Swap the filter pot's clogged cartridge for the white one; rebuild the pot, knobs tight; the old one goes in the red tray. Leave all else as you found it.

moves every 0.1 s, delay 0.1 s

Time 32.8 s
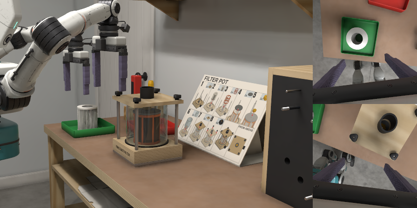C510 R460550606500600500570500428128e428504542 L416568693500600500570500428128e346512719

hold
R500498500 L500498500
R500493500e500493500 L500492500e500493500
R500485500e500485500 L500485500e500484500
R500479500e500479500 L500479500e500479500
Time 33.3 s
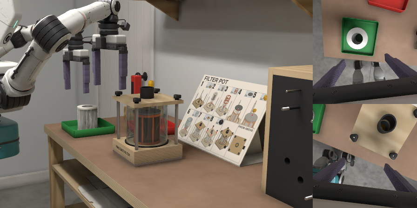C510 R460547606500600500570500428128e427501542 L416564693500600500570500428128e346508719

R500475500e499477501 L500475500e500478499
R500475500e499478501 L500476500e500478499
R500479500e500480500 L500479500e500480500
R500481500e500480500 L500481500e500480500
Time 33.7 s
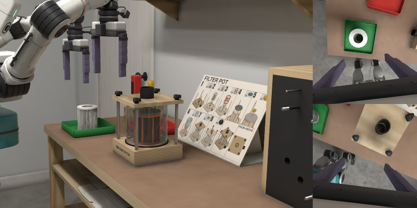C510 R460536606500600500570500428128e427491543 L416554693500600500570500428128e346499719

R500480500e500480500 L500480500e500480500
R500480500e500480500 L500480500e500480500
R500480500e500480500 L500480500e500480500
R500481500e500480500 L500481500e500481500
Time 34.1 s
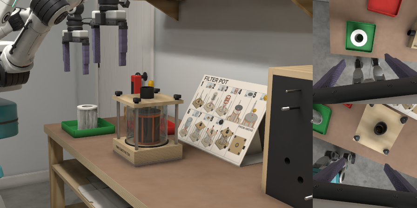C510 R460527606500600500570500428128e427482543 L416545693500600500570500428128e346490718

R500481500e500481500 L500481500e500481500
R500482500e501482499 L500483500e500481501
R500487500e502483498 L500487500e500482502
R500494500e501490498 L500494500e500490502
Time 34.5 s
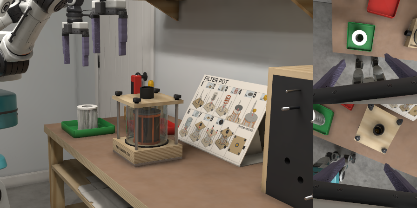C510 R460520606500600500570500428128e428474542 L416537692500600500570500428128e346481719

hold
hold
hold
hold
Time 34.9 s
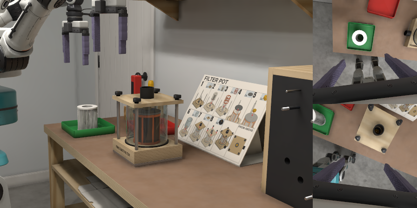C510 R460519606500600500570500428128e428473542 L416537693500600500570500428128e346481719

hold
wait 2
R501500498501501500500
R502500496502502500500
R503500495503503500500e496504492
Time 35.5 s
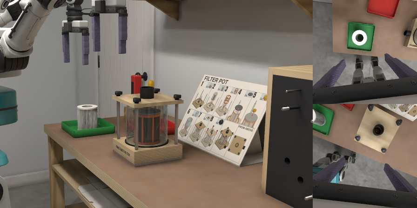C510 R460519606500600501569500428128e428474541 L416537693500600500570500428128e346481719

R504500495504504500500e495504491
R504500495505504499500e496506490
R505501494505504499500e496509488
R505501493506505500500e496510488
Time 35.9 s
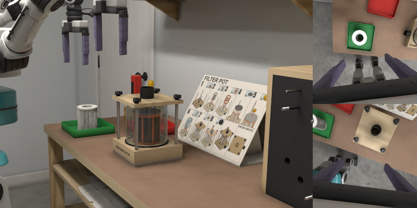C510 R462519604501600507565505424128e426476537 L416537693500600500570500428128e346481719

R505501493506505500500e496512487
R505502493507505500500e496513486
R506504494508506501500e496515486
R506504494508506501500e497517486
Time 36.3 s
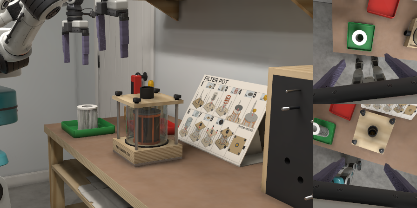C510 R464520601501598518558514420128e424483530 L416537693500600500570500428128e346481719

R506505496509505501500e498519487
R506505498509505501500e499520488
R506506500510505501500e500522489
R506506503510504501500e501523490
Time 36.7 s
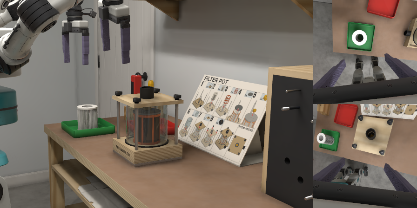C510 R467522599502595532551527418128e424493524 L416537692500600500570500428128e346481719

R505506506510503502500e503523492
R504506509510502502500e506524495
R504506513510501502500e507526496
R504505516510500502500e509524499
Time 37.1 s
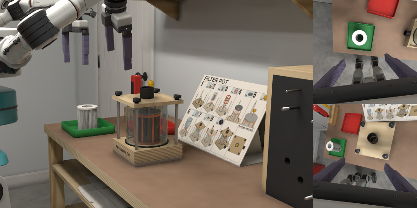C510 R469525602501589545547540421128e425501522 L416537692500600500570500428128e346481719

R503503519510500502500e511523502
R501502522509499501500e512522504
R500500526509498501500e514519507
R500497528508497501500e515518508
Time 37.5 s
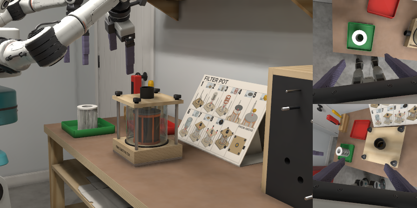C510 R470526612498580560546554430128e431513523 L416537693500600500570500428128e346481719

R499495530508497500500e517514511
R497494531507497499500e516510512
R497492532506496498500e516506513
R497491532505496497500
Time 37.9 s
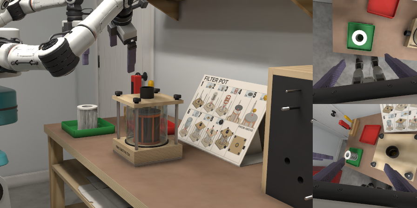C510 R469525623495574567549561437128e437518527 L416537693500600500570500428128e346481719

R496489532504496496500
R495488531503497494500e515496517 Le499500500
R495486530503497494500e512491516
R494483531502497492500e511485517
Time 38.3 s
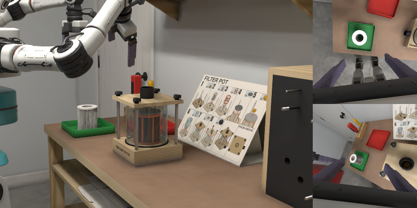C510 R467520638495570571557561444128e445517537 L416537693500600500570500428128e346481719

R494484529501498491500e510484516
R495484525501498491500e507483513
R495484521501498491500e505482512
R496484519500499491500e503481510
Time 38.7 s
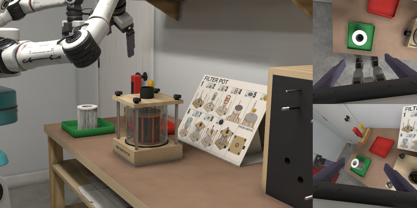C510 R465513649501569572565554447128e448511542 L416537693500600500570500428128e346480719

R497484517500500491500e501480509
R498483515500501491500e499478508
R498484512500501491500e497478506
R499484510500502490500e495479504
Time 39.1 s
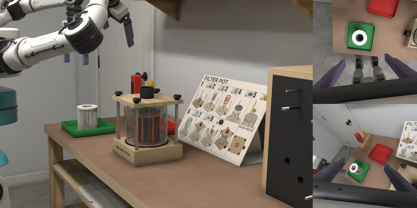C510 R463505658511569572573543447128e449500547 L416537693500600500570500428128e346480719

R500485508500502491500e494480503
R501485506499502491500e493480502
R502486504499503491500e492481501
R502487503500503492500e491483500
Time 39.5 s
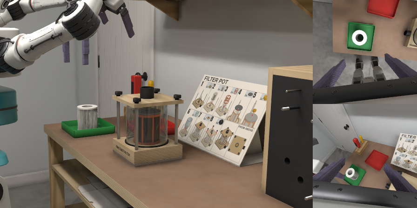C510 R463499661522567571577533445128e447493548 L416537693500600500570500428128e346480719

R502487501500503493500e491485499
R503488500500503494500e492487499
R503489500500502494500e492488498
R503490499500502494500e492489498
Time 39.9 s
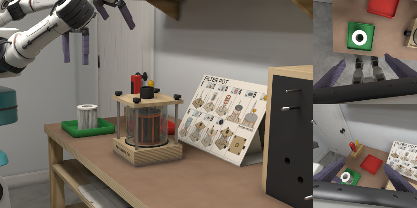C510 R465493661533564569577524441128e442484548 L416537692500600500570500428128e346480719

R503491498500503495500e493492498
R503492498500502496500e494493499
R502494499500501497500e495494499
R502496499500501498500e496496499
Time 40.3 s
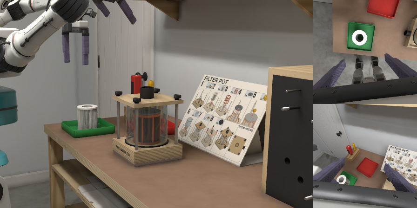C510 R466489661540561568577518439128e439481547 L416537693500600500570500428128e346480719

R501497499
hold
hold
R499501500500501500500 L499499501
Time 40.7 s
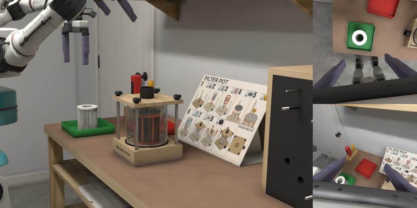C510 R466488660541561568577517438128e438481547 L416537693500600500570500428128e346481719

R493503501496502503500 L494493506501500499500
R487504502491503505500e501485518 L488486513503499497500
R482505503487503507500e502483526 L481478521504498496500
R481507503486504508500e500481530 L476472526505498496500
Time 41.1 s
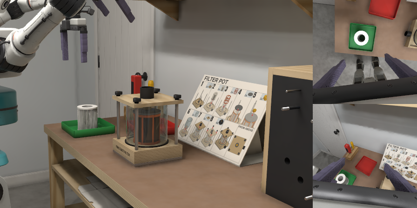C510 R462490661540569561574515434128e438475554 L412533696503600503570500429128e339477722

R480507502485504508500e499481532 L473469529506499495500
R479506501485505508500e498482533 L472467530506499495500
R478506501485505508500 L472466530506498495500
R479506502486505508500 L472467530506497495500
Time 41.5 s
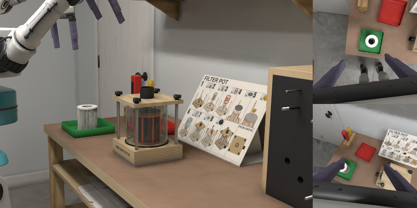C510 R453493661534585541567508427128e437467568 L400518709511599512572500431128e323472727

R482505501488504506500 L472467530506498495500
R486504501490503504500 L472467530506498495500
R493502500494501503500 L473468528506498495500e465491498
R498501500 L476471526505498495500e466489494
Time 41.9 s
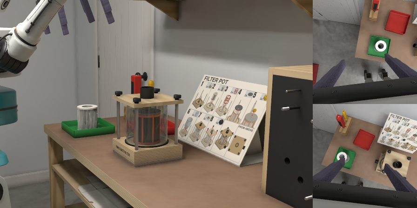C510 R446494662528593523563500422128e434462578 L387504722519596521574500433128e307469728

R500500499500500500500 L481477520504499496500e475494496
L487484514503499498500
L493492508502499499500
hold
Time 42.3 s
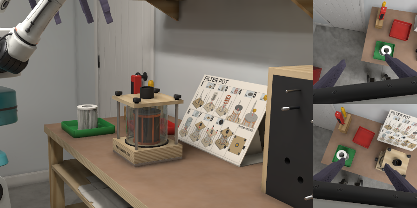C510 R446494662528593523563500422128e434462578 L380495730524593527575500434128e299468728

hold
hold
hold
hold
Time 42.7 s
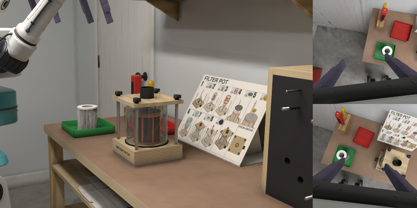C510 R446495662528593523563500422128e434462578 L380495730524593527576500435128e299468727

B500500496
B499500490
B498500482
B496500475
L501499499 B496500468
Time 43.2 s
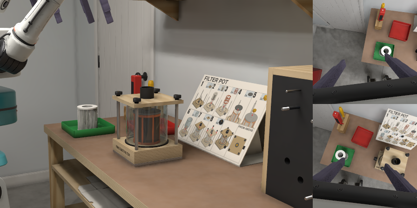C510 R447495658529593522561500420128e432462575 L383495729524593526574500432128e302468728

R500500499 B495500461
B494500454
R501500499 B494500449
B493501443
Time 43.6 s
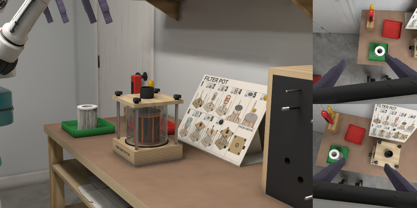C510 R449495640531593518549500413128e422462558 L395494719528593523564500423128e318468730

B492501438
B492501433
R499500499500501500500 L500500499 B492500430
B491500426
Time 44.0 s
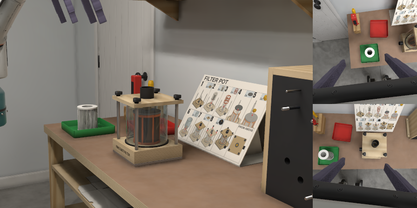C510 R449494619534593512534500406128e410462544 L409494706531593518550500413128e333468729

B490501423
B490501420
B490501419
B490501418
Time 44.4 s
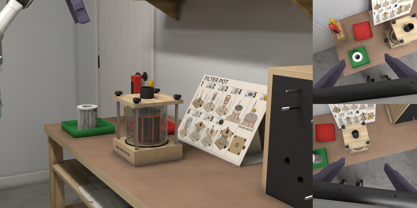C510 R440495585536593503507500400128e379462521 L425494679535593509525500403128e361468721

B490501418
B490501419
B491500420
B491500421
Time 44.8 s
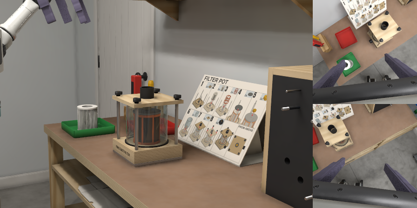C510 R425495557535593494481500402128e350462510 L434494652536593500500500400128e382468708

B491501423
B491501427
B491501430
B492500434
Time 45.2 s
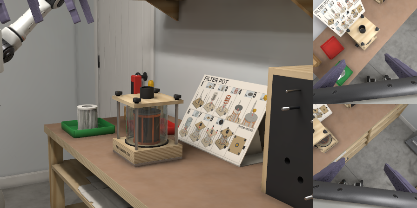C510 R405495534533593486459500409128e321462507 L436494625535593492477500403128e398468692

B493500439
B493500445
B494500451
R501499501 B495500456
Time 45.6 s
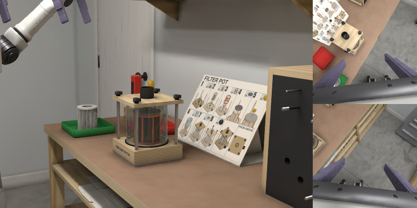C510 R388495522530593480445500417128e304462508 L433495606533593486461500408128e405468681

B495501463
L501500501 B496501470
R500500501 B497500477
B498500483
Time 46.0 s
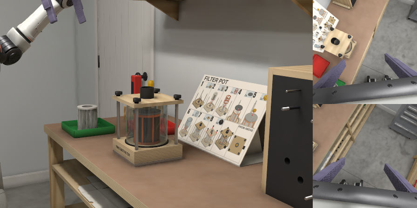C510 R373494515527593477435500424128e288462512 L429494593531593482450500414128e411468670

R501501500500499500500 B499500491
B502500497
B508500500
L501501500 B518500501
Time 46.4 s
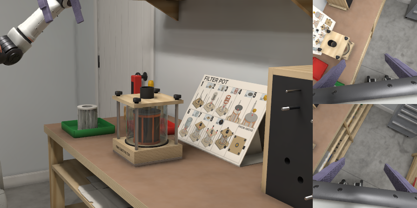C510 R371494513527593476433500425128e287462511 L428494590531593481447500415128e413468668

B529500500
R502501498 B538500500
B546500500
B553500500
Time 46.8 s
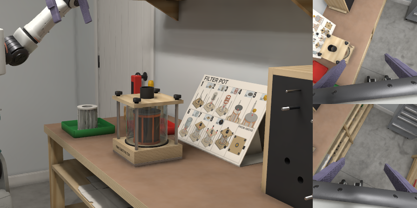C510 R382494505527593476433500425128e300462502 L439494582531593481448500415128e426468658

B559500500
B563500500
B565500500
B566500500
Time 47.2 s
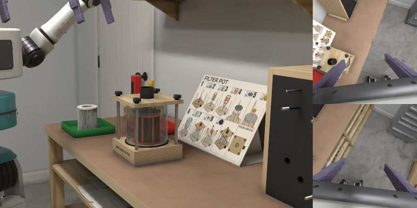C510 R401494491527593476433500425128e316462490 L458494568531593481448500415128e442468646

B566500501
B564500501
B560500500
B554500500
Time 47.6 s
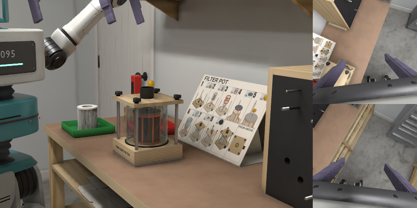C510 R425495474527593476434500425128e340462472 L482495550531593481448500415128e465468629

B548500500
B540500500
B531500500
B522500500
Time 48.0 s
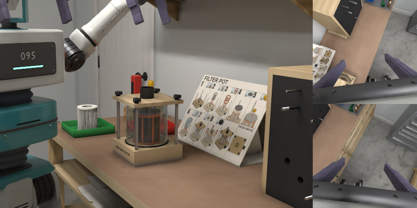C510 R444495460527593476434500425128e360462457 L501495536530593481448500415128e485468614

B512500500
B504500502
B500500507
B499500516
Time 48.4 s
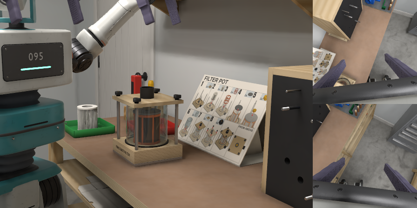C510 R448495457527593477434500425128e364462455 L504495534531593481448500414128e487468613

B500500525
L501500501 B500500533
R501500500 B501500541
R501500501 B501500549
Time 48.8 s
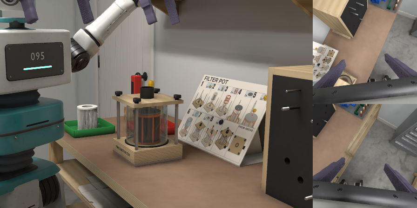C510 R454495462529593478439500421128e370462454 L506495543532593483454500411128e484468620

R501500501 B500500555
B500500561
L500500501 B500500567
L500500501 B500500572
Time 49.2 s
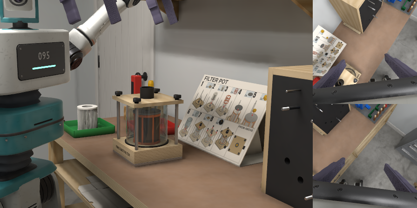C510 R470495475532593483453500412128e389462453 L507494563534593489470500405128e473468635

B500500575
R500500501 B500500577
B500500579
B500500580
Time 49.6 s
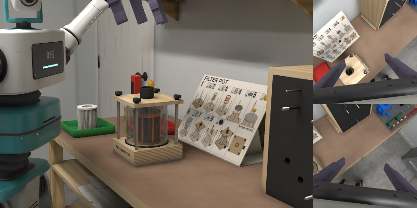C510 R488495496535593491475500403128e414462456 L504495591536593497492500400128e454468653

B500500580
B500500579
B500500577
B500500574
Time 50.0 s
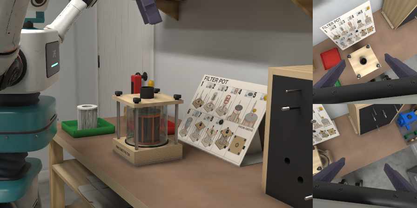C510 R501495523536593500499500400128e439462466 L493495618536593506517500401128e429468667

B500500570
B500500565
B500500559
B500500553
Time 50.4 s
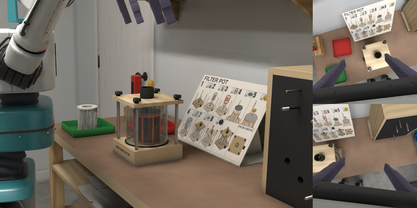C510 R506495549535593508521500402128e458462480 L478495640533593513538500407128e405468674

R500500499 B500500546
B500500538
B501500530
L501500499 B501499522
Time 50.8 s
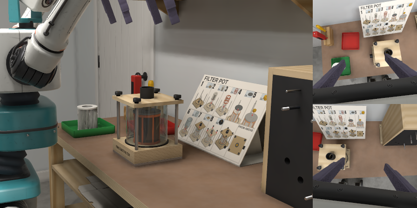C510 R507495568534593513536500407128e471462493 L464494653531593518552500414128e386468675

R501500499 B500500513
L501500499
hold
hold
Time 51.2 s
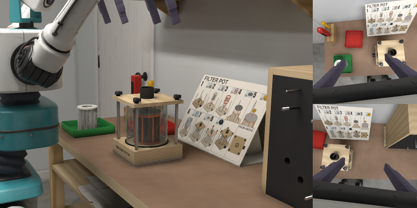C510 R507494572533593514539500408128e472462494 L462494656530593520555500416128e384468675

hold
R497508503505517504494 L506509499504515504493
R493516507511535508487 L512517497508531509484
R492520509513543509500e494494504 L516523496509540511500
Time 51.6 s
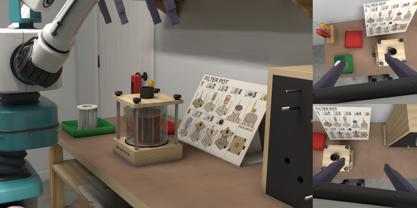C510 R506497572532594514522507403128e472462495 L463497655529594519540506409128e388470676

R492521509513546510479e495494505 L518526496510544512479
R491521509513547510500e502500506 L518527496510547512500
R491522509512547510493e504502507 L518526495509548511491
R491522508511547510500e506502507 L519526496508548511500e520513500
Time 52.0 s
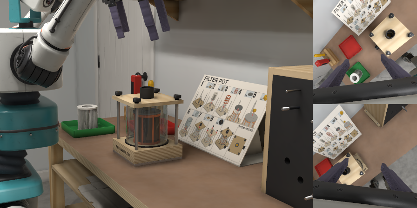C510 R502506576527596511452523415100e471461498 L471508653523596514472521406095e397476677

R491521509511548509493e505501507 L518526496508548510492e521512499
R491521509510548508500e506502508 L518526495507548509500e521514499
R491521509509548508493 L518526495506548509491e521516498
R491521509509549508500e504502509 L519526496505549509500e521516496
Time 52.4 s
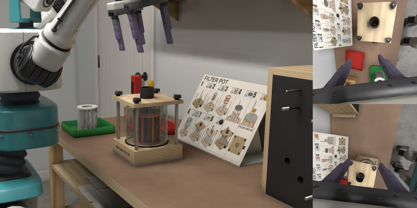C510 R498515580522597509409524465093e473461500 L478519652517598511419520445086e405480676

R491521509508549508492 L518526496504549508491e520516495
R492521508507549508500e503501510 L518526496503549507500e519516495
R491520509507549507493e503500510 L518526496503549507491e520516494
R491521509506549506500e501499511 L519526495502549506500e520516492
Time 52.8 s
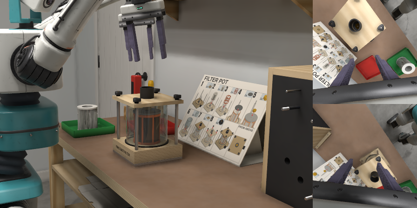C510 R494525584515599506413510548071e474461506 L487532650510599506404508526060e417489673

R491522508505549506493e503501512 L519526495501550505491e519517491
R491521509504549506500 L518526496500550505500e519517490
R491521509504549506493e502501513 L518525496500548505494e519516488
R491520509503549506500e502501514 L515522497499542503500e516514488
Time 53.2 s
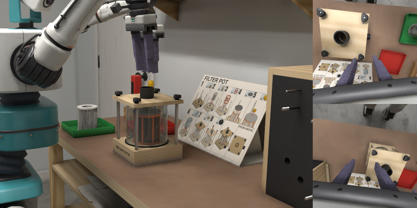C510 R491534587510599504460500592064e474461510 L495542648504600502440501580050e423495670

R492521508502550505493e499500515 L512518497499534502500e512511490
R491520509501550505500e498499516 L507510499500520501500
R490520509501549505494e502502515
R492519508500545504500e500501515
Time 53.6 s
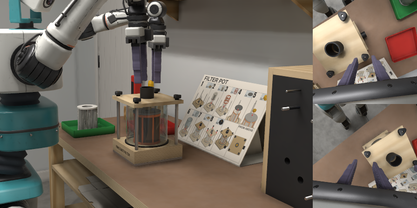C510 R486544592503600501543497590044e475461519 L500550647500600500487500599044e429500665

R493517507499538503500e496498515
R496509505500522501500e496497509
R499502501500507500500e498498502
L500500499
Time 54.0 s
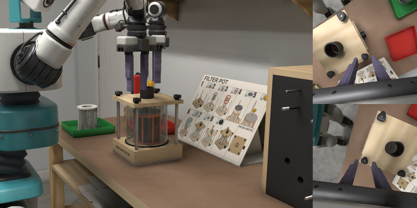C510 R484550594500600500578500562044e473460523 L500550647500600500486500599044e429499665

hold
R500501500 L500501500
R500507500 L500507500
R500514500 L500514500
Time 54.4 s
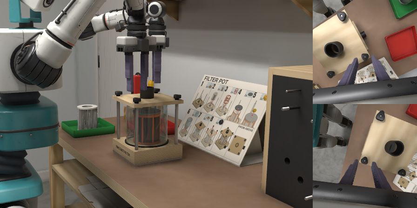C510 R484550594500600500578500562044e473460523 L500550647500600500486500599044e429500665

R500518500 L500518500
R500518500 L500517500
R499514500 L500514500
R500510500 L500510500
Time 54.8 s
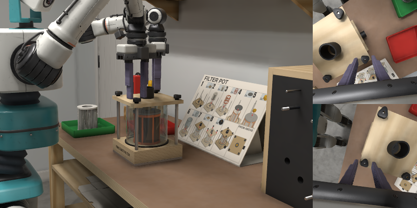C510 R484557594500600500578500562044e475462525 L500557647500600500486500599044e429503667

R500505500 L500506500
R500502500500500501460 L500502500499500500460
R500500500500500501460 L500500500500500500460
R500500500500500500460 L500499500500500500460
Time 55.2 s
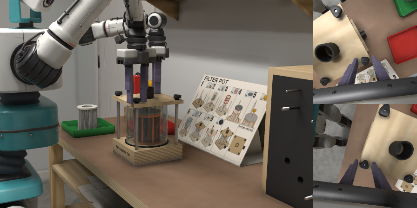C510 R484560594500600500578500562044e476463525 L500560647500600500486500599044e429505668

hold
L500499499500500500473
R501500500501500500472
hold
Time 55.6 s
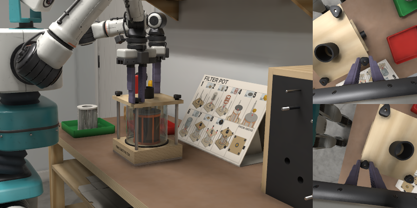C510 R484560594500600500578500562028e476463525 L500560647500600500486500599027e429505668

hold
hold
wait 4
R500500500500475499500 L500499499500475500500
R500500500500450499500 L500499499500450500500e498497500
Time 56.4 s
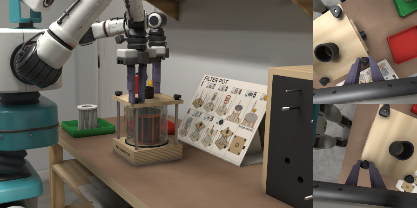C510 R484560594500600500575500566028e476463525 L500560647500600500481500598027e429505668

R500500500501442500500 L500499499500441500500
R500500500501441500500 L500499499500441500500e499495499
R500500500501441500500 L500499499500441500500
R500500500501442500500e514515495 L500500499500441500500
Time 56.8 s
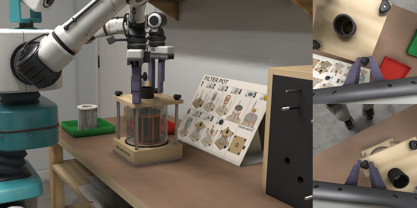C510 R484560594500600500485500599028e486472522 L500560647500600500407500537027e429503667

R500500500501442500500 L500500499500441500500
R500500500501441500500 L500500499500441500500e499495499
R500500500501441500500 L501500499500441500500
R500500500500441500500e510515497 L501500499500441500500
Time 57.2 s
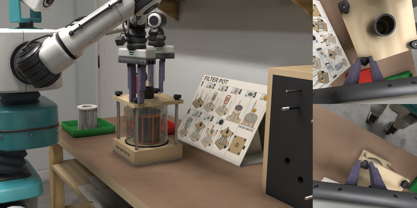C510 R484559594500600500413500550028e491479521 L500559647500600500413500450027e428502667

R500500499500441500500 L501500499500442500500
R500500499500442500500 L501500499500442500500e499494498
R501500499500442500500 L501500499500441500500
R501500499500441500500e506512500 L501500499500441500500
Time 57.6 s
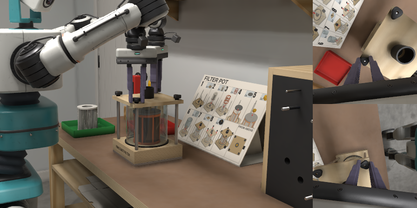C510 R483559594500600500407500464028e495486520 L500559647500600500484500401027e428500667

R501500499500441500500 L501500499500441500500
R501500499500441500500 L501500499500441500500e499494498
R501500499500441500500 L501500499500441500500
R501500500500442500500e505511501 L501500499500441500500
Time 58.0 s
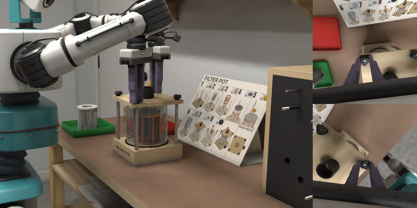C510 R483559594500600500461500408028e497490520 L500559647500600500559500419027e427498666

R501500500500442500500 L501500499500441500500
R501500500500441500500 L501500499500442500500e499493497
R501500500500441500500 L501500499500442500500
R501500500500441500500e503509501 L501500499500441500500
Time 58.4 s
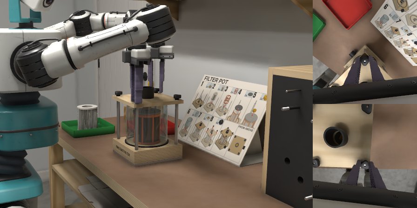C510 R483559594500600500547500412028e499495520 L500559647500600500600500496027e427496666

R501500500500441500500 L500500499500441500500
R501500500500445500510 L500500499500445500510e499493497
R501500500500466500509 L500500499500466500509
hold
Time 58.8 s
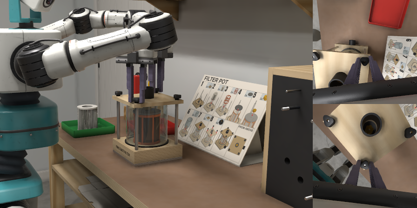C510 R483559594500600500597500477028e501500521 L500559647500600500569500572027e427493664

hold
L500500501500500500500
R500501500500500500500
R499500501500504500500 L500501501500504500500
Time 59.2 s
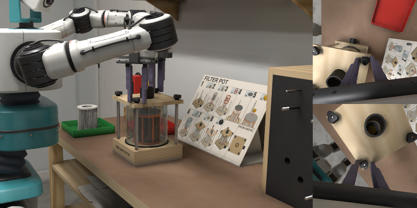C510 R484559594500600500598500478037e501500521 L500559647500600500568500573036e427493664

R499500500500525500500 L500500500500525500500
R500499500500547500500e497489498 L500499500500547500500e500503502
R500499500500557500500 L500499500500557500500
R499500500500559500500 L500500500500559500500
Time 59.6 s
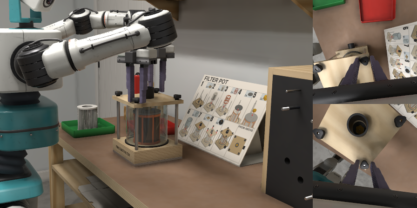C510 R484559594500600500577500436037e500498521 L500559647500600500594500534036e427494665

R500501500500559500500e496489498 L500501500500559500500e500506502
R500500500500559501500 L500500500500559500500
R500499500500558500500 L500500500500559500500
R500500500500558500500e495487498 L500500500500558500500e501504501
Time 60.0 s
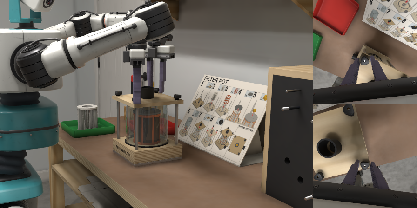C510 R484559594500600500486500401037e498492521 L500559647500600500578500437036e427498666

R500500501501559500500 L500500500500558500500
R500499500500559500500 L500500500500559500500
R500500500500559500500e494487499 L500500500500559500500e501504501
R500500500500559500500 L500500501500559500500
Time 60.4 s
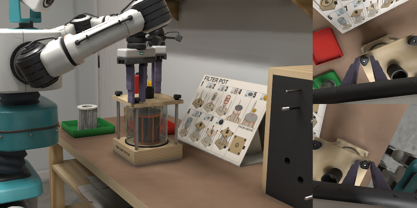C510 R484559594500600500420500440037e496488520 L500559647500600500511500401036e428499667

R500500500500558500500 L500500500500559500500
R500500500501558500500e491485499 L500500500500558499500e500503501
R500500500500559500500 L500500500500558499500
R499499500500559500500 L500499500501559500500
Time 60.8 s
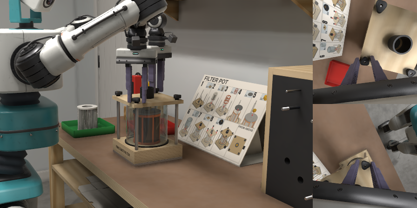C510 R484559594500600500403500525037e493482520 L500559647500600499429500429036e428501667

R500499500500558500500e489483501 L500500500501559500500e501502500
R500500500500558500500 L501501500500559500500
R500500500500559500500 L500500500500559500500
R500500500500559500500 L500500500500559500500e499503501
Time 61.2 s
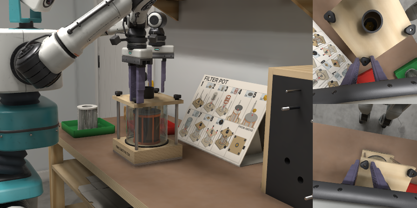C510 R483559594500600500460500591037e488475521 L500559647500600500401500512036e429503667

R500500500500558500500 L500500500500558500500
R500500500500558500500e482482505 L500500500500558500500e500501501
R500500500500559500500 L500500500500559500500
R500500500500555500464 L500500500500555499464
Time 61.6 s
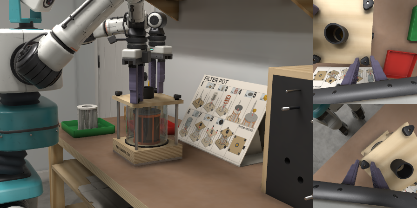C510 R484559594500600500556500583037e479466524 L500559647500600500457500590036e429504667

R500500500500534500500 L500500500500534500500
hold
L501500500500501500500
hold
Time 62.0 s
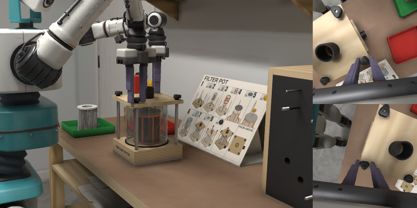C510 R484559594500600500578500562029e476463525 L500559647500600500486500599028e429505667

hold
R501500500500496500500 L500500499499496500500
R500500500500475500500 L500500499499475500500e498496501
R500500500500453500500 L500500499500453500500
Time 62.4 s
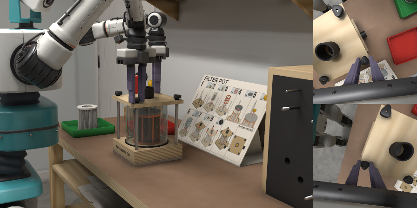C510 R483559594500600500573500568028e477464525 L500559647500600500478500598028e429505667

R500500500500443500500 L500500499500443500500
R500500500500441500500 L500500499500442500500e498497500
R500500500500441500500 L500500499500441500500
R500500500500442500500e513516495 L501500499500441500500
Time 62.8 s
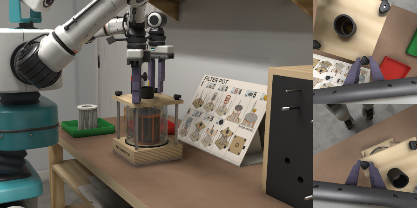C510 R484559594500600500485500599028e486473522 L500559647500600500407500537028e429503667

R500500500500442500500 L501501499500441500500e499496499
R500500500500441501500 L501501499500441500500
R500500500500441500500 L501501499500442500500
R500500500500441500500e509514498 L501501499500442500500e499495500
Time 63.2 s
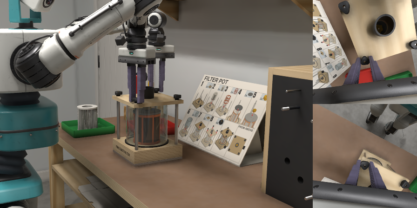C510 R483559594500600500413500550028e491480520 L500559647500600500413500451028e428502667

R500500500500442500500 L501501499500441500500
R501500500500442500500 L501501499500441500500
R501500500500441500500e507513499 L501501499500441500500e499495499
R501500500500441500500 L501501499500441500500
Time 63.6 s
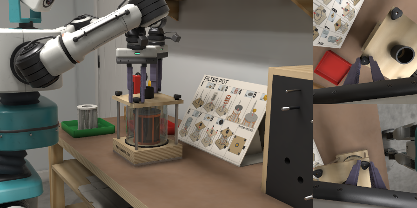C510 R483559594500600500407500463028e495486520 L500559647500600500485500401028e428500667

R501500500500441500500 L501501499500442500500
R501500500500441500500e505512500 L501501499500442500500e499494498
R501500500500442500500 L501501499500441500500
R501500500500442500500 L501501499500441500500
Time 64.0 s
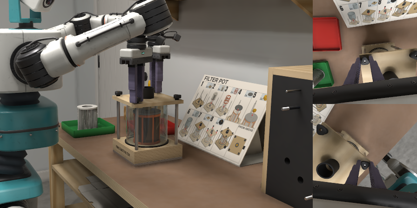C510 R483559594500600500471500404028e497492520 L500559647500600500568500426028e427498666

R501500500500441500500e504510500 L501501499500441500500e500494498
R501500500500441500500 L501501499500441500500
R501500500500441500500 L501501499500442500500e500494497
R501501500500441500500 L500501499499442500500
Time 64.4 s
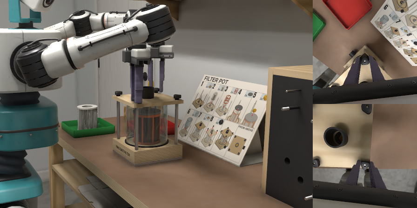C510 R483559594500600500547500412028e499495521 L500559647500600500600500496028e427496666

R501501500500441500500 L500501499499441500500e499492497
R501501500500445500510 L500501499500445500510
R501501500500467500508 L500501499500467500508
R501501500501489500500 L500501499499489500500
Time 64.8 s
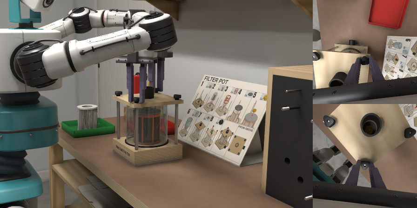C510 R483559594500600500597500477028e501501522 L500559647500600500569500572032e427492664

hold
hold
hold
R499500500
hold
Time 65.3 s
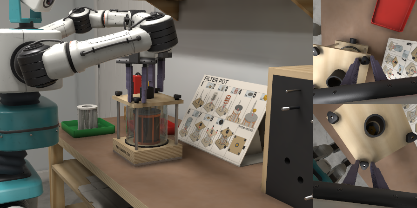C510 R484559594500600501598500478036e501501521 L500559647500600500568500573036e426493665

hold
R500499500499525500500e498492499 L500500500501525500500
R500499500499550500500 L500499500501549500500
R500499500500558500500 L500499500500558500500
R499500500500558500500e496488497 L501500501500559500500e502506502
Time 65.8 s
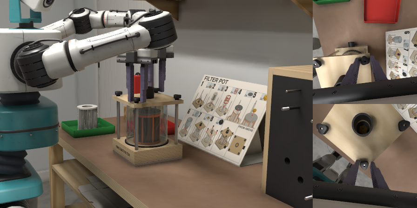C510 R484559594500600500583500444036e500498521 L500559647500600500590500543036e427494665

R500500500500558500500 L500501500500559500500
R500500500500559500500 L500500500500558500500
R500500500500559500500e496489498 L500500500500558500500e501504500
R500500501501559500500 L500500500500559500500
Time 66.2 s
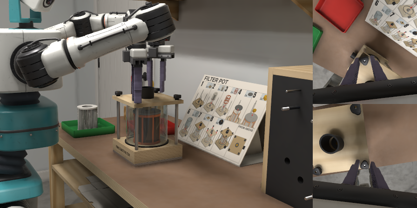C510 R484559594500600500508500400036e498494521 L500559647500600500590499457036e427497666

R500500500500559501500e495487498 L500499500501559500500
R500500500500558501500 L500500501501558500500
R500500500500558500500 L500501500500559500500e501504501
R500500500500559500500 L500501500500559500500
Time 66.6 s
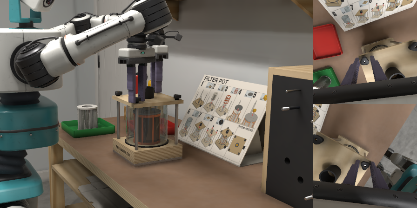C510 R484559594500600500427500431036e496488520 L500559647500600500522500403036e428499667

R500499500500559500500e492485499 L500499500500559500500
R500499500500558500500 L500500500500559500500
R500500500500558500500 L500500500500558500500e499503501
R500500500500559500500 L500500500500558500500
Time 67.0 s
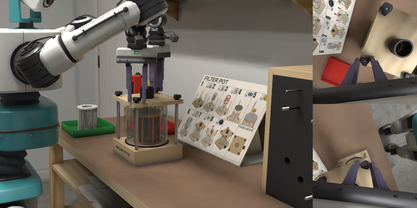C510 R484559594500600500403500525036e492481520 L500559647500600499429499430036e428501667

R500500500500559500500e489483501 L500500500500559499500
R500500500500559500500 L500501500500559499500
R499500500500558500500 L500500500500559500500e499501500
R500500500500558500500 L500500500501559500500
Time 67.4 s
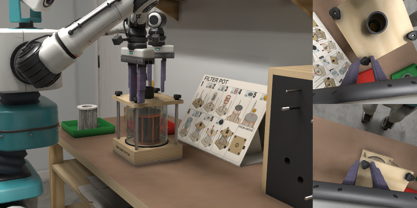C510 R484559594500600500460500592036e487474521 L500559647500600499401500512036e428503667

R500500500500559500500 L501499500501558499500
R500500500500559500500e482482506 L500500500500558500500e500503501
R500500500500558500500 L500500501500559500500
R500499500500554500465 L500500500500555500464
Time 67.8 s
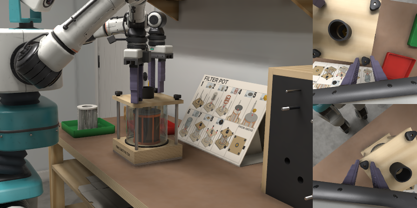C510 R484559594500600501547499588036e480466523 L500559647500600500447500585036e429504667

R500499500500534500500 L500500500500534500500
hold
R500500500500501501500
R500500500500496500500 L500500499500496500500e499496500
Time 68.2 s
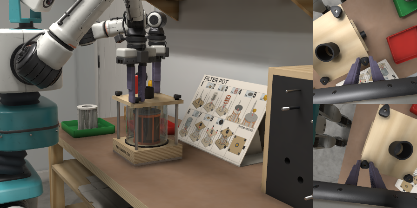C510 R484559594500600500578500562027e477464524 L500559647500600500486500599027e429505668

R500500500500475500500 L500500499500475500500e498495500
R500500500500452500500 L500500499500453500500
R500500500500443500500 L500500499500443500500
R500500500500442500500 L500500499500441500500e498497500
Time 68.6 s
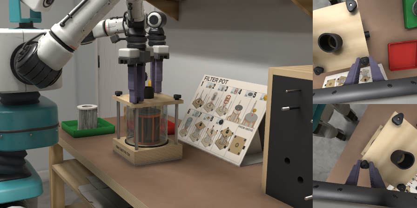C510 R484559594500600500550500587027e481467523 L500559647500600500451500587027e429504668

R500500500500441500500e514516496 L500500499500441500500
R500500500500441500500 L500500499500442500500
R500500500500442500500 L500501499500442500500e499497500
R500501500500442500500 L501501499500441500500
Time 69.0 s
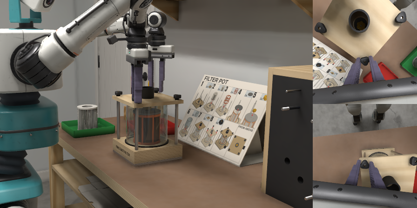C510 R484559594500600500463500593027e487474521 L500559647500600500401500516027e429503667

R500501500500441500500 L501501499500441500500
R500501499500441500500e509514499 L501501499500441500500e497495499
R500501499500441500500 L501501499500441500500
R500501499500441500500 L501501499500441500500
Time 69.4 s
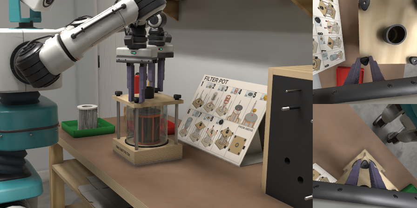C510 R483559594500600500404500530027e492481520 L500559647500600500426500433027e428501667

R501501499500441500500 L501501499500441500500e497496500
R501501499500441500500e506512499 L501501499500441500500
R501501499500442500500 L501501499500442500500
R501501499500442500500 L501501499500442500500
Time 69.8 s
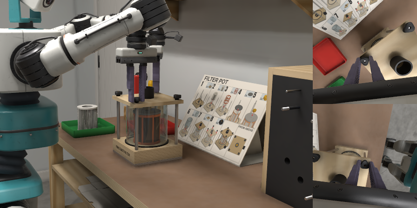C510 R483559594500600500418500443027e496488520 L500559647500600500507500400027e428499666

R501501499501441500500e505511500 L501501499500441500500e499494498
R501501500501441500500 L501501499500441500500
R501501500501441500500 L501501499500441500500
R501501500501441500500 L501501499500441500500e499494498
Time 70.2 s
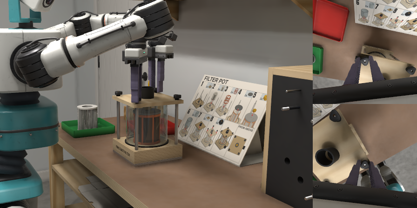C510 R483559594500600500504500400027e499495521 L500559647500600500588500453027e427497666

R501501500501442500500 L501501499500442500500
R501501500501442500500e503509500 L501501499500442500500
R501501500501441500500 L500501499500441500500
R501501500501445500510 L500501499500445500510e499493497
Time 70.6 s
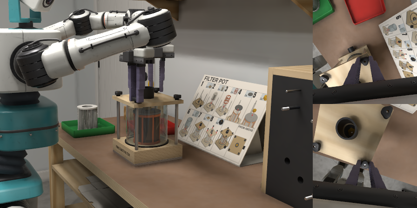C510 R483559594500600500580500441027e500499521 L500559647500600500592500539027e427494665

R501501500500466500509 L500501499500466501509
R501501500500488500500
hold
L500501499499500500500
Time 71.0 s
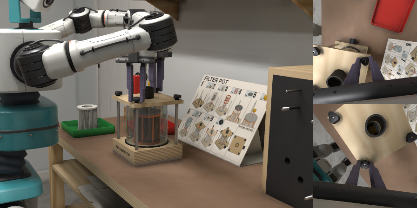C510 R484559594500600500598500479035e501501521 L500559647500600500568500573027e427493664

hold
R499500501500504500500 L500500501500504500500
R500500501500525500500 L500500501500525500500
R500499500500548500500e497489498 L500499500500548500500
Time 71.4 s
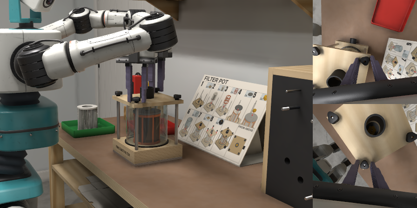C510 R484559594500600500597500476036e501501521 L500559647500600500569500572036e427493664

R500499500500557500500 L500499500500557500500
R499499500500558500500 L500500500500558500500e501504501
R500500500500559501500 L500500501500559500500
R500500500500559501500e496488498 L500500501500559500500
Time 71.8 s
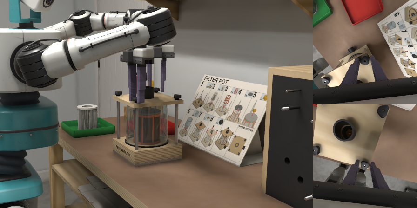C510 R484559594500600500541500409036e499495521 L500559647500600500599500489036e427496666

R500500500500559500500 L500500500500559500500
R500500500500559500500 L500500500500559499500e500503502
R500500500500558500500 L500500500500559500500
R500500500500558500500e494487499 L500500500500558500500
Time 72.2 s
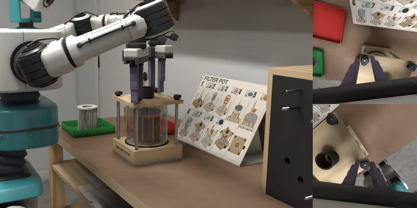C510 R484559594500600500454500411036e497490520 L500559647500600500553500415036e428498666

R500500500500559500500 L500501499500558500500
R500500500500559500500 L500500500501559500500e500502500
R500500500501559500500 L500500500500559500500
R500500500500559500500e492485499 L500500500500559500500
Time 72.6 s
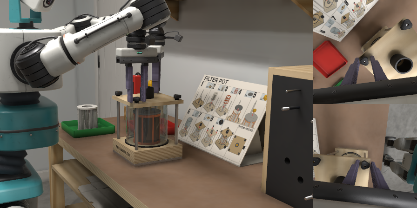C510 R484559594500600500402500481036e494484520 L500559647500600500467500406036e428500667

R500500500500558500500 L500500500500559499500
R500499500500558500500 L500500500500558499500e501502501
R500500500500559500500 L500500501500558500500
R500500500500559500500e488483502 L500500500500559500500
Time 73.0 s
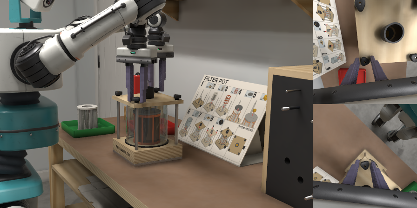C510 R484559594500600500417500556036e491479520 L500559647500600500410500457036e428502667

R500500500500558500500 L500500500500559500500
R500500500500558500500 L500500500501559499500e500502501
R500500500500559500500 L500500500500559499500
R500499500500559500500e483481505 L500500500500558500500
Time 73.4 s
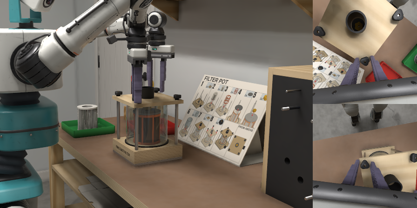C510 R484559594500600500503500600036e484471522 L500559647500600500416500554036e429504668

R500499500500558500500 L500500500500558500500
R500500500500554500464 L500500500500555500464e500501500
R500500500500533500500 L500500500500534500500
R500500500500511500500
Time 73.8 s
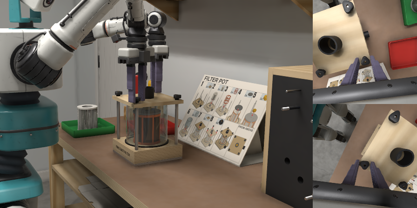C510 R484559594500600500576500565036e478464524 L500559647500600500482500598036e429504668

hold
hold
hold
hold
R500500500500475500500 L501500499500476500500
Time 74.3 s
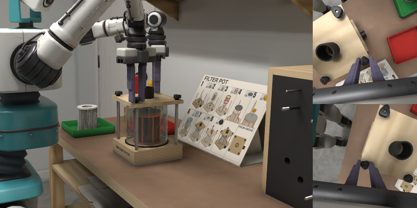C510 R484559594500600500578500563028e477464524 L500559647500600500485500599028e429504668

R500500500500450500500 L501500499500451500500
R500500500500442500500 L501500499500442500500e499495499
R500500500500442500500 L501500499500441500500
R500500500500442500500e514516496 L501500499500441500500
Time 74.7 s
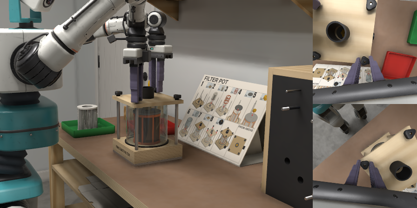C510 R484559594500600500519500598028e483469522 L500559647500600500425500566028e429504668

R500500500500441500500 L501501499500441500500
R500500500500441500500 L501501499500440500500e499496499
R500501500500441500500 L501501499500440500500
R500501500500441500500e510514498 L501501499500441500500
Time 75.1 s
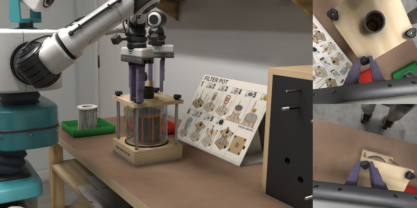C510 R484559594500600500435500576028e489477521 L500559647500600500402500482028e428502667

R500501499500442500500 L501501499500441500500
R500501499500442500500 L501501499500441500500e498495499
R500501499500441500500 L500501499500441500500
R501501499500441500500e507513499 L500501499500441500500
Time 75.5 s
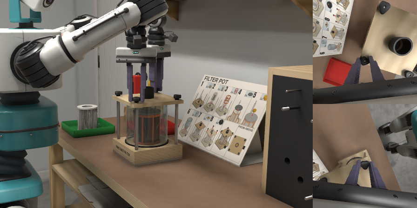C510 R483559594500600500400500496028e494483520 L500559647500600500452500412028e428501667

R501501499500441500500 L500501499500441500500
R501501499500442500500 L501501499500441500500e499495498
R501501499500442500500 L500501499499441500500
R501501499500441500500e505511500 L500501499499441500500
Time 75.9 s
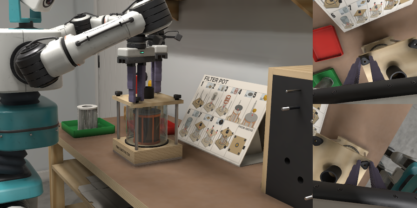C510 R483559594500600500450500413028e497491520 L500559647500600500549500413028e428498667

R501501500501441500500 L500501499500441500500
R501501500501441500500 L500501499500441500500e500493497
R501501500500441500500 L501501499499441500500
R501501500501442500500e503509500 L501501499499441500500
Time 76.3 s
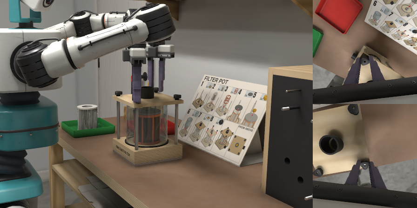C510 R483559594500600500526500404028e499495521 L500558647500600500597500474028e427496666

R501501500501442500500 L500501499500442500500
R501501500500441500500 L501501499500442500500e499493497
R501501500500445500510 L501501499499445500510
R501501500501466500508 L501501499500466500509
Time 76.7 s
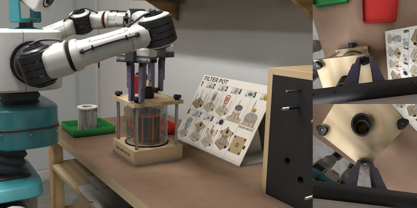C510 R483559594500600500595500468028e501500522 L500558647500600500575500566028e427493665

L501501499500488500500
R500501500500498500500
hold
L500500501
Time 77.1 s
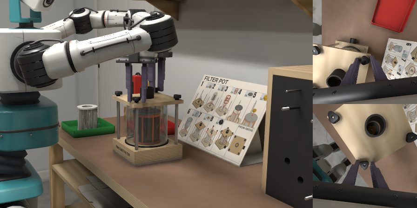C510 R484559594500600500598500479036e501501521 L500559646500600500568500574037e427493664

R500500501500505500500 L499500501500505500500
R500500500500525500500 L500500500500525500500
R500499500500547500500e497490498 L500499500500547500500e500503501
R500499500500557500500 L500499501500557500500
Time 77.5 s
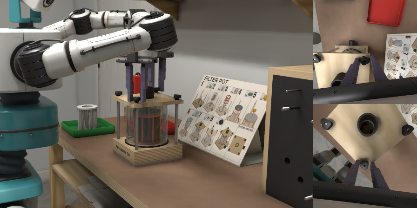C510 R484559594500600500583500444036e500499521 L500559647500600500590500544037e427494665

R500499500500559500500 L500499501500559500500
R500500501500559500500e496488498 L500501500500559500500e501505502
R500500500500558501500 L500501500500558500500
R500500500501558500500 L500500500500558500500
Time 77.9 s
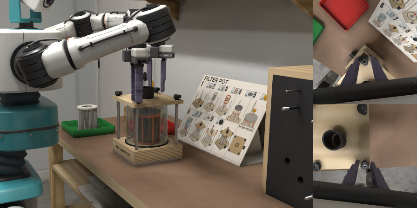C510 R484559594500600500509500400036e498494521 L500559647500600500590500457037e427497666

R500500500500559500500e495488497 L500500500500559500500e501504502
R500500500500559501500 L500500500500559500500
R500500500500559500500 L500500500500559500500
R500500500500559500500e494486499 L500500500500559500500e500503500
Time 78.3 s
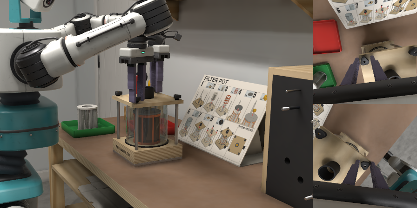C510 R484559594500600500427500432036e496489520 L500559647500600500522500402037e428500667

R500500500500558500500 L500500500500558500500
R500499500500558500500 L500500500500558500500
R500500500500559500500e492485499 L500500500500559500500e500503501
R500500500500559500500 L500500500501559499500
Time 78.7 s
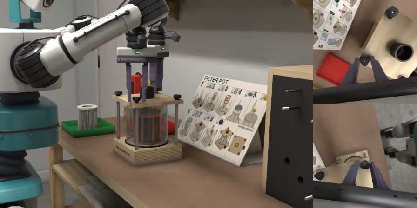C510 R484559594500600500400500503036e494485520 L500559647500600499447499415037e428501667

R499500500500559500500 L500499500500559499500
R500500500500559500500 L500500500500559500500e501503500
R501500500500558500500e488483501 L500501500500558500500
R500500500500558500500 L500500500500558500500
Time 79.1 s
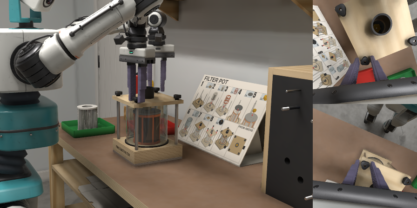C510 R484559594500600500450500586036e489476521 L500559647500600500400500500037e428502667

R499499500500559500500 L500500500500559500500
R500499500500559500500 L500500500500559499500e500502501
R500500500500558500500e483482506 L500500500500559499500
R500500500500558500500 L500500501500559499500
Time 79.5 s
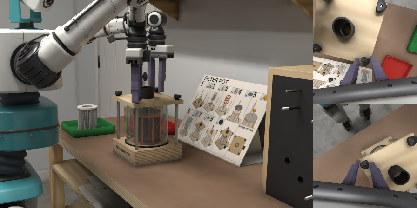C510 R484559594500600500526500597036e484471521 L500559647500600500430500571037e429504667

R500500500500554500464 L500500500500554500464
R500500500500534500500 L500501500500533500500
L500500500500512500500
hold
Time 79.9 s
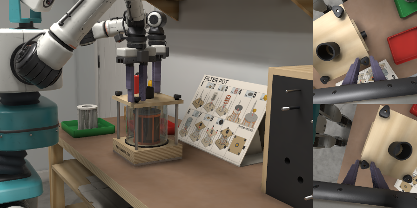C510 R484559594500600500578500562028e478464524 L500559647500600500486500599028e429505668

R500500500500500500500
hold
R500500500500496500500 L501499499500496500500
R500500500500475500500 L501499499500475500500e499495499
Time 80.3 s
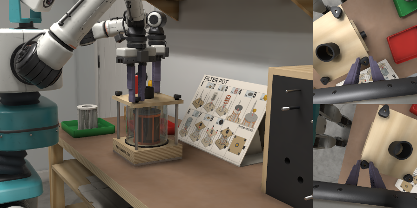C510 R483559594500600500578500563027e478464524 L500559647500600500485500599028e429505668

R500500500500452500500 L501499499500452500500
R500500500500443500500 L501500499500443500500
R500500500500442500500 L501500499500441500500e499496499
R500500500500441500500 L500500499500441500500
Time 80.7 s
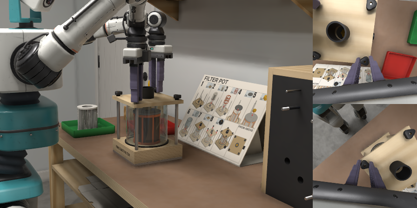C510 R484559594500600500519500598027e483470522 L500559647500600500425500566028e429504668

R500500500500441500500e512515498 L501500499500441500500
R500500500500442500500 L501500499500441500500
R500500500500442500500 L501500499500441500500e500495498
R500500500500441500500 L501500499500441500500
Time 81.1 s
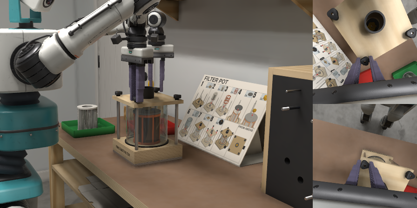C510 R483558594500600500435500576027e489477520 L500559647500600500402500482028e428503668

R500500500500441500500e509514499 L501500499500441500500
R500500500500441500500 L501500499500441500500
R501500499500441500500 L501500499500441500500e500495498
R501500499501442500500 L501500499500442500500
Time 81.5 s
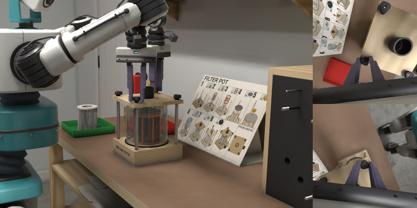C510 R483558594500600500400500496027e494484520 L500559647500600500453500412028e428501667

R501501500501442500500e506512499 L501500499500442500500
R501501500500441500500 L500500499499441500500e499494499
R501501500501441500500 L501500499499441500500
R501501500501441500500 L501500499500441500500
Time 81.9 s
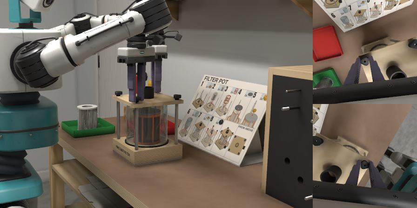C510 R483558594500600500450500413027e497491520 L500559647500600500549500413028e428498666

R501501500500441500500 L501500499499441500500e499496499
R501501499500442500500e503509501 L500500499499441500500
R501501500500442499500 L500500499500442500500
R501501500500441499500 L500500499500442500500e499493498
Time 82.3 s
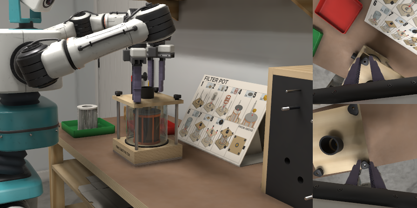C510 R483558594500600500537500407027e499496521 L500558647500600500599500485028e427496666

R501501500500441500500 L501500500500441500500
R501501500500441500500 L501500499500441500500
R501500500500445500500e502508501 L500500499500445500500e498493498
R500499500500466500500 L500498499499466500500
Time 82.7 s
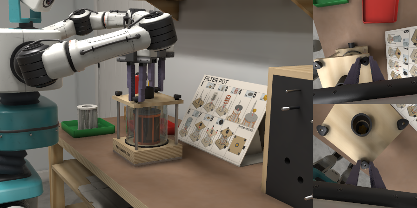C510 R484558594499600500595500469027e501501522 L500558647500600500575500566028e427494664

R500497500 L500496500
R500497500
hold
hold
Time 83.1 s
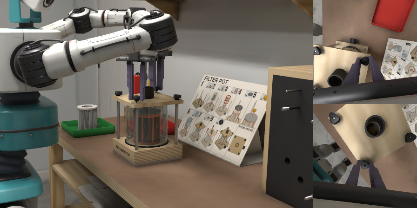C510 R484557594500600500598500478027e501500522 L500558647500600500568500573028e427493664

hold
R500489500500506500500 L500489500
R501479499500514500500 L500478500500502500500
R506479497500527500500 L496478501500513500500
R514488493500540500500 L491486503500527500500
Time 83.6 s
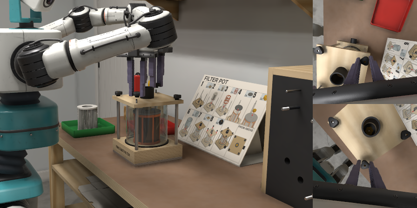C510 R484552594500600500593500463027e499497521 L500551647500600499571500570028e426491664

R524501489500548500500e499494483 L486496505500541500500e488497513
R531513485500551500500e500499480 L483503505500550500500e486500517
R531520485500553500500e502505480 L483506505500553500500e486505518
R529526486500554500500e502508483 L483507506500554500500e487508518
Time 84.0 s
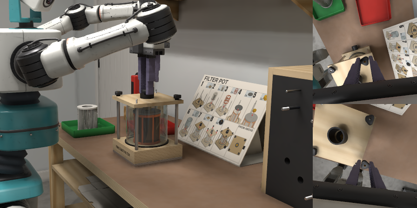C510 R495554589500600500544500410027e500496513 L493550649501600500599499512028e420491671

R524531488500554500500e502509487 L483507506500554501500e488508516
R519534491500554500500e502510490 L482507506500554501500e488508515
R515538493500554500500e503511493 L482507505500554500500e487508515
R513541494500554499500 L482508506500554500500e487509515
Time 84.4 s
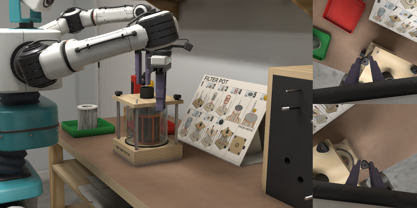C510 R505568584499600500463500407027e501501509 L486553651500600500576500435028e414495678

R512541494500553499500 L483513506500553500500e489512514
R512541494500553500500 L483521505500553500500e489515514
R513541494500554500500 L484533504500549501500
R513541494500554500500 L486543505500544500500
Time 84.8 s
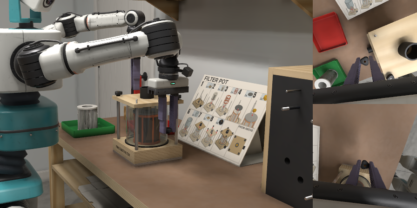C510 R510584582500600500411499454027e502505508 L479559653501600499515499401028e410499683

R513541494500554499500 L487549504500540500500
R512540494500552499500 L488550503500537500500e491523510
R508536496500537499500 L489551503500535500500e492522508
R504531498500521500500 L490551504500534499500e492521507
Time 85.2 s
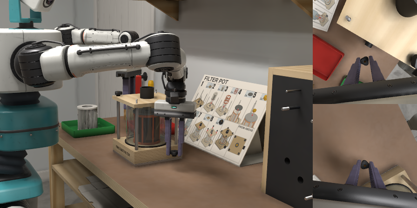C510 R516602579500600500406500534027e503513509 L473580655500600500454499411028e406510688

R502523499500509500500 L490550504500532499500
R500516499 L491548503500528500500
R500508500 L494542501500519500500
R500502501500500499517 L497533501500510499500
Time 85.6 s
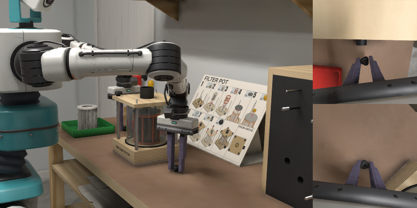C510 R517614578499600499414500551027e504518510 L468605657499600499416499446028e403522690

L499523501500504499500
L500515500
L500508500
L500502500500500500517
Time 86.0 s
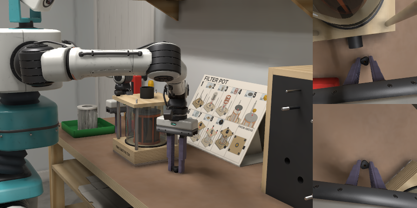C510 R517614579500600499414501551027e504518510 L468613657500600499413500451028e403525690

hold
hold
hold
hold
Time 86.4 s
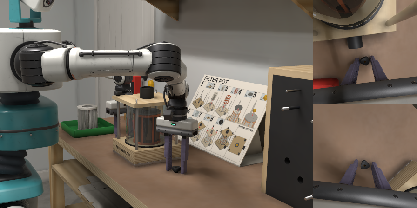C510 R517614579500600499414500551044e504518510 L468614657500600499413500451045e403526690

hold
hold
R501490500500501500500 L500490500
R501478500500504500500 L500478500500501500500
R500467503501517500500 L500466498500506500500
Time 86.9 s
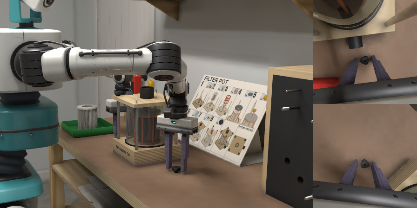C510 R517611579500600499415500552044e504518510 L468611657500600499413500451045e403525690

R500461506500532500500e498478500 L500459494500512500500e498478499
R500456509500540501500e497475505 L499454492500518500500
R500453511500543501500e496475507 L499451491500523500500
R501452512500544500500 L499451491500525500500
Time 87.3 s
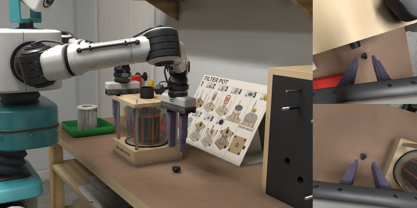C510 R517590582500600501457499591044e502506510 L468589654501600499403501476045e402514691

R501453512499543500500 L499451490500525501500
R501453512499543500500 L499451490501524501500
R500453512500544500500 L499452490501525500500
R500453512500544500500 L499453489500527500500e504479493
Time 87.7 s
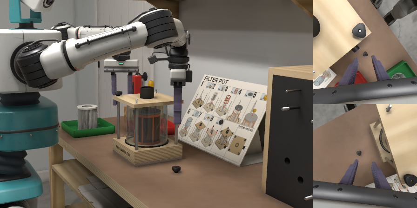C510 R517569588500600500523500597044e499495515 L467568649501600500401501515045e403506689

R501454514500544500500 L499455488500530500500e505479492
R502461523500544500500 L499465485500538500500e509486491
R502471533500544501500 L499477482500546501500e510493492
R502484539500542501500 L499488480500550501500e512498492
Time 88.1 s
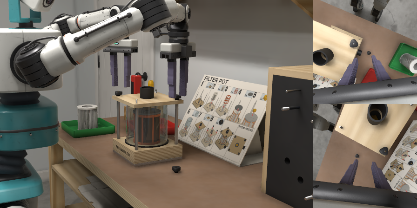C510 R517553595500600500573500568044e496488521 L467553643500600500419500559045e405500686

R502494539500537500500 L498495479500551500500e511502494
R501498531500528499500 L498498479500552500500e511503494
R501499522500520499500 L498498479500551500500e512503493
R501500511501510500500 L499498480500547500500e511505494
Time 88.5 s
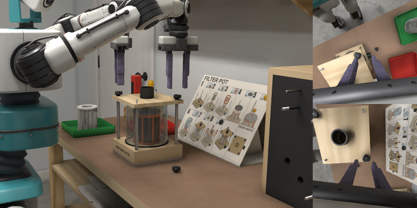C510 R518550612500600500598500521044e490487542 L466550633500600500494500600045e412500682

R501500503501503500500 L499499483500541500500e510504494
L499500490499525500500
hold
hold
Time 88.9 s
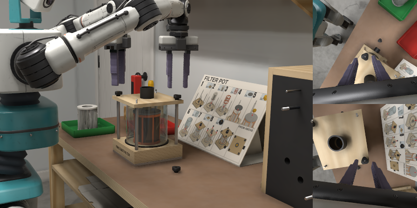C510 R518550612500600501598500518044e490487543 L465550628500600500533500594045e414501681

hold
R500507500 L500507500
R500515500 L500514501
R500518501499500500500 L500517501
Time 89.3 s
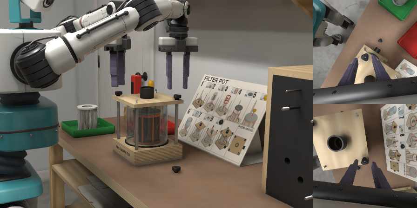C510 R518553612500600501598500518044e490488542 L465553629500600500533500594045e414503681

R500517501 L500517500
R499514500 L500515500
R500511499 L500511500
L500505500
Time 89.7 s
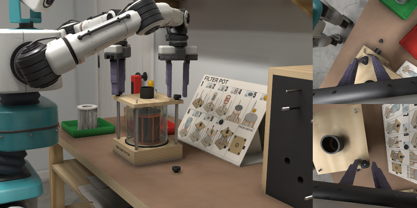C510 R518558613500600500598500518044e491490542 L465559629500600499533500594045e414506682

R500502500500500500460 L500501500501500500460
R500500500500500500460 L500500500501500500460
R500500500500499500460 L500500500500500500460
R500500500500499500463
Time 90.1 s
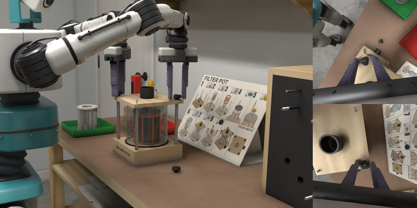C510 R518559612500600500598500519028e492491542 L465559629500600500533500595045e414507682

hold
L500500500500500500470
hold
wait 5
R500500501500475500500 L500500500500475500500e499493499
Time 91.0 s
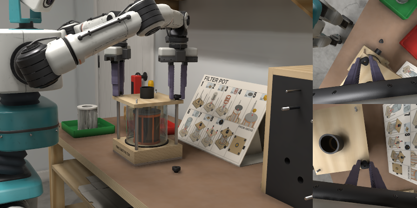C510 R518559612500600500598500519028e492491542 L465559629500600500533500595028e414507682

R500500501500450500500 L500500500500450500500
R500500501501442500500 L500500500500442500500
R500500500501442500500 L500500500500441500500e498492499
R500500500500441500500 L500500500500441500500
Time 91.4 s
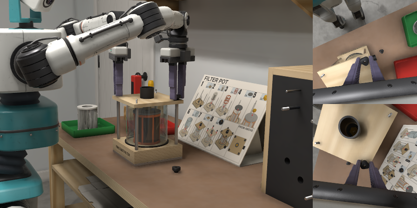C510 R518559612500600500554500584028e493494542 L465559629500600500453500588028e413503682

R500500501500441500500 L500500500500441500500e497490499
R500500501501441500500 L500500500500441500500
R500500500501441500500 L500500500500441500500e497489498
R500500500500441500500 L500500500500441500500
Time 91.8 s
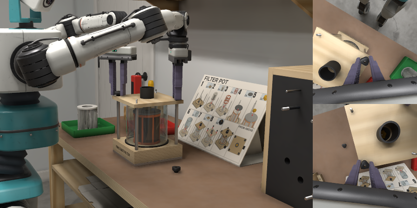C510 R518559612500600500478500597028e494496541 L465559629500600500404500529028e412500682

R500500500500441500500e501503500 L500500500500441500500
R500500500500442500500 L500500500500442500500
R500500500500442500500 L500500500500442500500e496489498
R500500500500441500500 L500500500500441500500
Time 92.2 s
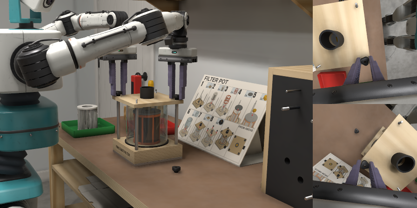C510 R518559612500600500406500533028e495498541 L465559629500600500425500434028e411494680

R500500500500441500500 L500500500500441500500e496488497
R500500500500441500500 L500500500500441500500
R500500500500441500500 L500500500500441500500e497488496
R500501500500441500500 L500500500500441500500
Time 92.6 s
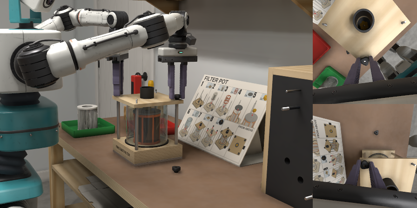C510 R518559612500600500410500456028e496500541 L465559629500600500494500400028e410491679

R500501500500441500500 L500501500500442500500e496487495
R500501500500441500500 L500501500500442500500
R501501500500442500500 L500501500500441500500e496486494
R501501500500442500500 L500501500500441500500
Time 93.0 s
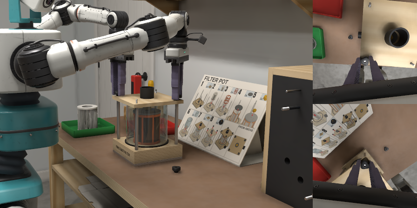C510 R518559612500600500489500401028e496502541 L465559629500600500581500441028e408483676

R501501500500441500500 L500501500500441500500
R501501500500441500500 L500501500500441500500e496485491
R501501500500445500510 L500501500500446500510
R501501500500466500508 L500501500500467500509
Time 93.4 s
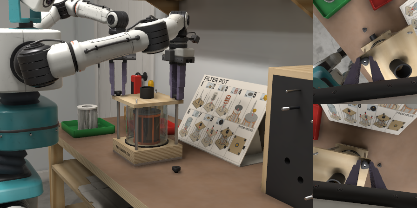C510 R518559612500600500562500422028e497503541 L465559629500600500599500515028e407479674

L500501500500488500500
hold
R500501500500500500500
hold
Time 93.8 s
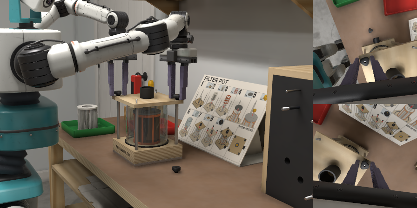C510 R518560612500600500576500435036e497504541 L465560629500600500594500535037e406477672

R500499501500504500500 L500499500500505500500
R500499501500525500500 L500499500500525500500e501505503
R500499500500547500500 L500500500500547500500
R500500500500557500500e499493498 L500500500500557500500e504514508
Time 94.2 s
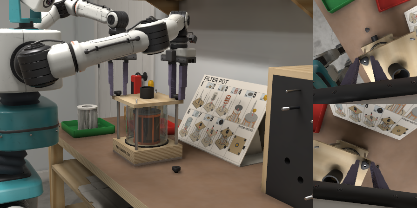C510 R518559613500600500548500412036e497504541 L465559629500600500600500498037e407480674

R500500500500559500500 L500500500500559500500
R500499500500559500500 L500500500500559500500e504513507
R500500500500559500500 L500500500500559500500
R500500500500558500500 L500500500500558500500
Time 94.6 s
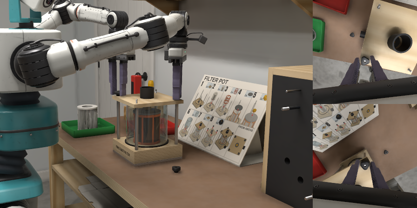C510 R518559613500600500471500404036e496501541 L465559629500600500569500428037e408484677

R500500500500558500500 L500500500500558500500e504512504
R500500500500559500500 L501500500500559500500
R500500500501559500500 L500500500500559500500e504511503
R500500500501559500500 L500500500500558500500
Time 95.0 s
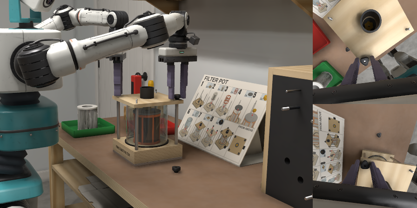C510 R518559613500600500404500473036e496500541 L465559629500600500475500403037e410491680

R500500500500559500500 L500500500500559500500
R500500500500558500500 L500501501500559500500e503510502
R500500500500558500500 L500501500500558500500
R500500500500559500500 L500499500500558499500
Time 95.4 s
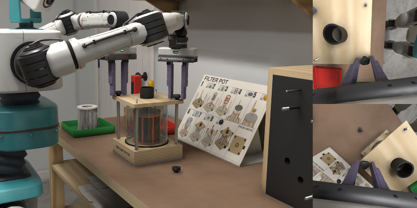C510 R518559612500600500419500559036e495498541 L465559629500600500409499459037e411496681

R500500500500559500500e497492501 L500500500500559499500e502508502
R500500500500559500500 L500501500500559500500
R500499500500559500500 L500500500500559500500
R500500500500559500500 L500500500500559500500e502509502
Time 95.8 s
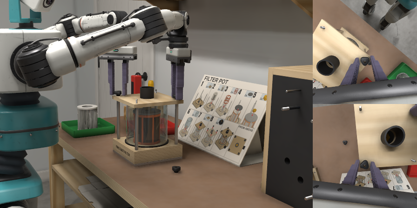C510 R518559613500600500485500599036e494496541 L465559629500600500407500535037e412500681

R500500501500558500500 L500500500500559499500
R499500500500558500500 L500500500500558499500e502508501
R500500500500559500500 L500500500500558500500
R500500500500559500500 L500500500500559500500e503505499
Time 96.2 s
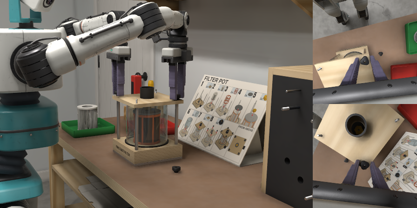C510 R518559613500600500568500574036e493493542 L465559629500600500469500595037e413504682

R500500500500555500464 L500500500500555500464
R500500500500534500500 L500500500500534500500
hold
hold
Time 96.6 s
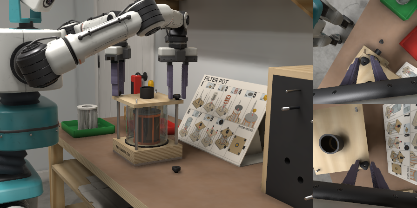C510 R518559613500600500598500519036e492491542 L465559629500600500532500595037e414506682

L500500500500500500500
hold
R501500500500496500500 L500500500500496500500
R501500500500475500500 L500500500500475500500
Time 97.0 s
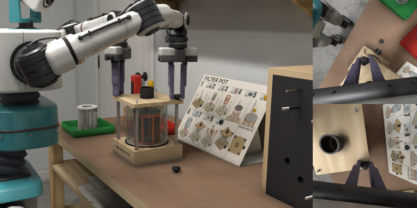C510 R518559613500600500598500520027e492491542 L465559629500600500532500595028e414506682

R501500500500453500500 L500500500500453500500
R501500500500443500500 L500500500500443500500e497489499
R501500500501441500500 L500500500500441500500
R501500500501441500500 L500500500500441500500
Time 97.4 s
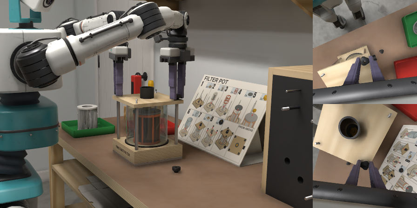C510 R518559613500600500562500578027e493493542 L465559629500600500463500593028e414504682

R501500500500441500500e502503499 L500500500500442500500e497491498
R501500500500441500500 L500500500500442500500
R501500500500441500500 L500500500500441500500
R501500500500442500500 L500500500500441500500e498489497
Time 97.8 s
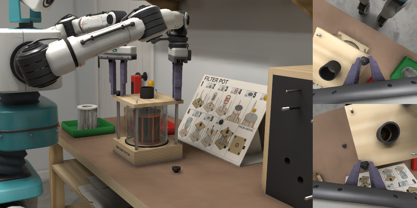C510 R518559612500600500467500594027e494496541 L465559629500600500402500518028e412500682

R501500501500442500500 L500500500500441500500
R501500501500441500500 L500500500500441501500
R501500501500441500500 L500500500500441501500e497488497
R501500501500441500500 L500500500500441500500
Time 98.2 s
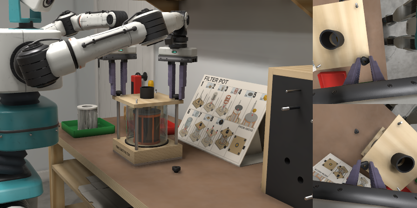C510 R518559612500600500410500543027e495498541 L465559629500600500418500443028e411496681

R501500501501441500500 L500501500500441500500
R501500501500441500500 L500501500500442501500e497488496
R500500501500441500500 L500501500500442500500
R500500501500441500500 L500501500500441500500
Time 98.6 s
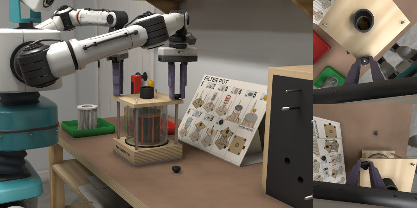C510 R518559612500600500410500456027e496500541 L465559629500600500493500400028e410491679

R500500501500441500500 L500501500500441500500e496487495
R500500501500441500500 L500501500500441500500
R500501501500441500500 L500501500500441500500
R500501501500441500500e500500499 L500501500500441500500e496486494
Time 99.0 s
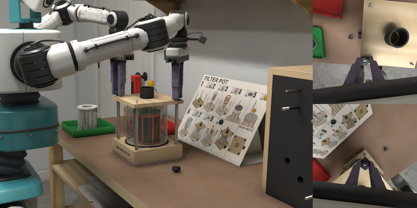C510 R518559612500600500489500401027e496503541 L465559629500600500581500442028e408484677

R500501500500441500500 L500501500500442500500
R500501500500442500500 L500501500500442500500e495485492
R500501500500446500510 L500501500500445500510
R500501500500466500509 L500501500500466500508
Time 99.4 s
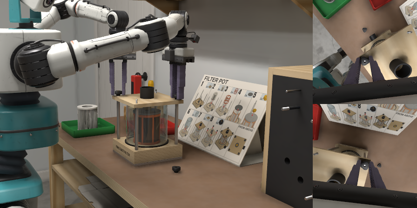C510 R518559613500600500562500421027e496503541 L465559629500600500599500515028e407479674

hold
hold
hold
hold
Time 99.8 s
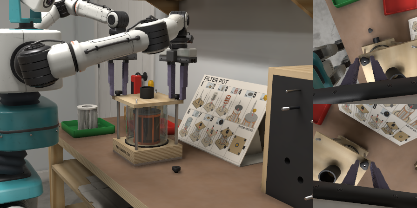C510 R518559612500600500576500435036e497503541 L465559629500600500594500534036e406477673

hold
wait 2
R500499500500524500500 L500499500500524500500e501504503
R500499500500549500500 L500499500500549500500
R500499500500558500500 L500500500500558500500
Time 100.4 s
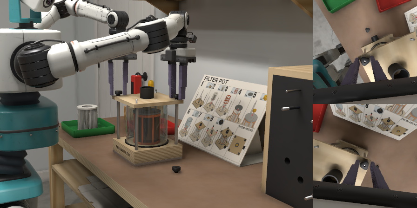C510 R518559612500600500548500412036e496503541 L465559629500600500600500498036e407480674

R500500500500559500500 L500500501500559500500e503514508
R500501500500559500500 L500500500500559500500
R500500500501559501500 L500500499500558500500e504513506
R500500500501558500500 L501500500500558500500
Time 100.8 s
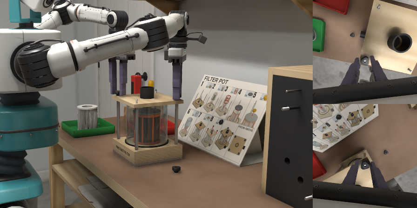C510 R518559613500600500461500408036e496502541 L465559629500600500561500420036e408486678

R500500500500558500500 L500500501500559500500e503512505
R500500500500559500500 L500500500500559500500
R500500500500559500500 L500500500500559500500e504511503
R500500500500559500500e498494501 L500501500500558500500
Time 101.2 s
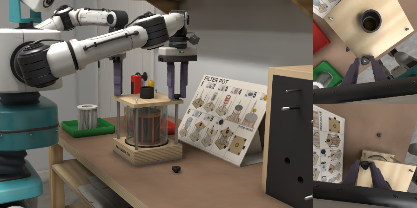C510 R518559612500600500404500473036e496500541 L465559629500600500475500403036e410492680

R500500500500559500500 L500500500500558500500
R500500500500558500500 L500500500500559500500e504510502
R500500500501558500500 L500500500500559500500
R500500500501559500500 L500500500500559499500
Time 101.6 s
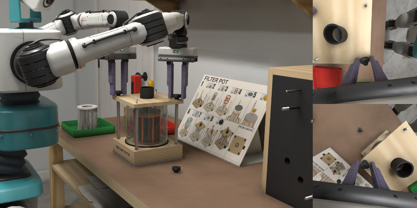C510 R518559613500600500413500549036e495498542 L465559629500600500414500449036e411495681

R500500500500559500500 L500501500500559500500e503509501
R500500500500559500500e497493501 L500500500501558500500
R500499500500559500500 L500500500500558499500
R500500500500559500500 L500500500500559500500
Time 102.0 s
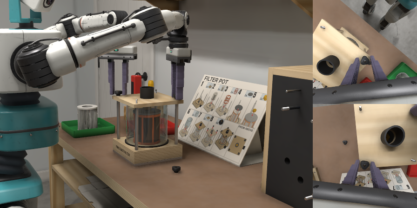C510 R518559613500600500485500599036e494496541 L465559629500600500406500535036e412499681

R500500500500558500500 L500500500500559500500e503509501
R500500500500558500500 L500500500500559500500
R499500500500559501500 L500500500500559500500e502508501
R500500500500559500500 L500501500500559500500
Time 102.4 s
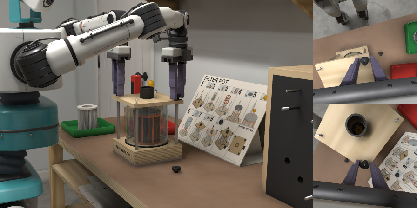C510 R518559612500600500576500565036e493493542 L465559629500600500481500598036e414505682

R500500500500554500464 L500500500500554500464e502506500
R500500500500534500500 L500500500500533500500
L500500499500512499500
L500500500
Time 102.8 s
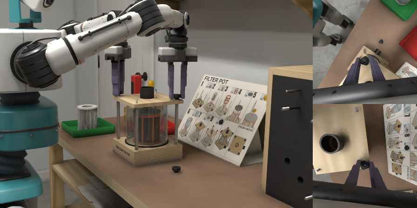C510 R518559613500600500598500519028e492491542 L465559629500600500533500594027e414507682

R501499500500496500500 L500500500500496500500
R501500500500475500500 L500500500500474500500
R500500500500453500500e501502499 L500500500500452500500e498492500
R501500500500443500500 L500500500500443500500
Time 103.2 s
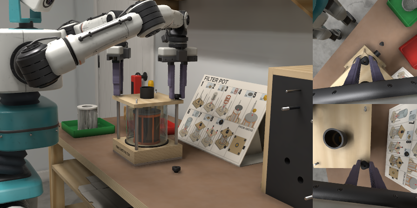C510 R518559613500600500585500553028e492492542 L465559629500600500496500600027e414505682

R501500500500441500500 L500500500500442500500e497492500
R501500500500441500500 L500500500500441500500
R501500500500441500500 L500500500500441500500e497490499
R501500500500441500500 L500500500500441500500
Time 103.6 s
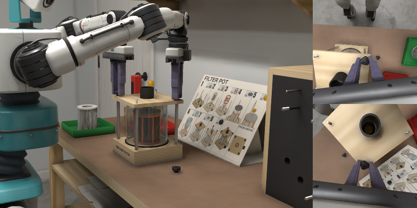C510 R518559612500600500511500599028e494495541 L465559629500600500419500559027e413501682

R501500500500441500500 L500500500500441500500e497490499
R501500500500442500500 L500500500500441500500
R501500500500442500500 L500501500500441500500e497490498
R501500501500441500500 L500501500500442500500
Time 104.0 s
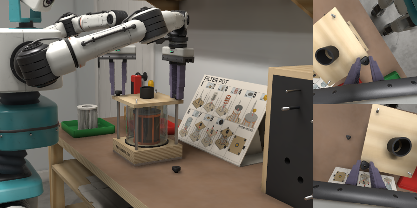C510 R518559612500600500429500571028e495497541 L465559629500600500404500473027e412497681

R501500501500441500500 L500501500500442500500e496489498
R501500501500441500500 L500501500500441500500
R501500501500441500500 L500501500500441500500
R501500501500441500500 L500501500500441500500e496488497
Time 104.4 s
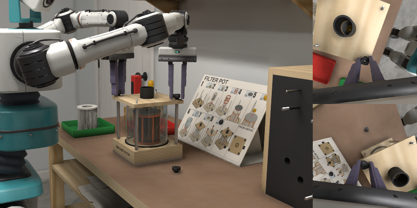C510 R518559612500600500400500500028e495499541 L465559629500600500451500413027e411494680

R500500501500441500500 L500501500500441500500
R500500501500441500500 L500501500500442500500
R500500501500441500500 L500501500500442500500e496487495
R500500501500441500500 L500501500500441500500
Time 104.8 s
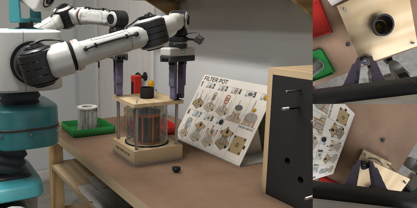C510 R518559612500600500447500415028e496502541 L465559629500600500547500412027e409487678

R500500501500441500500 L500501500500441500500
R500500501500441500500 L500501500500441500500e496486494
R500500500500441500500 L500501500500441500500
R500500500500442500500 L500501500500441500500e496485491
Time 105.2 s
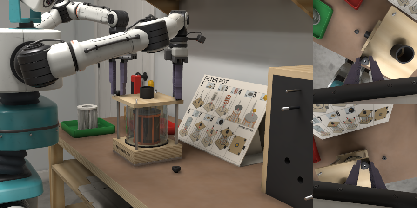C510 R518559612500600500534500406028e497503541 L465559629500600500598500483027e407481675

R500500500500446500510 L500501500500446500510
R500500500500466500508 L500501500500466500509
R500500500500488500500
hold
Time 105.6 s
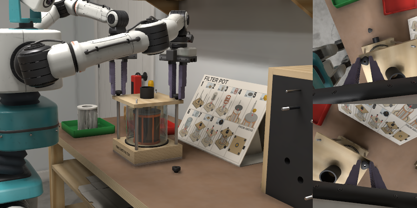C510 R518559613500600500576500435029e497504541 L465559629500600500594500535037e406477673

hold
hold
R500500500500504500500 L500500500500504500500
R500500500500525500500e499495500 L500499500500525500500
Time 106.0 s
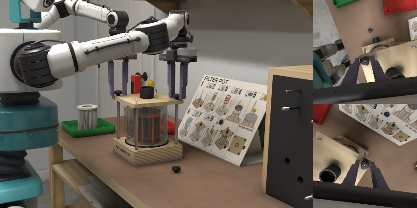C510 R518559612500600500575500434036e497504541 L465559629500600500595500532036e406478673

R500500500500547500500 L500499500500547500500e503510506
R500499500500557500500 L500500501500557500500
R500500500500559500500 L501500501500559500500
R500500501500559500500 L500500500500559500500e504513506
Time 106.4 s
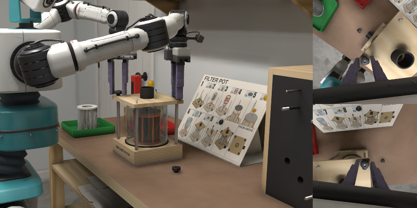C510 R518559612501600500505500400036e496502541 L465559629500600500589500454036e408484677

R500500501500558500500 L500500500500558500500
R500500500501559500500 L500500500500558500500e503512505
R500500499501559500500 L500500500500559500500
R500500499500559500500 L500500500500559500500e503511504
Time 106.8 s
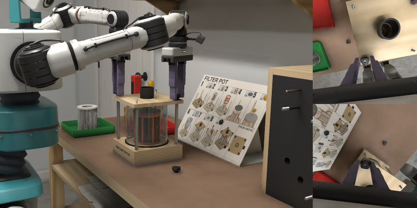C510 R518559612500600500425500434036e496501541 L465559629500600500520500402036e409489679

R500500500500559501500 L500500500500558500500
R500500501500558500500 L500500500500558500500
R500500500500558500500e498493499 L500500500500559500500e503510503
R500500500500559500500 L500500500500559500500
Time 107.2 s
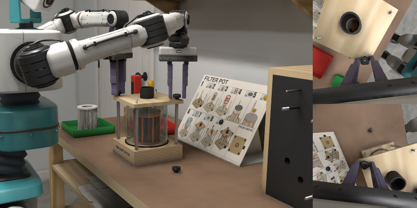C510 R518559613500600500400500506036e495500542 L466559629500600500445500417036e410494680

R500499500500559500500 L500500500500559500500
R500500500500558500500 L501501500500559499500e503509502
R500500500500558500500 L500501500500558499500
R500500500500559500500 L500500500500558500500
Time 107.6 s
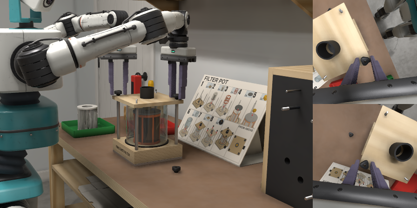C510 R518559613500600500452500588036e494496541 L466559629500600500400500502036e412499682

R500500500500559500500 L500500500500559500500e503508500
R500500500500559500500 L500500500500559500500
R500500500500559500500 L500500500500559500500
R500500500500558500500 L500500500500559500500e502507501
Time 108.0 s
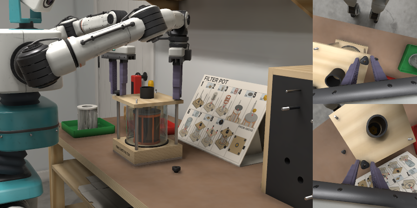C510 R518559613500600500540500592036e494494541 L466559629500600500440500580036e414503682

R500500500500558500500 L500500500500559499500
R499500500500559500500e495490502 L500500500500558499500
R500500500500555500464 L500500500500554500464
R500500500500534500500 L500500500500534500500
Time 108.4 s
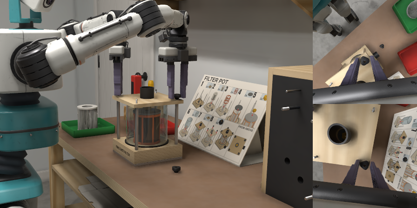C510 R518559613500600500593500538036e492492542 L465559629500600500513500599036e414506682

hold
hold
R500500500
hold
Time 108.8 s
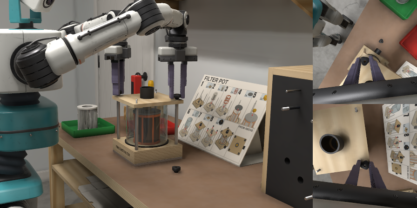C510 R518559612500600500598499519027e492490542 L466559629500600500532500595028e415507682

hold
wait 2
R500500500500475500500 L500500500500475500500e498493500
R500500500500451500500 L500500500500451500500
R500500500500443500500 L500500500500443501500
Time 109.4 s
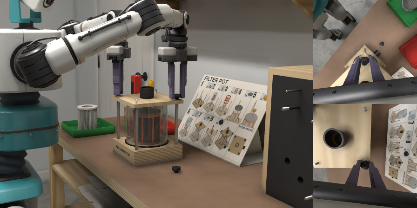C510 R518559612500600500590499544027e492491542 L466559629500600500506500600028e414506682

R500500500499441500500 L500500500500442501500e498491499
R500500500499441500500 L500500500500441500500
R500500500500441500500 L500500500500441500500
R500500500500441500500 L500500500500441500500e497490499
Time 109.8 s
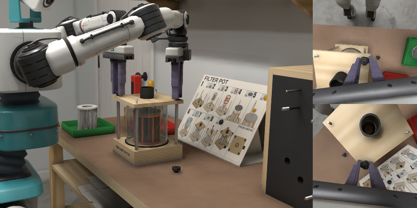C510 R518559612500600500511500599027e494495541 L465559629500600500419500559028e413502682

R500500500500441500500 L500500500500441500500
R500500500500442501500 L500501500500441500500e497489498
R500500500500442500500 L500501500500441500500
R501500500500441500500 L500501500500441500500
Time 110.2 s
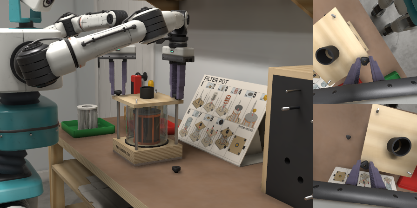C510 R518559612500600500429500571027e495497541 L465559629500600500404500473028e411497681

R501500500500441500500 L500501500500442500500e497489497
R500500500500441500500 L500501500500442500500
R500500500500441500500 L501501500500441500500
R500500500500441500500 L501501500500441500500e497488496
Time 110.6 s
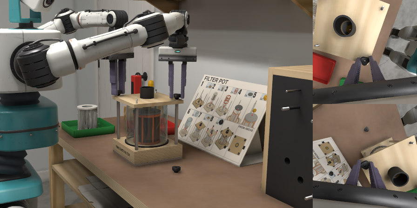C510 R518559612500600500400500500027e496499541 L465559629500600500450500413028e410494680

R500500500500441500500 L501501500500441500500
R500500500500441499500 L501501500500441500500
R500500500500442499500e500500500 L501501500500441500500e496487496
R500500500500441500500 L501501500500441500500
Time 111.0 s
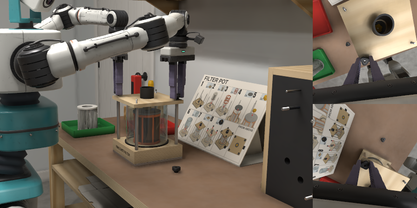C510 R518559612500600500438500422027e496501541 L465558629500600500537500407028e409489679

R500501500500441500500 L501501500500441500500e496486494
R500501500500441500500 L501501500500442500500
R500501500500441500500 L500501500500442500500
R500501500500441500500 L500501501500441500500e495485492
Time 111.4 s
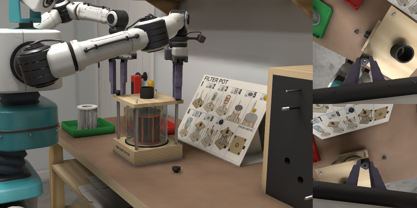C510 R518559612500600500523500403027e496502542 L465558629500600500596500471028e408483676

R500501500500446500510 L500501501500445500510
R500501500500466500509 L500501501500466500508
L500501501500488500500
hold
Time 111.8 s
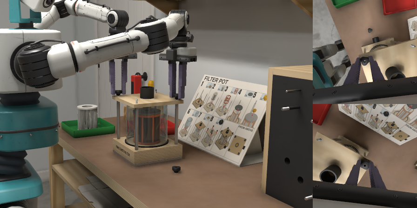C510 R518559612500600500576500436027e497504542 L465559629500600500594500535038e406478673

hold
R501500500
R501499500500504500500 L500500499500505500500
R500499500500525500500 L500500499500526500500
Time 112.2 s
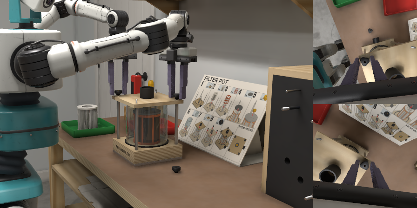C510 R518559612500600500576500435036e497504542 L465559629500600500594500534036e406478673

R500499500500547500500 L500499500500547500500e503510507
R500500501500557500500 L500499501500556500500
R500500500500559500500 L500500500500558500500
R500500500500559500500 L500501500500559500500e504513506
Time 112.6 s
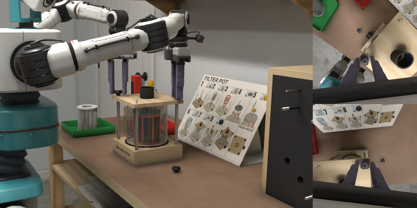C510 R518559613500600500516500401036e496503542 L465558629500600500594500465036e407482676

R500500500501559500500 L500500500500559500500
R500500500501558500500 L500500500500559500500
R500500500500558500500e498493500 L500500500500559500500e504512504
R500500501500559500500 L500500500500559500500
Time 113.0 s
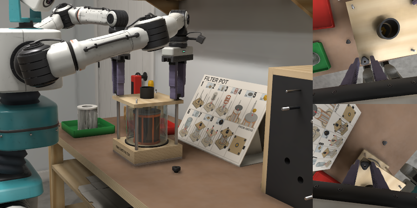C510 R518559612500600500433500426036e496502541 L465558629500600500531500405036e409488679

R500499500500559500500 L500500500501558500500
R500500500500559500500 L500501500500558500500e503510502
R500500500500559500500 L500501500500559500500
R500500500500558500500 L500500500500559500500
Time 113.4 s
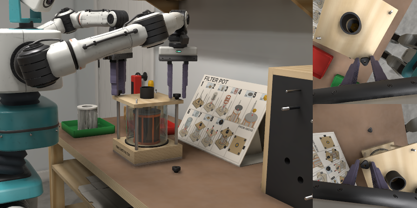C510 R518559613500600500400500507036e495499542 L465559629500600500445500417036e410493680

R500500500501558500500 L500500500500559500500e503509502
R500500500500559500500 L500500500500559500500
R500500500500559500500 L500500500500558499500
R500500500500559500500e497492500 L500500500500558499500e503508502
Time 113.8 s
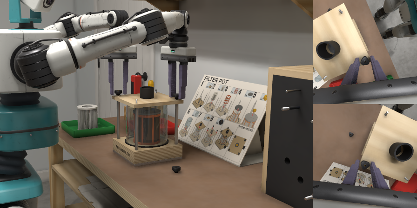C510 R518559613500600500453500588036e495497541 L465558629500600500400500502036e412500682

R500500499500559500500 L500500500500559500500
R500500500500558500500 L500500500500559500500
R500500500500558500500 L500501500500559500500e502508501
R500500501500559500500 L500500500500559500500
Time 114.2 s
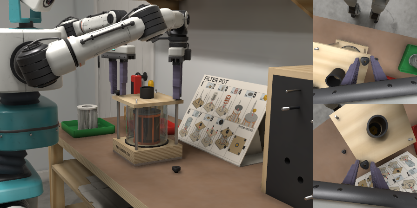C510 R518559613500600500539500592036e493494541 L466559629500600500440500580036e413503682

R499500500500559500500 L500500500500558499500
R500500500500559500500 L500500500500558499500e502506500
R500500500500555500464 L500500500500555500464
R500500500500534500500 L500500500500534500500
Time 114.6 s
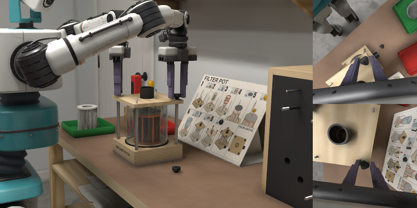C510 R518559613500600500593500537036e493492542 L465558629500600500513500599036e414506682

L500500500500511500500
hold
L500500500500500500500
R501500500500500500500
R501500500500496500500 L500500500500496500500
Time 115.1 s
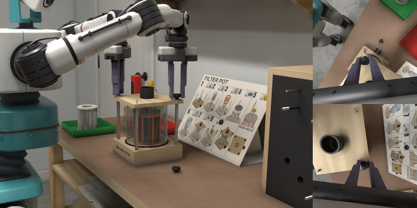C510 R518559613500600500598500519028e492491542 L465558629500600500532500595027e415507682

R501500500500475500500 L500500500500475500500
R501500500500453500500 L500500500500453500500e498491499
R501500500500443500500 L500500500500443500500
R501500500500441500500 L500500500500441500500
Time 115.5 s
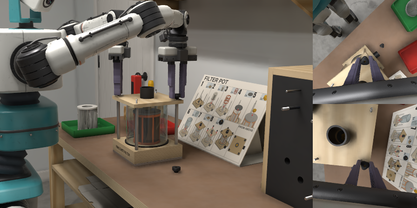C510 R518559613500600500579500562028e493493542 L465558629500600500485500599027e414505682

R501500500500441500500 L500500500500442500500e498491499
R501500500500441500500 L500500500500442500500
R501500500500440500500 L500500500500441500500e497490499
R501500500500440500500 L500500500500441501500
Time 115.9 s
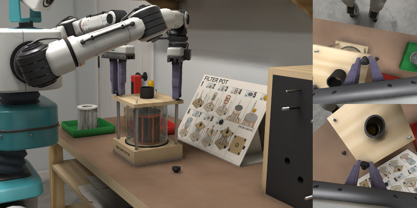C510 R518559612500600500512500599028e494495541 L465558629500600500419500559027e413502682

R501500500500441500500 L500500500500441501500e497490498
R501500501500441500500e500503500 L500500500500441500500
R501500501500441500500 L500500500500441500500
R501500501500441500500 L500500500500441500500
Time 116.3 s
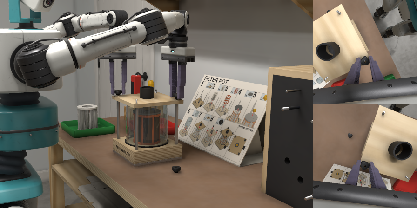C510 R518559612500600500422500563028e495498541 L465558629500600500407500463027e411496681

R501500501500441500500 L500500500500441500500e497489497
R501500501500441500500 L500500500500442500500
R501500501501441500500 L500501500500442500500e497488496
R500500501501440500500 L500501500500441500500
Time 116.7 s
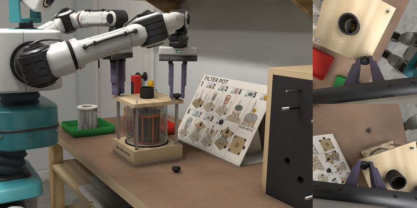C510 R518558612500600500401500489028e495500541 L465558629500600500461500408027e410493680

R500500501500440500500 L500501500500441500500e497488496
R500500501500441500500 L500501500500441500500
R500500501500442500500 L500501500500441500500e496487495
R500500500500441500500 L501501500499441500500
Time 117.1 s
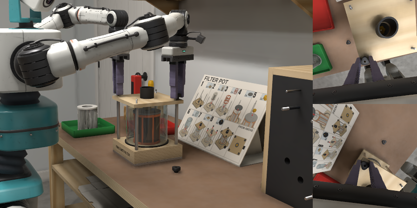C510 R518558612500600500457500410028e496502542 L465558629500600500557500418027e409486677

R500501500500441500500 L500501500500442500500e495486494
R500501500500441500500 L500501500500442500500
R500500500500442500500 L500501500500441500500
R500500500500446500500 L500500501500445500500e496486492
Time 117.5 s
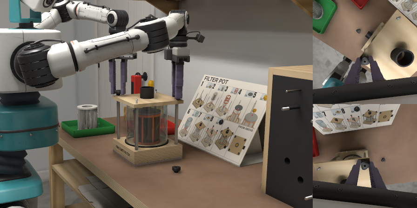C510 R518558612500600500534500406028e496503541 L465558629500600500598500482027e407482675

R500498500500466500500 L500499500500466500500
R500496500500488500500 L500497500
hold
L500498500
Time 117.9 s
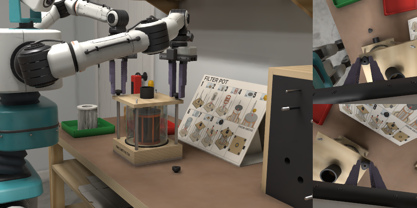C510 R518558612500600500576500436028e497503542 L465558629500600500594500534027e406477673

L501499500500500500500
hold
R500498500 L500498500500501500500
R500489500500503500500 L500488500500505500500
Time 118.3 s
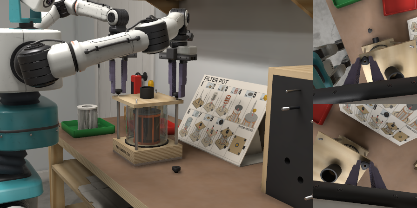C510 R518557612500600500576500435028e496503542 L466557629500600500594500534027e406477673

R498480499500506500500 L501479502500512500500
R489479490500515500500 L506481512500527500500
R479484479500523500500e505487474 L513489523500542500500e501512509
R471492471500526501500e507490463 L521501535500549500500e504519511
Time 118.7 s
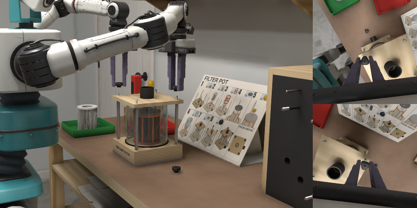C510 R515550610501600501564500423028e497498536 L467550633500600500600500504027e405480675

R465500465500527501500 L525510542500551500500e507524512
R463504464499526501500 L525516544501551500500e509526511
R463505465499526502500 L524519542501551499500e509524508
R463505464499526502500 L518531532501552499500e508524507
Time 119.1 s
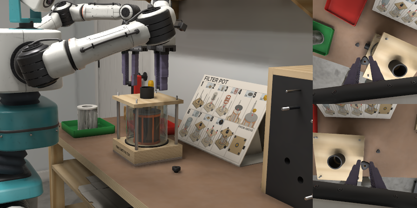C510 R502549597502600501534500406028e499496522 L476554648499600499580500441027e408488679

R463507464500527502500 L512544520501552499500e507527508
R467518468500527502500 L508551514501553499500e506529508
R473531473499527501500 L507553512500553499500e505531507
R481542482499527501500 L508554512500552499500e506529504
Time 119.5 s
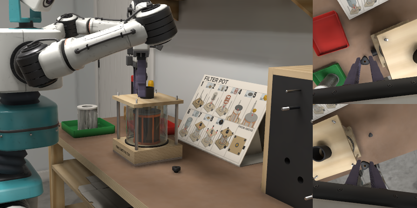C510 R487554582501600501494501400028e499496508 L482571659499600500514500401027e411500682

R488548489500527501500 L508553513500552499500e506527502
R491550491500527501500 L508552512500553499500
R491551492500526501500 L507551511500551499500
R491551492501526500500 L505544509501538499500
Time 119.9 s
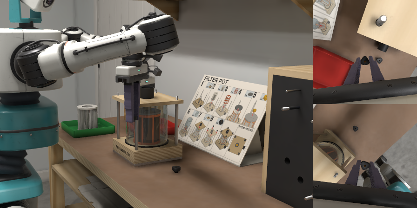C510 R481574575500600500454500411028e501502503 L485595665499600499438499421027e414513683

R492550492501526500500 L503536505501522499500
R492549491500526500500 L502526502500510499500
R492548492500525500500e503521502 L501518500e504506498
R494541495501518500500e502510501 L500509500e502501499
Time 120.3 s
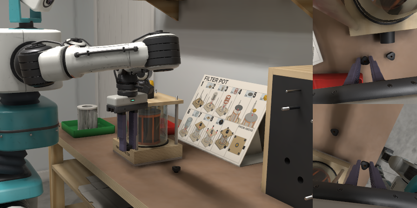C510 R476599571500600500420500440028e503515503 L487612667500600500413500451027e417523682

R497533497501510500500e501518502 L500502500500500500517
R499523499500504500500e501519502
R500516500e501511502 L500500500
R500508500e500504502
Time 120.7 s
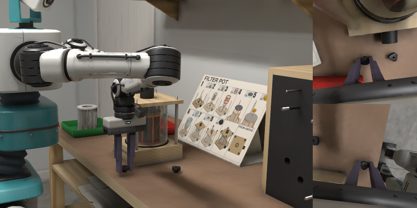C510 R475612570500600500413500451028e503521504 L487614667500600500413500452027e417523682

R500502500500500500516
hold
hold
hold
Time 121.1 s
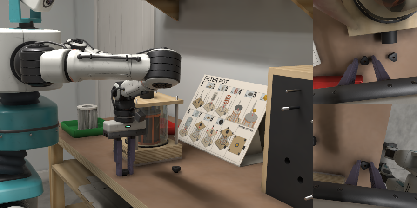C510 R475614570500600500413500451034e503522505 L487614667500600500413500452044e417523682

hold
hold
hold
R500489500 L500489500500499500500
R500475501500499500507 L499477501500495500495
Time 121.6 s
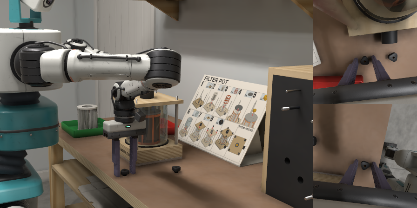C510 R475612570500600500413500451044e503521504 L487612667500600500413500451044e417522682

R501463503 L495465504500483500500
R502455506500500500513 L491458509500471500491
R502449508500501500500 L487455513500465500500
R502447509500501500519e496471503 L484454515500463501487e482475508
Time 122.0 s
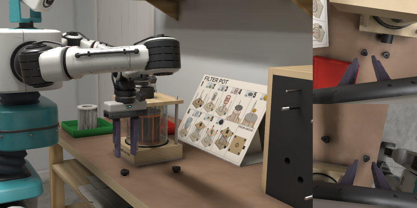C510 R476593572500600501413500451057e502511503 L483594671501600500438500422035e410514686

R503447510e495471505 L483453515500462501500
R504447510499500500506e495473506 L483453515500462501496
R503447510e494474507 L484453516500462501500
R503448511500501500505 L484454516500462500497
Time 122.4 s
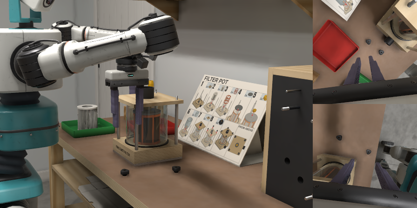C510 R477569577500600500413500452069e500499505 L476573678500600500491500400027e401503689

R506451516 L484456515500464500500
R509457524 L486460513499467501500
R512469536499500500500 L489469511499474501500
R516481546 L493479508500482501500
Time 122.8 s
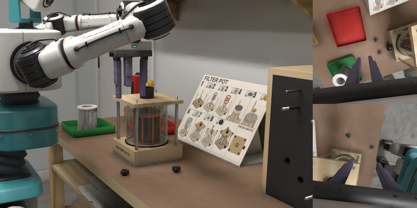C510 R481550587500600500412500452074e497491514 L470556683501600500539500408024e395497690

R517487551 L496489504500491501500
R518490551
R518494548501501499500 L500500500500500500500
R516497545501501499500
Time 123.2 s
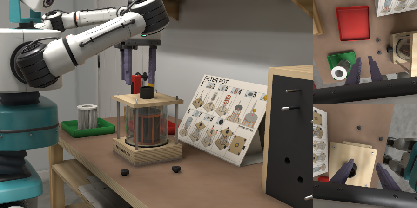C510 R488545609499600499412499453074e494490536 L469553684500600500547500412024e394496689

R513499535
R509500524
R506501512
R503501504
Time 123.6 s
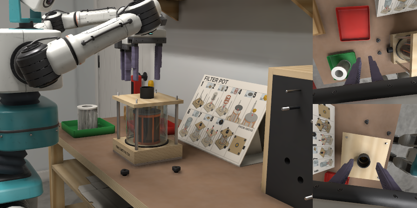C510 R491544620499600499412499453074e490491546 L469553684500600500547500412024e394496689

hold
hold
R500510501
R499521501e504506498
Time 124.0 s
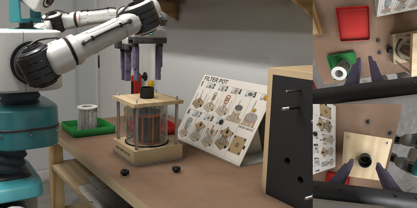C510 R492546621500600500412500453074e490491547 L469553684500600500547500412024e394496689

R500528500e505508497
R500528500
R500523500
R500515500
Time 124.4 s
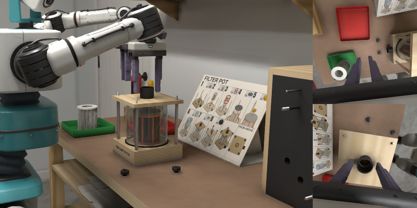C510 R492557621500600500412500453074e492494546 L469553684500600500547500412024e394496689

R500508500
R500502500500500500460
R500500500500500500460
R500499500500500500460
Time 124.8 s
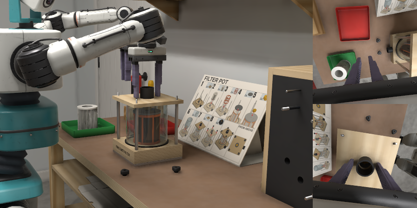C510 R492559621500600500412500453074e492496546 L469553684500600500547500412024e394496689

hold
R500500500500500500460
R500500500500500500490
R500500500500500500490
R500500500500500500490
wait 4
R500490500 L503500491e503495497
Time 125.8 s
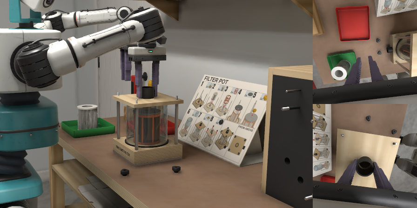C510 R492559621500600500412500453050e492496546 L469553684500600500547500412024e394496689

R501479500 L506500480
R501468498500503500500 L509499469
R504464494500507500500 L511500461
R516475479500511499500 L513500456
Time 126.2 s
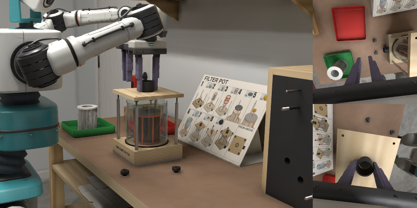C510 R492549620500600500410500456050e490491545 L472553674500600500547500412024e399494687

R528491464500513500500 L514500454e521491485
R534501457500513500500 L514500453
R534502456500513500500 L514500453
R533502457500513500500 L512500457
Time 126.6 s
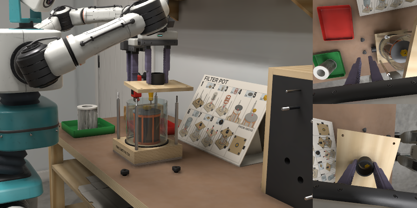C510 R503546607500600500404500472050e495491533 L477553657500600500547500412024e407491681

R533503457500513500500 L511500461
R533504456499514500500 L509500469
R533506457499514500500e502504468 L506500479e510495488
R529517463500513500500e502508470 L503499490
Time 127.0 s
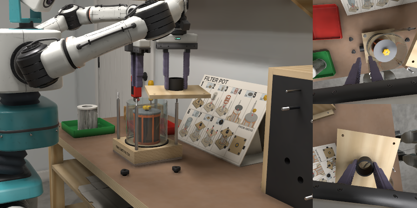C510 R519548585500600500400500495050e499494513 L483553638500600500547500411024e417489673

R524530468500513500500e503513474 L501499497
R520541474499513500500
R517546479500513500500 L500501500500500500500
R515547480500513500500
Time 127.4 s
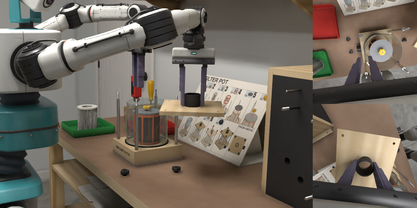C510 R529560573500600500401500513050e500499504 L483553637500600500547500412024e417488672

R515547480500513500500
R515547481500513500500
R515547481500513500500
R515545481500513499500
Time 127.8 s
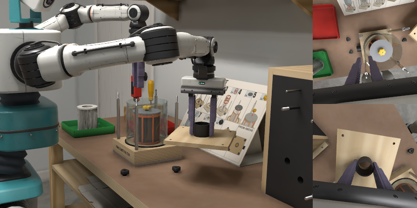C510 R537584564500600500406500535050e501511497 L483553637500600500547500412024e417489672

R513542482500512499500
R510533486500509500500
R507522491500506500500
R504510496
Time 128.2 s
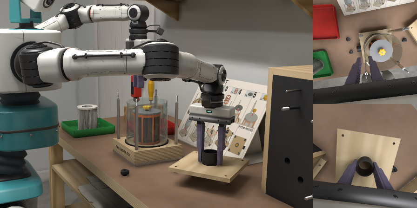C510 R542601557500600500413500549050e501518496 L483553637500600500547500412024e417489672

R501502498
hold
hold
hold
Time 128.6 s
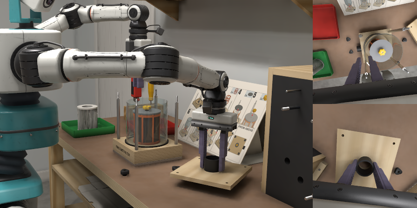C510 R543603556500600500414500551050e501518495 L483553637500600500547500412024e417489672

hold
R500508500e501500503 L500507500
R500516500 L500516501
R499517501 L500524501
R499513501 L500527500
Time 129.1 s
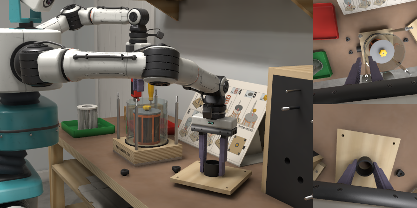C510 R543609556500600500414500551050e502520497 L483559637500600500547500412024e418491673

R500507500 L499526499
R500502499500501500525 L499521500
L500516500
R500500499500500500500 L501511500
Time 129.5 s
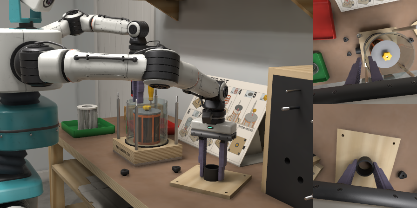C510 R543611556500600500414500551050e502521497 L483569637500600500547500412024e419496675

L500505500
R500500500 L499501500500500500476
hold
hold
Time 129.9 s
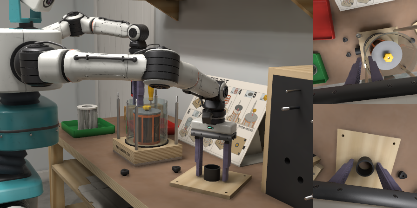C510 R543611556500600500414500551075e502521497 L483571637500600500547500412024e419496675

L501500500500499500500
hold
L500500500
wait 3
R500489500 L500488500
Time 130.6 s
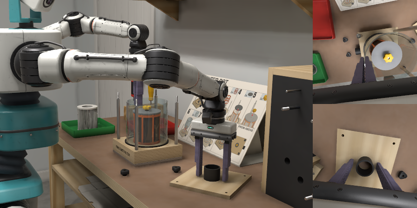C510 R543611556500600500414500551075e502521497 L483571637500600500547500412004e419496675

R499477501500501500496 L500476500e496487497
R497466504500508500500 L500462500e495482495
R492461509500516500492 L500453500e495481493
R485462519500523500500 L501448500e496480491
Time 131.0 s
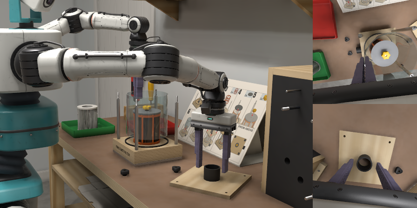C510 R542599557500600500419500558075e501515496 L483558637500600500547500412004e417490673

R479465527500528501493 L500447500e496480490
R476466531500530501500 L500447500e497480489
R475466531499531500495 L498448501e496481489
R475466531500531500500 L488454509e488483497
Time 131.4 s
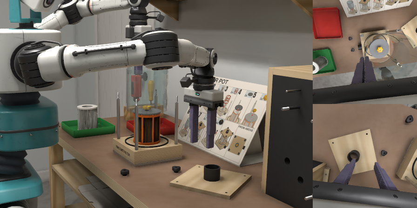C510 R534586567500600500445500583061e501509500 L483538637500600500547500412004e416483669

R476466531500530500496 L477462519e478487508
R476466531500530501500 L468477528e469494521
R476466532500531501495 L462491532e463502529
R476466532500531500500 L459498534e460507530
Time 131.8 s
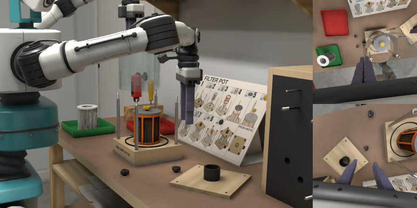C510 R522568583500600500495500600047e500498512 L472522646500600500547500412004e403478675

R475467531500530500497 L459500534e457506525
R474470532500530500500 L459502533499499500500e457507522
R473475534500530500500 L460505532e456508519
R471486538501531500500 L464516530e458511516
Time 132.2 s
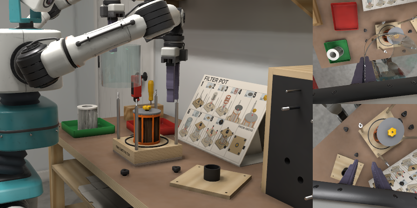C510 R510555597501600500540500592044e496489525 L454522661501600500548500412004e384481685

R470496540501531500500 L469528525e463518516
R471502538500529501500 L477538519e471524516
R473502535500526501500 L483545515e477526514
R479502527501520500500 L485549512e479528512
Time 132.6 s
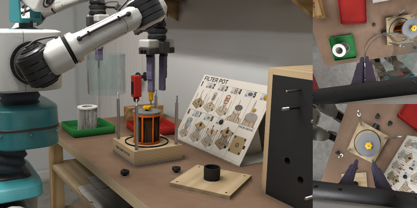C510 R497553614500600499576501565044e490486541 L441536671501600500548500412004e370491692

R486501519501514500500 L486548511e480526509
R493500510501507500500 L487547510e481524507
R498500503500502500500 L487547510
L487546510499499500500
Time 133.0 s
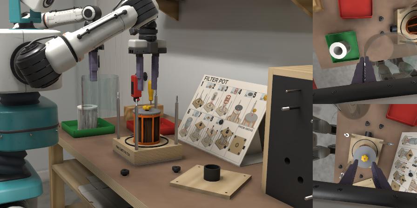C510 R492553621500600500586500550044e487486546 L436556676500600500548500412004e363499695

L488541509
L492532506
L497522502
L499511501
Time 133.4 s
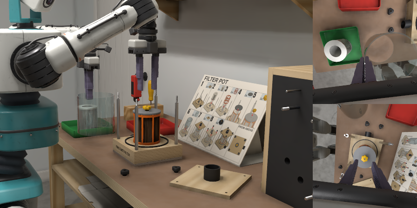C510 R492553621500600500586500550044e487486546 L431574680500600500549500413004e357508696

L500502500
hold
hold
L500499500499500499500
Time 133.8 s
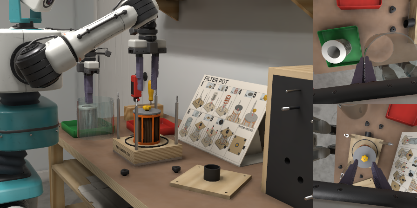C510 R492553621500600500586500550044e487486546 L430577680500600500549500413004e357509696

R500501500 L500500500
R499508500 L500508499
R499516499 L500516499
R500524499 L500517499
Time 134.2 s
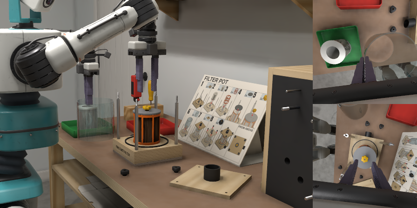C510 R491557621500600500586500550044e488487546 L430581680501600499549499413004e357511696

R501529500 L500513499
R500527500 L500507499
R500522500 L500502500500500500519
R500517500
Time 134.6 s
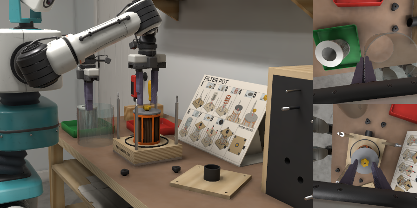C510 R492567621500600500586500550044e490491546 L430584680501600499549499413004e357511696

R500512500
hold
R500501500500500500460
R500500500500500500460
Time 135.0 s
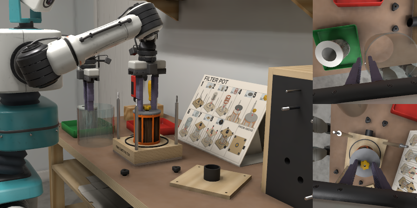C510 R492571621500600500586500550044e491493546 L430585680500600499549499413023e357512696

R500500500500500500460
hold
R500500500500499500472
hold
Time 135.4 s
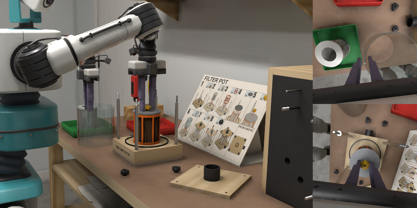C510 R492571621500600500586500551027e491493546 L430585680501600499549499413023e357512696

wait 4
R500500500500475500500 L500491500
R500500500500450500500 L500480500500501500524
R500500500500441500500 L501470499500503500500
R500500500500441500500e503506499 L504464497500505500540
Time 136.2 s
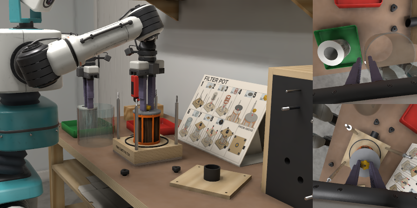C510 R492571621500600500562500578027e492495546 L430580680501600499548499412023e356511696

R500500500500441500500 L511462491500508501540
R500500500500441500500 L518463485500511501540
R500500500500441500500 L521467483500512500540e526476496
R500500500500441500500 L518471485500511500540
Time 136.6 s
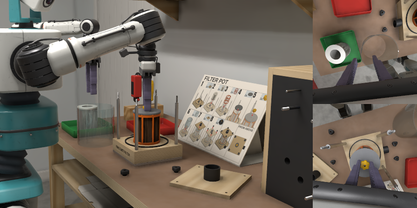C510 R492571621500600500477500597027e493498546 L435564676500600499538499407061e363504696

R500500500500441500500 L514477489501508500540
R500500500500441500500 L510484492500505500500
R500500500500441500500 L505492495500503500500
R500500500500442500500
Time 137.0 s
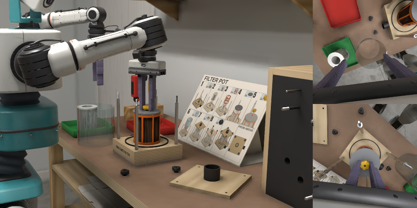C510 R492571621500600500409500542027e494502545 L442553671500600500525500403120e371497694

R500500500500442500500 L500500500
R500500500500441500500
R500500500500441500500
R500500500500441500500e500501501
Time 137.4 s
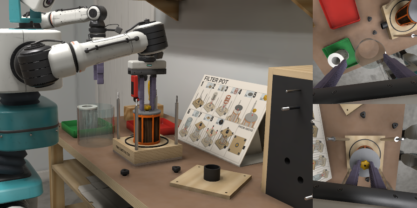C510 R492571621500600500410500456027e495505545 L442553670500600500524500403120e371496694

R500500500500441500500
R501500500500441500500
R501500500500441500500
R501500500500441499500
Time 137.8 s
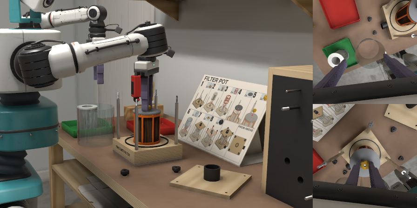C510 R491571621500600500479500402027e496507545 L442553670500600500524500403120e371496694

R501500500500442499500
R501500500500442500500
R501500500500441500500
R501500500500445499510
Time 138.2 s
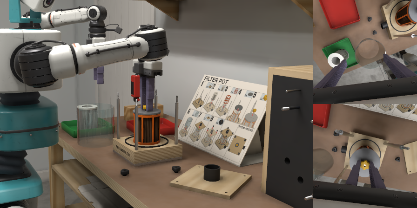C510 R492571621500600500563500422027e496509546 L442553670500600500524500403120e371496694

R500500500500466500509
R500500500500488500500
hold
hold
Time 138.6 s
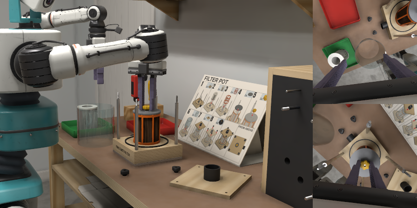C510 R492571621500600500594500465036e496510546 L442553670500600500524500403120e371496694

hold
R500500500500504500500
R500500500500525500500
R500500500500548500500
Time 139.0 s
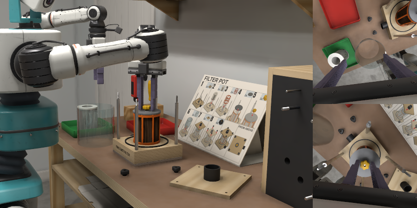C510 R492571621500600500593500463036e496510546 L442553670500600500524500403120e371496694

R500499500500557500500
R500499501500558500500e499494499
R500500501500559500500
R500501500500559500500
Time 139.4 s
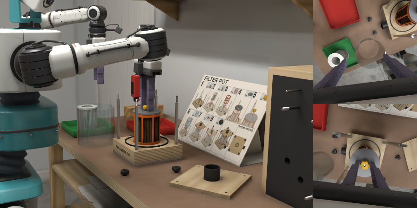C510 R492571621500600500528500404036e496508546 L442553670500600500524500403120e371496694

R500500500500559500500
R500499500501559500500
R499500500501558500500e499492498
R500501499500558500500
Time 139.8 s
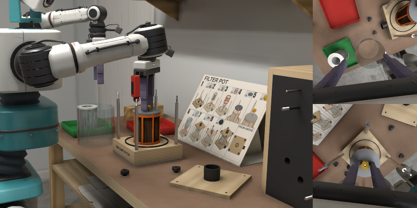C510 R492571621500600500451500413036e496507546 L442553670500600500524500403120e371496694

R500500500500559500500
R500500500500559500500
R500500500500559500500
R500499500501559500500
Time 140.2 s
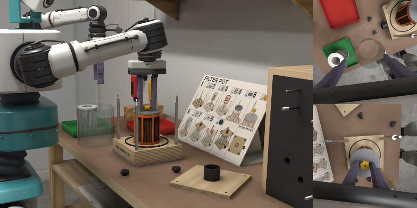C510 R492571621500600500400500495036e495503546 L442553670500600500524500403120e371497694

R500499500501558500500
R500500500500558500500
R500500500500559500500
R500500501500559500500e497491500
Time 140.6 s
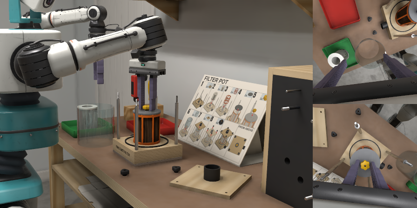C510 R492571621500600500426500567036e494501545 L442553670500600500524500403120e371497694

R500500500500559501500
R500500500500559500500
R500500500500559500500
R500500500500558500500e495489501
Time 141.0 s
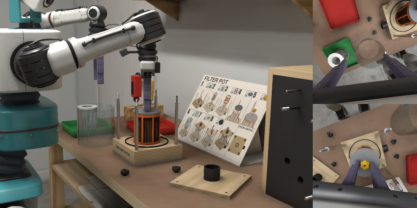C510 R492571621500600500507500600036e493498546 L442553670500600500524500403120e371496694

R500500500500558500500
R500500500500555500464
R500500500500534500500
R500500500500511500500
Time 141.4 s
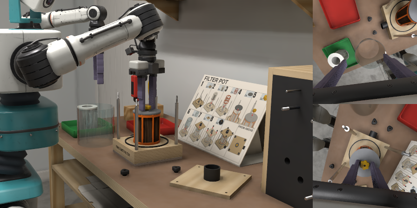C510 R492571621500600500584500554036e491493546 L442553670500600500524500403120e371497694

hold
R500500500500496500500
R500500500500475500500
R500500500500452500500
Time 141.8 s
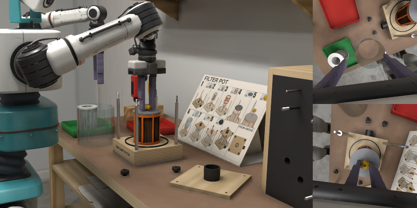C510 R492571621500600500585500552028e491493546 L442553670500600500524500403120e371497694

R500500500500443500500
R500500500500442500500
R500500500500441500500
R500500500500441500500
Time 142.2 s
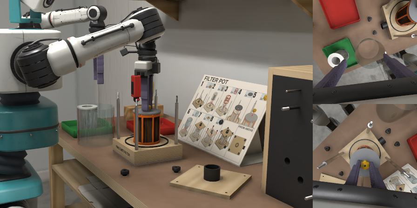C510 R492571621500600500522500598028e493497546 L442553670500600500524500403120e371497694

R500500500500441500500
R500500500500441500500
R500500500500442500500
R500500500500442500500e501503500
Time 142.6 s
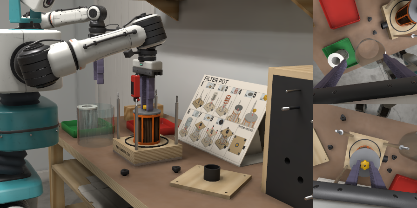C510 R492571621500600500429500570028e494502545 L442553670500600500524500403120e371497694

R500500500500441500500
R500500500500441500500
R500500500500441500500
R500500500500441500500
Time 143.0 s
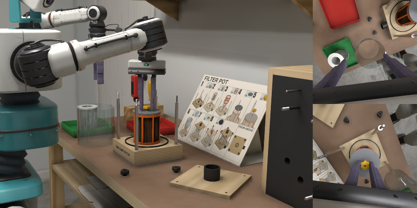C510 R492571621500600500400500499028e495503545 L442553670500600500524500403120e371496694

R500500500500441500500
R500500500500441500500
R500500500500441500500
R500500500500441500500
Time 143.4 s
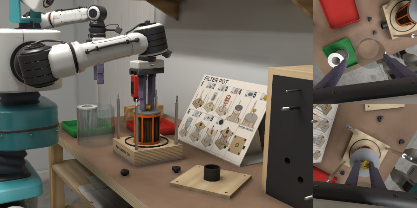C510 R492571621500600500439500421028e495506546 L442553670500600500524500403120e371496694

R500500500500442500500
R500500500500442500500
R501500500500441500500
R500500500500441500500
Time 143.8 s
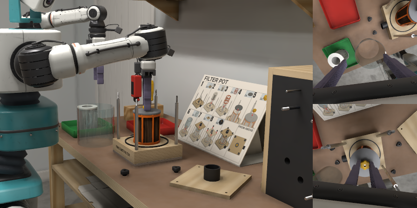C510 R492571621500600500534500406028e496509546 L442553670500600500524500403120e371496694

R500501500500441500500e500500500
R500501500500445500510
R500501500500466500508
hold
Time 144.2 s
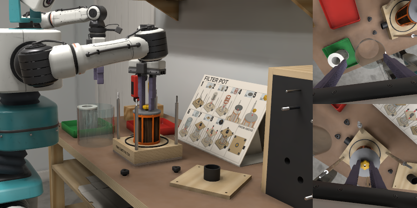C510 R492571621500600500590500456028e496509546 L442553670500600500524500403120e371496694

hold
hold
hold
hold
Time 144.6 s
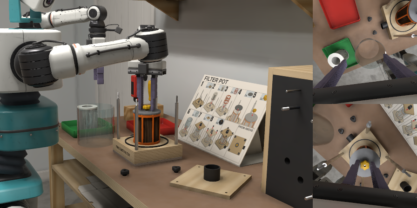C510 R492571621500600500594500465036e496510546 L442553670500600500524500403120e371496694

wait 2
R500499500500525500500
R500499500500549500500
R500499500500557500500
R500500500500559500500
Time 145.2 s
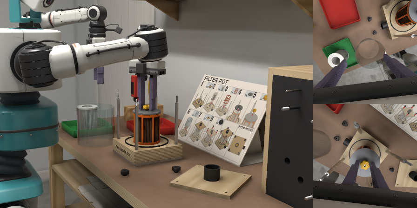C510 R492571621500600500574500433036e496509546 L442553670500600500524500403120e371496694

R500500500500559500500
R500500500500559500500
R500500500500559500500
R500500500501558500500
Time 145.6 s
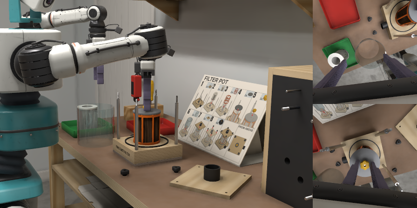C510 R492571621500600500494500400036e496508546 L442553670500600500524500403120e371496694

R500500500501558500500e499491498
R500500500500559500500
R500499501500559500500
R500500500500559500500
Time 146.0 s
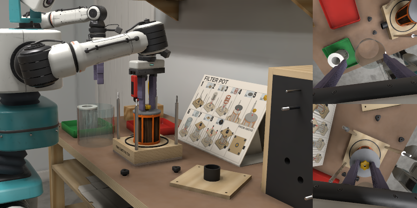C510 R492571621500600500418500442036e495504546 L442553670500600500524500403120e371496694

R500500500500559500500
R500500500500558500500
R500500500500558500500
R500500500500559500500
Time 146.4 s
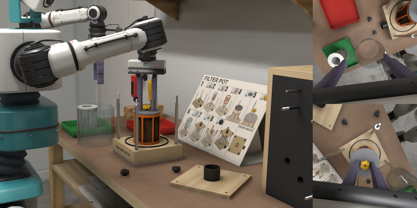C510 R492571621500600500408500538036e494502546 L442553670500600500524500403120e371496694

R500500500500559500500
R500500500500559500500
R500500500500559500500
R500499500500558499500
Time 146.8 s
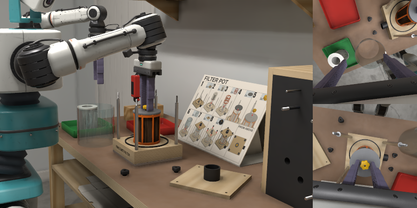C510 R492571621500600500462500593036e494500546 L442553670500600500524500403120e371496694

R500500500500558500500e496489500
R500500500500559500500
R500499500500559500500
R500500500500555500464
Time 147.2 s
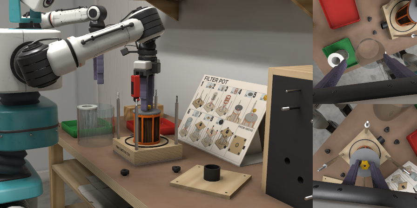C510 R492571621500600500549500587036e492495546 L442553670500600500524500403120e371496694

R500500500500534500500
hold
R500500500500501500500
hold
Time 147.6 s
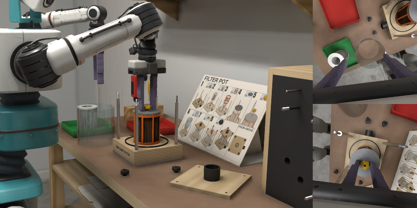C510 R492571621500600500586500551032e491493546 L442553670500600500524500403120e371496694

hold
R500500500500496500500
R500500500500475500500
R500500500500453500500
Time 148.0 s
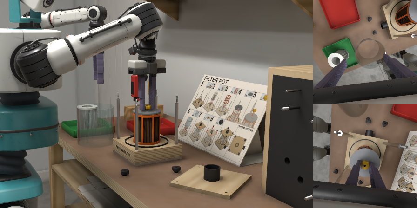C510 R492571621500600500585500553027e491493546 L442553670500600500524500403120e371496694

R500500500500443500500
R500500500500441500500
R500500500500441500500
R500500500500442500500
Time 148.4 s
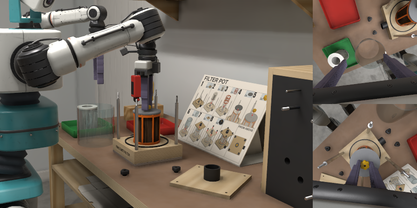C510 R492571621500600500521500598027e493497546 L442553670500600500524500403120e371496694

R500500500500442500500
R500500500500441500500
R500500500500441500500e502505499
R500501500500441500500
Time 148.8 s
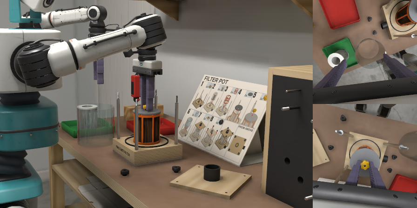C510 R492571621500600500429500570027e494501546 L442553670500600500524500403120e371496694

R500501500500441500500
R500501500500441500500
R500501500500441500500
R500501500500441500500
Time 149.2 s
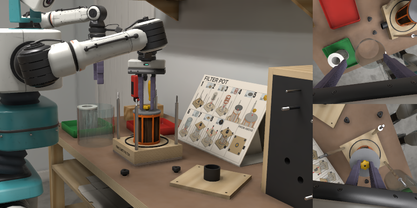C510 R492571621500600500401501488027e495504545 L442553670500600500524500403120e371496694

R500501500500441500500
R500501500500442500500
R500501500499442500500
R500501500500441500500
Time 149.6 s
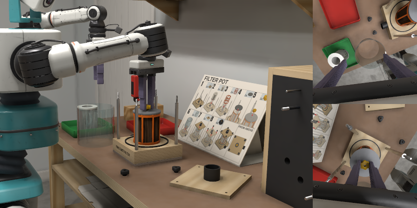C510 R492571621500600500447500415027e496507546 L442553670500600500524500403120e371496694

R500501500500441500500
R500501500500441500500e500501501
R500501500500441500500
R500501500500441500500
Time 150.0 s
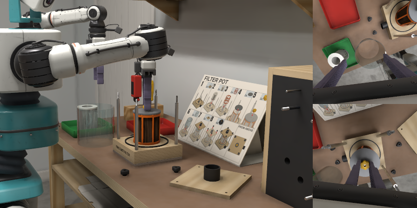C510 R492571621500600500534500406027e496508546 L442553670500600500524500403120e371496694

R500501500500441500500
R500501500500445500510
R500501500500466500509
hold
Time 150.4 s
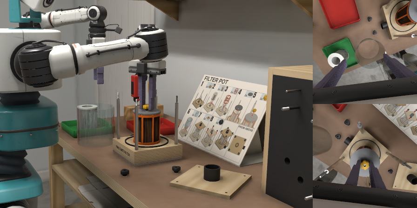C510 R492571621500600500590500456027e496510546 L442553670500600500524500403120e371496694

hold
R500501500500500500500
R500500500
R500499500500504500500
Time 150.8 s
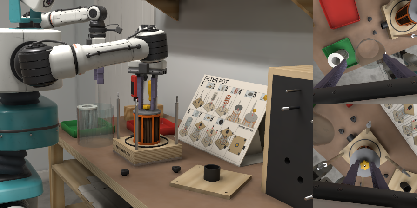C510 R492571621500600500594500465036e496510546 L442553670500600500524500403120e371496694

R500499500500525500500
R500499500500547500500
R500499500500557500500
R500500500500559500500
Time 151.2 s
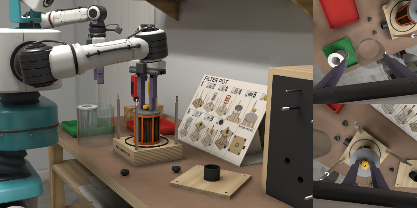C510 R492571621500600500575500433036e496510546 L442553670500600500524500403120e371496694

R500500500500559500500
R500500500500559500500e499494500
R500500500500559500500
R500500501500559500500
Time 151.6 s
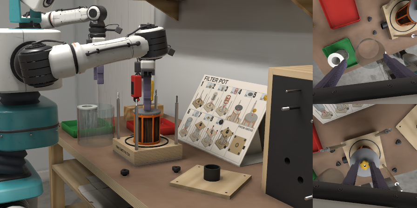C510 R492571621500600500494500400036e496508546 L442553670500600500524500403120e371496694

R500500501500558500500
R500500500500558500500
R500500500500559500500e498491498
R500500500500559500500
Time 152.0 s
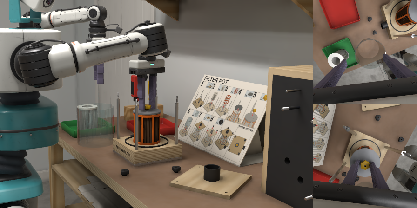C510 R492571621500600500418500442036e495506546 L442553670500600500524500403120e371496694

R500500500501559500500
R500500500500559500500
R500500500500558500500
R500500500500558500500
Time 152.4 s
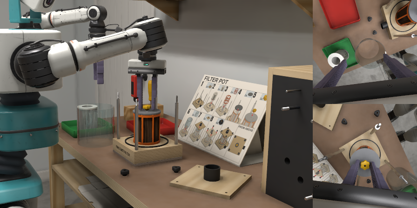C510 R492571621500600500408500539036e494502546 L442553670500600500524500403120e371497694

R500499499500559500500
R500500500500559500500
R500500500500559500500
R500500500500559500500
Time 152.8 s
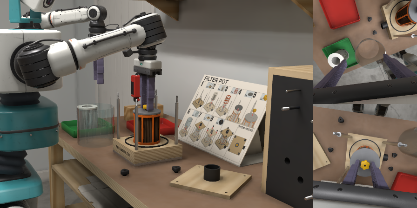C510 R492571621500600500462500593036e494500545 L442553670500600500524500403120e371497694

R500500500500558500500
R500500500500558500500
R500499500500559500500e495488502
R500500500500555500464
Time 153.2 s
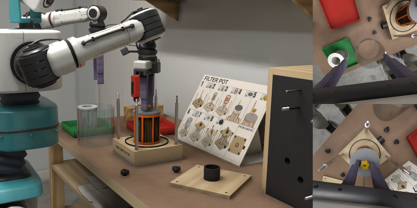C510 R492571621500600500549500587036e492496546 L442553670500600500524500403120e371497694

R500500500500534500500
hold
hold
hold
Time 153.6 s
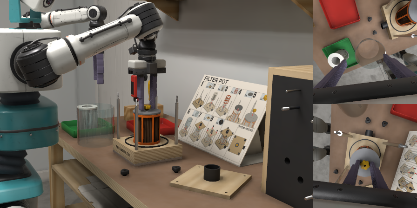C510 R492571621500600500586500551028e491493546 L442553670500600500524500403120e371496694

hold
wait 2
R500500500500475500500
R500500500500451500500
R500500500500443500500
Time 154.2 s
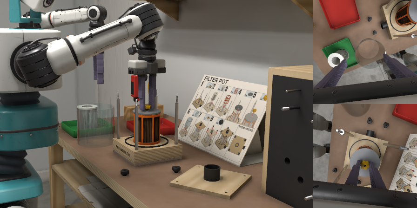C510 R492571621500600500577500564028e491494546 L442553670500600500524500403120e371496694

R500500500500441500500
R500500500500441500500
R500500500500441500500
R500500500500441500500
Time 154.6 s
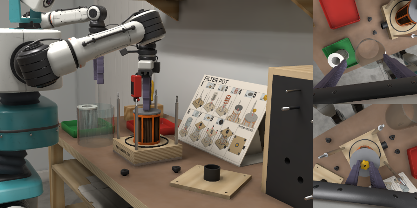C510 R492571621500600500499500600028e493498545 L442553670500600500524500403120e371496694

R500500500500441500500
R500500500500442500500
R500500500500442500500
R500500500500441500500e501504500
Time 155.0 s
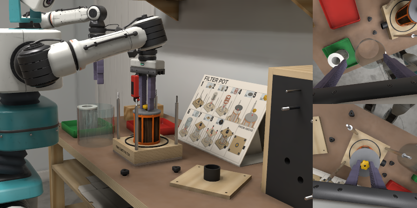C510 R492571621500600500421500562028e494502546 L442553670500600500524500403120e371496694

R500500500500441500500
R500500500500441500500
R500500500500441500500
R500500500500441500500
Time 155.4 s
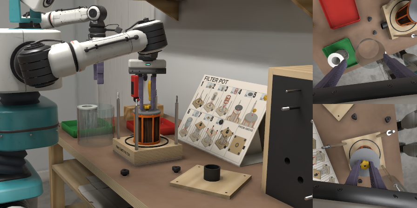C510 R492571621500600500403500477028e495504546 L442553670500600500524500403120e371496694

R500500500500441500500
R500500500500441500500
R500500500500441500500
R500500500500442500500
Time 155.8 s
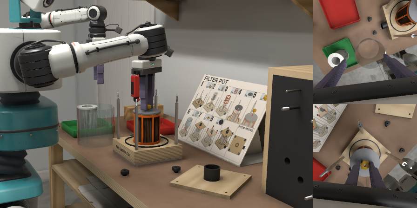C510 R492570621500600500458500409028e496507546 L442553670500600500524500403120e371496694

R500500500500442500500
R500500500500441500500
R500500500500441500500e500500500
R500500500500441500500
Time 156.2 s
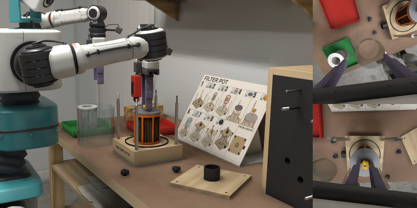C510 R492570621500600500554500416028e496509546 L442553670500600500524500403120e371496694

R500501500500445500510
R500501500500466500508
R500501500500488500500
hold
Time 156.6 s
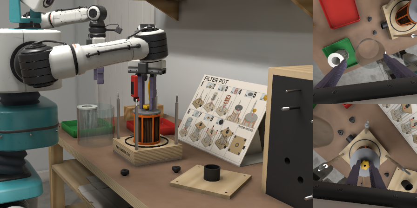C510 R492570621500600500593500464028e496510546 L442553670500600500524500403120e371496694

R500500500500505500500
R500499500500526500500
R500499500500547500500
R500499500500557500500
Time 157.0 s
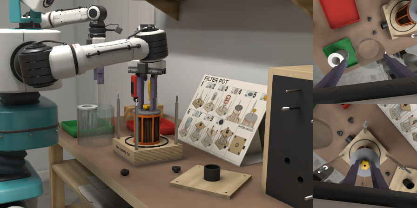C510 R492571621500600500587500450036e496510546 L442553670500600500524500403120e371496694

R500500500500559500500
R500500501500558500500
R500500501501558500500
R500500500501559500500
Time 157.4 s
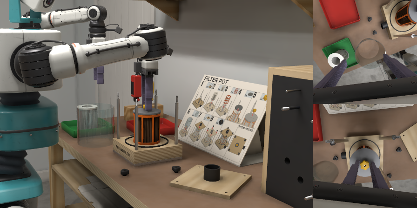C510 R492570621500600500506500400036e496508546 L442553670500600500524500403120e371496694

R500500499500559500500e499493499
R500499500500559501500
R500500500500559501500
R501500500500559500500
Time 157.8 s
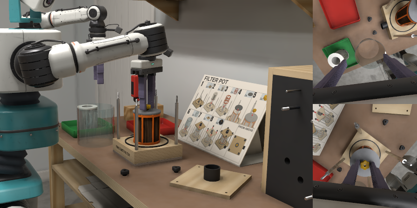C510 R492570621500600500433500426036e495506546 L442553670500600500524500403120e371496694

R500500500500558500500
R499500500500558500500
R500500500500559500500e498491499
R500500500500559500500
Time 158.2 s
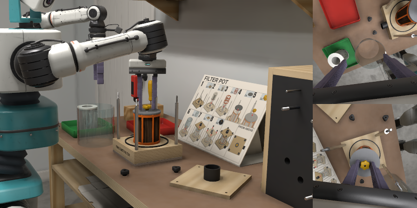C510 R492570621500600500400500506036e495504546 L442553670500600500524500403120e371496694

R500500500500559499500
R500500500500559500500
R500499500500558500500
R500500500500558500500
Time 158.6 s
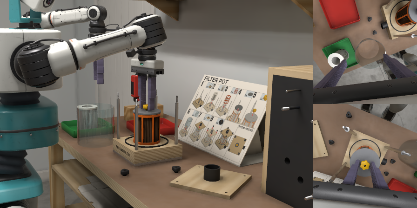C510 R492570621500600500452500588036e494500546 L442553670500600500524500403120e371496694

R500500500500559500500
R500500500500559500500
R500500500500559500500
R500500500500559500500e495488501
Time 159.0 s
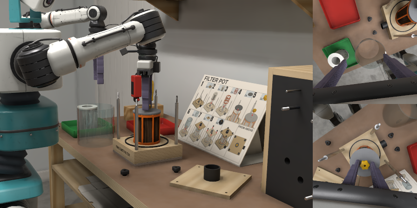C510 R492570621500600500528500596036e493497546 L442553670500600500524500403120e371496694

R500500500500554500464
R500499500500533500500
R500500500500512500500
hold
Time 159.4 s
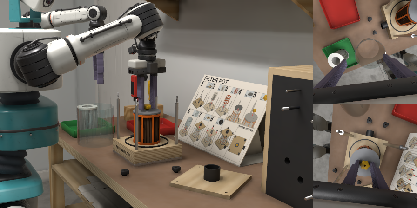C510 R492570621500600500586500551036e491493546 L442553670500600500524500403120e371496694

hold
hold
R500500500500495500500
R500500500500475500500
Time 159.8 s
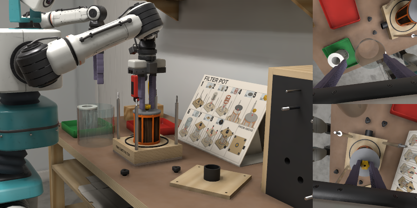C510 R492570621500600500586500551027e491493546 L442553670500600500524500403120e371496694

R500500500500453500500
R500500500500443500500
R500500500500441500500
R500500500500441500500
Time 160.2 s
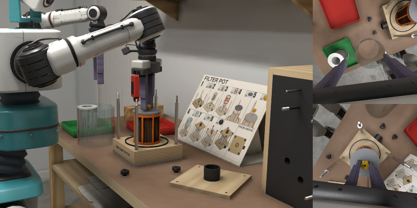C510 R492570621500600500532500595027e493497545 L442553670500600500524500403120e371496694

R500500500500441500500
R500500500500442500500
R500500500500442500500
R500500500500441500500
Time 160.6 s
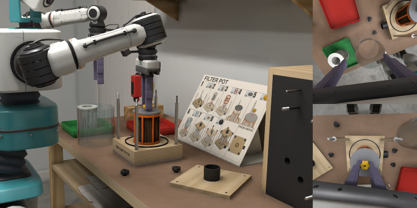C510 R492570621500600500447500584027e494501545 L442553670500600500524500403120e371496694

R500500500500441500500
R500500500500441500500
R500500500500441500500
R500500500500441500500e500502500
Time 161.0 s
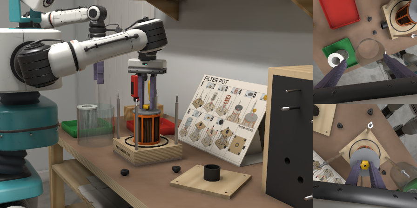C510 R492570621500600500402500521027e495504545 L442553670500600500524500403120e371496694

R500500500500441500500
R500500500500441500500
R500500500500441500500
R500501500500441500500
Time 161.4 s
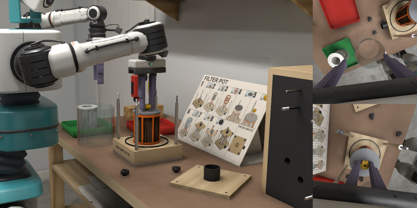C510 R492570621500600500423500437027e495505546 L442553670500600500524500403120e371497694

R500501500500442500500
R500501500500442500500
R500501500500441500500
R501501500500441500500
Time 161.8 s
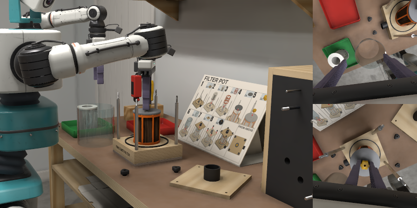C510 R492570621500600500501500400027e496508546 L442553670500600500524500403120e371497694

R500501500500441500500
R500501500500441500500
R500500500500445500500
R500498500500466500500
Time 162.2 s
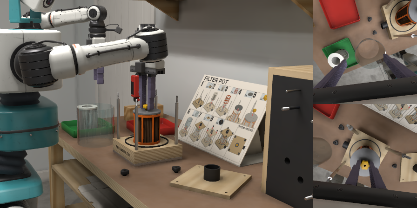C510 R492570621500600500579500439027e496510546 L442553670500600500524500403120e371497694

R500497500
R500497500
hold
hold
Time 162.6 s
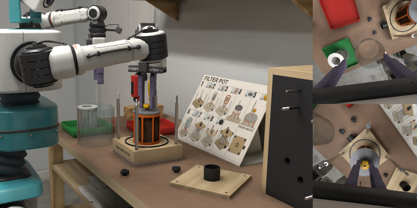C510 R492569621500600500594500465027e496510546 L442553670500600500524500403120e371497694

hold
R500488500500504500500 L507500494
R500476498500511500500 L514499486500501500500
R500470485500524500500e501479488 L521498478500502500500
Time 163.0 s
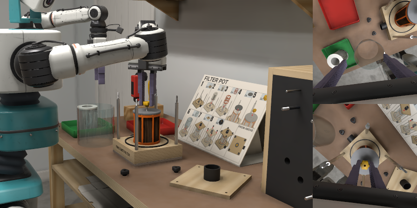C510 R492566621500600500592500460027e496509546 L444553669500600500524500403120e373496694

R501470471500536500500 L527497472500502500500
R501473458500541500500 L532497467500502500500e538485486
R500479451500542501500 L534498465500503500500e540486483
R500487447500543501500 L534499466500503500500e539489481
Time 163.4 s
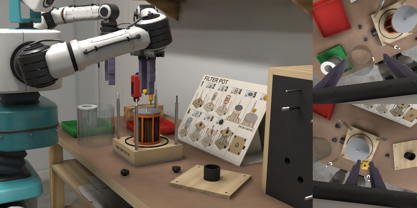C510 R492553606501600501558500419027e498501535 L457552656500600500521500402120e387491689

R500497447499543501500 L533500466499503499500e538492480
R500516454499543501500 L534501465e538495478
R499533463499543501500 L534502465500502499500e538497475
R500544469499543501500 L534502466500503499500e537498472
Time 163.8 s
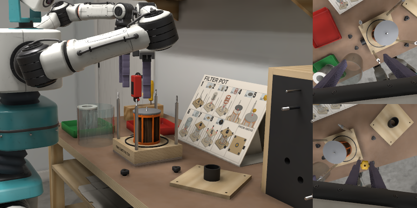C510 R492558584501600500488501401027e501501509 L474552639500600500517500401120e409486677

R501547472500543501500 L534501467500503499500e534500471
R500548474500542501500 L531501468500503499500e531501470
R499548474500542500500 L528502471e527503472
R500548474500542500500 L522501479500501499500e520503478
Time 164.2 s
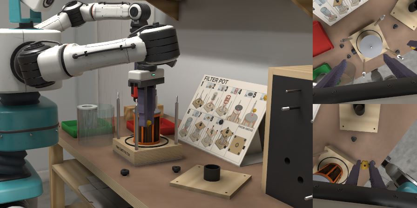C510 R492580572500600500430500428027e501509497 L488553625500600500513500401120e424487664

R500548475500542500500 L515500486500501499500e512502485
R500546476500541500500 L507500493e506501493
R500542478500538500500 L502500498e501500499
R500533482501530500500 Le499500501
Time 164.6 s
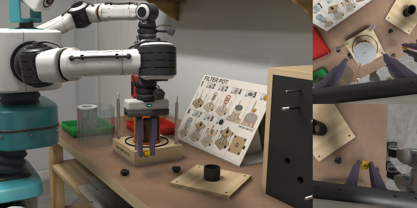C510 R492598562500600500403500476027e500516490 L492553621500600500512500401120e427488660

R499523487500520500500
R500511494500511500500 L500500500
hold
R500500500
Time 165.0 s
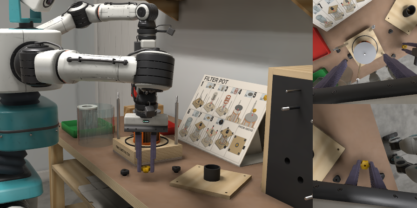C510 R492606558500600500400500502027e498521484 L492553621500600500512500401120e427488660

hold
R500501500 L500501500
R500509500 L500509500
R500517500 L500518500
R500517501 L500526501
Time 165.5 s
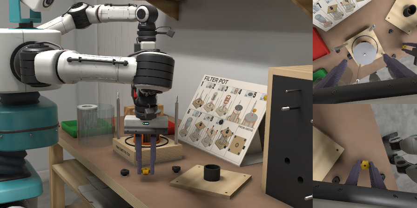C510 R492610557500600500400500502027e498523485 L492557621500600500512500401120e428489661

R500513500 L500532500e504512504
R500508500500500499500 L500530500e503510503
R500502500500500499517 L500525500e503510502
R500501500 L500518500e502508502
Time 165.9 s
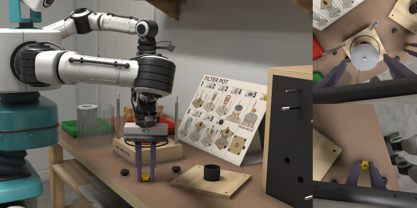C510 R492614558501600500400501502027e498524486 L492569621500600500512500401120e429494662

L500513500e502505501
hold
L500501500499500500460
L500500500499500500460
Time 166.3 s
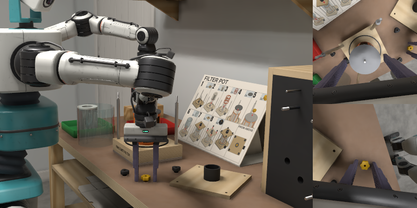C510 R492614558500600500400500502044e498524486 L492573621500600500512500401120e430496662

L500500500500500500460
hold
L500500500500500500460
L500500500500500500490
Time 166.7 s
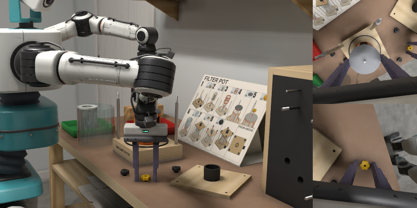C510 R492614558501600500400501502044e498524486 L492573621500600500512499401100e430496663

L500500500500500500490
L500500500500500500490
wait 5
R500489500 L500489500
R500476501500500500514 L500476501
R500465507 L498465506
R500459514500500500527 L496460513500501500500
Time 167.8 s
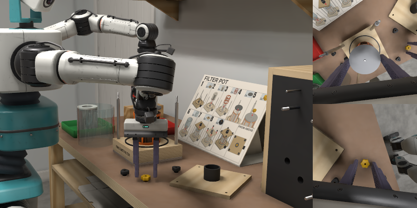C510 R492607558501600500400501502044e498521485 L492566621500600500512499401100e428492663

R499455520 L492464528e483484511
R500454523499500501540 L487473540500502501500e477488519
R500454524499500501524 L484485548e475496525
R500453524500500500516 L484495551500501500500e474502527
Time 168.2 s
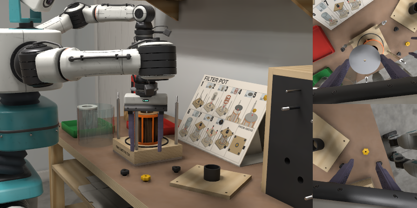C510 R492587567500600500400500502085e500512494 L487552635500600499510499400100e418488671

R500453524 L484504551501501500500e474506526
R500454524500500500513 L484510550501502500500e475509524
R500456526 L484517548
R500458530500500500506e498477532 L485523547500501501500
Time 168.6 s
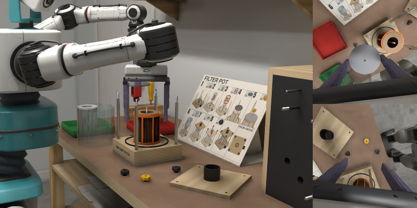C510 R492566578500600500400500502112e501502505 L480554657501600500507499400100e407492682

R500467538e497479539 L486527546500501501500
R500478545e496486546 L486527545501502500500
R500490549e494492549 L486528544
R500497551 L486528544500501500500
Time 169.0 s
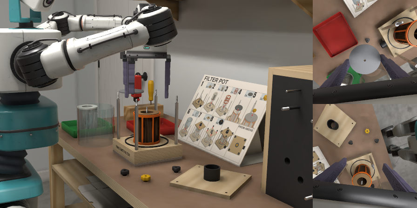C510 R492553595500600500400500502118e499495524 L473566677500600500505500400100e398499689

R500501550 L486528544500501500500
R501502545 L486528544501501500500
R501502535 L486528544501502500500e487513507
R501501524 L486527544e490513506
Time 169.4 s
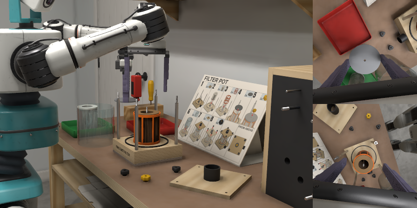C510 R491553616500600499400500502118e493496543 L467579697500600499503499400100e391507693

R501501512 L487527544500501499500e492513505
L486528544501501499500
L486528544501501500500
L487527544501501500500
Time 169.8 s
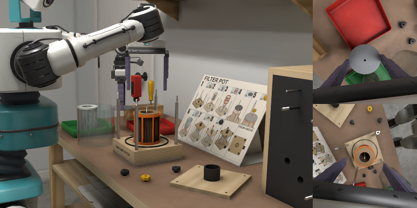C510 R491553621500600500400500502118e492496546 L461590714500600499501499400100e389511695

L488526541501502500500
L489525537
L492522525
L497518512
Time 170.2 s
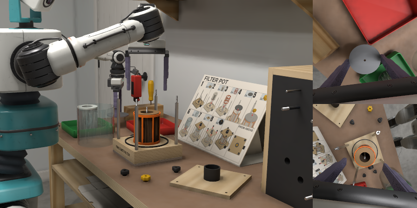C510 R491553621500600500400500502118e492496546 L454603734500600499499499400100e393521695

R500500500 L500510504501501499500
hold
L500500499500500500500
hold
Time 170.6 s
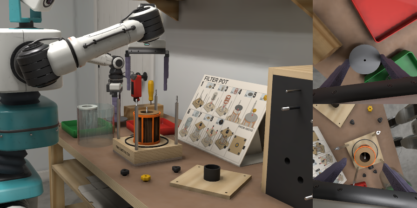C510 R491553621500600500400500502118e492496546 L454607736501600500498500400100e393522695

R500502500 L501501500
R500508500 L500509500
R500517500 L500517499e505506499
R500527500 L500518500e504504498
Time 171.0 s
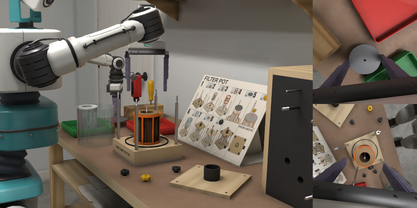C510 R491556621500600500400500502118e493498546 L454610735500600500498500400100e394524694

R501534499 L501513500e505505499
R500536500 L500507500
R500537500 L500502500500500500521
R500532500
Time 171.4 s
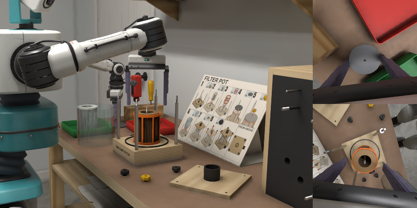C510 R492569621500600500400500502118e495503545 L454614735500600500498500400100e395525694

R500525500
R500518500
R500512500
R500506500
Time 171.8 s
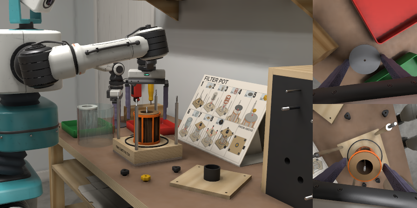C510 R492581621500600500400500502118e496510545 L454614735500600500498500400121e395525694

R500502500499500500460
R500500500499499500460
R500500500500499500460
R500500500500500500460
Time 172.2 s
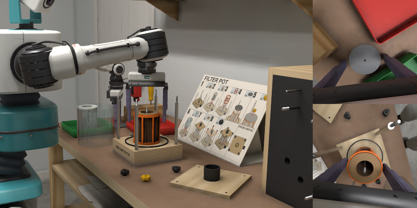C510 R492582620500600500400500501103e496510546 L454614735500600500498500400121e395525694

R500500500500500500490
R500500501500500500490
R500500500500500500490
hold
R500500500
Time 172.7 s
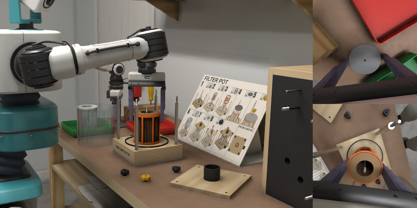C510 R492582621500600500400500501097e496510546 L454614735500600500498500400121e395525694

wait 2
R500489500 L501491496500499499500
R500477500 L503480491500499499497
R500464500 L506471482500498498500
R500455500 L509468472500498498500
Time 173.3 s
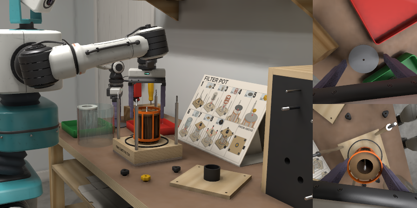C510 R492577621500600500400500501097e496508546 L455610734501600500499500400121e393523695

R499449500 L512470463501498498500
R499446500e490472503 L514475457500497497500
R501446498e489471501 L515478454499497497500
R503448494 L515479453499497498500
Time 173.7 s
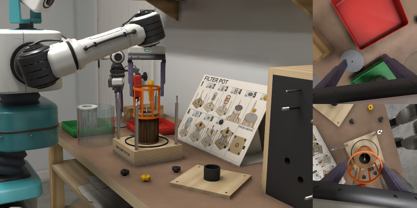C510 R491555621500600500400500501097e492497546 L460597718505600502503502400118e386515696

R510458480 L515480453500497498500
R519468465500500500500 L516479453500498497500e505487497
R524479456e508486459 L516478453500498497500e509485495
R524488453e507490456 L516479453499497498497e512486494
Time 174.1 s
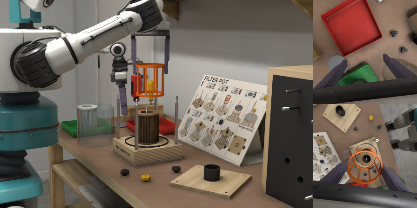C510 R497535610500600500400500501097e492486534 L468587695510599503508502400118e387508695

R524498453e509500456 L515480454499497498500
R525505452e509507456 L515479454499498497500
R525510452e507510457 L516479453500498497500
R525511452e505511458 L515479453500497497500
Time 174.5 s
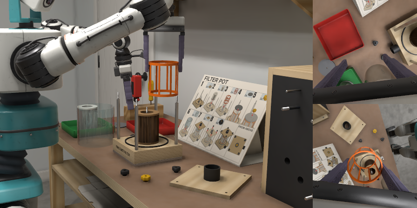C510 R507534591500600500400500501097e496487519 L474578677514599503512502401116e392503692

R524511454 L516478454500497497500
R521510458 L515479454499498497500
R517508468 L515480454499498497500
R512505478 L515480454500497497500
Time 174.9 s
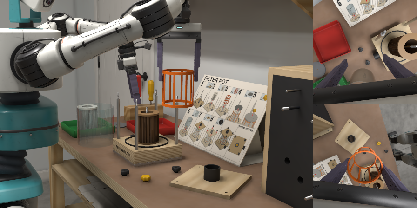C510 R518539569500600500400500501097e497493499 L482568654519598504517501401115e404496685

R506503488 L515479454500497497500e524482476
L515479454499498497500e523482474
L515480456499498497500e522485474
R500499501 L514482460500498497497
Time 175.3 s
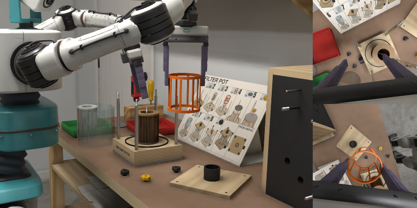C510 R521541565500600500400500501097e497494497 L489559634522597505521501402115e415488674

L511485469500498498500
L507490478
L503495489499500499500
hold
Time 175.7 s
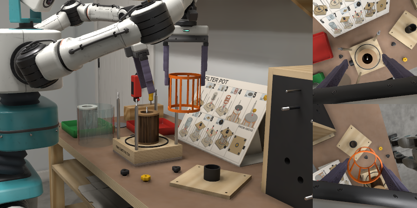C510 R521540565500600500400500501097e497494497 L493553621524597506524500403112e420485667

hold
hold
hold
hold
L500508500
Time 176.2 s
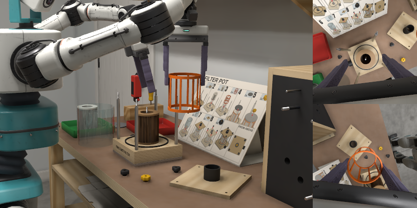C510 R521540565500600500400500501097e497494497 L493553621525597506523500403112e420486667

L500518500
L500527500
L501532500e505510502
L500536500e506511501
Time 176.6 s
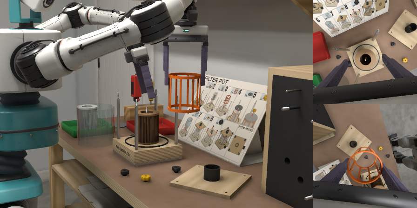C510 R521540565500600500400500501097e497494497 L493562621525597506523500403112e422490668

L499536499
L500531500
L500524500
L500517500
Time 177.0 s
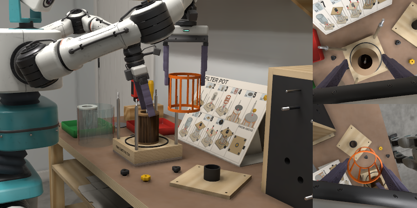C510 R521540565500600500400500501097e497494497 L493575621525597506523500403112e424494669

L500512500
L500505500
L500501500500500500460
L500500500500499500460
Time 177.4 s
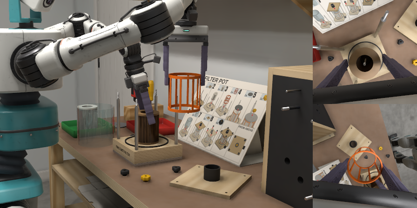C510 R521540565500600500400500501097e497494497 L493581621525597506523500403112e425497669

L500500500500499500460
L500500500500500500460
L500500500500500500490
L500500500500500500490
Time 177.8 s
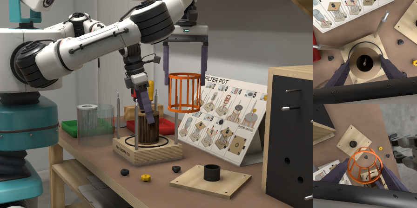C510 R521540565500600500400500501097e497494497 L493581621525597506524500403087e425497669

L500500500500500500490
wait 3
L500488500
L500475500e495486498
L500462500e492481498
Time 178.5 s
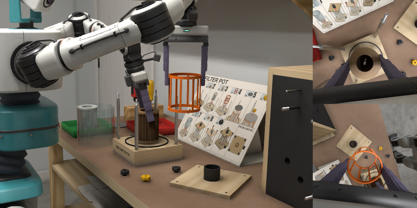C510 R521540565500600500400500501097e497494497 L493577621525597506524499403087e425496669

L500453500e491480497
L500447500e491479496
L500446500e491479495
L500446502500499500500e492480493
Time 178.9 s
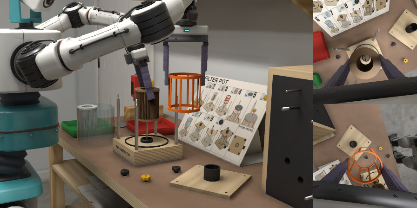C510 R521540565500600500400500501097e497494497 L493556621525597506524499403087e421488668

L501448506500498500500e492482494
L502456521500498500500e489487501
L503467538501497499500e486493508
L503480549500496499500e485500514
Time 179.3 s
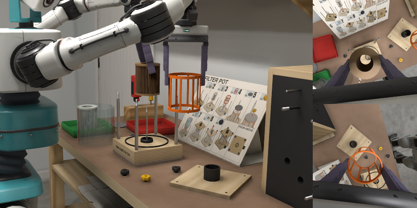C510 R521540565500600500400500501097e497494497 L494534630525597507527500404087e415480667

L503489552500496500500e487505516
L504496553500497500500e489507516
L504501554501497500500e490508515
L503506554501496500500e491511514
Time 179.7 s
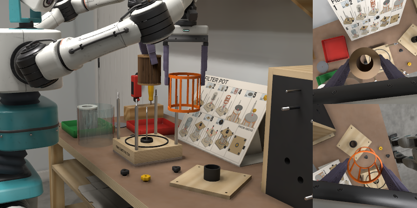C510 R521540565500600500400500501097e497494497 L495532654524597507532499405087e410483674

L503513551501496500500e492514514
L503523547500497500500e493515514
L503530543500497500500
L503535540501496499500
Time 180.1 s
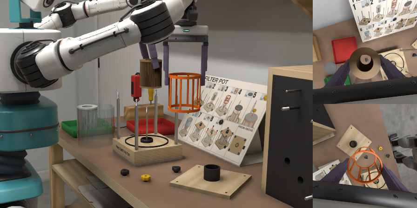C510 R521540565500600500400500501097e497494497 L496541675524597509537499407087e407490681

L502538538501496499500
L502538537500497500500
L502538537500497500500
L502538537500497500500e502517505
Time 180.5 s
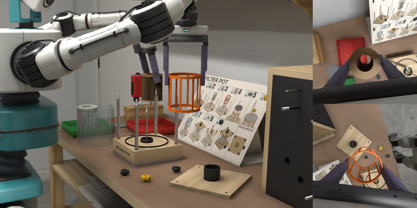C510 R521540565500600500400500501097e497494497 L497556690523597510541499409087e406497684

L502537537501497500500
L503535535501497500500
L502533532501497500500
L502525525500497499500
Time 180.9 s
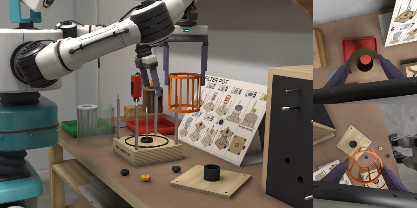C510 R521540565500600500400500501097e497494497 L498573706523597511545500411087e408506686

L501516517500498499500
L501507508
hold
L500499500
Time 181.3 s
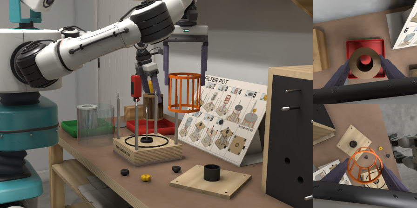C510 R521540565500600500400500501097e497494497 L498580712523597512547499412087e410511686

hold
L500500500
L500508500
L500518500
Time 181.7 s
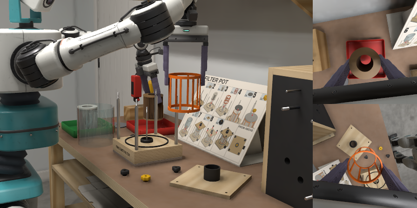C510 R521540565500600500400500501097e497494497 L498580712523597512547499412087e410511686

L500525500
L500525500e503509500
L499520499e504506500
L500513499
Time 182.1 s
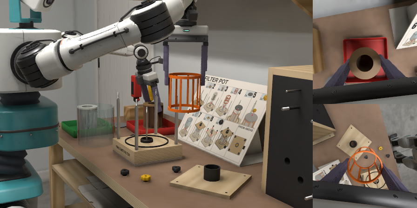C510 R521540565500600500400500501097e497494497 L498592713523597512547500412087e411516686

L500507499
L500502500500500500525
hold
hold
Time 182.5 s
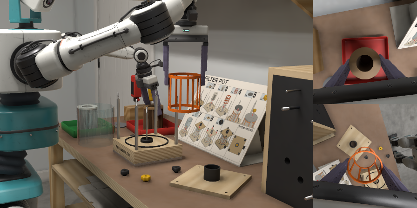C510 R521540565500600500400500501097e497494497 L498593712523597512547500412087e411517686

L499501500500499500500
hold
L500500500500500500500
hold
L500500500
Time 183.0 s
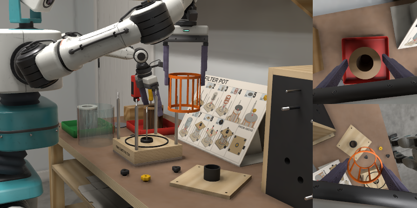C510 R521540565500600500400500501097e497494497 L498594712523597512548500412112e411517686

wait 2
L500490500
L499479500
L493472500500500501500
L483473500499500503500
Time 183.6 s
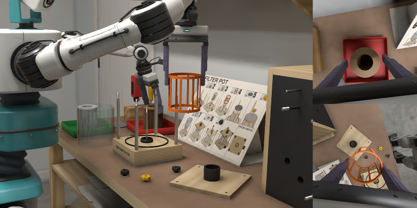C510 R521540565500600500400500501097e497494497 L498588712523597512547500412112e409513687

L468483499498500504500
L456493498497500504500e463490517
L450498498497500505500e459490515
L449499498497500505500
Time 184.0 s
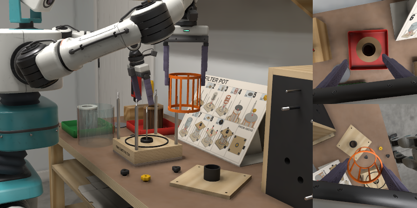C510 R521540565500600500400500501097e497494497 L485581712518598510548500412112e399510691

L449500497497500505500
L449499498497500505500
L448499498497500505500
L449499498497500505500
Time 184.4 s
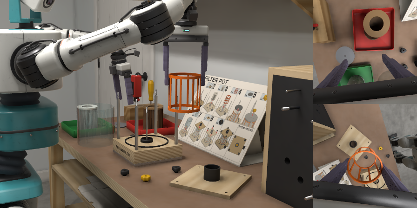C510 R521540565500600500400500501097e497494497 L460581711511599506548500412112e376509697

L449499497497500505500e463504502
L450499498497500505500e462503499
L452499498498500505500
L457499498498500505500
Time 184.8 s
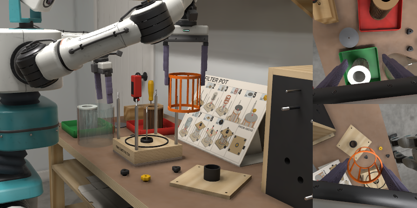C510 R521541565500600500400500501097e497495497 L438580709505600502548500412112e358512697

L466499499498500504500
L476500499498500503500
L488500499
hold
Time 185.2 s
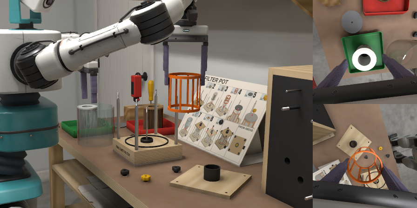C510 R521540565500600500400500501097e497495497 L425580709501600500548500412112e351515696

L500500500
hold
L500502500
L499510500
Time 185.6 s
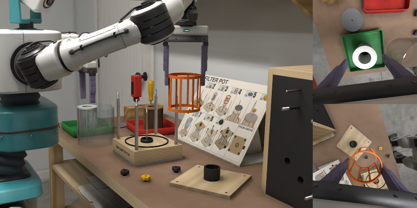C510 R521540565500600500400500501097e497495497 L424580709500600500548500412112e350515695

L498520500
L498526500
L499527500
L500522500
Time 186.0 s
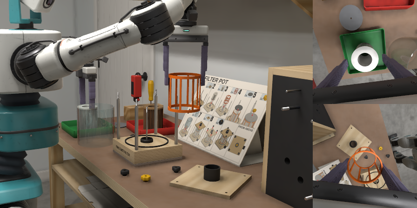C510 R521540565500600500400500501097e497495497 L424589709500600500548500412112e350517696

L500515500
L500508500
L500503500500500500460
L500500500500500500460
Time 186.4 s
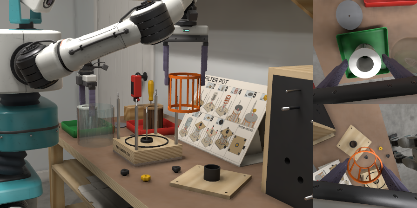C510 R521540565500600500400500501097e497495497 L424595709500600500548500412112e350518696

L501499500500500500460
hold
L500500500500500500460
L500500500500500500490
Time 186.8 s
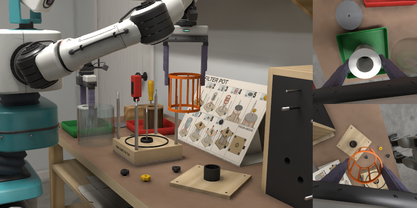C510 R521540565500600500400500501097e497495497 L424594709500600500548500412090e351518696

L500500500500500500490
L500500500500500500490
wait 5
L502489497
L504477494
L507464491e504488500
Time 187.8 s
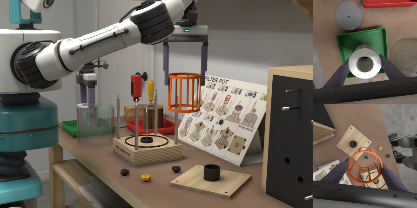C510 R521540565500600500400500501097e497495497 L425590707500600500548500412090e351517696

L509455488e509487501
L510450487e511486501
L510449486e514485501
L513449484e516481500
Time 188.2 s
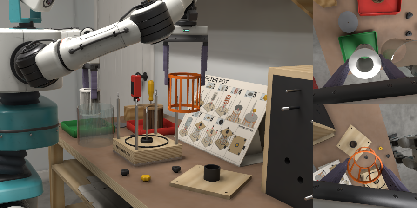C510 R521540565500600500400500501097e497494497 L429568702500600500548500412090e355511696

L515453480
L520460473
L526468466
L530476462
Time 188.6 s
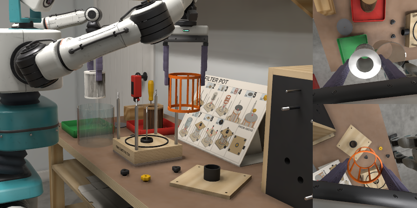C510 R521540565500600500400500501097e497494497 L438551690500600500548500412090e366502695

L531481459500500500500e534477492
L531483458e536476489
L531483459e536478487
L531484459
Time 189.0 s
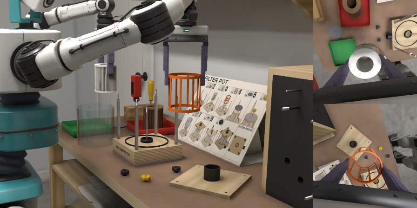C510 R521540565500600500400500501097e497494497 L452543672499600500548501412090e382491691

L532483458
L532483458
L532485459
L532488458e536485473
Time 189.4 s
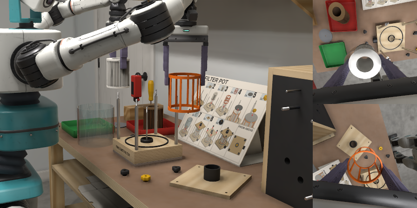C510 R521540565500600500400500501097e497494497 L465536656499600500548500412090e395486685

L532491457e535486469
L532495457e535491468
L533498457e535496467
L531500459e533498466
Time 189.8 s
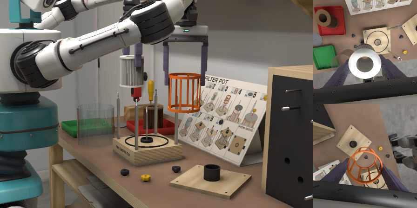C510 R521540565500600500400500501097e497494497 L481533635499600500548500412090e416480667

L528501463e528500467
L522500471e521501472
L516500480e514501480
L508500490
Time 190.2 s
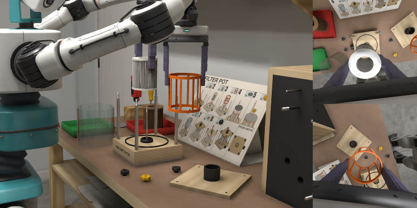C510 R521540565500600500400500501097e497494497 L491533621499600500548500412090e426481655

hold
hold
hold
L500511500
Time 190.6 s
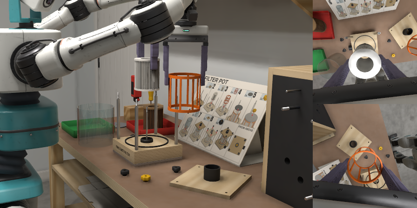C510 R521540565500600500400500501097e497494497 L492533621500600500548500412090e426481654

L500524501
L500536501
L500543500e503515510
L500547500e504516509
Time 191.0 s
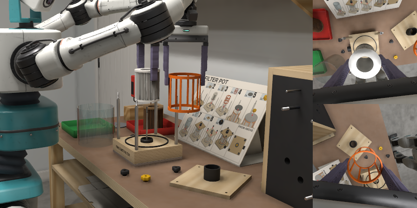C510 R521540565500600500400500501097e497494497 L492546621500600500548500412090e427485658

L500548500e505518509
L500548500e505520508
L499545500e505519506
L499537500e505517504
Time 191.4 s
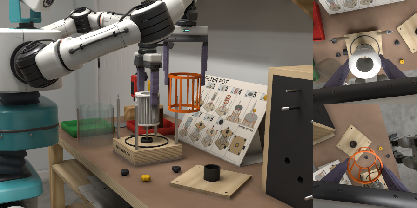C510 R521541565500600500400500501097e497494497 L492570621500600500548500412090e429495662

L500527500e504512502
L500518500
L500512499
L500511500
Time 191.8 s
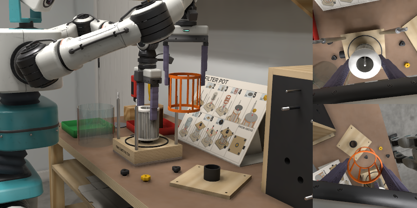C510 R521540565500600500400500501097e497494497 L492579621500600500548500412090e431498663

L500510500
L499505500
L499501500
hold
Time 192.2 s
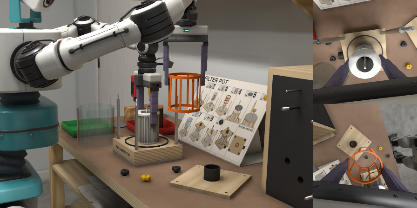C510 R521540565500600500400500501097e497494497 L492582621500600500548500412090e431500663

hold
L500501500500500501523
L500501500500499501500
hold
hold
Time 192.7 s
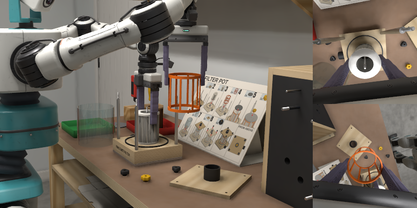C510 R521540565500600500400500501097e497494497 L492582621500600500548500412090e431500663

hold
hold
hold
hold
R495498509 L500489500
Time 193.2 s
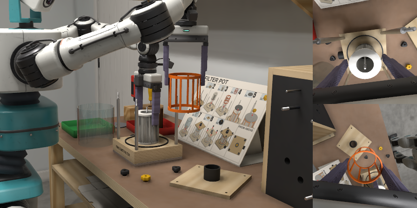C510 R521540565500600500400500501097e497494497 L492582621499600500549500413113e431501663

R490495519 L499476501
R485492530 L497465508500501499500
R481491538 L495462518500502499500e486480508
R478490542 L490470532500503500500
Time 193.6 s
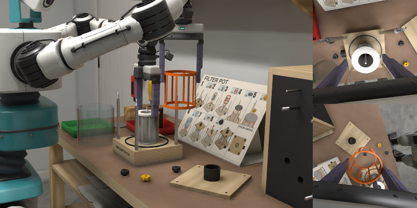C510 R516538575500600499400500501097e497491507 L491570623500600500548500412113e427494665

R477490544e495487538 L486482544500503501503
R477491546e493487539 L484496551500503501500
R477493546 L484507552500503500500
R477496545 L484515550500503500500
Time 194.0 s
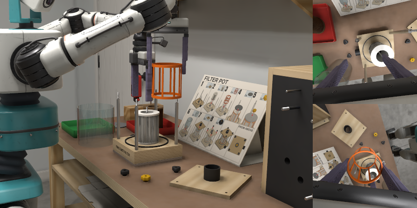C510 R507534592500600499400500501097e495487521 L486564640500600500544500410113e419493674

R477499544 L484520548501503500500
R479500542 L485522547501503500500e477513520
R481501538 L485523547500503501500e477511517
R485501529 L485522548500503500500e478513516
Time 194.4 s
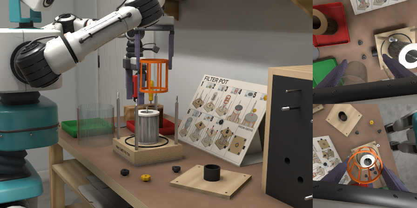C510 R497533611500600499400500501097e490485539 L478572661500600500540500408116e407499685

R490500520 L485522548501503500500e478512514
R495500510 L485522547501503500500
R498500503 L485522548501503500503
L485523548500503500500
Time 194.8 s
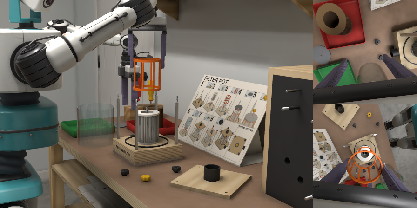C510 R492534621500600500400500501097e486485548 L471583685500600500534500406116e395507692

L485522548500503500500
L485522547501502500500e489510505
L485522547501502500500
L485522548501503500500
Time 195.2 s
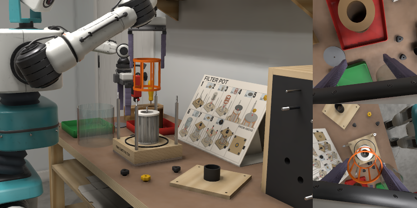C510 R491534621500600500400500501097e486485548 L464593706500600499530500405119e391512695

L485522547501503500500
L486521545501503500500
L487520542501503499500
L490515533501502499500
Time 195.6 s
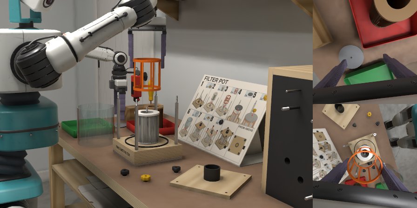C510 R492534621500600500400500501097e486485548 L457602724499600499526500404119e391518695

L493510523501501500500e508507498
L497505512e507502499
Le502500500
hold
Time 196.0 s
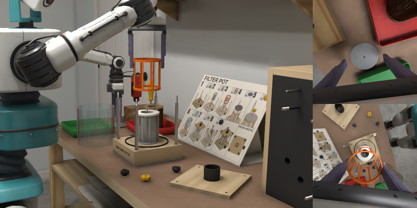C510 R492534621500600500400500501097e486485548 L454607735500600500524500403119e394522694

hold
R500509500 L501509500
R500520500 L501517501
R501530500 L501518500
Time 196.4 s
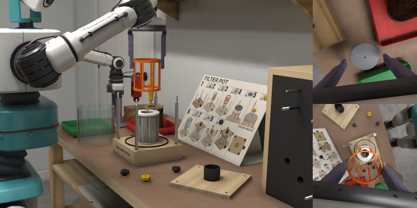C510 R491536621500600500400500501097e487487548 L454610735500600500524500403119e395524694

R501535499 L501513500
R500532499 L500507500
R500524499 L499502500500500500460
R499516499 L500500500500500500460
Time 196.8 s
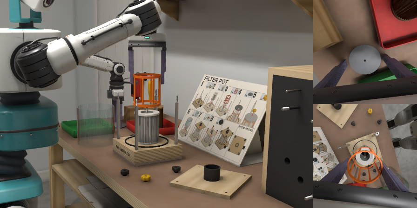C510 R492550620500600500400500501097e491493546 L454614735500600500524500403119e395526694

R500510500 L500500500500500500460
R500508500
R500507500 L500500500500500500460
R500504500 L500500500500500500490
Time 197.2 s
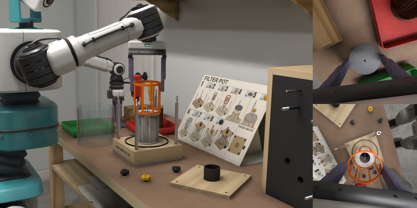C510 R492555620500600500400500501097e492495546 L454614735500600500524500403101e395526694

L500500500500500500490
R500500500 L500500500500500500490
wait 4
R500509500
R500518500
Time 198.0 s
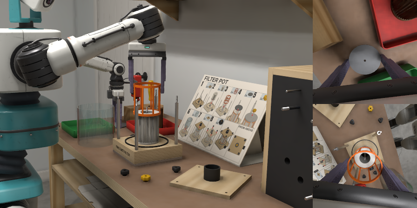C510 R492556620500600500400500501097e492495546 L454614735500600500524500403101e395526694

R500525500
R501528500
R500530500
R500529500e503510500
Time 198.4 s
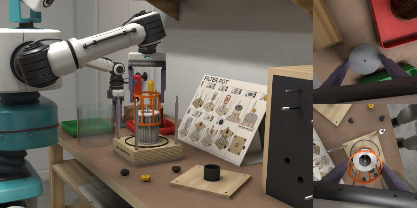C510 R492568620500600500400500501097e494501546 L454614735500600500524500403101e395526694

R500527500
R499524500
R500520500
R501514500500500500521
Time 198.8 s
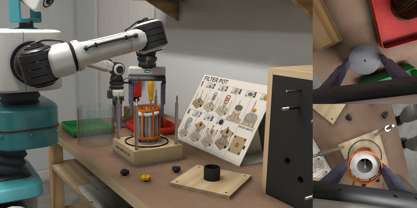C510 R492579620500600500400500501097e495505546 L454614735500600500524500403101e395526694

R500507500
hold
hold
R500500500500499500500
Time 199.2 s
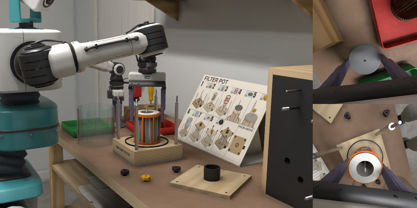C510 R492582620500600500400500501097e495506546 L454614735500600500524500403101e395526694

hold
hold
hold
hold
R500489500 L500489500
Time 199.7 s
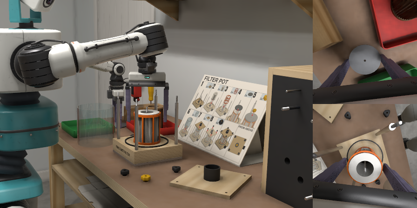C510 R492582620500600499400500500118e495506546 L454614735500600500524500403101e395526694

R500477500500500500492 L500476500
R499467496500497500500e499493499 L500463499e493480503
R500461490500494500478e499480489 L501457495e493477502
R501459479500491500500 L506461481e492479502
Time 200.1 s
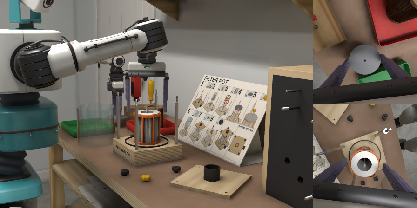C510 R492568618500600500400500496097e495500543 L455600735500600500524500403101e392518695

R500460469500488500485 L511468465e491480501
R499467461500487501500 L513473457
R500473457499487501486 L514474456
R500487454499487500500 L514476455
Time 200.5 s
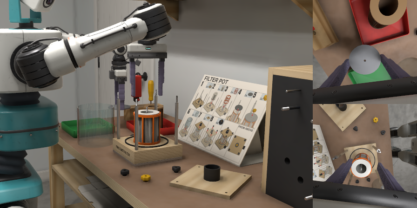C510 R492553602500600500403500477068e497493528 L460587718500600501525501403101e389511695

R500502452499487500494 L514476455
R500519456499487501500 L514475455e508484495
R500533463499487501496 L514475456e511482493
R500542469499487501500 L514476456
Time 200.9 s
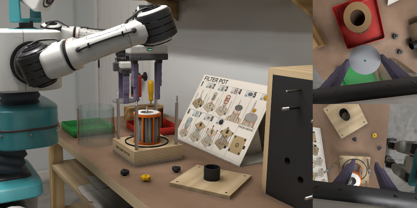C510 R492558585501600500408501460058e499496513 L466577700500600501524501403100e390506694

R500544472499487500495 L514476456
R500544473500487500500 L514475456
R500544474500488500496e499520474 L514475456
R500545474500488500500e497518476 L514475456
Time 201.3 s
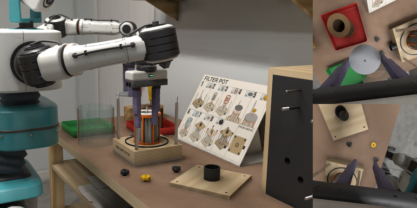C510 R492577573500600500418500443049e501506500 L472566681500600500525500403101e396500690

R500544475500488500497 L514475456e520483484
R500541475500489500500 L514477455e521483482
R500537477500490500500 L515479454e522485480
R500530483500492500500 L515484453e523489479
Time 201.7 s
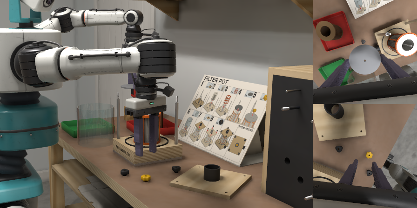C510 R492598561500600500431500428046e499516487 L479555658500600500524500403101e408491681

R500520488500494500500 L516489452e524491477
R500510494 L516495451e525493475
R500503498500499500497 L516499450e524495474
R500500500500500500497 L515501453e524497473
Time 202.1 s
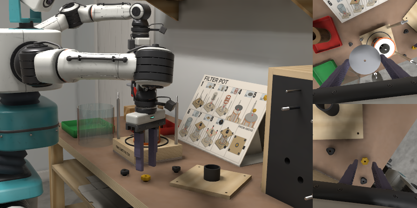C510 R492604557500600500435500424046e498519484 L487552636500600500525500403101e419488669

L513501458e521499474
L510501467e516500479
R500499500500500500497 L507501477
L504500489
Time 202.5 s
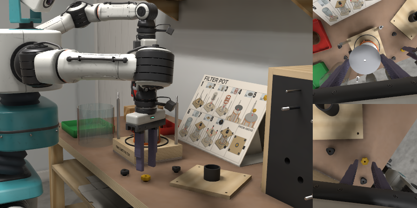C510 R492604557500600500435500424043e498519484 L491552621500600500524500403101e427487660

L501500497
hold
hold
hold
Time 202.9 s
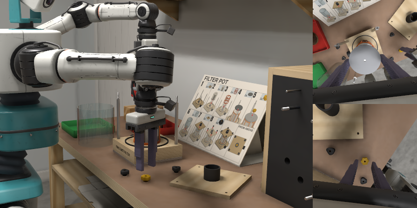C510 R492604557500600500435500424043e498519484 L492552621500600500524500403101e427487659

hold
R500508500 L500511500
R500515500 L500523500
R500518500 L501530500
R500517500 L501530500
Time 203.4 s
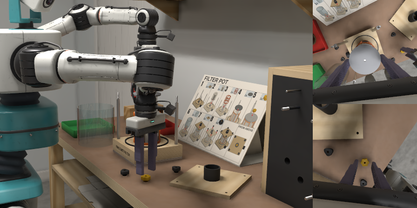C510 R492609557500600500435500424043e498521485 L492561621500600500524500403101e428491661

R500514500 L500523500e502507503
R500511500 L500514501
R500506500500500500500 L500509500
R500502500500500500460 L500508500
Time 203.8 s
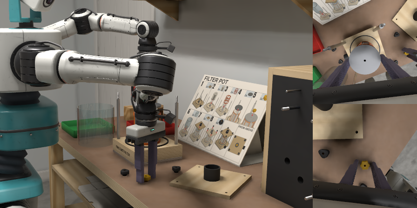C510 R492614557500600500435500424043e499523486 L492568621500600500524500403101e429493662

R500500500500500500460 L500505500
R500499500500500500460
hold
R500500500500500500461
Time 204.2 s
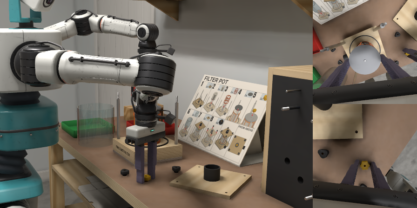C510 R492614557500600500435500424028e499523486 L492570621500600500524500403101e429495662

hold
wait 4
L500507500
L500512500500500500520
L500509500
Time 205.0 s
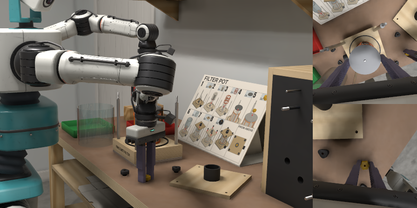C510 R492614557500600500435500424027e499523486 L492572621500600500524500403101e430496662

hold
hold
hold
hold
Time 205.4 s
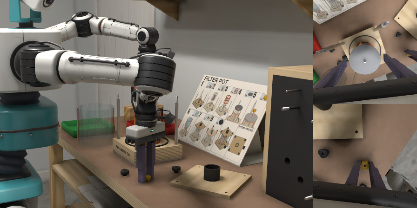C510 R492614557500600500435500424027e499523486 L492573621500600500524500403121e430496662

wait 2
R500490505500497500500 L496492504500500500494
R500479510500494500500 L490483510500500500476
R500467515500491500500 L482476520
R500459519500489500500 L475472528500500500460e472484523
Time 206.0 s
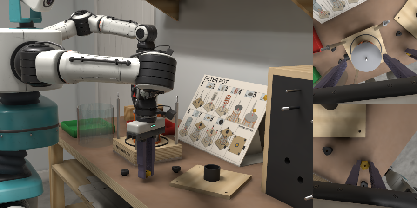C510 R492609559500600500438500421027e499522487 L490570623500600500524500403121e428495664

R500454522500488500500 L471470532500500500469e467483524
R500452522499488500500 L469471533500500501469e465487524
R500452522499488500500 L467476535e463493525
R500452522500487500500 L466485536500500501492e461498525
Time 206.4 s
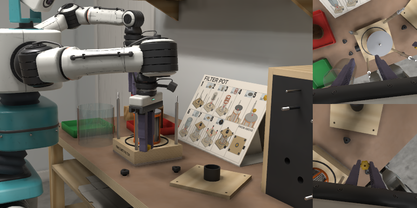C510 R492590568500600500453500412027e501513494 L478557636500600500525500403056e413488675

R500452523500487501500 L465500538e460505526
R500452523500487501500 L465513538500500501492e460512526
R500453523500487500500 L465519538e460516523
R500455524500488499500 L465520538500500501492e459518520
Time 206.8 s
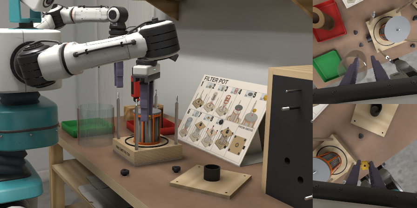C510 R492565580500600500474500403027e501501507 L460557654501600500524499403040e390492689

R500463532500487500500 L465518538e458519517
R500475542500486500500 L465519537501500501494e458519513
R500491549500487500500 L467519536
R500502552501488499500 L470516534500500500497
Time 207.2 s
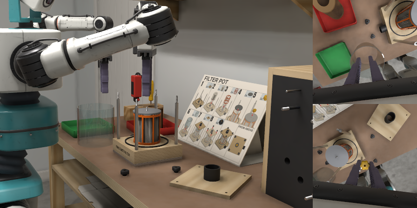C510 R492551595499600499495499400027e498496525 L444566671500600500524500403026e371501695

R501508550501488499500 L476513526
R501510545501489499500 L483509518
R501510534501492499500 L492505509
R501508523501494499500
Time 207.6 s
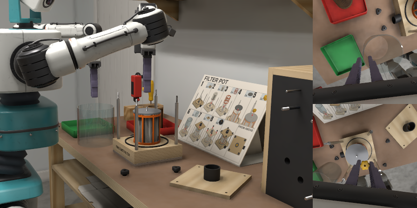C510 R491554616500600499512499401027e494498544 L435570681501600499524499403023e361507696

R501504512 L500500500
R501501504
R501500500501500500500
hold
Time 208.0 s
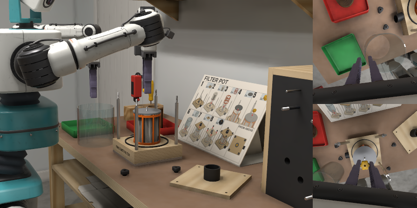C510 R492556621500600500516500401027e493499546 L435571682500600500524500403023e361507696

R500502500
R500510500
R500518500
R501521500500499500500
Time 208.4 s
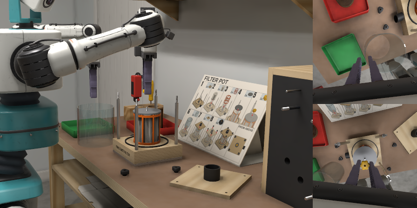C510 R492558621500600500516500401027e494501546 L435571682500600500524500403023e361507696

R500520500500497500500
R500515500500492500500
R500510500500486500500e501502499
R500506500500478500500
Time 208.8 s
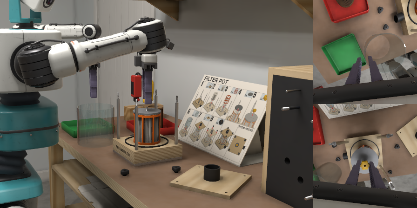C510 R492566621500600500522500402027e495504546 L435571681500600500524500403023e361507696

R500504500500470500500
R500504500500462500500
R500504500500457500500
R500503500500457500500
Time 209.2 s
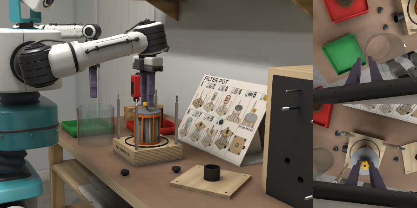C510 R492568621500600500569500427027e495506546 L435571681500600500524500403023e361507696

R500502500500462500500
R500501500500478500500
R500500500500493500500
hold
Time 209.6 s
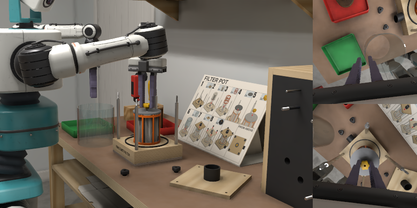C510 R492569621500600500593500464027e496507546 L435571681500600500524500403023e361507696

hold
R500504500
R500506500500504500500
R500505500500525500500
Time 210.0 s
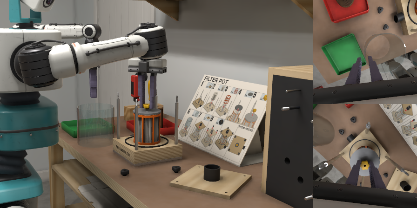C510 R492570621500600500593500463027e496508546 L435571681500600500524500403023e361507696

R500502500500547500500
R500502500500557500500
R500502500500559500500e499493499 L500500500
R500502500500559500500
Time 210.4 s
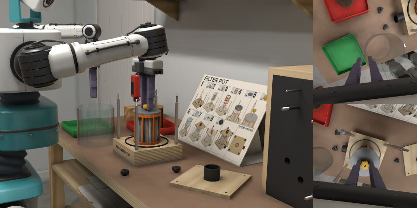C510 R492570621500600500548500412027e496507546 L435571681500600500524500403023e361507696

R500502500500559500500
R500502500500560500500
R500502500500560500500
R500502500500559500500
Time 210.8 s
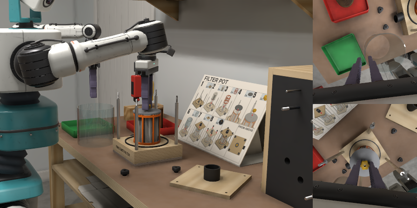C510 R492570621500600500451500413027e495504545 L435571681500600500524500403023e361507696

R500502500500559500500
R500502501500560500500e497491501
R500502501500560500500
R500502501500559500500
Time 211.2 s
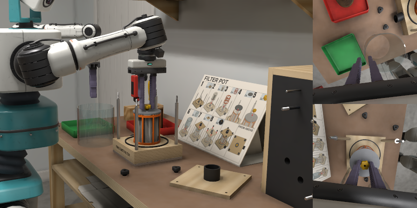C510 R492570620500600500404500473027e494501545 L435571681500600500524500403023e361507696

R500502501500559500500
R500502501500560500500
R500502501500560500500
R501502501500559500500e496490500
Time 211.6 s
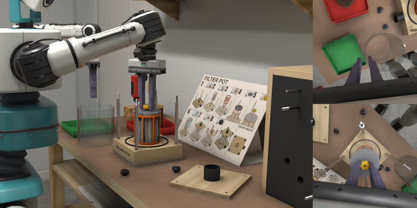C510 R492570621500600500419500558027e493498546 L435571681500600500524500403023e361507696

R501502501500559500500
R501501501500560500500
R501501500500560500500
R501501500500560500500
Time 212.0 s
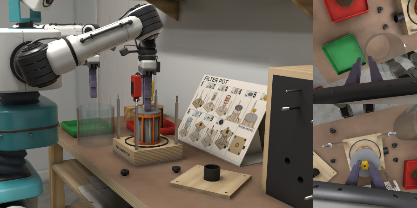C510 R491570621500600500495500600027e491494546 L435571681500600500524500403023e361507696

R501501500500559500500
R501501500500559500500e492487502
R501501500500555500510
R501501500500534499509
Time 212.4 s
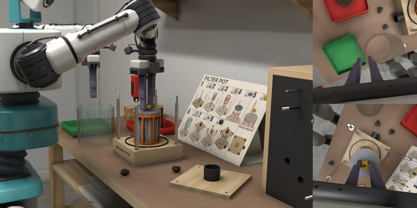C510 R491570621499600500575500566027e489490547 L435571681500600500524500403023e361507696

hold
R501501500500502500500
R500501500500496500500
R499500500500475500500
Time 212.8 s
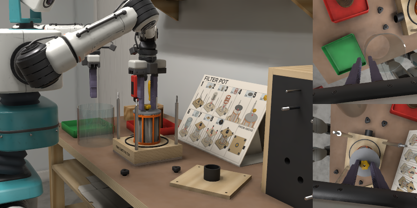C510 R492571621500600500585500552036e488488547 L435571681500600500524500403023e361507696

R499500500500452500500
R500501500500443500500
R500501500500442500500
R500500500500441500500
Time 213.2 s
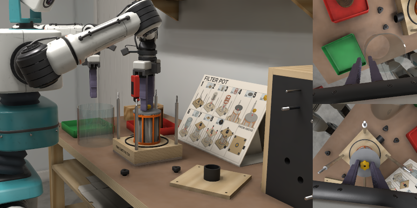C510 R492571621500600500533500594036e490491547 L435571681500600500524500403023e361507696

R500500500500441500500
R501500500500441500500
R500500500500441500500
R500500500501442500500
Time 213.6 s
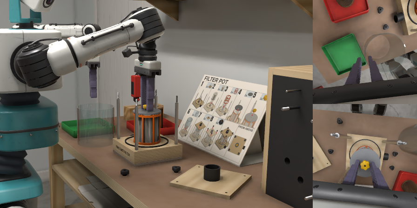C510 R492571621500600500446500584036e492496546 L435571681500600500524500403023e361507696

R500500500500442500500e503507499
R500500500500441500500
R499500501500441500500
R500501500500441500500
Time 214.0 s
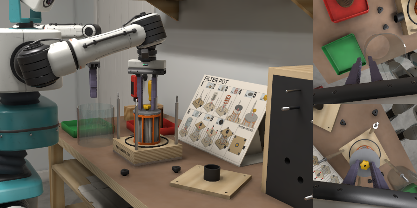C510 R492571621500600500401500511036e494500546 L435571681500600500524500403023e361507696

R500501500500441500500
R500500500500442500500e501504500
R500500500500442500500
R500500500500441500500
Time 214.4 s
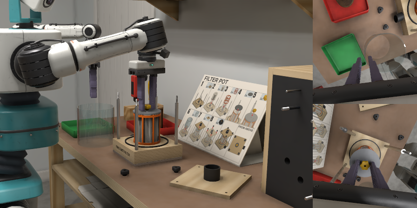C510 R492571621500600500429500429036e495503546 L435571681500600500524500403023e361507696

R500500500500441500500
R500500500500441500500
R500500500500441500500
R500500500500442500500
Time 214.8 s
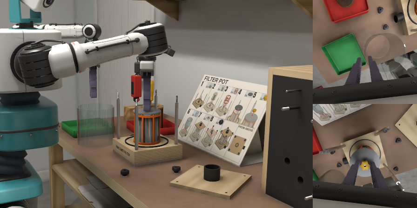C510 R492571621500600500523500403036e496507545 L435571681500600500524500403023e361507696

R500500500500442500500
R500500500500441500500
R500500500500445499464e500501501
R500500500500466499500
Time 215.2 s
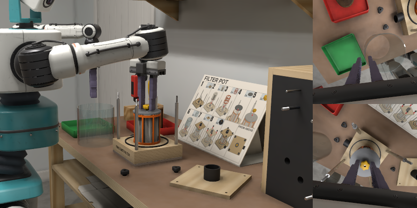C510 R492571621500600501585501447036e496509545 L435571681500600500524500403023e361507696

R500500500
hold
R500501500499500500500
hold
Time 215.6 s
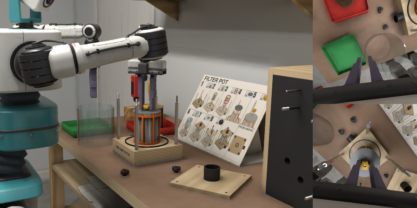C510 R492571621500600500593500464028e496508546 L435571681500600500524500403023e361507696

R500501500500504500500
R500501500500525500500
R500501500500547500500
R500501500500557500500
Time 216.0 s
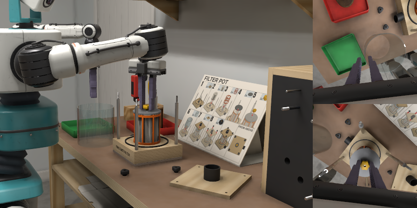C510 R492571621500600500581500441027e496508546 L435571681500600500524500403023e361507696

R500500500500559500500
R500500500500559500500e499494499
R500500500500559500500
R500500500500559500500
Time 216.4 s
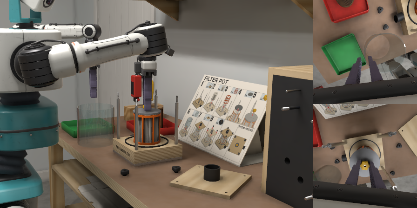C510 R492571621500600500493500400027e495506546 L435571681500600500524500403023e361507696

R500500500500558500500
R500500500500558500500e498492500
R500500500500559500500
R500500500500559500500
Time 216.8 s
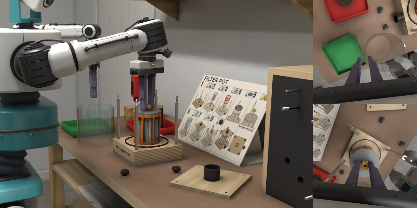C510 R492571621500600500425500434027e495504545 L435571681500600500524500403023e361507696

R500500501500559500500
R500500501500559500500
R500500501500559500500e497491499
R500500501500559500500
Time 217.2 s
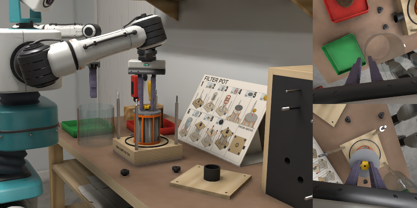C510 R492571621500600500404500529027e494500546 L435571681500600500524500403023e361507696

R500500501500559500500
R501500501500559500500
R501500500500559500500
R501500500500559500500e495488500
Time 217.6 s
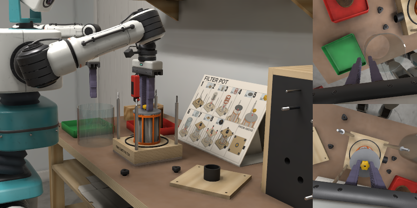C510 R491571621500600500463500593027e492496546 L435571681500600500524500403023e361507696

R501500500500558500500
R501500500500558500500
R501500500500559500500
R501500500500559500500
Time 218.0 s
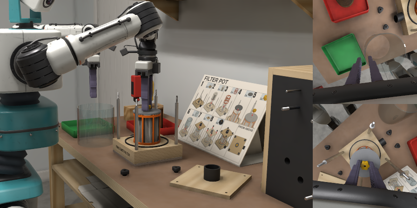C510 R491571621500600500539500592027e491493546 L435571681500600500524500403023e361507696

R501500500500555500510
R501500500500534500509
hold
R500500500500501500500
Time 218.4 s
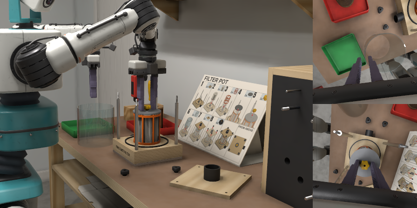C510 R492571621500600500586500550037e489489547 L435571681500600500524500403023e361507696

hold
hold
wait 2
R499500500500475500500
R499500500500450500500
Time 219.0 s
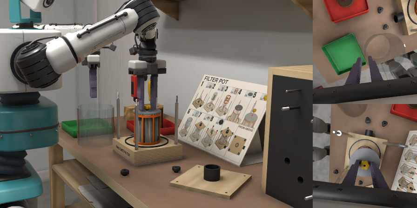C510 R492571621500600500584500555036e489490547 L435571681500600500524500403023e361507696

R501501500500442500500
R501501500500442500500
R500500500500442500500
R500500500500441500500e503506499
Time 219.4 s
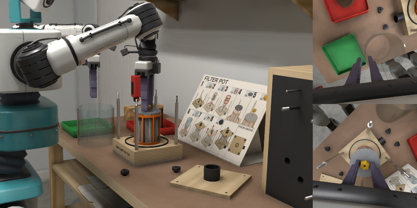C510 R492571621500600500511500599036e492495546 L435571681500600500524500403023e361507696

R500500500500441500500
R500500500500442500500
R500501500501442500500
R500500500501441500500
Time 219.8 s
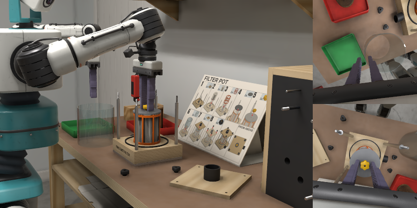C510 R492571621500600500429500571036e493498546 L435571681500600500524500403023e361507696

R500500500500441500500
R500500500500441500500
R500500500500441500500
R500500500500442500500
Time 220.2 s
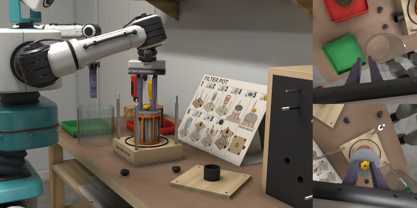C510 R492571621500600500400500500036e494501546 L435571681500600500524500403023e361507696

R500500500500442500500
R500501500500441500500e501504500
R500500500500441500500
R500500500500441500500
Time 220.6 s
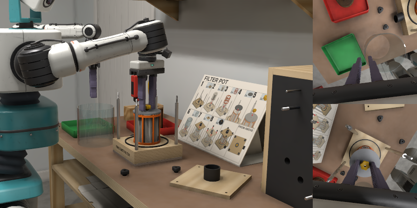C510 R492571621500600500447500415036e495504546 L435571681500600500524500403023e361507696

R500500500500441500500
R500500500500442500500
R500500500500442500500
R500500500500441500500
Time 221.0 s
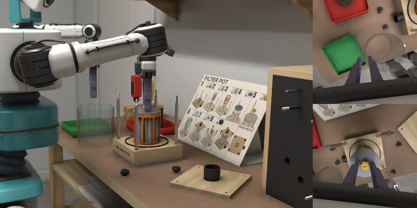C510 R492571621500600500523500403036e496507545 L435571681500600500524500403023e361507696

R500500500500441500500
R500500500500445500464
R500501500500466500500
hold
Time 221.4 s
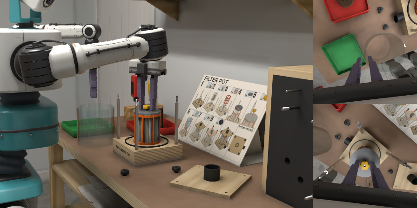C510 R492571621500600500589500455036e496509546 L435571681500600500524500403023e361507696

R500500500500499499500
R500500500500504499500
R500500500500525500500e499494500
R500500500500547500500
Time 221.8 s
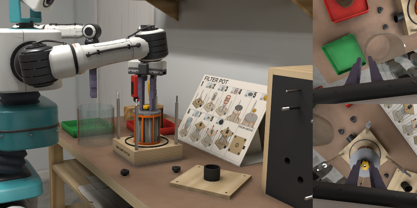C510 R492571621500600500593500462027e496509546 L435571681500600500524500403023e361507696

R500500500500557500500
R500500500499559500500
R500500500499559500500
R500500500500559500500
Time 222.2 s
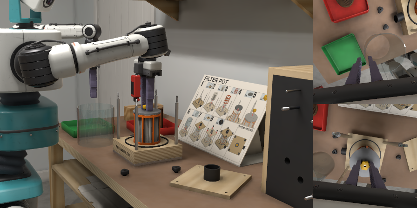C510 R492571621500600500527500404027e496506546 L435571681500600500524500403023e361507696

R500500500500559500500
R500500500500558500500
R500499500499558500500e497491501
R500499500499559500500
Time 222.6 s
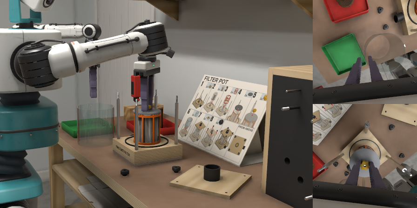C510 R492571621500600500451500413027e495505545 L435571681500600500524500403023e361507696

R500499500500559500500
R500499500500559500500
R500499500500559500500
R500499500500559500500
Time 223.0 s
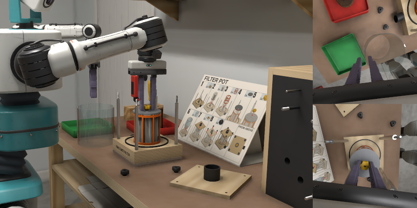C510 R492571621500600500401500484027e494502545 L435571681500600500524500403023e361507696

R500499500500559500500
R500499500500559500500e496489502
R500499500500559500500
R500499500500559500500
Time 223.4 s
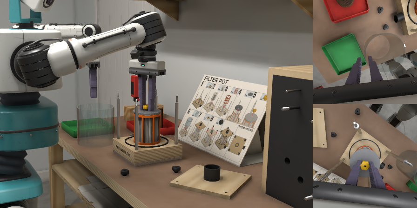C510 R492571621500600500426500568027e493498546 L435571681500600500524500403023e361507696

R501499500500558501500
R501499500500558500500
R501499500500559500500
R501499500500559500500e493487502
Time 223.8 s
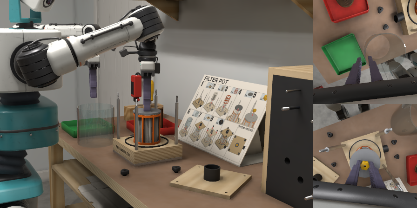C510 R492571621500600500518500598027e491494546 L435571681500600500524500403023e361507696

R501499500500559500500
R501499500500555500510
R501499500500534500509
hold
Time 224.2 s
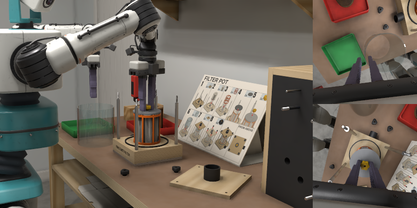C510 R492571621499600500581500559027e489490547 L435571681500600500524500403023e361507696

hold
R501499500499500499500
R499500500
R499500500500496500500
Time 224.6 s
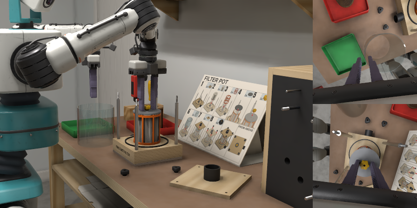C510 R492571621500600500587500550036e488489547 L435571681500600500524500403023e361507696

R499501500500475501500
R500501499500452500500
R501501499500443500500
R500501500500442500500
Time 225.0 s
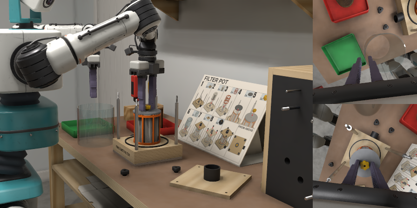C510 R492571621500600500553500585036e490492546 L435571681500600500524500403023e361507696

R500500500500441500500
R500500500500441500500
R500500500500441500500
R500500500500441500500
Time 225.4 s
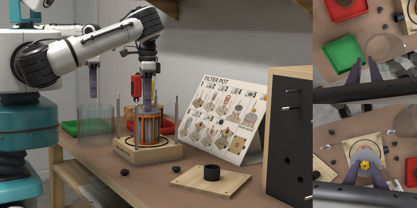C510 R492571621500600500467500594036e493497546 L435571681500600500524500403023e361507696

R500501500501442500500
R500500500500442500500e502505499
R500500500500441500500
R500500501500441500500
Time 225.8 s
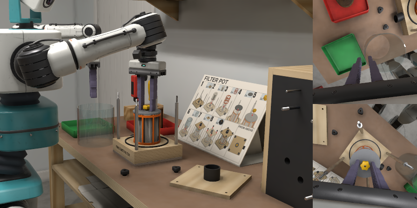C510 R492571621500600500406500533036e494500546 L435571681500600500524500403023e361507696

R500500500500441500500
R500500500500441500500
R500500500500442500500
R500501500500442500500
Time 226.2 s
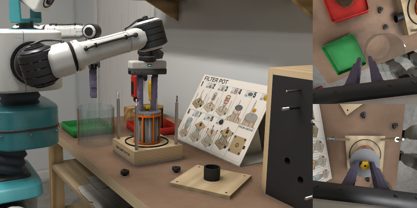C510 R492571621500600500416500446036e495504545 L435571681500600500524500403023e361507696

R499500500500441500500
R500500500500441500500e501504501
R500500500500441500500
R500500500500441500500
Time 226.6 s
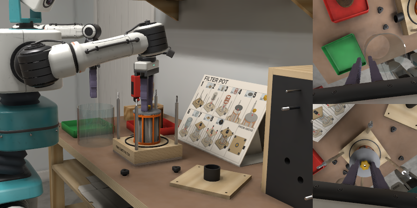C510 R492571621500600500478500402036e495506545 L435571681500600500524500403023e361507696

R500500500500442500500
R500500500500442500500
R500500500500441500500
R500500500500445499464
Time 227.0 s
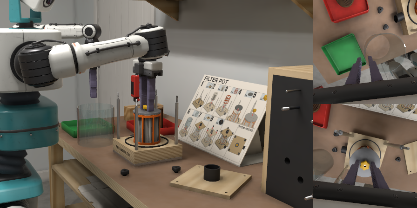C510 R492571621500600500571501430036e496509545 L435571681500600500524500403023e361507696

R500500500500466499500
R500500500500488500500
hold
hold
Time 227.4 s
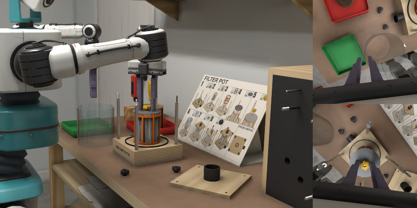C510 R492571621500600500594500465029e496510546 L435571681500600500524500403023e361507696

hold
hold
hold
R500500500499525500500e498494502 L500510500
R500500500499550500500 L500519499
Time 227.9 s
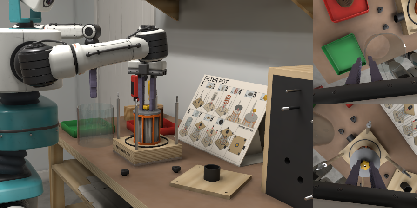C510 R492571621500600500587500451027e496509546 L435572681500600500524500403023e361507696

R500500500500558500500 L500525500
R500500500500558500500 L500525500
R500500500500559500500 L500521500
R500500500500559500500 L500514500
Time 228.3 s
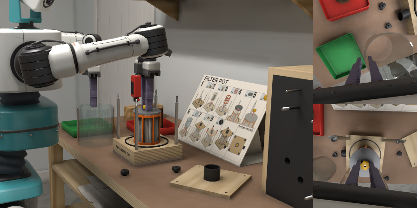C510 R492571621500600500528500404027e496507545 L435582681500600500524500403023e361510697

R500500500499559500500 L500507500
R500500500499559500500 L500502500500500500477
R500500500500559500500e498492500
R500500500500559500500
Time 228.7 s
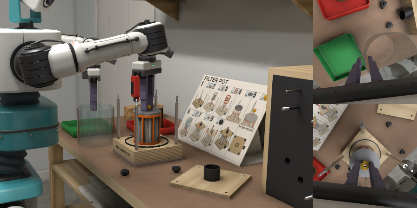C510 R492571621500600500433500426027e495504545 L435584681500600500524500403023e362511697

R500500500500558500500
R500500500500558500500
R500500500500559500500
R500500500500559500500
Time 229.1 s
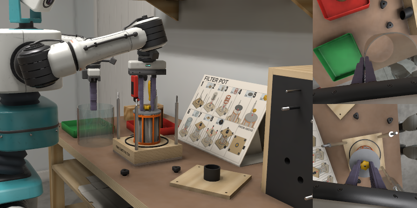C510 R492572621500600500400500495027e494502545 L435584681500600500524500403004e362511697

R500500500500559500500e497491501
R500500500500559500500
R500500500500559500500
R500499500500559500500
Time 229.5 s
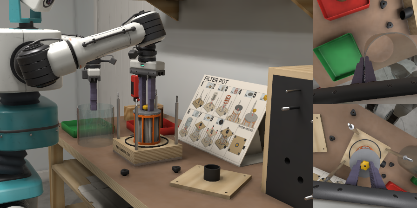C510 R492572621500600500434500575027e493499546 L435584681500600500524500403004e362511697

R500499500500559500500e495489501
R500499500500559500500 Le501496499
R500499500500559500500
R501499500500558500500
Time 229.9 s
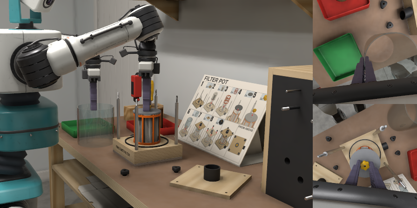C510 R492572621500600500529500596027e491494546 L435584681500600500524500403004e362510697

R500499500500558500500
R501499500500555500510
R500499500500534500509
R500499500500512500500
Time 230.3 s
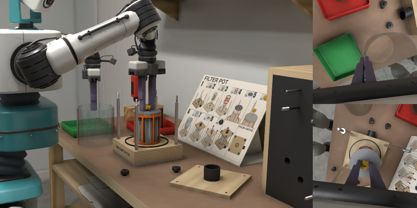C510 R492571621500600500585500552037e489490547 L435584681500600500524500403004e362510697

hold
R500501500500495500500
R500501500500474500500
R500501499500453500500
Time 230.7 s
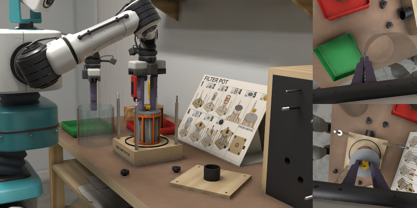C510 R492571621500600500582500557036e489490547 L435584681500600500524500403004e362510697

R500501500500443500500
R500500500500441500500e504507499
R500500500500441500500
R500500500500441500500
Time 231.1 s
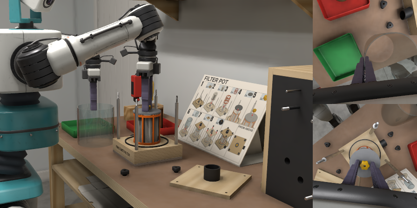C510 R492572621500600500499500600036e492495546 L435584681500600500524500403004e362509697

R500500500501442500500
R500500500501442500500
R500500500500441500500
R500500500500441500500
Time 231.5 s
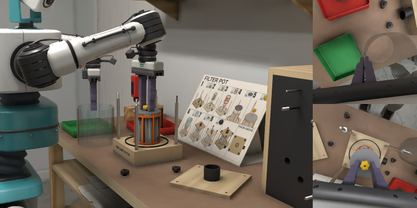C510 R492572621500600500429500570036e493498546 L435584681500600500524500403004e362509697

R500500500500441500500
R500500500500442500500
R500500500500442500500
R500500500500441500500e501503499
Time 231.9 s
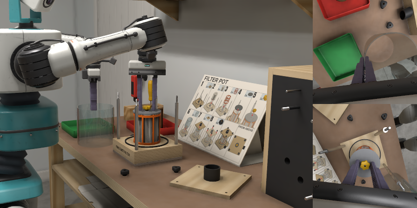C510 R492571621500600500403500477036e495503546 L435584681500600500524500403004e362509697

R500501500500441500500
R500500500500441500500
R500500500500441500500
R500500500500441500500
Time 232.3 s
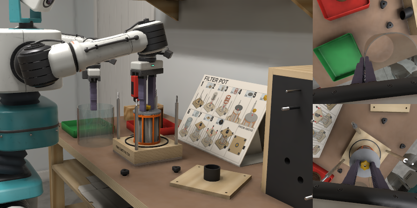C510 R492572621500600500458500409036e495505546 L435584681500600500524500403004e362509697

R500500500500442500500
R500500500500442500500
R500500500500441500500
R500500500500441500500
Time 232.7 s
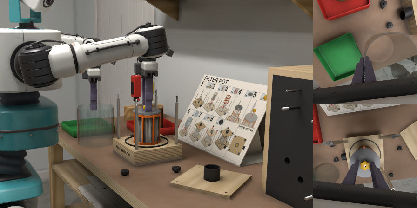C510 R492572621500600500544500410036e496508546 L435584681500600500524500403004e362509697

R500500500500441500500
R500500500500446500464
R500501500500467500500
R500500500500488500500
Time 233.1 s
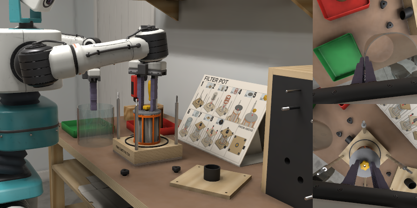C510 R492572621500600500592500461036e496510546 L435584681500600500524500403004e362509697

hold
hold
hold
R500500500500504499500
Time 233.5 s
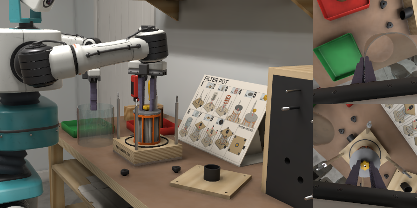C510 R492572621499600500594501465028e496510546 L435584681500600500524500403004e362509697

R500500500500525499500e499494500
R500500500500548500500
R500500500499557500500
R500500500499558500500
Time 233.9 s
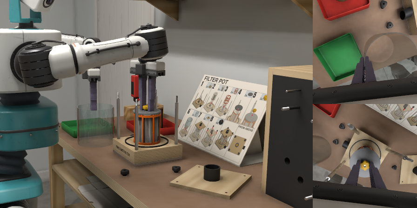C510 R492572621500600500558500418028e496508546 L435584681500600500524500403004e362509697

R500500500500559500500
R500500500500559500500
R500500500500559500500
R500500500499559500500e497490501
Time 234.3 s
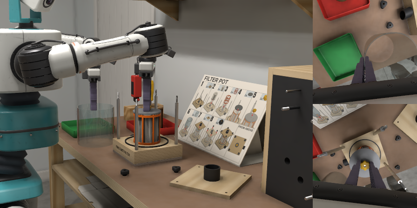C510 R492572621500600500472500404028e496506545 L435584681500600500524500403004e362509697

R500500500499559500500
R500500500500559500500
R500499500500558500500
R500499500500558500500
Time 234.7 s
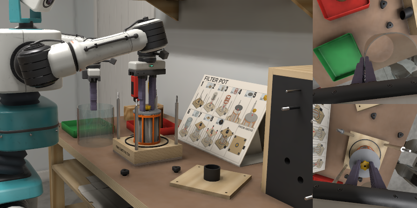C510 R492572621500600500408500462028e495503545 L435584681500600500524500403004e362509697

R500499501500559500500
R500499501500559500500
R500499501500559500500
R500499501500559500500
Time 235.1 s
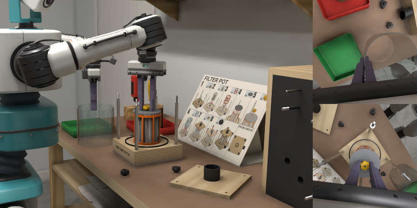C510 R492572621500600500408500538028e494501545 L435584681500600500524500403004e362509697

R500499500500559501500
R501499500500559500500e496489501
R501499500500559500500
R501499500500559500500
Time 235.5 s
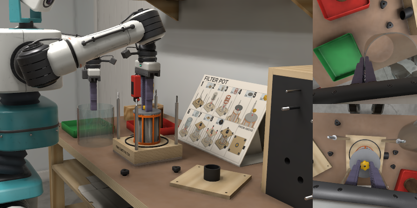C510 R492572621500600500483500599028e492496546 L435584681500600500524500403004e362509697

R500499500500560500500
R499499500500560500500
R499499500500560500500
R500499501500557500517e492487504
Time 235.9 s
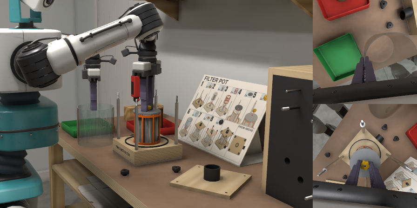C510 R492572621500600500557500582027e491493546 L435584681500600500524500403004e362509697

R501499500500536500500
R501499500500514500500
hold
hold
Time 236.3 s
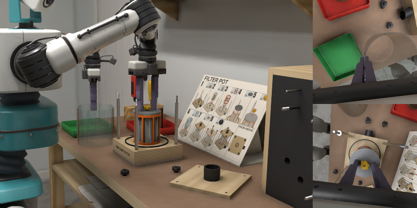C510 R492571621500600500586500551044e489490547 L435584681500600500524500403004e362509697

hold
hold
R499490500 L500489500500499500500
R501479498500499500505 L501478500500498500500
R507471490500497500500 L503466497
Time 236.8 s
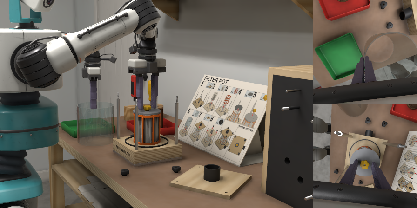C510 R492569621500600500586500551044e489489547 L435581681500600500525500403004e362509697

R514469481500495500511 L505456495500498500500
R521471473500493500500 L508451492500497500500
R526475467500493500505 L511451490499496500500
R529483463500493500500 L512451489499497500500
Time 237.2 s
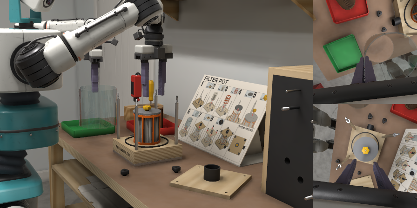C510 R499556611500600500581500558060e490484538 L438562679500600500529500404004e364504696

R530493461499493500503 L513451488500497500500e516476493
R529507462499493500500 L513451488500497499500e516473490
R528519464500493500500 L512451488500497499500e517474489
R526528467500493500500 L514453487499496500500e520475488
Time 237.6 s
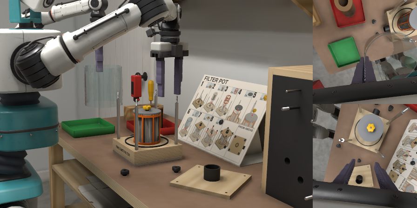C510 R514557593500600501574500568063e495486520 L444538673500600500534500406004e374491692

R524532469499493500505 L518456484499496500500e523475485
R524533470499493500500 L525466478500497500500e528477482
R524533469500493500500 L531477471500497499500e533480480
R524532469500493500500 L536489466500496499500e535484480
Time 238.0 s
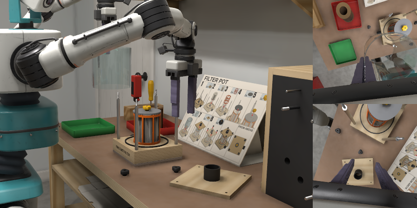C510 R523569581500600500567500574068e498492512 L452524665499600500538500408004e383482686

R524532469500493500504 L538497465500497499500e537488479
R524533470500493499500 L538501465499497500500e537491476
R523533470500494499500 L537501465499497499500e536494474
R522530471500494500500 L535501467499497499500e533496474
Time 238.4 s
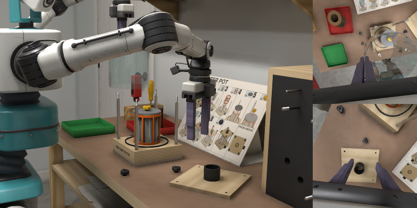C510 R535586566500600500558500582072e500502501 L471522648499600500544500410004e404476673

R520527473500494500500 L532500470499498499500
R516521480500496499500 L525500477499498499500
R511515486500497499503 L517500484
R505507493 L508499492
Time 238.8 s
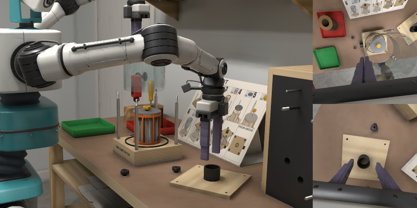C510 R542595557500600500552500586072e501508497 L483523637500600499546500411004e415475663

R501502498
hold
hold
hold
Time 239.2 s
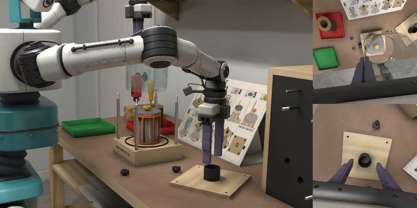C510 R543596556500600500551500586075e501508497 L483523637500600499546499411004e415475663

hold
R500509500 L500511500
R500520500 L501523499500500500500
R500528500 L502535498501500501500e503508505
R500528500 L502543498502500501500
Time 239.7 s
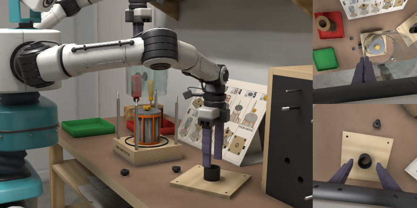C510 R543600556500600500551500586075e501510497 L483528637500600500546500411004e415477665

R500523500 L501547498503500501500
R500515500 L500547498503500502500
R500507499 L500547498502500502500e510514502
R500502499500500500460 L501544498502500501500
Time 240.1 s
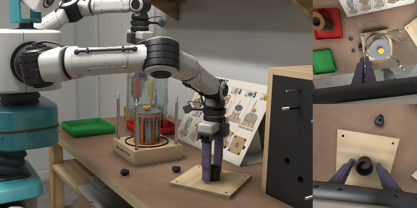C510 R543610556500600500551500586075e502515499 L484551636497600505547506412004e420485667

R500500500500500500460 L501535498502500501500
R500500501500500500460 L500525499
L500516500500500500500
R500499500500500500460 L500509499
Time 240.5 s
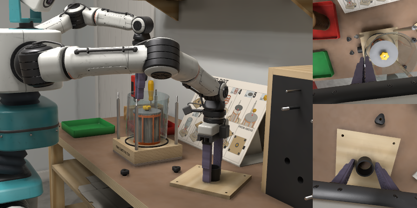C510 R543611556500600500551500586050e502515499 L484566635495600508547509412004e423489667

R500499500500500500490 L501503497
R500499500500500500490 L501500496
R500499500500500500490 L501501498498500499500
L500503500497500498500
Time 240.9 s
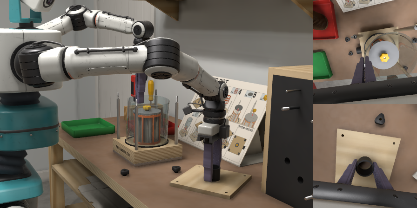C510 R543611556500600500551500586050e502515499 L485567635495600508547509412004e423490667

L499505502496500498500
L498506503495500498500
L498507503495500497500
L498506503496500497500
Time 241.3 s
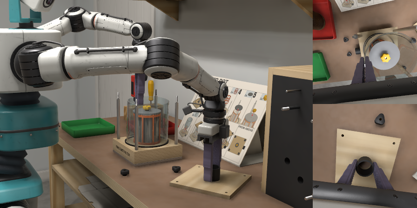C510 R543611556500600500551500586050e502515500 L484570636499600502547502412004e420492672

L499504502497500499500
L500502501
hold
hold
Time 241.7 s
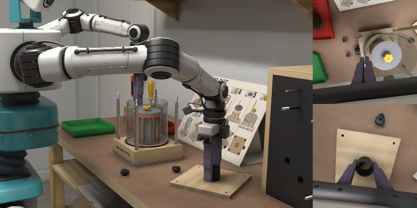C510 R543611556500600500551500586050e502515499 L484571637500600499547499412004e418493674

hold
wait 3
L500503500500500500519
hold
hold
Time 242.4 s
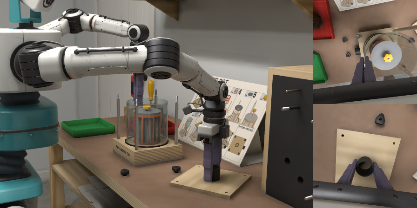C510 R543611556500600500551500586050e502515500 L483571637500600500547500412004e419493674

hold
L499502501499499500500
R500498500
hold
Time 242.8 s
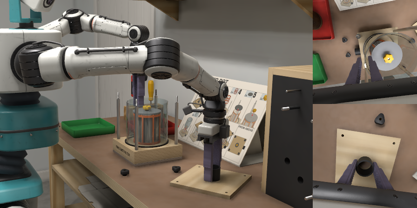C510 R543611556500600500551500586050e502515500 L483571637500600499547499412023e418493674

hold
hold
R498489503500497500500 L500490500e498492497
R495476506500493500500 L500478501500501500503
R491463509500490500500 L500470505500505500500
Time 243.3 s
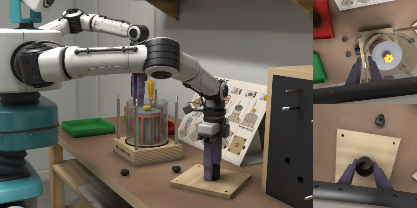C510 R543609557500600500550500587050e502514499 L483570637500600499547499412023e418492674

R488455513500488500500e497477501 L501470513500509500509
R487450516500486500500 L504483529501514500500
R486449517500485500500 L505502541501518500504
R486449517500485500500 L505523539500520500500
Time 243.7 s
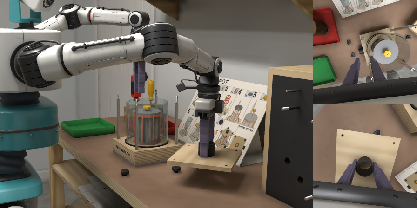C510 R538590562500600500533500594050e501505499 L484559643500600499535499406032e415489674

R486449518500485501500 L504537530500520500503e498519511
R486449517500485501500 L503544522501520500500
R486450517500485500500 L502546517501519499500
R483453520500485500500 L501548515501518499500
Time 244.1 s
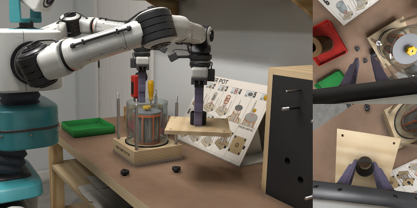C510 R532568569500600500510500599050e499496502 L486573657499600499505499400039e415498679

R479457525500485500500 L501548515500518499505
R473468532500485500500e494482524 L502545515500517500500e503522503
R468481538500484500500e495486528 L502540513501515500500e504518501
R466492540500485500500e496492531 L501531509501512499500e502515502
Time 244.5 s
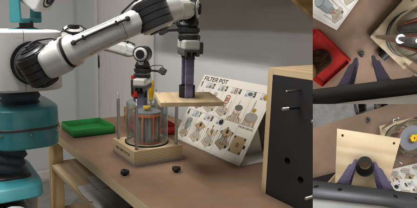C510 R522550580500600500486500599050e496488510 L487594664499600499478499403044e416510682

R465498541500485500500e496496532 L501521507500509499500e501511501
R466500540500486500500e495497532 L501510504
R469500537501487501500e495498531 L500503501
R476500529501490501500
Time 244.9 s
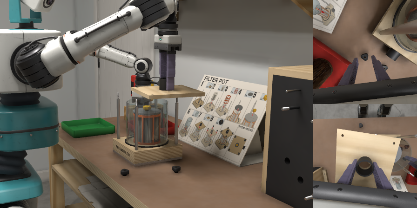C510 R507548598500600499464501593050e494486525 L487604667500600500464500407044e416515682

R483500520501493500500
R491500510501496500500
hold
hold
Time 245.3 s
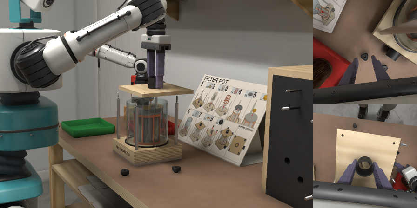C510 R499549608500600500453500588050e492486533 L487604667500600500465500406044e416515682

L500500500
hold
hold
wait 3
R495500508 L497496508500502500500
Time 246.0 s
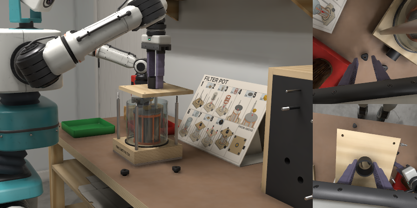C510 R499549607500600500453500588050e493486532 L487604667500600500465500406044e416515682

R491500517 L493493516500504500500
R486500525 L489489525500506500500
R485500527 L486487531500507500500
R488503521 L486485533500507500500
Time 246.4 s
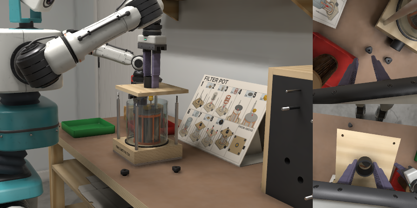C510 R494549617500600500453500588050e489486542 L482600678500600500457500410044e410514686

R493507513 L487486531500507500500
R497508506 L490489524500505500500e488494506
R499507502500500500500 L493492517500503500500
R500506500 L496496509501502500500
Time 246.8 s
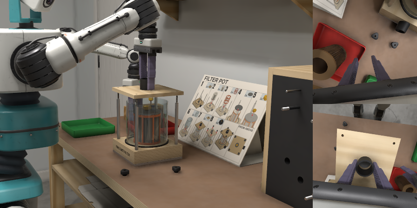C510 R492553621500600500453500588050e489488545 L478595689500600499450500413044e404512689

R500506499
L500500500
R500500500
hold
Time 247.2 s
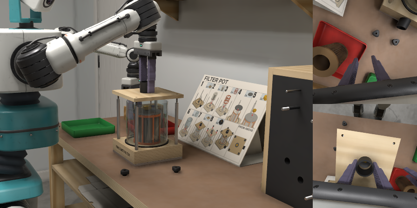C510 R492555620500600500453500588050e489488545 L477594689500600500449500414044e404511690

R500499500
R500500500
R500504500
R500509500
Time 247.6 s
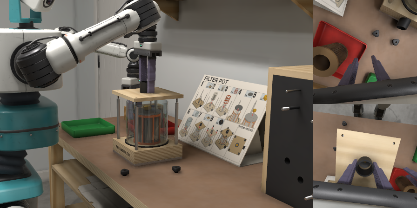C510 R492555621500600500453500588050e489489545 L477594689500600500449500414044e404511690

R500511500
R500511499500500500525
R500506499
R500501500
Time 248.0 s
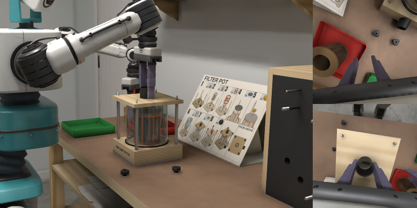C510 R492560620500600500453500588050e490490545 L477594689500600500449500414044e404511690

hold
hold
hold
hold
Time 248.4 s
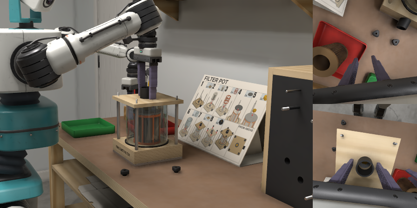C510 R492560620500600500453500588075e490491545 L477594689500600500449500414044e404511690

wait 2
R500489500 L503503492500505500500
R499477499500499500496 L507507484500511500500
R498468494500494500500 L511511475500517500500
R495466486500487500490 L513513469500522500500
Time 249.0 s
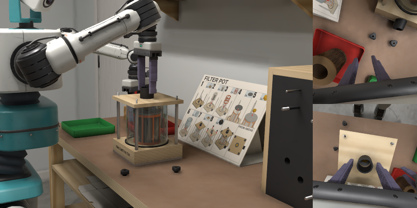C510 R491553620500600500452500588074e489489545 L480596685500600500440500420044e405512689

R491473472500482500500 L513514467500523500500
R486484458500479500495 L513513469500521500500e520505488
R484497452499477500500 L511511475500517500500e517503489
R484507451499477501494 L508507483500512500500
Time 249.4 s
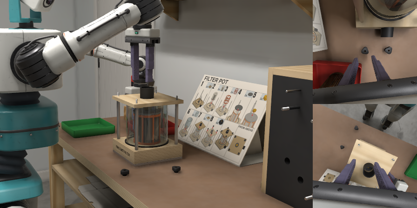C510 R486543603501600501426500567060e492483528 L486603670500600500416500446044e415516683

R483513452499477501500e508506455 L504504492500506500500
R483516453499477501495 L501502497
R485522457499476501500
R487530463499476501500
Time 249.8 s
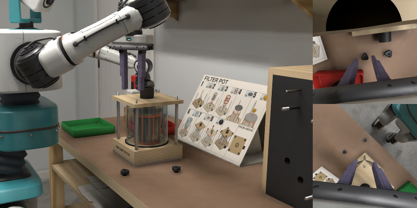C510 R480549585501600501409500541049e495486513 L487604667499600500413500451044e417516682

R492540475499477501500
R495547486499477501500
R497551491499477500500e508523497
R497552492500477500497
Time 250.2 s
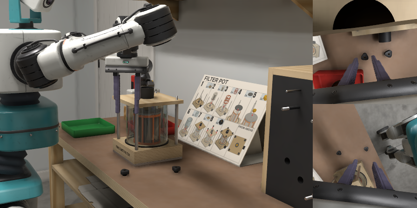C510 R477570575500600500400500501049e499498504 L487604667500600500413500451044e416516682

R497551493500477500500
R497550493500478500500
R498548493500479500500
R498544493500480500500
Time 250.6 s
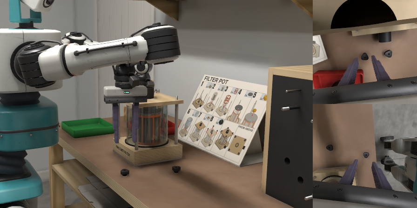C510 R476590572500600499404500471046e502507504 L487604667500600500413500451044e416516682

R498534494501485500500e501515501
R499523496501490500500
R500511498500494500500
R500504500
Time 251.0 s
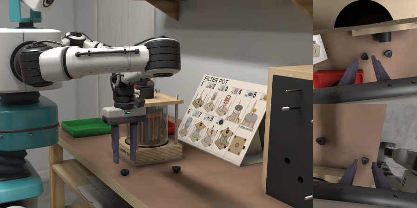C510 R475604570500600500413500451046e503515503 L487604667500600500413500451044e416516682

hold
hold
R500506500 L500507500
R500514500 L500514500
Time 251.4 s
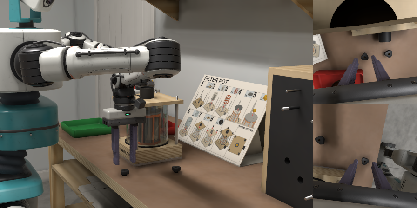C510 R475605570500600500413500451046e503516504 L487605667500600500413500451044e417517682

R500518500 L500518500
R500517500 L500517500
R500514500 L500514500500501499500
R500510500 L501510500
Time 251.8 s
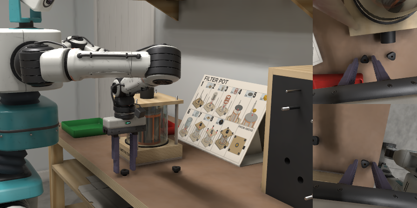C510 R475612570500600499413500451046e503520505 L487612667500600500413500452044e417521682

R500505500 L500506500500500500500
R500502500501500500460 L500502500500499500460
R500500500501500500460 L500500499500499500460
R500500500500500500460 L500499500500500500460
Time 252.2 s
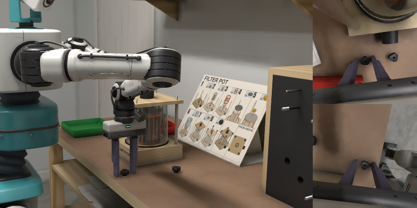C510 R475614570500600500413500451046e503521505 L487614667500600500413500451043e417522682

L500499500500500500467
R500500500500500500463
hold
hold
hold
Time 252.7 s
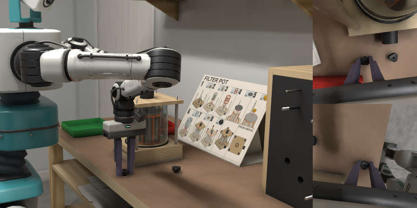C510 R475614570500600500413500451028e503521505 L487614667500600500413500451027e417522682

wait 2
R502490502500497500500 L499490498500497500500
R503478503500495500500 L498477496500494500500e497485502
R505466505500493500500 L496464493500490500500e494477503
R507459506500491500500 L494456491499487500500e493474503
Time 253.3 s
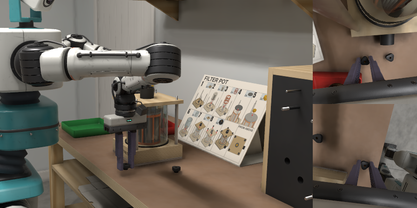C510 R476607571500600500415500447028e503518504 L486607666500600500416501445027e417518682

R507454507499489500500 L493451490499486501500
R508452508499489500500 L493448489500485501500
R508451508500489500500e495475502 L493448489500483501500
R508451507500489500500e494474501 L493449488500482501500
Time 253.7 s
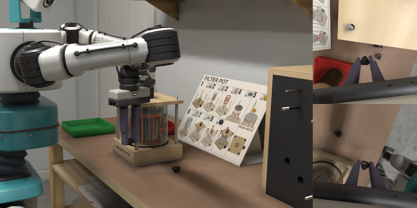C510 R480584575500600501427500432028e501506503 L483582661501600500434501425027e412504683

R508451507500489500500 L493449487500481501500
R508451508499489500500 L492449485499479500500e494473494
R509452509499488500500 L488453479499471500500e493472493
R511454512500488500500 L484459472500461501500e493472491
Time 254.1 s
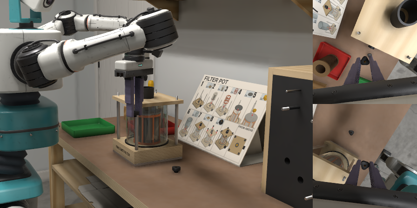C510 R483562578500600500440500420028e499496505 L479560654501600500464500407027e409492681

R520464519500489500500 L481469466500452501500e493474490
R530476527500489500500 L479477464499447501500e492474489
R535485533500489499500 L479482464499446501500e492474487
R536490535500489499500 L480484465499449501500e493475486
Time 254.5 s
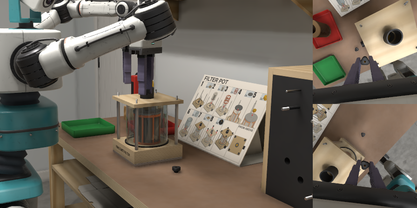C510 R493550587499600500453499412028e498493512 L471549640500600500530500405027e406483677

R536492535501489499500 L483487472499459500500
R537493535501489498500 L488491480499471500500
R535493533501490498500 L494496490499484501500
R532494530500491499500
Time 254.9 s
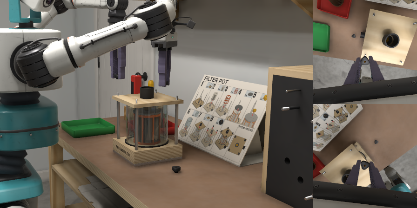C510 R508546603499600500469499405028e497493528 L465544629500600500575500434027e403474672

R526496524500493498500
R518498517500495498500
R510499508501497498500
hold
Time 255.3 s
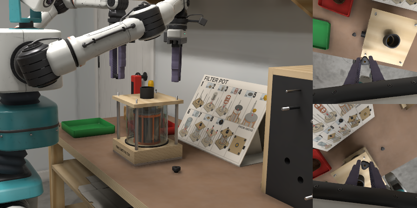C510 R517544612499600500478499402028e493494543 L465544629499600500577500436027e403474672

hold
hold
R500509501 L501509500
R500519501 L501518500
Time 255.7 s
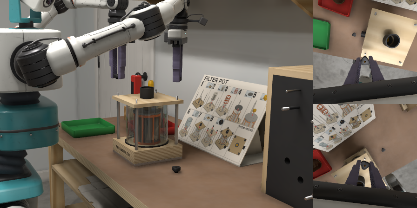C510 R518545612500600500478500402028e493495543 L465545629500600500576500436027e404474672

R501523500500499501500 L501522500500499499500
R501520500500497501500 L501521500500497499500e502503501
R500514500500492500500 L501515500500492500500
R500510500500486499500 L500510500500486500500
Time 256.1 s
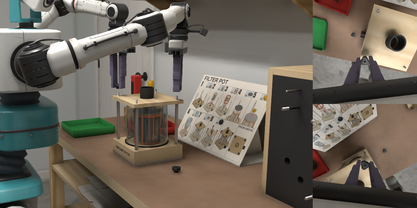C510 R518554612500600500484500401028e495499542 L465554629500600500580500440027e405476672

R500506500500477500500 L500507500500478500500
R500504500500469500500 L500504500500470500500
R500504500500462500500 L500503500500462500500e497489492
R500504500500457500500 L500503500500456500500
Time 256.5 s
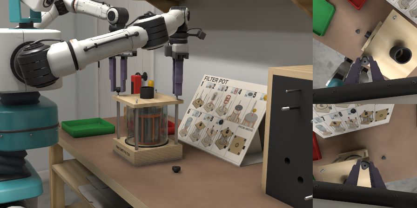C510 R518556612500600500522500402028e496501542 L465556629500600500596500473027e405475672

R500503500500458500500 L500503500500457500500
R500503500500463500500 L500503500500463500500e497489490
R500501500500478500500 L500501500500478500500
R500500500500493499500 L500500500500492499500
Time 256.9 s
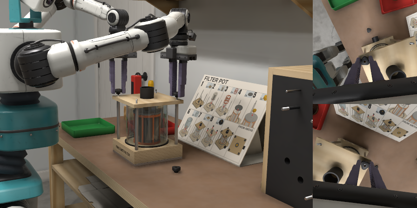C510 R518557612499600500572500430028e496502542 L465558629500600500595500531027e404470667

R500500500
R500500500500500500500
hold
R500501500
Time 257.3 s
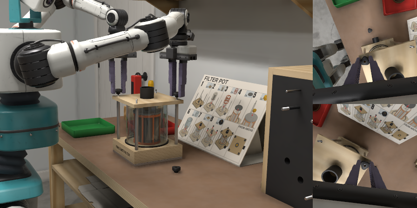C510 R518557612500600500574500432028e496503541 L465558629501600500594499534027e403469667

R500504500 L500503500
R500506500500504500500 L500505500500504501500
R500504500500525500500 L500504500501525501500
R501501500500547500500 L500502501501547500500
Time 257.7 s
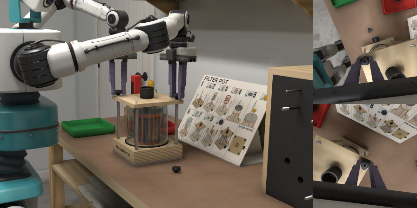C510 R518559612500600500562500421028e496503541 L465559629500600500598500519027e404471668

R501501500500557500500e499494499 L500502501500557500500e504516513
R501501500500559500500 L500502501500559500500
R501501500500559500500 L500502501500560500500e504516511
R501501500500559500500 L500502501500560500500
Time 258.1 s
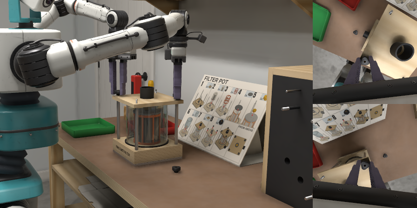C510 R518559612500600500479500402028e496501541 L465559629500600500577500436027e406478673

R501501500500559500500 L500501501500559500500
R501501500500559500500 L500501501500559500500e504515508
R501501500500559500500 L500501500500560500500
R501501500500559500500 L500501500500559500500e504513506
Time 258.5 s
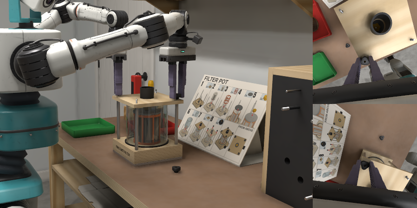C510 R518559612500600500416500446028e496500541 L465559629500600500509500400027e407483676

R501501500500559500500 L500501500500559500500
R501501500500558500500 L500501500500559500500e503512505
R501501500500558500500 L500501500500559500500
R501501500500559500500e497493500 L500501500500559500500
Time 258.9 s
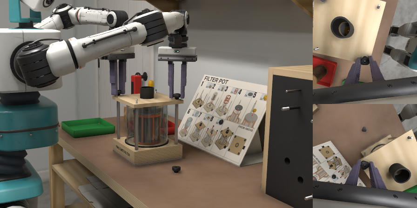C510 R518559612500600500405500532028e495498541 L465559629500600500427500431027e409489679

R501501500500559500500 L500501500500559500500e503511503
R501501500500559500500 L500501500500559500500
R500501500500559500500 L500501500500558500500e503510503
R500501500500559500500 L500501500500558500500
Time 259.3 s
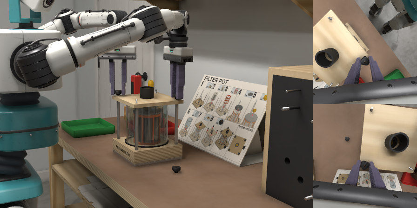C510 R518559612500600500467500594028e494495541 L465559629500600500401500514027e411494680

R500501500500559500500 L500501500500559500500
R500501500500559500500 L500501500500559500500e502509502
R501501500500558500500 L500501500500559500500
R501501500500558500500 L500501500500559500500
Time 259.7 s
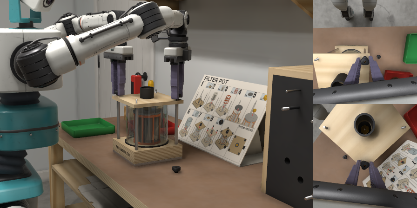C510 R518559612500600500553500585028e493493542 L465559629500600500449500586027e412499681

R501501500500559500500 L500501500500559500500e502507501
R501501500500555500510 L500501500500555500510
R501501500500534500508 L500501500500534500500
R501501500500512500500
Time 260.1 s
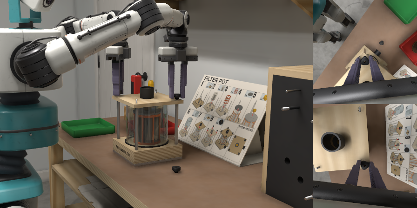C510 R518559612500600500598500519028e492490542 L465559629500600500529500596027e413502682

hold
hold
L500499500500500500500
R499499500500495500500 L500499500500496500500
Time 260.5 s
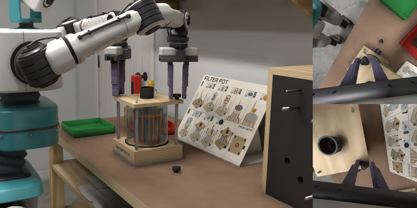C510 R518559612500600500599500514036e491490542 L465559629500600500533500594037e413503682

R499500500500475500500 L500500500500475500500
R500501500500453500500 L500501500500453500500e497493500
R500501500500443500500 L500501500500443500500
R500500500500441500500e502503499 L500500500500441500500e496490499
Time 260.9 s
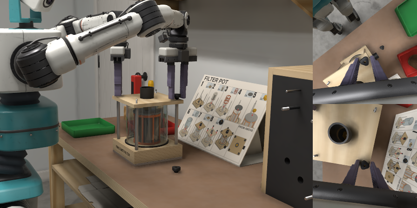C510 R518559612500600500574500568036e493492542 L465559629500600500474500597037e413501682

R500500500500441500500 L500500500500441500500
R500500500500442500500 L500500500500442500500e496490499
R500500500500442500500 L500501500500442500500
R500500500500441500500 L500500500500441500500e496489498
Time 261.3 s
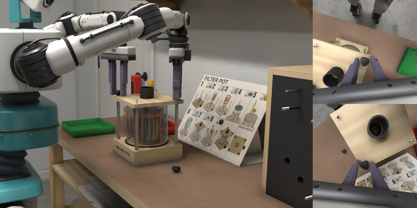C510 R518559612500600500504500600036e493494542 L465559629500600500413500550037e412497681

R500500500501441500500 L500499500500441500500
R500500500501441500500 L500500500500441500500e497489497
R500500500500441500500 L500500500500441500500
R500500500500442500500 L500500500500442500500e497488496
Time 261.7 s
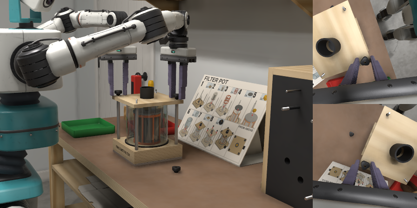C510 R518559612500600500424500565036e495497541 L465559629500600500407500463037e410493680

R500500501500442500500 L500500500500442500500
R500501500500441500500 L500500500500441500500e496487495
R500501500500441500500 L500500500500441500500
R500500500500441500500 L500500500499441500500e496486494
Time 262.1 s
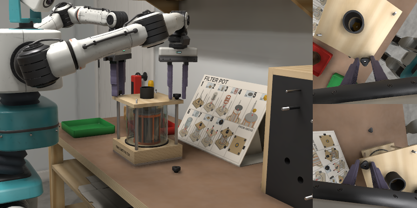C510 R518559612500600500402500481036e495499541 L465559629500600501471501404037e409487678

R500499500500441500500 L500500500499441500500
R500500500500442500500 L500500500500442500500
R501501500500442500500 L500500500500442500500e496485491
R500500500500441500500 L500500500500441500500
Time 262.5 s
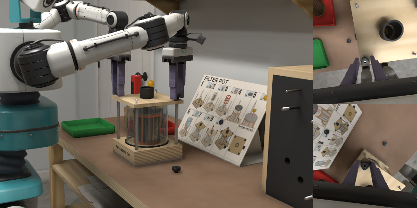C510 R518559612500600500453500412036e496501541 L465559629500600500557500418037e407482676

R500499500500441500500 L499499500499441500500e496484490
R500500500500441500500 L500500500499441500500
R500501500500441500500 L500500500500442500500e496484488
R500501500500446500464 L500500500500446500463
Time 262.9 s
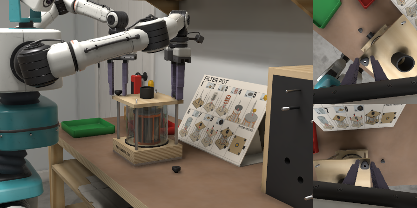C510 R518559612500600500550500414036e497503541 L465559629500600500600500505037e405473670

R500499500500466500500 L500499500500466500500
L500500500
hold
L500500500500500500500
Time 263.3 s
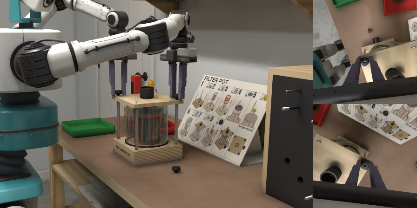C510 R518559613500600500574500433027e497504541 L465559629500600500594500534028e404471668

hold
R500500499500504499500 L500500500500504500500
R500500499500525500500 L500500500500525500500e501506505
R500500499499547500500e498494501 L500500500500548500500
R500500500499557500500 L500500500500557500500
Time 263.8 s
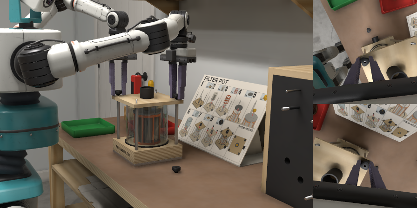C510 R518559613500600501562501422027e497504541 L465559629500600500598500519028e405472669

R500500500499559500500 L500500500500558500500e504516512
R500500500499559500500 L500500500500559500500
R500500500500559500500 L500500500500559500500e504515509
R500500500500559500500 L500500500500558500500
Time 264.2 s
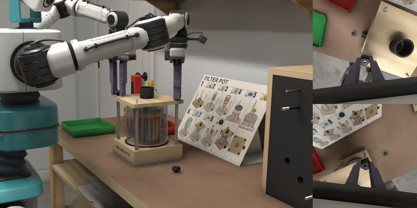C510 R518559612500600500468500405027e496501541 L466559629500600500569500427028e407481675

R500500500500559500500 L500500500500559500500e503513507
R500500500500559500500 L499500500500559500500
R500500500500559500500 L499500500500559500500e503513506
R500500500500559500500 L499500500500559500500
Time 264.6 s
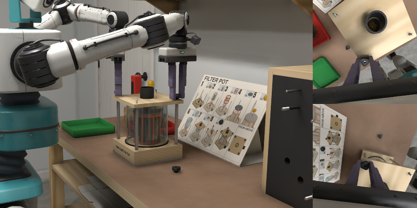C510 R518559612500600500406500466027e496500541 L466559629500600500486500401028e408487678

R500500500500559500500e498493500 L499500500500558500500e503512505
R501500501500559500500 L500500501500558500500
R501500501500558500500 L500500501500559500500e503511504
R501500500500558500500 L500500501500559500500
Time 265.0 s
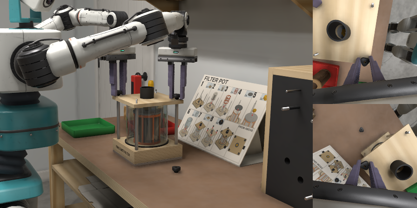C510 R518559612500600500410500543027e495498541 L465559629500600500420500440028e410491680

R501500500500559500500 L500500501500559500500e502510503
R501500500500559500500 L500500501500559500500
R501500500500559500500 L500500501500558500500e502509502
R501500500500559500500 L500500501500558500500
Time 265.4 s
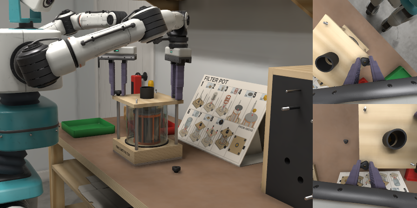C510 R518559612500600500488500599027e494495541 L465559629500600500407500536028e411497681

R501500500500559499500e496490500 L500500501500559500500
R501500500500559500500 L500500501500559500500
R501500500500559500500 L500500501500559500500e502507501
R501499500499559500500 L501500501500559500500
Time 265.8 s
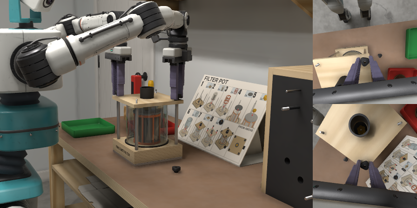C510 R518559613500600500570500571027e492492542 L465559629500600500470500595028e413501682

R501499499499555500510 L501500501500554500510
R501499499500534500509 L501500500500533500508
L500499500500511500500
L500500500
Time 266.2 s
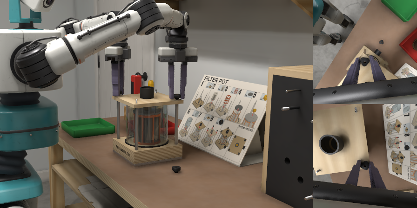C510 R518559613500600501599500515027e491490542 L465559629500600500532500595038e414504682

L500500500
L500500500500500500500
hold
hold
hold
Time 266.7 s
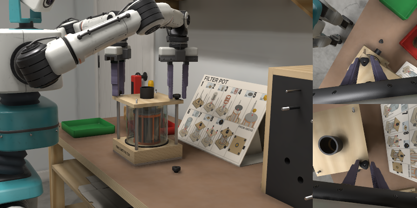C510 R518559612500600500599500515036e491490542 L465559629500600500532500595036e413504682

R500501500500475500500 L500501499500475500500e498494500
R500501500500451500500 L500501499500450500500
R500501500500443500500 L500500500500442500500e497490499
R500500500500441500500 L500500500500442500500
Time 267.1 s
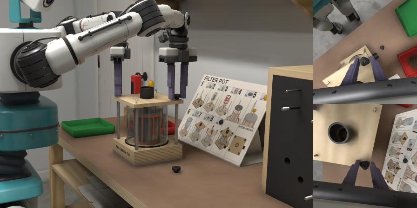C510 R518559612500600500574500567036e493492542 L465560629500600500474500597036e413501682

R500500500500441499500 L500500500500442500500e497489498
R500500501500441499500 L500500500500441500500
R500500500500441500500 L500500500500441500500
R500501500500442500500 L500500500500441500500e497490498
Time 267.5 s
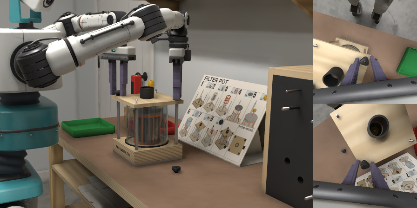C510 R518559612500600500504500600036e494494541 L465559629500600500413500550036e412498681

R500500500500442500500 L500500500500441500500
R500500500500441500500 L500500500500442500500e497489497
R500500500500441500500 L500500500500442500500
R500500500500441500500 L500500500500441500500e497488496
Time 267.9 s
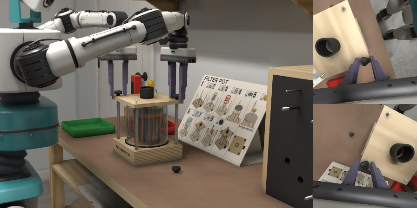C510 R518559612500600500424500565036e495497541 L465560629500600500407500463036e410493680

R500500500500441500500 L500500500500441500500
R500500500500442500500 L500500500500441500500e496487495
R500500500500442500500 L500500499499441500500
R500500500500441500500e501501500 L500499500500442500500e496486494
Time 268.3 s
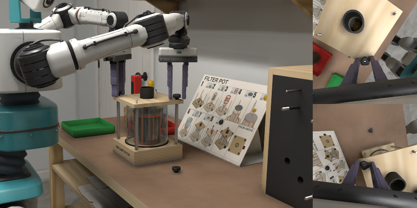C510 R518559612500600500404500471036e496500541 L465560629500600500482500402036e408487678

R500500500500441500500 L500500500500442500500
R500500500500441500500 L500500500500441500500e496486493
R500501500500441500500 L500500500499441500500
R500500500500442500500 L500499500499441500500e496485492
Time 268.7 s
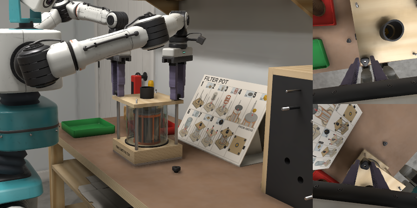C510 R518559612500600500454500411036e496501541 L465560629500600500557500418036e407482676

R500499500500442500500 L500500500500442500500
R500500500500441500500 L500500500500442500500e496484489
R500501500499441500500 L500500500500441500500
R500500500499445500464 L500499500500445500464e496485488
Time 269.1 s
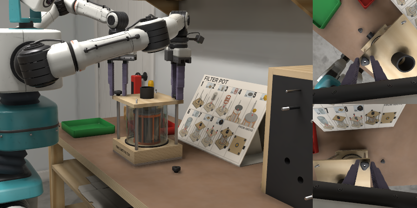C510 R518559612500600500550500414036e497503541 L465560629500600500600500505036e405474670

R500500500500466500500 L500500500500467500500
L500500500500489500500
hold
R500500500500500500500
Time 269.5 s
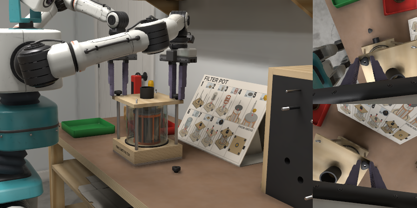C510 R518559613500600500574500432028e497504541 L465559629500600500594500534027e405471668

hold
R500500500500504500500 L500500500500504500500
R500500500500525500500 L500500500500525500500
R500500500500548500500 L500500500500547500500e502513511
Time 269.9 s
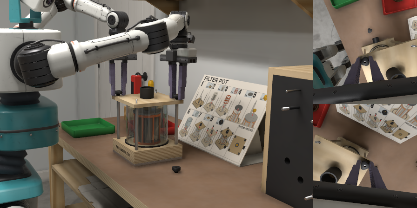C510 R518559613500600500562500421028e497503541 L465560629500600500598500518027e405473669

R500500500500557500500 L500500500500557500500
R500500500500558500500 L500500500500559500500e504515511
R500500500500559500500 L500500500499559500500
R500500500500559500500 L500500500500558500500e503514509
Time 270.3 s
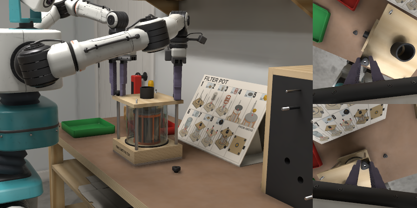C510 R518559612500600500478500402028e496502541 L466560629500600500576500435027e407480674

R500500500499559500500e497493501 L500500500500558500500
R500500500499559500500 L500500500500559500500
R500500500500559500500 L499500500500559500500e503513507
R500500500500558500500 L499500500500559500500
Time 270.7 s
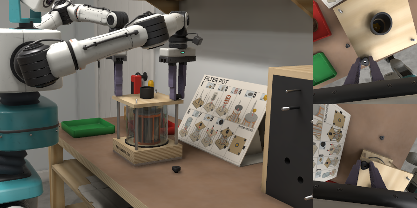C510 R518559612500600500416500446028e496500541 L466560629500600500508500400027e408485677

R500500500500558500500 L499500500500559500500e503512505
R500500500500559500500 L499500501500558500500
R501500500500559500500 L500500501500558500500e503511504
R501500500500559501500 L500500501500559500500
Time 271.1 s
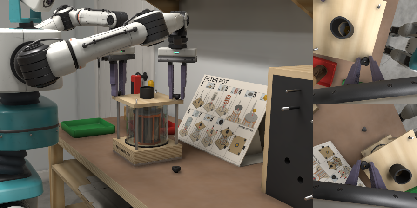C510 R518559612500600500405500532028e495498541 L466560629500600500428500431027e409490679

R501500500500559500500 L500500501500559500500
R501499500500559500500 L500499501500559500500e502509502
R501499500500559500500 L500499501500559500500
R501499500500559500500e497493501 L500499501500559500500
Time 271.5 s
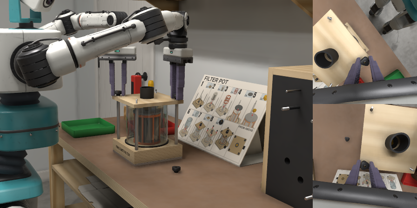C510 R518560612500600500466500594028e494496541 L465560629500600500401500514027e411495681

R501499500500559500500 L500499501500558500500
R501499500500559500500 L500499501500558500500e502508502
R501499500500559500500 L500499501500559500500
R501499500500559500500 L500499501500559500500e502508501
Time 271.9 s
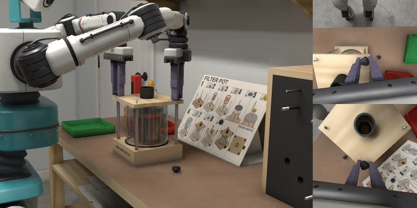C510 R518560612500600500562500578028e493493542 L465560629500600500459500591027e413501682

R501499500500559500500 L501499501500559500500
R501499500500555500510 L501499501500555500510e501505501
R501499500500534500508 L501499500500534500500
hold
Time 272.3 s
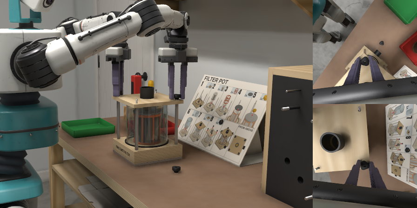C510 R518560613500600500598500519028e492491542 L465560629500600500529500596027e413503682

hold
R500500499500496500500 L500500500500496500500
R499501499500475500500 L499501500500475500500
R499501500500453500500 L499501500500453500500
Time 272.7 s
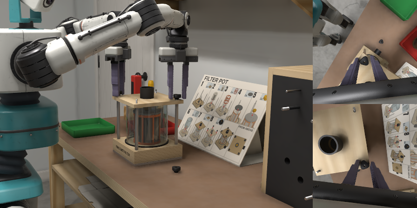C510 R518559612500600500598500522036e492491542 L466560629500600500526500597037e413503682

R500501500500443500500e502504500 L500501500500443500500e497492499
R500501500500441500500 L500500500500441500500
R500500501500441500500 L500499500500441500500e497490499
R500500500500442500500 L500500500500441500500
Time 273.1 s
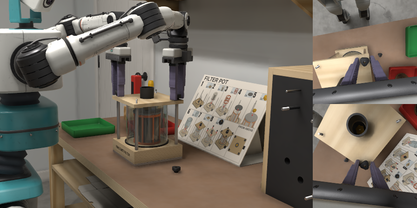C510 R518560612500600500537500593036e493494542 L465560629500600500435500576037e412499682

R500500500500441500500 L500500500500441500500e497489498
R500500500501441500500 L500500499500442500500
R500500500501442500500 L500500500500442500500e497489497
R500500500500441500500 L500500500500441500500
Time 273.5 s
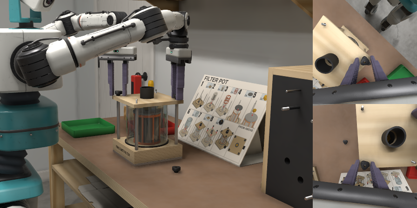C510 R518560612500600500450500587036e495496541 L465560629500600500400500496037e411495681

R500500500500441500500 L500500500500441500500
R500500500500442500500 L500500500500441500500e497488496
R500500500500442500500 L500500500500441500500
R500500500500441500500 L500499500500442500500e497487495
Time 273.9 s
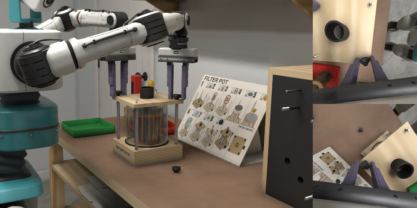C510 R518560612500600500401500515036e495499541 L466560629500600500441501419037e409490679

R500500500500441500500 L500500500499442500500
R500500500500441500500 L500500500500441500500e496487495
R500500500500441500500 L500500500500441500500
R500500500500441500500 L500499500500442500500e496485493
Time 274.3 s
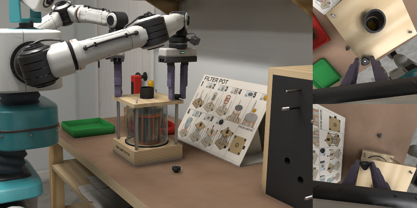C510 R518560612500600500427500432036e496501541 L465560629500600501527500404037e408484677

R500500500500442500500 L500500500499442500500
R500500500500442500500 L500500500500441500500e496485492
R500500500500441500500 L500500500500441500500
R500500500500441500500 L500500499500441500500e495484489
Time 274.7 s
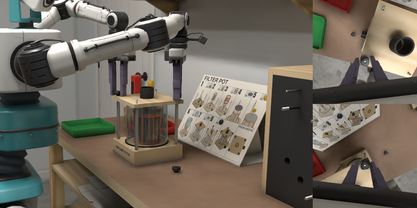C510 R518559612500600500508500400036e497503541 L465560629500600500592500461037e406478673

R500500500500441500500 L500500499500442500500
R500500500500445500464 L500499500500446500463
R500500500500466500500 L500500500499466500500e497490493
R500501500499488500500 L500500500500488500500
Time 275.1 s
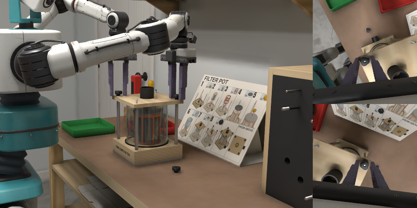C510 R518559612500600500571500430036e497504541 L465560629500600500595500530037e405473669

L500500500500498500500
hold
hold
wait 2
R500500500500525500500e499495499 L500500500500525500500
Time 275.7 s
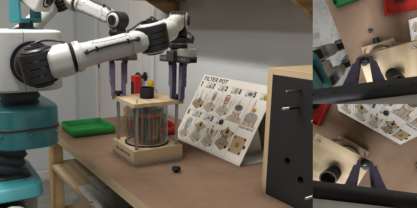C510 R518560612500600500574500433027e497504541 L465560629500600500594500535028e405472668

R500500500500550500500 L500500500500550500500
R500500500500558500500 L500500501500558500500
R500500500500559500500 L500500501500558500500e503515511
R500500500499559500500 L500500501500559500500
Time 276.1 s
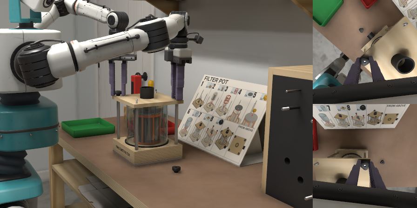C510 R518560612500600500513500401027e496502541 L465560629500600500594500465028e407479673

R500500500499559500500 L500500500500559500500e503514509
R500500500500559500500 L500500500500559500500
R500500500500559500500 L500500500500559500500e503513507
R500500500500559500500 L500500500500558500500
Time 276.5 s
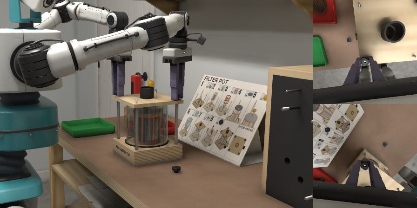C510 R518560612500600500430500429027e496501541 L465560629500600500531500405028e408485677

R500500500500558500500 L500500500500558500500e503512506
R500500500500558500500 L500500500500559500500
R500500500500559501500 L500500500500559500500e503512504
R501500500500559501500 L500500500500559500500
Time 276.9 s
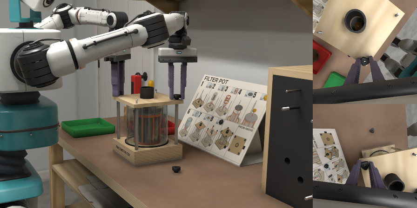C510 R518560612500600500400500498027e496499541 L465560629500600500455500411028e409489679

R501500500500559500500e497493502 L500500500500559500500e503510503
R501500500500559500500 L500500500500559500500
R501500500500559500500 L500500500500559500500
R501500500500559500500 L500500500500558500500e503509502
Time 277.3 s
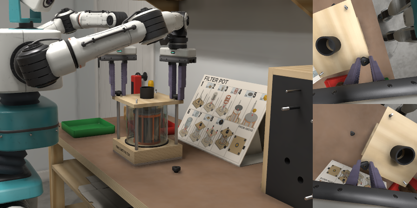C510 R518560612500600500446500584027e494496541 L465560629500600500400500491028e411496681

R501500500500559500500 L500500500500558500500
R501500500500559500500 L500500500500559500500
R501500500500559500500 L500499500500559500500e502508501
R501500500500559500500 L500499500500559500500
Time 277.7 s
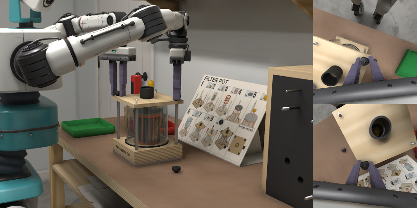C510 R518560612500600500521500598027e494495541 L465560629500600500423500564028e412500682

R501500500500559500500e496492501 L500499500500559500500
R501500500500559500500 L500499500500559500500
R501499500500555500510 L500499500500554500510e502507501
R501499500500534500500 L500499500500534500508
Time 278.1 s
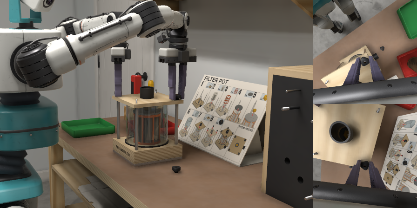C510 R518560612500600500594500535027e492491542 L465560629500600500513500599028e414504682

hold
R500500500500502500500
R499501500500496500500 L500501500500496500500
R500501500500475500500 L500501500500475500500
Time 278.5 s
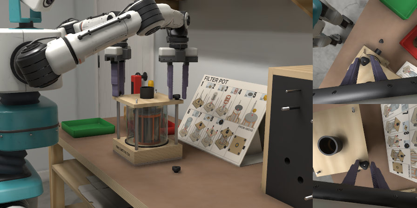C510 R518560613500600500599500515037e492491542 L465560629500600500532500595036e414504682

R500501499500452500500 L500501500500453500500e497492500
R500500499500443500500 L500501500500443500500
R500500500500442500500 L500500500500441500500e497491499
R500500501500441500500 L500500500500441500500
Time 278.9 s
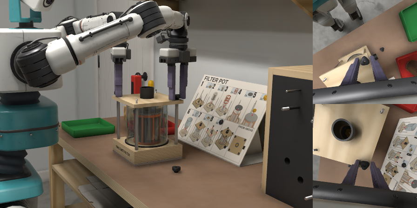C510 R518560612500600500573500568037e493493541 L466560629500600500474500597036e413502682

R500500500500441500500 L500500500500441500500e497489498
R500500500500441500500 L500500500500441500500
R500500500500441500500 L500500500500441500500
R500500500500441500500 L499500500500442500500e497490498
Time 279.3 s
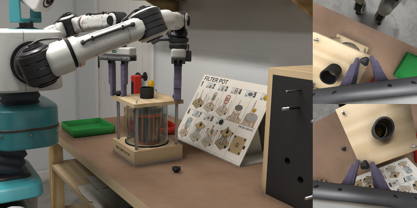C510 R518560612500600500481500598037e494497542 L465560629500600500404500528036e411497681

R500501500501442500500 L500500500500442500500
R500500500501442500500 L500500500500441500500e497487496
R500500500500441500500 L500500500500441500500
R500500500500441500500 L500500500500442500500e497488496
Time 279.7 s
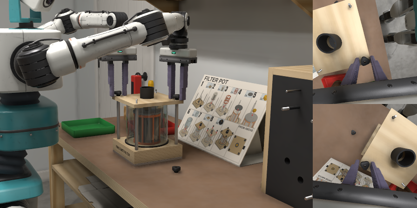C510 R518560612500600500411500546037e495499541 L465560629500600500418501443036e410492680

R500500500500441500500 L500500500499441500500
R500500500500441500500 L500500500500441500500e496487495
R500500500500442500500 L500500500500441500500
R500500500500442500500e500501500 L501500499500441500500e497486494
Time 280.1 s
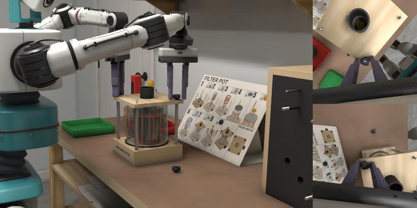C510 R518560612500600500405500470037e496501541 L465560629500600500482500402036e409488678

R500500500500441500500 L500500500499442500500
R500500500500441500500 L500500500499442500500e496486493
R500500500500441500500 L500500500500441500500
R500500500500441500500 L500500500500441500500
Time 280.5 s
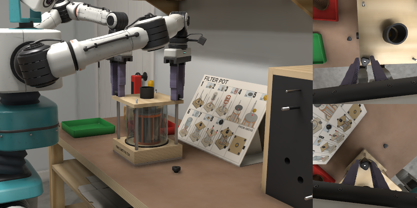C510 R518560612500600500464500407037e496502541 L465560629500600500566500425036e407482676

R500501500500442500500 L500500500500441500500e496485490
R500500500500442500500 L500500500500442500500
R500500500500445500463 L500500500500446500464e496484488
R500500500500466500500 L500500500500466500500
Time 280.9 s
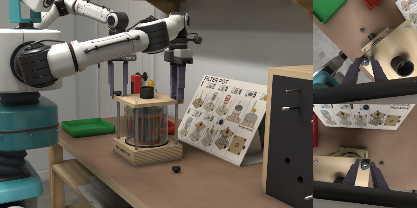C510 R518560612500600500559500419037e497504541 L465560629500600500599500515036e405473670

L500500500500488500500
R500500500500498500500
hold
hold
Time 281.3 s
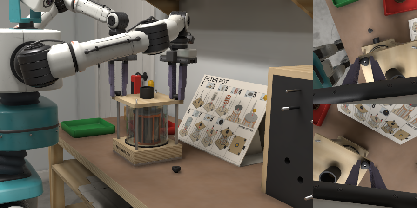C510 R518560612500600500574501433028e497504541 L465560629500600500594500535027e405472669

R501500500500505499500 L500500500500504500500
R501500500500526499500 L500500500500525500500
R501500500499547500500 L500500500500548500500e503513511
R501500500499557500500 L500500500500557500500
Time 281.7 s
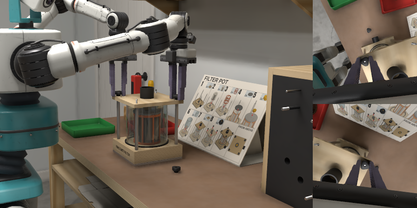C510 R518560612500600500562500422028e497504541 L465560629500600500598500519027e405474670

R501500500500559499500 L500500500500558500500e503515510
R501500500500559499500e499494501 L500500500500559500500
R501500500499559500500 L500500500500559500500
R501500500499559500500 L500500500500559500500e504514508
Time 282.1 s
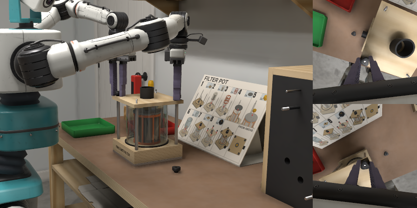C510 R518560612500600500468500405028e496502541 L465560629500600500569500428027e407483676

R501500500499558500500 L500500500500559500500
R501500500500558500500 L500500500500559500500e504513505
R501500500500559500500 L500500500500559500500
R501500500500559500500 L500500500500559500500e503511504
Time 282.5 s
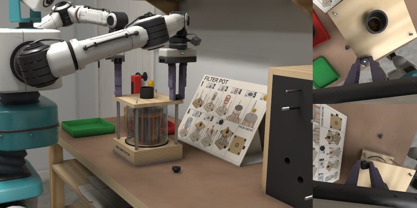C510 R518560612500600500406500465028e496500541 L465560629500600500486500401027e409489679

R501500500500559500500 L500500500500558500500
R501500500500559500500 L500500500500558500500
R501500500500559500500e497492501 L500500500500559500500e503510503
R501500500500559500500 L500500500500559500500
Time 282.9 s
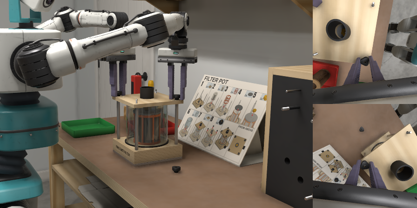C510 R518560612500600500415500552028e495498541 L465560629500600500414500448027e410494680

R501499500500559500500 L500500500500559500500
R501499500500559501500 L500500500500559500500e502510503
R501499500500559501500 L500500500500559500500
R501499500500559500500 L500500500500559500500e501509503
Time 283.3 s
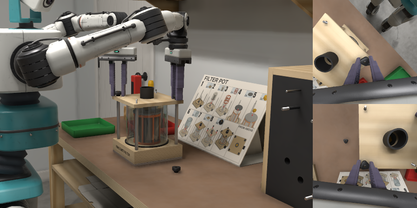C510 R518560612500600500477500597028e494496541 L465560629500600500403500524027e412497681

R501499500500559500500 L500500500500559500500
R501499500500560500500 L500500500500560500500e501508502
R500499500500560500500 L500500500500561500500
R499499501499560500500 L499500500500561500500
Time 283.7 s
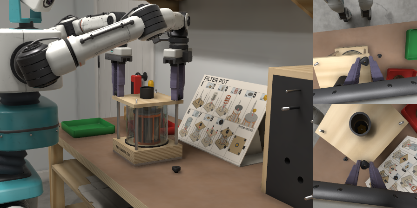C510 R518560612500600500569500572027e493493541 L466560629500600500467500595027e413502682

R499499501499556500517 L499500500500557500517e502507501
R500499501500535500500 L500500500500536500500
R501500500500513500500 L500500500500513500500
hold
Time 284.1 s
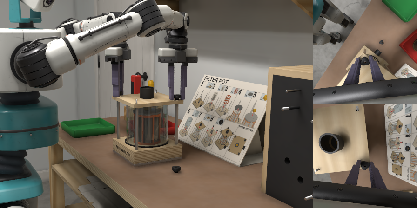C510 R518560612500600500598500518028e492491542 L465560629500600500531500595027e413504682

hold
R499500500500501500500
hold
hold
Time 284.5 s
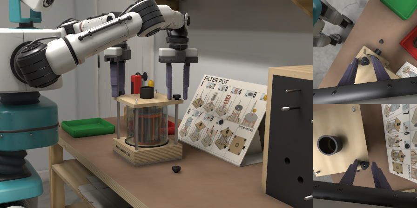C510 R518560612500600500599500516044e492491542 L465560629500600500532500595045e413504682

hold
R500488500500498500500 L500489500
R500478497500494500500 L501478503500496500500
R499478483500478500500 L502478514500479500500
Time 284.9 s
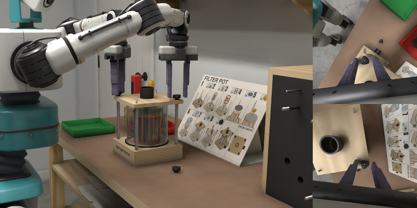C510 R518556612500600500598500518044e492491542 L465557629500600500531500595045e413504682

R498487466500461500500 L502486528500462500500e485491507
R498498456500452500500e510495452 L504501538500453500500e480497512
R498511454500449500500e510502451 L504516540500450500500e481505513
R498529465499449501500 L503532532500449500500e485511512
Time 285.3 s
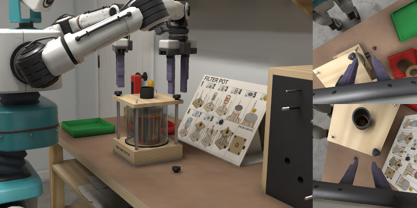C510 R517554595501600501564499577044e496488522 L467555644500600500464500593045e406501686

R499545477499450501500 L502544520500449500500e491515509
R500552484499451500500 L502551513500450500500e495518507
R499552486500451500500 L501551511500451500500e496519506
R499552486500450500500 L500550510501450500500e497519505
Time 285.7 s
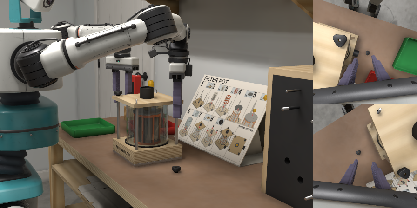C510 R517575586500600500493500600044e500499513 L467576651500600499409500542045e402509690

R499552486500451500500 L501550510501450500500e498520504
R499550486500453500500 L501548509500453500500e500518502
R500546488500457500500 L501544508500458500500
R500536491500466500500 L501534507500467499500
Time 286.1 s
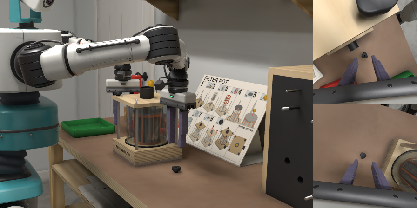C510 R517597580500600500429500571044e503511509 L468597656499600500404499472045e403517691

R499525493500476500500 L501524505500476499500
R500512496500487500500 L500512503500487500500
hold
hold
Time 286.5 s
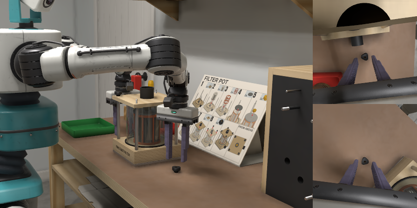C510 R517604578500600499415500552044e503514508 L468604657500600500413500451045e402521691

hold
R500500500
R500501500 L500501500
R500507500 L500507500
R500514500 L500514499
R499518500 L500517499
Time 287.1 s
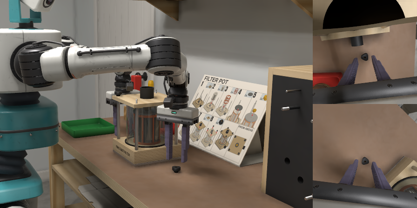C510 R517606578500600500415500553044e503516509 L468606657500600500413500451045e403522691

R499518500 L500517500
R500514500501500500500 L500515500
R500510500 L500511500
R500505500
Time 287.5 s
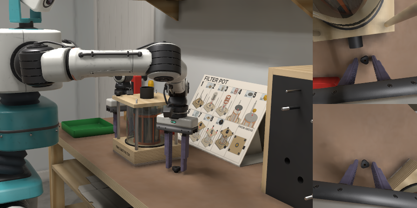C510 R517612578500600500415500553044e504518509 L468612657500600500413500451045e404525690

R500502500500500500460 L500501500501500500460
R500500500500500500460 L500500500500500500460
R500500500500499500460 L500500500500499500460
hold
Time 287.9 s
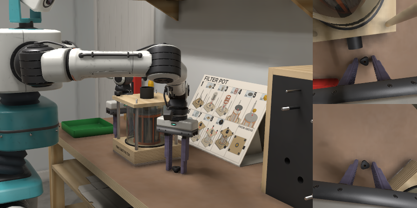C510 R517614578500600500415500553044e504519509 L468614657500600500413500452045e404526690

R500500500500500500465
hold
hold
hold
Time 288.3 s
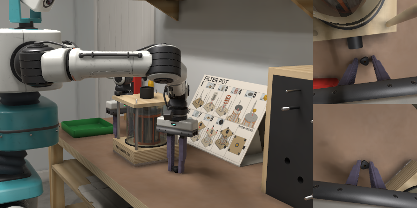C510 R517614578500600500415500552027e504519509 L468614657500600500413500451045e404526690

L500500500500500500472
hold
hold
R498491501500492500500 L502490500500497500500
R496480502500483500500 L503479499500494500500
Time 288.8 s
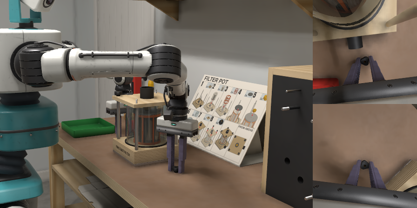C510 R516612579500600500412500548027e504519509 L468612657500600500414500449028e404525690

R493469503500474500500e500494499 L504468498500491500500e500483500
R490462504500467500500e498480498 L505460498500488500500e502479499
R487458505500462500500e497473500 L507454498500486500500e502478498
R486454507500459500500 L507452498500484500500e503480497
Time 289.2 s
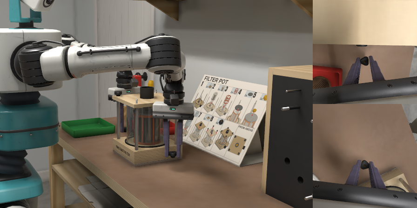C510 R512597580500600501400500502027e503511508 L470595656500600500424501435028e404517690

R486453508499459500500 L509451497500481500500e505478495
R486454507499459500500 L510452496500479501500e507478493
R486454507499458501500 L510452496500478501500e509479491
R486454507500458501500 L511452497500475500500e508477490
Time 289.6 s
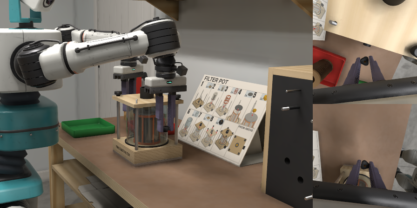C510 R506576584500600500419500442027e501502509 L475574654500600500448500415028e407507687

R486454507500459500500 L515454496500469500500e511476487
R484455507500459500500 L518458494500462500500e515477483
R479460510499458500500 L521467493500455500500e517481481
R473466514499459500500 L523477493500450500500e518485480
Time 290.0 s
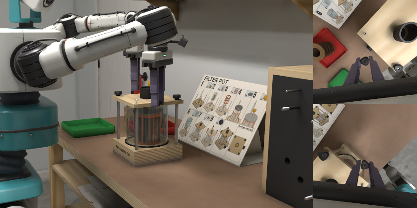C510 R498556587500600500470500405027e499495512 L482555652500600500503500400028e413497680

R469472516500462500500 L524483493500449500500e520487478
R470478515500465501500 L524485493500449499500e518490479
R476483511500472501500 L524486492500449499500e517491478
R483488508500481500500 L523486493500450499500e517490476
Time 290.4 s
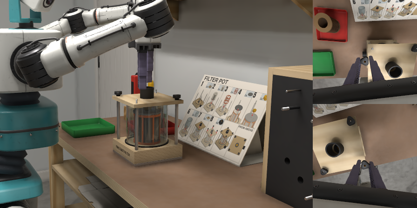C510 R486546593500600500521500402027e497491520 L493548649500600500573500431028e422492670

R491494504500491500500 L521488494500456500500e516493477
L516491495500465500500e513496481
L509495497501480499500
hold
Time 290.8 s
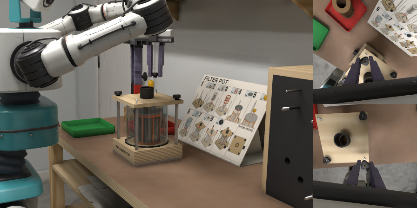C510 R483544594500600500529500404027e497490521 L500544647500600500597500477028e427490662

R500500501500500500500
hold
R500502500 L501502500
R500509500 L501510500
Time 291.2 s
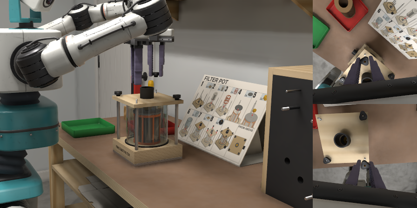C510 R483544594500600500529500404027e497490522 L500544647500600500597500477028e427490662

R500517500 L500518501
R501521501500498500500 L500521501499499501500
R500520501500496500500 L500520501499497500500
R500515500501492500500 L500515501500492500500
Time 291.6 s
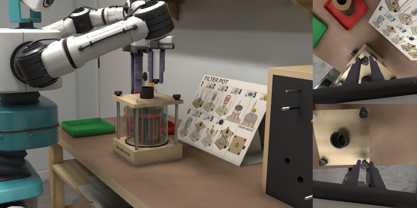C510 R483552594500600500531500405027e498493522 L500551647500600500598500478028e427493664

R500509500501486500500 L500510500500486500500
R500506500500478500500 L500506499500477500500
R500505500500470500500 L500505500500469500500e499496499
R500504500500462500500 L500504500500462500500e499494498
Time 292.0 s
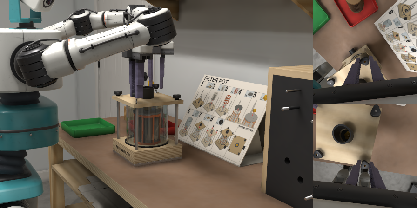C510 R483556594500600500556500417027e499497521 L500556647500600500600500506028e427495665

R500503500500457499500 L500502499500457500500e499496499
R500503500500457499500 L500503500500458500500
R500503500499463500500 L500503501500463500500
R500502500500478500500 L500502500500477500500
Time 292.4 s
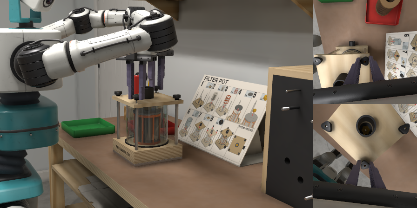C510 R483557594500600500596500471027e501502522 L500557647500600500573500568028e427493665

hold
R500500500500499500500
hold
R500500500
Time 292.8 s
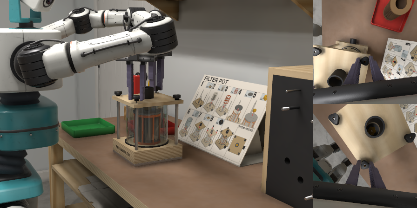C510 R483557594500600500598500478027e501502522 L500558647500600500569500573028e427493665

hold
R500503500 L500503500
R500505500500504500500 L500506500500504500500
R500504500500525500500e499495498 L500504500500525500500e500502500
R500502501500547500500e497490498 L500502500500547500500e501503501
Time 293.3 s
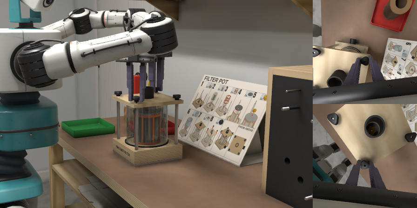C510 R483559594500600500597500475027e501503522 L500558647500600500570500571028e427494665

R500501501500557500500 L500502500500557500500
R500501501500559500500 L500502500500559500500
R500501500500559500500 L500502500500559500500e501506502
R500501500500558500500 L500502500500559500500
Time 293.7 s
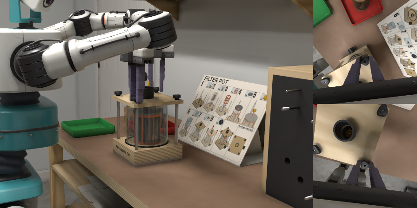C510 R483559594500600500550500413027e500499522 L500559647500600500600500500028e427496666

R500501500500558500500e496488498 L500502500500559500500
R500501500500559500500 L500502500500560500500
R500501500500559500500 L500502500500560500500e500504502
R500501500500559500500 L500502500500559500500
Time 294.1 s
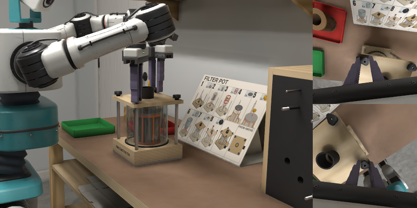C510 R483559594500600500464500407027e498494521 L500559647500600500562500422028e428499667

R500501500500559500500e494487499 L500502500500559500500
R500501500500559500500 L500502500500559500500e500504501
R500501500500559500500 L500502500500559500500
R500501500500558500500 L500502500500559500500
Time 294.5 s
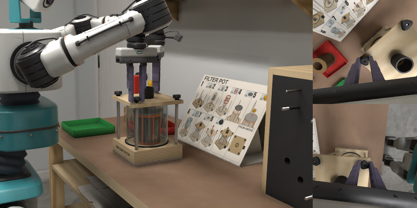C510 R483559594500600500404500471027e496488520 L500559647500600500478500403028e428500667

R500501500500558500500 L500502500500559500500e500504502
R500501500500559500500 L500502500500559500500
R500501500500559500500e490484501 L500502500500559500500
R500501500500559500500 L500502500500559500500e500503501
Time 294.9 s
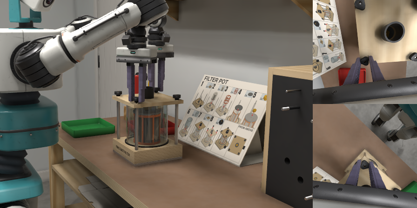C510 R483559594500600500424500565027e492481520 L500559647500600500406500467028e428503667

R500501500500559500500 L500502500500559500500
R500501500500559500500 L500502500500559500500
R500501500500558500500 L500501500500559500500e500503501
R500501500500558500500 L500501500500559500500
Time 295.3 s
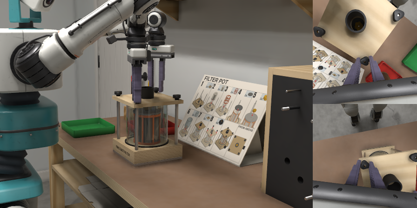C510 R484559594500600500504500600027e487474521 L500559647500600500416500554028e429504668

R500501500500559500500e484482505 L500501500500559500500
R500501501500555500510 L500501500500555500510
R500501501500534500500 L500501500500534500509
L500501500500512500500
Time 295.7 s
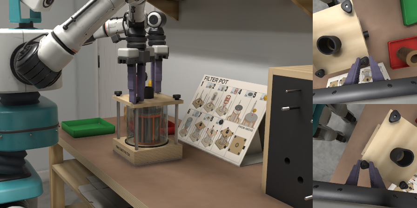C510 R483559594500600500572500569027e482469523 L500559647500600500476500597028e429505668

R500500500500501500500
R500500500500496500500 L500500501500495500500e499496500
R500500500500475500500 L500500500500474500500e498495500
R500500500500452500500 L500501500500453500500
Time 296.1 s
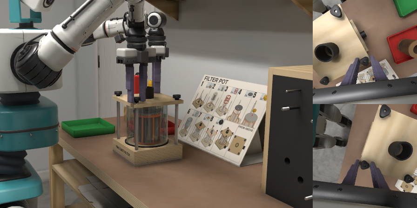C510 R483559594500600500577500563037e482468523 L500559647500600500484500599037e429505668

R501500500500443500500 L500501500500443500500
R501501500500442500500 L500500500500441500500e501497499
R500500500500441500500 L500500500500441500500
R499500500500441500500e510514497 L500500500500442500500e499495499
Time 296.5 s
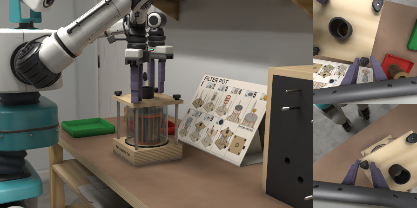C510 R484559594500600500497500600037e489477521 L500559647500600500412500548037e428504668

R500500500501442500500 L500500500500442500500
R500500500500441500500 L500500500500441500500
R500501500500441500500 L500500500500441500500e500496499
R500501500500442500500 L500500500500441500500
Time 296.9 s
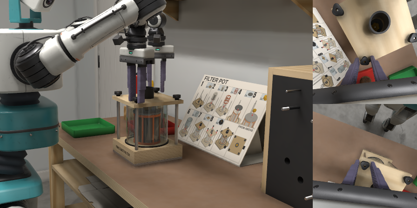C510 R483559594500600500420500560037e494484520 L500559647500600500408500461037e428502668

R500500500500442500500e506511500 L500500499500441500500
R500500500500441500500 L500500500500442500500
R500500500500441500500 L500500501499442500500e499494499
R500501500500441500500 L500500500499441500500
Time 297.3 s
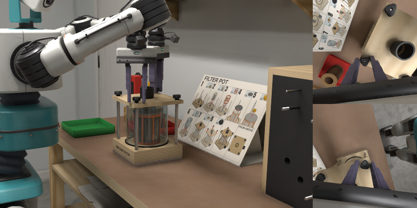C510 R483559594500600500403500474037e497490520 L500559647500600500472500404037e428500667

R500500500500442500500e505511500 L500500500500441500500
R500500500500442500500 L500500500500441501500
R500500500500441500500 L500500500500441500500e500494498
R500501500500441500500 L500500500500441500500
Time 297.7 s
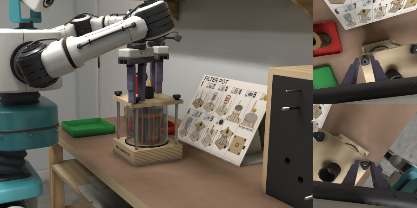C510 R484559594500600500449500414037e498494520 L500559647500600500549500413037e428499667

R500500500500441500500 L500500500499442500500
R500500500500441500500e502508502 L500500500500442500500e499494498
R500500500500442500500 L500500500500441500500
R500500500500442500500 L500500499500441500500
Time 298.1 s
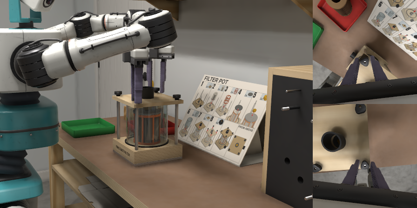C510 R484559594500600500537501407037e500498521 L500559647500600500599500484037e427497666

R500500500500441499500 L500500500500441500500e499493497
R500500500500445499463 L500500500500446500464
R499500500500466500500 L500499500500466500500
L500500500
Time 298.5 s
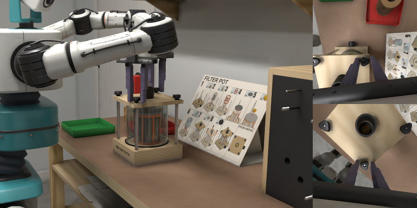C510 R483559594500600500597500474037e501504522 L500559647500600500572500570037e427494665

hold
hold
R500501500500500500500
R500501500500504500500 L500501500500504500500
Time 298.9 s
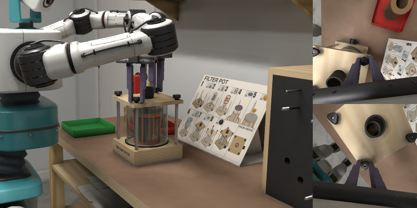C510 R483559594500600500597500478028e501504522 L500559647500600500569500573028e427494665

R500501500500525500500e498493499 L500501500500525500500
R500501500500547500500 L500500500500547500500e500504502
R500501500499557500500 L500500500499557500500
R500501500499559500500 L500500500499559500500e500505503
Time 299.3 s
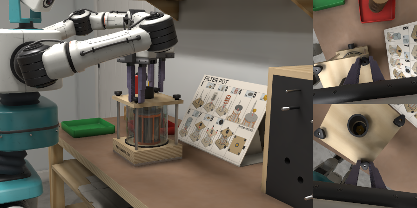C510 R483559594500600500576500435028e501501521 L500559647500600500594500533028e427495665

R500500500500559500500 L500500500500559500500
R500500500500558500500 L500500500500558500500
R500500500500558500500e496488499 L500500500500558500500e500505502
R500500500500559500500 L500500500500559500500
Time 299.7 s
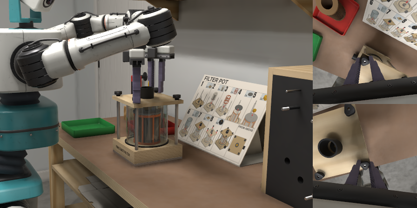C510 R483559594500600500497500400028e500497521 L500559647500600500585500447028e427498666

R500500500500559500500 L500500500500559500500e501504501
R500500500500559501500 L500500500500559500500
R500500500500559501500e495488499 L500500500500559500500
R500500500500559500500 L500500500500559500500
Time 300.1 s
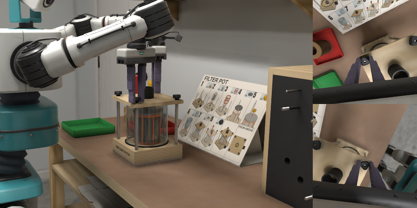C510 R483559594500600500413500450028e497491520 L500559647500600500499500400028e428500667

R500500500500559500500 L500500500500559500500e499502501
R500500500500558500500 L500500500500559500500
R500500500500558500500e492485501 L500500500500559500500
R500500500500559501500 L500500500500558500500
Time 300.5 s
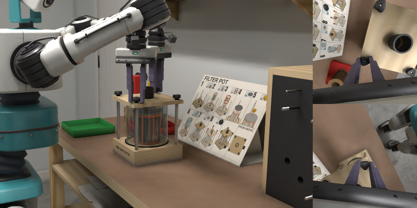C510 R483559594500600500403500526028e495487520 L500559647500600500429500430028e428501667

R500500500500559501500 L500500500500558500500e501502500
R500500500500559501500 L500500500500559500500
R500500500500559500500e489483502 L500500500500559500500
R500500500500559500500 L500500500500559500500
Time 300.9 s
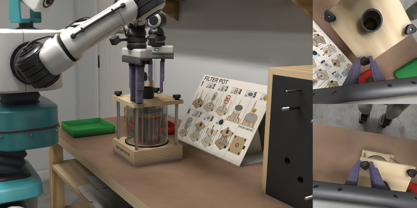C510 R483559594500600500471500596028e490478521 L500559647500600500403500523028e428504668

R500500500500559500500 L500500500500559500500e500501500
R500500500500558500500 L500500500500559500500
R500500500500558500500 L500500500500559500500
R500500500500555500510 L500500500500555500510e501501500
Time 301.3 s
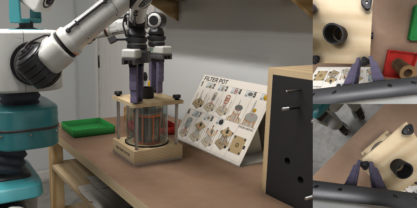C510 R483559594500600500547500588028e486473522 L500559647500600500448500585028e429504668

R500500500500534500508 L500500500500533500508
L500500500500511500500
hold
hold
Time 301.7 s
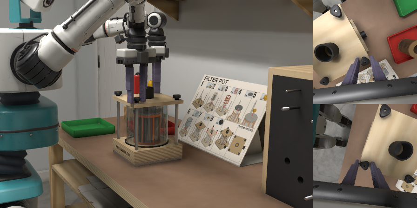C510 R483559594500600500578500562038e483469523 L500559647500600500486500599036e429505668

hold
hold
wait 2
R500500500500476500500 L500500500500475500500
R500501500500451500500e511513496 L500500500500451500500
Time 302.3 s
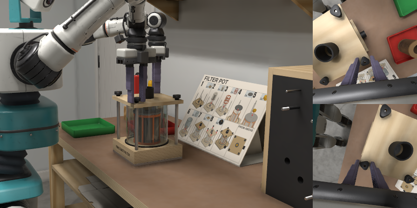C510 R483559594500600500575500566036e484470522 L500559647500600500481500598036e429505668

R500501500500442500500 L500501500500442500500
R500500500500441500500 L500500500500441500500e499496500
R500500500500441500500 L500500500500441500500
R500500500500442500500 L500500500500442500500e500495499
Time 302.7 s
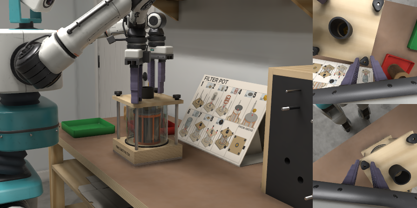C510 R483559594500600500508500600036e488475521 L500560647500600500418500557036e428504668

R500500500500442500500 L500501500500442501500
R500500501500441500500 L500499500500441500500
R500501500500441500500e508513499 L500500500500441500500e499496500
R500500500500442500500 L500500501500441500500
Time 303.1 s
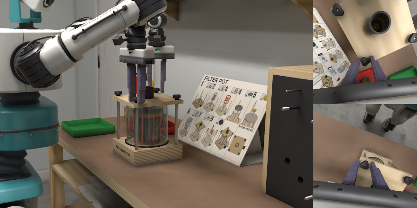C510 R484559594500600500420500560036e494484520 L500560647500600500408500461036e428502668

R500500500500442500500 L500500500500441500500e499496499
R500501500500441501500 L499500500500441500500
R500500500500441500500e505512500 L500500500500442500500e499494499
R500500500500442500500 L500500500499442500500
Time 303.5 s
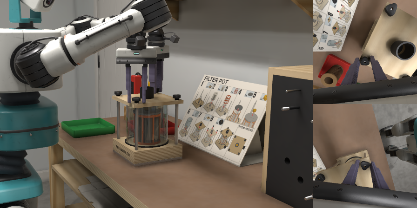C510 R483559594500600500401500485036e496489520 L500560647500600500463500407036e428501668

R500500500500442500500 L500500499499441500500
R500500500500441500500e504511501 L500500500500441501500e500495498
R500500500500441500500 L500500500500441501500
R500500500500441500500 L500499500500441500500
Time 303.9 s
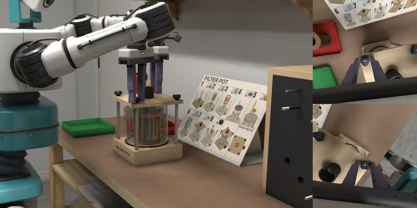C510 R484559594500600500450500414036e499494521 L500560647500600500549500413036e428499667

R500501500500441500500e503510502 L500500500500442500500e498494498
R500500500500442500500 L500500500500442500500
R500500500500442500500 L500500500500441500500
R500500500500441500500 L500500500500441500500e498493498
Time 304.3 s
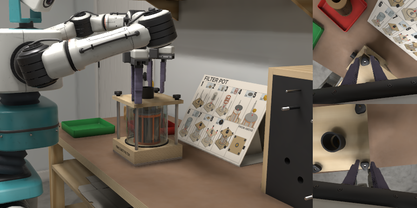C510 R484559594500600500536500407036e500499521 L500560647500600500599500484036e427497666

R500500500500441499500 L500500500500441500500
R500500500500445499464e501505502 L500500500500446500465
R499500500500466500500 L500500500500466500500
R500500500500489500500
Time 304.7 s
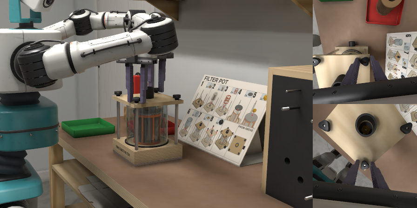C510 R484559594500600500597500474036e501503522 L500560647500600500572500570036e427494665

hold
hold
hold
R500501500500504500500 L500500500500504500500
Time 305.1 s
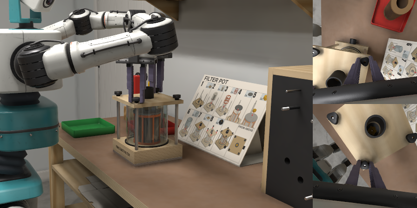C510 R483559594500600500598500478027e501503522 L500559647500600500568500573027e427494665

R500501500500525500500 L500500500500525500500
R500500500499547500500 L500500500500547500500e500503502
R500500500499557500500 L500500500500557500500
R500500500500559500500 L500500500500559500500
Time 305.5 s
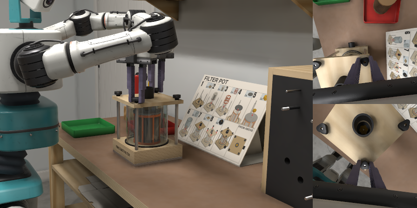C510 R483559594500600500576500435027e501501522 L500559647500600500595500533027e427496666

R500500500500559500500e497489498 L500500500499559500500e500506502
R500500500500558500500 L500500500499558500500
R500500500500558500500 L500500500500558499500
R500500500500559500500e496488498 L500500500500559499500e499503503
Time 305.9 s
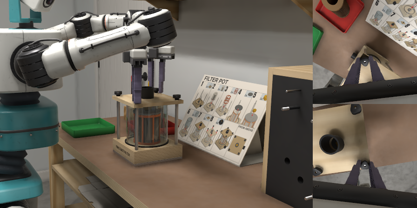C510 R484559594500600500508500400027e500497521 L500560647499600500590501456027e428498666

R500500500500559500500 L500500500499559500500
R500500500500559500500 L500500500499559500500
R500500500500559500500e495488499 L500500500499559500500e500503502
R500500501500559500500 L500500500499559500500
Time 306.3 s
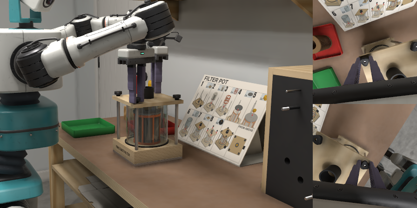C510 R483559594500600500427500432027e498493520 L500560647500600500522500402027e428500667

R500500501500559500500 L500500500500559500500
R500500501500558500500e493486500 L500500500500558500500e500503501
R500500501500558500500 L500500500499558500500
R500500501500559500500 L500500500500559500500
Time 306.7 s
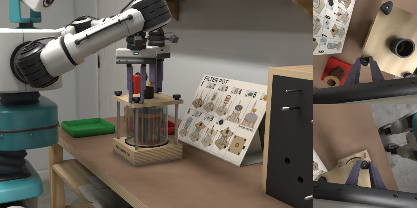C510 R483559594500600500403500526027e495485520 L500560647500600500429500429027e428502668

R500500501500559500500e491485500 L500500500500559500500e500502500
R500500501500559500500 L500500500500559500500
R500500501500559500500 L500500501500559500500
R500500501500559500500 L500499501500559500500e502502500
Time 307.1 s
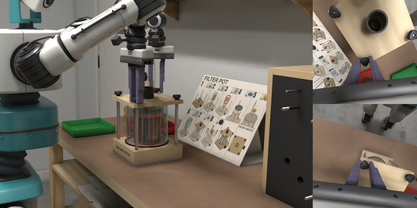C510 R483559594500600500450500587027e492480521 L500560647500600500400500501027e428503668

R500500500500558500500 L500499501500559500500
R500500500500558500500e487482502 L500499500500559500500
R500500500500559500500 L500499500500558500500
R500500500500555500510 L500499500500554500510e499500500
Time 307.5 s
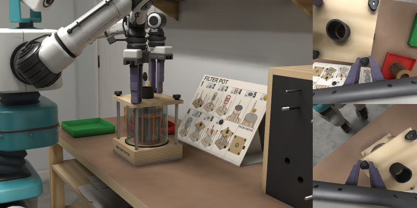C510 R483559594500600500537500593027e487473522 L500560647500600500439500579027e429505668

R500500500500534500509 L500499500500534500509
L500499500500512500500
hold
hold
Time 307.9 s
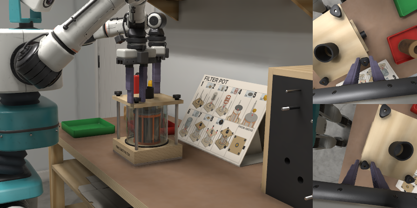C510 R483560594500600500579500562037e483469523 L500560647500600500486500599037e429505668

hold
R501500500500496500500 L500501500500496500500
R500500500500475500500 L500501500500475500500
R500500500500453500500 L500501500500453500500
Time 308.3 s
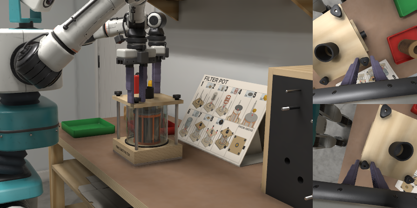C510 R484559594500600500574500568036e484471522 L500560647500600500479500598036e429505668

R500501500500443500500 L500501500500443500500e499496500
R500501500501442500500 L500501500500441500500
R500500500501442500500e511514497 L500499500500441500500
R500500500500441500500 L500500500500442501500
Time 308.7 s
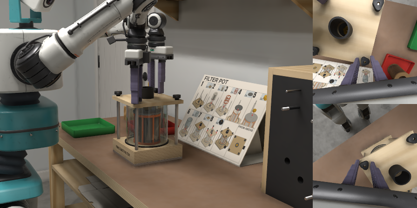C510 R483560594500600500508500600036e489477521 L500560647500600500418500557036e428504668

R500500500500441500500 L500500500500442500500e500496499
R500501500500441500500 L500501500500441500500
R500500500500442500500 L500499500500441500500
R500500500500442500500e506512500 L500500500500441500500e499495499
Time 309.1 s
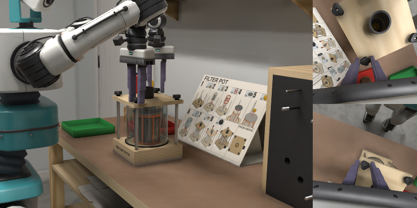C510 R483560594500600500427500568036e494483520 L500560647500600500404500472036e428503668

R500500500500441500500 L500500500500441500500
R500500500500441500500 L499500500500441500500
R500500500500441500500 L500500500499442500500e500495499
R500500500500442500500 L500500500499442500500
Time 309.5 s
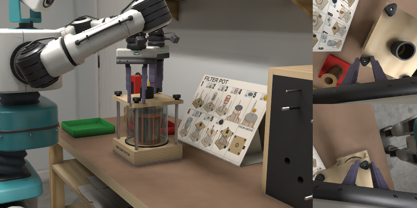C510 R483560594500600500401500485036e496489520 L500560647500600500463500407036e428502668

R500500500500442500500e504510500 L500499500500441500500
R500501500500441500500 L500500500500441501500
R500501500500441500500 L500500500500441501500e500495497
R500500500500441500500 L500500500500441500500
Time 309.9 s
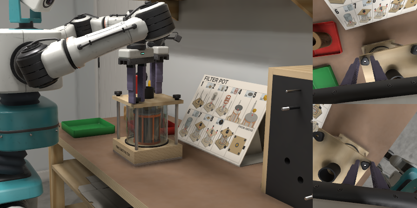C510 R483560594500600500460500408036e499496521 L500560647500600500559500419036e428499666

R500500500500441500500e503508502 L500500500500442500500e498494499
R500500500500442500500 L500500500500442500500
R500500500500442500500 L500500500500441500500
R500500500500441500500 L500500500500441500500e498493498
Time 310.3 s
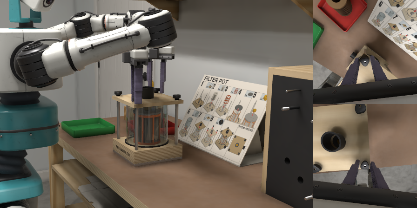C510 R483560594500600501536500407036e500499521 L500560647500600500599500484036e428497666

R500500500500441500500 L500500500500441500500
R500500500500445499464e501506503 L500500500500445500464
R500500500500466499500 L500500500500466500500
R500500500500488500500 L500500500500488499500
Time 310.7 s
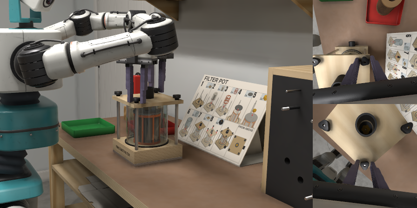C510 R484560594500600500597500474036e501503522 L500560647499600500571501570036e427495665

hold
hold
hold
hold
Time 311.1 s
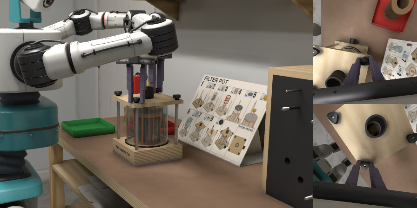C510 R483560594500600500598501479028e501504522 L500560647500600500568500573028e427495665

hold
R500500500500525500500 L500500500500525500500
R500500500499550500500 L500500500500550500500e501503501
R500500500499558500500 L500500500500558500500
R500500500500559500500e497489499 L500500500500559500500
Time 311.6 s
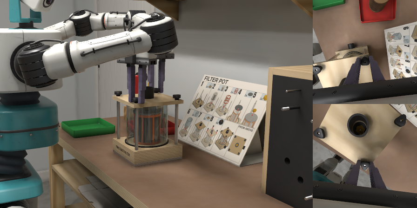C510 R483560594500600500576500435028e501502522 L500560647500600500594500533028e427495666

R500500500500559500500 L500500500500559500500
R500500500499559500500 L500500500500559500500e500504501
R500500500499559500500 L500500500500559500500
R500500500500558500500e496488499 L500500500500559500500
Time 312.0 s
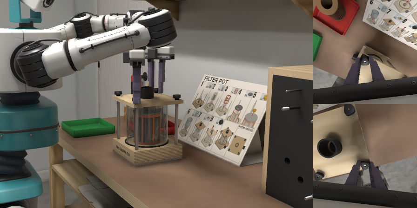C510 R483560594500600500497500400028e500498521 L500560647500600500585500447028e428498666

R500500500500558500500 L500500500500558500500
R500500500500559500500 L500499500500558500500e500503501
R500500500500559500500 L500499500500559500500
R500500500500559501500e494486500 L500499500499559500500
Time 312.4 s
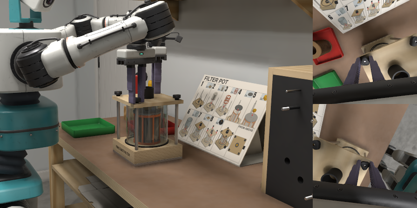C510 R483560594500600500414501449028e498492520 L500560647500600500500500400028e428501667

R500500500500559501500 L500499500499559500500
R500500500500559501500 L500499500499559500500e499502501
R500500500500559501500 L500499500499559500500
R500500500500559501500 L500499500500559500500
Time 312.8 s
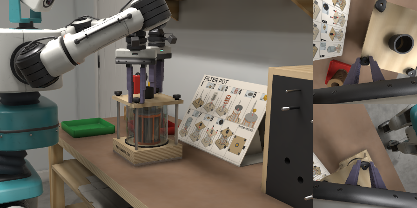C510 R483560594500600500407500536028e495486520 L500560647500600500421500438028e428502667

R500500500500558501500e492485501 L500499500500558500500e500502501
R500499500500558501500 L500499500499558500500
R500499500500559500500 L500499500500559500500
R500499500500559500500 L500499500500559500500e500502500
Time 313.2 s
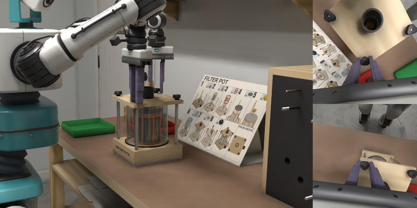C510 R483560594500600500460500591028e492481521 L500560647500600500401500511028e428504668

R500499500500559500500 L500499500500559500500
R500499500500559500500e486482503 L500499500500559500500
R500499500500558500500 L500499500500559500500
R500499500500554500510 L500499500500555500510e500500500
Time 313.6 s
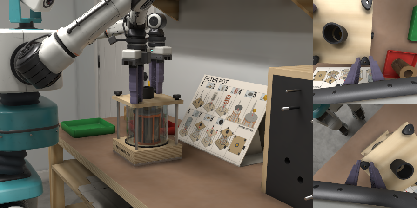C510 R483560594500600500556500583028e486472522 L500560647500600500457500590028e429506668

R500499500500534500508 L500499500500534500508
R500499500500512500500
hold
L500500500500500500500
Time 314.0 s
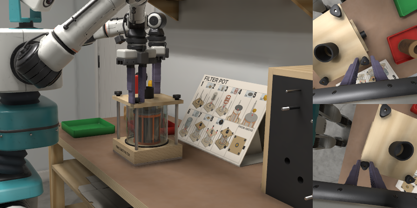C510 R483560594500600500579500562036e483470522 L500560647500600500486500599036e429505668

R500500500
R500500500500496500500 L500500500500496500500
R500501500500475500500 L500501500500475500500
R500501500500452500500 L500501500500453500500
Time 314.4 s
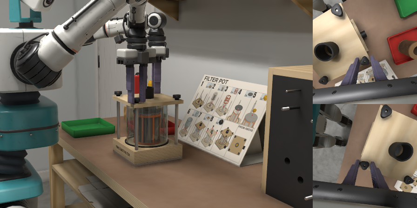C510 R483559594500600500574500568036e484470522 L500560647500600500479500598036e429505668

R500501500500443500500 L500501500500443500500e499497500
R500501500500442500500 L500501500500441500500
R500500500500441500500 L500500500500441500500e500496499
R500500500501441500500 L500500500500441501500
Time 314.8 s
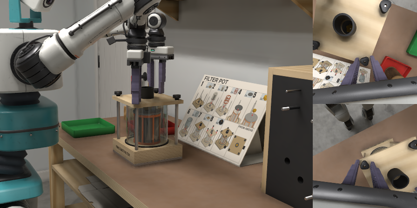C510 R483560594500600500497500600036e489477521 L500560647500600500412500548036e429505668

R500500500501442500500e508512498 L500500500500441500500
R500500500500442499500 L500500500500442500500
R500500500500441499500 L499500500500442500500e499495499
R500501500500441500500 L500501500500441500500
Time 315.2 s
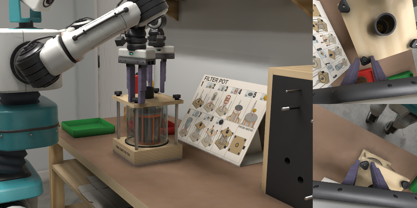C510 R483560594500600500420500560036e493483520 L500560647500600500408500461036e428504668

R500500500500441500500 L500500500500441500500
R500500500500441500500e506511500 L500500500499441500500e499495499
R500500500500442500500 L500500500500441500500
R500500500500442500500 L500500500500441500500
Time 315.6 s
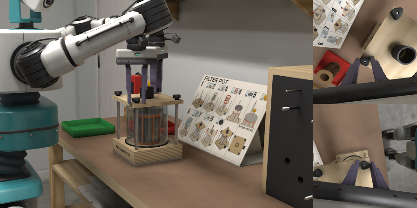C510 R483560594500600500403500474036e497490520 L500560647500600500473500404036e428502668

R500500500500441500500 L500500499500441500500e499495499
R500500500500441500500 L500500500500441500500
R500500500500441500500e503509502 L500500500500442500500
R500501500500442500500 L500500500499442500500e499495499
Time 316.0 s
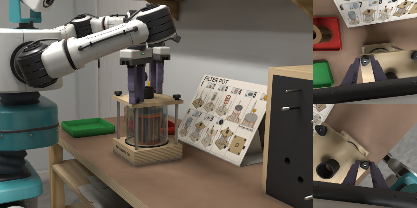C510 R483560594500600501471501404036e499496521 L500560647500600500567500426036e428499667

R500500500500442500500 L500500500499441500500
R500500500500441500500 L500500500500441500500
R500500500500441499500 L500500501500441501500e499493497
R500500500500441499500 L500500500500441500500
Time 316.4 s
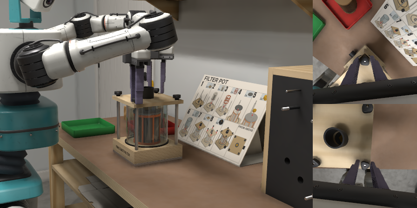C510 R483560594500600501557501418036e501501521 L500560647500600500600500507036e427497666

R500500500500441500500e501506503 L500500500500441500500
R500500500500446500464 L500500500500446500464
R500500500500467499500 L500500500500467500500
R500500500500488499500 L500500500500488500500
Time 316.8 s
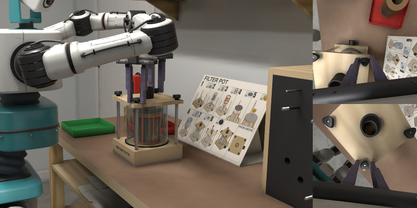C510 R483560594500600501597500474036e501503522 L500560647500600500571500570036e427495665

L500500500
hold
hold
R500500500500505500500 L500500500500505500500
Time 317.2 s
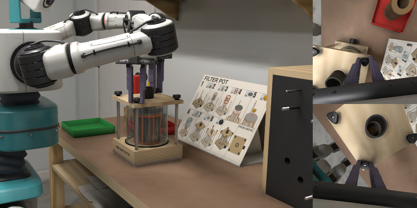C510 R483560594500600500598500479027e501504522 L500560647500600500568500574027e427495665

R500500500500525500500 L500500500500525500500e500499500
R500500500500547501500 L500500500500547500500
R500500500500557501500 L500500500500557500500
R500500500500559501500e497490499 L500500500500559500500e500505502
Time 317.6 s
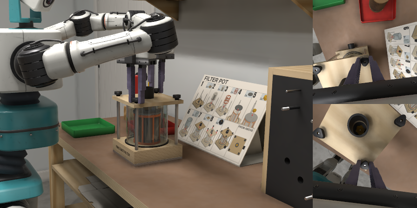C510 R483560594500600500576500436027e501502522 L500560647500600500594500533027e427496666

R500500500500559501500 L500500500500559500500
R500500500500559501500 L500500500500559500500
R500500500500559500500 L500500500500559500500e500504502
R500500500500559500500 L500500500500559500500
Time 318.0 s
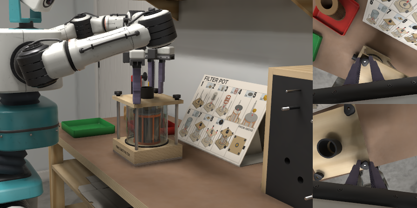C510 R483560594500600500486500401027e500497521 L500560647500600500578500438027e428499667

R500500500500558500500e496489498 L500500500500559500500
R500500500500558500500 L500500500500559500500
R500500500500559500500e495487499 L500500500500558500500e500502501
R500500500500559500500 L500500500500558500500
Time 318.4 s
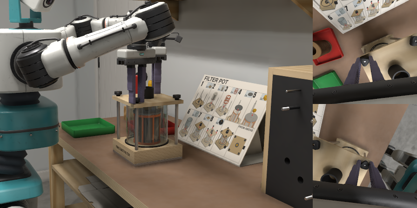C510 R483560594500600500414500449027e498492520 L500560647500600500500500400027e428501667

R500500500500559500500 L500500500500559500500
R500500500500559500500e493486500 L500500500500559500500e500503500
R500500501500559500500 L500500500500559500500
R500500501500559500500 L500500500500559500500
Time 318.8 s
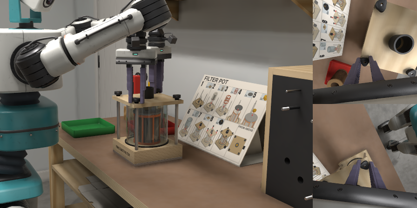C510 R483560594500600500407500536027e495486520 L500560647500600500422500438027e428503667

R500500500500558500500 L500500500500559500500e500502501
R500500500500558500500 L500500500500559500500
R500500500500559500500e490484502 L500500500500559500500
R500500500500559500500 L500500501500559500500
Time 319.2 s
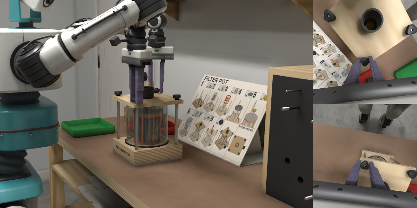C510 R483560594500600500470500595027e491480520 L500560647500600500402500522027e429504668

R500500500500559500500 L500500501500560500500e500501500
R500500500500560500500 L500500500500560500500
R500500500500561500500e485481505 L500500500500561500500
R500500500500557500517 L499500500500557500516
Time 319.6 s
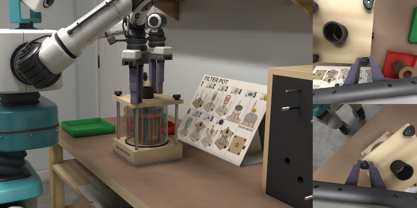C510 R483560594500600500544500590028e488475521 L500560647500600500445500584029e429505668

R500499500500536500500 L500500500500536500500
L500500500500513500500
R501499500500503500500
hold
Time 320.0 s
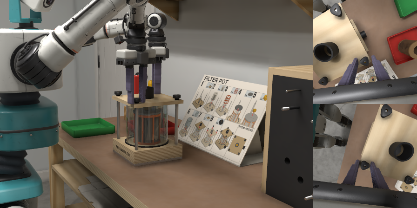C510 R484560594500600500578499563044e484470522 L500560647500600500485500599045e429506668

hold
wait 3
R499490500 L500489500
R499479498500499500522 L498478500500500500515
R499473488500497500500 L487474500500499500500e491484505
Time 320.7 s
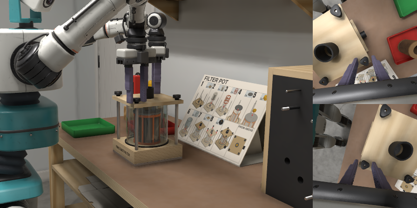C510 R483557594500600500578499563044e483469521 L500557647500600500485500599045e429504667

R500471476500496500540 L473475499500498500528
R500472466500495500531 L461478499500497500500
R499475459499494501528 L455482498500497500535
R499476455499494501500 L452484499500497501500e465486524
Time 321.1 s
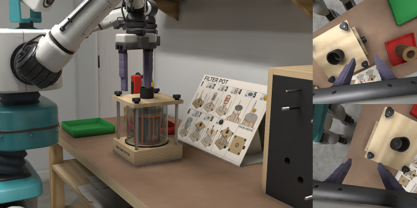C510 R483544583500600501574499568096e481467505 L487547647501600500482500598082e418499677

R499477455499494500516 L451484498499497501513e464482520
R499478458499494500500 L450484498499497501500e463483517
R499480463499495500508 L450484499500497501513e462483514
R499484471499496500500 L451484499500497501500e464488512
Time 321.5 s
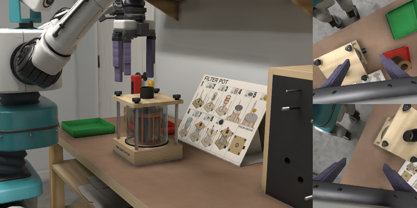C510 R483536566500600501568499574120e478469490 L468540646501600500478500598099e405493683

R500489479499497500500 L451484498499497502511e467494511
R500494489 L454485498499497502500e470497510
L459487499499498501506e473499508
L467490499500498501500e478499505
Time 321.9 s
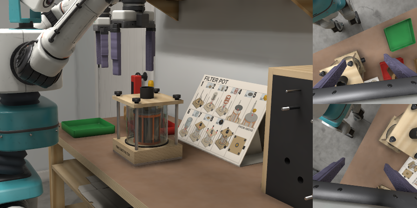C510 R483530556500600501564499577128e476472481 L447534645501600500474500597123e390490688

L477493499e485499503
L488496499
hold
L500500500
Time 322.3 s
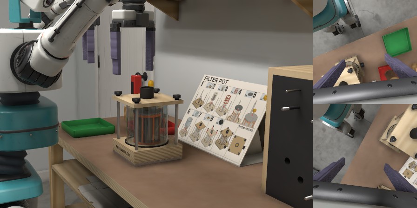C510 R483530556500600500565500576128e476471482 L436530644501600500472500596128e382489690

hold
hold
hold
hold
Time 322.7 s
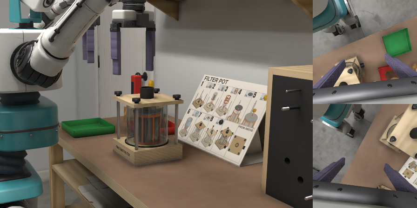C510 R483530556500600500565500576128e476471482 L436530644500600500472500596128e382489690

hold
hold
hold
hold
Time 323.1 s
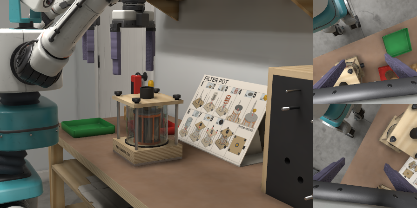C510 R483530556500600500565500576128e476471482 L436530644500600500472500596128e383489690

hold
hold
hold
hold
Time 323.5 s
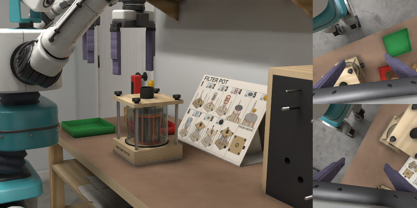C510 R483530556500600500565500576128e476471482 L436530644500600500472500596128e383489690

done
